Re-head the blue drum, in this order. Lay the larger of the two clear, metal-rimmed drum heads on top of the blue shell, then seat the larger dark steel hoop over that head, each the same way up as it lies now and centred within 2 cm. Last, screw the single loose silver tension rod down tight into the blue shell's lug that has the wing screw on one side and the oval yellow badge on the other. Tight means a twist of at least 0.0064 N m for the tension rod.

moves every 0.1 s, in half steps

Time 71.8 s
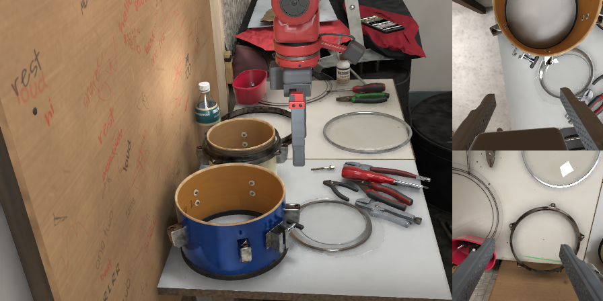C529 R527605590500600500485500401080e569521566 L517608448500600500515500599080e564522440

R503498501 L503498501
R503502501 L503502501
R503514501e497520502 L503514501e495518503
R503532501e497538502 L503530501e497536502
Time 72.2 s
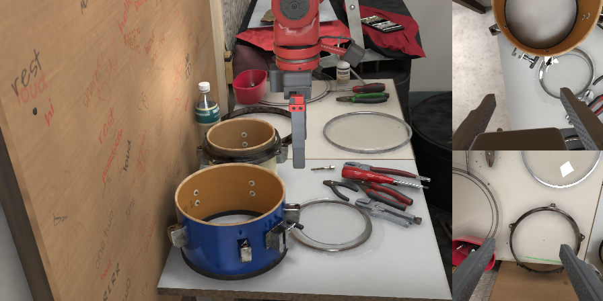C529 R527607590500600500485500401080e569522566 L517610448500600500515500599080e564523440

R503550501e497556502 L503548501e497554502
R503560501e497564502 L502560499e496562500
R503560501e498562504 L503560501e494558502
R503552501e498554504 L503552501e495552503
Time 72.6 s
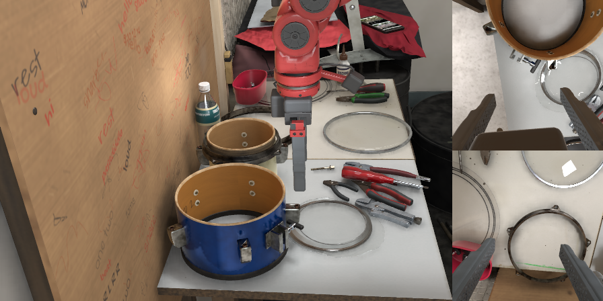C529 R527617590500600500485500401080e569532566 L517620448501600500515500599080e564533440

R503550501e497554502 L503548501e495552503
R503550501e497556502 L501548502e497554502
R503548501e498556501 L501548502e497556502
R503538501e498550501 L501538502e498550501
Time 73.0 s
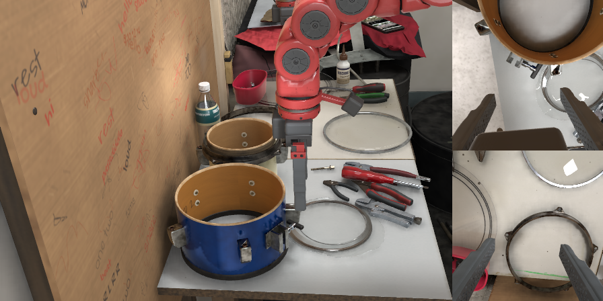C529 R527626590500600500485500401080e569541567 L517629448500600500515500599080e564542440

R503522501e498534504 L503520501e497534499
Le496518500
hold
L504500500
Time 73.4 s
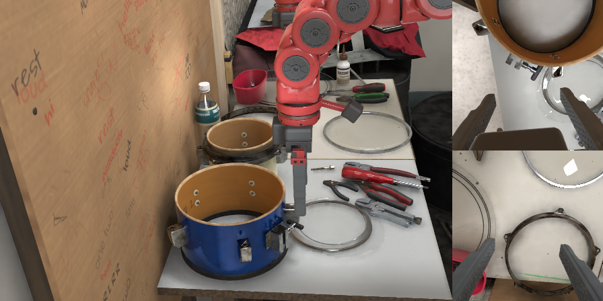C529 R527628590500600500485500401080e569545566 L517631448500600500515500599080e564546440

L503500501
hold
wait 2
R506500506502502499500
R509502511503506498500
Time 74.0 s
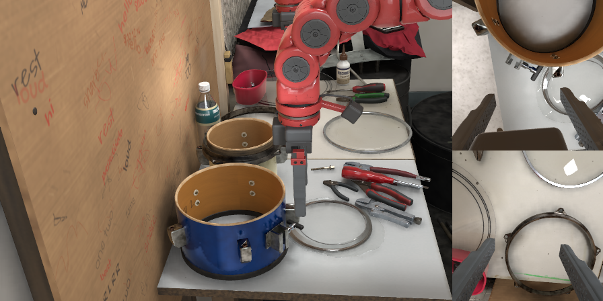C529 R528628590500600500485500401080e569545566 L517631448500600500515500599080e564546440

R515504519507510496500
R520504528510512494500
R524506534515516493500
R529506541516520492500
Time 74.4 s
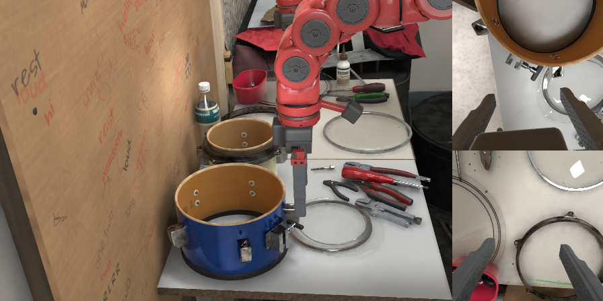C529 R530629594504600505478506403080e569548566 L517631448500600500515500599080e564546440

R532506546521522491500
R534506552525522491500
R531504559528520492500
R526502559531516492500e498542494
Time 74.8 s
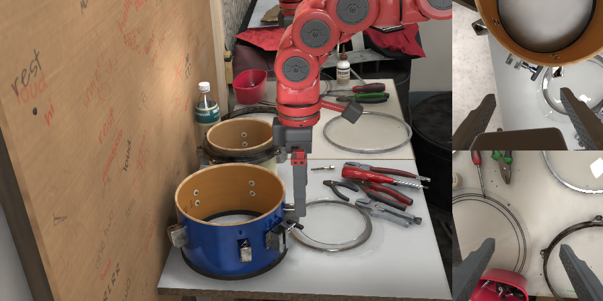C529 R535631603511598518466521408080e570554565 L517631448500600500515500599080e564546440

R523498561534510494500e501544487
R515496560538504497500e503554482
R505492556541496497500
R495492551541488497500
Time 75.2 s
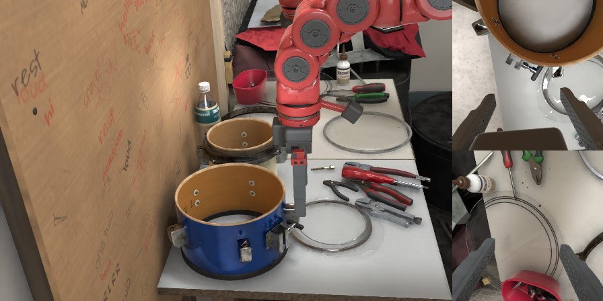C529 R538630613515591538464541416080e571563562 L517631448500600500515500599080e564546440

R485492543541480497500
R477494534541474497500
R474494522541468497500e523584473
R472496511541464497500e533592474
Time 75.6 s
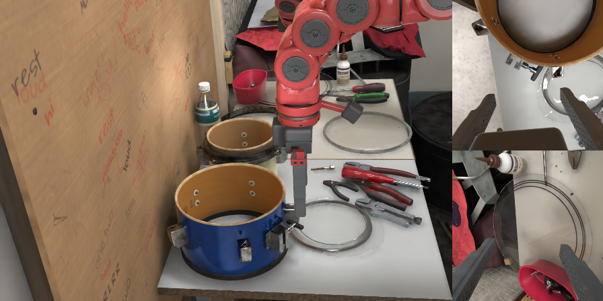C529 R534629620510579561476561425080e574576558 L517631448500600500515500599080e564546440

R473500496539462498500e542594473
R474504486537462498500e542590473
R479510471534460497500
R489516464531462497500
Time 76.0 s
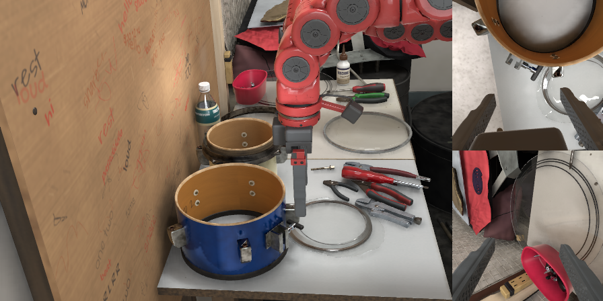C529 R530630618495563578494577437080e582592554 L517631448500600500515500599080e564546440

R496522460528462499500
R506530465520464501500e573586496
R521542482510470505500e582580516
R535558506496476512500
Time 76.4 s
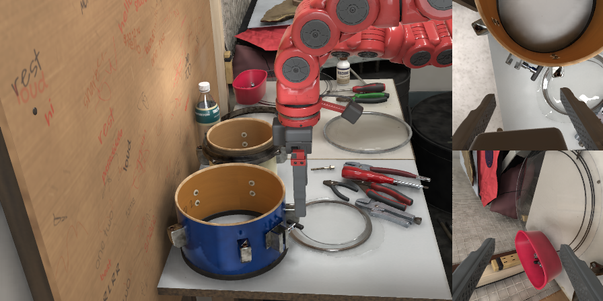C529 R530635611477552582506585448080e595607552 L517631448500600500515500599080e564546440

R546570535479484518500
R555576555463490524500e598540601
R558570558453496527500e599524610
R562558548452498529500e601514606
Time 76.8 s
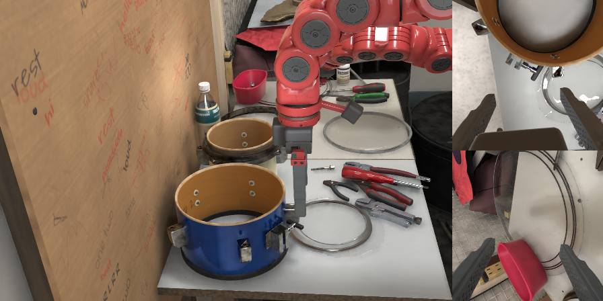C529 R537646617465559573502578437080e612615567 L517631448500600500515500599080e564546440

R560544530450498530500e602508592
R560536512450498530500e606504579
R559524493452498529500e602502563
R560520476452498526500e602502548
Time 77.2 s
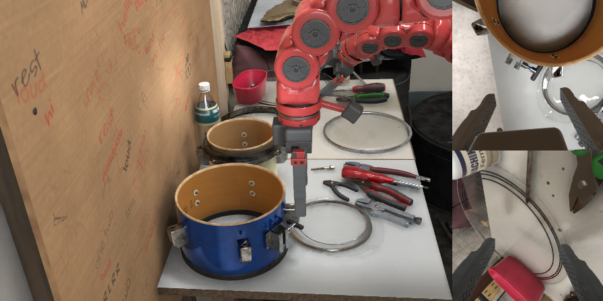C529 R549655621452571551489553416080e631616581 L517631448500600500515500599080e564546440

R557508459452498526500e598500534
R556506447453498523500e596500524
R551496439456498524500e590498514
R548492434457498523500e583498506
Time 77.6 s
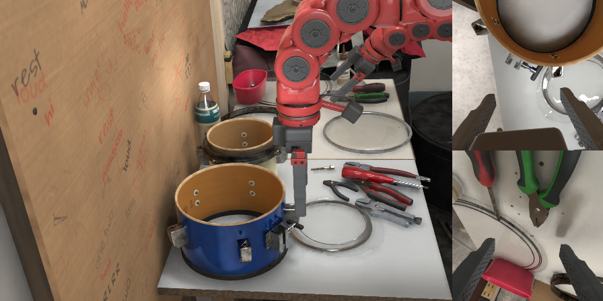C529 R558656612440574531484527405080e648616585 L517631448500600500515500599080e564546440

R543486427458498520500e575496499
R541482426461498518500e566496496
R535480428463498517500e558496491
R529478431466498514500e550496489
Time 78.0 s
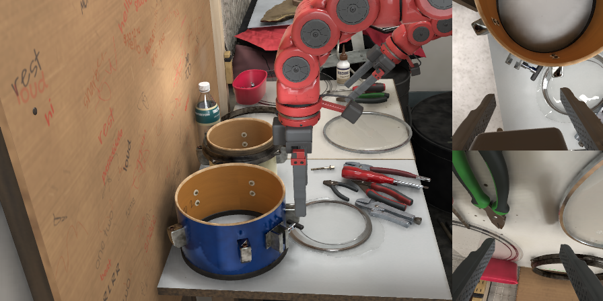C529 R565653599431571513484503401080e661616584 L517631448500600500515500599080e564546440

R525478439470500512500e543496489
R521478444473500510500e536496489
R518480450478498510500e528498489
R515482460481498507500e524498489
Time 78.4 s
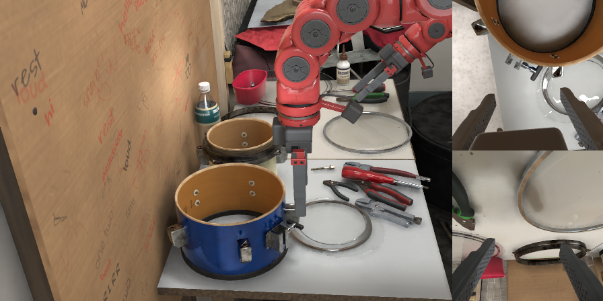C529 R569650588426568502484485402080e668615581 L517631448500600500515500599080e564546440

R512486471484498505500e517500494
R509490480489500505500e509500496
hold
R502496496
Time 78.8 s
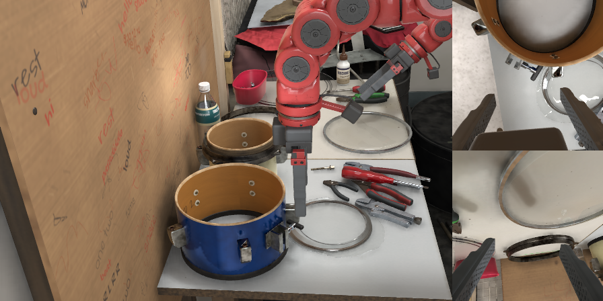C529 R570648584424565497485478404080e670615580 L517631448500600500515500599080e564546440

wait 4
R503496501
hold
R503496501
hold
hold
L501498502
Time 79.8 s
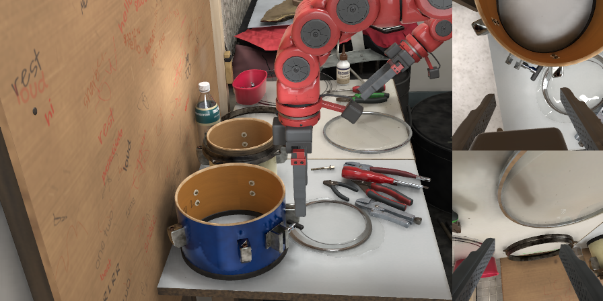C529 R570648584424565496485478404080e671615580 L517631448500600500515500599080e564546440

L498498508501502502500
L492498522502504503500
L484498541503506505500
L477500560503508508500
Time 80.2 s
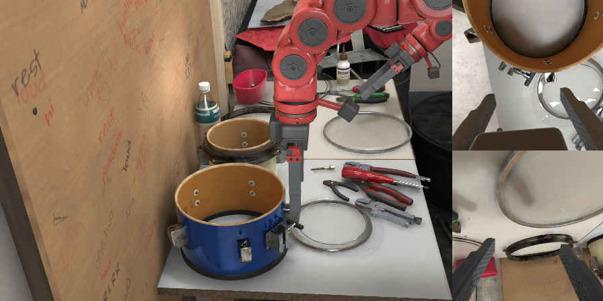C529 R571648584424565496485478404080e671615580 L515631453498600501517499598080e563546442

L471500581504510509500
L467500600508512512500e486524552
L461502618509514513500e485534562
Re498500501 L462504636510516515500e489538571
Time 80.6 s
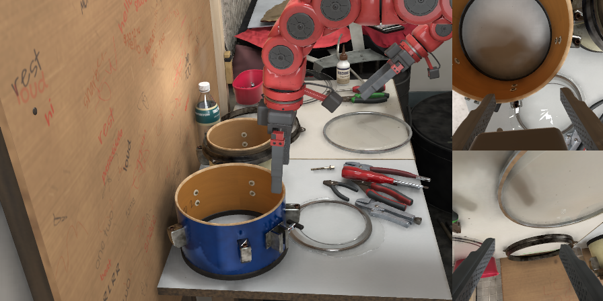C529 R570648584424565496485478404080e670615580 L509632471492600506525496597080e561550451

Re497500499 L463502650511516517500e489538583
Re498500501 L473506665514516517500e495544591
L480508677515516516500e499550598
L490510687515516516500e508552609
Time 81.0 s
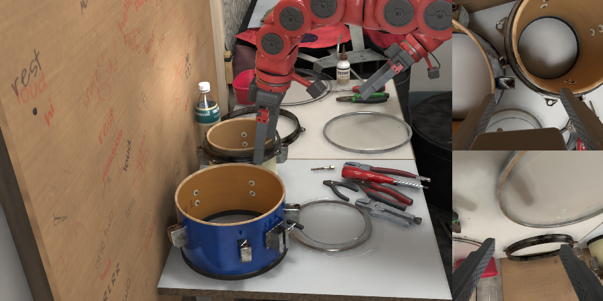C529 R570648584424565496485478404080e671615580 L505633500485598515535491593079e560557466

L502516691515514516500e517560615
L498498494498498501500
L502498503500500500500
hold
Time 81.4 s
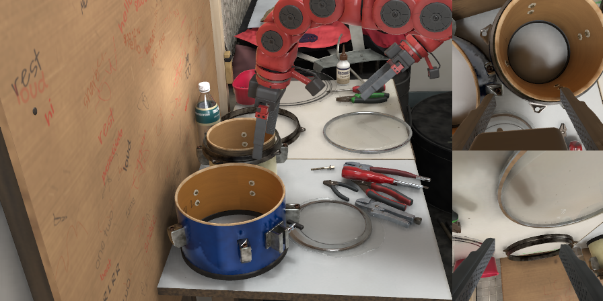C529 R570648584424565496485478404080e671615580 L505633501484598515535492593080e560558470

hold
hold
L501478497
L502456499
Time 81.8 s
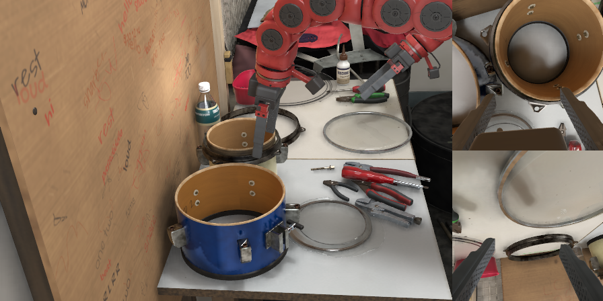C529 R570648584424565496485478404080e671615580 L505632501484598515535492593080e560558469

L509428503501500502500
L517418508502500503500
L520436513502500503500
L521466510502498503500e521502503
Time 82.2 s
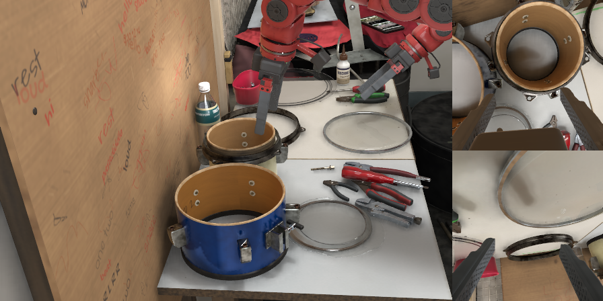C529 R571648584424565496485478404080e671615580 L507620503482597516535491593080e563553469

L513480520502500506500e522522519
L503476531502504511500e527548549
L512486523503502508500e533570574
L527502504503494501500e539574579
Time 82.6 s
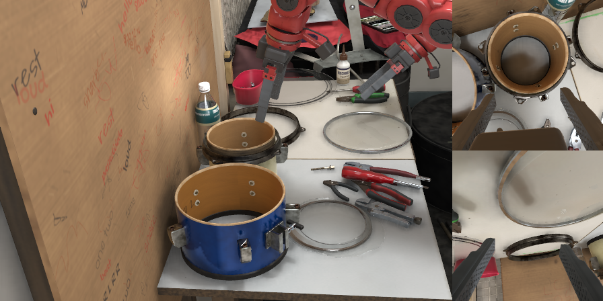C529 R570648584424565496485478404080e671615580 L508617507478596518537491593080e568559475

L534516494502492499500e538558566
L532512498502494499500e532538553
L523502506501496502500e529520541
L522498512499498503500e525514543
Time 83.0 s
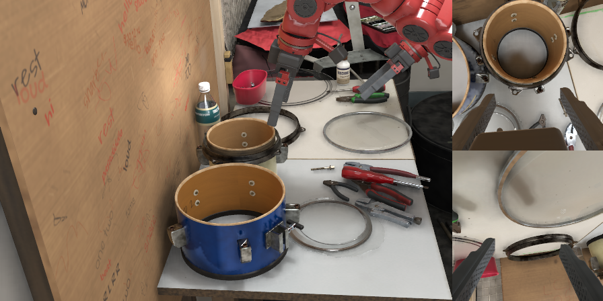C529 R570648584424565496485478404080e671615580 L513619506477596519533490594080e574567485

L521496515500498504500e528512544
L535496525503496508500e551520572
L553500535506492513500e575524594
L569504544507492515500e595528608
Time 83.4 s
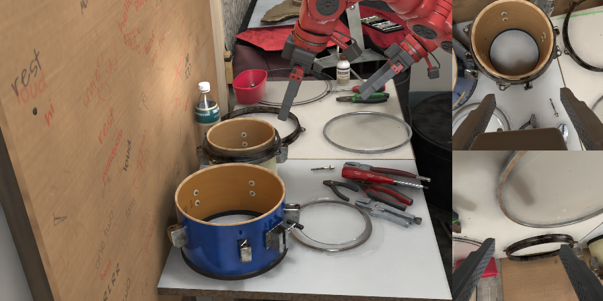C529 R570648584424565496485478404080e671615580 L519618512471593521531489594080e583570497

L581506548506490517500e610524605
Re497502502 L586506552506488517500e616530599
Re498500501 L590508554506488517500e619542585
L587502554507490519500e617546567
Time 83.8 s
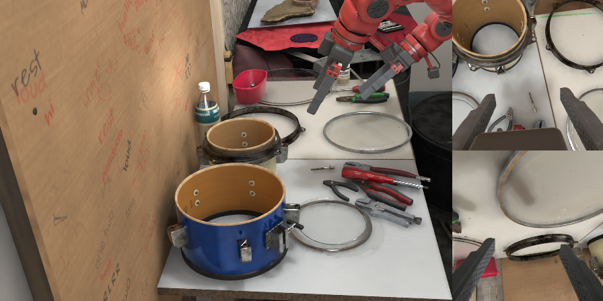C529 R570648584424565496485477404080e671615580 L534620520460589524526486596080e603575514

Re498502497 L579500549507490519500
L569498544506492517500
L553498535504492514500
L541500526e562520515
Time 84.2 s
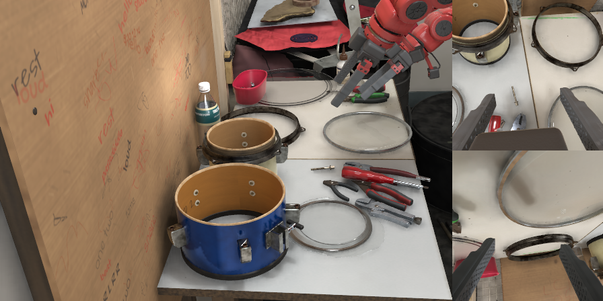C529 R571648584424565496485477404080e670615580 L545620527451584525523485596080e622581521

L524500515500496504500
L512498507
L503496501501500502500
hold
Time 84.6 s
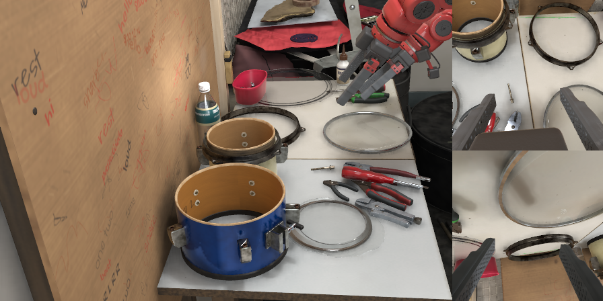C529 R571648584424565496485478404080e670615580 L548620529449583525522485596080e627583522

hold
L502498499
hold
L500500500501498502500
L499500498499496503500e503516498
L498504501500492504500e504528495
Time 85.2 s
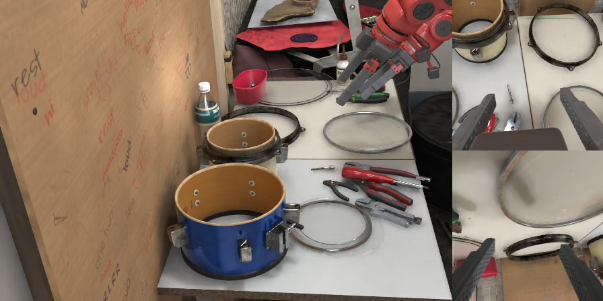C529 R571648584424565496485478404080e670615580 L548620529448582525521485596080e627583522

L497506502500490507500e505538492
L494508506501488509500e510544489
L497510509501488509500e510550486
L499512513502486511500e511558481
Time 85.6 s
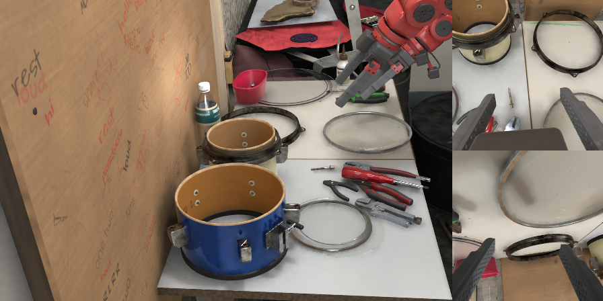C529 R571648584424565496485478404080e670615580 L547622530443580521515485598080e628591521

L502516518501488513500e513566472
L504518521503488515500e514568467
L507520526504490514500e512568459
L513524532506494513500e510568453
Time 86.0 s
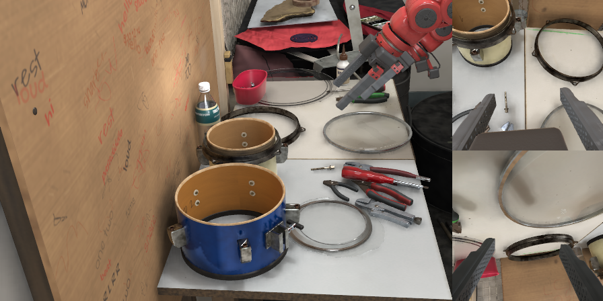C529 R571648584424565496485477404080e670615580 L547625534436575517509485598080e631602515

L520530535506496513500e508566445
L525532536506498513500e507562441
L532536534508500512500e502554437
L536542534508504509500e498548435
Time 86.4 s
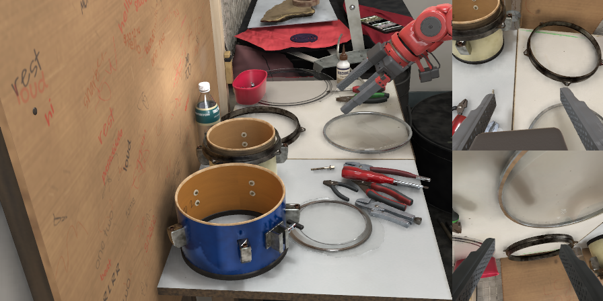C529 R571648584424565496485477404080e670615580 L551631540430569518508483598080e632613506

L538542530507504507500e494538435
L539544527506506506500e489530438
L540544522e487522442
L538542518506506501500e485516448
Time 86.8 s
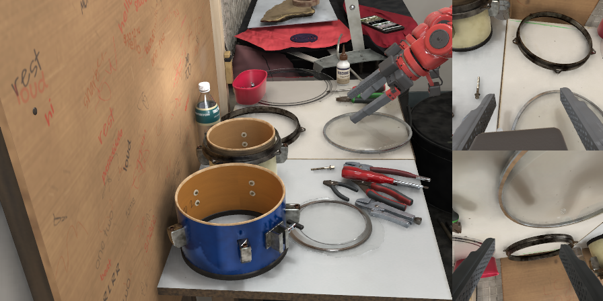C529 R571648584424565496485477404080e670615580 L556638545428566522511480597080e630619495

L536536512e484510453
L532534506e486506459
L527528502502504499500e486502466
L520522501e488500474
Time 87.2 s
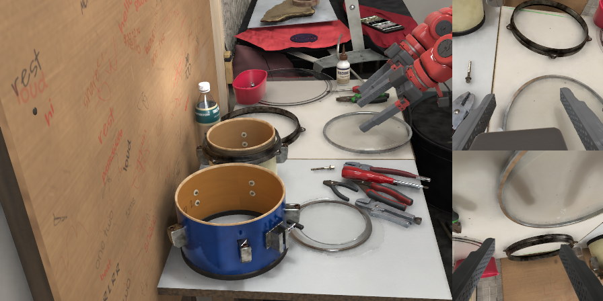C529 R571648584424565496485478404080e670615580 L563646547428565525513478597080e627620487

L514516500e491500482
L510508501e494500490
hold
hold
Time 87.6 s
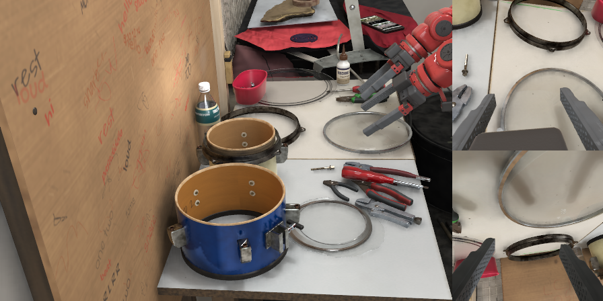C529 R571648584424565496485478404080e670615580 L565648547429565526514478596080e626620485

hold
L501498497
hold
hold
L502496496
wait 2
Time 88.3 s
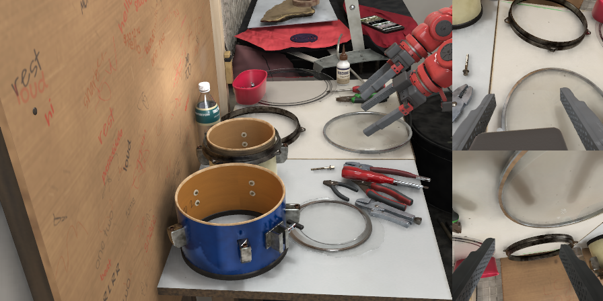C529 R571648584424565496485478404080e670615580 L565648547429565526514478596080e626620485

hold
R506518498 L506518498
R511538495 L510538501
R513552494 L513554501500502500500
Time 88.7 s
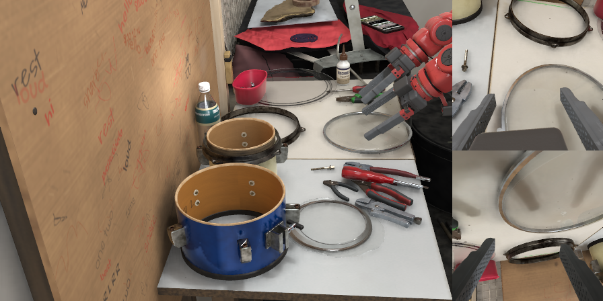C529 R571651584424565496485477404080e671616579 L565651547429565526514478596080e627621484

R513554494 L513556501
R508546495 L510548501
R506538494 L507536500
R502522496 L502518503
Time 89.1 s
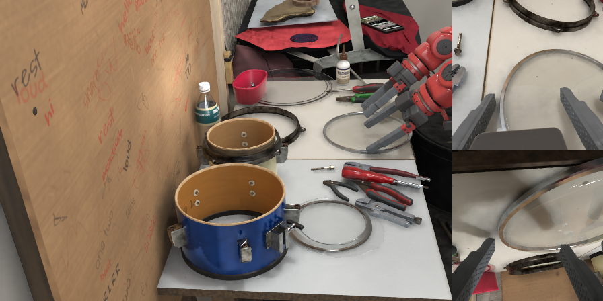C529 R572660583424565496485477404080e674618578 L567660547429565526515478596080e630625483

R500508493 L502508506
R499498491 L502500506
R500496488 L502498506
R499496491 L502498506
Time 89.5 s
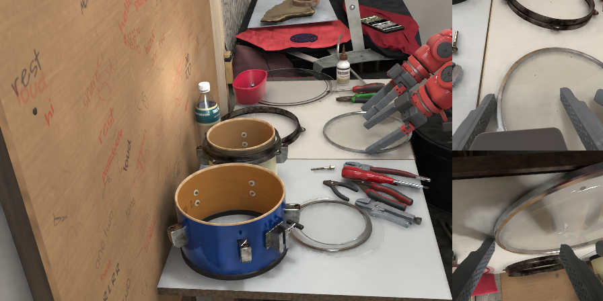C529 R572661582424565497485478404080e673619577 L567661548429565526515478596080e630625484

R500498488 L503498508
R500498488 L505498511
R499496487
hold
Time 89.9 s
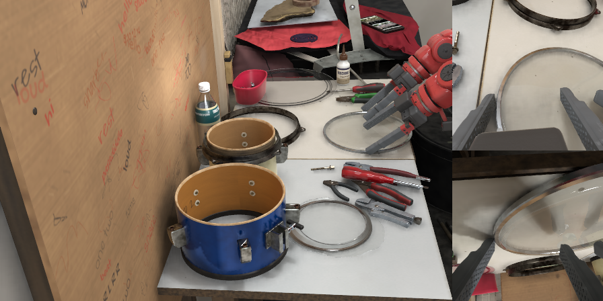C529 R572661582424565498484479403080e673619576 L567661548428565524514480597080e630625485

L505496511
R497494488 L503492512
R495490489 L501488513
R494484490 L499482513
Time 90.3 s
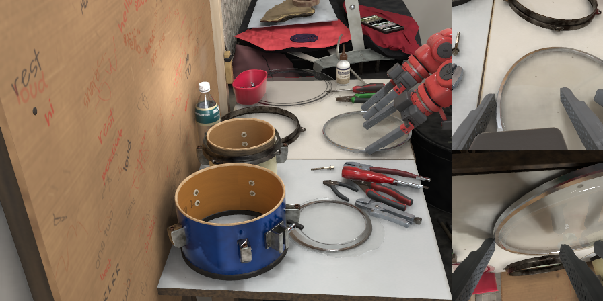C529 R572660582425566499484480403080e673619576 L567660548428566524514480597080e630625486

R491478489 L497476514
R489474490 L494472513
R488476489 L494472513
R492482488 L496480512
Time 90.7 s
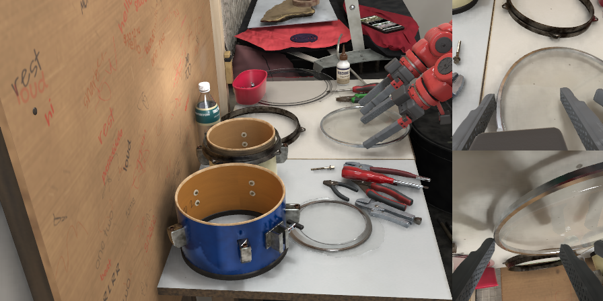C529 R570657582424566499484480403080e671619576 L565657549428566524514480597080e628624486

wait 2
R499496487
hold
R496494486 L502492511
R484482479 L491480504
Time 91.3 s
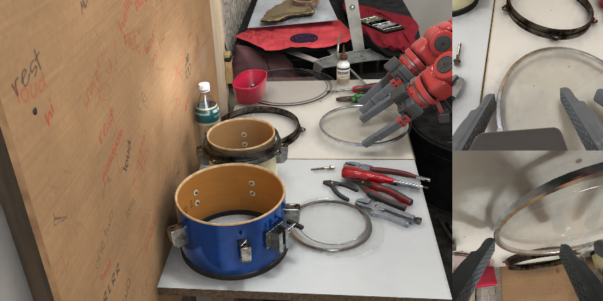C529 R570656582425566499484480403080e670619577 L565656549428566524514480597080e628623487

R470466472 L475464495
R451446460 L454444484
R435432451 L440428477
R425420446 L428416470e443462482
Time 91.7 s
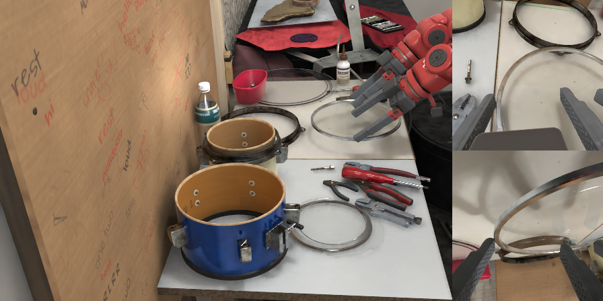C529 R563649578424565499484480403080e662618577 L558649545429566524514480597080e623620485

R418414443 L423410466
R417412437 L420412461
R415414431 L419414455
R420424420496500500500e385466481 L418422446506506501500
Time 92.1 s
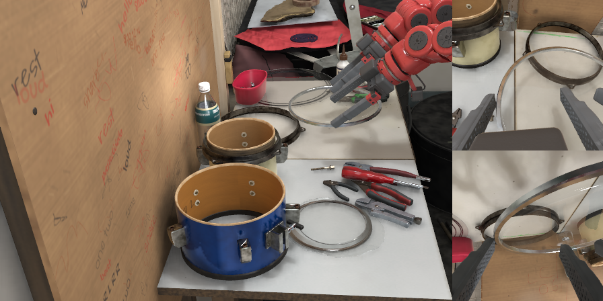C529 R548635570425566499484479403080e643614576 L543635537429566524514480597080e612613482

R423434409496504500500e390466466 L417434434506510501500
R427450394497506502500e398470449 L420452420506514501500
R433464384497508502500 L423464409506516501500
R440478377497510502500 L428478403504516500500
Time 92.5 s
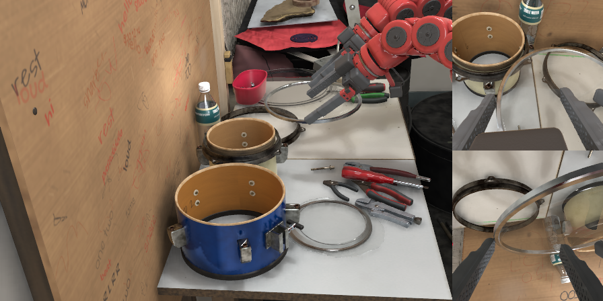C529 R535626556425566502479480404080e624609569 L528626523430566528519479596080e603608472

R445488374497512502500 L432488401504518500500
R448492372497514502500 L433492400504518500500
R449494369497514502500 L432490398504518502500
R449494369497514502500 L434492397504518502500
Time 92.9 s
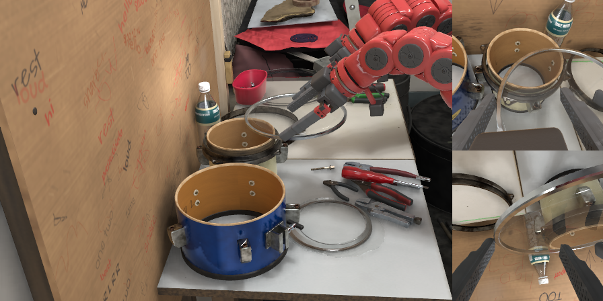C529 R525625536425566510470480407080e612606552 L515625504433566534527479594080e596606458

R447490370495512503500 L435494399504518502500
R450494370497512502500 L433492400506520501500
R448492372497512502500 L436492401504518500500
R449494369497512502500 L435492399504518500500
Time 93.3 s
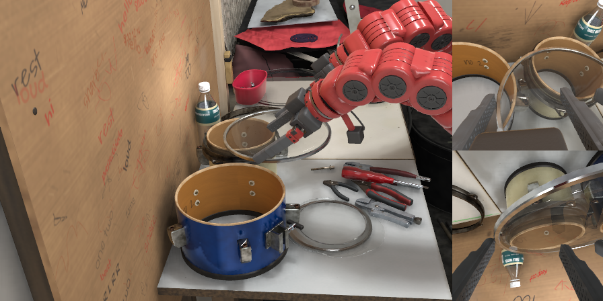C529 R515625516426566517461480410080e602602530 L502625485437566541537479590080e589602445

R448492372495512503500 L436492401503518501500
R451492372495512503500 L437492405503518501500
R454494380497512502500 L442494409502516499500
R459496391497510502500 L448496422502514499500
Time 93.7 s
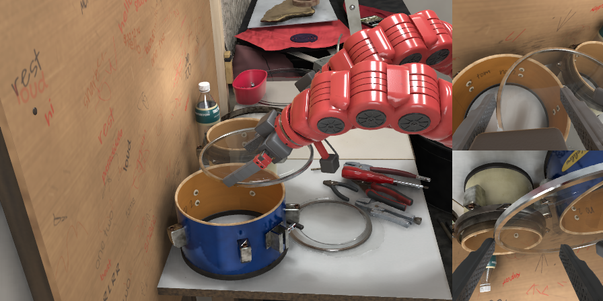C529 R506625496428565523453479414080e596593505 L490625466441566547545478586080e578595435

R462500408497506502500 L452500436502510499500
R464508426497502502500 L460508452502508499500
R464512440497500502500e470426431 L463512464
R468514450e465422449 L468512476
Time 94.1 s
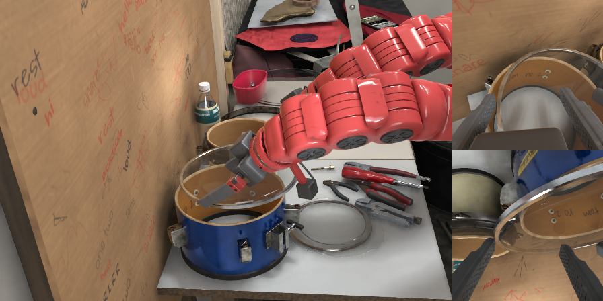C529 R498627484429565527449479417080e592580488 L481626455443565550549478584080e569586431

R473510458e456428469 L475512483
R481502467 L485506491
L497502502
hold
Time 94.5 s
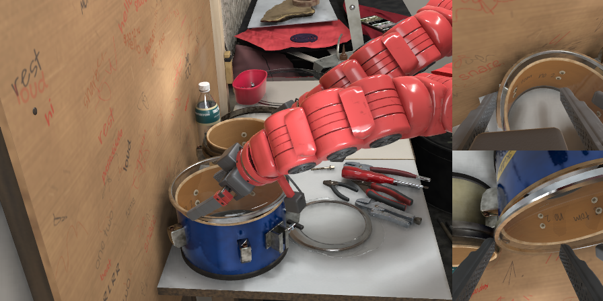C529 R495629479429565527449480416080e586571484 L477628450443566550549478585080e564582430

hold
hold
R500492493 L504498514
hold
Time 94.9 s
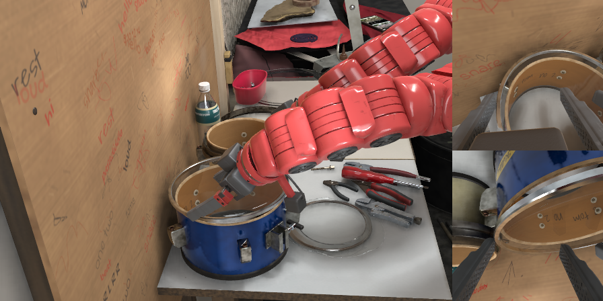C529 R494629479429565527449479416080e586570484 L477628450443566549549479585080e565582431

R501498494 L506502517
R503506498 L509510521
R503512498 L509516521
R502514496 L507516519
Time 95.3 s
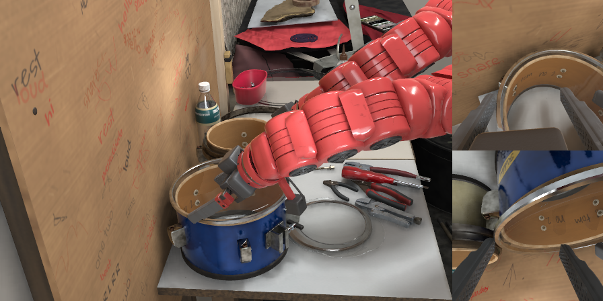C529 R495630480429565527449479416080e586572484 L477630451443566549549479585080e565583431

R502514492 L505514516
R502510492e485488510 L505514516
R500502493e489486509
Re494488506 L505502516
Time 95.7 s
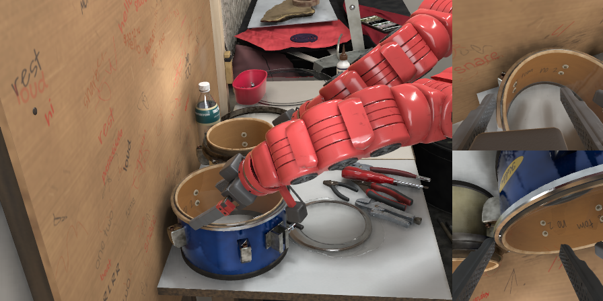C529 R495633480429565527449479416080e584571485 L478633451443566549549479585080e565585431

hold
hold
R500496493 L504496514
hold
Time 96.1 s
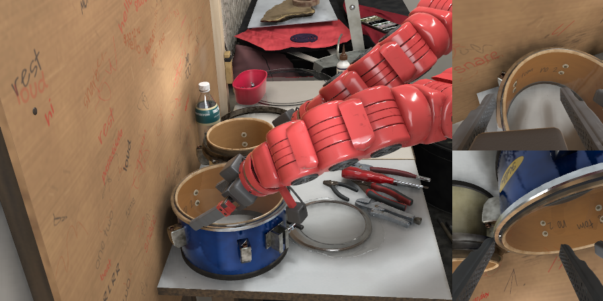C529 R495633480429565527449479416080e584571485 L478634451443566549549479585080e565585431

hold
L505496516
hold
hold
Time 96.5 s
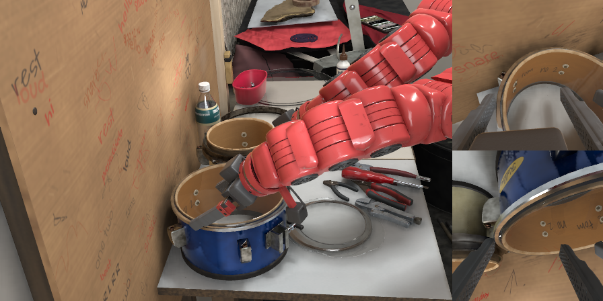C529 R495634480429565527449479416080e584571486 L478634451443566549549479585080e565585431

R497488507498498504500 L499496506
R508488512e499438484 L495492496e476460492
R518474513497498502500e499408477 L497476492e480462491
R527462509496496498496e503394475 L507462486502502499500
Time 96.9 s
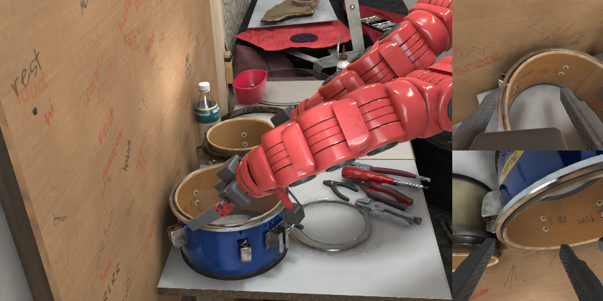C529 R494632482427563527450479416080e584566484 L477633450444566551549478584080e563581430

R539450513498490497500 L520444483497506499500
R539456527501484497500e509412525 L530442481493512500500
R535474525501484497500e509438532 L530458483493512500500
Re509472521 L518476491
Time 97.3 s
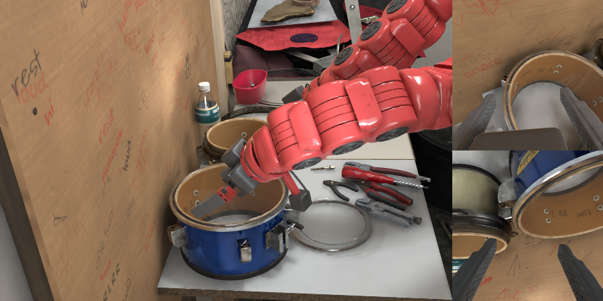C529 R500625484427565520457479412076e586549486 L480624447446567551554480582080e565578428

R508494505e509502503 L508490497
Re509514496
R502496503e508518495
Re508518495
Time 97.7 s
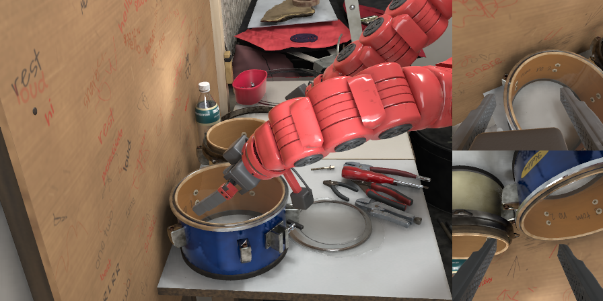C529 R501625485427565519458479412076e589550486 L481623446447567552555480581080e565578427

Re510518494
Re508520495
Re508520495
Re511518495
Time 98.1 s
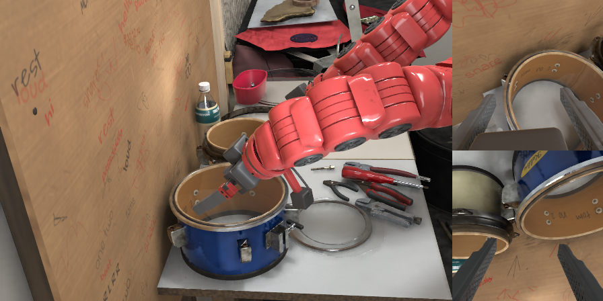C529 R501625484427565519458479412076e591552485 L481623446447567552555480581080e565578427

Re507520496
Re507518496
Re511520495
hold
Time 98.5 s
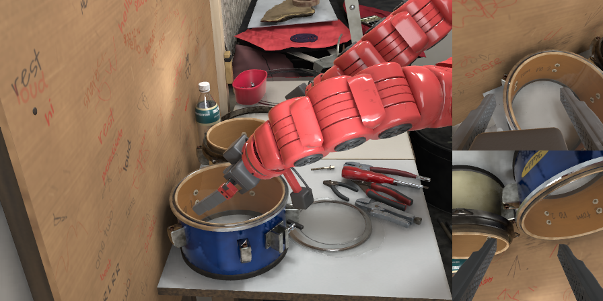C529 R501625485427565519458479412076e593555485 L481623446447567552555480581080e565578427

Re508520497
Re508520497
Re508524497
Re508524497
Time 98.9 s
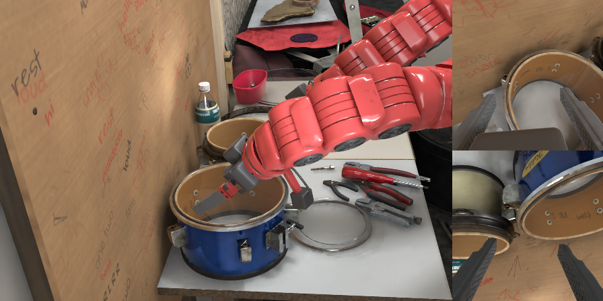C529 R501625485427565519458479412076e595558484 L481623446447567552555480581080e565578427

hold
Re504526500 Le497496502
Re506528501 Le497496502
Re507530500
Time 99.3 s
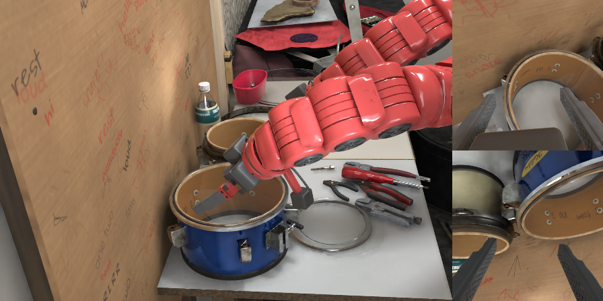C529 R501625485427565520458479412076e596562484 L481623447447567552555480581080e565577427

Re506530501 L503496501
Re504530507
Re502536506
R502498503e503534512
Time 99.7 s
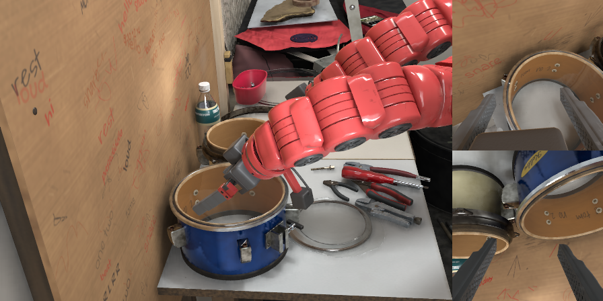C529 R501625485427565520458479412076e598566485 L481623446447567552555480581080e565577427

Re498542511
Re498540516
Re497544521
R503496501e491546523
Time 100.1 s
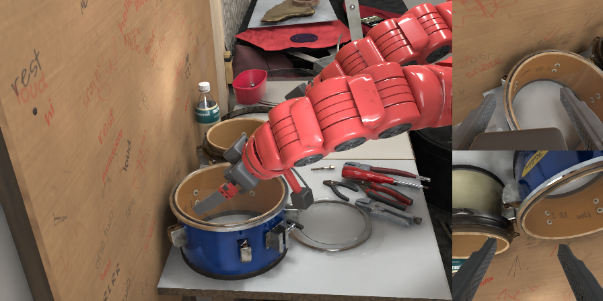C529 R501625485427565519458479412076e598573488 L481623446447567552555480581080e565577427

Re488546526
Re486542526
R502500503e486536523
R503500505500500500494e486534523 L503496501
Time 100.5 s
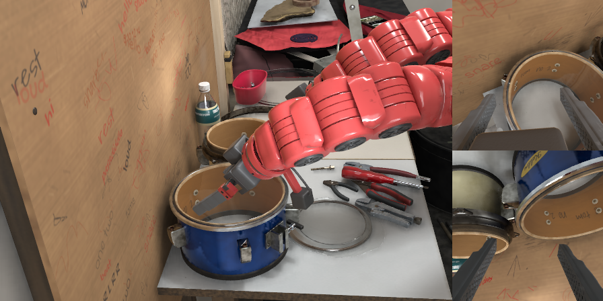C529 R501625484427565519458479412076e597581492 L481623446447567552555480581080e565577427

R511498521502492499500e493538552 L518486491494508499500
R524494541503480498500e499542598 L536474479489518498500
R536490556504468500494e500538640 L552462466484528498500
R546488563506460498500 L562456463482534497500
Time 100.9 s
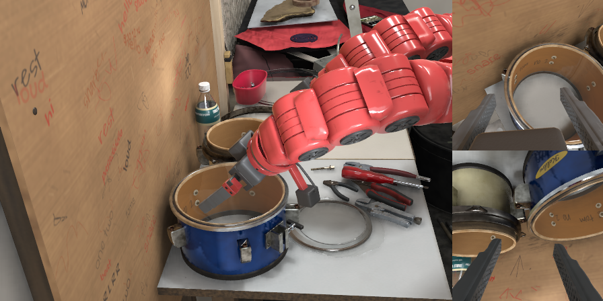C529 R504625490426566514466481408064e597589507 L486620443452570552561484577080e566574424

R549490566508456497494 L567452460479538497500
R554496570508454495500e504520669 L571450455479538497500
R552500574508454495495 L570452453479538497500
R548502578508454495500 L568454454479536497500
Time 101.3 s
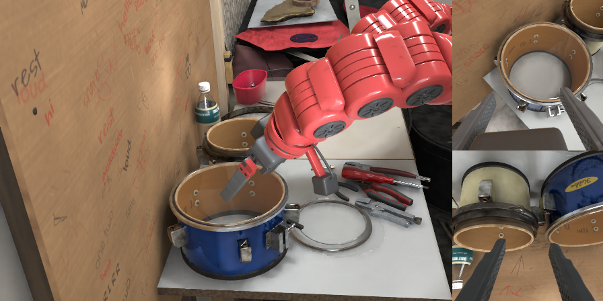C529 R513624501426567497491486401053e598592537 L497613435464578552577492564080e567566418

R541506583508456497495 L561458461481534496500
R530510580508460497500 L549466469485526495500
R524516578505462497495 L535472473488520496500e486434511
R518518579505462497500e524512594 L531478482491516497500e486430530
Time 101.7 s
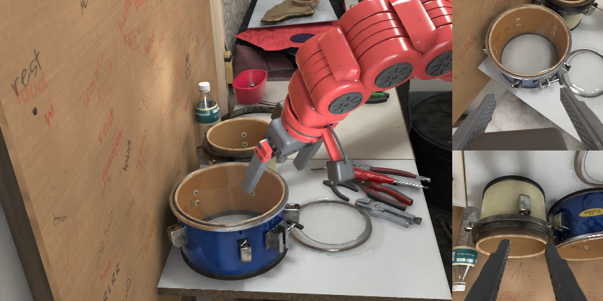C529 R520626513429569484513491401043e603593559 L505607429473583549586497552080e567558415

R516526592505460497496e527526587 L527480490494514499500e489440531
R513534601506458498500e525530584 L521484496496510500500e492460517
R510542608506456498496 L512492497497506499500
R506548610508456497500
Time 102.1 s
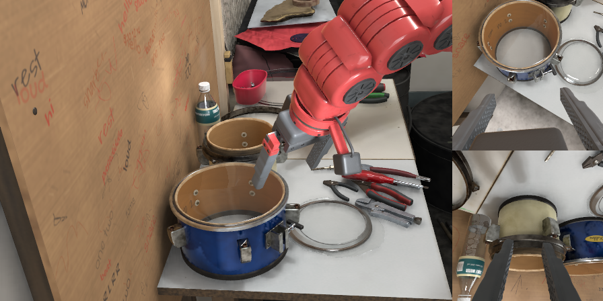C529 R522631529436571470537494407035e608597575 L509605426478585548589498545080e566550418

R505550611508456497497
R503552600508460497500
R503556586506466498500
R496556564504478500500 L503496501
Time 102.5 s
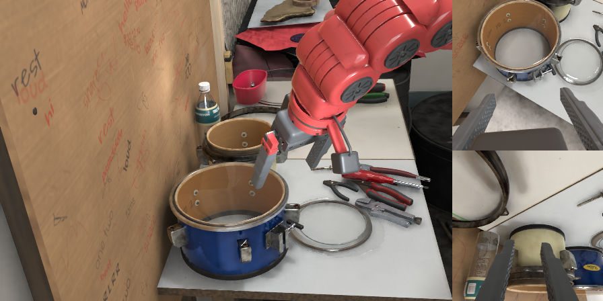C529 R523642549448574457560496420032e608601584 L509605426478585548590498544080e566550419

R491560546504486500500
R491558530
R491548520
R495528510
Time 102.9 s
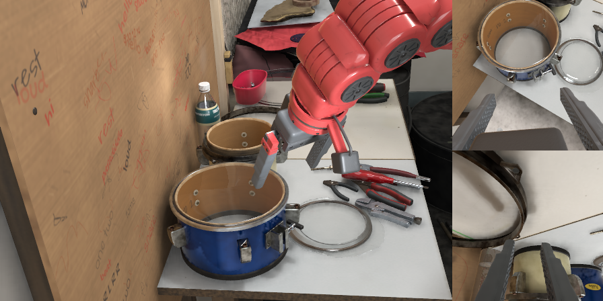C529 R521652556451574455566497425032e605604583 L509604426478585548590498544080e566550419

R497514507
hold
hold
hold
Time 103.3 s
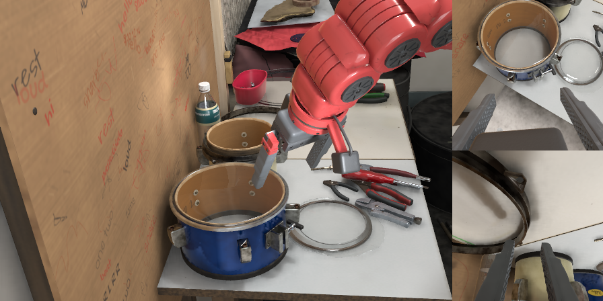C529 R520654556451575455565498424032e604605583 L509604426478585548590498544080e566550419

hold
hold
L502496503
L503496505
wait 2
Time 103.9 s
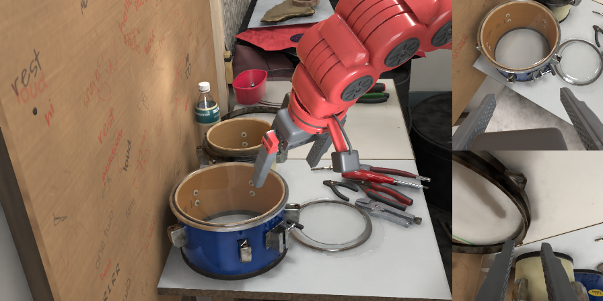C529 R520654556451575455565498424032e604604583 L509604427478585548590498544080e566550419

L504498502
hold
hold
R497510495501502502500
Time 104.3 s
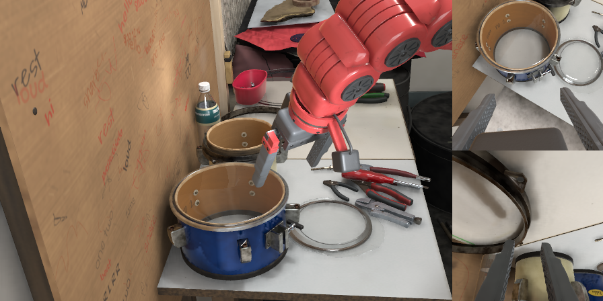C529 R520654557451575456565498424032e604604583 L509604427478585548590498544080e566550419

R492522491502502503500
R492534491502502503500
R495536496502502503500
R499534498
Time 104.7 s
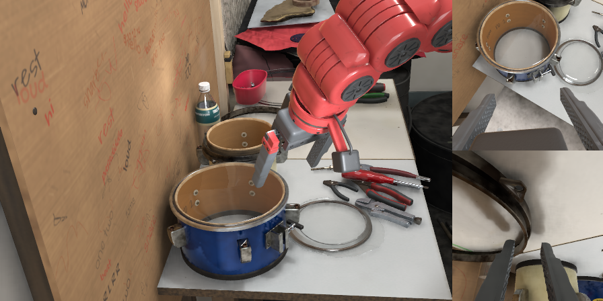C529 R519660555449574457564500423032e604607580 L509604427478585548590498544080e566550419

R503526501
R503514501
hold
R501500502
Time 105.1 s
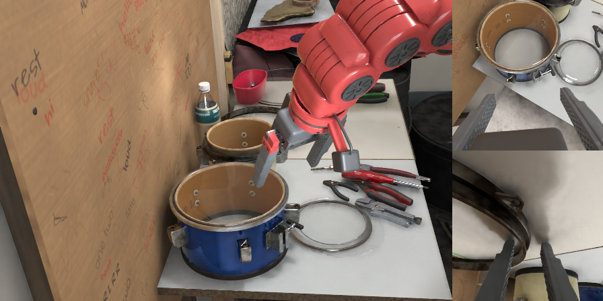C529 R519663555449574457564500423032e604609579 L509604427478585548590498544080e566550419

R501498502500500500468
hold
hold
hold
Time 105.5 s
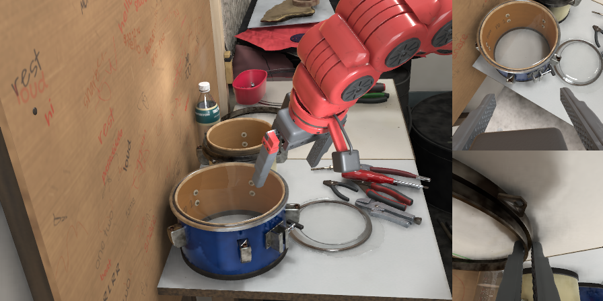C529 R519663555449575457564500423009e604609579 L509604427478585548590498544080e566550419

hold
hold
R500494500
R503480501
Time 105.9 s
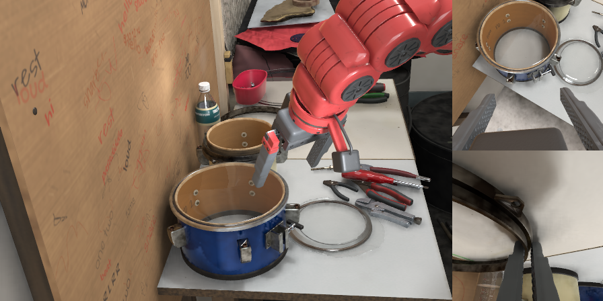C529 R519663555449575457564499423008e604609579 L509604427478585548590498544080e566550419

R504464500
R504456500 L503496501
R506458501
R504470500
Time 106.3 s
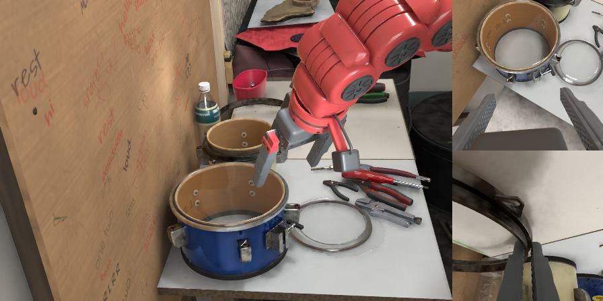C529 R519657555449575457564500423008e604607581 L509604427478585548590498544080e566550419

hold
hold
hold
R511478498
R523458495
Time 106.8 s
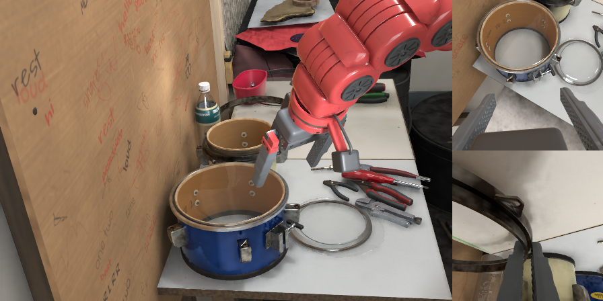C529 R520655555449575457564499423008e605606581 L509604427478585548590498544080e566550419

R536434489
R546416482499500503500e534468531
R554402477
R558396465
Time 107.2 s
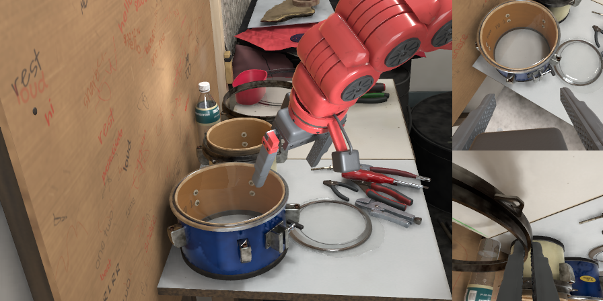C529 R527642552448574458563500422008e611601586 L509604427478585548590498544080e566550419

R551404443
R542420421
R525444394
R510466379e470486446
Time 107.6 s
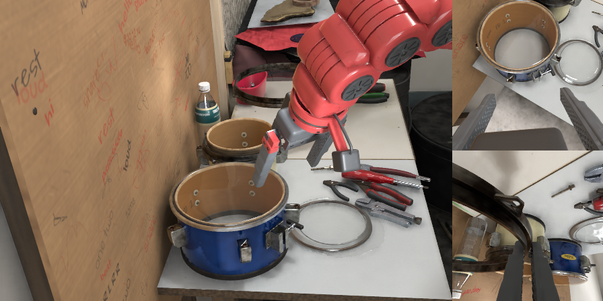C529 R534629543448574458563500422008e613594586 L509604427478585548590498544080e566550419

R501484371e463492431
R496490372501498502500
R493494371
R489494372
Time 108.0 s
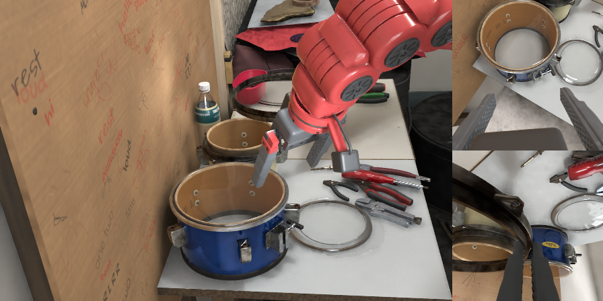C529 R533626517449575457564500423008e606593573 L509604427478585548590498544080e566550419

R484494372
R478494376499498503500
R471494381
R465494382499498503500
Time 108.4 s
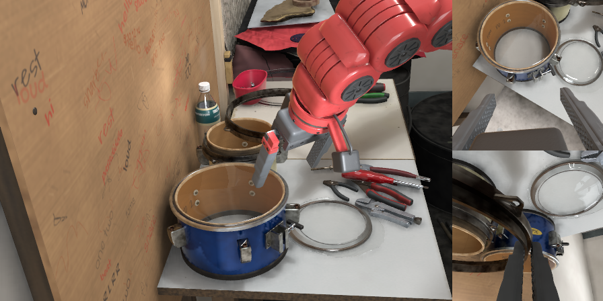C529 R528626495450574456565499424008e598594555 L509604427478585548590498544080e566550419

R459494384501496502500
R454494387
R447492391502498503500
R447494391500498504500
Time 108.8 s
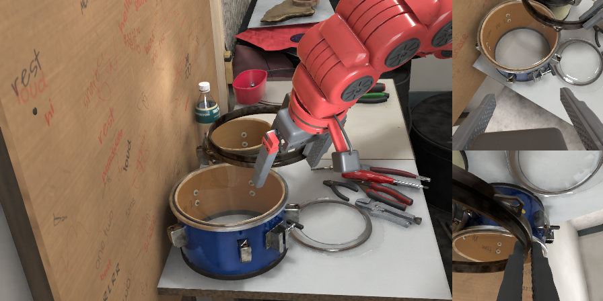C529 R520626475452575455567498425008e591592534 L509604427478585548590498545080e566550419

R446492394
R451494401500498504500
R457496411500498504500
R461496425500498504500e483442397
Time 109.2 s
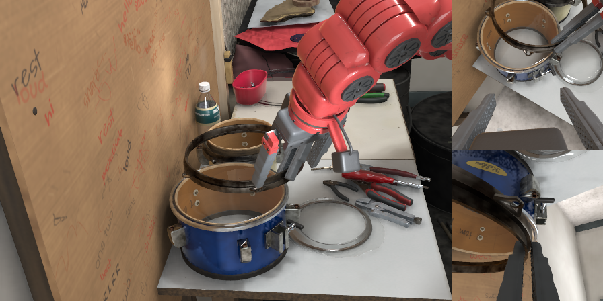C529 R510627456452574453568498427008e586585512 L509604427478585548590498545080e566550419

R468502440e486446416
R475508454502500503500
R481514467
R485514476
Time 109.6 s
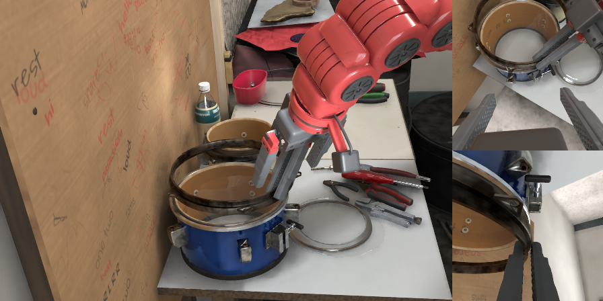C529 R506628447452574452569498428008e584577500 L509604427478585548590498544080e566550419

R490506488
hold
R500496504501500502500
hold
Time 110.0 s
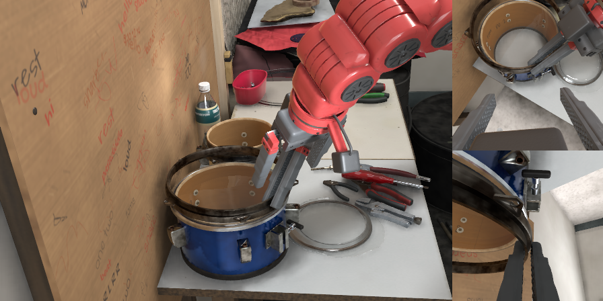C529 R504630444452574453569498428008e583574497 L509604427478585548590498544080e566550419

hold
hold
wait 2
R503494505
hold
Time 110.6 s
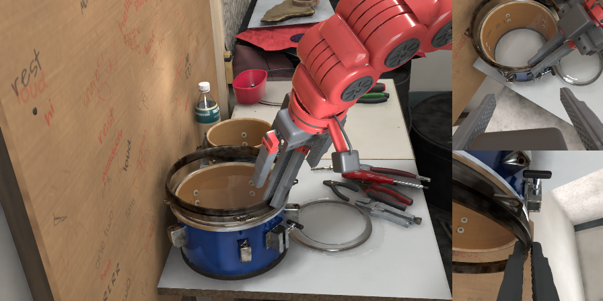C529 R504630444452574453569498428008e582574498 L509604427478585548590498544080e566550419

hold
hold
R499500503497502495500
R498504504491502489500
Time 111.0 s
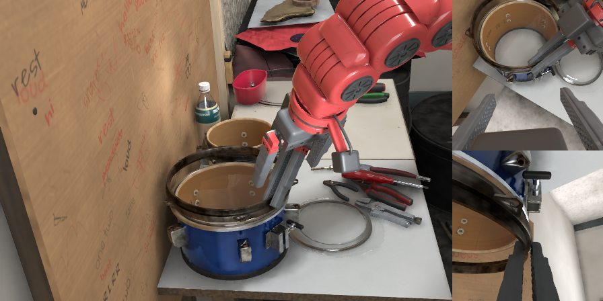C529 R504631444454574452569496427008e582574498 L509604427478585548590498544080e566550419

R499508506491502489500
R500508504
R507510503
R506506498
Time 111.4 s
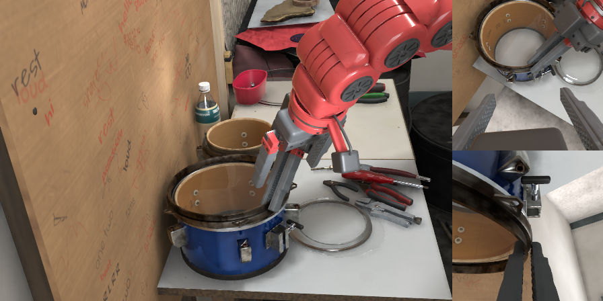C529 R503633445456574449568490427008e579572499 L509604427478585548590498544080e566550419

R508500497
hold
hold
hold
R503498501500500500516
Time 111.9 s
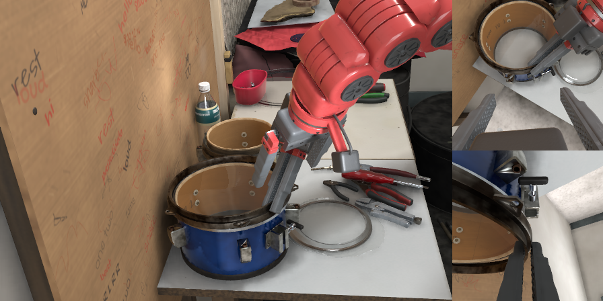C529 R504633444456574449568491427008e579573499 L509604427478585548590498544080e566550419

hold
hold
hold
R502496506
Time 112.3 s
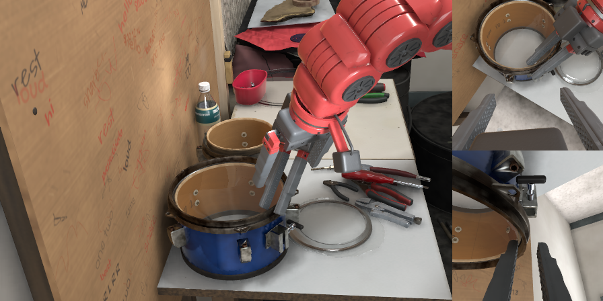C529 R504633444456574449568491427023e579572499 L509604427478585548590498544080e566550419

R503480505
R506462510
R515448519501504497500
R525446536503508493500e519494511
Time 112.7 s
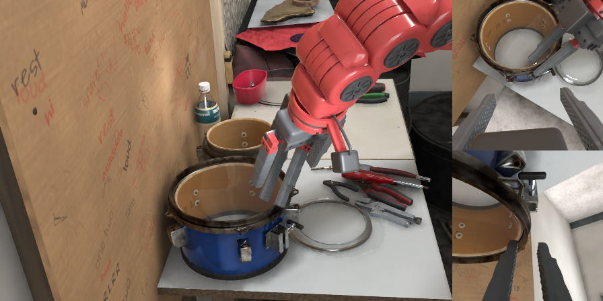C529 R505628445456574450567490427024e581573500 L509604427478585548590498544080e566550419

R537462564507514488500e527502528
R548482590509520485500e531512544
R556498609511524481500
R560502616512528478500e521516577
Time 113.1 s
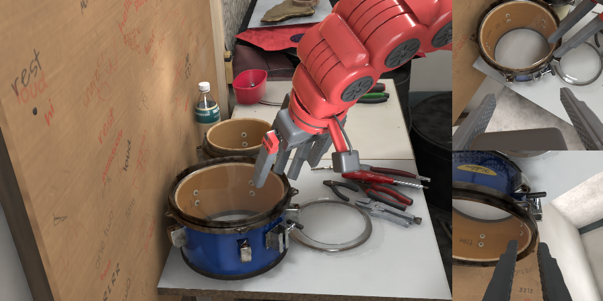C529 R512624459457580458558489420024e587575508 L509604427478585548590498544080e566550419

R561502618514528477500e508518590
R564504618513528475500e496520598
R565510620513528475500e492520595
R565514620513528475500e498512589
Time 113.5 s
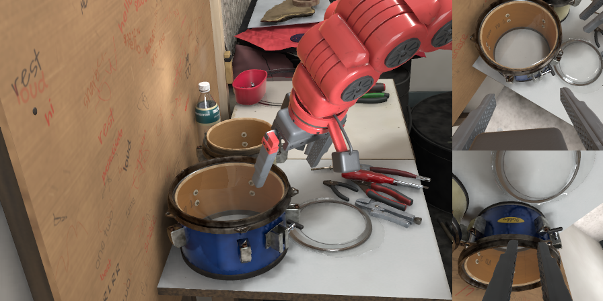C529 R523625479462588471542489410024e589579525 L509604427478585548590498544080e566550419

R562520619513528475500
R562530619514530474500
R562540615513530472500
R560548611513530472500
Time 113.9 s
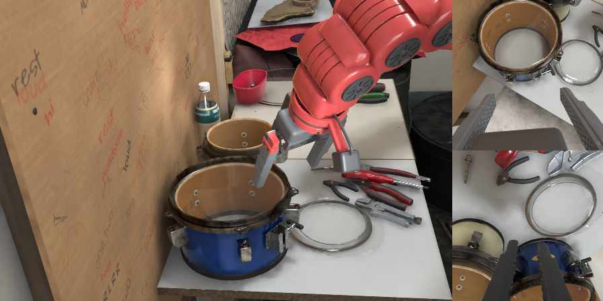C529 R534630498471594484524491403024e590581539 L509604427478585548590498544080e566550419

R556558606514530474500
R554562603513530475503
R549562595512526478500
R542560580510522482500
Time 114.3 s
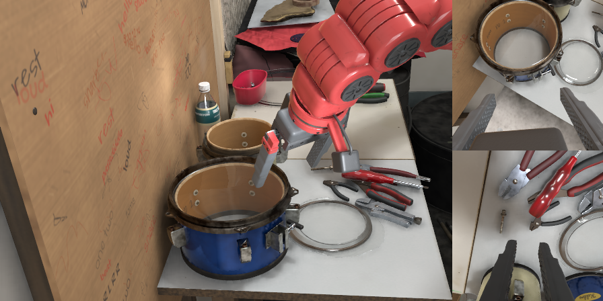C529 R543641516483599496506497400027e593584548 L509604427478585548590498544080e566550419

R531560559507516486500
R519558540
R510548522
R504536514
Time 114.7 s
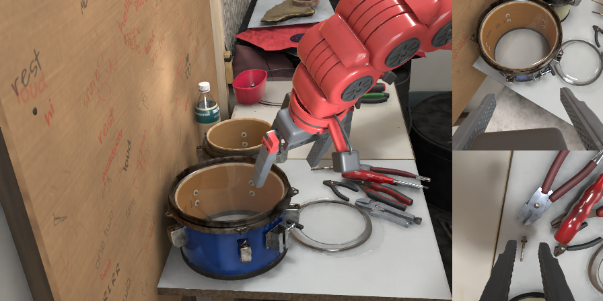C529 R547652524490599499499499400027e595590552 L509604427478585548590498544080e566550419

R504520507
R503508505
hold
hold
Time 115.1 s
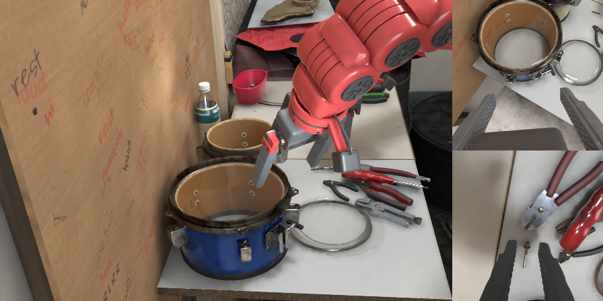C529 R547654525490599500499500400027e596591552 L509604427478585548590498544080e566550419

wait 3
R502500499
hold
hold
R502498499
hold
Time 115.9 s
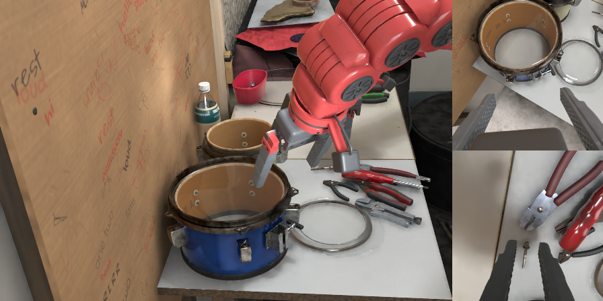C529 R547655525490599500499500400027e596592552 L509604427478585548590498544080e566550419

hold
R494512502500504500500 L500498496493496504500e499498517
R488528503500506500494 L497498488485494507500e506492532
R487538501500506500500 L496500483477490512500e514500551
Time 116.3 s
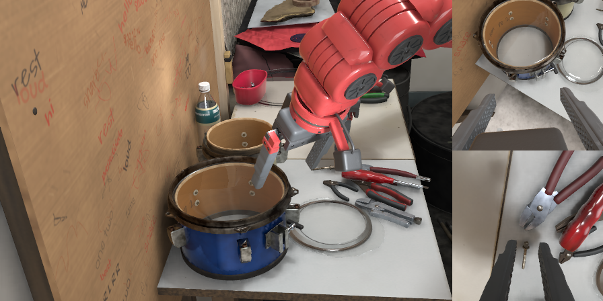C529 R546657524490599500498500400023e595592550 L509604426476586545589501546080e567549421

R492540503500504500494 L496502483473488513500e522504560
R498530501 L502504492473492513500
R501522502 L502498499474494512500
R503514501501500502500 L502492499476496511500e531546508
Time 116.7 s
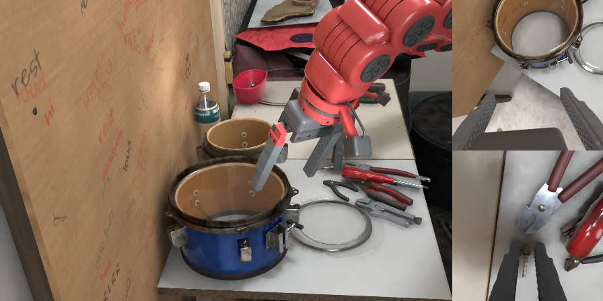C529 R545663525490600500496500400017e595595548 L508605423467589530585515550080e571551431

R503510501 L509500518478502507500e541570476
R503506501 L524516541474510505500e551580465
L538532566473516503500e554572473
R501498502 L544536576474518500500e545562481
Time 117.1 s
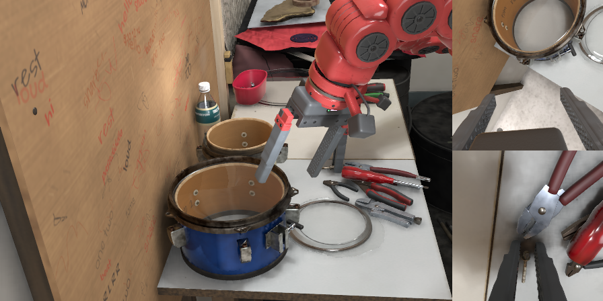C529 R545665524490599501496500400017e596597548 L511607428463592516586527544080e580563427

L546538580480518499500e526554488
L548538574483518496500
L544534569486518497500
L541530560488518496500
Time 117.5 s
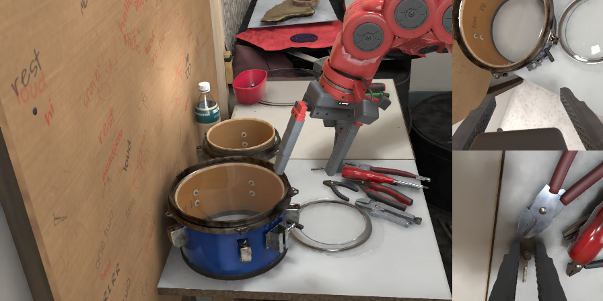C529 R545665525490599501496500400017e596596548 L518614441466594507590531530080e585570426

L536526553490516495500
R501498502 L529520541491512497500
L521512529493508497500
L514504517
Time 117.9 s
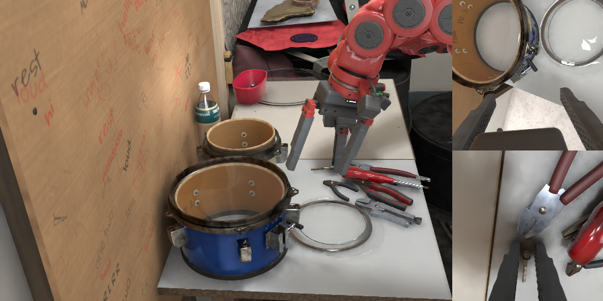C529 R545665525490599501496500400017e596596548 L524618449468595504593531521080e587573429

hold
hold
R503498501500500500492
hold
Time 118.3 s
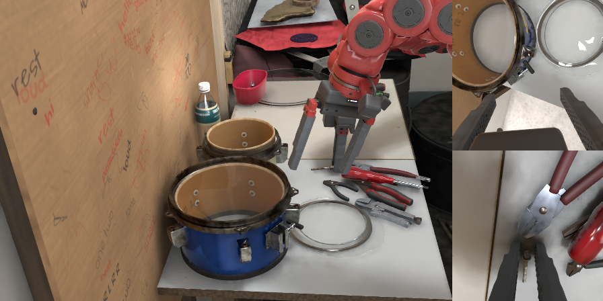C529 R545665525490599501496500400017e596596548 L524618449468595504593530520080e587573429

hold
hold
R500496500
R496496500
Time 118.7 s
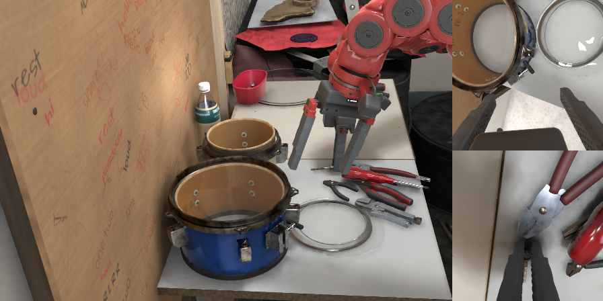C529 R545665525490599501496500400008e596596548 L524618449468595504593530520080e587573429

R491498501
R493498500
hold
hold
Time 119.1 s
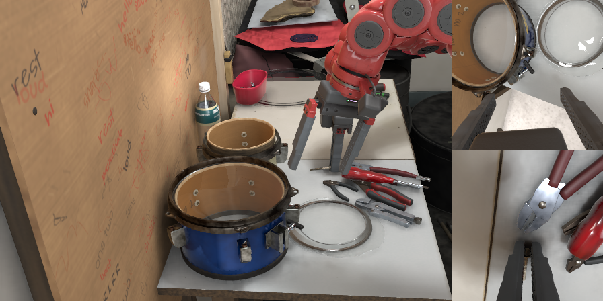C529 R544665524490599501496500400008e595596546 L524618449468595504593530520080e587573429

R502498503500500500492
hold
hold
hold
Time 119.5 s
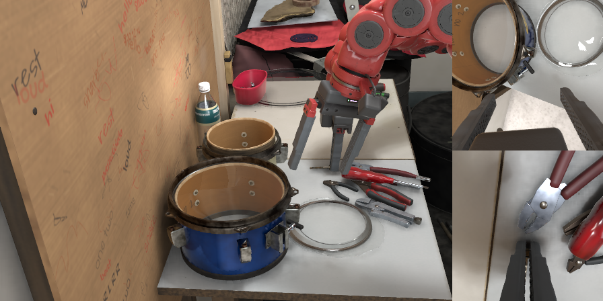C529 R544665525490599501496500400004e595596546 L524618449468595504593530520080e587573429

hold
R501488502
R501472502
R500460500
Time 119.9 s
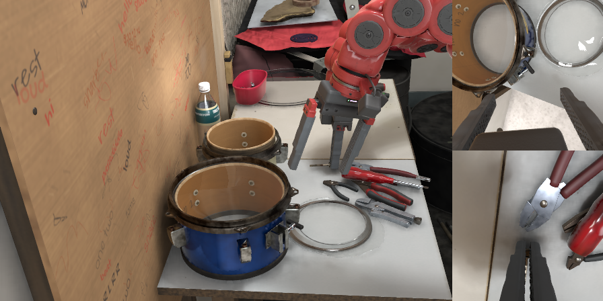C529 R544662525490599501496500400004e595595547 L524618449468595504593530520080e587573429

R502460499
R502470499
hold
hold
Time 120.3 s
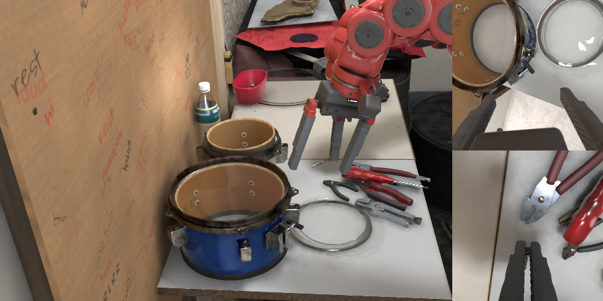C529 R543658525490599501496500400006e594593548 L524618449468595504593530520080e587573429

hold
hold
R503498501500500500526
hold
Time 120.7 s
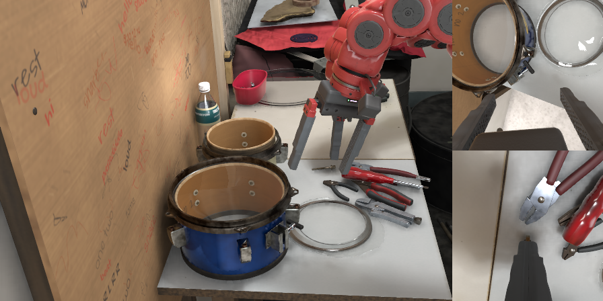C529 R544658525490599501496500400006e594592548 L524618449468595504593530520080e587573429

hold
hold
hold
hold
R507508500
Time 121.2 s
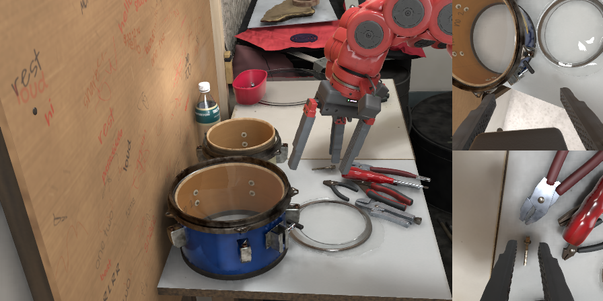C529 R544658525490599501496500400026e594593548 L524618449468595504593530520080e587573429

R513518501498500501494
R513526501
R509528503498498501495
R506524501
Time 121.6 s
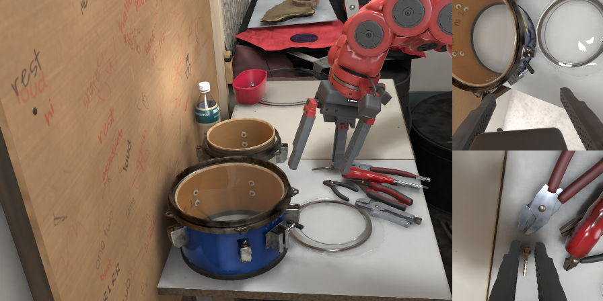C529 R545663525490599500497500400017e596595549 L524618449468595504593530520080e587573429

R503518501
R500510500501500502500
hold
hold
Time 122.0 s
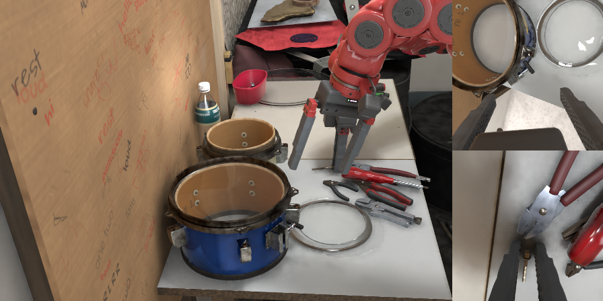C529 R545665525489599500497500400017e596597548 L524618449468595504593530520080e587573429

hold
R501498502500500500492
hold
hold
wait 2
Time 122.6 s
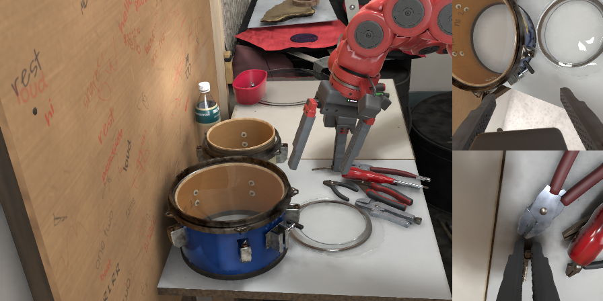C529 R545665525489599500497500400008e596597548 L524618449468595504593530520080e587573429

R497496499
R493496500
R493498500
hold
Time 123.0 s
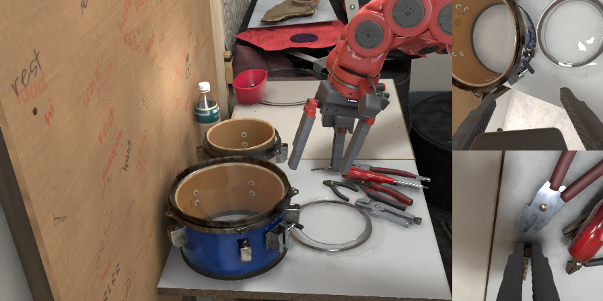C529 R544665524490599500497500400008e595597547 L524618449468595504593530520080e587573429

hold
hold
R501498502500500500492
hold
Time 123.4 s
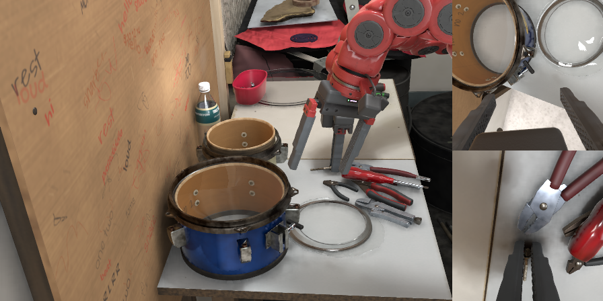C529 R544665525489599500497500400008e595597547 L524618449468595504593530520080e587573429

hold
hold
hold
R503496501
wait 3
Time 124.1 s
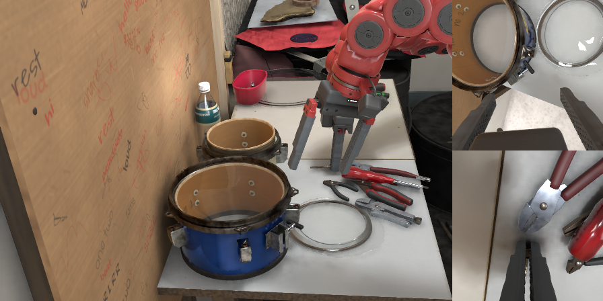C529 R544665525490599500497500400004e595596547 L524618449468595504593530520080e587573429

R501482502
R501466502
R501458502
R501462502
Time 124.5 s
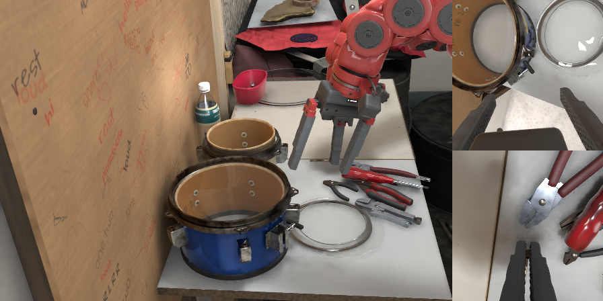C529 R544660525489599500497500400004e595594548 L524618449468595504593530520080e587573429

hold
R501488502
hold
hold
hold
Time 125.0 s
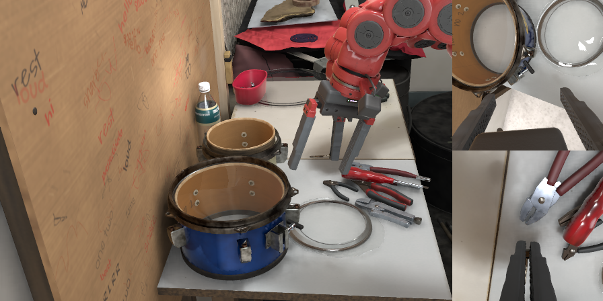C529 R544658525490599500497500400004e594593548 L524618449468595504593530520080e587573429

R498488494502490506500
R497476488502478511500
R493462478505462518500
R489452472507448522500
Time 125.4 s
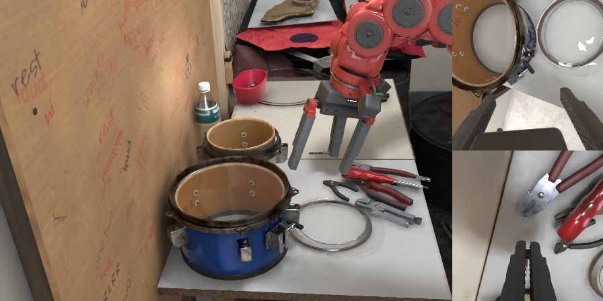C529 R542654522482598500512503401004e595592549 L524618449469595504593530520080e587573429

R487446465509440525500
R485442462510434527500
R484444460514432529500e511496502
R485444458517432530500 L501498502
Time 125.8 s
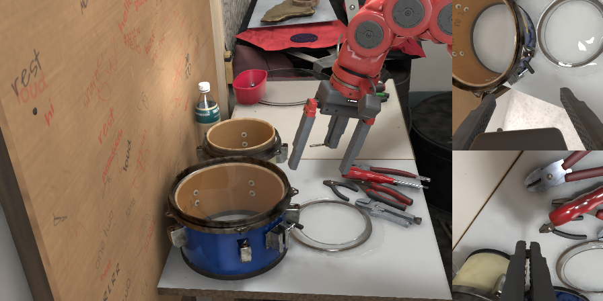C529 R540644515466594498548515414004e597590550 L524618449469595504593530520080e587573429

R483450459519434530500e513504494
R485454458521436532500e513502494
R483460459523436533500e513502494
R484460456527438535500e517508489
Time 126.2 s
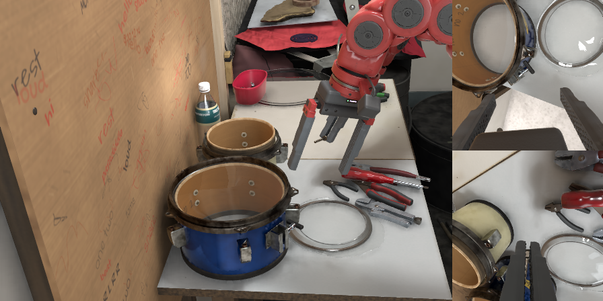C529 R536636508451587494572537442004e600590549 L524618449469595504593530520080e586574429

R485464455529438534500e516516485
R486468456532442534500e515516483
R486468456534442535500e516516485
R484468456538444537500e516516480
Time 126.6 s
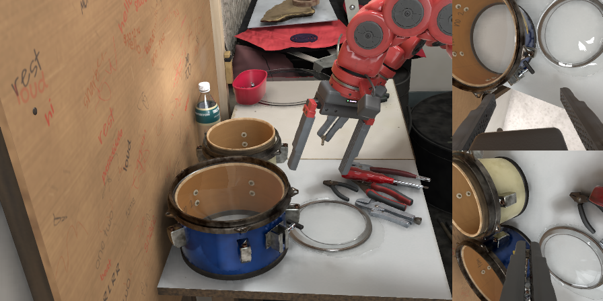C529 R533631500437577490577561480004e602592546 L524618449469595504593530520080e586574429

R484468456541446538500e517522475
R485470455543450537500e518524472
R484470453544452538500e518526472
R484472453546454539500e517522475
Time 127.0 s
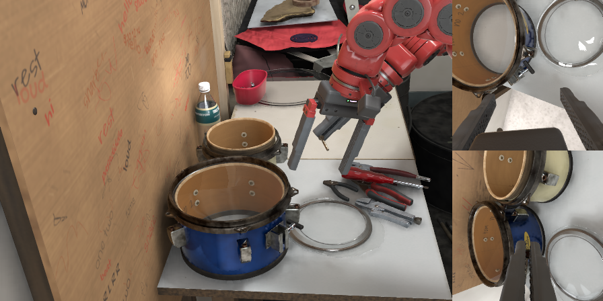C529 R530626492424564488562576520004e605596542 L524618449468595504593530520080e586574429

R487474454549456540500e516522473
R487474454549458540500e516524473
R488472451552462540500e516522469
R486474452553464542500e514524467
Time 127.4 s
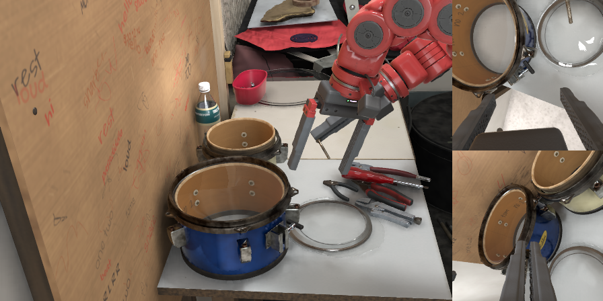C529 R527622483414550485534575557004e608600537 L524618449468595504593530520080e586574429

R488476451555468541500e515524464
R487480454556470540500e513524465
R488480451558472541500e514524463
R488482451559476543500e513522461
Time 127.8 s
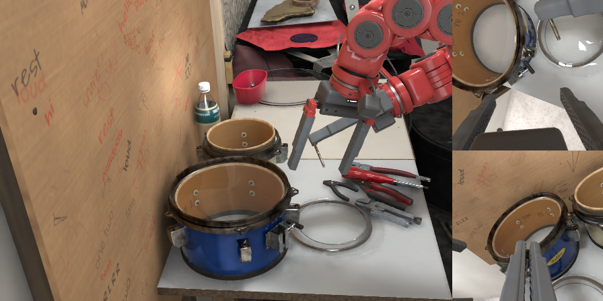C529 R524618474407533484505555584004e610604530 L524618449468595504593530520080e586574429

R490484452560480542500e512518456
R489484453559484540500e513520454
R490484454555486538500e513522454
R490488459549488535500
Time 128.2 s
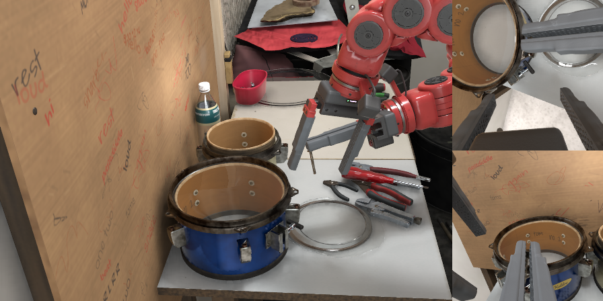C529 R522616465403516482486521597004e613607522 L524618449468595504593530520080e586574429

R490496466541490531500
R489502472531492523500
R483512485520496513500
R483518492
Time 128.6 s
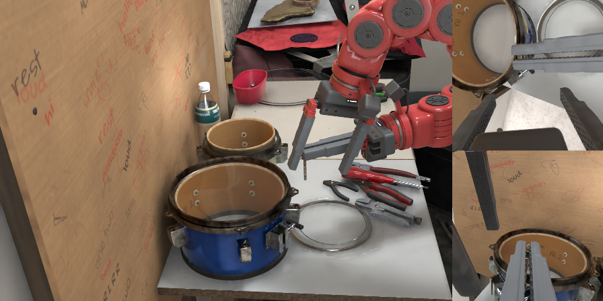C529 R519617461402507480480500598004e614610516 L524618449468595504593530520080e586574429

R489516498
hold
hold
hold
R493498500498498501500
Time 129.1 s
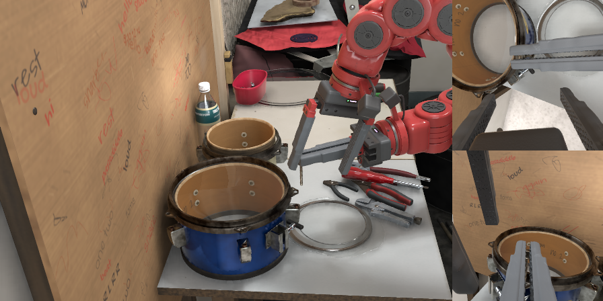C529 R518619461402507480480500598004e614610514 L524618449468595504593530520080e586574429

R484502501498498504500
R487508501
R493512504
hold
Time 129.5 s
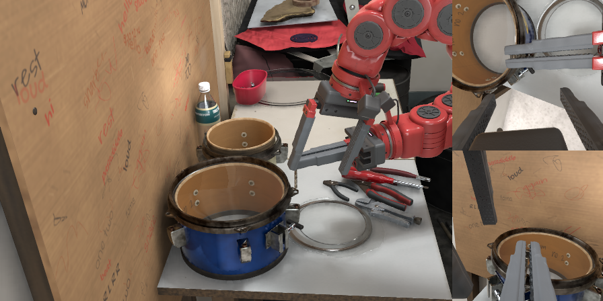C529 R515621460402505479479501598004e614611513 L524618449468595504593530520080e586574429

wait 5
R501496502
hold
hold
hold
R502498503
R502500503
R502504503
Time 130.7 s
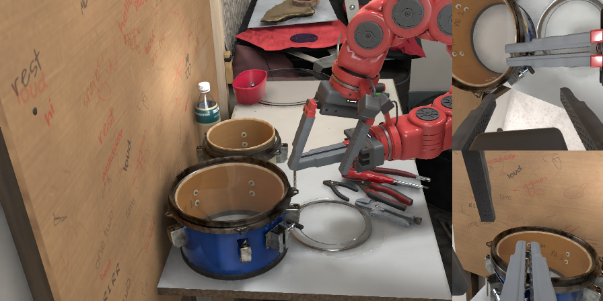C529 R515621461402505479479501598004e614612513 L524618449468595504593530520080e586574429

R503506501
R503506501
R503506501
R501508502
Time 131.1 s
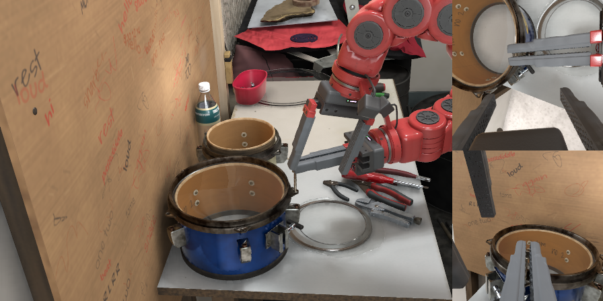C529 R515623461402505479479501598004e615612512 L524618449468595504593530520080e586574429

R501510502
R504512502
R504512502
R504510502
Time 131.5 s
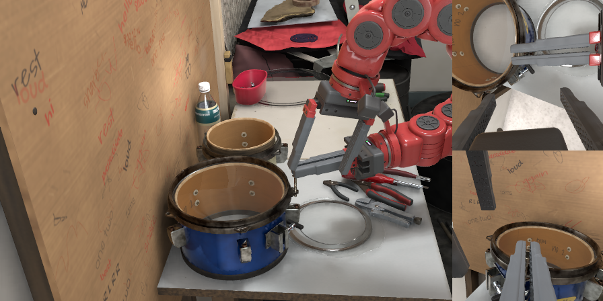C529 R515625461402505479479501598004e615613512 L524618449468595504593530520080e586574429

R503510501
R503510501
R504510500
R504508500
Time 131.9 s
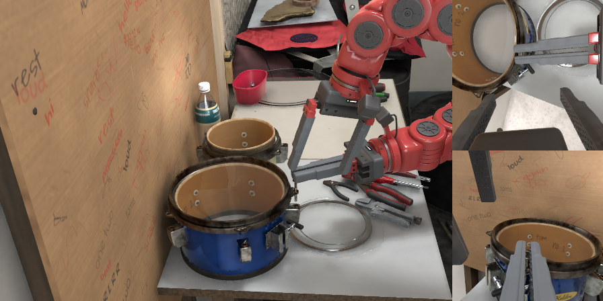C529 R515628461402505479479500598004e616614511 L524618449468595504593530520080e586574429

R503506501
R501506502
R502506503
R502506503
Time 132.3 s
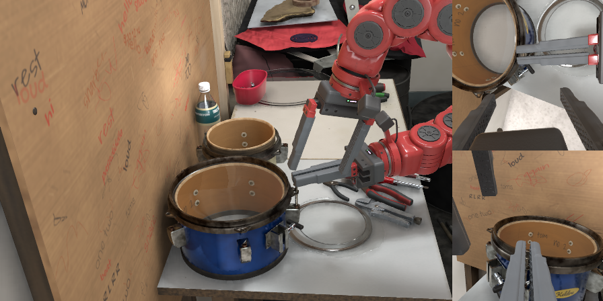C529 R515629460402505479479500598005e617615510 L524618449468595504593530520080e586574429

R502504503
R503496501
R501496502
hold
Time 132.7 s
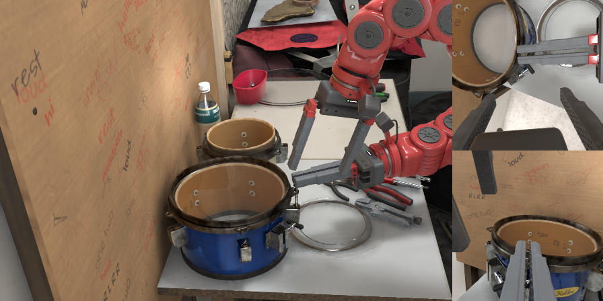C529 R515630460402505479479500598004e617615509 L524618449468595504593530520080e586574429

hold
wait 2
R502496503500500500512
hold
hold
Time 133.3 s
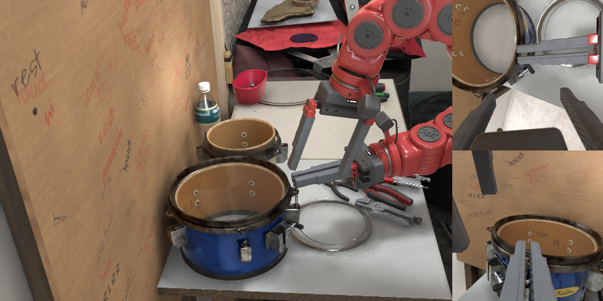C529 R515630461402506479479500598011e617615510 L524618449468595504593530520080e586574429

hold
hold
R514496503
R531494508
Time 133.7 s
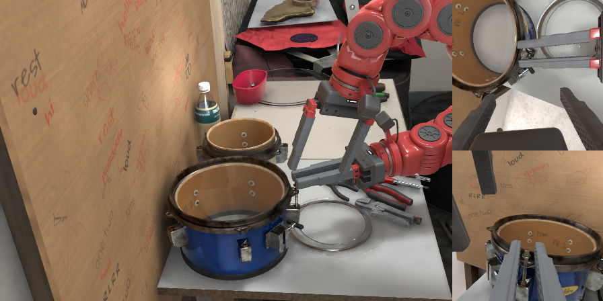C529 R516630461402506480479500598016e617615510 L524618449469595504593530520080e586574429

R549490516
R560488523
R566484536499500503500
R570480550 L503498501500500500483
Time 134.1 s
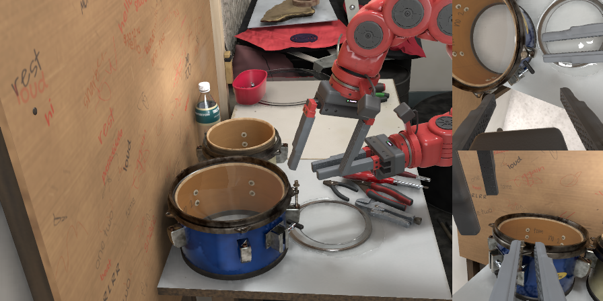C529 R527628465402506479479500598016e618617520 L524618449469595504593530520080e586574429

R569476556 L497500509499500498500
R562476555 L488506522497500492462
R551482546500500500500 L479510535495500489500
R539484535 L474514541496498486460
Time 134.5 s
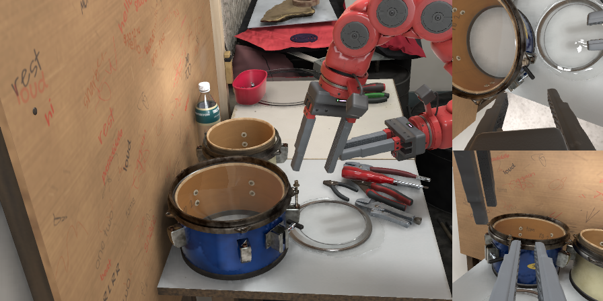C529 R537624474402506479479500598016e620616534 L522620453473596503595526520041e583573434

R526490526 L472514542496498486500
L473514543496498486484e457480599
L477514534494498483500e456478609
L483516525496498479500e451470620
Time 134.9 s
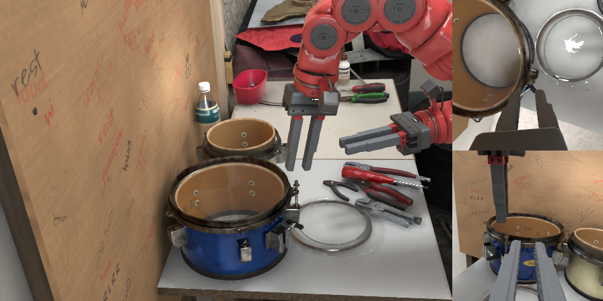C529 R539623476402506479479500598016e621615538 L516623459483599501596516521018e575570450

L494518516497500473500e441464619
L506524510498500468500e434462602
L512518507498502471500e442468568
hold
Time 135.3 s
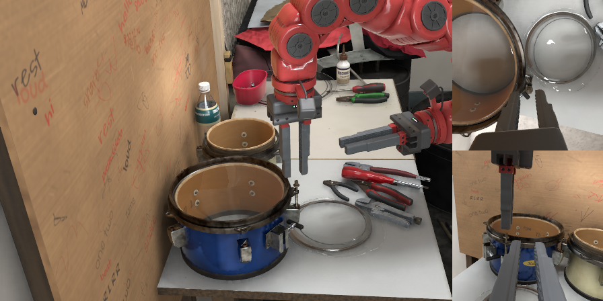C529 R539623476402505479479500598016e621615538 L516627461501600501598499521018e565564467

R502498499
L503496501
R502496499
L501498502
R501498502
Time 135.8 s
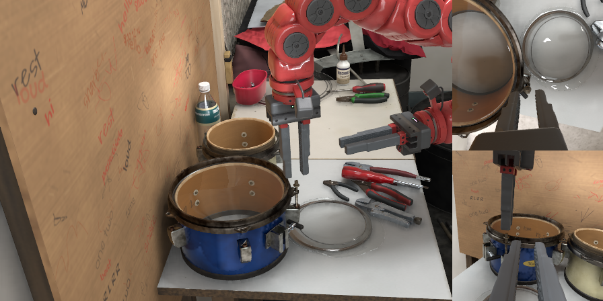C529 R539623476402505479479500598016e621615538 L517627461502600500598498521018e563563468

hold
L503496501
hold
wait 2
L503508501
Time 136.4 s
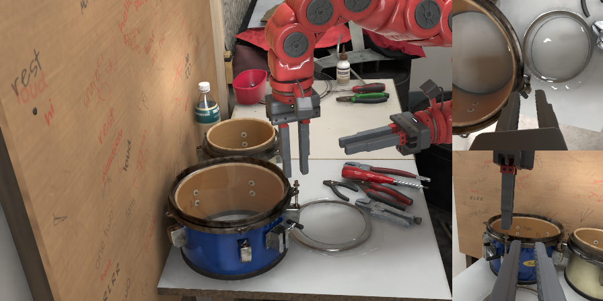C529 R539623476402505479479500598016e621615538 L516627461502600500598498521018e564563468

R502498499 L503518501e503504508
L503524501e499502513
L504520502500502500500e498498516
R501498502 L504512500
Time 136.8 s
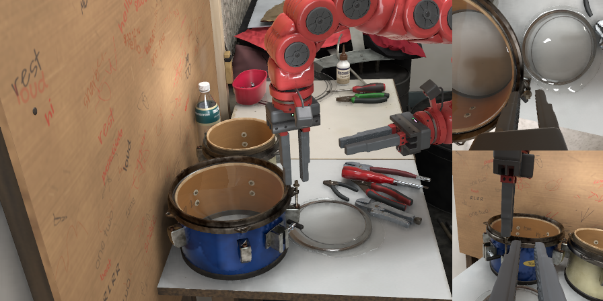C529 R539624476402505479479500598016e621615537 L517631461502600500598498520018e564563470

L504506500500500500488
hold
hold
hold
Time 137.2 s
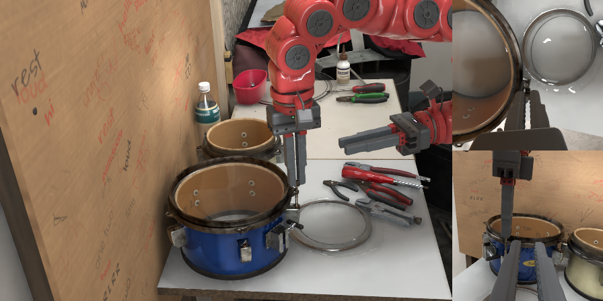C529 R539624476402505479479500598016e621615537 L517631461502600500598498520005e564563470

L503498501498506501500
L503498501500538500500e495490510
L503498501501574502500e494476520
L503498501503600501500e492462524
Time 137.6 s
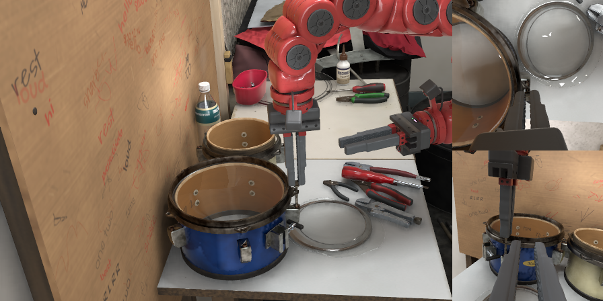C529 R539624476402505479479500598016e621615537 L517632461502600500600498493005e564562472

L503498501503608501500e491454523
L503496501500612500500
L503496501500612500500
L503496501500612500500
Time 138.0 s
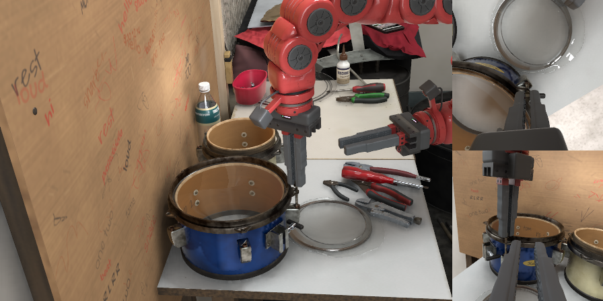C529 R539624476402505479479500598016e621616537 L517632461502600500574498433005e563558474

L503496501503604501500e504524483
L503496501503574501500
L504496502503538501511
L503496501500512500500
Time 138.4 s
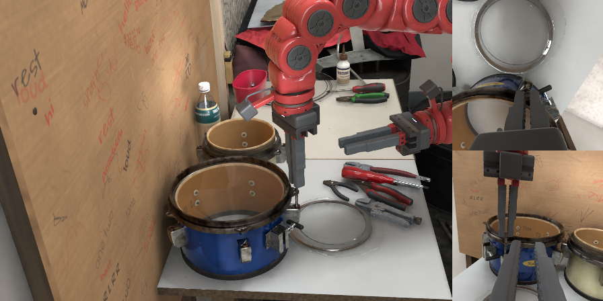C529 R539624476402505479479500598016e621615538 L517632461502600500541500409005e564561472

L501496502
L501496502
L501498502500492500500
L501498502498450501500
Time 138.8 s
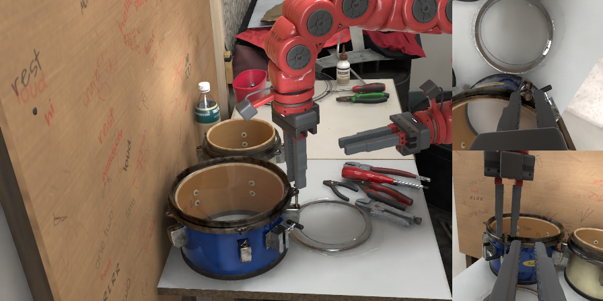C529 R539624476402505479479500598016e621615537 L517632461502600500544499410016e564561472

L503496501498404501500
L503496501498370501500
L504498500497358499500
L501496502497356499500
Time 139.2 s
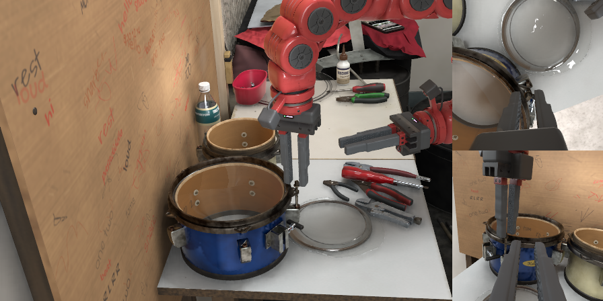C529 R539624476402505479479500598016e621615537 L517632461502600500593498465016e563556475

L504498500497354499500
L502496499496354500500
L503498498497354499500
L503498501497356499500
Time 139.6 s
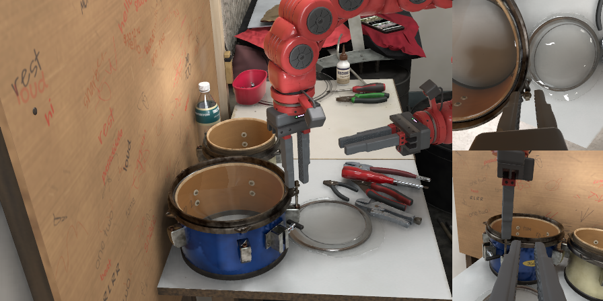C529 R539624476402505479479500598016e621615537 L517632461502600500587498550016e562552476

L501496502498354501500
L501496502497354499500
L503496501497354499500
L502498499497354499500
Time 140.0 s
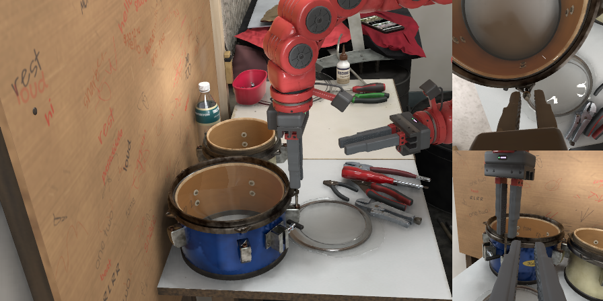C529 R539624476402505479479500598016e621615537 L517631461502600500517500599016e562551476

L502498499497354499500
L503498501497354499500
L503498501497356499500
L503498501498356501500
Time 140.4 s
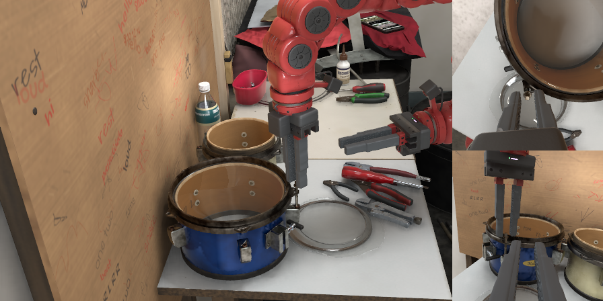C529 R539624476402505479479500598016e621615537 L517632461502600500435502576016e561550476

L503498501498354501500
L503498501497354499500
L503498501497354499500
L503498501497354499500
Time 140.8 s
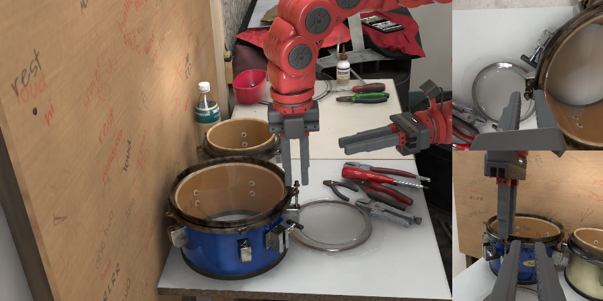C529 R539624476402505479479500598016e621615537 L517632461502600500400502497016e561550475

L501498502497354499500
L501496502497354499500
L503496501497354499500
L503496501497354502500
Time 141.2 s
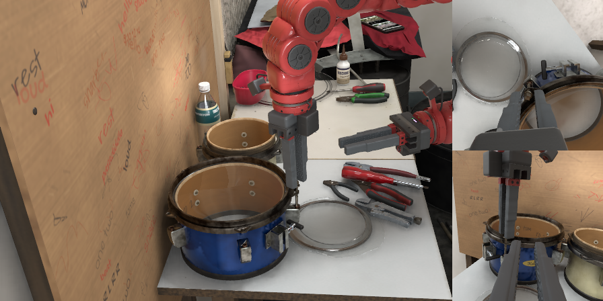C529 R539624476402505479479500598016e621615537 L517632461503600500430502428016e561550475

L503498501497364502500
L501498502498404501500
L503498501500450500500
hold
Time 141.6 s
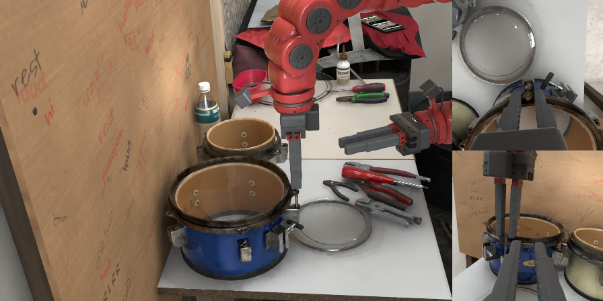C529 R539624476402505479479500598016e621615537 L517632461502600500487501401016e562550476

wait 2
L503496501500500500490
hold
L502498499
hold
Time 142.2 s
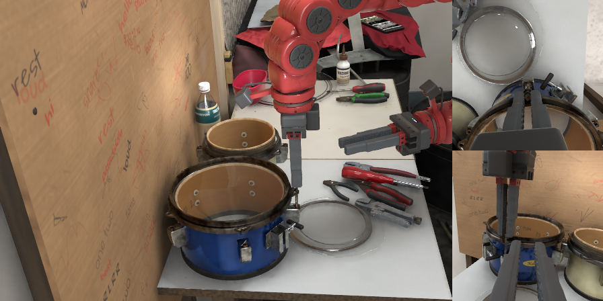C529 R539624476402505479479500598016e621615537 L517631461502600501488501401007e562550475

hold
hold
L501498502500508500500
L503498501500548500500
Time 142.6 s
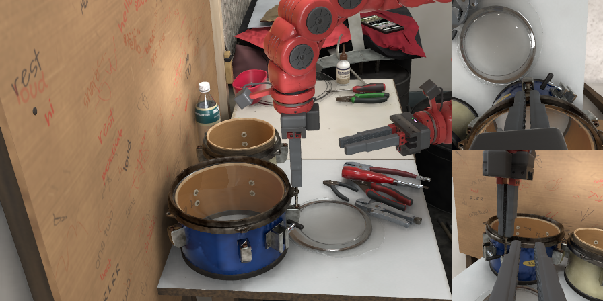C529 R539624476402505479479500598016e621615537 L517631461502600501487501401005e562550475

L502496499500594500500
L502496499501626502500
L502496499501638502500
L503496501503640501500
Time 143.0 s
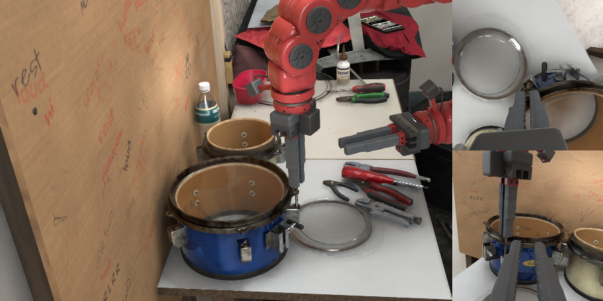C529 R539624476402505479479500598016e621615537 L517631461502600500430501429005e562550476

L503496501503642501500
L503496501502642499500
L503496501503642501500
L503496501503642501500
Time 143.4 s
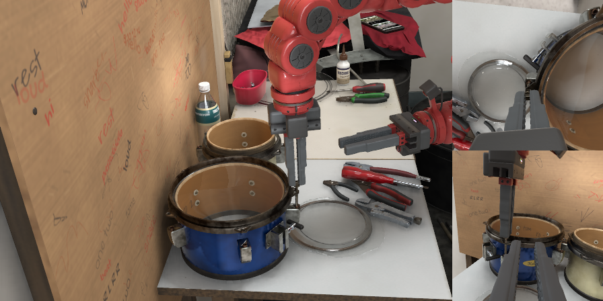C529 R539624476402505479479500598016e621615537 L517631461502600500400502507005e562550476

L503496501503640501500
L503496501502640499500
L503496501502642499500
L502496499503642501500
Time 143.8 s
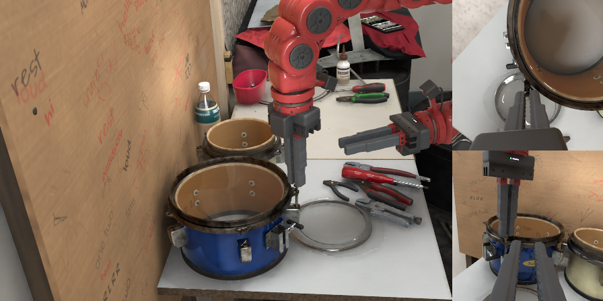C529 R539624476402505479479500598016e621615537 L517632461502600500439501580005e562551476

L502496499503642501500
L503496501503642501500
L503498501501642502500
L503498501503642501500
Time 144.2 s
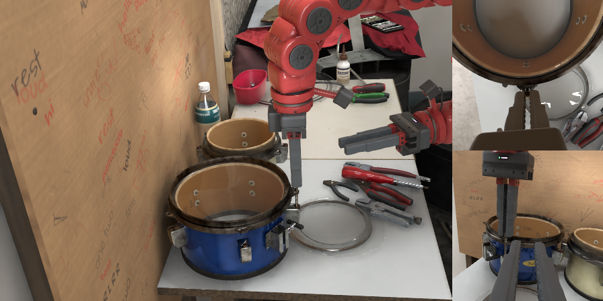C529 R539624476402505479479500598016e621615538 L517632461502600501521499598005e562551475

L503498501503640501500e500524496
L502498499502640499500
L503498501503642501500e500524496
L503498501503642501500e496506500
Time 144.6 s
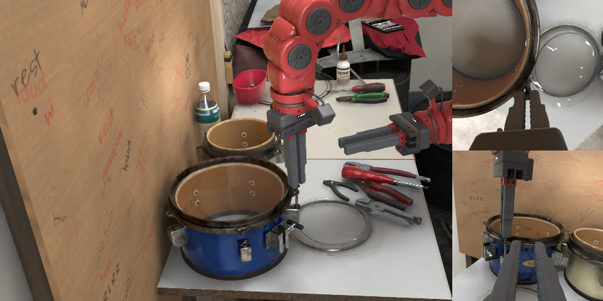C529 R539624476402505479479500598016e621615537 L517632461502600500587498548005e562555475

L503498501503642501500
L503498501503642501500e497498499
L503498501503642501500e497504499
L503498501503642501500
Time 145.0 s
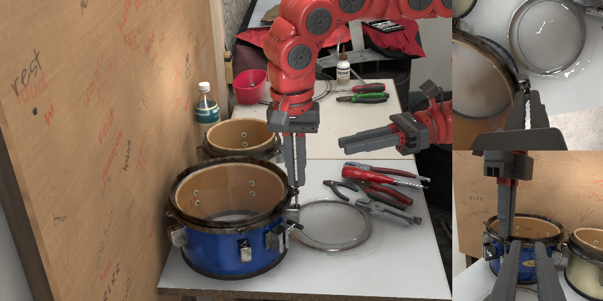C529 R539623476402505479479500598016e621615537 L517632461502600500594498465005e562555475

L503498501501634502500
L503498501501594502500e504518495
L503498501500548500509
hold
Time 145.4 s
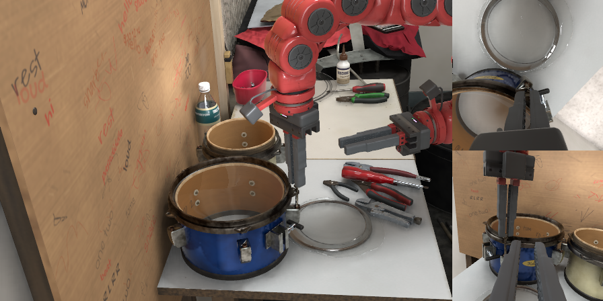C529 R539624476402505479479500598016e621615537 L517632461502600500556499417009e563558474

hold
hold
L500496500500492500500
L501496502500450500500
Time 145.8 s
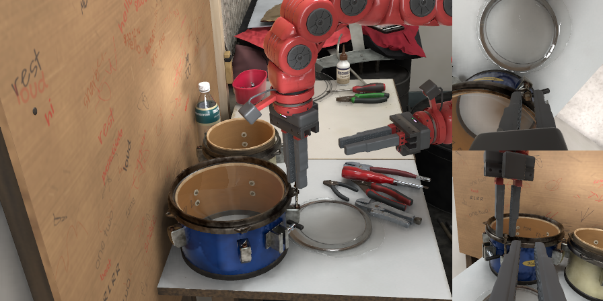C529 R539624476402505479479500598016e621615537 L517632461502600500556498417014e563558474

L501496502498404501500
L501498502498370501500
L506500501497358499500
L503498501497356499500
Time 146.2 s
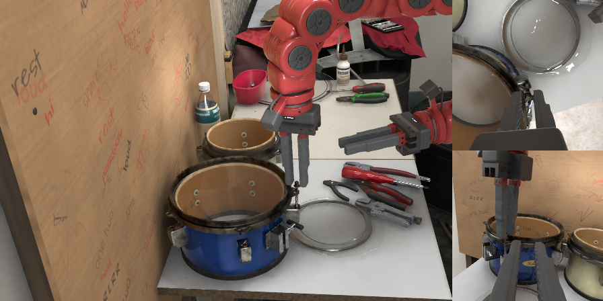C529 R539624476402505479479500598016e621615537 L517632461502600501595498470014e562554475

L502496499496356500500
L503498501497354499500
L504496502497354499500
L503496501497354499500
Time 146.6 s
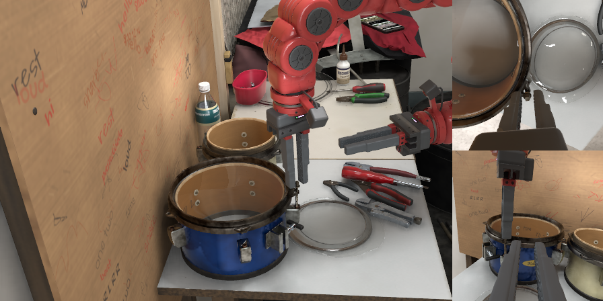C529 R539624476402505479479500598016e621615537 L517632461502600501584498554014e562551475

L502496499497354499500
L500498500497354499500
L502498499497354499500
L503498501497354499500
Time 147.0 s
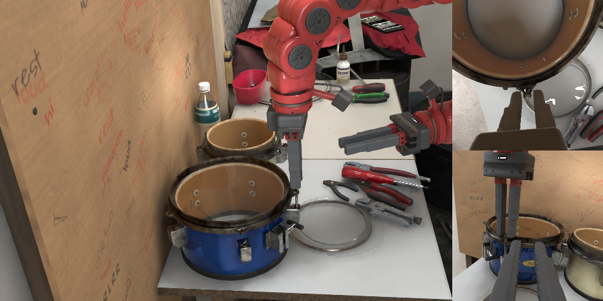C529 R539624476402505479479500598016e621615537 L517632461502600501511499599014e561550475

L503498501496354500500
L503498501496354500500
L503498501498356501500
L503498501498356501500
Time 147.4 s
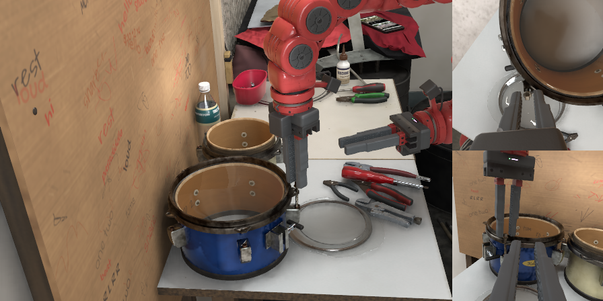C529 R539624476402505479479500598016e621615537 L517632461502600500431501572014e562550476

L503496501498354501500
L503496501497354499500
L503498501497354499500
L502498499497354499500
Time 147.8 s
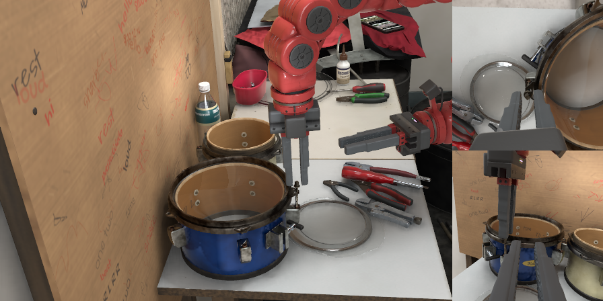C529 R539624476402505479479500598016e621615537 L517632461502600500400502492014e562550476

L502498499498354501500
L503498501498354501500
L501498502498354501500
L501496502497354499500
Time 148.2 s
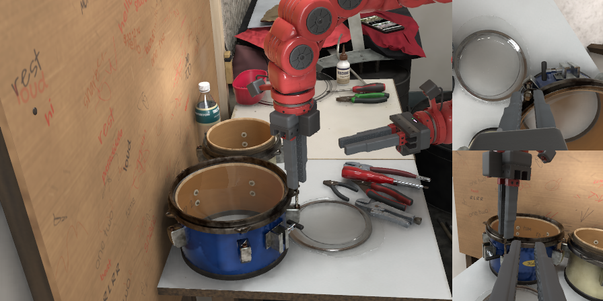C529 R539624476402505479479500598016e621615537 L517632461502600500443501418014e562550475

L503496501497362499500
L503498501497404499500
L503498501498450501500
hold
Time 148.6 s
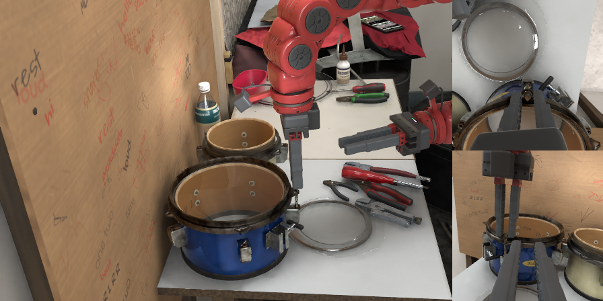C529 R539624476402505479479500598016e621615537 L517632461502600500503500400014e561550476

hold
hold
L503498501500502500492
hold
hold
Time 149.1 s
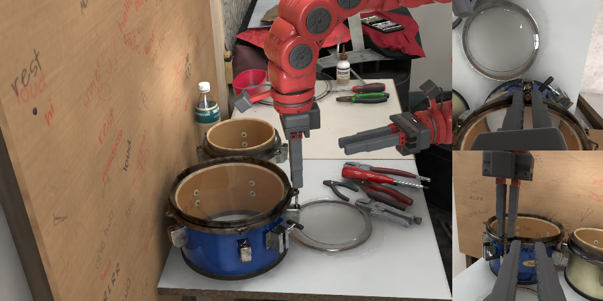C529 R539624476402505479479500598016e621615537 L517632461502600500504500400009e562550476

hold
L501496502500508500500
L501496502502548499500
L503496501503596501500
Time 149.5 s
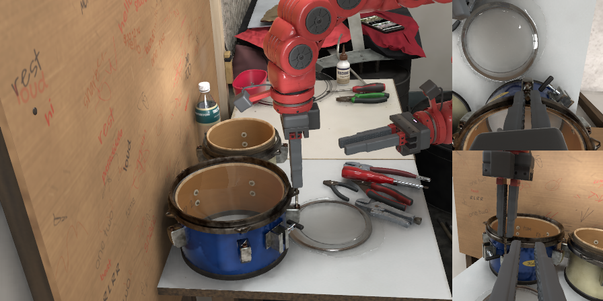C529 R539624476402505479479500598016e621615537 L517632461502600500501500400006e561550476

L503496501503630501500
L503496501503642501500
L503496501503644501500
L503496501503646501500
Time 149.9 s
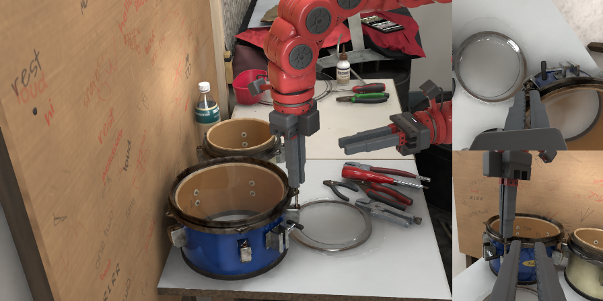C529 R539624476402505479479500598016e621615537 L517632461502600500425501434005e562550476

L503496501503646501500
L503498501503646501500
L503498501503646501500
L503498501502646499500
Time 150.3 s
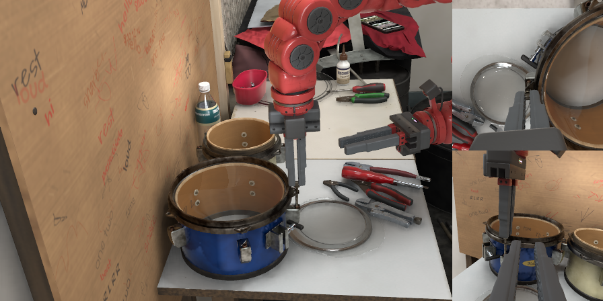C529 R539624476402505479479500598016e621615537 L517632461501600500401501517005e562550476

L503498501502646499500
L503498501502646499500
L503498501503646501500
L503498501503646501500
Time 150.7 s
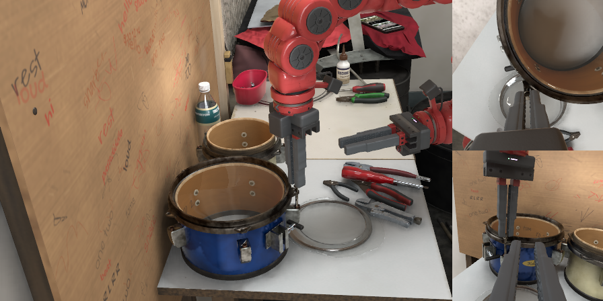C529 R539624476402505479479500598016e621615537 L517632461502600500451501587005e562551476

L503498501502646499500
L503498501502646499500e493496497
L503498501502646499500
L503498501503646501500
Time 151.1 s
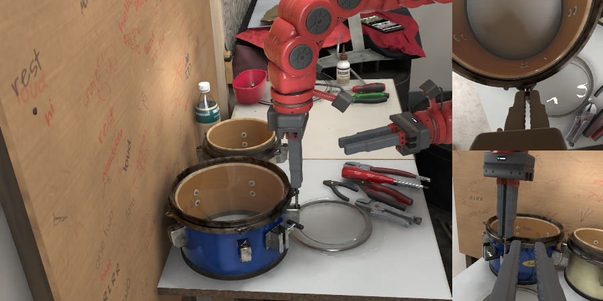C529 R539624476402505479479500598016e621615537 L517632461502600500536500593005e562550476

L503498501503646501500
L501498502503646501500
L501498502503646501500
L503498501503646501500
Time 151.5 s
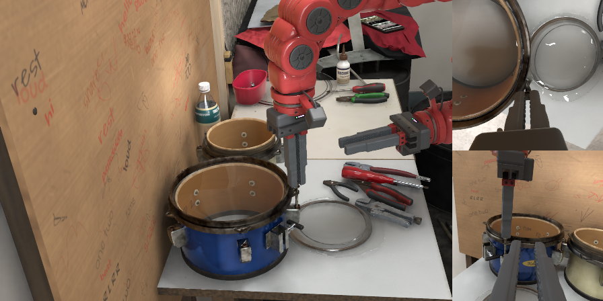C529 R539624476402505479479500598016e621615537 L517632461502600500595499531005e562550475

L503498501503646501500
L503498501502644499500
L503498501502644499500
L503498501503638501500
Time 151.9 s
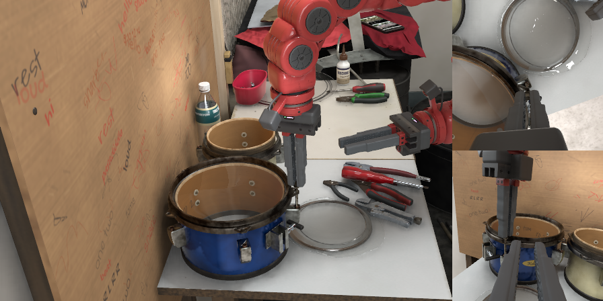C529 R539624476402505479479500598016e621615537 L517632461502600500585498447005e561549475

L503498501503598501500
L503498501501550502509
L501498502500516500500
hold
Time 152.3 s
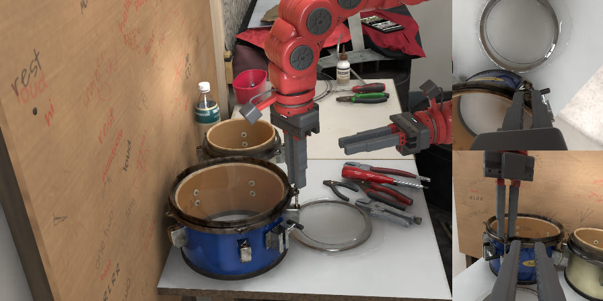C529 R539624476402505479479500598016e621615537 L517632461502600500555499416014e561549475

hold
L503496501500492500500
L503496501498450501500
L503496501498404501500
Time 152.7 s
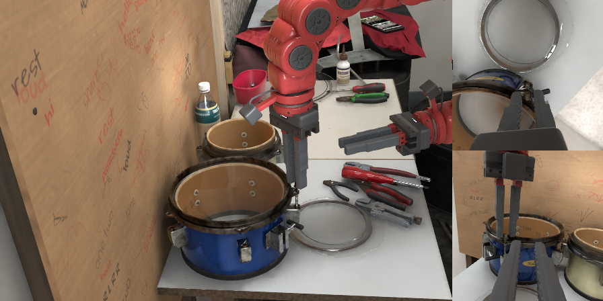C529 R539624476402505479479500598016e621615537 L517632461502600500561499421014e561549475

L503498501498370501500
L503498501497358499500
L503498501497354499500
L502498499497354499500
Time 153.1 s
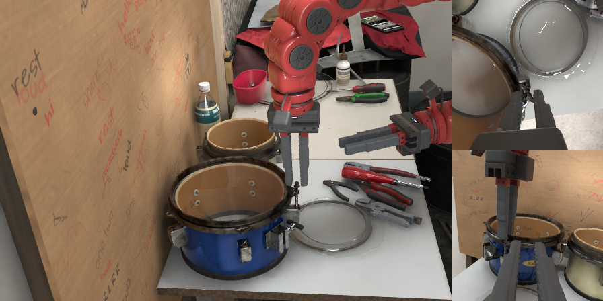C529 R539624476402505479479500598016e621615537 L517632461502600500600498490014e562550476

L503498501498354501500
L503498501498354501500
L503498501497354499500
L503498501497354499500
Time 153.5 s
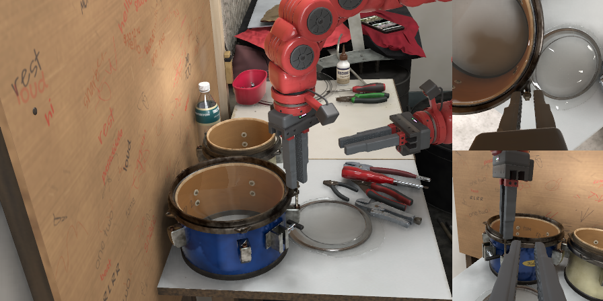C529 R539624476402505479479500598016e621615537 L517632461501600500571499571014e562550476

L502498499497354499500
L503498501498356501500
L503496501498356501500
L503496501498354501500
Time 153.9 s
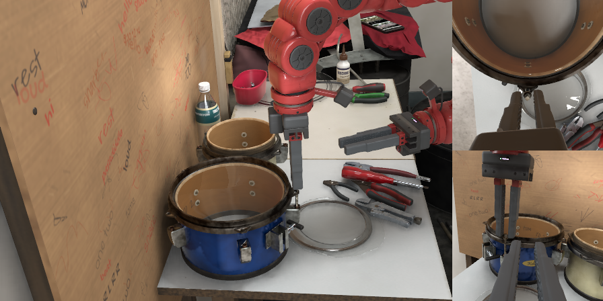C529 R539624476402505479479500598016e621615537 L517632461502600500491500600014e562550476

L503496501497354499500
L502498499497354499500
L502498499497354499500
L500498500498354501500
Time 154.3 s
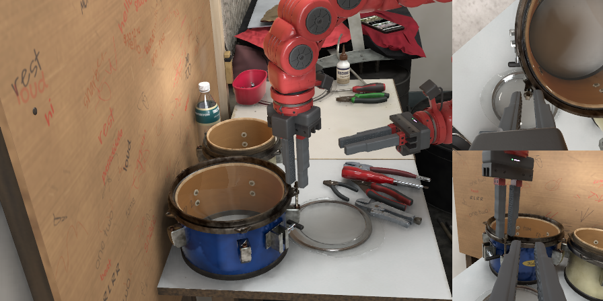C529 R539624476402505479479500598016e621615537 L517632461502600500417502556014e561550476

L501498502498354501500
L503498501498354501500
L503498501498354501500
L503496501497354499500
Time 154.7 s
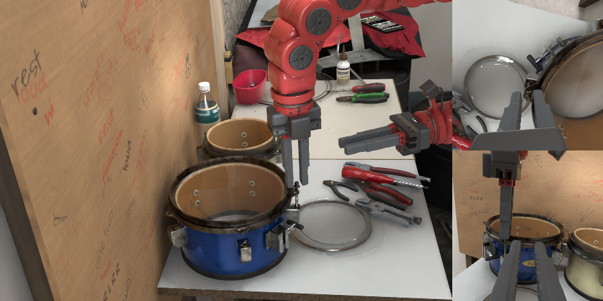C529 R539624476402505479479500598016e621615537 L517632461502600500404502471014e562550475

L503496501497356499500
L503498501497356499500
L501498502498354501500
L501498502498362501500
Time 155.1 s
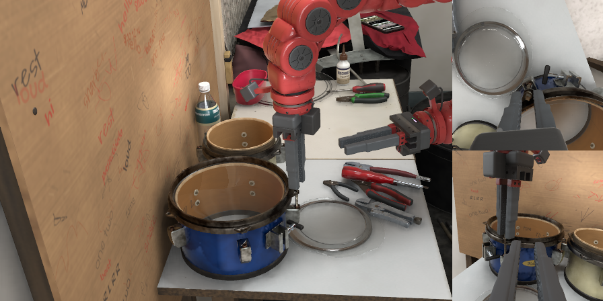C529 R539624476402505479479500598016e621615537 L517632461502600500461501408014e561550475

L503496501498402501500
hold
hold
hold
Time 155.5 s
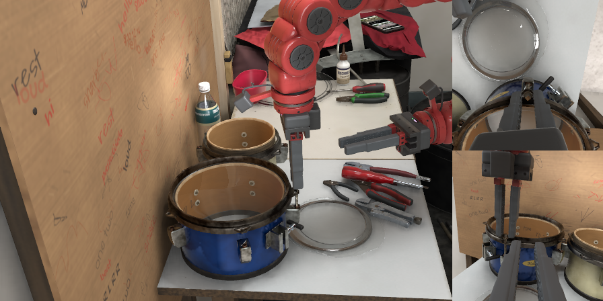C529 R539624476402505479479500598016e621615537 L517632461502600500503500400014e562550475

hold
L503498501500500500492
hold
hold
hold
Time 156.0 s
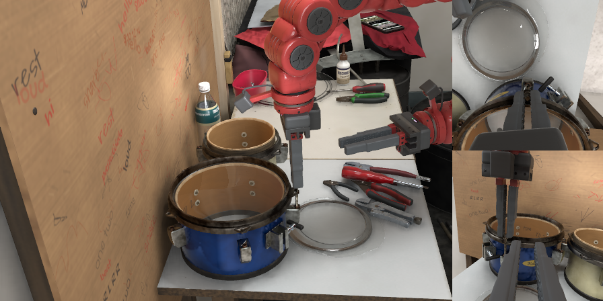C529 R539624476402505479479500598016e621615537 L517632461502600500503500400006e562550475

L501498502500508500500
L500498500500548500500
L500498500500594500500
L501498502503628501500
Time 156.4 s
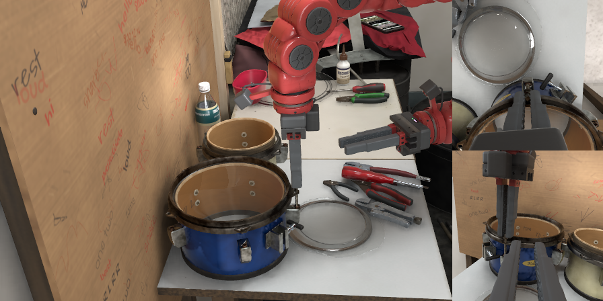C529 R539624476402505479479500598016e621615537 L517632461502600500488500401006e561550476

L503498501503640501500
L503498501503644501500
L503498501503646501500
L503498501502646499500
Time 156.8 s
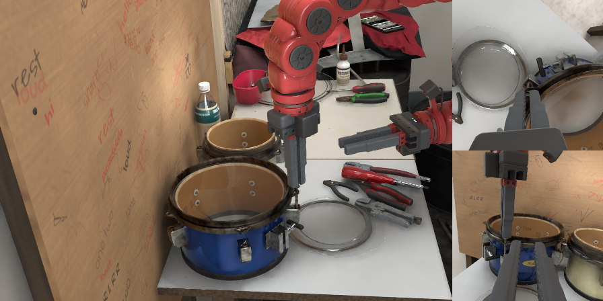C529 R539624476402505479479500598016e621615537 L517632461501600500412501452005e562550476

L503498501502646499500
L503498501503646501500
L503498501503646501500
L503498501503646501500
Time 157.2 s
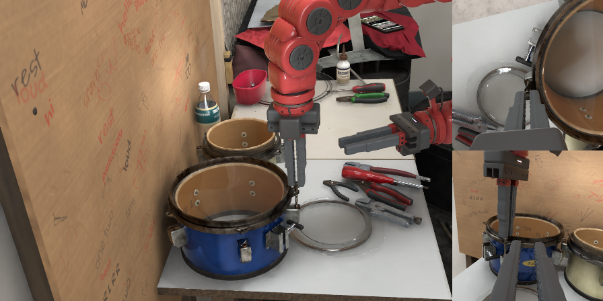C529 R539624476402505479479500598016e621615537 L517632461501600500404501527005e562550476

L503498501502646499500
L503498501502646499500
L503498501503644501500
L503498501503644501500
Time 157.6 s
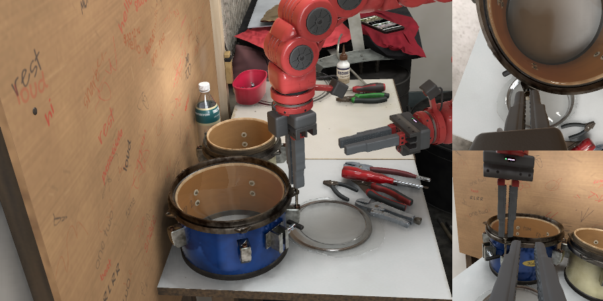C529 R539624476402505479479500598016e621615537 L517632461502600500460501592005e562550475

L503498501503646501500
L503498501502646499500
L503498501502646499500
L501498502503646501500
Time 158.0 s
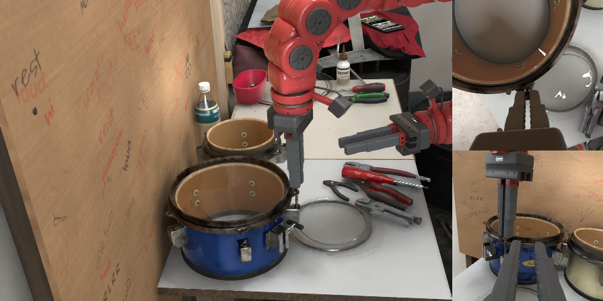C529 R539624476402505479479500598016e621615537 L517632461502600500555499584005e561550475

L501498502503646501500
L501498502503646501500
L503498501503646501500
Re498500501 L503498501503646501500e497506499
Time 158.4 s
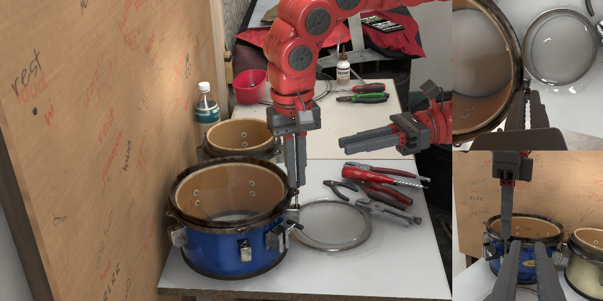C529 R539624476402505479479500598016e621615537 L517632461502600500599498511005e561549475

L503498501503644501500
L503498501503644501500
L503498501503638501500
L503498501501598502500
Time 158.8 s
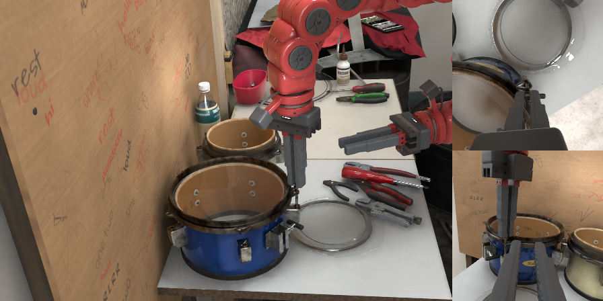C529 R539624476402505479479500598016e621615537 L517632461502600500572499431005e561550475

L503498501500550500509
hold
hold
hold
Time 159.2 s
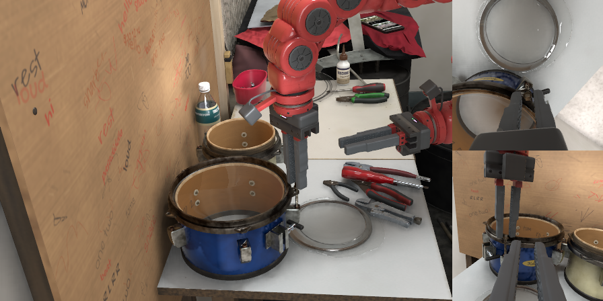C529 R539624476402505479479500598016e621615537 L517632461502600500556499417014e561550476

L501498502500492500500
L501498502500450500500
L501498502498404501500
L502498499498370501500
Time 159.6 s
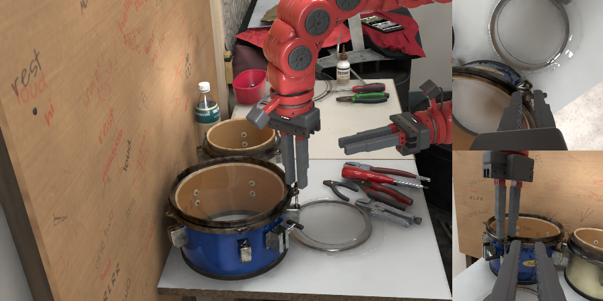C529 R539624476402505479479500598016e621615537 L517632461502600500581498441014e561550475

L503498501497358499500
L503496501497356499500
L503496501497354499500
L502498499497354499500
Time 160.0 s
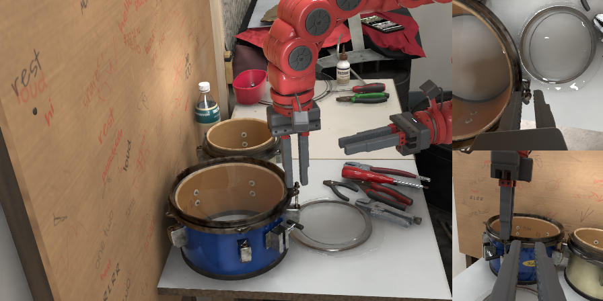C529 R539624476402505479479500598016e621615537 L517632461502600500597498524014e561550475

L502498499497354499500
L503498501497354499500
L503498501497354499500
L503498501498354501500
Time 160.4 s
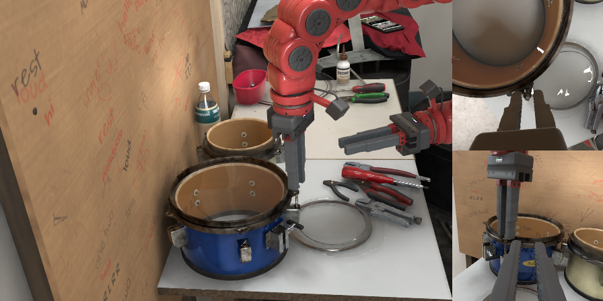C529 R539624476402505479479500598016e621615537 L517632461502600500552499585014e561550475

L503496501497356499500
L503496501497356499500
L503496501497354499500
L502498499497354499500
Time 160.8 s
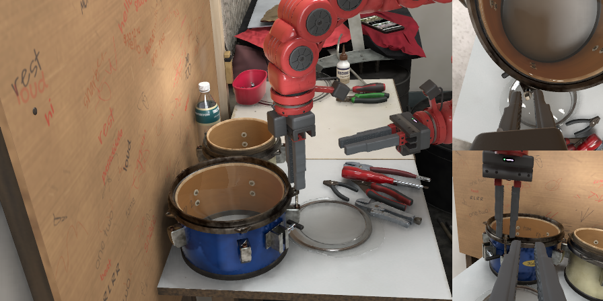C529 R539624476402505479479500598016e621615537 L517632461502600500457501590014e561550475

L501498502497354499500
L503498501497354499500
L503498501496354500500
L503498501496354500500
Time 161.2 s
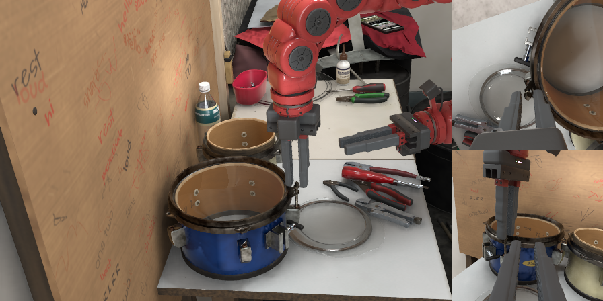C529 R539624476402505479479500598016e621615537 L517632461502600500403502524014e561550475

L501498502498354501500
L501498502498354501500
L502496499498356501500
L503496501497356499500
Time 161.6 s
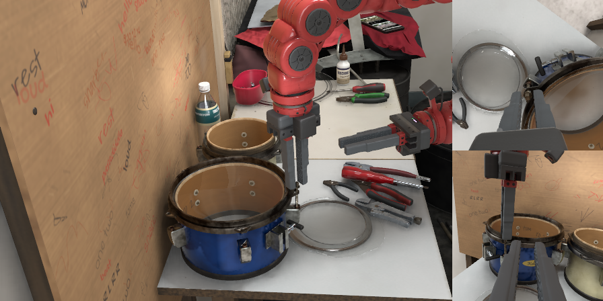C529 R539624476402505479479500598016e621615537 L517632461502600500419501441014e561550475

L503496501497354499500
L503498501497354499500
L502498499498362501500
L502498499498404501500
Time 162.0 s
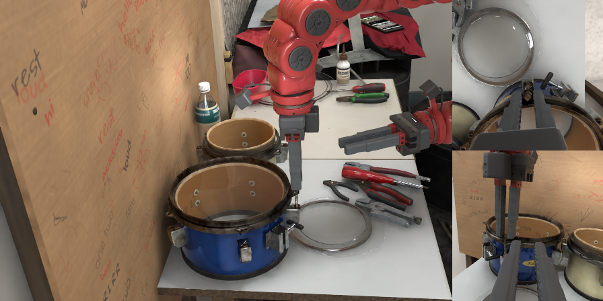C529 R539624476402505479479500598016e621615537 L517632461502600500492500400014e561550475

L503498501498450501500
hold
hold
hold
L503496501500500500492
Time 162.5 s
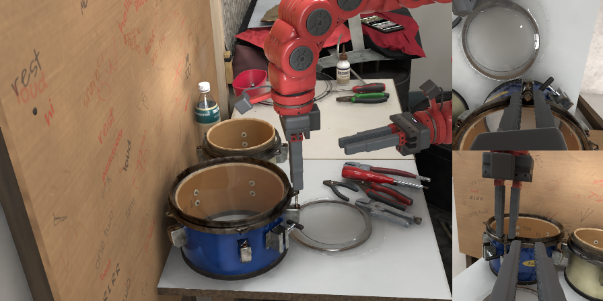C529 R539624476402505479479500598016e621615537 L517632461502600500505500400014e562550476

hold
hold
hold
L501498502500508500500
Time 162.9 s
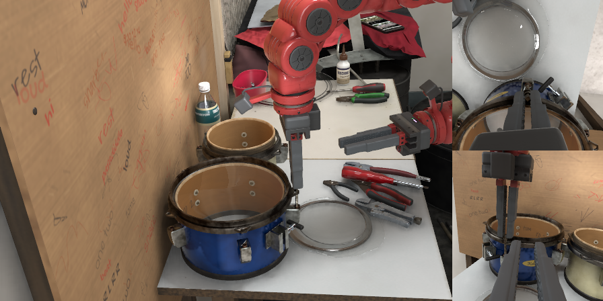C529 R539624476402505479479500598016e621615537 L517632461502600500505500400006e562550476

L501496502500550500500
L501496502503598501500
L501496502503630501500
L503496501503642501500
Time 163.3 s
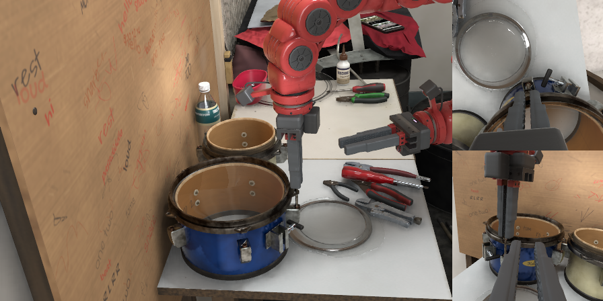C529 R539624476402505479479500598016e621615537 L517632461502600500460501408005e561550475

L503496501503644501500
L503496501503646501500
L503496501503646501500
L503496501503646501500
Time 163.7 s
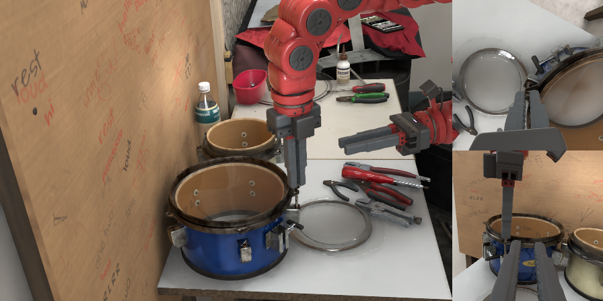C529 R539624476402505479479500598016e621615537 L517632461501600500404501473005e562550476

L503496501502646499500
L503496501502646499500
L503496501502646499500
L503496501503646501500
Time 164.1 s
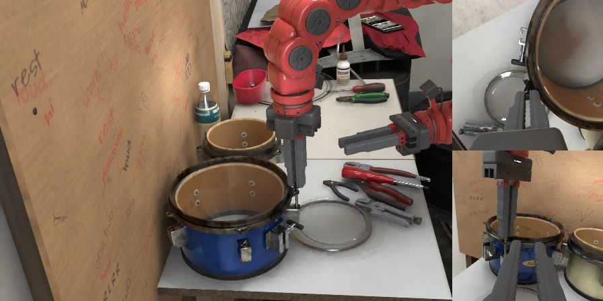C529 R539624476402505479479500598016e621615537 L517632461502600500418502557005e562550476

L503494501503646501500
L503494501503646501500
Re498500501 L503494501503646501500e497510499
L503494501503646501500
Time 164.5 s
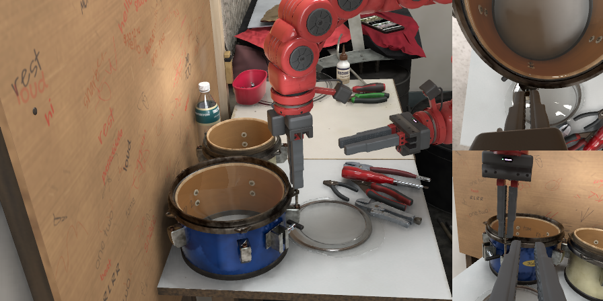C529 R539624476402505479479500598016e621615537 L517632461502600500481500598005e562551475

L501494502503646501500
L500494500503646501500
L501496502503646501500
L503496501503646501500
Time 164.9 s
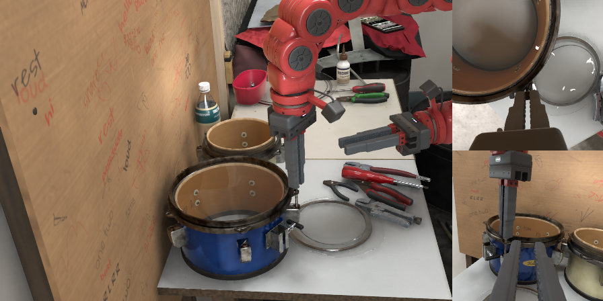C529 R539624476402505479479500598016e621615537 L517632461502600500564498577005e562553475

L504496502503646501500
L503496501501644502500e502514499
L501496502501646502500e500510500
L503496501503646501500
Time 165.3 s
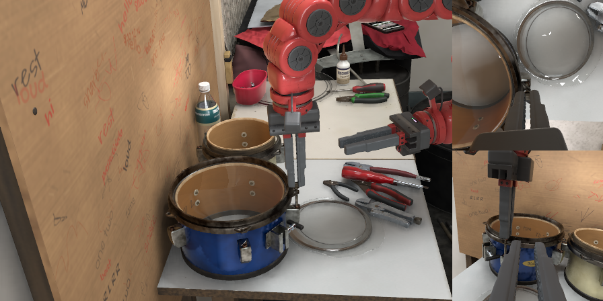C529 R539624476402505479479500598016e621615537 L517632461502600500599498489005e563556475

L503496501503646501500
L503496501503638501500
L501496502503596501500
L506496501502550499510
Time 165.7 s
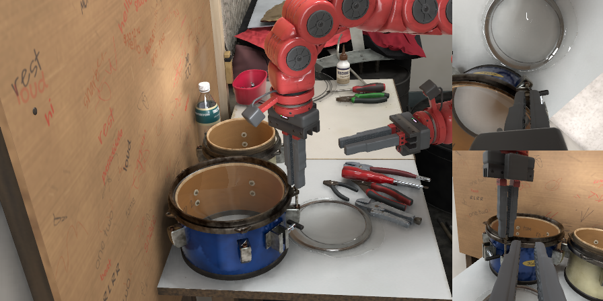C529 R539624476402505479479500598016e621615537 L517632461502600500561499420005e564562472

L503496501500516500509
L503496501
hold
L503498501500490500500
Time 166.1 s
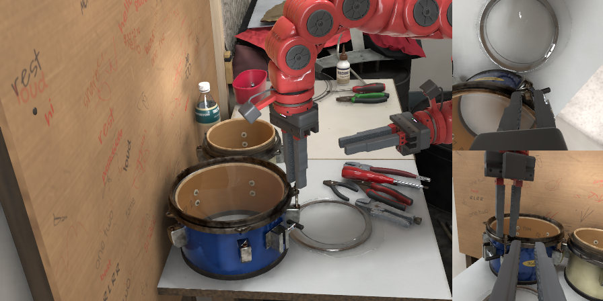C529 R539624476402505479479500598016e621615537 L517632461502600500555499416014e564563471

L502498499500450500500
L502498499500404500500
L501496502498370501500
L502496503497358499500
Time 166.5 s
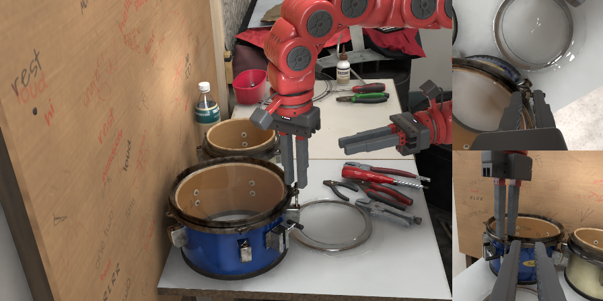C529 R539624476402505479479500598016e621615537 L516632460502600501580499441014e563558473

L502496503497356499500
L504498500497356499500
L503496501496354500500
L503496501496354500500
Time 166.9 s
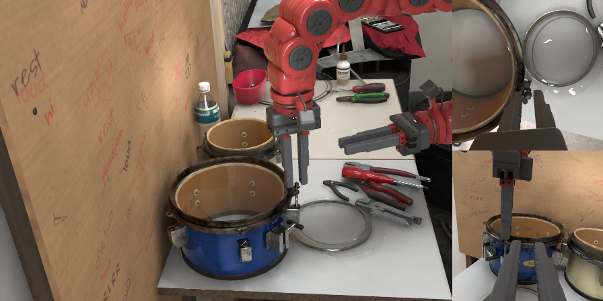C529 R539624476402505479479500598016e621615537 L517632461502600501597498523014e562553475

L503498501497354499500
L502496499497354499500
L500496500498354501500
L502496499497354499500
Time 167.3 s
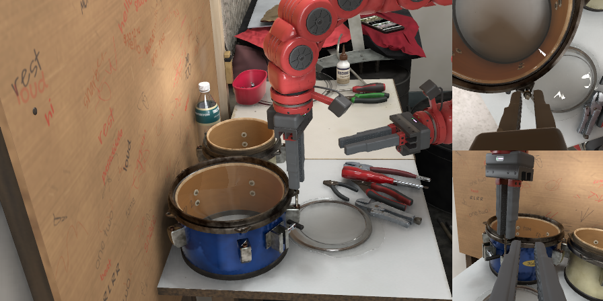C529 R539624476402505479479500598016e621615537 L517632461502600500533499594014e562551475

L503498501497354499500
L503498501497354499500
L503498501497356499500
L503498501498356501500
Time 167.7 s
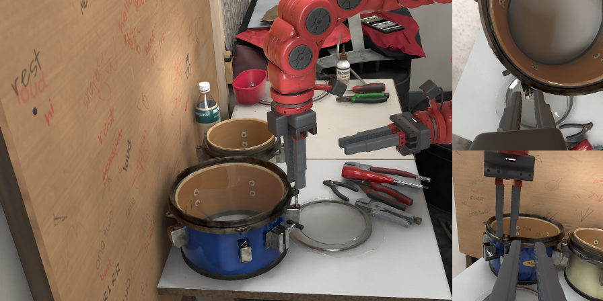C529 R539624476402505479479500598016e621615537 L517632461502600500448501586014e562550476

L503498501498354501500
L503498501497354499500
L503498501497354499500
L502498499497354499500
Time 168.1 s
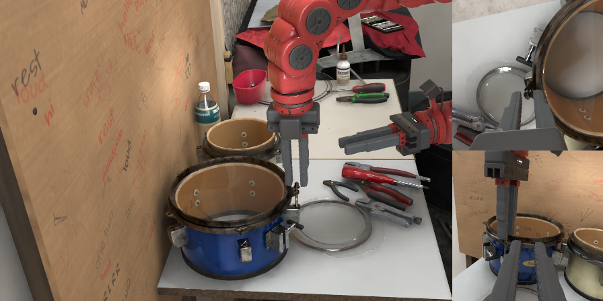C529 R539624476402505479479500598016e621615537 L517632461502600500401502514014e561550475

L503498501498354501500
L503496501498354501500
L503496501497354499500
L503496501497354499500
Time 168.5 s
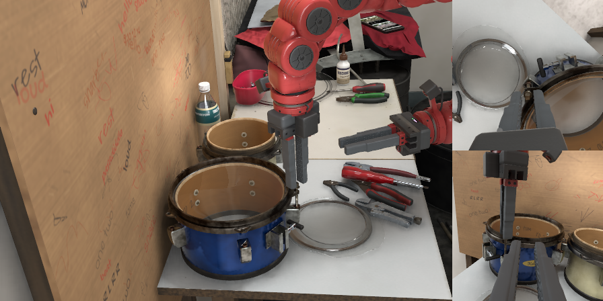C529 R539624476402505479479500598016e621615537 L517632461502600500426501432014e561550475

L503498501497354499500
L501498502498364501500
L501498502498404501500
hold
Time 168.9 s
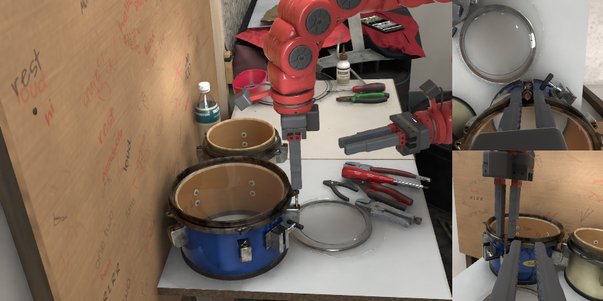C529 R539624476402505479479500598016e621615537 L517632461502600500497500400014e561550475

L503498501500484500500
hold
hold
L503496501500500500492
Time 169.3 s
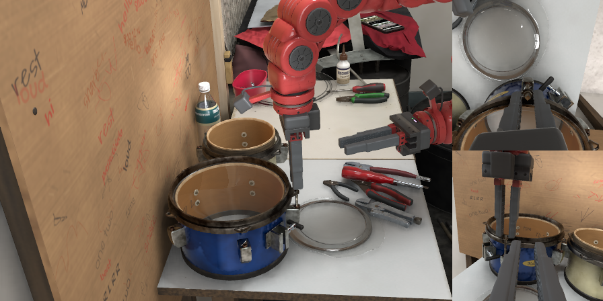C529 R539624476402505479479500598016e621615537 L517632461502600500504500400014e561550475

hold
hold
hold
L503498501500508500500
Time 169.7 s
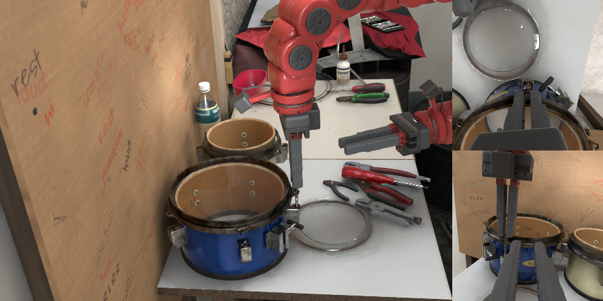C529 R539624476402505479479500598016e621615537 L517632461502600500504500400006e561550475

L502498499500550500500
L502500499501596502500
L502500499501630502500
L503500501503642501500
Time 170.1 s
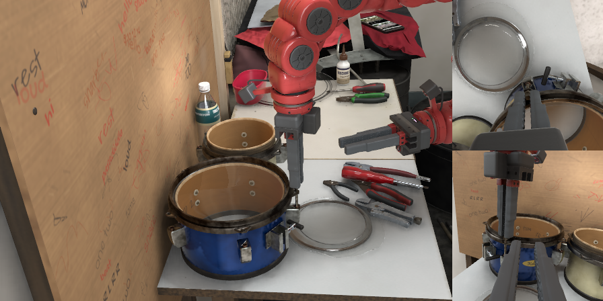C529 R539624476402505479479500598016e621615537 L517632461501600500450501414005e562550475

L503498501502644499500
L503498501502646499500
L503498501503646501500
L503498501503646501500
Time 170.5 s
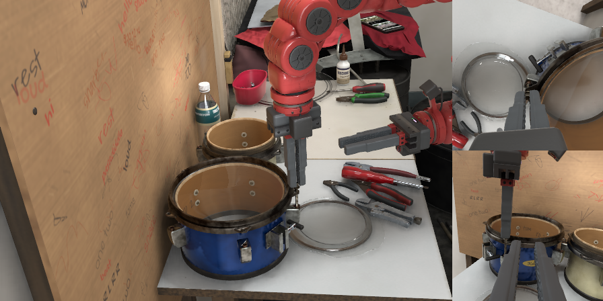C529 R539624476402505479479500598016e621615537 L517632461502600500401501484005e562550476

L503498501503646501500
L503498501503646501500
L503498501503646501500
L503498501502644499500
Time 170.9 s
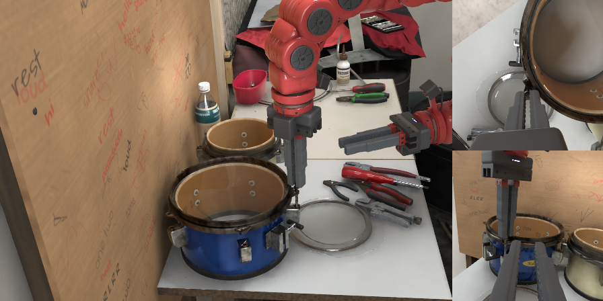C529 R539624476402505479479500598016e621615537 L517632461501600500418501557005e562550475

L503498501502644499500
L503498501502646499500
L503498501503646501500
L503498501503646501500
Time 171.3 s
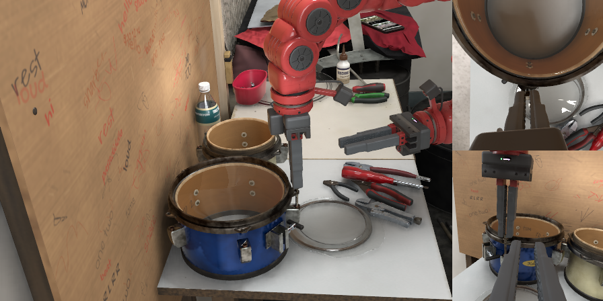C529 R539624476402505479479500598016e621615537 L517632461502600500503500600005e561550475

L503498501503646501500
L503498501503646501500
L503498501503646501500
L502498499503646501500e497502499
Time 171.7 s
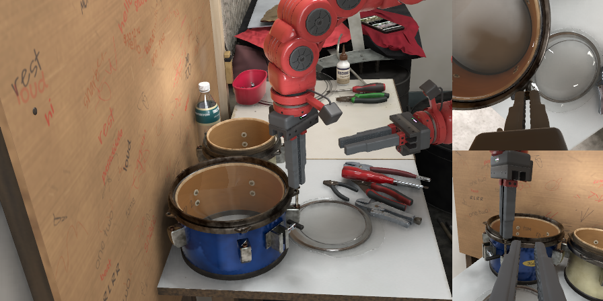C529 R539624476402505479479500598016e621615537 L517632461502600501579498561005e561548475

L502498499501646502500
L502498499501646502500
L503498501501644502500
L502498499502644499500
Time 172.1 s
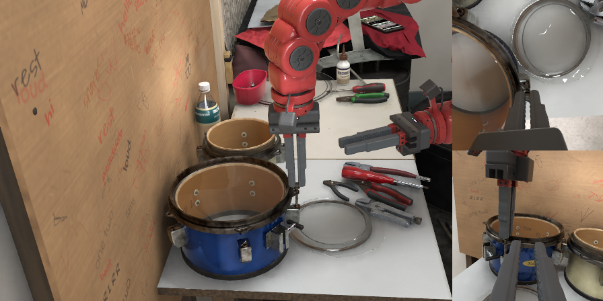C529 R539624476402505479479500598016e621615537 L517632461502600500597498478005e561548475

Re500502500 L502496499502640499500e496502500
L502496499502634499500
L503496501501598502500
L503496501501554502509
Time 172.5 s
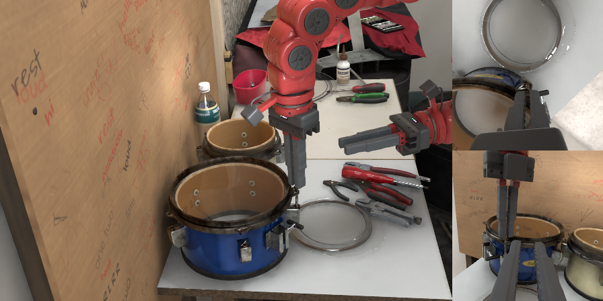C529 R539624476402505479479500598016e621615537 L517632461502600500559499419005e561548475

hold
hold
hold
L503498501500496500500
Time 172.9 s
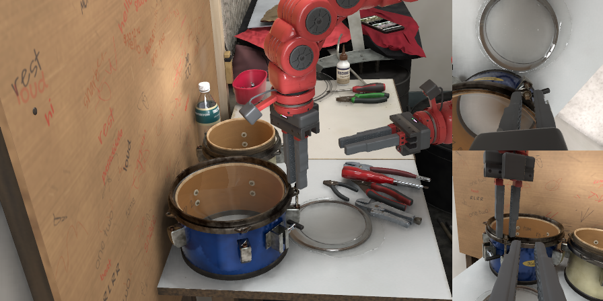C529 R539624476402505479479500598016e621615537 L517632461502600500555499417014e561547475

L501498502500460500500
L503498501498412501500
L502498499497376499500
L503498501497360499500
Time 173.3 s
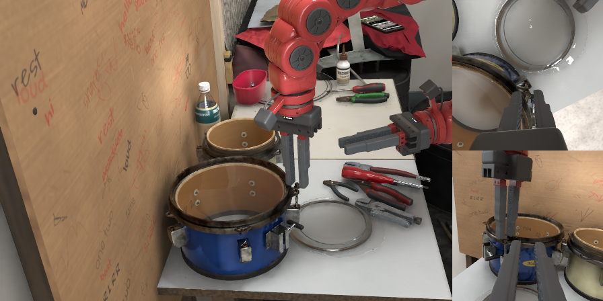C529 R539624476402505479479500598016e621615537 L517632461502600500589498455014e561548475

L500496500497356499500
L501496502498354501500
L501496502498354501500
L504498502497354499500
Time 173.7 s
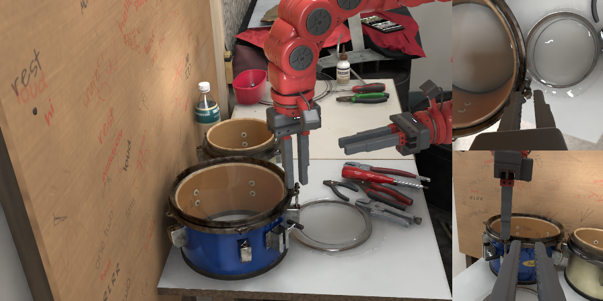C529 R539624476402505479479500598016e621615537 L517632461502600500591498541014e561550475

L504498502497354499500
L503498501497354499500
L503498501498354501500
L503498501498356501500
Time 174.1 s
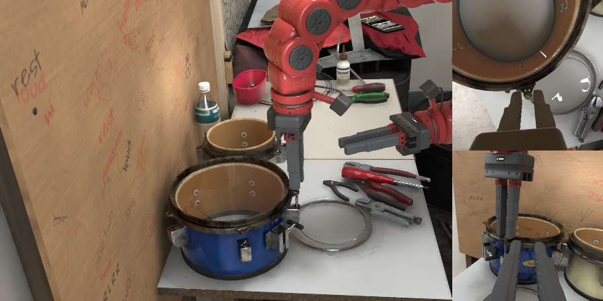C529 R539624476402505479479500598016e621615537 L517632461502600500527500596014e562550475

L503498501498356501500
L503498501497354499500
L503498501499354498500
L502498499497354499500
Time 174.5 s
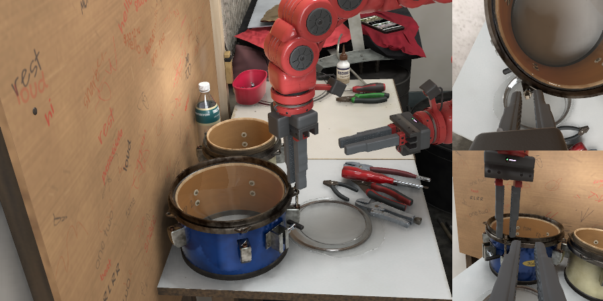C529 R539624476402505479479500598016e621615537 L517632461502600500443501582014e562550476

L502498499498354501500
L503498501498354501500
L503496501498354501500
L503496501497354499500
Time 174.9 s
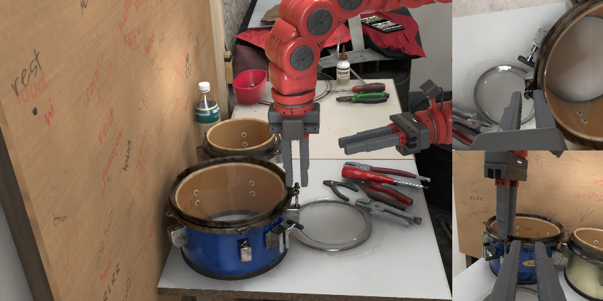C529 R539624476402505479479500598016e621615537 L517632461501600500400501507014e562550475

L503498501497354499500
L502498499497354499500
L502498499498354501500
L501496502498356501500
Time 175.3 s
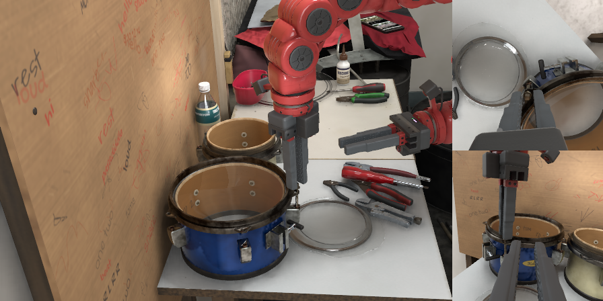C529 R539624476402505479479500598016e621615537 L517632460502600500431501428014e562550475

L501498502498356501500
L501498502497358499500
L503498501497394499500
L503496501497442499500
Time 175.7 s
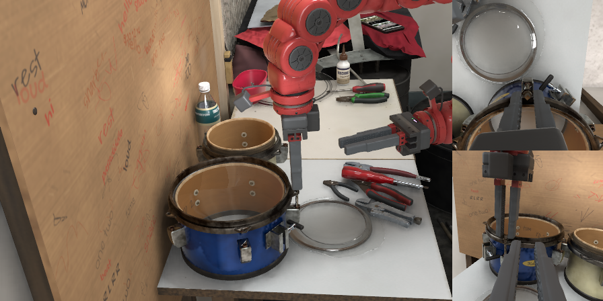C529 R539624476402505479479500598016e621615537 L517632461502600500499500400014e561550475

L503496501500480500500
hold
hold
L503498501500500500492
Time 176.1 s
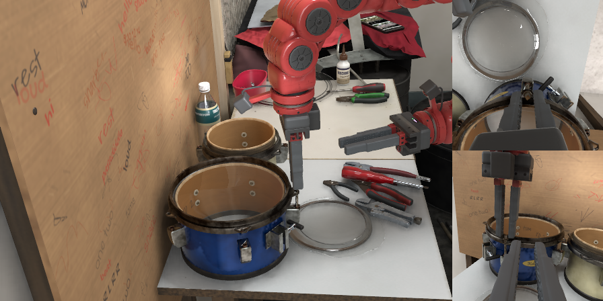C529 R539624476402505479479500598016e621615537 L517632461502600500504500400014e561550475

hold
hold
hold
L502498499500504500500
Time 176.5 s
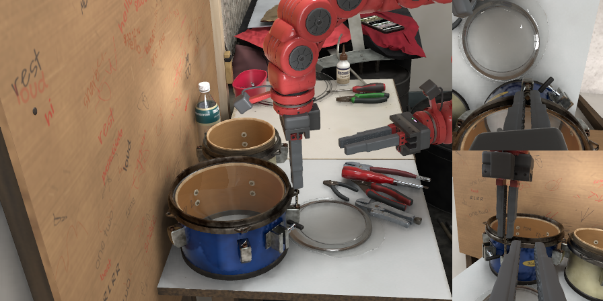C529 R539624476402505479479500598016e621615537 L517632461502600500504500400006e561550475

L500498500501540502500
L500498500501586502500
L501498502501624502500
L503498501503640501500
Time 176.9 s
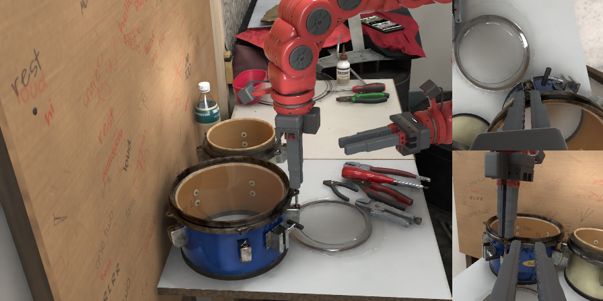C529 R539624476402505479479500598016e621615537 L517632461501600500454501411005e562550476

L503498501503644501500
L503498501503646501500
L503498501503646501500
L503498501503646501500
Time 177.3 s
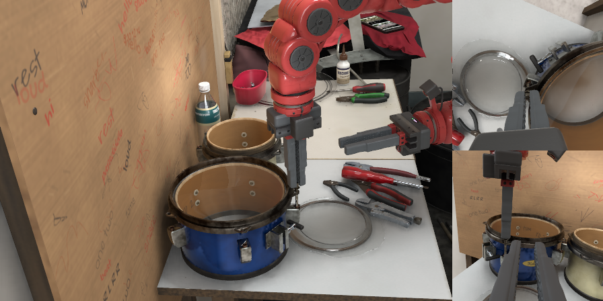C529 R539624476402505479479500598016e621615537 L517632461501600500402501479005e562550475

L503498501502646499500
L503498501502646499500
L503498501503646501500
L503498501503646501500
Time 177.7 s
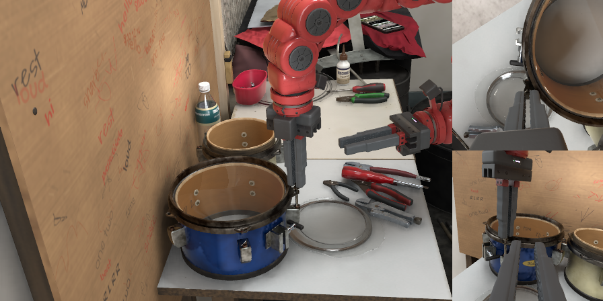C529 R539624476402505479479500598016e621615537 L517632461502600500422501562005e561550475

L503498501503646501500
L503498501502646499500
L503498501502646499500
Re500502500 L503498501503646501500e493490497
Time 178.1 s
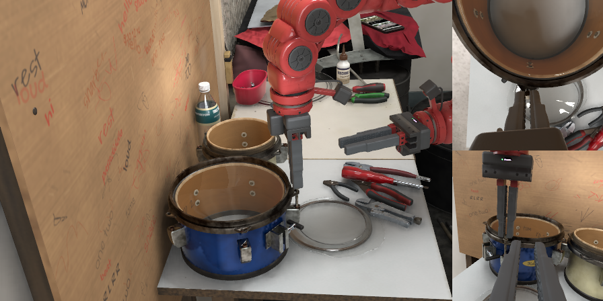C529 R539624476402505479479500598016e621615537 L517632461502600500499500600005e561550475

L503498501503644501500
L503498501503644501500
L502498499503642501500
L502498499503638501500e495494496
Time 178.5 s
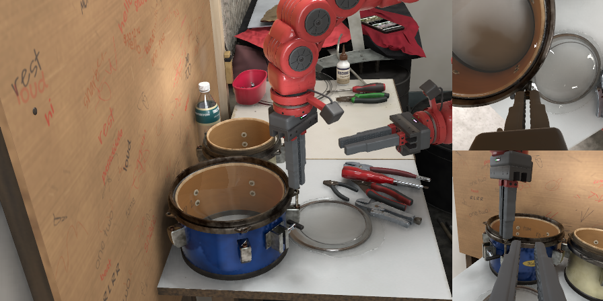C529 R539624476402505479479500598016e621615537 L517632461502600500576498565005e561547475

Re500502500 L503496501503638501500e499508503
L503496501501640502500
L501496502501640502500
L503498501503638501500
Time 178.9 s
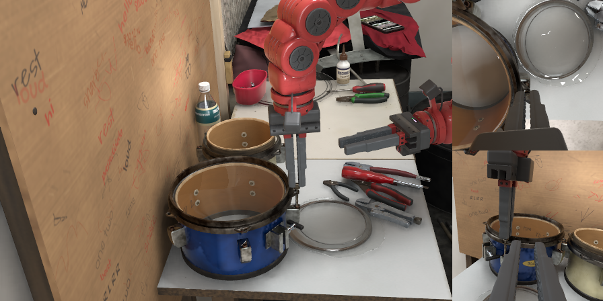C529 R539624476402505479479500598016e621616537 L517632461502600500599498487005e561548475

Re500502500 L502496499503636501500e497508499
L503496501503640501500
L501496502501620502500
L501498502500576500500
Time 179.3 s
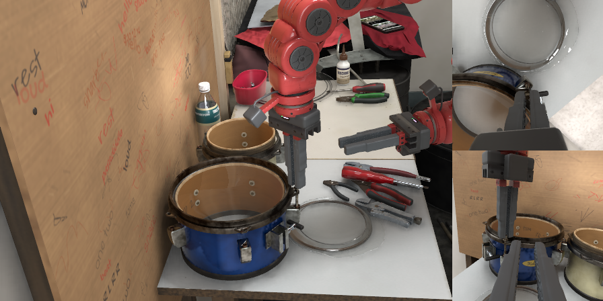C529 R539624476402505479479500598016e621616537 L517632461501600500562499421005e561548475

L503498501500534500509
hold
hold
hold
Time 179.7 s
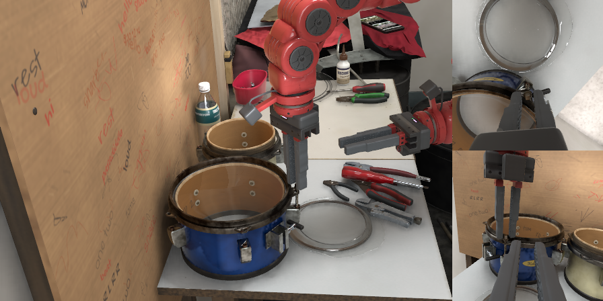C529 R539624476402505479479500598016e621616537 L517632461502600500555499416014e561548475

L502496499500478500500
L502496499498432501500
L502496499498388501500
L501498502497364499500
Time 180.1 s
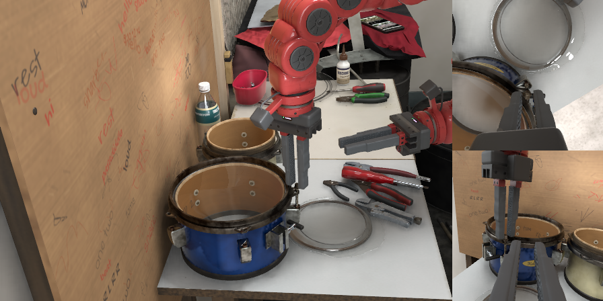C529 R539624476402505479479500598016e621616537 L517632461501600500585499448014e561549475

L501496502497356499500
L501498502497354499500
L504498502498354501500
L504498502497354499500
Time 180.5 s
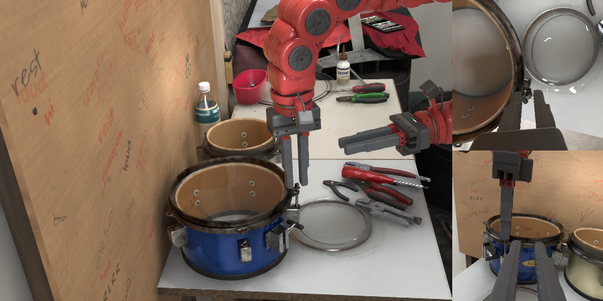C529 R539624476402505479479500598016e621616537 L517632461502600500595498532014e561550475

L504496502497354499500
L503498501497354499500
L503498501498354501500
L503498501498354501500
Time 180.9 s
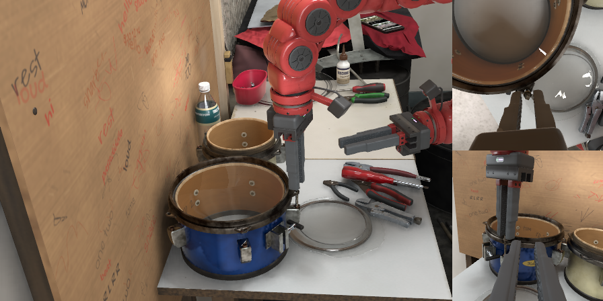C529 R539624476402505479479500598016e621616537 L517632461502600500535499594014e561550476

L503498501497354499500
L503498501497356499500
L502498499497356499500
L502498499498354501500
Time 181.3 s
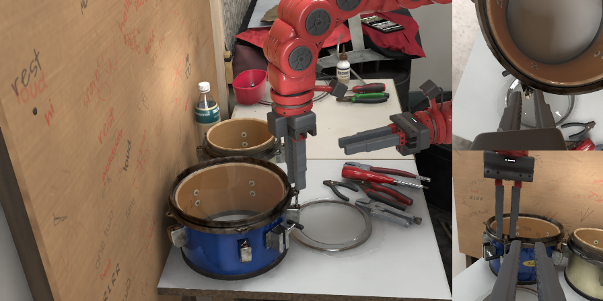C529 R539624476402505479479500598016e621616537 L517632461502600500450501587014e561550475

L503496501498354501500
L503496501498354501500
L501496502497354499500
L503498501497354499500
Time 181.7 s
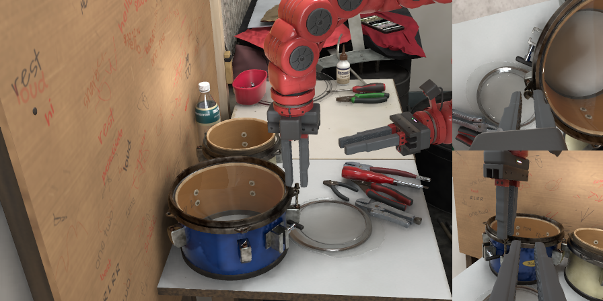C529 R539624476402505479479500598016e621616537 L517632461502600500401502516014e562550475

L503498501497354499500
L503498501498354501500
L502498499498354501500
L502498499498354501500
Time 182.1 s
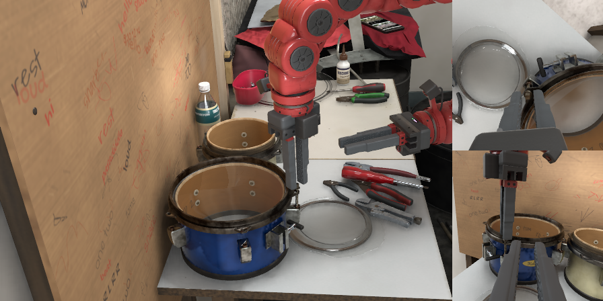C529 R539624476402505479479500598016e621616537 L517632461501600500425501434014e562550475

L502498499497354499500
L503496501497356499500
L503496501497378499500
L503498501498422501500
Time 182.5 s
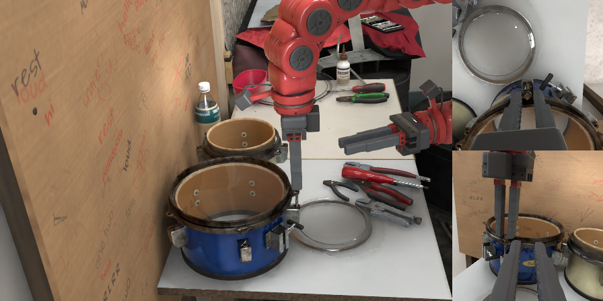C529 R539624476402505479479500598016e621616537 L517632461502600500496500400014e562550475

L501498502
hold
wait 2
L503498501500500500492
hold
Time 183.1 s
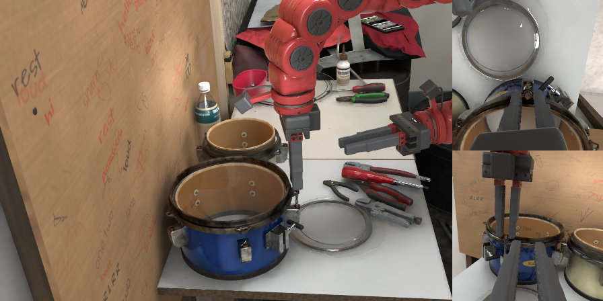C529 R539624476402505479479500598016e621616537 L517632461501600500504500400014e562550476

hold
hold
hold
hold
L503496501500524500500
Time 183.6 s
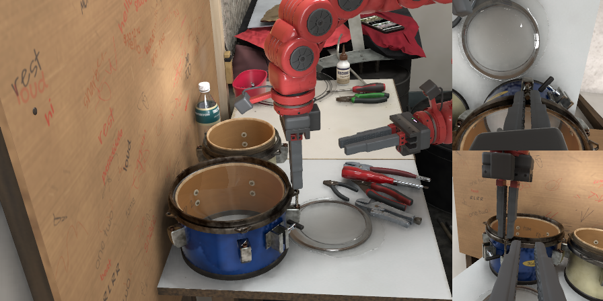C529 R539624476402505479479500598016e621616537 L517632461501600500504500400006e562550476

L503496501502570499500
L503496501502612499500
L503496501502636499500
L503496501503644501500
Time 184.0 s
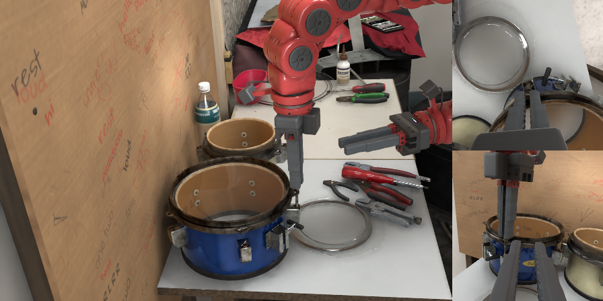C529 R539624476402505479479500598016e621616537 L517632461502600500452501412005e562551476

L503496501503646501500
L503496501503646501500
L503496501503646501500
L502496499503646501500
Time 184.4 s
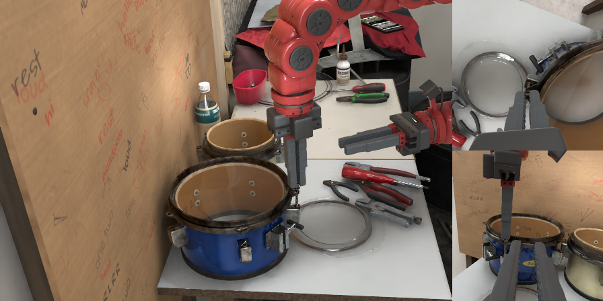C529 R539624476402505479479500598016e621616537 L517632461502600500402502482005e562551476

L502496499503646501500
L502496499503644501500
L503496501503644501500
L503496501501646502500
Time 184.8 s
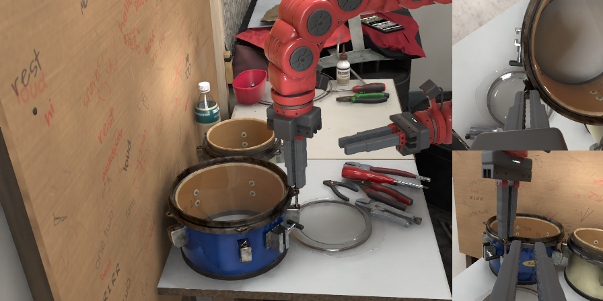C529 R539624476402505479479500598016e621616537 L517632461502600501423501564005e562551475

L503496501501646502500
L503496501500646500500
L503496501502646499500
L503496501502646499500
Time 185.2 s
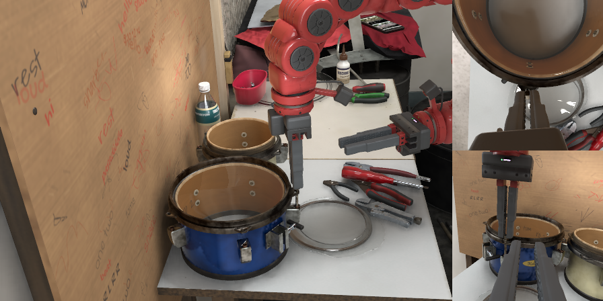C529 R539624476402505479479500598016e621616537 L517632461502600500501500600005e562551476

L502496499503646501500e499514498
L503496501503646501500
L503496501503646501500
L503496501503644501500
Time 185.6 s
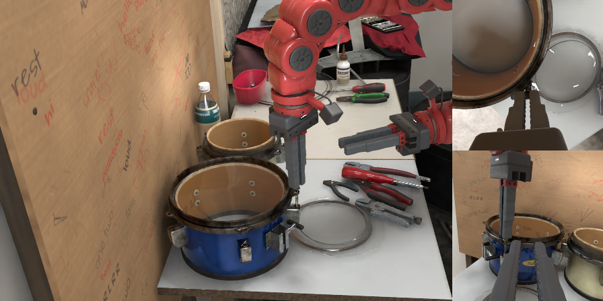C529 R539624476402505479479500598016e621616538 L517632461502600500578498562005e562553475

L503496501503644501500
L503496501503646501500e498512497
L503496501503646501500
L503496501503646501500
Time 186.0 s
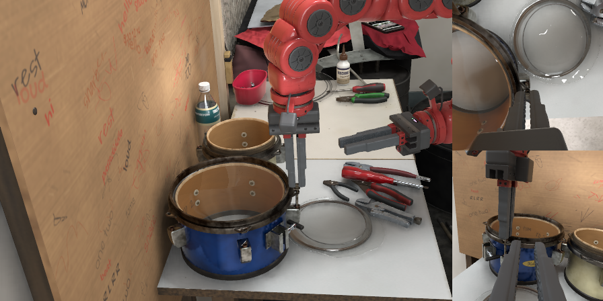C529 R539623476402505479479500598016e621616537 L517632461502600500598498480005e563556475

L503496501503646501500e501530487
L503496501503624501500
L501496502501578502500
L503498501500534500510
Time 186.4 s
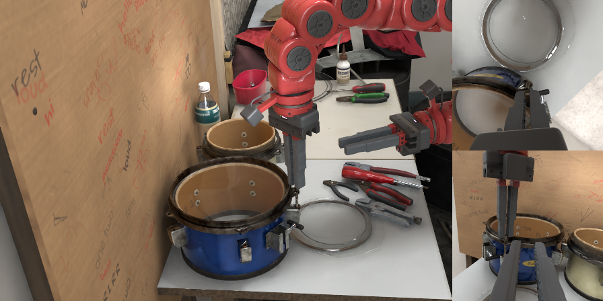C529 R539624476402505479479500598016e621616537 L517632461502600500561499421005e564561472

L504498502500508500509
hold
hold
L501496502500478500500
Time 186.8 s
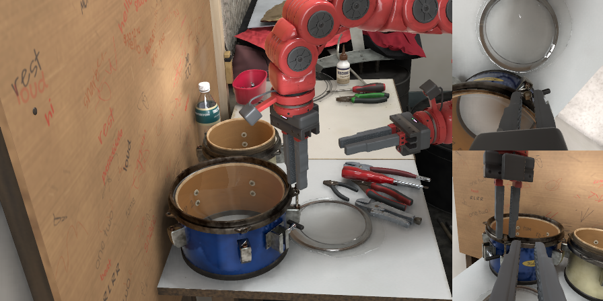C529 R539624476402505479479500598016e621616537 L517632461502600500555499417014e564561472

L502496499498432501500
L503496501497388499500
L506498501497364499500
L501496502497356499500
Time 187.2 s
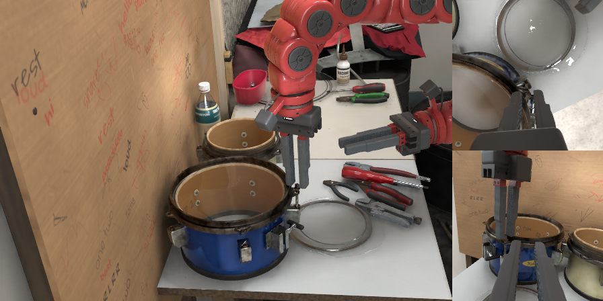C529 R539624476402505479479500598016e621616537 L517632461502600500590498457014e563557474

L503498501497356499500
L500496500498354501500
L502498499496354500500
L504498500497354499500
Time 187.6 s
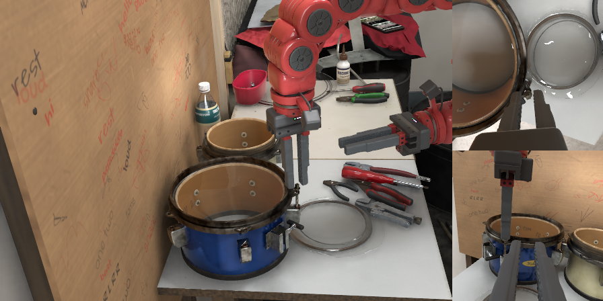C529 R539624476402505479479500598016e621616537 L517632461502600501590498543014e562552475

L503496501497354499500
L500496500498354501500
L500498500497354499500
L503498501497356499500
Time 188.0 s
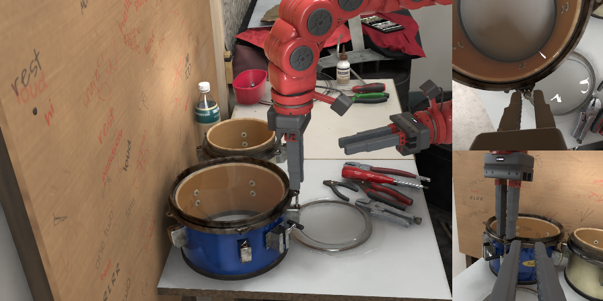C529 R539624476402505479479500598016e621616537 L517632461502600501524499597014e562551475

L503498501497356499500
L503498501497354499500
L503498501497354499500
L504498500497354499500
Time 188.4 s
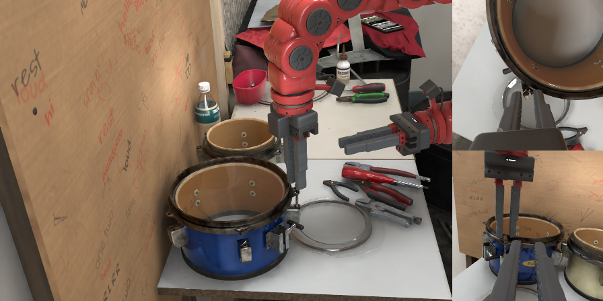C529 R539624476402505479479500598016e621616537 L517632461502600500441501581014e562551475

L503498501497354499500
L503496501498354501500
L503496501498354501500
L503498501497354499500
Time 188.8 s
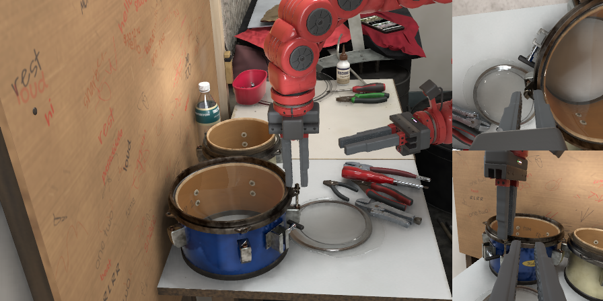C529 R539624476402505479479500598016e621616537 L517632461502600500400502505014e562550475

L503498501497354499500
L502498499497354499500
L503498501497356499500
L503496501497356499500
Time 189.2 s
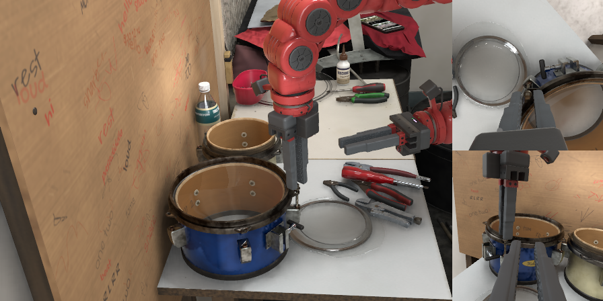C529 R539624476402505479479500598016e621616537 L517632461502600500432502426014e561550475

L503498501496354500500
L500496500497376502500
L501498502498422501500
hold
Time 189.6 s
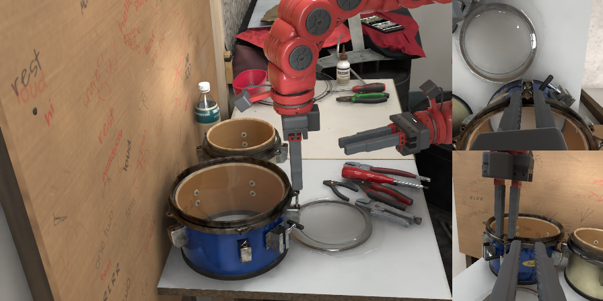C529 R539624476402505479479500598016e621616537 L517632461502600500500500400014e561550475

L503498501
hold
hold
L503496501500500500492
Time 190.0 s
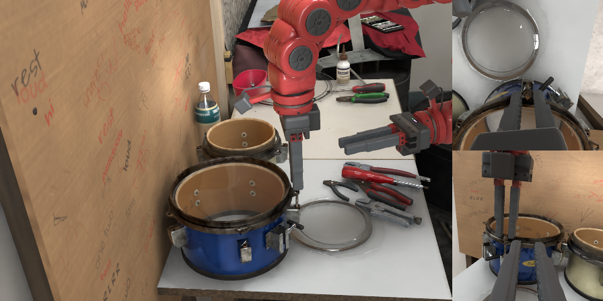C529 R539624476402505479479500598016e621616537 L517632461502600500504500400014e561550475

hold
hold
hold
L503498501500522500500
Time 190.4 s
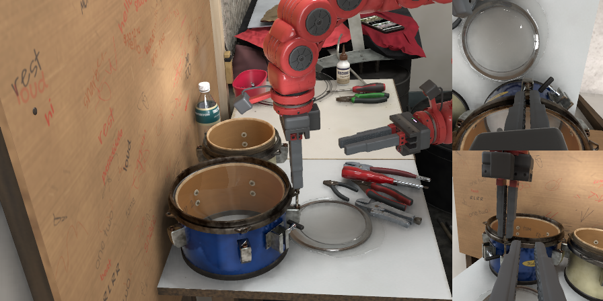C529 R539624476402505479479500598016e621616537 L517632461502600500504500400005e561550475

L501498502501568502500
L501498502503610501500
L501498502503636501500
L503498501503644501500
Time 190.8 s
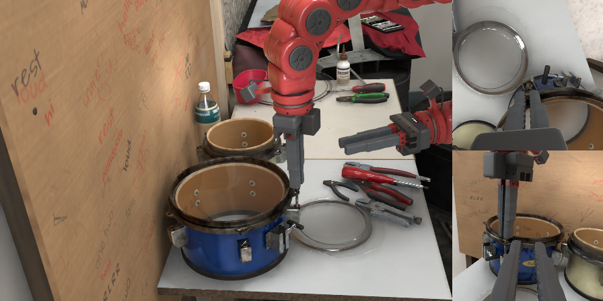C529 R539624476402505479479500598016e621616537 L517632461502600500443501418005e561550475

L503498501503646501500
L503498501503646501500
L503496501503646501500
L503496501503646501500
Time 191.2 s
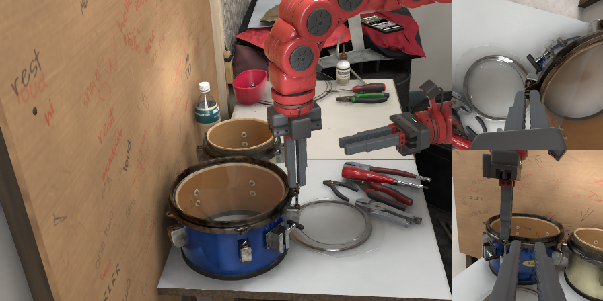C529 R539624476402505479479500598016e621616537 L517632461502600500402502481005e562550475

L503496501503646501500
L503496501502646499500
L503496501502646499500
L503498501502644499500
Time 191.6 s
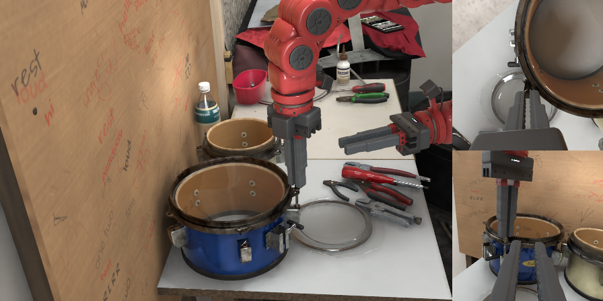C529 R539624476402505479479500598016e621616537 L517632461502600500431501572005e562550475

L503498501503644501500
L501498502503646501500
L501498502503646501500
L503498501503646501500
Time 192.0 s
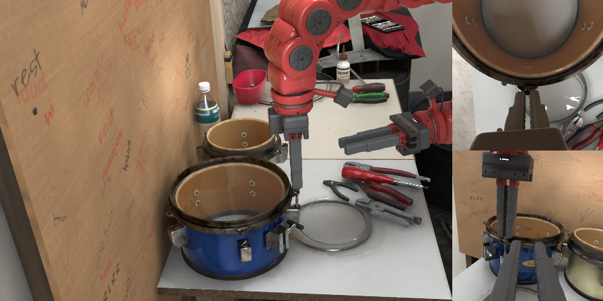C529 R539624476402505479479500598016e621616537 L517632461502600500512500599005e562550475

L503498501503646501500
L503496501503646501500
L503496501502646499500
L503496501502646499500
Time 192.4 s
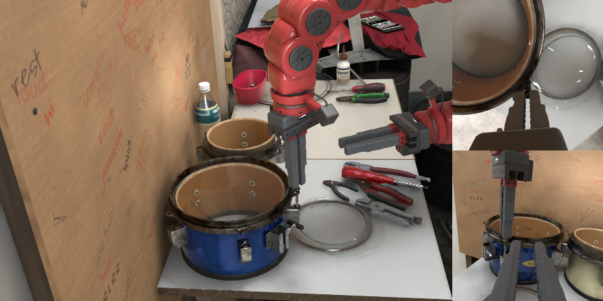C529 R539624476402505479479500598016e621616537 L517632461502600500584498554005e561550475

L503498501503646501500
L501498502503646501500
L501498502503646501500
L503496501503646501500
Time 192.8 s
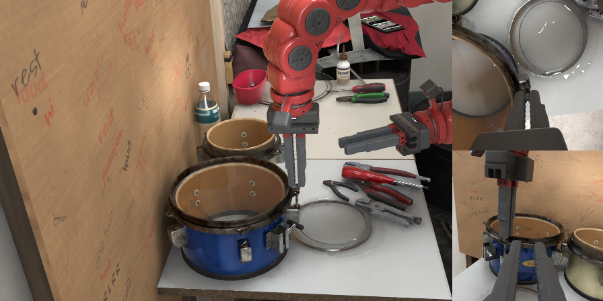C529 R539624476402505479479500598016e621616537 L517632461502600500595498469005e561550475

L503496501503646501500
L503498501503624501500
L503498501501578502500
L502496499501534502509
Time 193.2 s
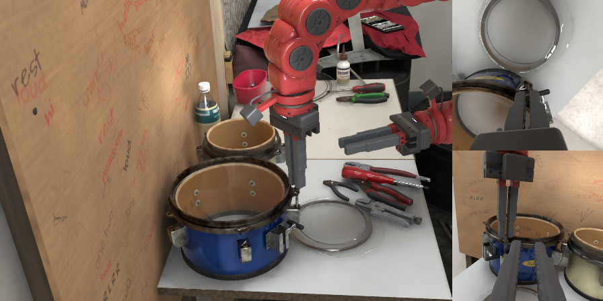C529 R539624476402505479479500598016e621616537 L517632461502600500556499417005e561549475

hold
L501496502
hold
L501498502500478500500
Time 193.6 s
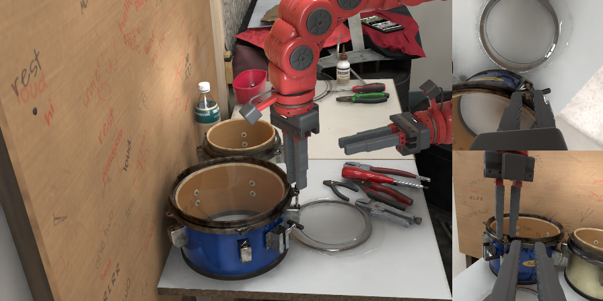C529 R539624476402505479479500598016e621616537 L517632461502600500555499417014e561549475

L502498499497432499500
L502498499497390499500
L503498501497366499500
L503498501498360501500
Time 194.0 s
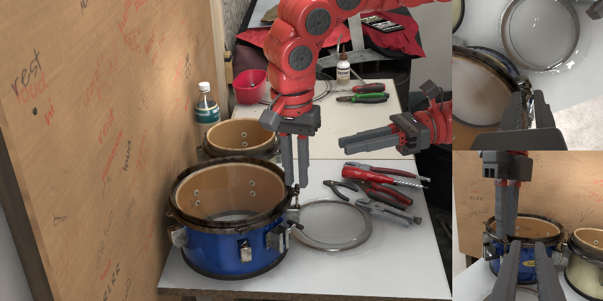C529 R539624476402505479479500598016e621616537 L517632461502600500594498466014e561550475

L503498501498358501500
L503496501497358499500
L503496501497356499500
L504498500497360499497
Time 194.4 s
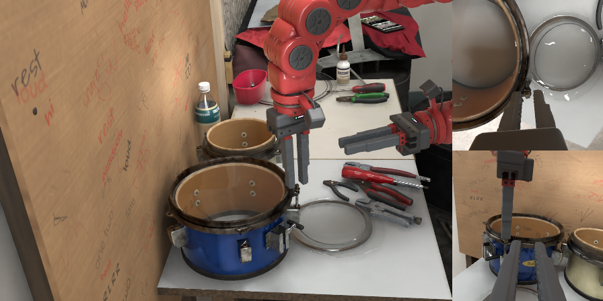C529 R539624476402505479479500598016e621616537 L517632461502600500587498549014e561550475

L506498498498370501500
L509498499498384501500
L511498498497398499500
L510500501499414498500
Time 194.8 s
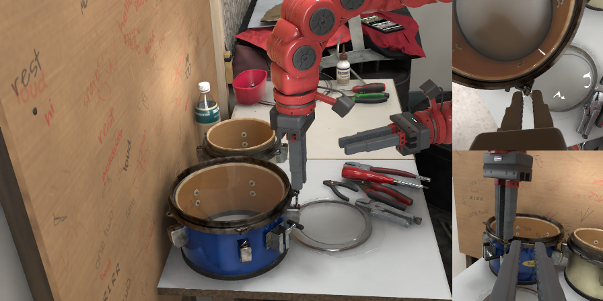C529 R539624476402505479479500598016e621616537 L518632460502600500535500594011e562550476

L507500503500432500500
L505500504500438500500
L503498505498432501500
L502498503497422499500
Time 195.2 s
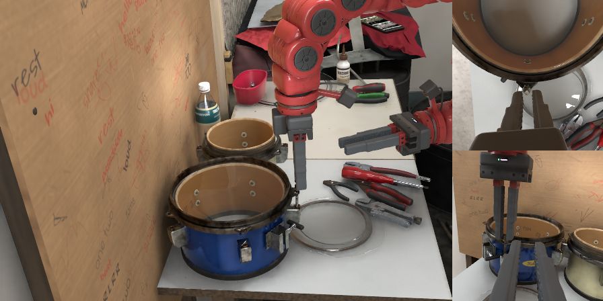C529 R539624476402505479479500598016e621616537 L518632461502600500494500600011e563550476

L500498504497416499500
L500498504500428500500
L502498503500454500500
hold
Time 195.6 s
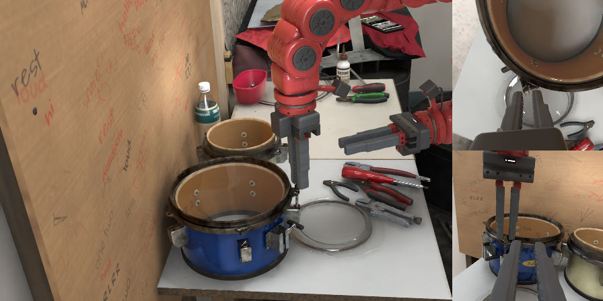C529 R539624476402505479479500598016e621616537 L518633461502600500457501590011e563550476

hold
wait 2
L500496500500502500495
hold
hold
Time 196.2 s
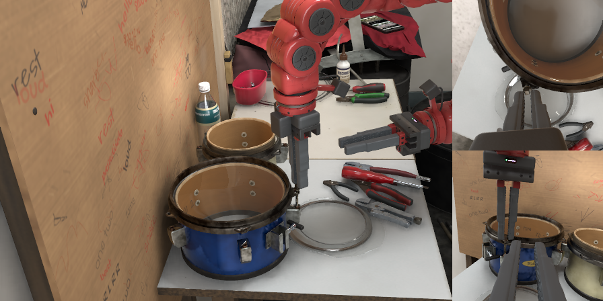C529 R539624476402505479479500598016e621616537 L518632461502600500457501590005e562550476

L503498501
L503498501501518502500
L503498498501560502500
L502498496501598502500
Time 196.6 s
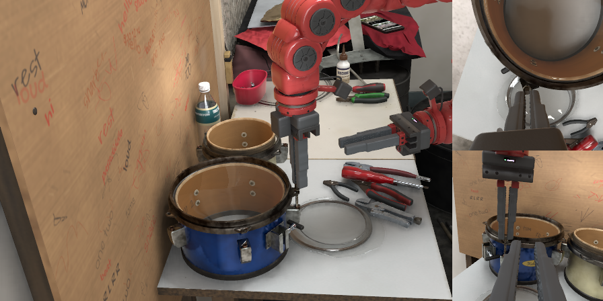C529 R539624476402505479479500598016e621616537 L518632461502600500468500595005e563550476

L501498494501620502500
L501498494503624501500
L500498496503626501500
L500498496503606501500
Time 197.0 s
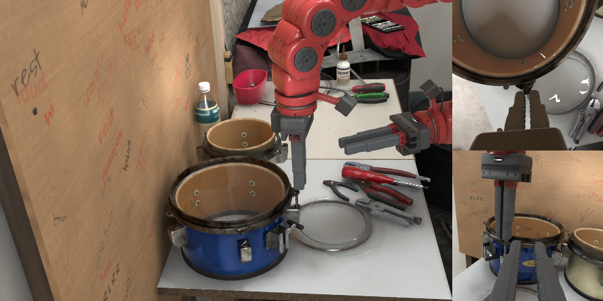C529 R539624476402505479479500598016e621616537 L518632460502600500540499592005e563550475

L499498498500568500500
L500498500500530500506
hold
hold
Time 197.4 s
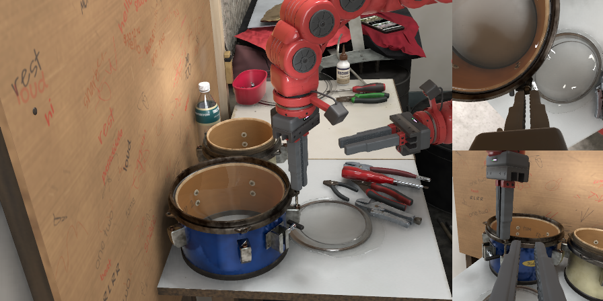C529 R539624476402505479479500598016e621616537 L518632460502600500565499576005e562550475

hold
hold
hold
L503498501
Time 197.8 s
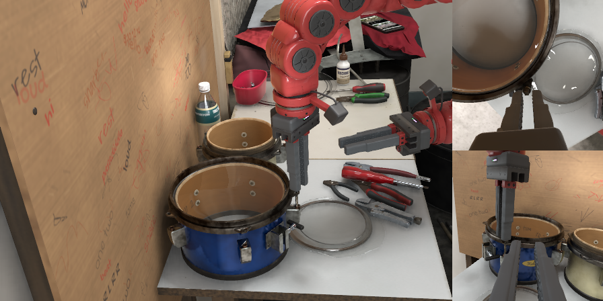C529 R539624476402505479479500598016e621616537 L518633460502600500565499576011e562550475

hold
L504496502500480500500
L505496504498440501500
L505498504498402501500
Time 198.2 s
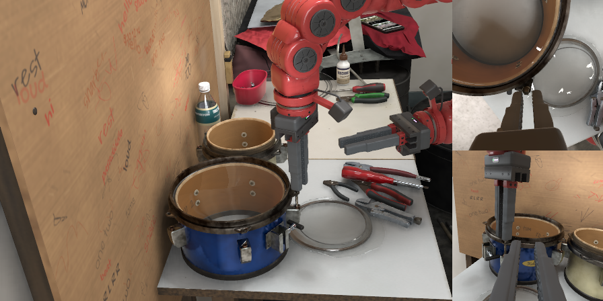C529 R539624476402505479479500598016e621616537 L518632460501600500548499587011e562550475

L503498505498382501500
L503498508497376499500
L503498508497374499500
L502498506499392498500
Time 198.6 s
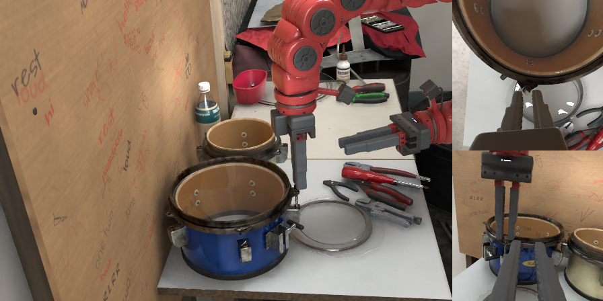C529 R539624476402505479479500598016e621616537 L518633461501600500485500599011e563550476

L502498503500432500500
L501496502500470500496
hold
hold
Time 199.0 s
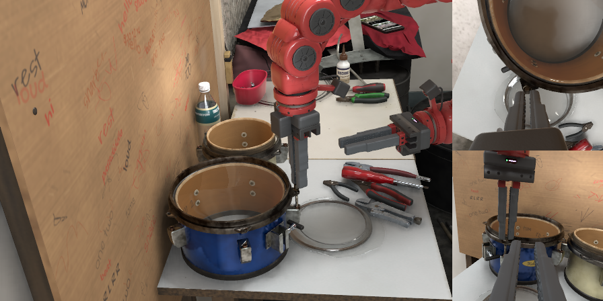C529 R539624476402505479479500598016e621616537 L518632461502600500456501590005e563550476

L502498499500502500497
hold
hold
L502498499501520502508
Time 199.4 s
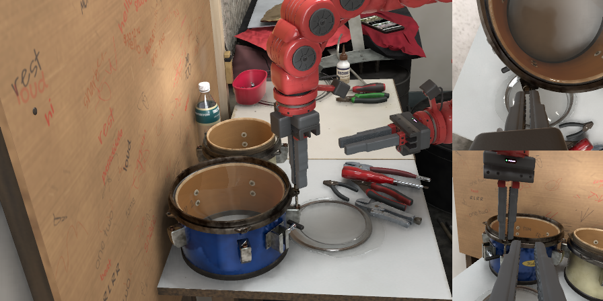C529 R539624476402505479479500598016e621616537 L518632461502600500458501591004e562550476

L503498498501558502500
L504498495501596502500
L504498495500618500500
L501498494502624499500
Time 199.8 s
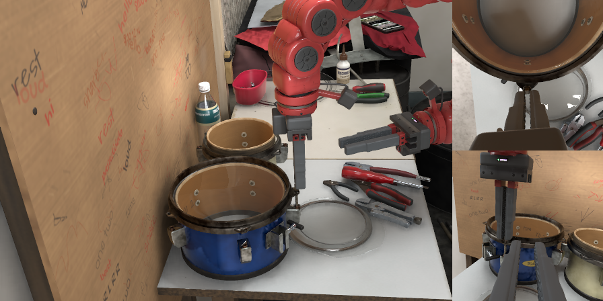C529 R539624476402505479479500598016e621616537 L518632461501600500503500600005e563550476

L501498494502626499500
L500498496503608501500
L502498499501568502500
L503498501500530500510
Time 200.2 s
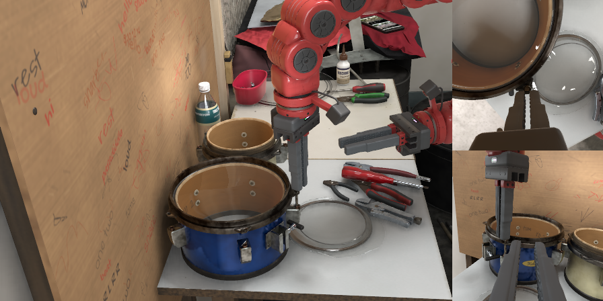C529 R539624476402505479479500598016e621616537 L518633460501600500564499577005e562550475

L503498501500508500506
L501498502
hold
hold
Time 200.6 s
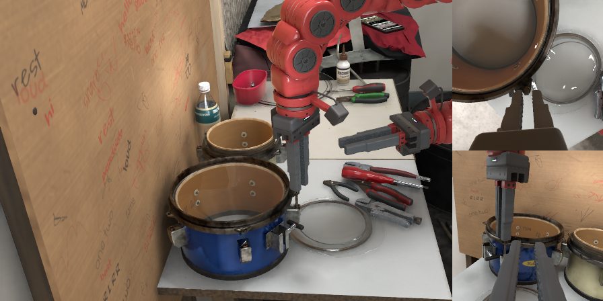C529 R539624476402505479479500598016e621616537 L518633460502600500565499576011e562550475

hold
L503496501500480500500
L504498502498440501500
L505498504498402501500
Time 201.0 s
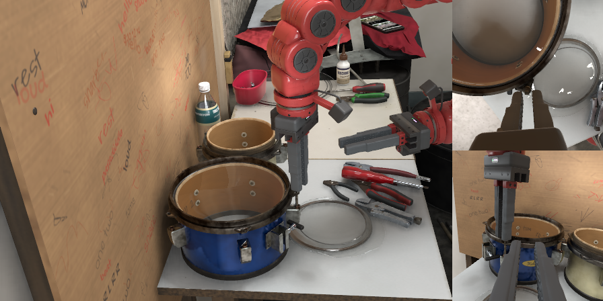C529 R539624476402505479479500598016e621616537 L518633460501600500548499587011e562550475

L504498507497382499500
L503496508497376499500
L503496508497374499500
L502498506498392501500
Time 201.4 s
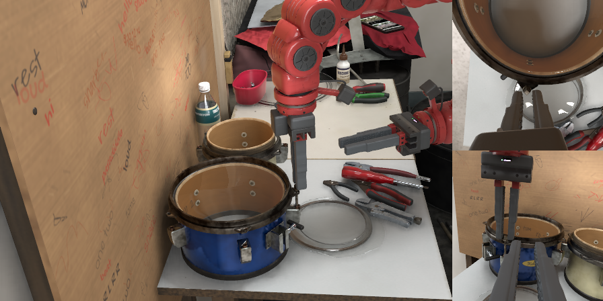C529 R539624476402505479479500598016e621616537 L518632461502600500476501597011e563550476

L502498503500432500500
L501498502500470500495
hold
hold
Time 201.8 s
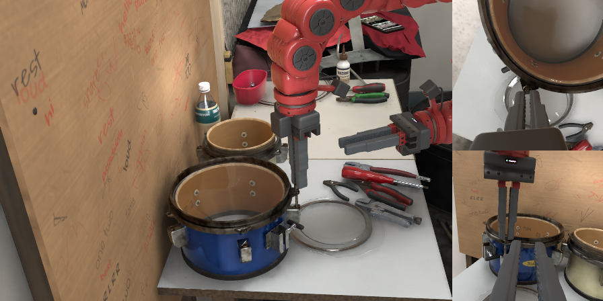C529 R539624476402505479479500598016e621616537 L518633461502600500457501590005e563550476

hold
L502498499500520500500
L503498498501560502500
L504498495503598501500
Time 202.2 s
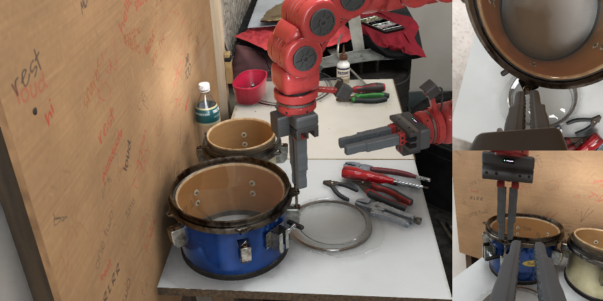C529 R539624476402505479479500598016e621616537 L518633461502600500468501595005e563550476

L504498495503620501500
L501498494502626499500
L501498494502626499500
L500498496503606501500
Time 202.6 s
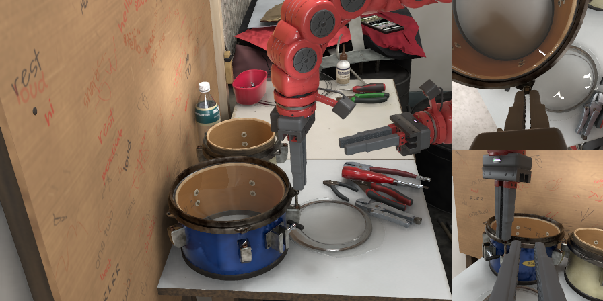C529 R539624476402505479479500598016e621616537 L518633460502600500548499588005e562550475

L502498499501566502500
L503498501501530502506
hold
hold
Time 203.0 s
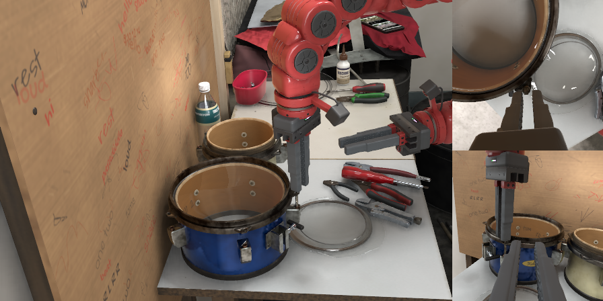C529 R539624476402505479479500598016e621616537 L518633460501600501565498576011e562550475

hold
L501496502500480500500
L502496503497440499500
L503498505497402499500
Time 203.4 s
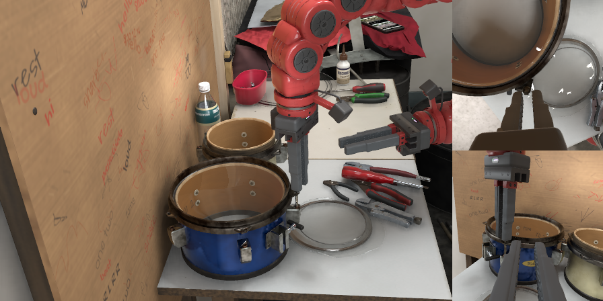C529 R539624476402505479479500598016e621616537 L518633460502600500549499587011e562550475

L503498505497382499500
L503498505498376501500
L502498506498374501500
L502498506498392501500
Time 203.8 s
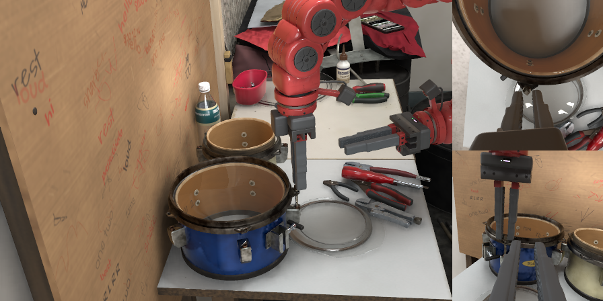C529 R539624476402505479479500598016e621616537 L518633461501600500486500599011e563550476

L502498503499432498500
L503496501500470500495
hold
hold
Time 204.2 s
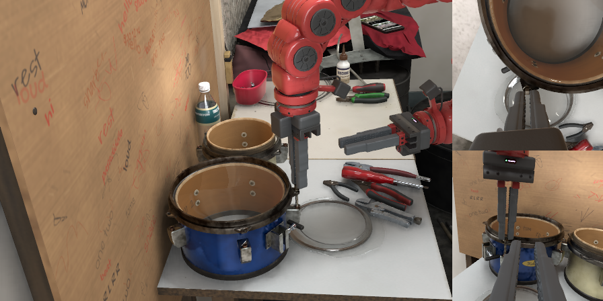C529 R539624476402505479479500598016e621616537 L518633461501600500457500590005e563550476

L503498501
L503498501500520500500
L503498498500560500500
L502498496502598499500
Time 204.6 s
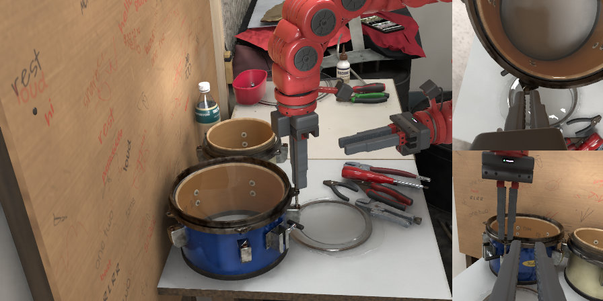C529 R539624476402505479479500598016e621616537 L518633461501600500476500597005e563550476

L503498493502618499500
L501498494503624501500
L501498494503626501500
L501498497501608502500
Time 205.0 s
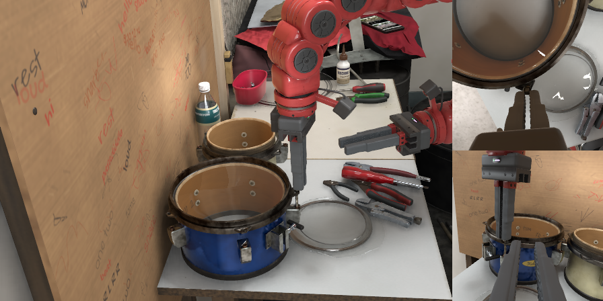C529 R539624476402505479479500598016e621616537 L518633460502600501548499588005e562550475

L501498497500568500500
L502498499500530500506
L503498501
hold
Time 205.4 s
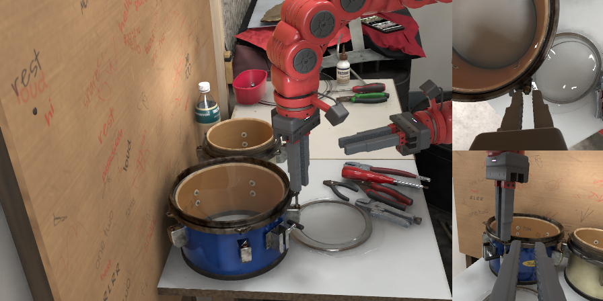C529 R539624476402505479479500598016e621616537 L518633460502600500565498576011e562550475

hold
L501498502500480500500
L502498503498440501500
L503498505498402501500
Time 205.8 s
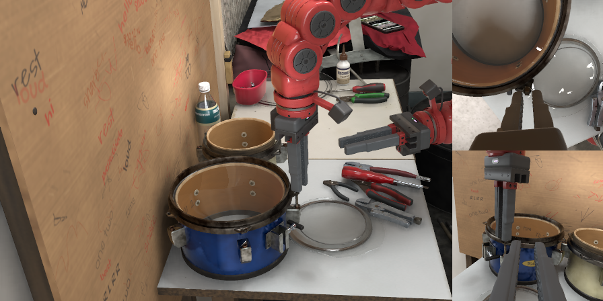C529 R539624476402505479479500598016e621616537 L518633460501600500549499587011e562550475

L504496507497382499500
L503496508497376499500
L503496508497374499500
L502498506498392501500
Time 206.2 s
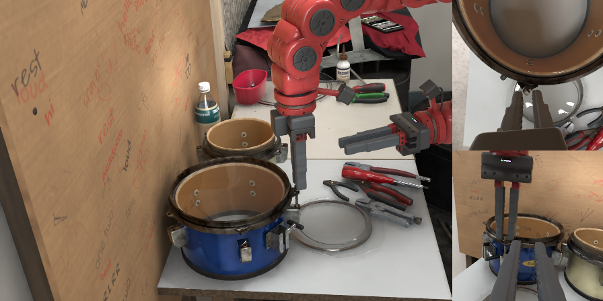C529 R539624476402505479479500598016e621616537 L518633461502600500476501597011e563550476

L502498503500432500500
hold
hold
hold
hold
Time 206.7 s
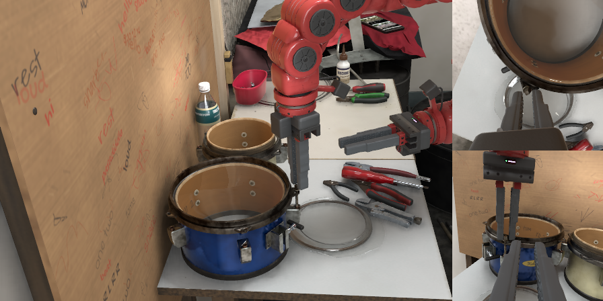C529 R539624476402505479479500598016e621616537 L518633461502600500457501590011e563550476

L503498501500500500496
hold
hold
L503498501500500500497
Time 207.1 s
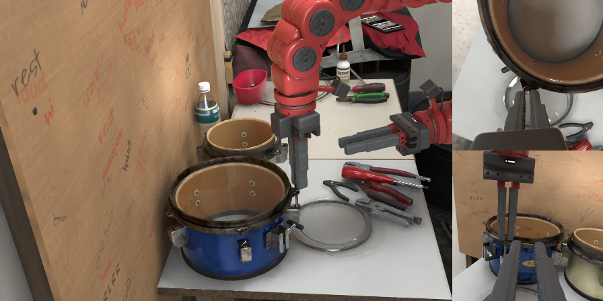C529 R539624476402505479479500598016e621616537 L518633461502600500457501590005e563550476

hold
hold
L503498501500520500508
L503498498500560500500
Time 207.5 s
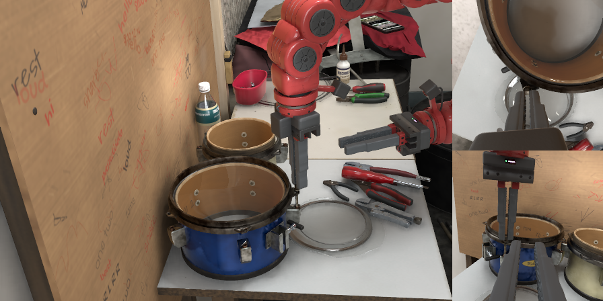C529 R539624476402505479479500598016e621616537 L518633461502600500459501591004e563550476

L502498496501596502500
L504498495503618501500
L502498496503624501500
L501498494503626501500
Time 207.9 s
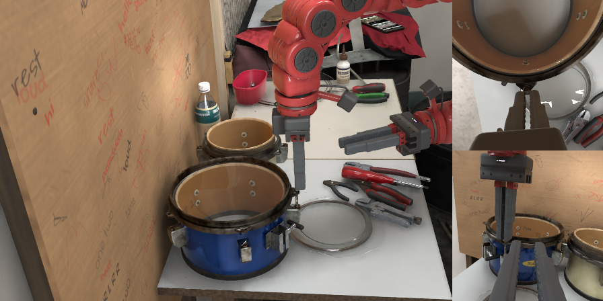C529 R539624476402505479479500598016e621616537 L518633460501600500522499598005e563550475

L501498497501608502500
L502498499500568500500
L501498502500530500510
L501496502500508500506
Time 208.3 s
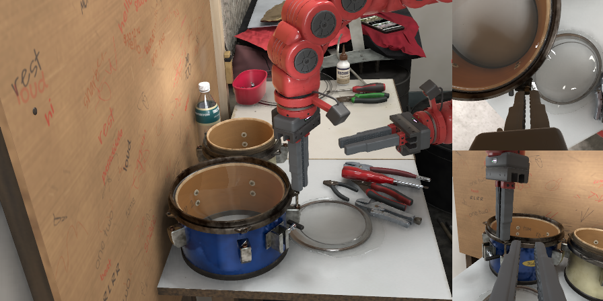C529 R539624476402505479479500598016e621616537 L518633460501600500565499576005e562550475

hold
hold
L503498501500480500500
L504498502500440500500
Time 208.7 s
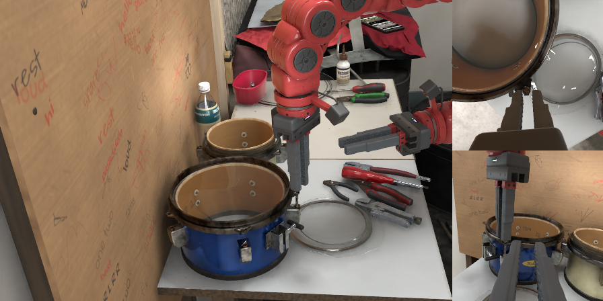C529 R539624476402505479479500598016e621616537 L518633460501600500563499578011e562550475

L505498504497402499500
L504498507497382499500
L503498508497376499500
L502498506498374501500
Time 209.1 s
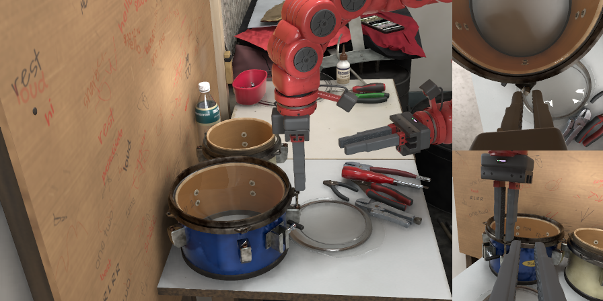C529 R539624476402505479479500598016e621616537 L518633461502600500505500600011e563550476

L502498506498392501500
L502496503500432500500
L503496501500470500495
hold
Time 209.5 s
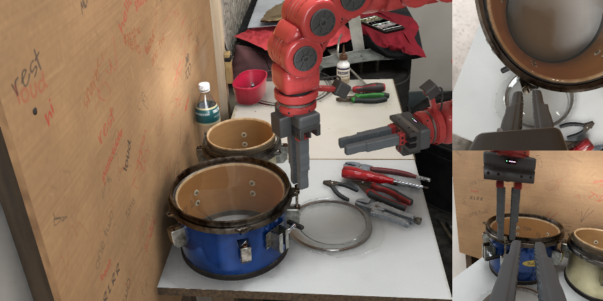C529 R539624476402505479479500598016e621616537 L518633461502600500457501590011e563550476

hold
hold
L503498501500520500500
L503498498500560500500
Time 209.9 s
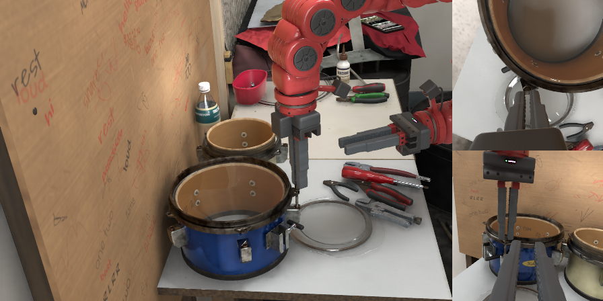C529 R539624476402505479479500598016e621616537 L518633461501600500459501591005e563550476

L502498496502598499500
L502498496503618501500
L501498494503624501500
L500498496503626501500
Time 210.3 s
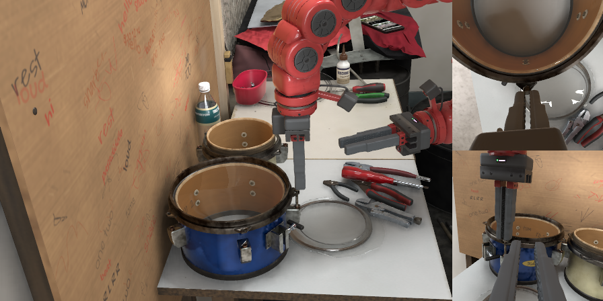C529 R539624476402505479479500598016e621616537 L518633460501600500521499598005e563550476

L501498497503608501500
L502498499500568500500
L503498501500530500506
hold
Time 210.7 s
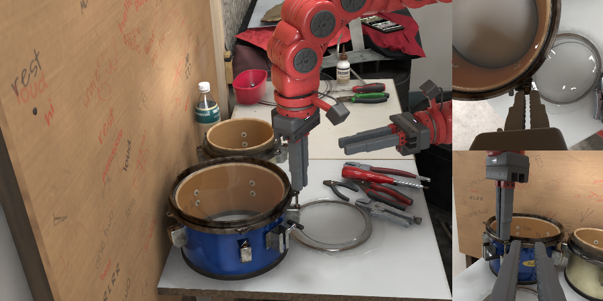C529 R539624476402505479479500598016e621616537 L518633460502600500565499576010e562550475

hold
hold
L503498501500480500500
L502498503498440501500
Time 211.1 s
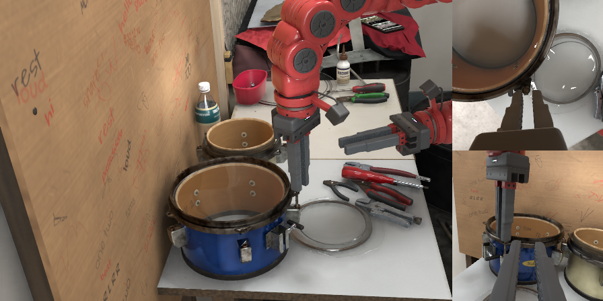C529 R539624476402505479479500598016e621616537 L518633460502600500563499578011e562550475

L503498505498402501500
L504496507498382501500
L504496507497376499500
L502498506497374499500
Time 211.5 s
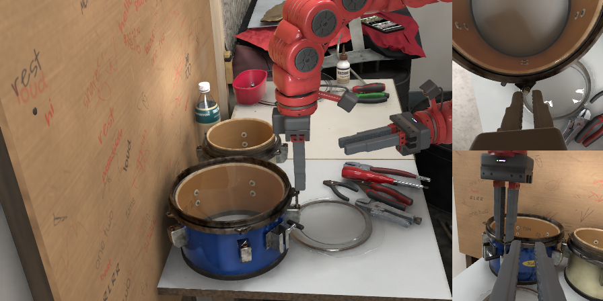C529 R539624476402505479479500598016e621616537 L518633461501600500504500600011e563550476

L500498504497392499500
L501498502500432500500
L501498502500470500495
hold
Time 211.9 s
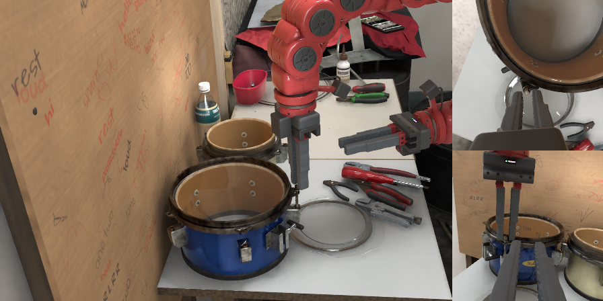C529 R539624476402505479479500598016e621616537 L518633461502600500457501590010e563551476

hold
hold
L503498501501520502500
L503498498501560502500
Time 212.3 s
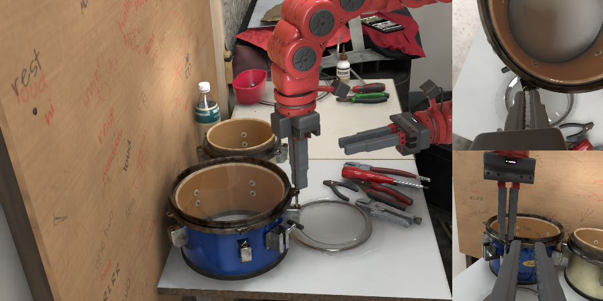C529 R539624476402505479479500598016e621616537 L518633461502600500459501591005e563551476

L504498495503598501500
L504498495502618499500
L501498494502624499500
L500498496503626501500
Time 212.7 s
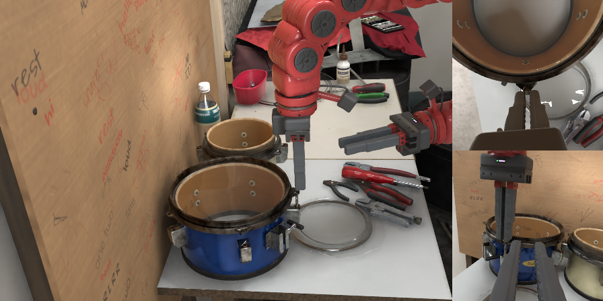C529 R539624476402505479479500598016e621616537 L518633460502600500521499598005e563550476

L501498497503608501500
L502498499501568502500
L503498501500530500506
hold
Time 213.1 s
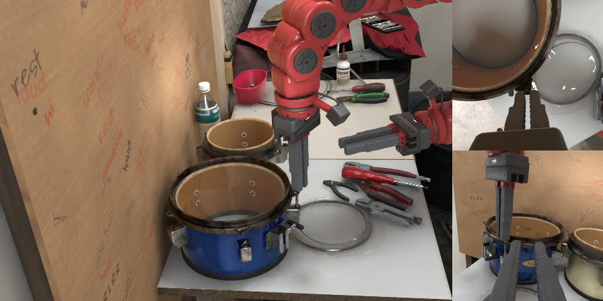C529 R539624476402505479479500598016e621616537 L518633460501600500565499576005e562550475

hold
hold
L501496502498480501500
L502496503498440501500
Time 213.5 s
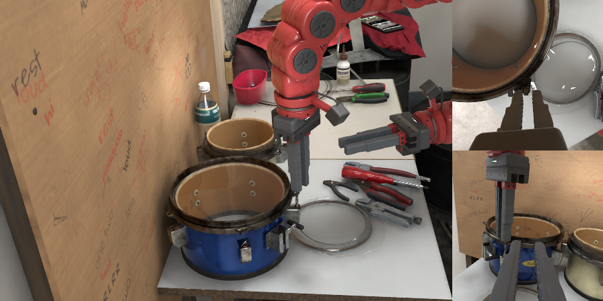C529 R539624476402505479479500598016e621616537 L518633460502600500565498576011e562550475

L503496505498402501500
L503498505498382501500
L503498505497376499500
L502498506497374499500
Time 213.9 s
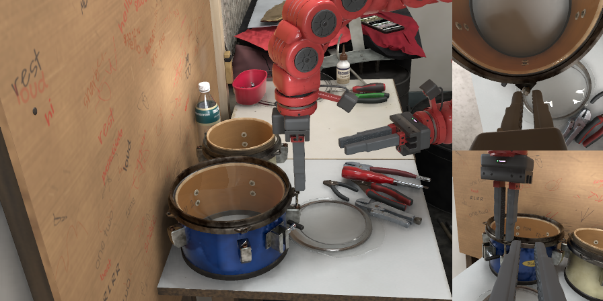C529 R539624476402505479479500598016e621616537 L518633461501600500504500600011e563550476

L502498506500392500500
L502498503500432500500
L503498501500470500495
hold
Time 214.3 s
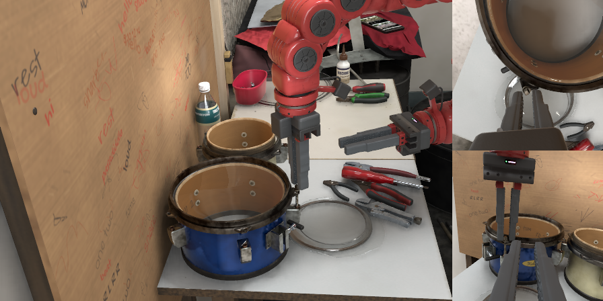C529 R539624476402505479479500598016e621616537 L518633461502600500457501590011e563551476

hold
hold
L503498501500520500500
L503498498500560500500
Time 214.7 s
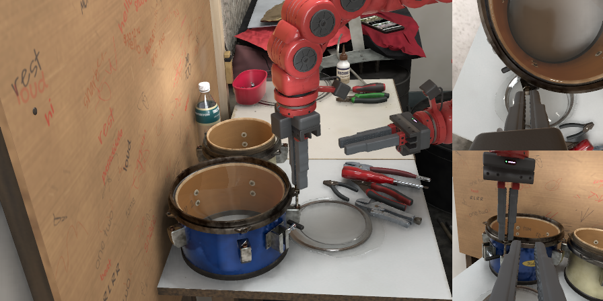C529 R539624476402505479479500598016e621616537 L518633461502600500459501591005e563551476

L502498496503598501500
L502498496503618501500
L501498494503624501500
L500498496501626502500
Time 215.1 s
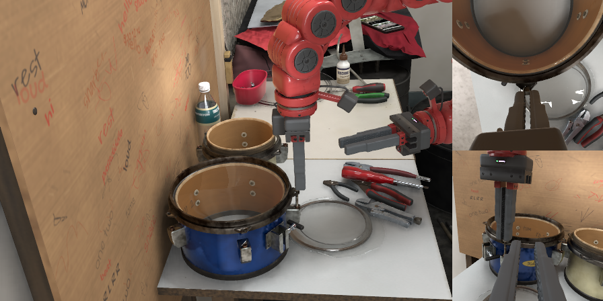C529 R539624476402505479479500598016e621616537 L518633460502600500521499598005e563550475

L501498497501608502500
L502498499500568500500
L501498502500530500506
hold
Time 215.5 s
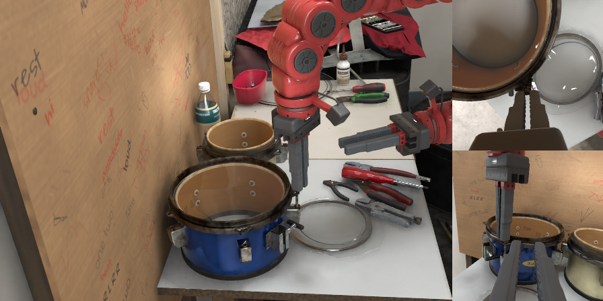C529 R539624476402505479479500598016e621616537 L518633460501600500565499576007e562550475

hold
L502496499
L503496501500480500500
L504496502500440500500
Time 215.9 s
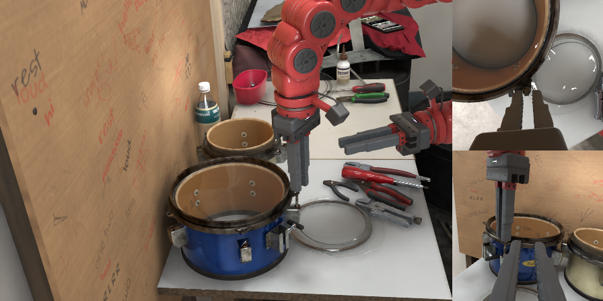C529 R539624476402505479479500598016e621616537 L518633460501600500563499578011e562550475

L505498504498402501500
L504498507497382499500
L503498508497376499500
L502498506497374499500
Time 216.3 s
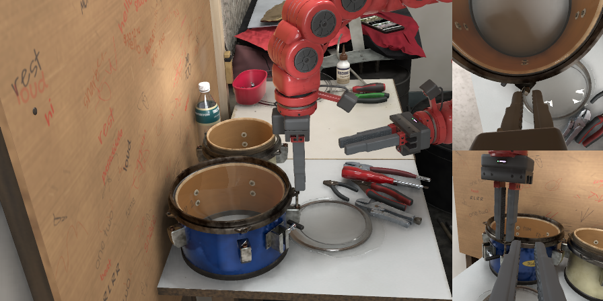C529 R539624476402505479479500598016e621616537 L518633461502600500504500600011e563551476

L500498504498392501500
L502498503500432500500
hold
hold
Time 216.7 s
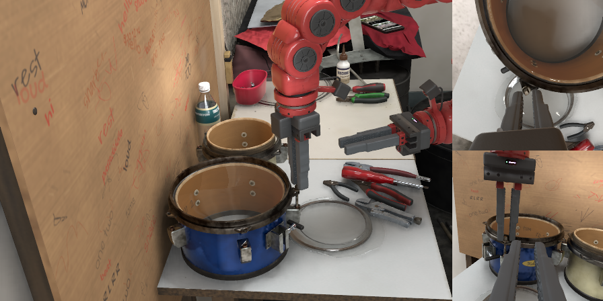C529 R539624476402505479479500598016e621616537 L518633461502600500457501590011e563551476

hold
hold
L503496501500500500496
hold
hold
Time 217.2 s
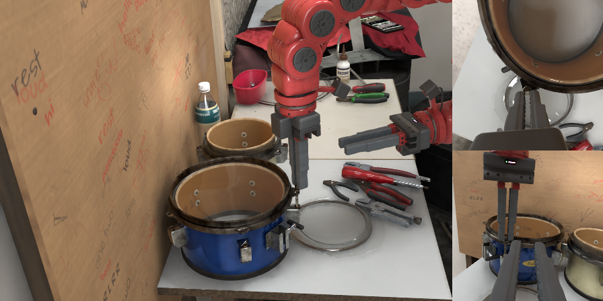C529 R539624476402505479479500598016e621616537 L518633461502600500457501590005e563551476

L501498502500500500497
hold
hold
L503496501501520502508
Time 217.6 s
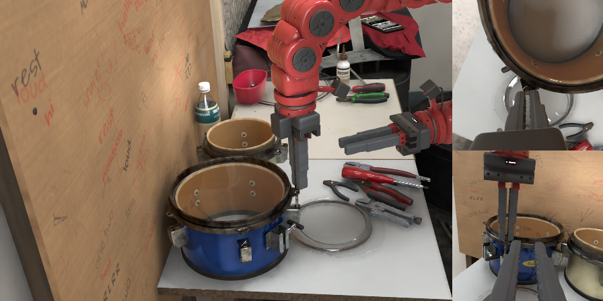C529 R539624476402505479479500598016e621616537 L518633461502600500457501590004e562551476

L503496498501560502500
L504496495501598502500
L503496493501618502500
L501496494502624499500
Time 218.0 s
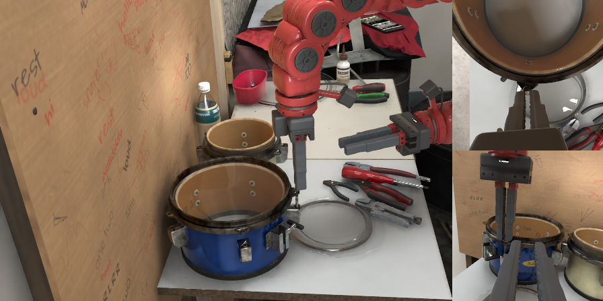C529 R539624476402505479479500598016e621616537 L518633461501600500503500600005e563550476

L501496494502626499500
L500496496502608499500
L501496497501568502500
L500496500501530502510
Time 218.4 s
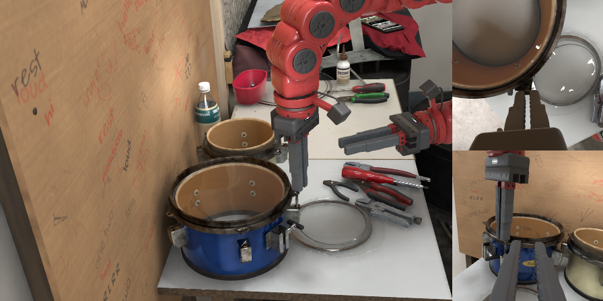C529 R539624476402505479479500598016e621616537 L518633460502600500562499578005e562550475

L503496501501508502506
hold
hold
L501498502500480500500
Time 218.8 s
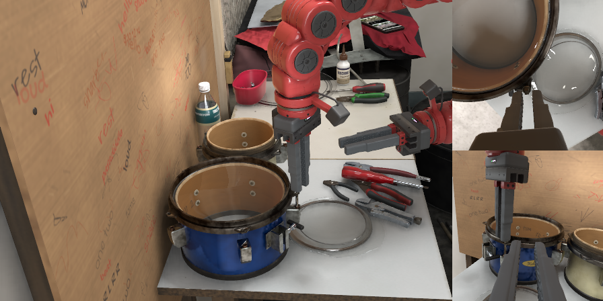C529 R539624476402505479479500598016e621616537 L518633460501600501565499576011e563550475

L502498503497440499500
L503498505497402499500
L504498507497382499500
L504498507498374501500
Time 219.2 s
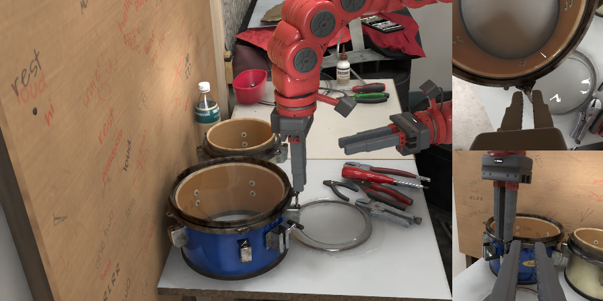C529 R539624476402505479479500598016e621616537 L518633460502600500523500597011e563550476

L503498508498374501500
L502496506498392501500
L502496503500432500500
L503498501500470500495
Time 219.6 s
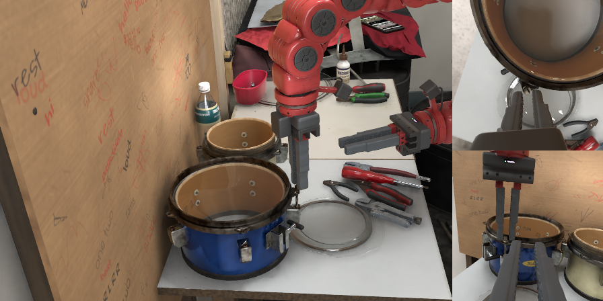C529 R539624476402505479479500598016e621616537 L518633461501600500460501592011e563551477

hold
hold
hold
L502496499500520500500
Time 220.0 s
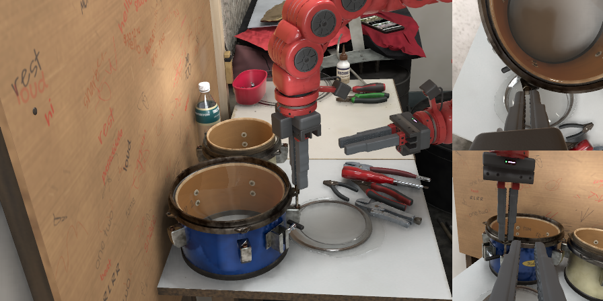C529 R539624476402505479479500598016e621616537 L518633461501600500457501590005e563551476

L503496498500560500500
L502498496502598499500
L501498494503618501500
L501498494503624501500
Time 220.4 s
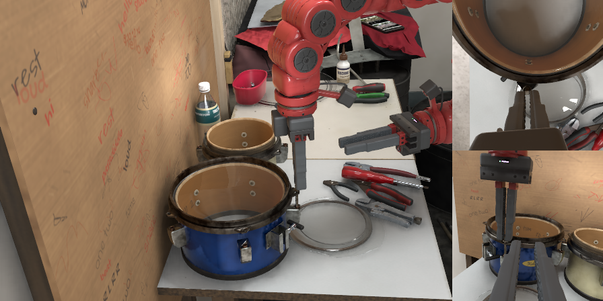C529 R539624476402505479479500598016e621616537 L518633461502600500503500600005e563550476

L501498494501626502500
L500498496501608502500
L501498497500568500500
L502498499500530500506
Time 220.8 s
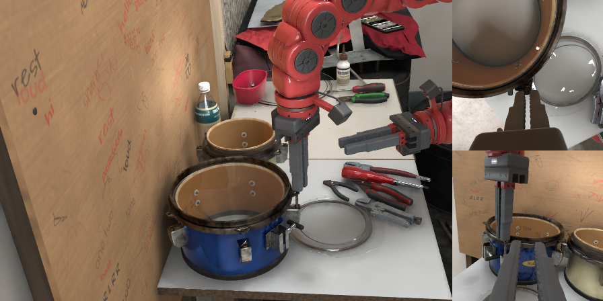C529 R539624476402505479479500598016e621616537 L518633460501600500562499578005e563550475

hold
hold
L501496502
L502496503500480500500
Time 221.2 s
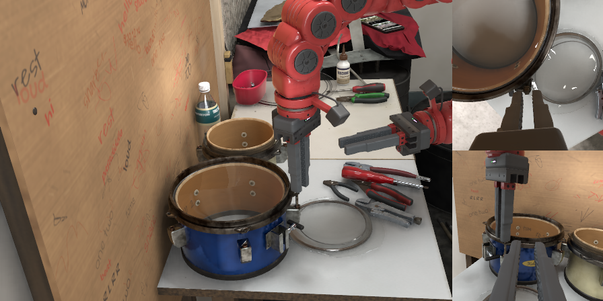C529 R539624476402505479479500598016e621616537 L518633460501600500565499576011e563550475

L503496505500440500500
L503498505498402501500
L504498507497382499500
L504498507497376499500
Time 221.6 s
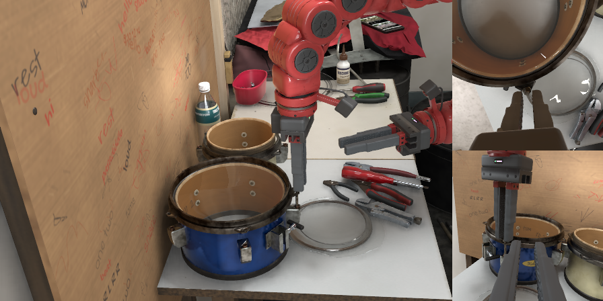C529 R539624476402505479479500598016e621616537 L518633460501600500523500597011e563550476

L502498506497374499500
L500498504498392501500
L502498503500432500500
L504496502500470500495
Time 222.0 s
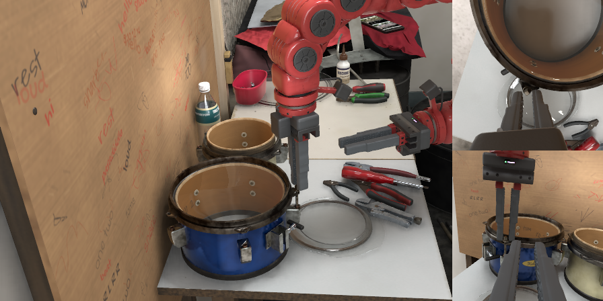C529 R539624476402505479479500598016e621616537 L518633461501600500460501592011e563551476

L503496501
hold
hold
L502498499500520500500
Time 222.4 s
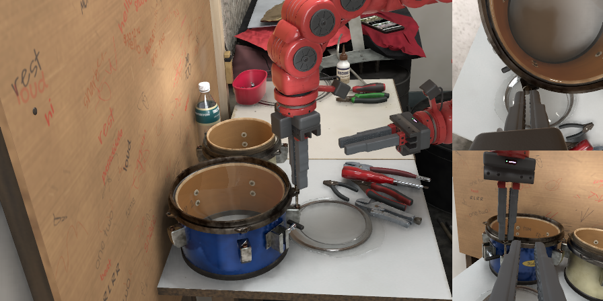C529 R539624476402505479479500598016e621616537 L518633461502600500456501590005e563551476

L503498498500560500500
L504498495503598501500
L503498493503620501500
L501498494503624501500
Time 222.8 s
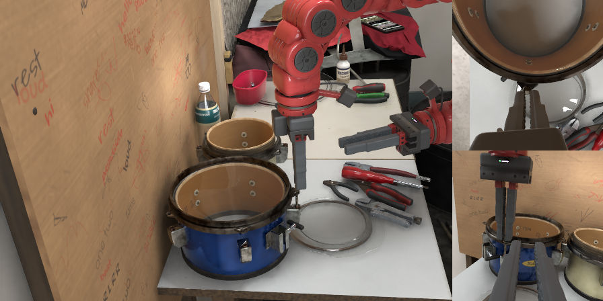C529 R539624476402505479479500598016e621616537 L518633461501600500503500600005e563550476

L501498494503626501500
L500498496500606500500
L501498497500568500500
L500498500500530500506
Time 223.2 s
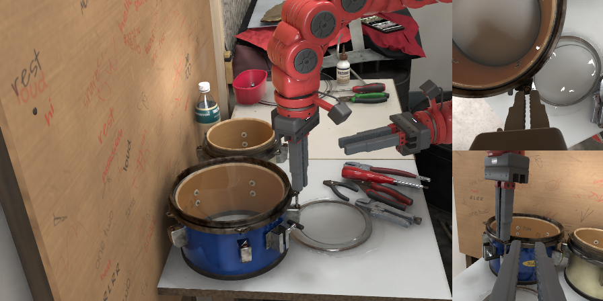C529 R539624476402505479479500598016e621616537 L518633460502600500562499578005e562550475

L503498501
hold
hold
hold
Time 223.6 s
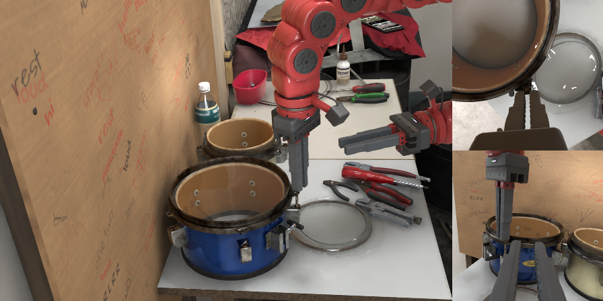C529 R539624476402505479479500598016e621616537 L518633460502600500565499576005e562550475

hold
L501498502500480500500
L502498503498440501500
L503498505498402501500
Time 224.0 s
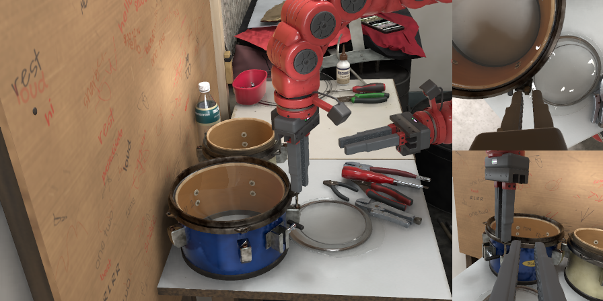C529 R539624476402505479479500598016e621616537 L518633460502600500555499584011e562550475

L504496507497382499500
L504496507497376499500
L502498506497374499500
L502498506498392501500
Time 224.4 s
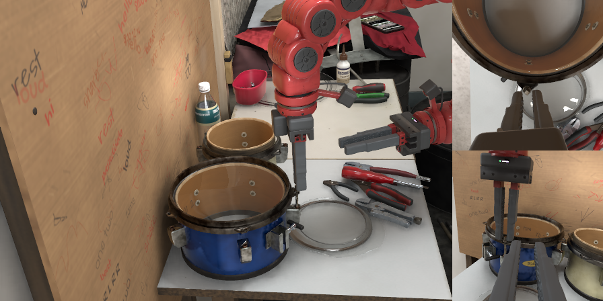C529 R539624476402505479479500598016e621616537 L518633461502600500495500600011e563551476

L502498503500432500500
L504498502500470500496
L503498501
hold
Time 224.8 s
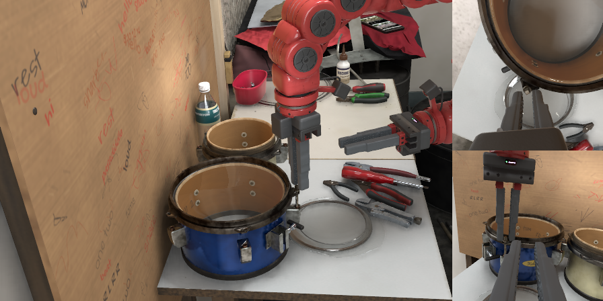C529 R539624476402505479479500598016e621616537 L518633461502600500456501590009e563551476

hold
L502498499500520500497
L502498496501560502500
L502498496503598501500
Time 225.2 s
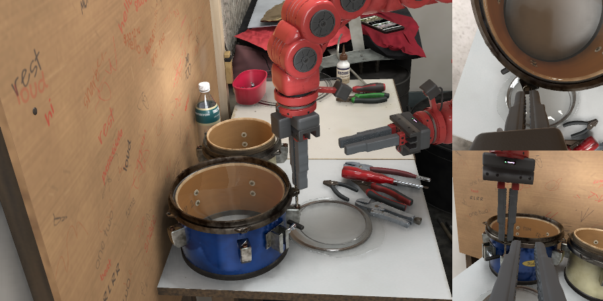C529 R539624476402505479479500598016e621616537 L518633461502600500468501595004e563551476

L501498494503620501508
L501498494502626499500
L501498494501626502500
L500498496501606502500
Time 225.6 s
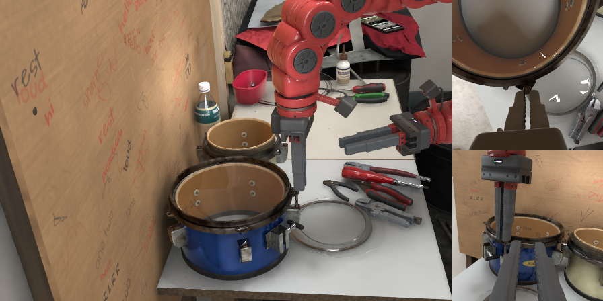C529 R539624476402505479479500598016e621616537 L518633460502600500540499592005e563550475

L502498499501566502500
L501498502500530500510
L501498502500508500506
L503496501500482500500
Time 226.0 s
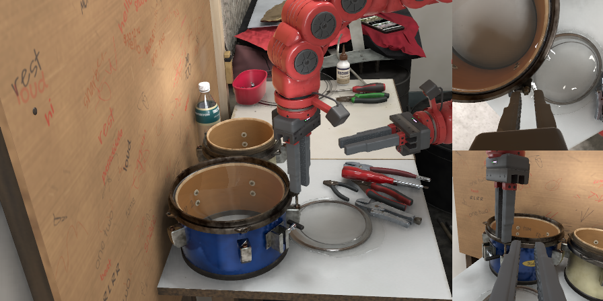C529 R539624476402505479479500598016e621616537 L518633460501600500565499576013e563550475

L504496502500440500500
L505496504497402499500
L504498507497382499500
L503498508497376499500
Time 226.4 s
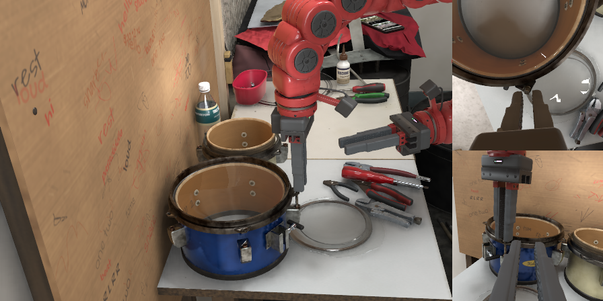C529 R539624476402505479479500598016e621616537 L518633460501600500523500597011e563551476

L502498506498374501500
L500498504498392501500
L502498503500432500500
hold
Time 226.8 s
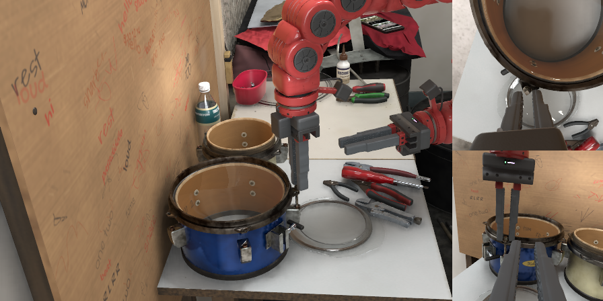C529 R539624476402505479479500598016e621616537 L518633461501600500460501592011e563551476

hold
hold
hold
L503496501500500500495
hold
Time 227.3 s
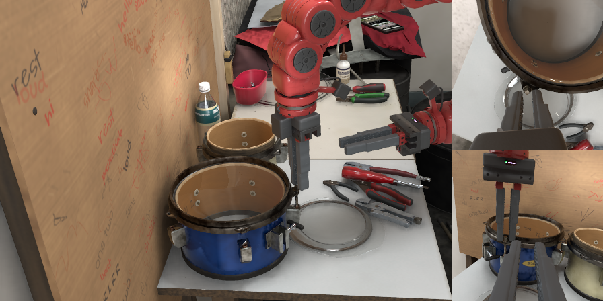C529 R539624476402505479479500598016e621616537 L518633461502600500457501590010e563551476

hold
hold
L502498499500520500500
L502498496500560500500
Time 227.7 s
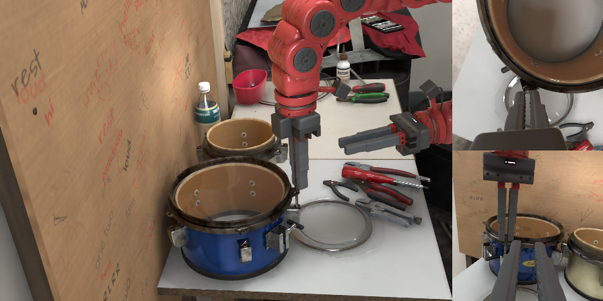C529 R539624476402505479479500598016e621616537 L518633461502600500457501590005e563551476

L502496496500596500500
L501496494501618502500
L501498494503624501500
L501498494503626501500
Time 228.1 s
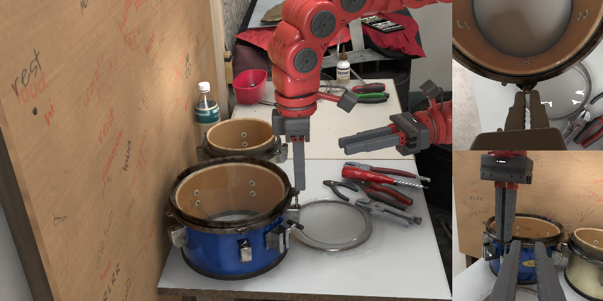C529 R539624476402505479479500598016e621616537 L518633460502600500521500598005e563551476

L500498496500608500500
L502498499500568500500
L503496501500530500506
hold
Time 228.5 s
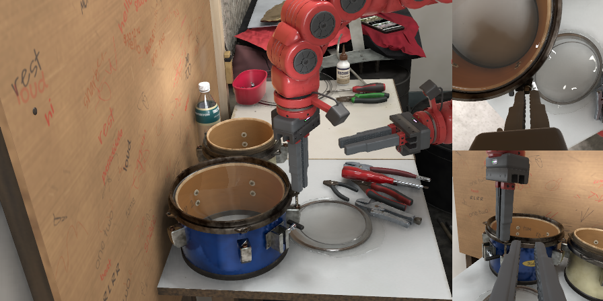C529 R539624476402505479479500598016e621616537 L518633460502600500564499577005e562550475

hold
hold
L501498502500480500500
L502498503498440501500
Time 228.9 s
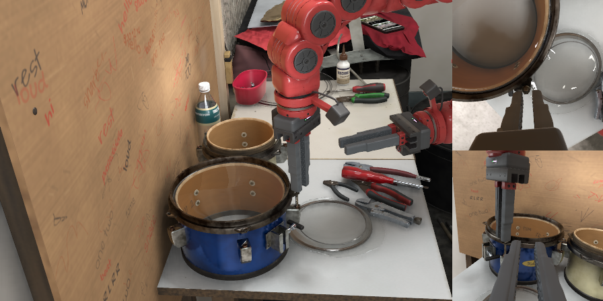C529 R539624476402505479479500598016e621616537 L518633460502600500563499578011e562550475

L503498505498402501500
L504498507498382501500
L504498507497376499500
L502498506497374499500
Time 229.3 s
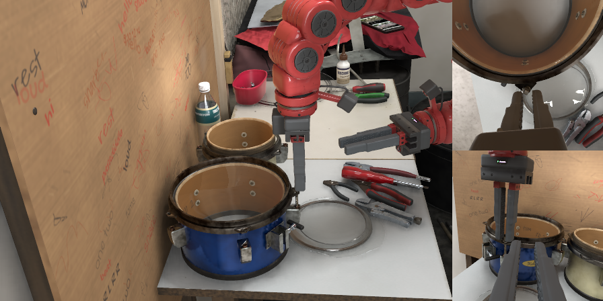C529 R539624476402505479479500598016e621616537 L518633461501600500504500600011e563551476

L500498504499392498500
L501498502500432500500
L503498501500470500495
hold
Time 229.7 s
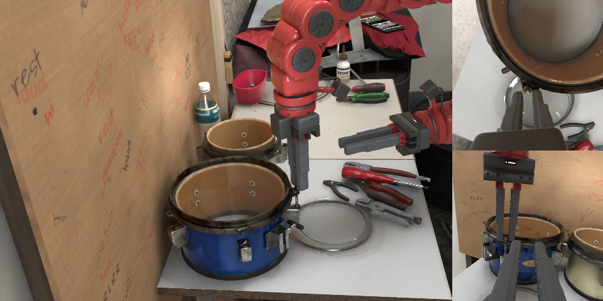C529 R539624476402505479479500598016e621616537 L518633461502600500457501590011e562551476

hold
hold
hold
hold
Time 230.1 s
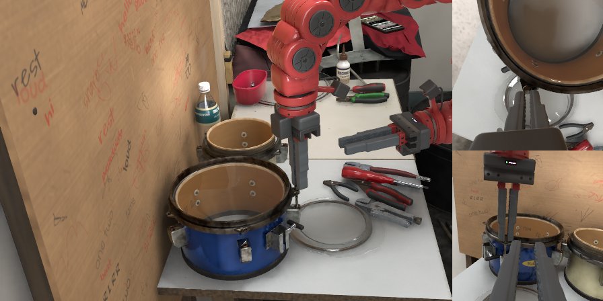C529 R539624476402505479479500598016e621616537 L518633461502600500456501590005e563551476

L502496499500520500500
L503496498501560502500
L502496496501598502500
L503496493503618501500
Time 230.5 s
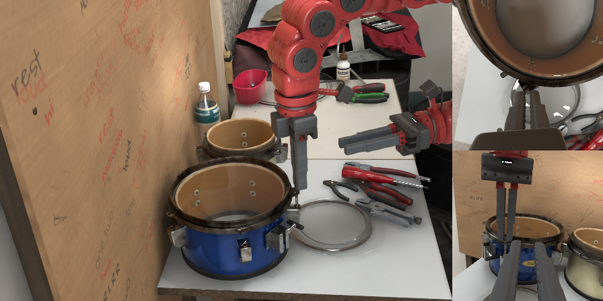C529 R539624476402505479479500598016e621616537 L518633461502600500476501597005e563551476

L501496494503624501500
L501498494503626501500
L500498496501608502500
L501496497500568500500
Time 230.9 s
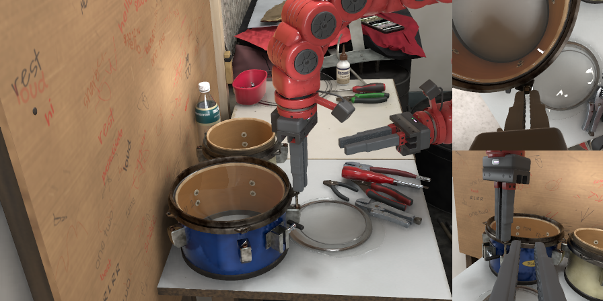C529 R539624476402505479479500598016e621616537 L518633460501600500554499584005e563550475

L501496502500530500506
hold
hold
L503498501
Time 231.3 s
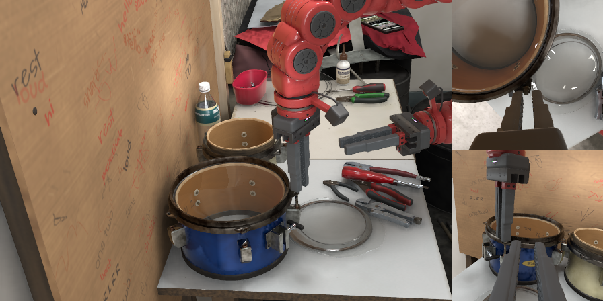C529 R539624476402505479479500598016e621616537 L518633460502600500565499576011e562550475

L503498501500480500500
L504498502498440501500
L505498504497402499500
L504498507497380499500
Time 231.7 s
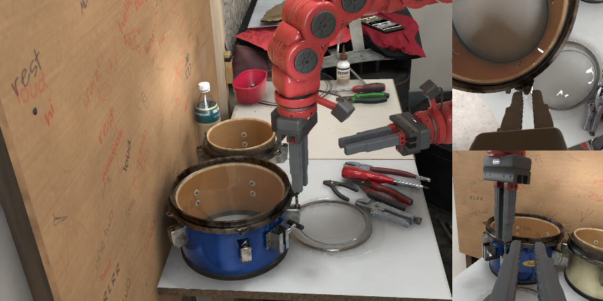C529 R539624476402505479479500598016e621616537 L518633460501600500541500591011e563551476

L503498508497374499500
L502498506498374501500
L502498506498394501500
L502496503500434500500
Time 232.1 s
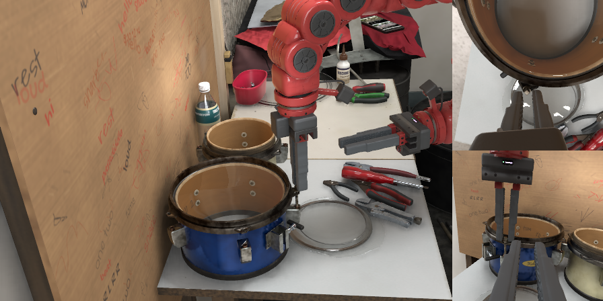C529 R539624476402505479479500598016e621616537 L518633461502600500469501595011e563551476

L501496502500470500496
hold
hold
L503498501500500500497
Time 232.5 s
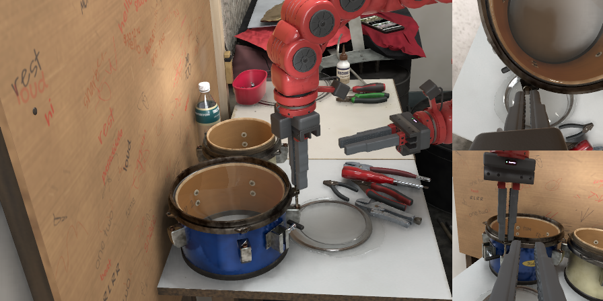C529 R539624476402505479479500598016e621616537 L518633461502600500456501590005e563551476

hold
hold
L503498501500520500508
L503498498500560500500
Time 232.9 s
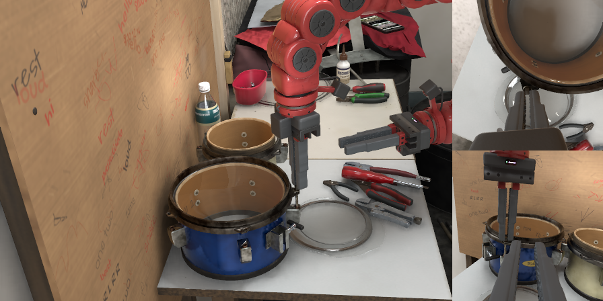C529 R539624476402505479479500598016e621616537 L518633461502600500459501591004e563551476

L504498495503598501500
L503498493503618501500
L501498494503624501500
L501498494500626500500
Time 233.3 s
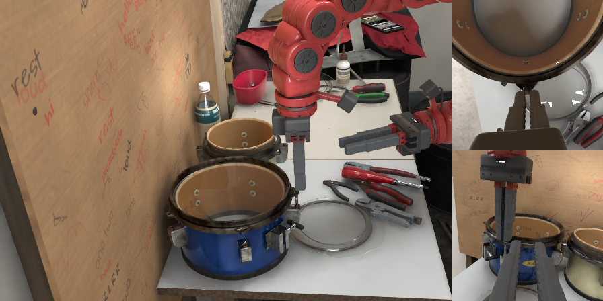C529 R539624476402505479479500598016e621616537 L518633460501600500521499598005e563551475

L500498496500608500500
L501498497500568500500
L503498501500530500510
L503498501500508500506
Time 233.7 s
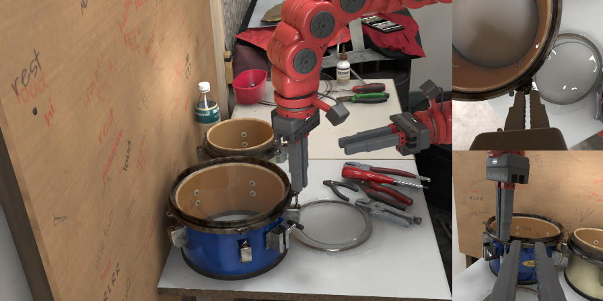C529 R539624476402505479479500598016e621616537 L518633460502600500564499577005e562551475

hold
hold
L503498501500480500500
L504498502500440500500
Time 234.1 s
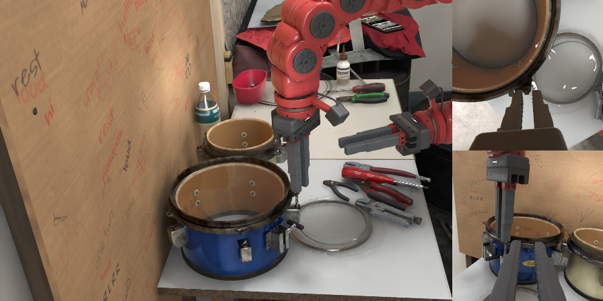C529 R539624476402505479479500598016e621616537 L518633460502600500563499578011e562551475

L503498505498402501500
L503496508498382501500
L503496508498376501500
L503498508497374499500
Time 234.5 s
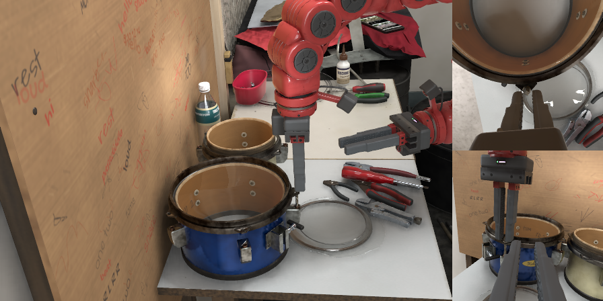C529 R539624476402505479479500598016e621616537 L518633461501600500504500600011e563551476

L502498506497392499500
L502498503500432500500
L503498501500470500495
hold
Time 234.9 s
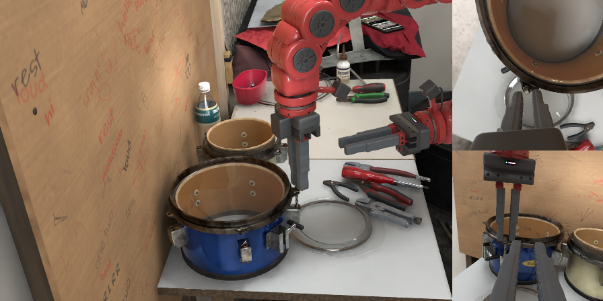C529 R539624476402505479479500598016e621616537 L518633461502600500457501590011e563551476

hold
hold
L502498499500520500500
L503498498501560502500
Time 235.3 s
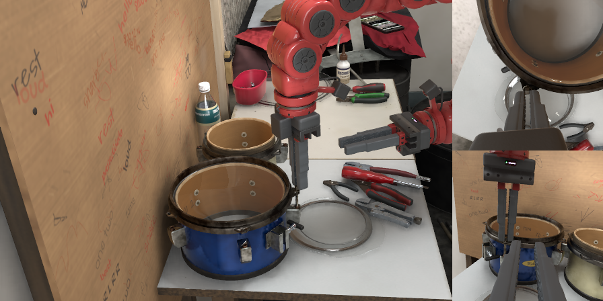C529 R539624476402505479479500598016e621616537 L518633461502600500457501590005e563551476

L502498496503598501500
L501498494503618501500
L501498494502624499500
L500498496501626502500
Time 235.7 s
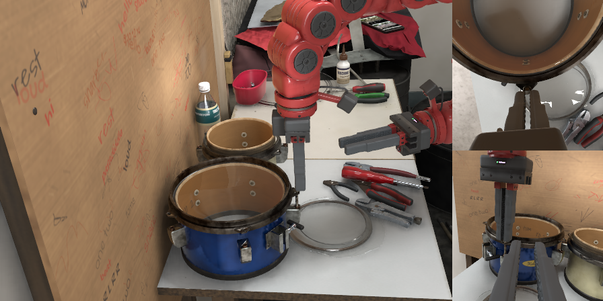C529 R539624476402505479479500598016e621616537 L518633460502600500521499598005e563551475

L500498496501608502500
L501498497501568502500
L500498500500530500506
hold
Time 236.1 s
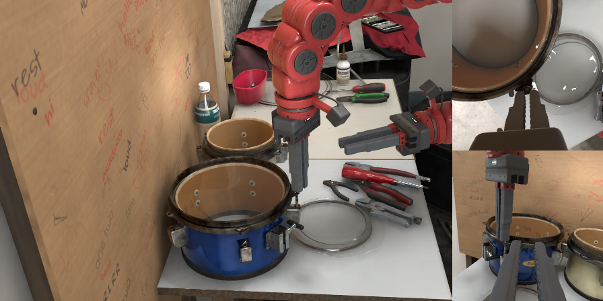C529 R539624476402505479479500598016e621616537 L518633460501600500564499577005e562550475

hold
hold
L503496501500480500500
L504496502500440500500
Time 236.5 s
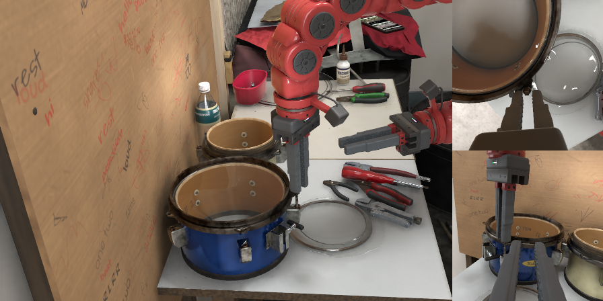C529 R539624476402505479479500598016e621616537 L518633460502600500563499578011e562551475

L506496506498402501500
L504498507497382499500
L504498507497376499500
L502498506497374499500
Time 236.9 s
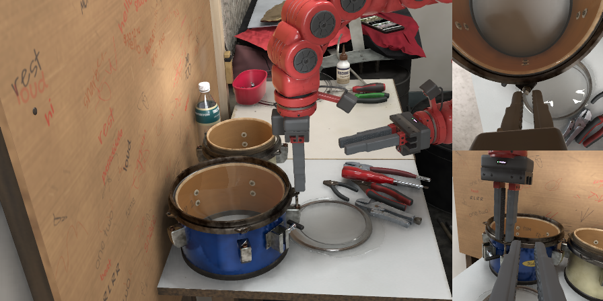C529 R539624476402505479479500598016e621616537 L518633461502600500504500600011e563551476

L502498506498392501500
L502498503500432500500
hold
L503498501500492500500
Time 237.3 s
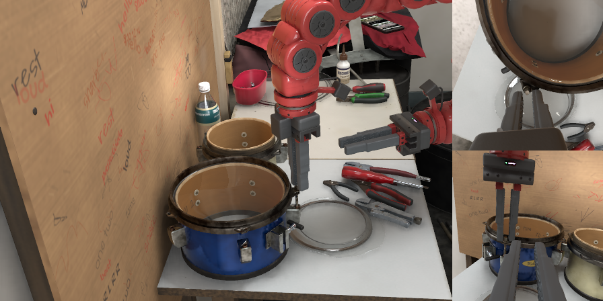C529 R539624476402505479479500598016e621616537 L518633461502600500457501590011e563551476

hold
hold
hold
L503496501500500500495
hold
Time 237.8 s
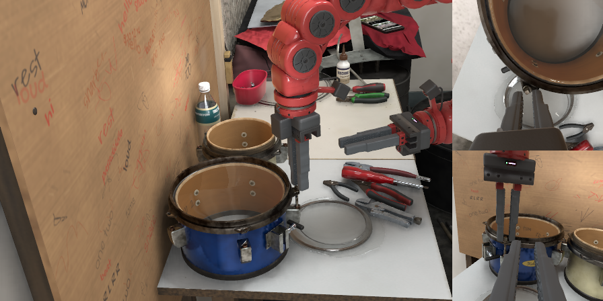C529 R539624476402505479479500598016e621616537 L518633461502600500456501590011e563551476

hold
hold
hold
hold
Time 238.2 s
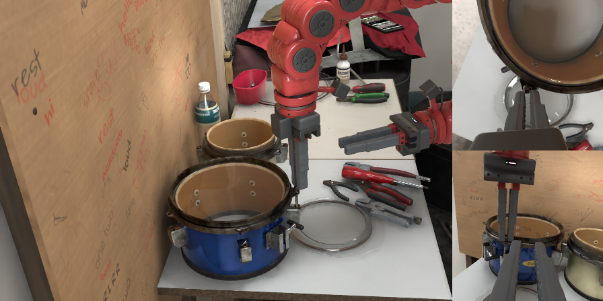C529 R539624476402505479479500598016e621616537 L518633461502600500456501590005e563551476

L502498499500520500500
L502498496501560502500
L504498495503598501500
L503498493503620501500
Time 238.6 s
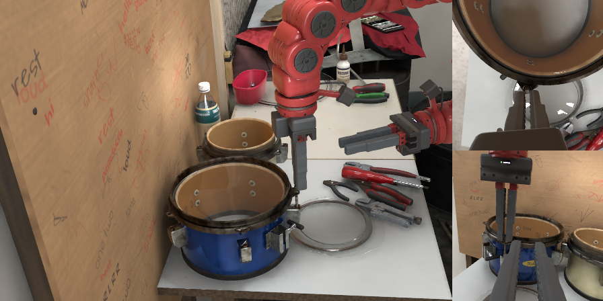C529 R539624476402505479479500598016e621616537 L518633461502600500493500600005e563551476

L501498494503626501500
L500498496503626501500
L501498497500606500500
L502498499500566500500
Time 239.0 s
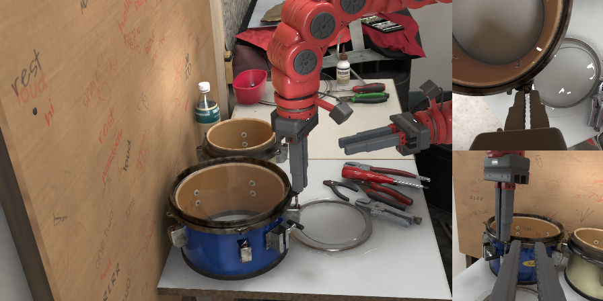C529 R539624476402505479479500598016e621616537 L518633460502600500559499581005e562550475

L501498502500530500506
R503498501
hold
L503496501
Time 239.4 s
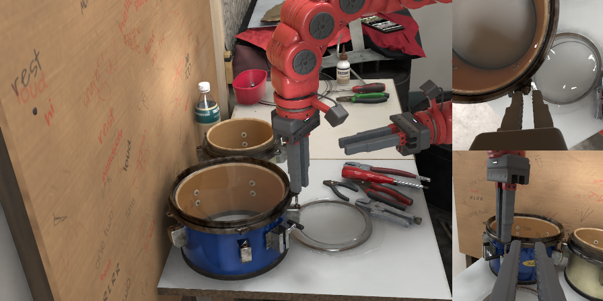C529 R539624476402505479479500598016e621616537 L518633460502600500565499576011e562550475

L503496501500480500500
L504496502498440501500
L503498505498402501500
L504498507498382501500
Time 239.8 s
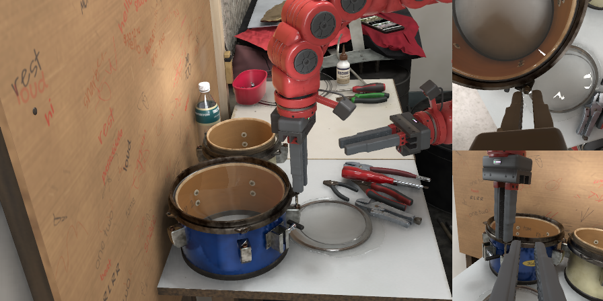C529 R539624476402505479479500598016e621616537 L518633460501600500532499595011e563551475

L503498508497376499500
L503496508497374499500
L502498506497392499500
L502498503500432500500
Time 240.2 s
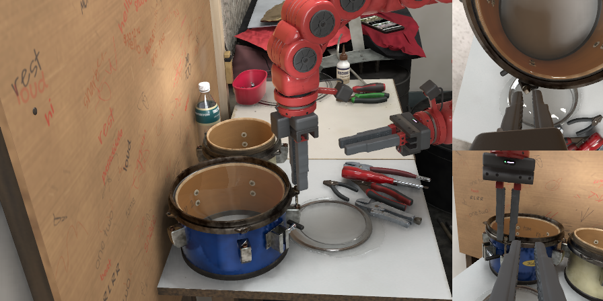C529 R539624476402505479479500598016e621616537 L518633461502600500469501595011e563551476

L503498501500470500495
hold
hold
hold
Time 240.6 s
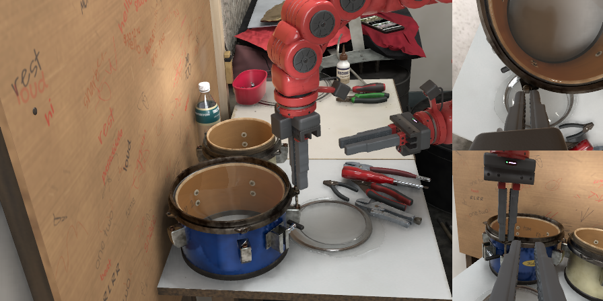C529 R539624476402505479479500598016e621616537 L518633461502600500457501590005e563551476

L502498499500520500500
L503498498501560502500
L502498496503598501500
L501498494503618501500
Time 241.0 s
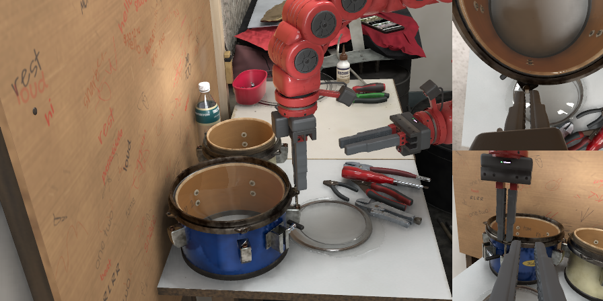C529 R539624476402505479479500598016e621616537 L518633461502600500493500600005e563551476

L501498494502624499500
L500498496503626501500
L501498497501608502500
L502498499501568502500
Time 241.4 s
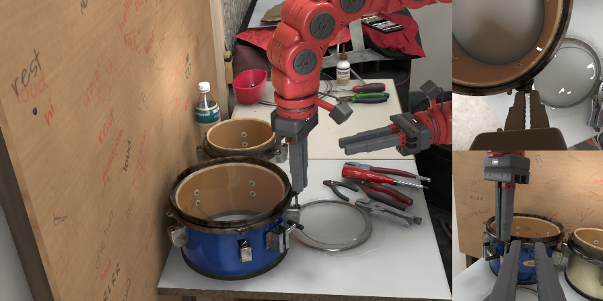C529 R539624476402505479479500598016e621616537 L518633460502600500559499581005e562550475

L501498502500530500510
L502498503500508500506
hold
hold
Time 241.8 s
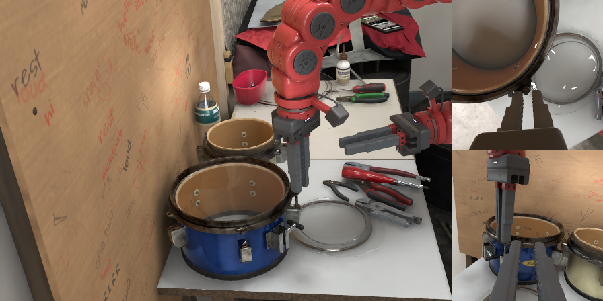C529 R539624476402505479479500598016e621616537 L518633460502600500565499576011e562550475

L503496501500480500500
L504496502500440500500
L503496505498402501500
L504498507497382499500
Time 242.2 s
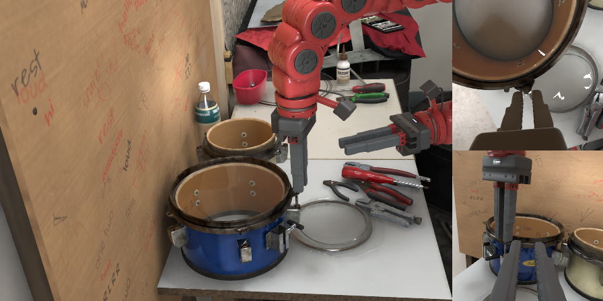C529 R539624476402505479479500598016e621616537 L518633460501600500532499595011e563550475

L503498508497376499500
L502498506497374499500
L502498506498392501500
L502498503500432500500
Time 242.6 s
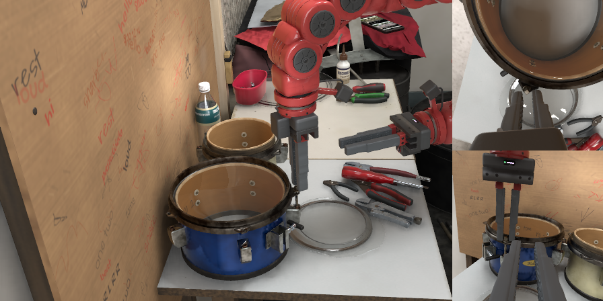C529 R539624476402505479479500598016e621616537 L518633461502600500463501593011e563551476

L503498501500470500495
hold
hold
hold
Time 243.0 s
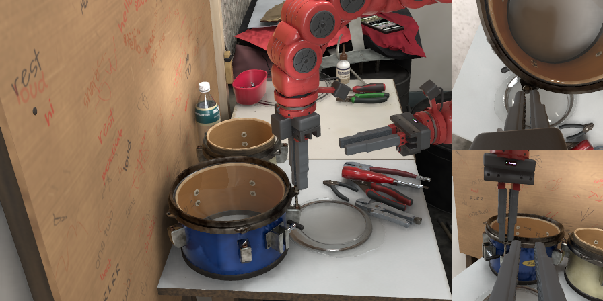C529 R539624476402505479479500598016e621616537 L518633461502600500457501590005e563551476

L503498501500520500500
L503498498501560502500
L502498496503598501500
L501498494503618501500
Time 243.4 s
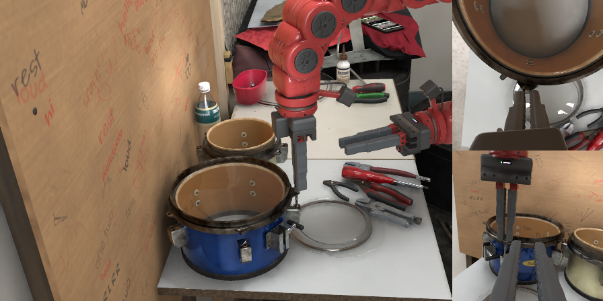C529 R539624476402505479479500598016e621616537 L518633461502600500493500600005e563551476

L501498494502624499500
L500498496501626502500
L501498497501608502500
L502498499501568502500
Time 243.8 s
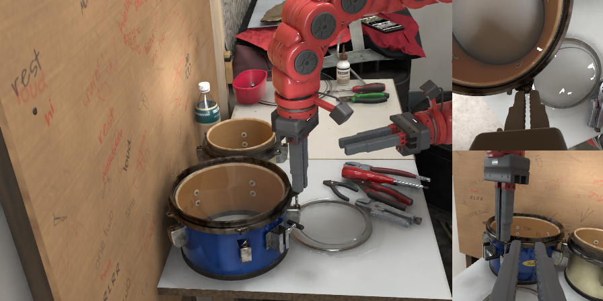C529 R539624476402505479479500598016e621616537 L518633460501600500559499581005e562550475

L501498502500530500506
hold
hold
L503496501
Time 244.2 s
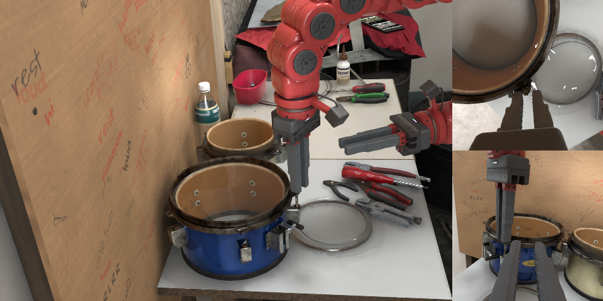C529 R539624476402505479479500598016e621616537 L518634460502600500565499576011e562550475

L503496501500480500500
L504496502500440500500
L503498505500402500500
L504498507497382499500
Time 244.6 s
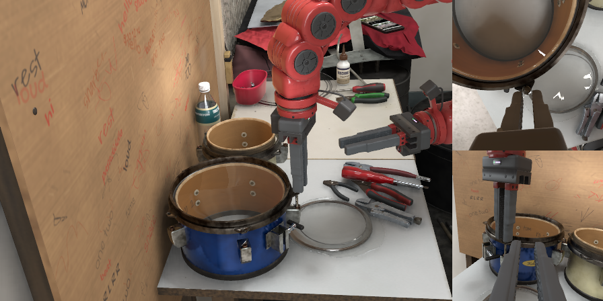C529 R539624476402505479479500598016e621616537 L518633460502600500532499595011e563550475

L503498508497376499500
L503496508497374499500
L502498506498392501500
L502498503500432500500
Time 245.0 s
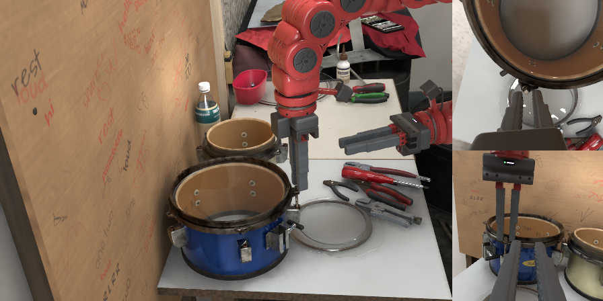C529 R539624476402505479479500598016e621616537 L518633461501600500463501593011e563551476

L503498501500470500495
hold
hold
hold
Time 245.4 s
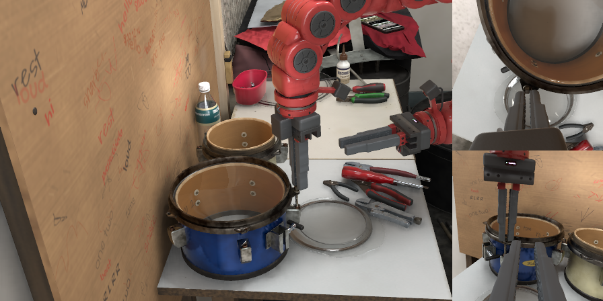C529 R539624476402505479479500598016e621616537 L518633461502600500456501590005e563551476

L502498499500520500500
L503498498500560500500
L502498496503598501500
L502498496503620501500
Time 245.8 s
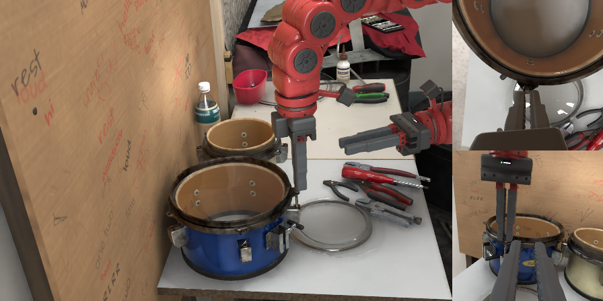C529 R539624476402505479479500598016e621616537 L518633461502600500493500600005e563551476

L501498494503626501500
L500498496501626502500
L501498497501606502500
L500498500500566500500
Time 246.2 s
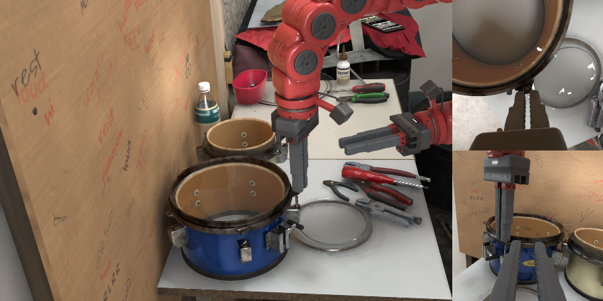C529 R539624476402505479479500598016e621616537 L518633460501600500559499581005e562550475

L501498502500530500506
hold
hold
hold
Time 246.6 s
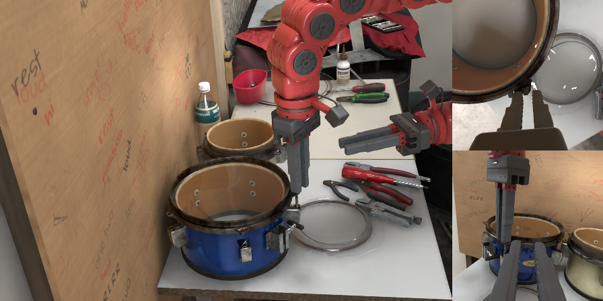C529 R539624476402505479479500598016e621616537 L518634460502600500565499576011e562551475

L503496501500480500500
L504496502500440500500
L505496504498402501500
L504498507497382499500
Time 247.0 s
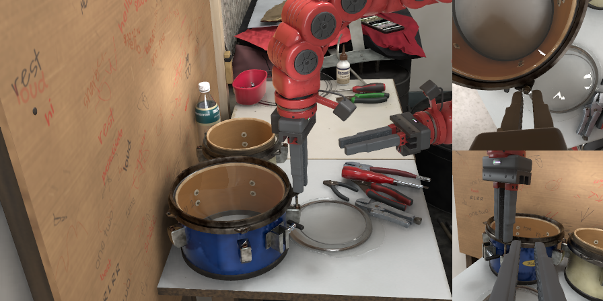C529 R539624476402505479479500598016e621616537 L518633460501600500532499595011e563550475

L503498508497376499500
L502498506497374499500
L502498506498392501500
L502498503500432500500
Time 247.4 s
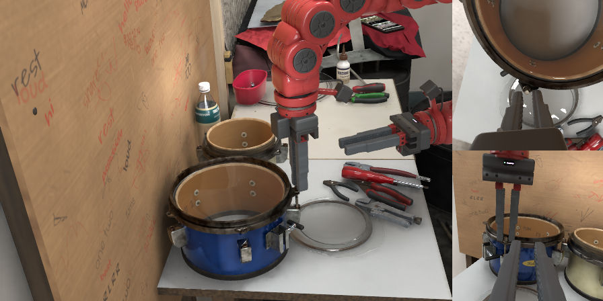C529 R539624476402505479479500598016e621616537 L518634461502600500463501593011e563551476

hold
hold
hold
hold
L501496502500500500495
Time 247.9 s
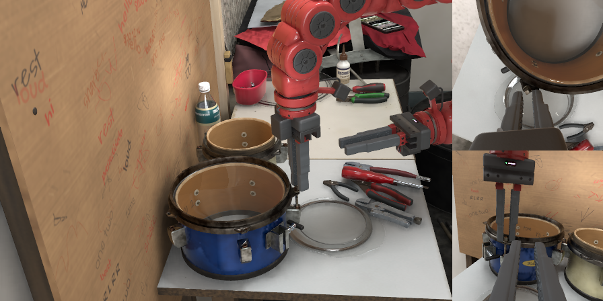C529 R539624476402505479479500598016e621616537 L518634461502600500457501590011e563551476

hold
L503498501
L503498501
L503498501500520500500
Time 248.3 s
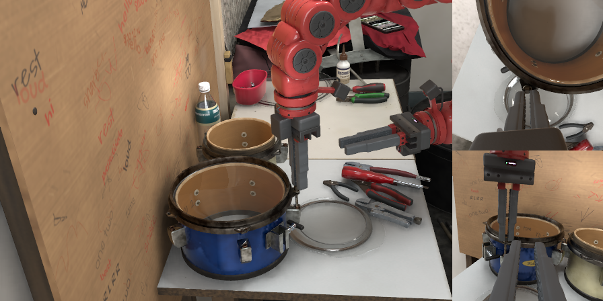C529 R539624476402505479479500598016e621616537 L518633461502600500457501590005e563551476

L503498498500560500500
L504498495501596502500
L502498496501618502500
L501498494503624501500
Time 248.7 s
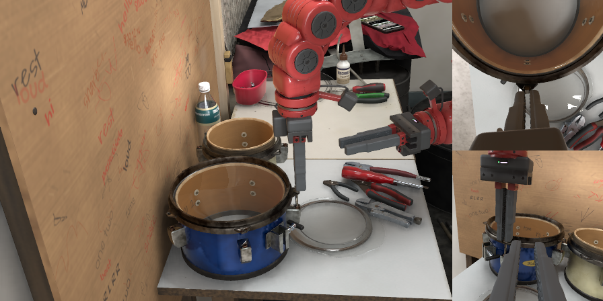C529 R539624476402505479479500598016e621616537 L518633461501600500502500600005e563551476

L500498496502626499500
L502498503500470500500
L503498505498426501500
hold
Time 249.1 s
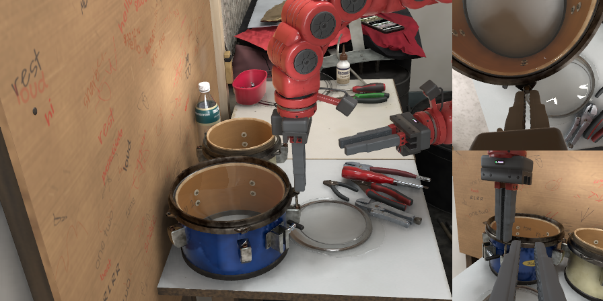C529 R539624476402505479479500598016e621616537 L518633460501600500516500599005e563551476

hold
hold
hold
hold
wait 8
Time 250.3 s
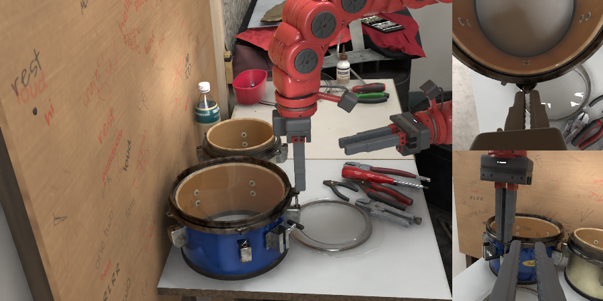C529 R539624476402505479479500598016e621616537 L518633461501600500508500600005e563551476

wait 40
L501498502500504500500
L501498502500514500500
L500498500502526499500
L500498500502532499500
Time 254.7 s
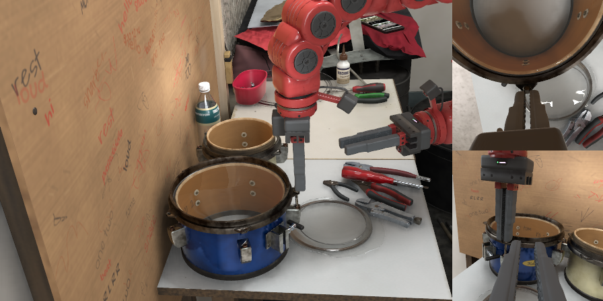C529 R539624476402505479479500598016e621616537 L518633460502600500515500599005e563551476

L500498500502534499500
L501498502501534502500
L501498502501534502500
L501498502501536502500
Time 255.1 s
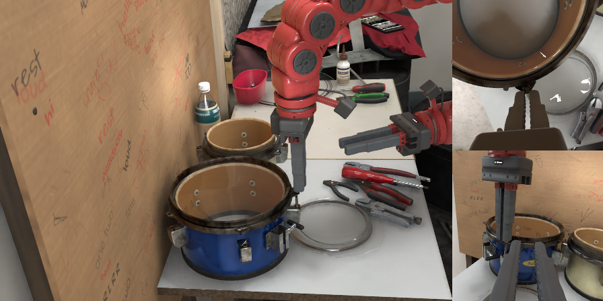C529 R539624476402505479479500598016e621616537 L518633460502600500535499594005e562551475

L501498502500530500500
L501498502500520500500
hold
hold
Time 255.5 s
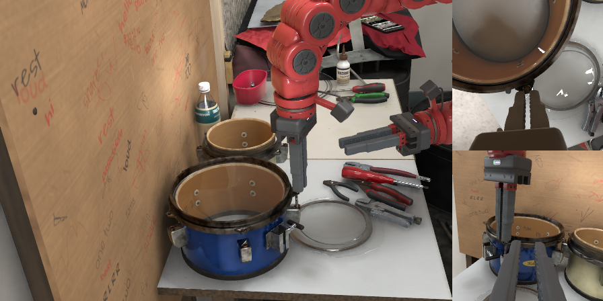C529 R539624476402505479479500598016e621616537 L518633460502600500548499588005e562551475

hold
L502498503501500502506
hold
hold
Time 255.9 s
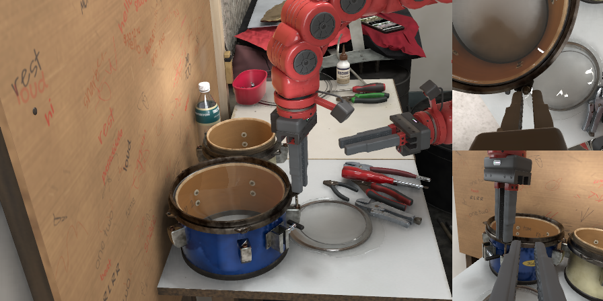C529 R539624476402505479479500598016e621616537 L518634460502600500548499588011e562551475

hold
L501496502500486500500
L502498503500454500500
L503498505500422500500
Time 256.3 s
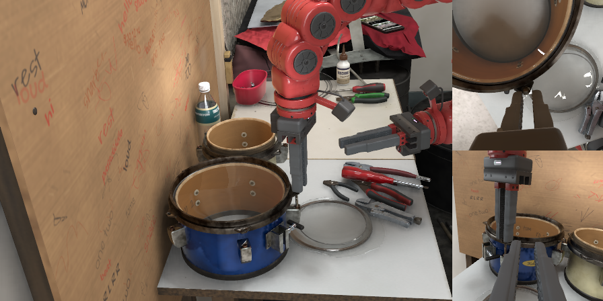C529 R539624476402505479479500598016e621616537 L518634460501600500540499592011e562551475

L503498505498404501500
L503498505498398501500
L502498506498396501500
L502498503500408500500
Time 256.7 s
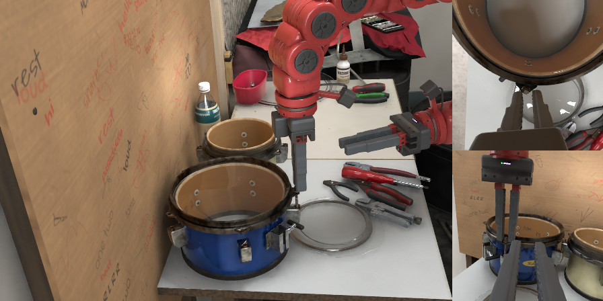C529 R539624476402505479479500598016e621616537 L518634461501600500481500598011e563551476

L501498502500440500500
hold
hold
L503496501
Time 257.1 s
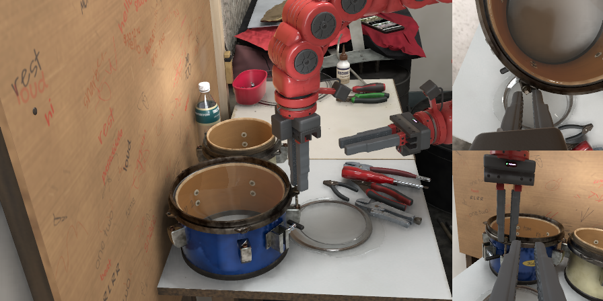C529 R539624476402505479479500598016e621616537 L518634462501600500456500590011e563551476

hold
L503496501500502500496
hold
hold
hold
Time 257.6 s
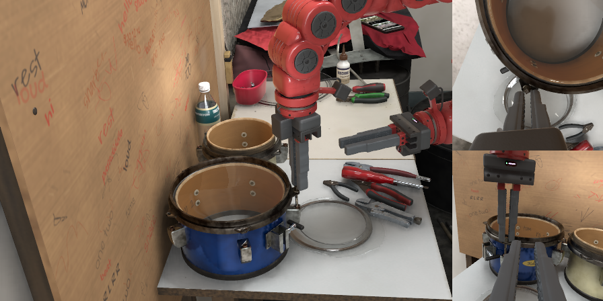C529 R539624476402505479479500598016e621616537 L518634462501600500457500590005e563551476

L501498502500500500497
hold
L502498499500516500500
L502498496499556498508
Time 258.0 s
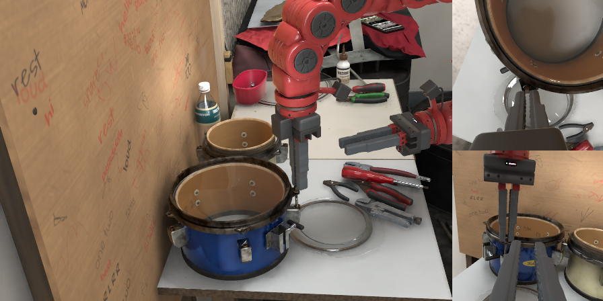C529 R539624476402505479479500598016e621616537 L518634462501600500459500591004e563551476

L503496493499594498500
L503496493500618500500
L503496493503624501500
L501496494503626501500
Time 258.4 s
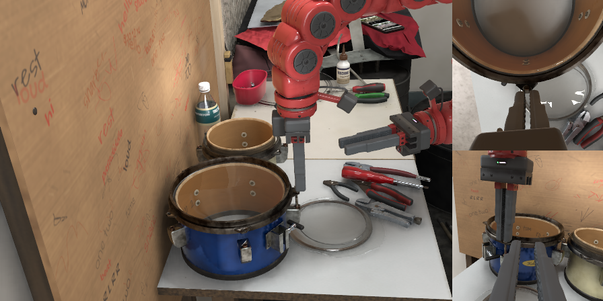C529 R539624476402505479479500598016e621616537 L518634460502600500520500598005e563551476

L500496496503610501500
L501496497500572500500
L501496502500534500510
L501496502500510500506
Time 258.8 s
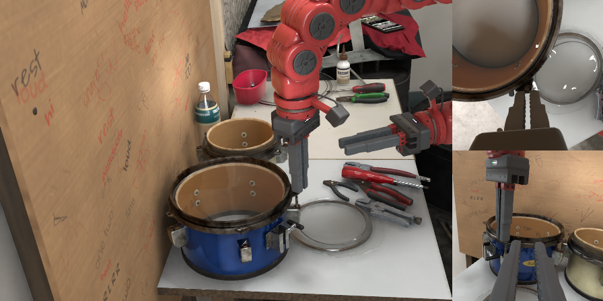C529 R539624476402505479479500598016e621616537 L518634459502600500565499576005e562551475

hold
hold
L504498500498482501500
L504498502498444501500
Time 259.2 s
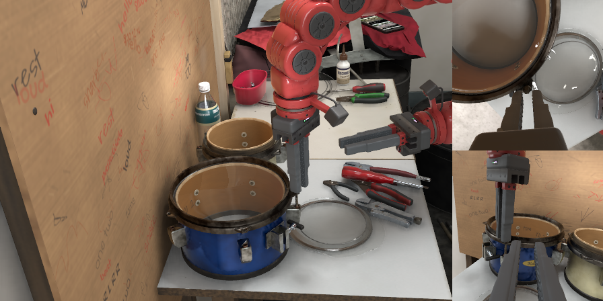C529 R539624476402505479479500598016e621616537 L518633460502600500564499577011e562551475

L506498506498406501500
L504498507498382501500
L503498508497376499500
L502498506497374499500
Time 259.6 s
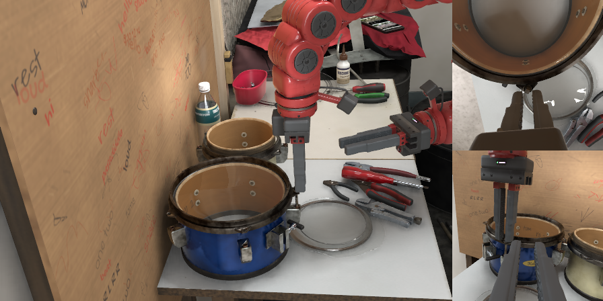C529 R539624476402505479479500598016e621616537 L518633461502600499506500600011e563551476

L502498506499390498500
L502498503500428500500
L502498503500466500495
L503498501
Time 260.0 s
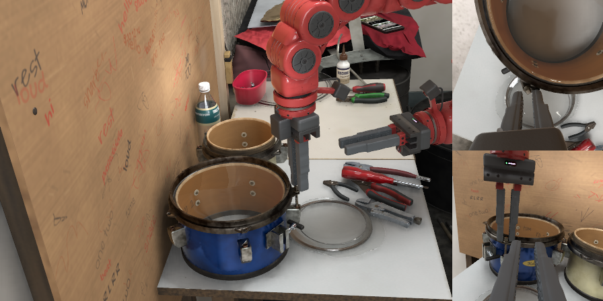C529 R539624476402505479479500598016e621616537 L518634461502600500457501590011e562551476

hold
hold
L503496498500518500500
L502496496501556502500
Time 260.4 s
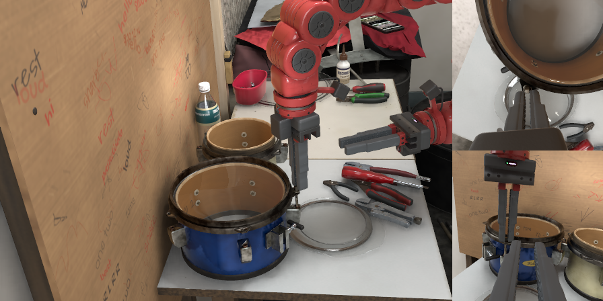C529 R539624476402505479479500598016e621616537 L518634462502600500457501590005e562551476

L503496493501594502500
L503498493501618502500
L501498494500624500500
L500498493502626499500
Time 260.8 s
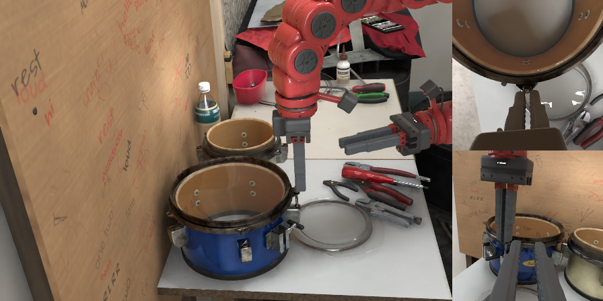C529 R539624476402505479479500598016e621616537 L518634460502600500520500598005e563551476

L500498496502610499500
L501498497503572501500
L502498499501534502506
hold
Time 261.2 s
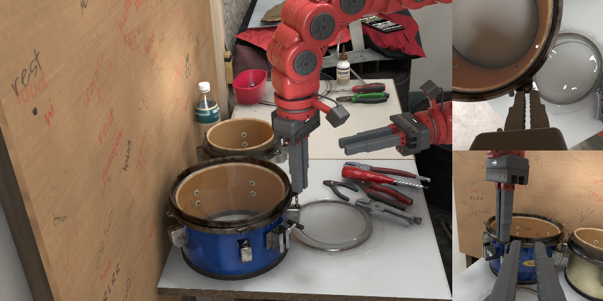C529 R539624476402505479479500598016e621616537 L518634459502600500565499576005e562551475

hold
L501496502
L501496502500494500500
L501496502500480500500
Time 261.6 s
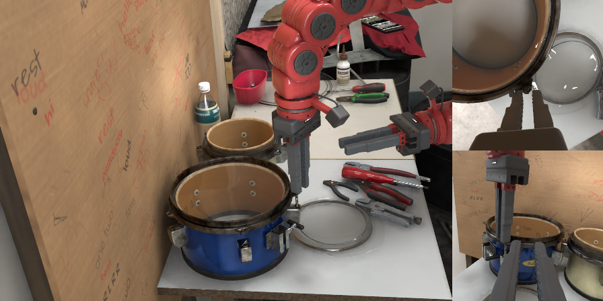C529 R539624476402505479479500598016e621616537 L518634460501600500565499576011e562551475

L504498502500468500500
L504498502498460501500
L504498502497458499500
L502496503499458498500
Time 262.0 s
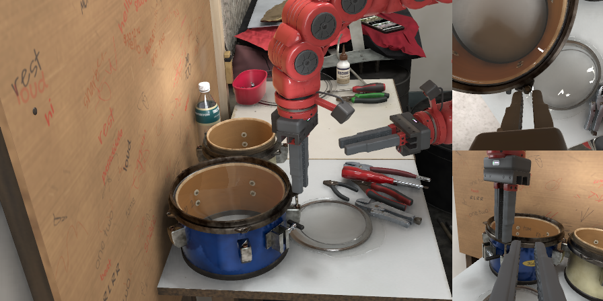C529 R539624476402505479479500598016e621616537 L518634460501600499547500588011e563551476

L502496503500448500500
L503498505500422500500
L503498505498396501500
L503498508497380499500
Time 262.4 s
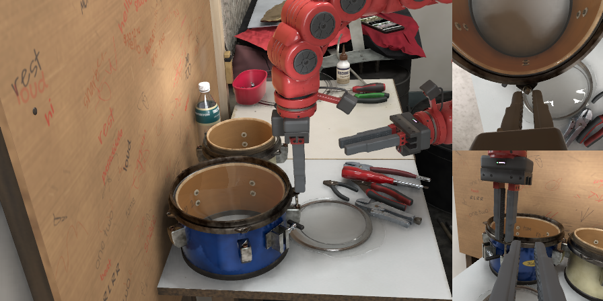C529 R539624476402505479479500598016e621616537 L518634460502600500506500600011e563551476

L502498506497390499500
L502498503500428500500
L503498501500468500495
hold
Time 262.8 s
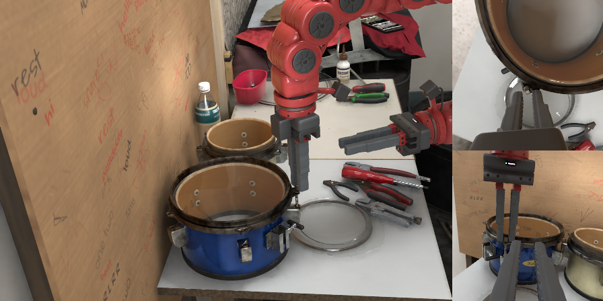C529 R539624476402505479479500598016e621616537 L518634461502600500458501591011e562551476

hold
hold
L502498499500516500500
L503498498500554500500
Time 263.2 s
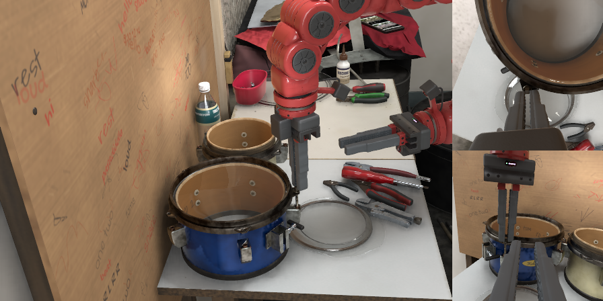C529 R539624476402505479479500598016e621616537 L518634461502600500458501591005e562551476

L504498495501594502500
L503498493503618501500
L501498494503624501500
L501498494502626499500
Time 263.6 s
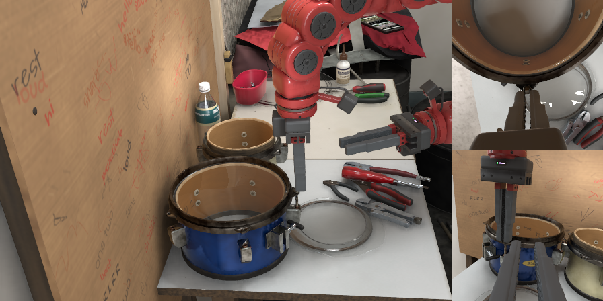C529 R539624476402505479479500598016e621616537 L518634460502600500520500598005e562551475

L500498496500610500500
L501498497500572500500
hold
hold
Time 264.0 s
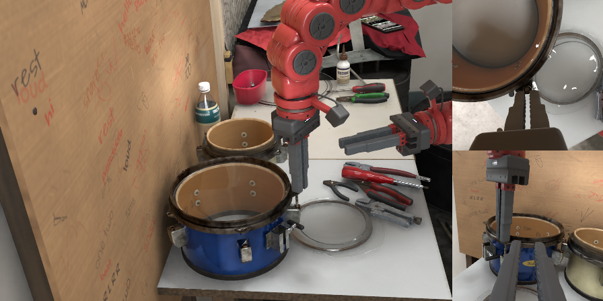C529 R539624476402505479479500598016e621616537 L518634459502600499565499576005e562551475

hold
hold
L503498501500500500506
hold
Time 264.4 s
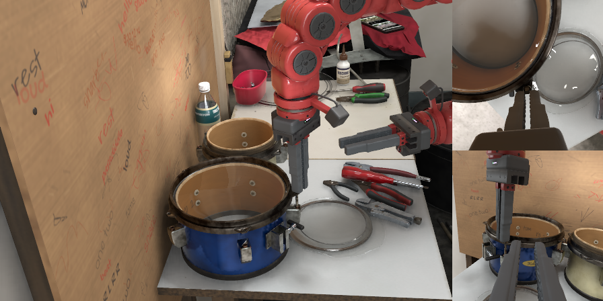C529 R539624476402505479479500598016e621616537 L518634460502600499565499576010e562551475

hold
L501496502
L501496502500484500500
L504496502498444501500
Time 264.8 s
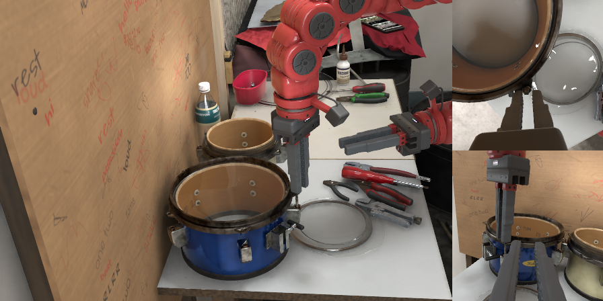C529 R539624476402505479479500598016e621616537 L518634460502600500561499579011e562551475

L505498504498406501500
L504498507498382501500
L503498508498376501500
L503498508497374499500
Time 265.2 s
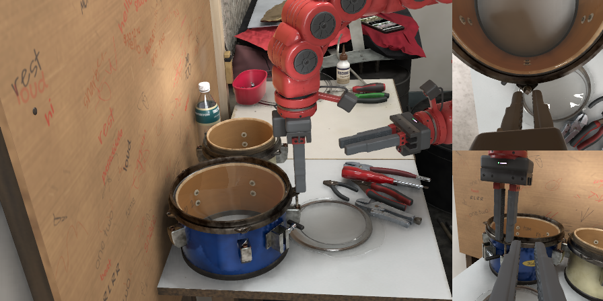C529 R539624476402505479479500598016e621616537 L518634460502600500506500600011e563551476

L502498506499390498500
L502498503500428500500
L501498502500468500496
hold
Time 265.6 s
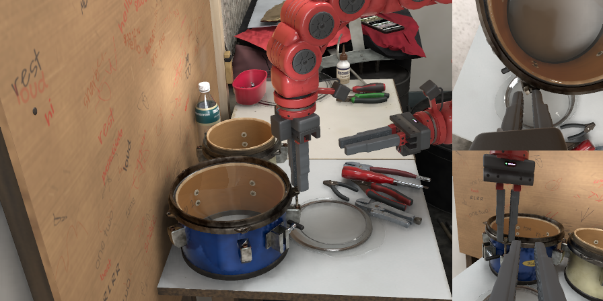C529 R539624476402505479479500598016e621616537 L518634461502600500457501590006e562551476

hold
L503496501500500500497
hold
hold
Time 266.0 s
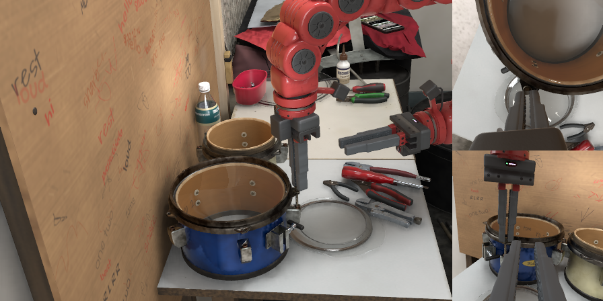C529 R539624476402505479479500598016e621616537 L518634461502600500457501590004e562551476

L503496501500516500508
L503496498501556502500
L504496495501594502500
L503498493503616501500
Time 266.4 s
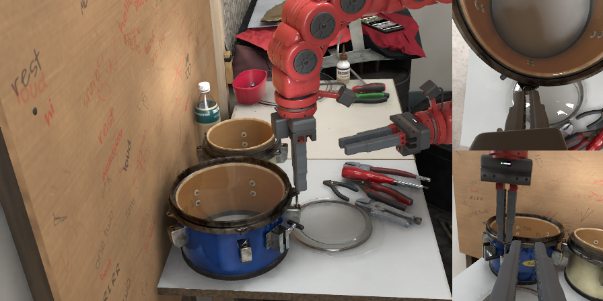C529 R539624476402505479479500598016e621616537 L518634461502600500492500600004e563551476

L501498494500624500500
L501498494502626499500
L500498496501612502500
L501498497503572501500
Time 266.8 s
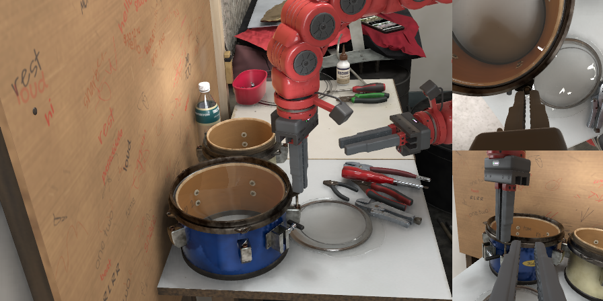C529 R539624476402505479479500598016e621616537 L518634460502600500559499581005e562551475

L502496499500532500510
L503496501500508500506
L501496502498486501500
L504498502498444501500
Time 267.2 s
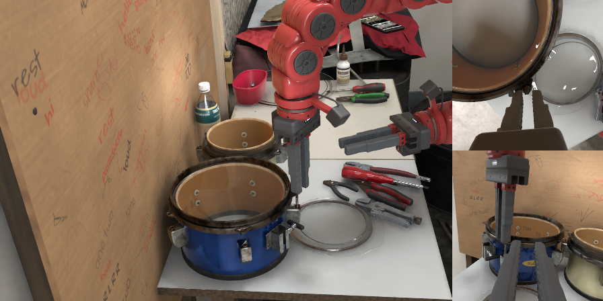C529 R539624476402505479479500598016e621616537 L518634460502600500564499577011e562551475

L503498505497406499500
L504498507497382499500
L503498508498376501500
L503498508498374501500
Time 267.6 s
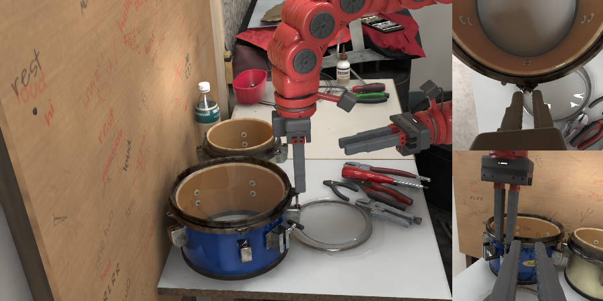C529 R539624476402505479479500598016e621616537 L518634461502600499497501600011e563551476

L502498506500390500500
L502498503500428500500
hold
hold
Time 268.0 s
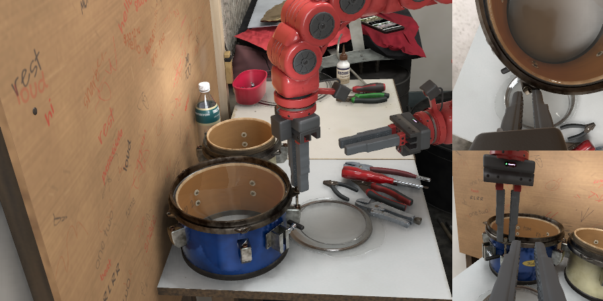C529 R539624476402505479479500598016e621616537 L518634461502600500457501590011e563551476

L503496501
hold
L503496501500500500495
hold
hold
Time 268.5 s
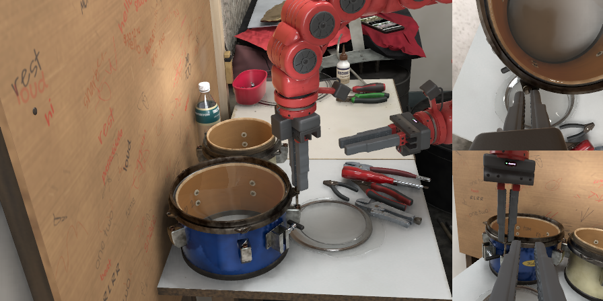C529 R539624476402505479479500598016e621616537 L518634461502600500457501590006e563551476

hold
L502498499500516500500
L503498498500556500500
L502498496503594501500
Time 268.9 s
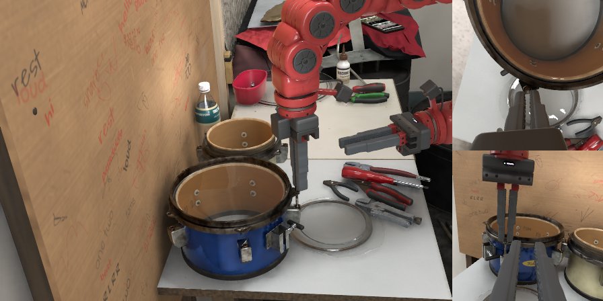C529 R539624476402505479479500598016e621616537 L518634461502600500474501597005e563551476

L501498494503616501500
L501498494503624501500
L500498496503626501500
L500498496500610500500
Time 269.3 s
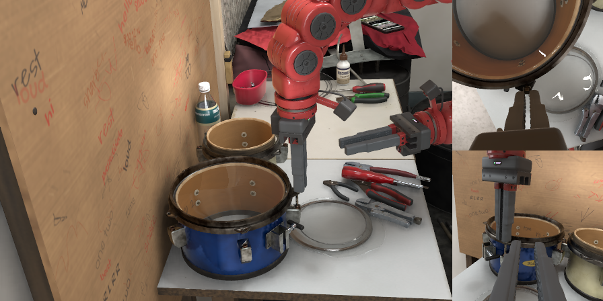C529 R539624476402505479479500598016e621616537 L518634460502600500546499589005e562551475

L501498497500572500500
L502498499500532500506
hold
hold
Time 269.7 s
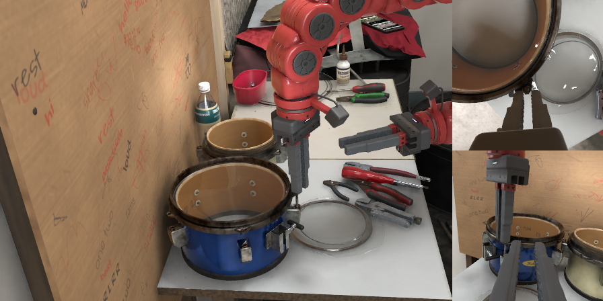C529 R539624476402505479479500598016e621616537 L518634460502600500565499576011e562551475

hold
L501496502500484500500
L502496503498446501500
L503496505498406501500
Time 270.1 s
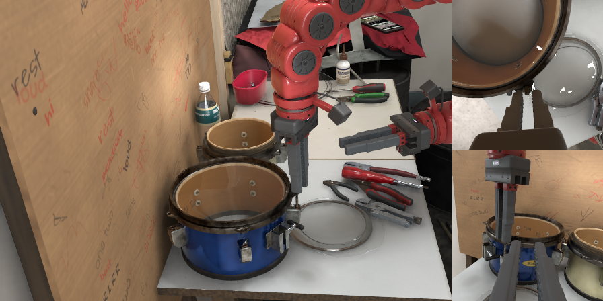C529 R539624476402505479479500598016e621616537 L518634460502600500550499587011e562551475

L504498507498382501500
L504498507498376501500
L503498508497374499500
L502498506497390499500
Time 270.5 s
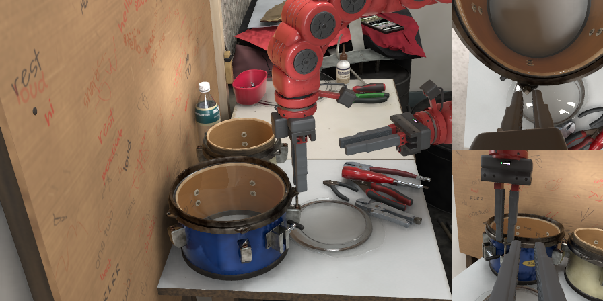C529 R539624476402505479479500598016e621616537 L518634461502600500478501597011e563551476

L502498503500428500500
L501498502500468500495
hold
hold
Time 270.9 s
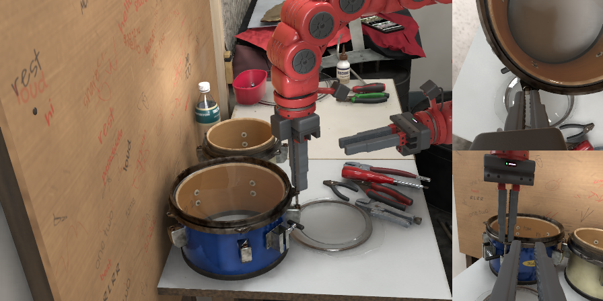C529 R539624476402505479479500598016e621616537 L518634461502600500457501590005e562551476

hold
L504498500500516500500
L503498498501554502500
L504498495503594501500
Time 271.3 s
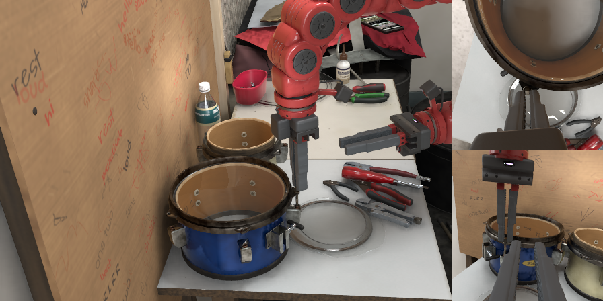C529 R539624476402505479479500598016e621616537 L518634461502600500467501594005e563551476

L504498495502618499500
L501498494502624499500
L501498494502626499500
L500498496503610501500
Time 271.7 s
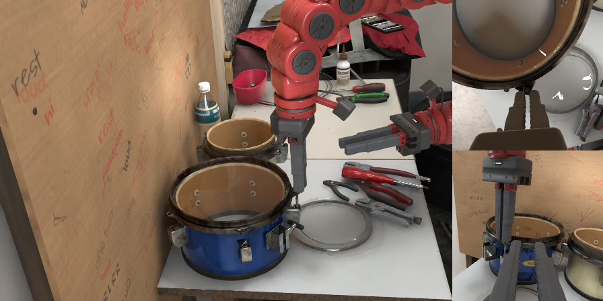C529 R539624476402505479479500598016e621616537 L518634460502600500546499589005e562551475

L501498497501572502500
hold
hold
hold
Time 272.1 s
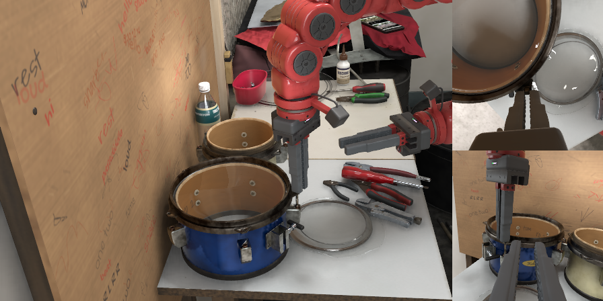C529 R539624476402505479479500598016e621616537 L518634460502600500565499576005e562551475

hold
L503498501500500500506
hold
hold
hold
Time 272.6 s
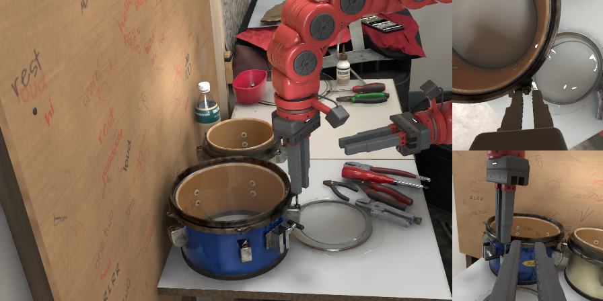C529 R539624476402505479479500598016e621616537 L518634460502600500565499576011e562551475

L501496502500484500500
L502496503500444500500
L503496505498406501500
L504498507497382499500
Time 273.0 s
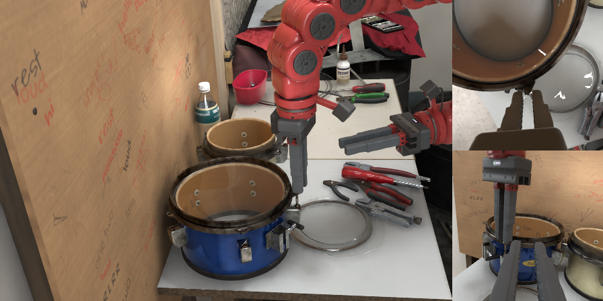C529 R539624476402505479479500598016e621616537 L518634460502600500534500594011e562551475

L504498507497376499500
L503498508497374499500
L502498506498390501500
L503498505500428500500
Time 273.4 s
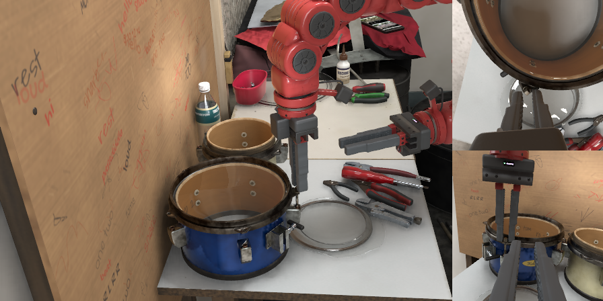C529 R539624476402505479479500598016e621616537 L518634461502600500464501593011e563551476

L504498502500468500496
hold
hold
L502498499500500500497
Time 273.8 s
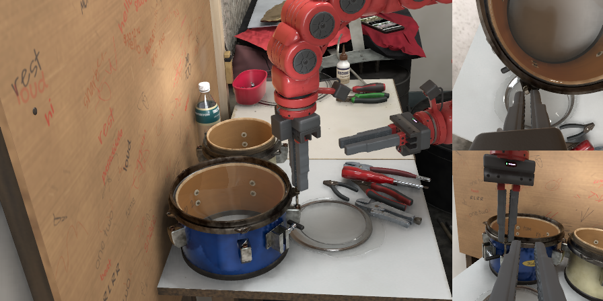C529 R539624476402505479479500598016e621616537 L518634461502600500457501590005e563551476

L502498499500516500500
L502498496501556502500
L502498496503594501500
L501498494503618501500
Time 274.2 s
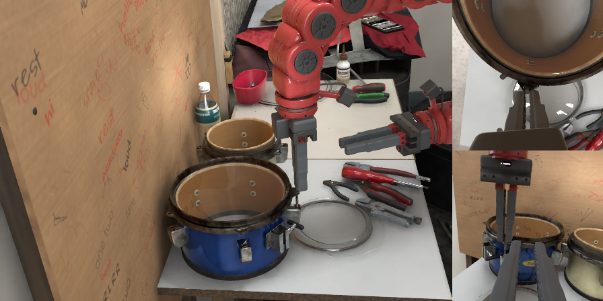C529 R539624476402505479479500598016e621616537 L518634461502600500491500600005e563551476

L500498496502614499508
L501498502498470501500
L500498504498430501500
hold
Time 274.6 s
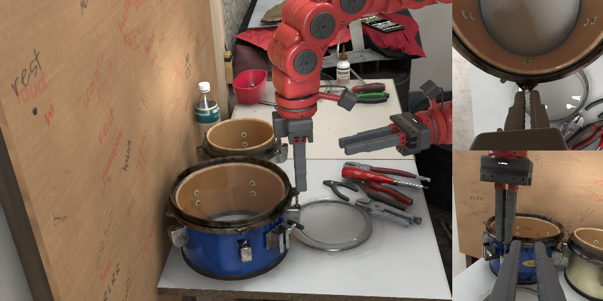C529 R539624476402505479479500598016e621616537 L519634461502600500494500600005e563551476

hold
hold
L502498499500498500490
hold
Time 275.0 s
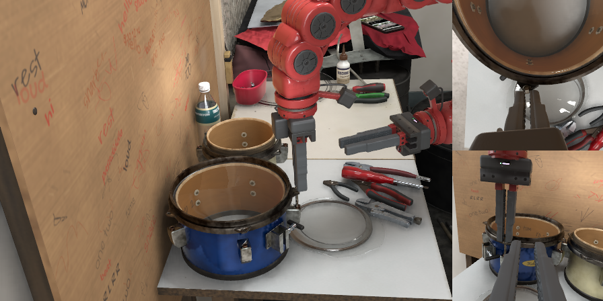C529 R539624476402505479479500598016e621616537 L518634461502600500488500599005e563551476

hold
hold
L500498500501504502500
L499498498501516502500
L497498499499526503500
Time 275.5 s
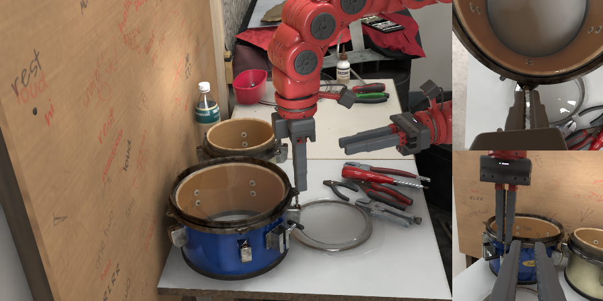C529 R539624476402505479479500598016e621616537 L518634461502600501490499600004e562551475

L499498498498534501500
L503498501500492500500
hold
hold
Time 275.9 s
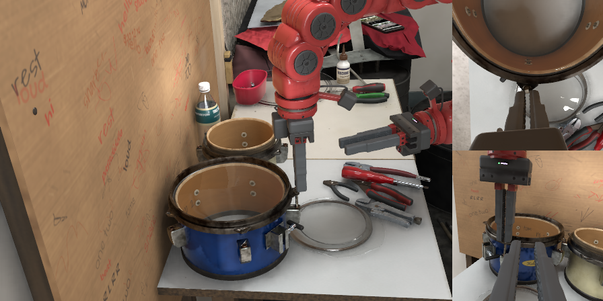C529 R539624476402505479479500598016e621616537 L518634461502600501493499600004e563551475

hold
hold
L501498502500500500510
L501498502500500500508
hold
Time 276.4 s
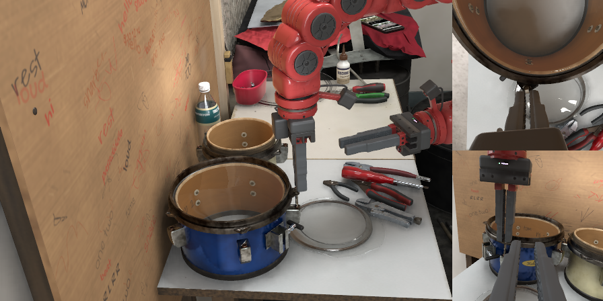C529 R539624476402505479479500598016e621616537 L518634461502600501490499600010e562551475

hold
L503492501
L504478500
L506466498
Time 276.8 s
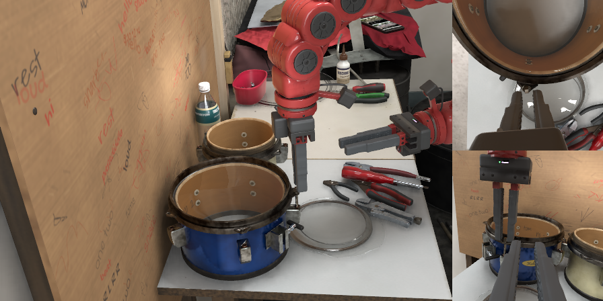C529 R539624476402505479479500598016e621616537 L518633461502600501491499600012e563550475

L508460495501500497500
L516456485500500493513
L527450468500500486500
Re499500498 L537444457500500481519e485474469
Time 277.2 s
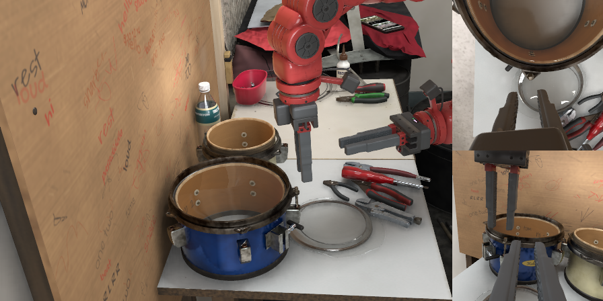C529 R539624476402505479479500598016e621616537 L521626458506600501491500600025e563547474

Re498500497 L539444454501500480500e480460465
Re499500498 L539448461501500480505e481460467
L532458468502500484500
L525470477500500488500
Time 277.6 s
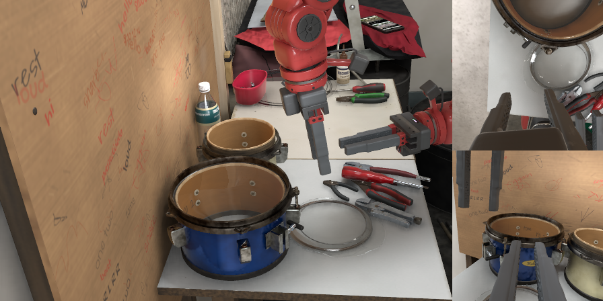C529 R539624476402505479479500598016e621616537 L527617451517599501491500600040e561541469

hold
hold
hold
hold
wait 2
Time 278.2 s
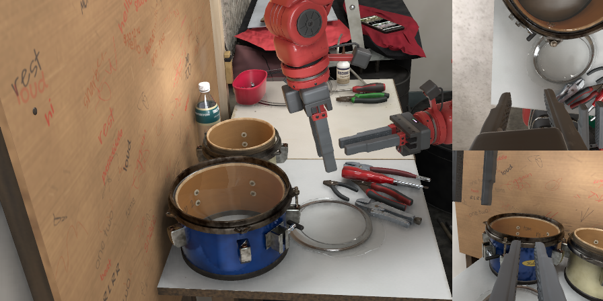C529 R539624476402505479479500598016e621616537 L528615449519598501491501600040e560541468

L502498499
hold
hold
hold
hold
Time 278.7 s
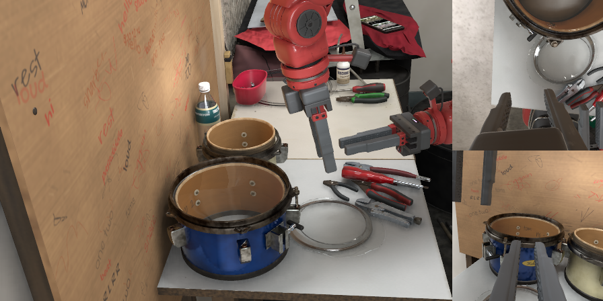C529 R539624476402505479479500598016e621616537 L528615449519598501491501600040e560541468

hold
hold
hold
hold
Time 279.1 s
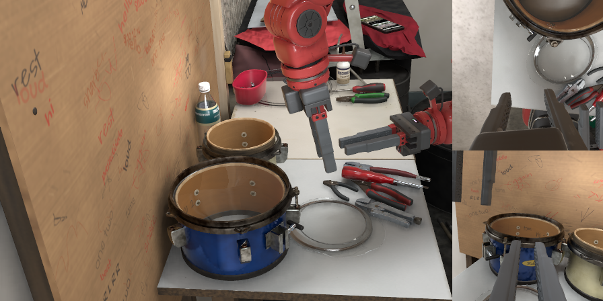C529 R539624476402505479479500598016e621616537 L528615449519598501491501600040e560541468

hold
hold
hold
hold
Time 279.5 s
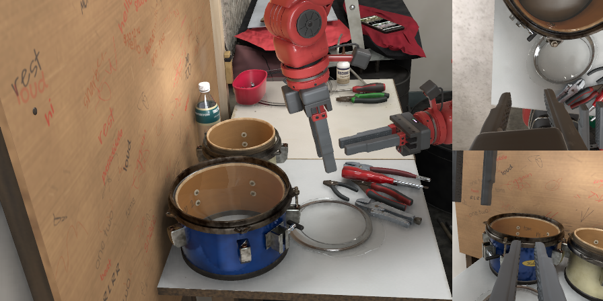C529 R539624476402505479479500598016e621616537 L528615449519598501491501600040e560541468

done
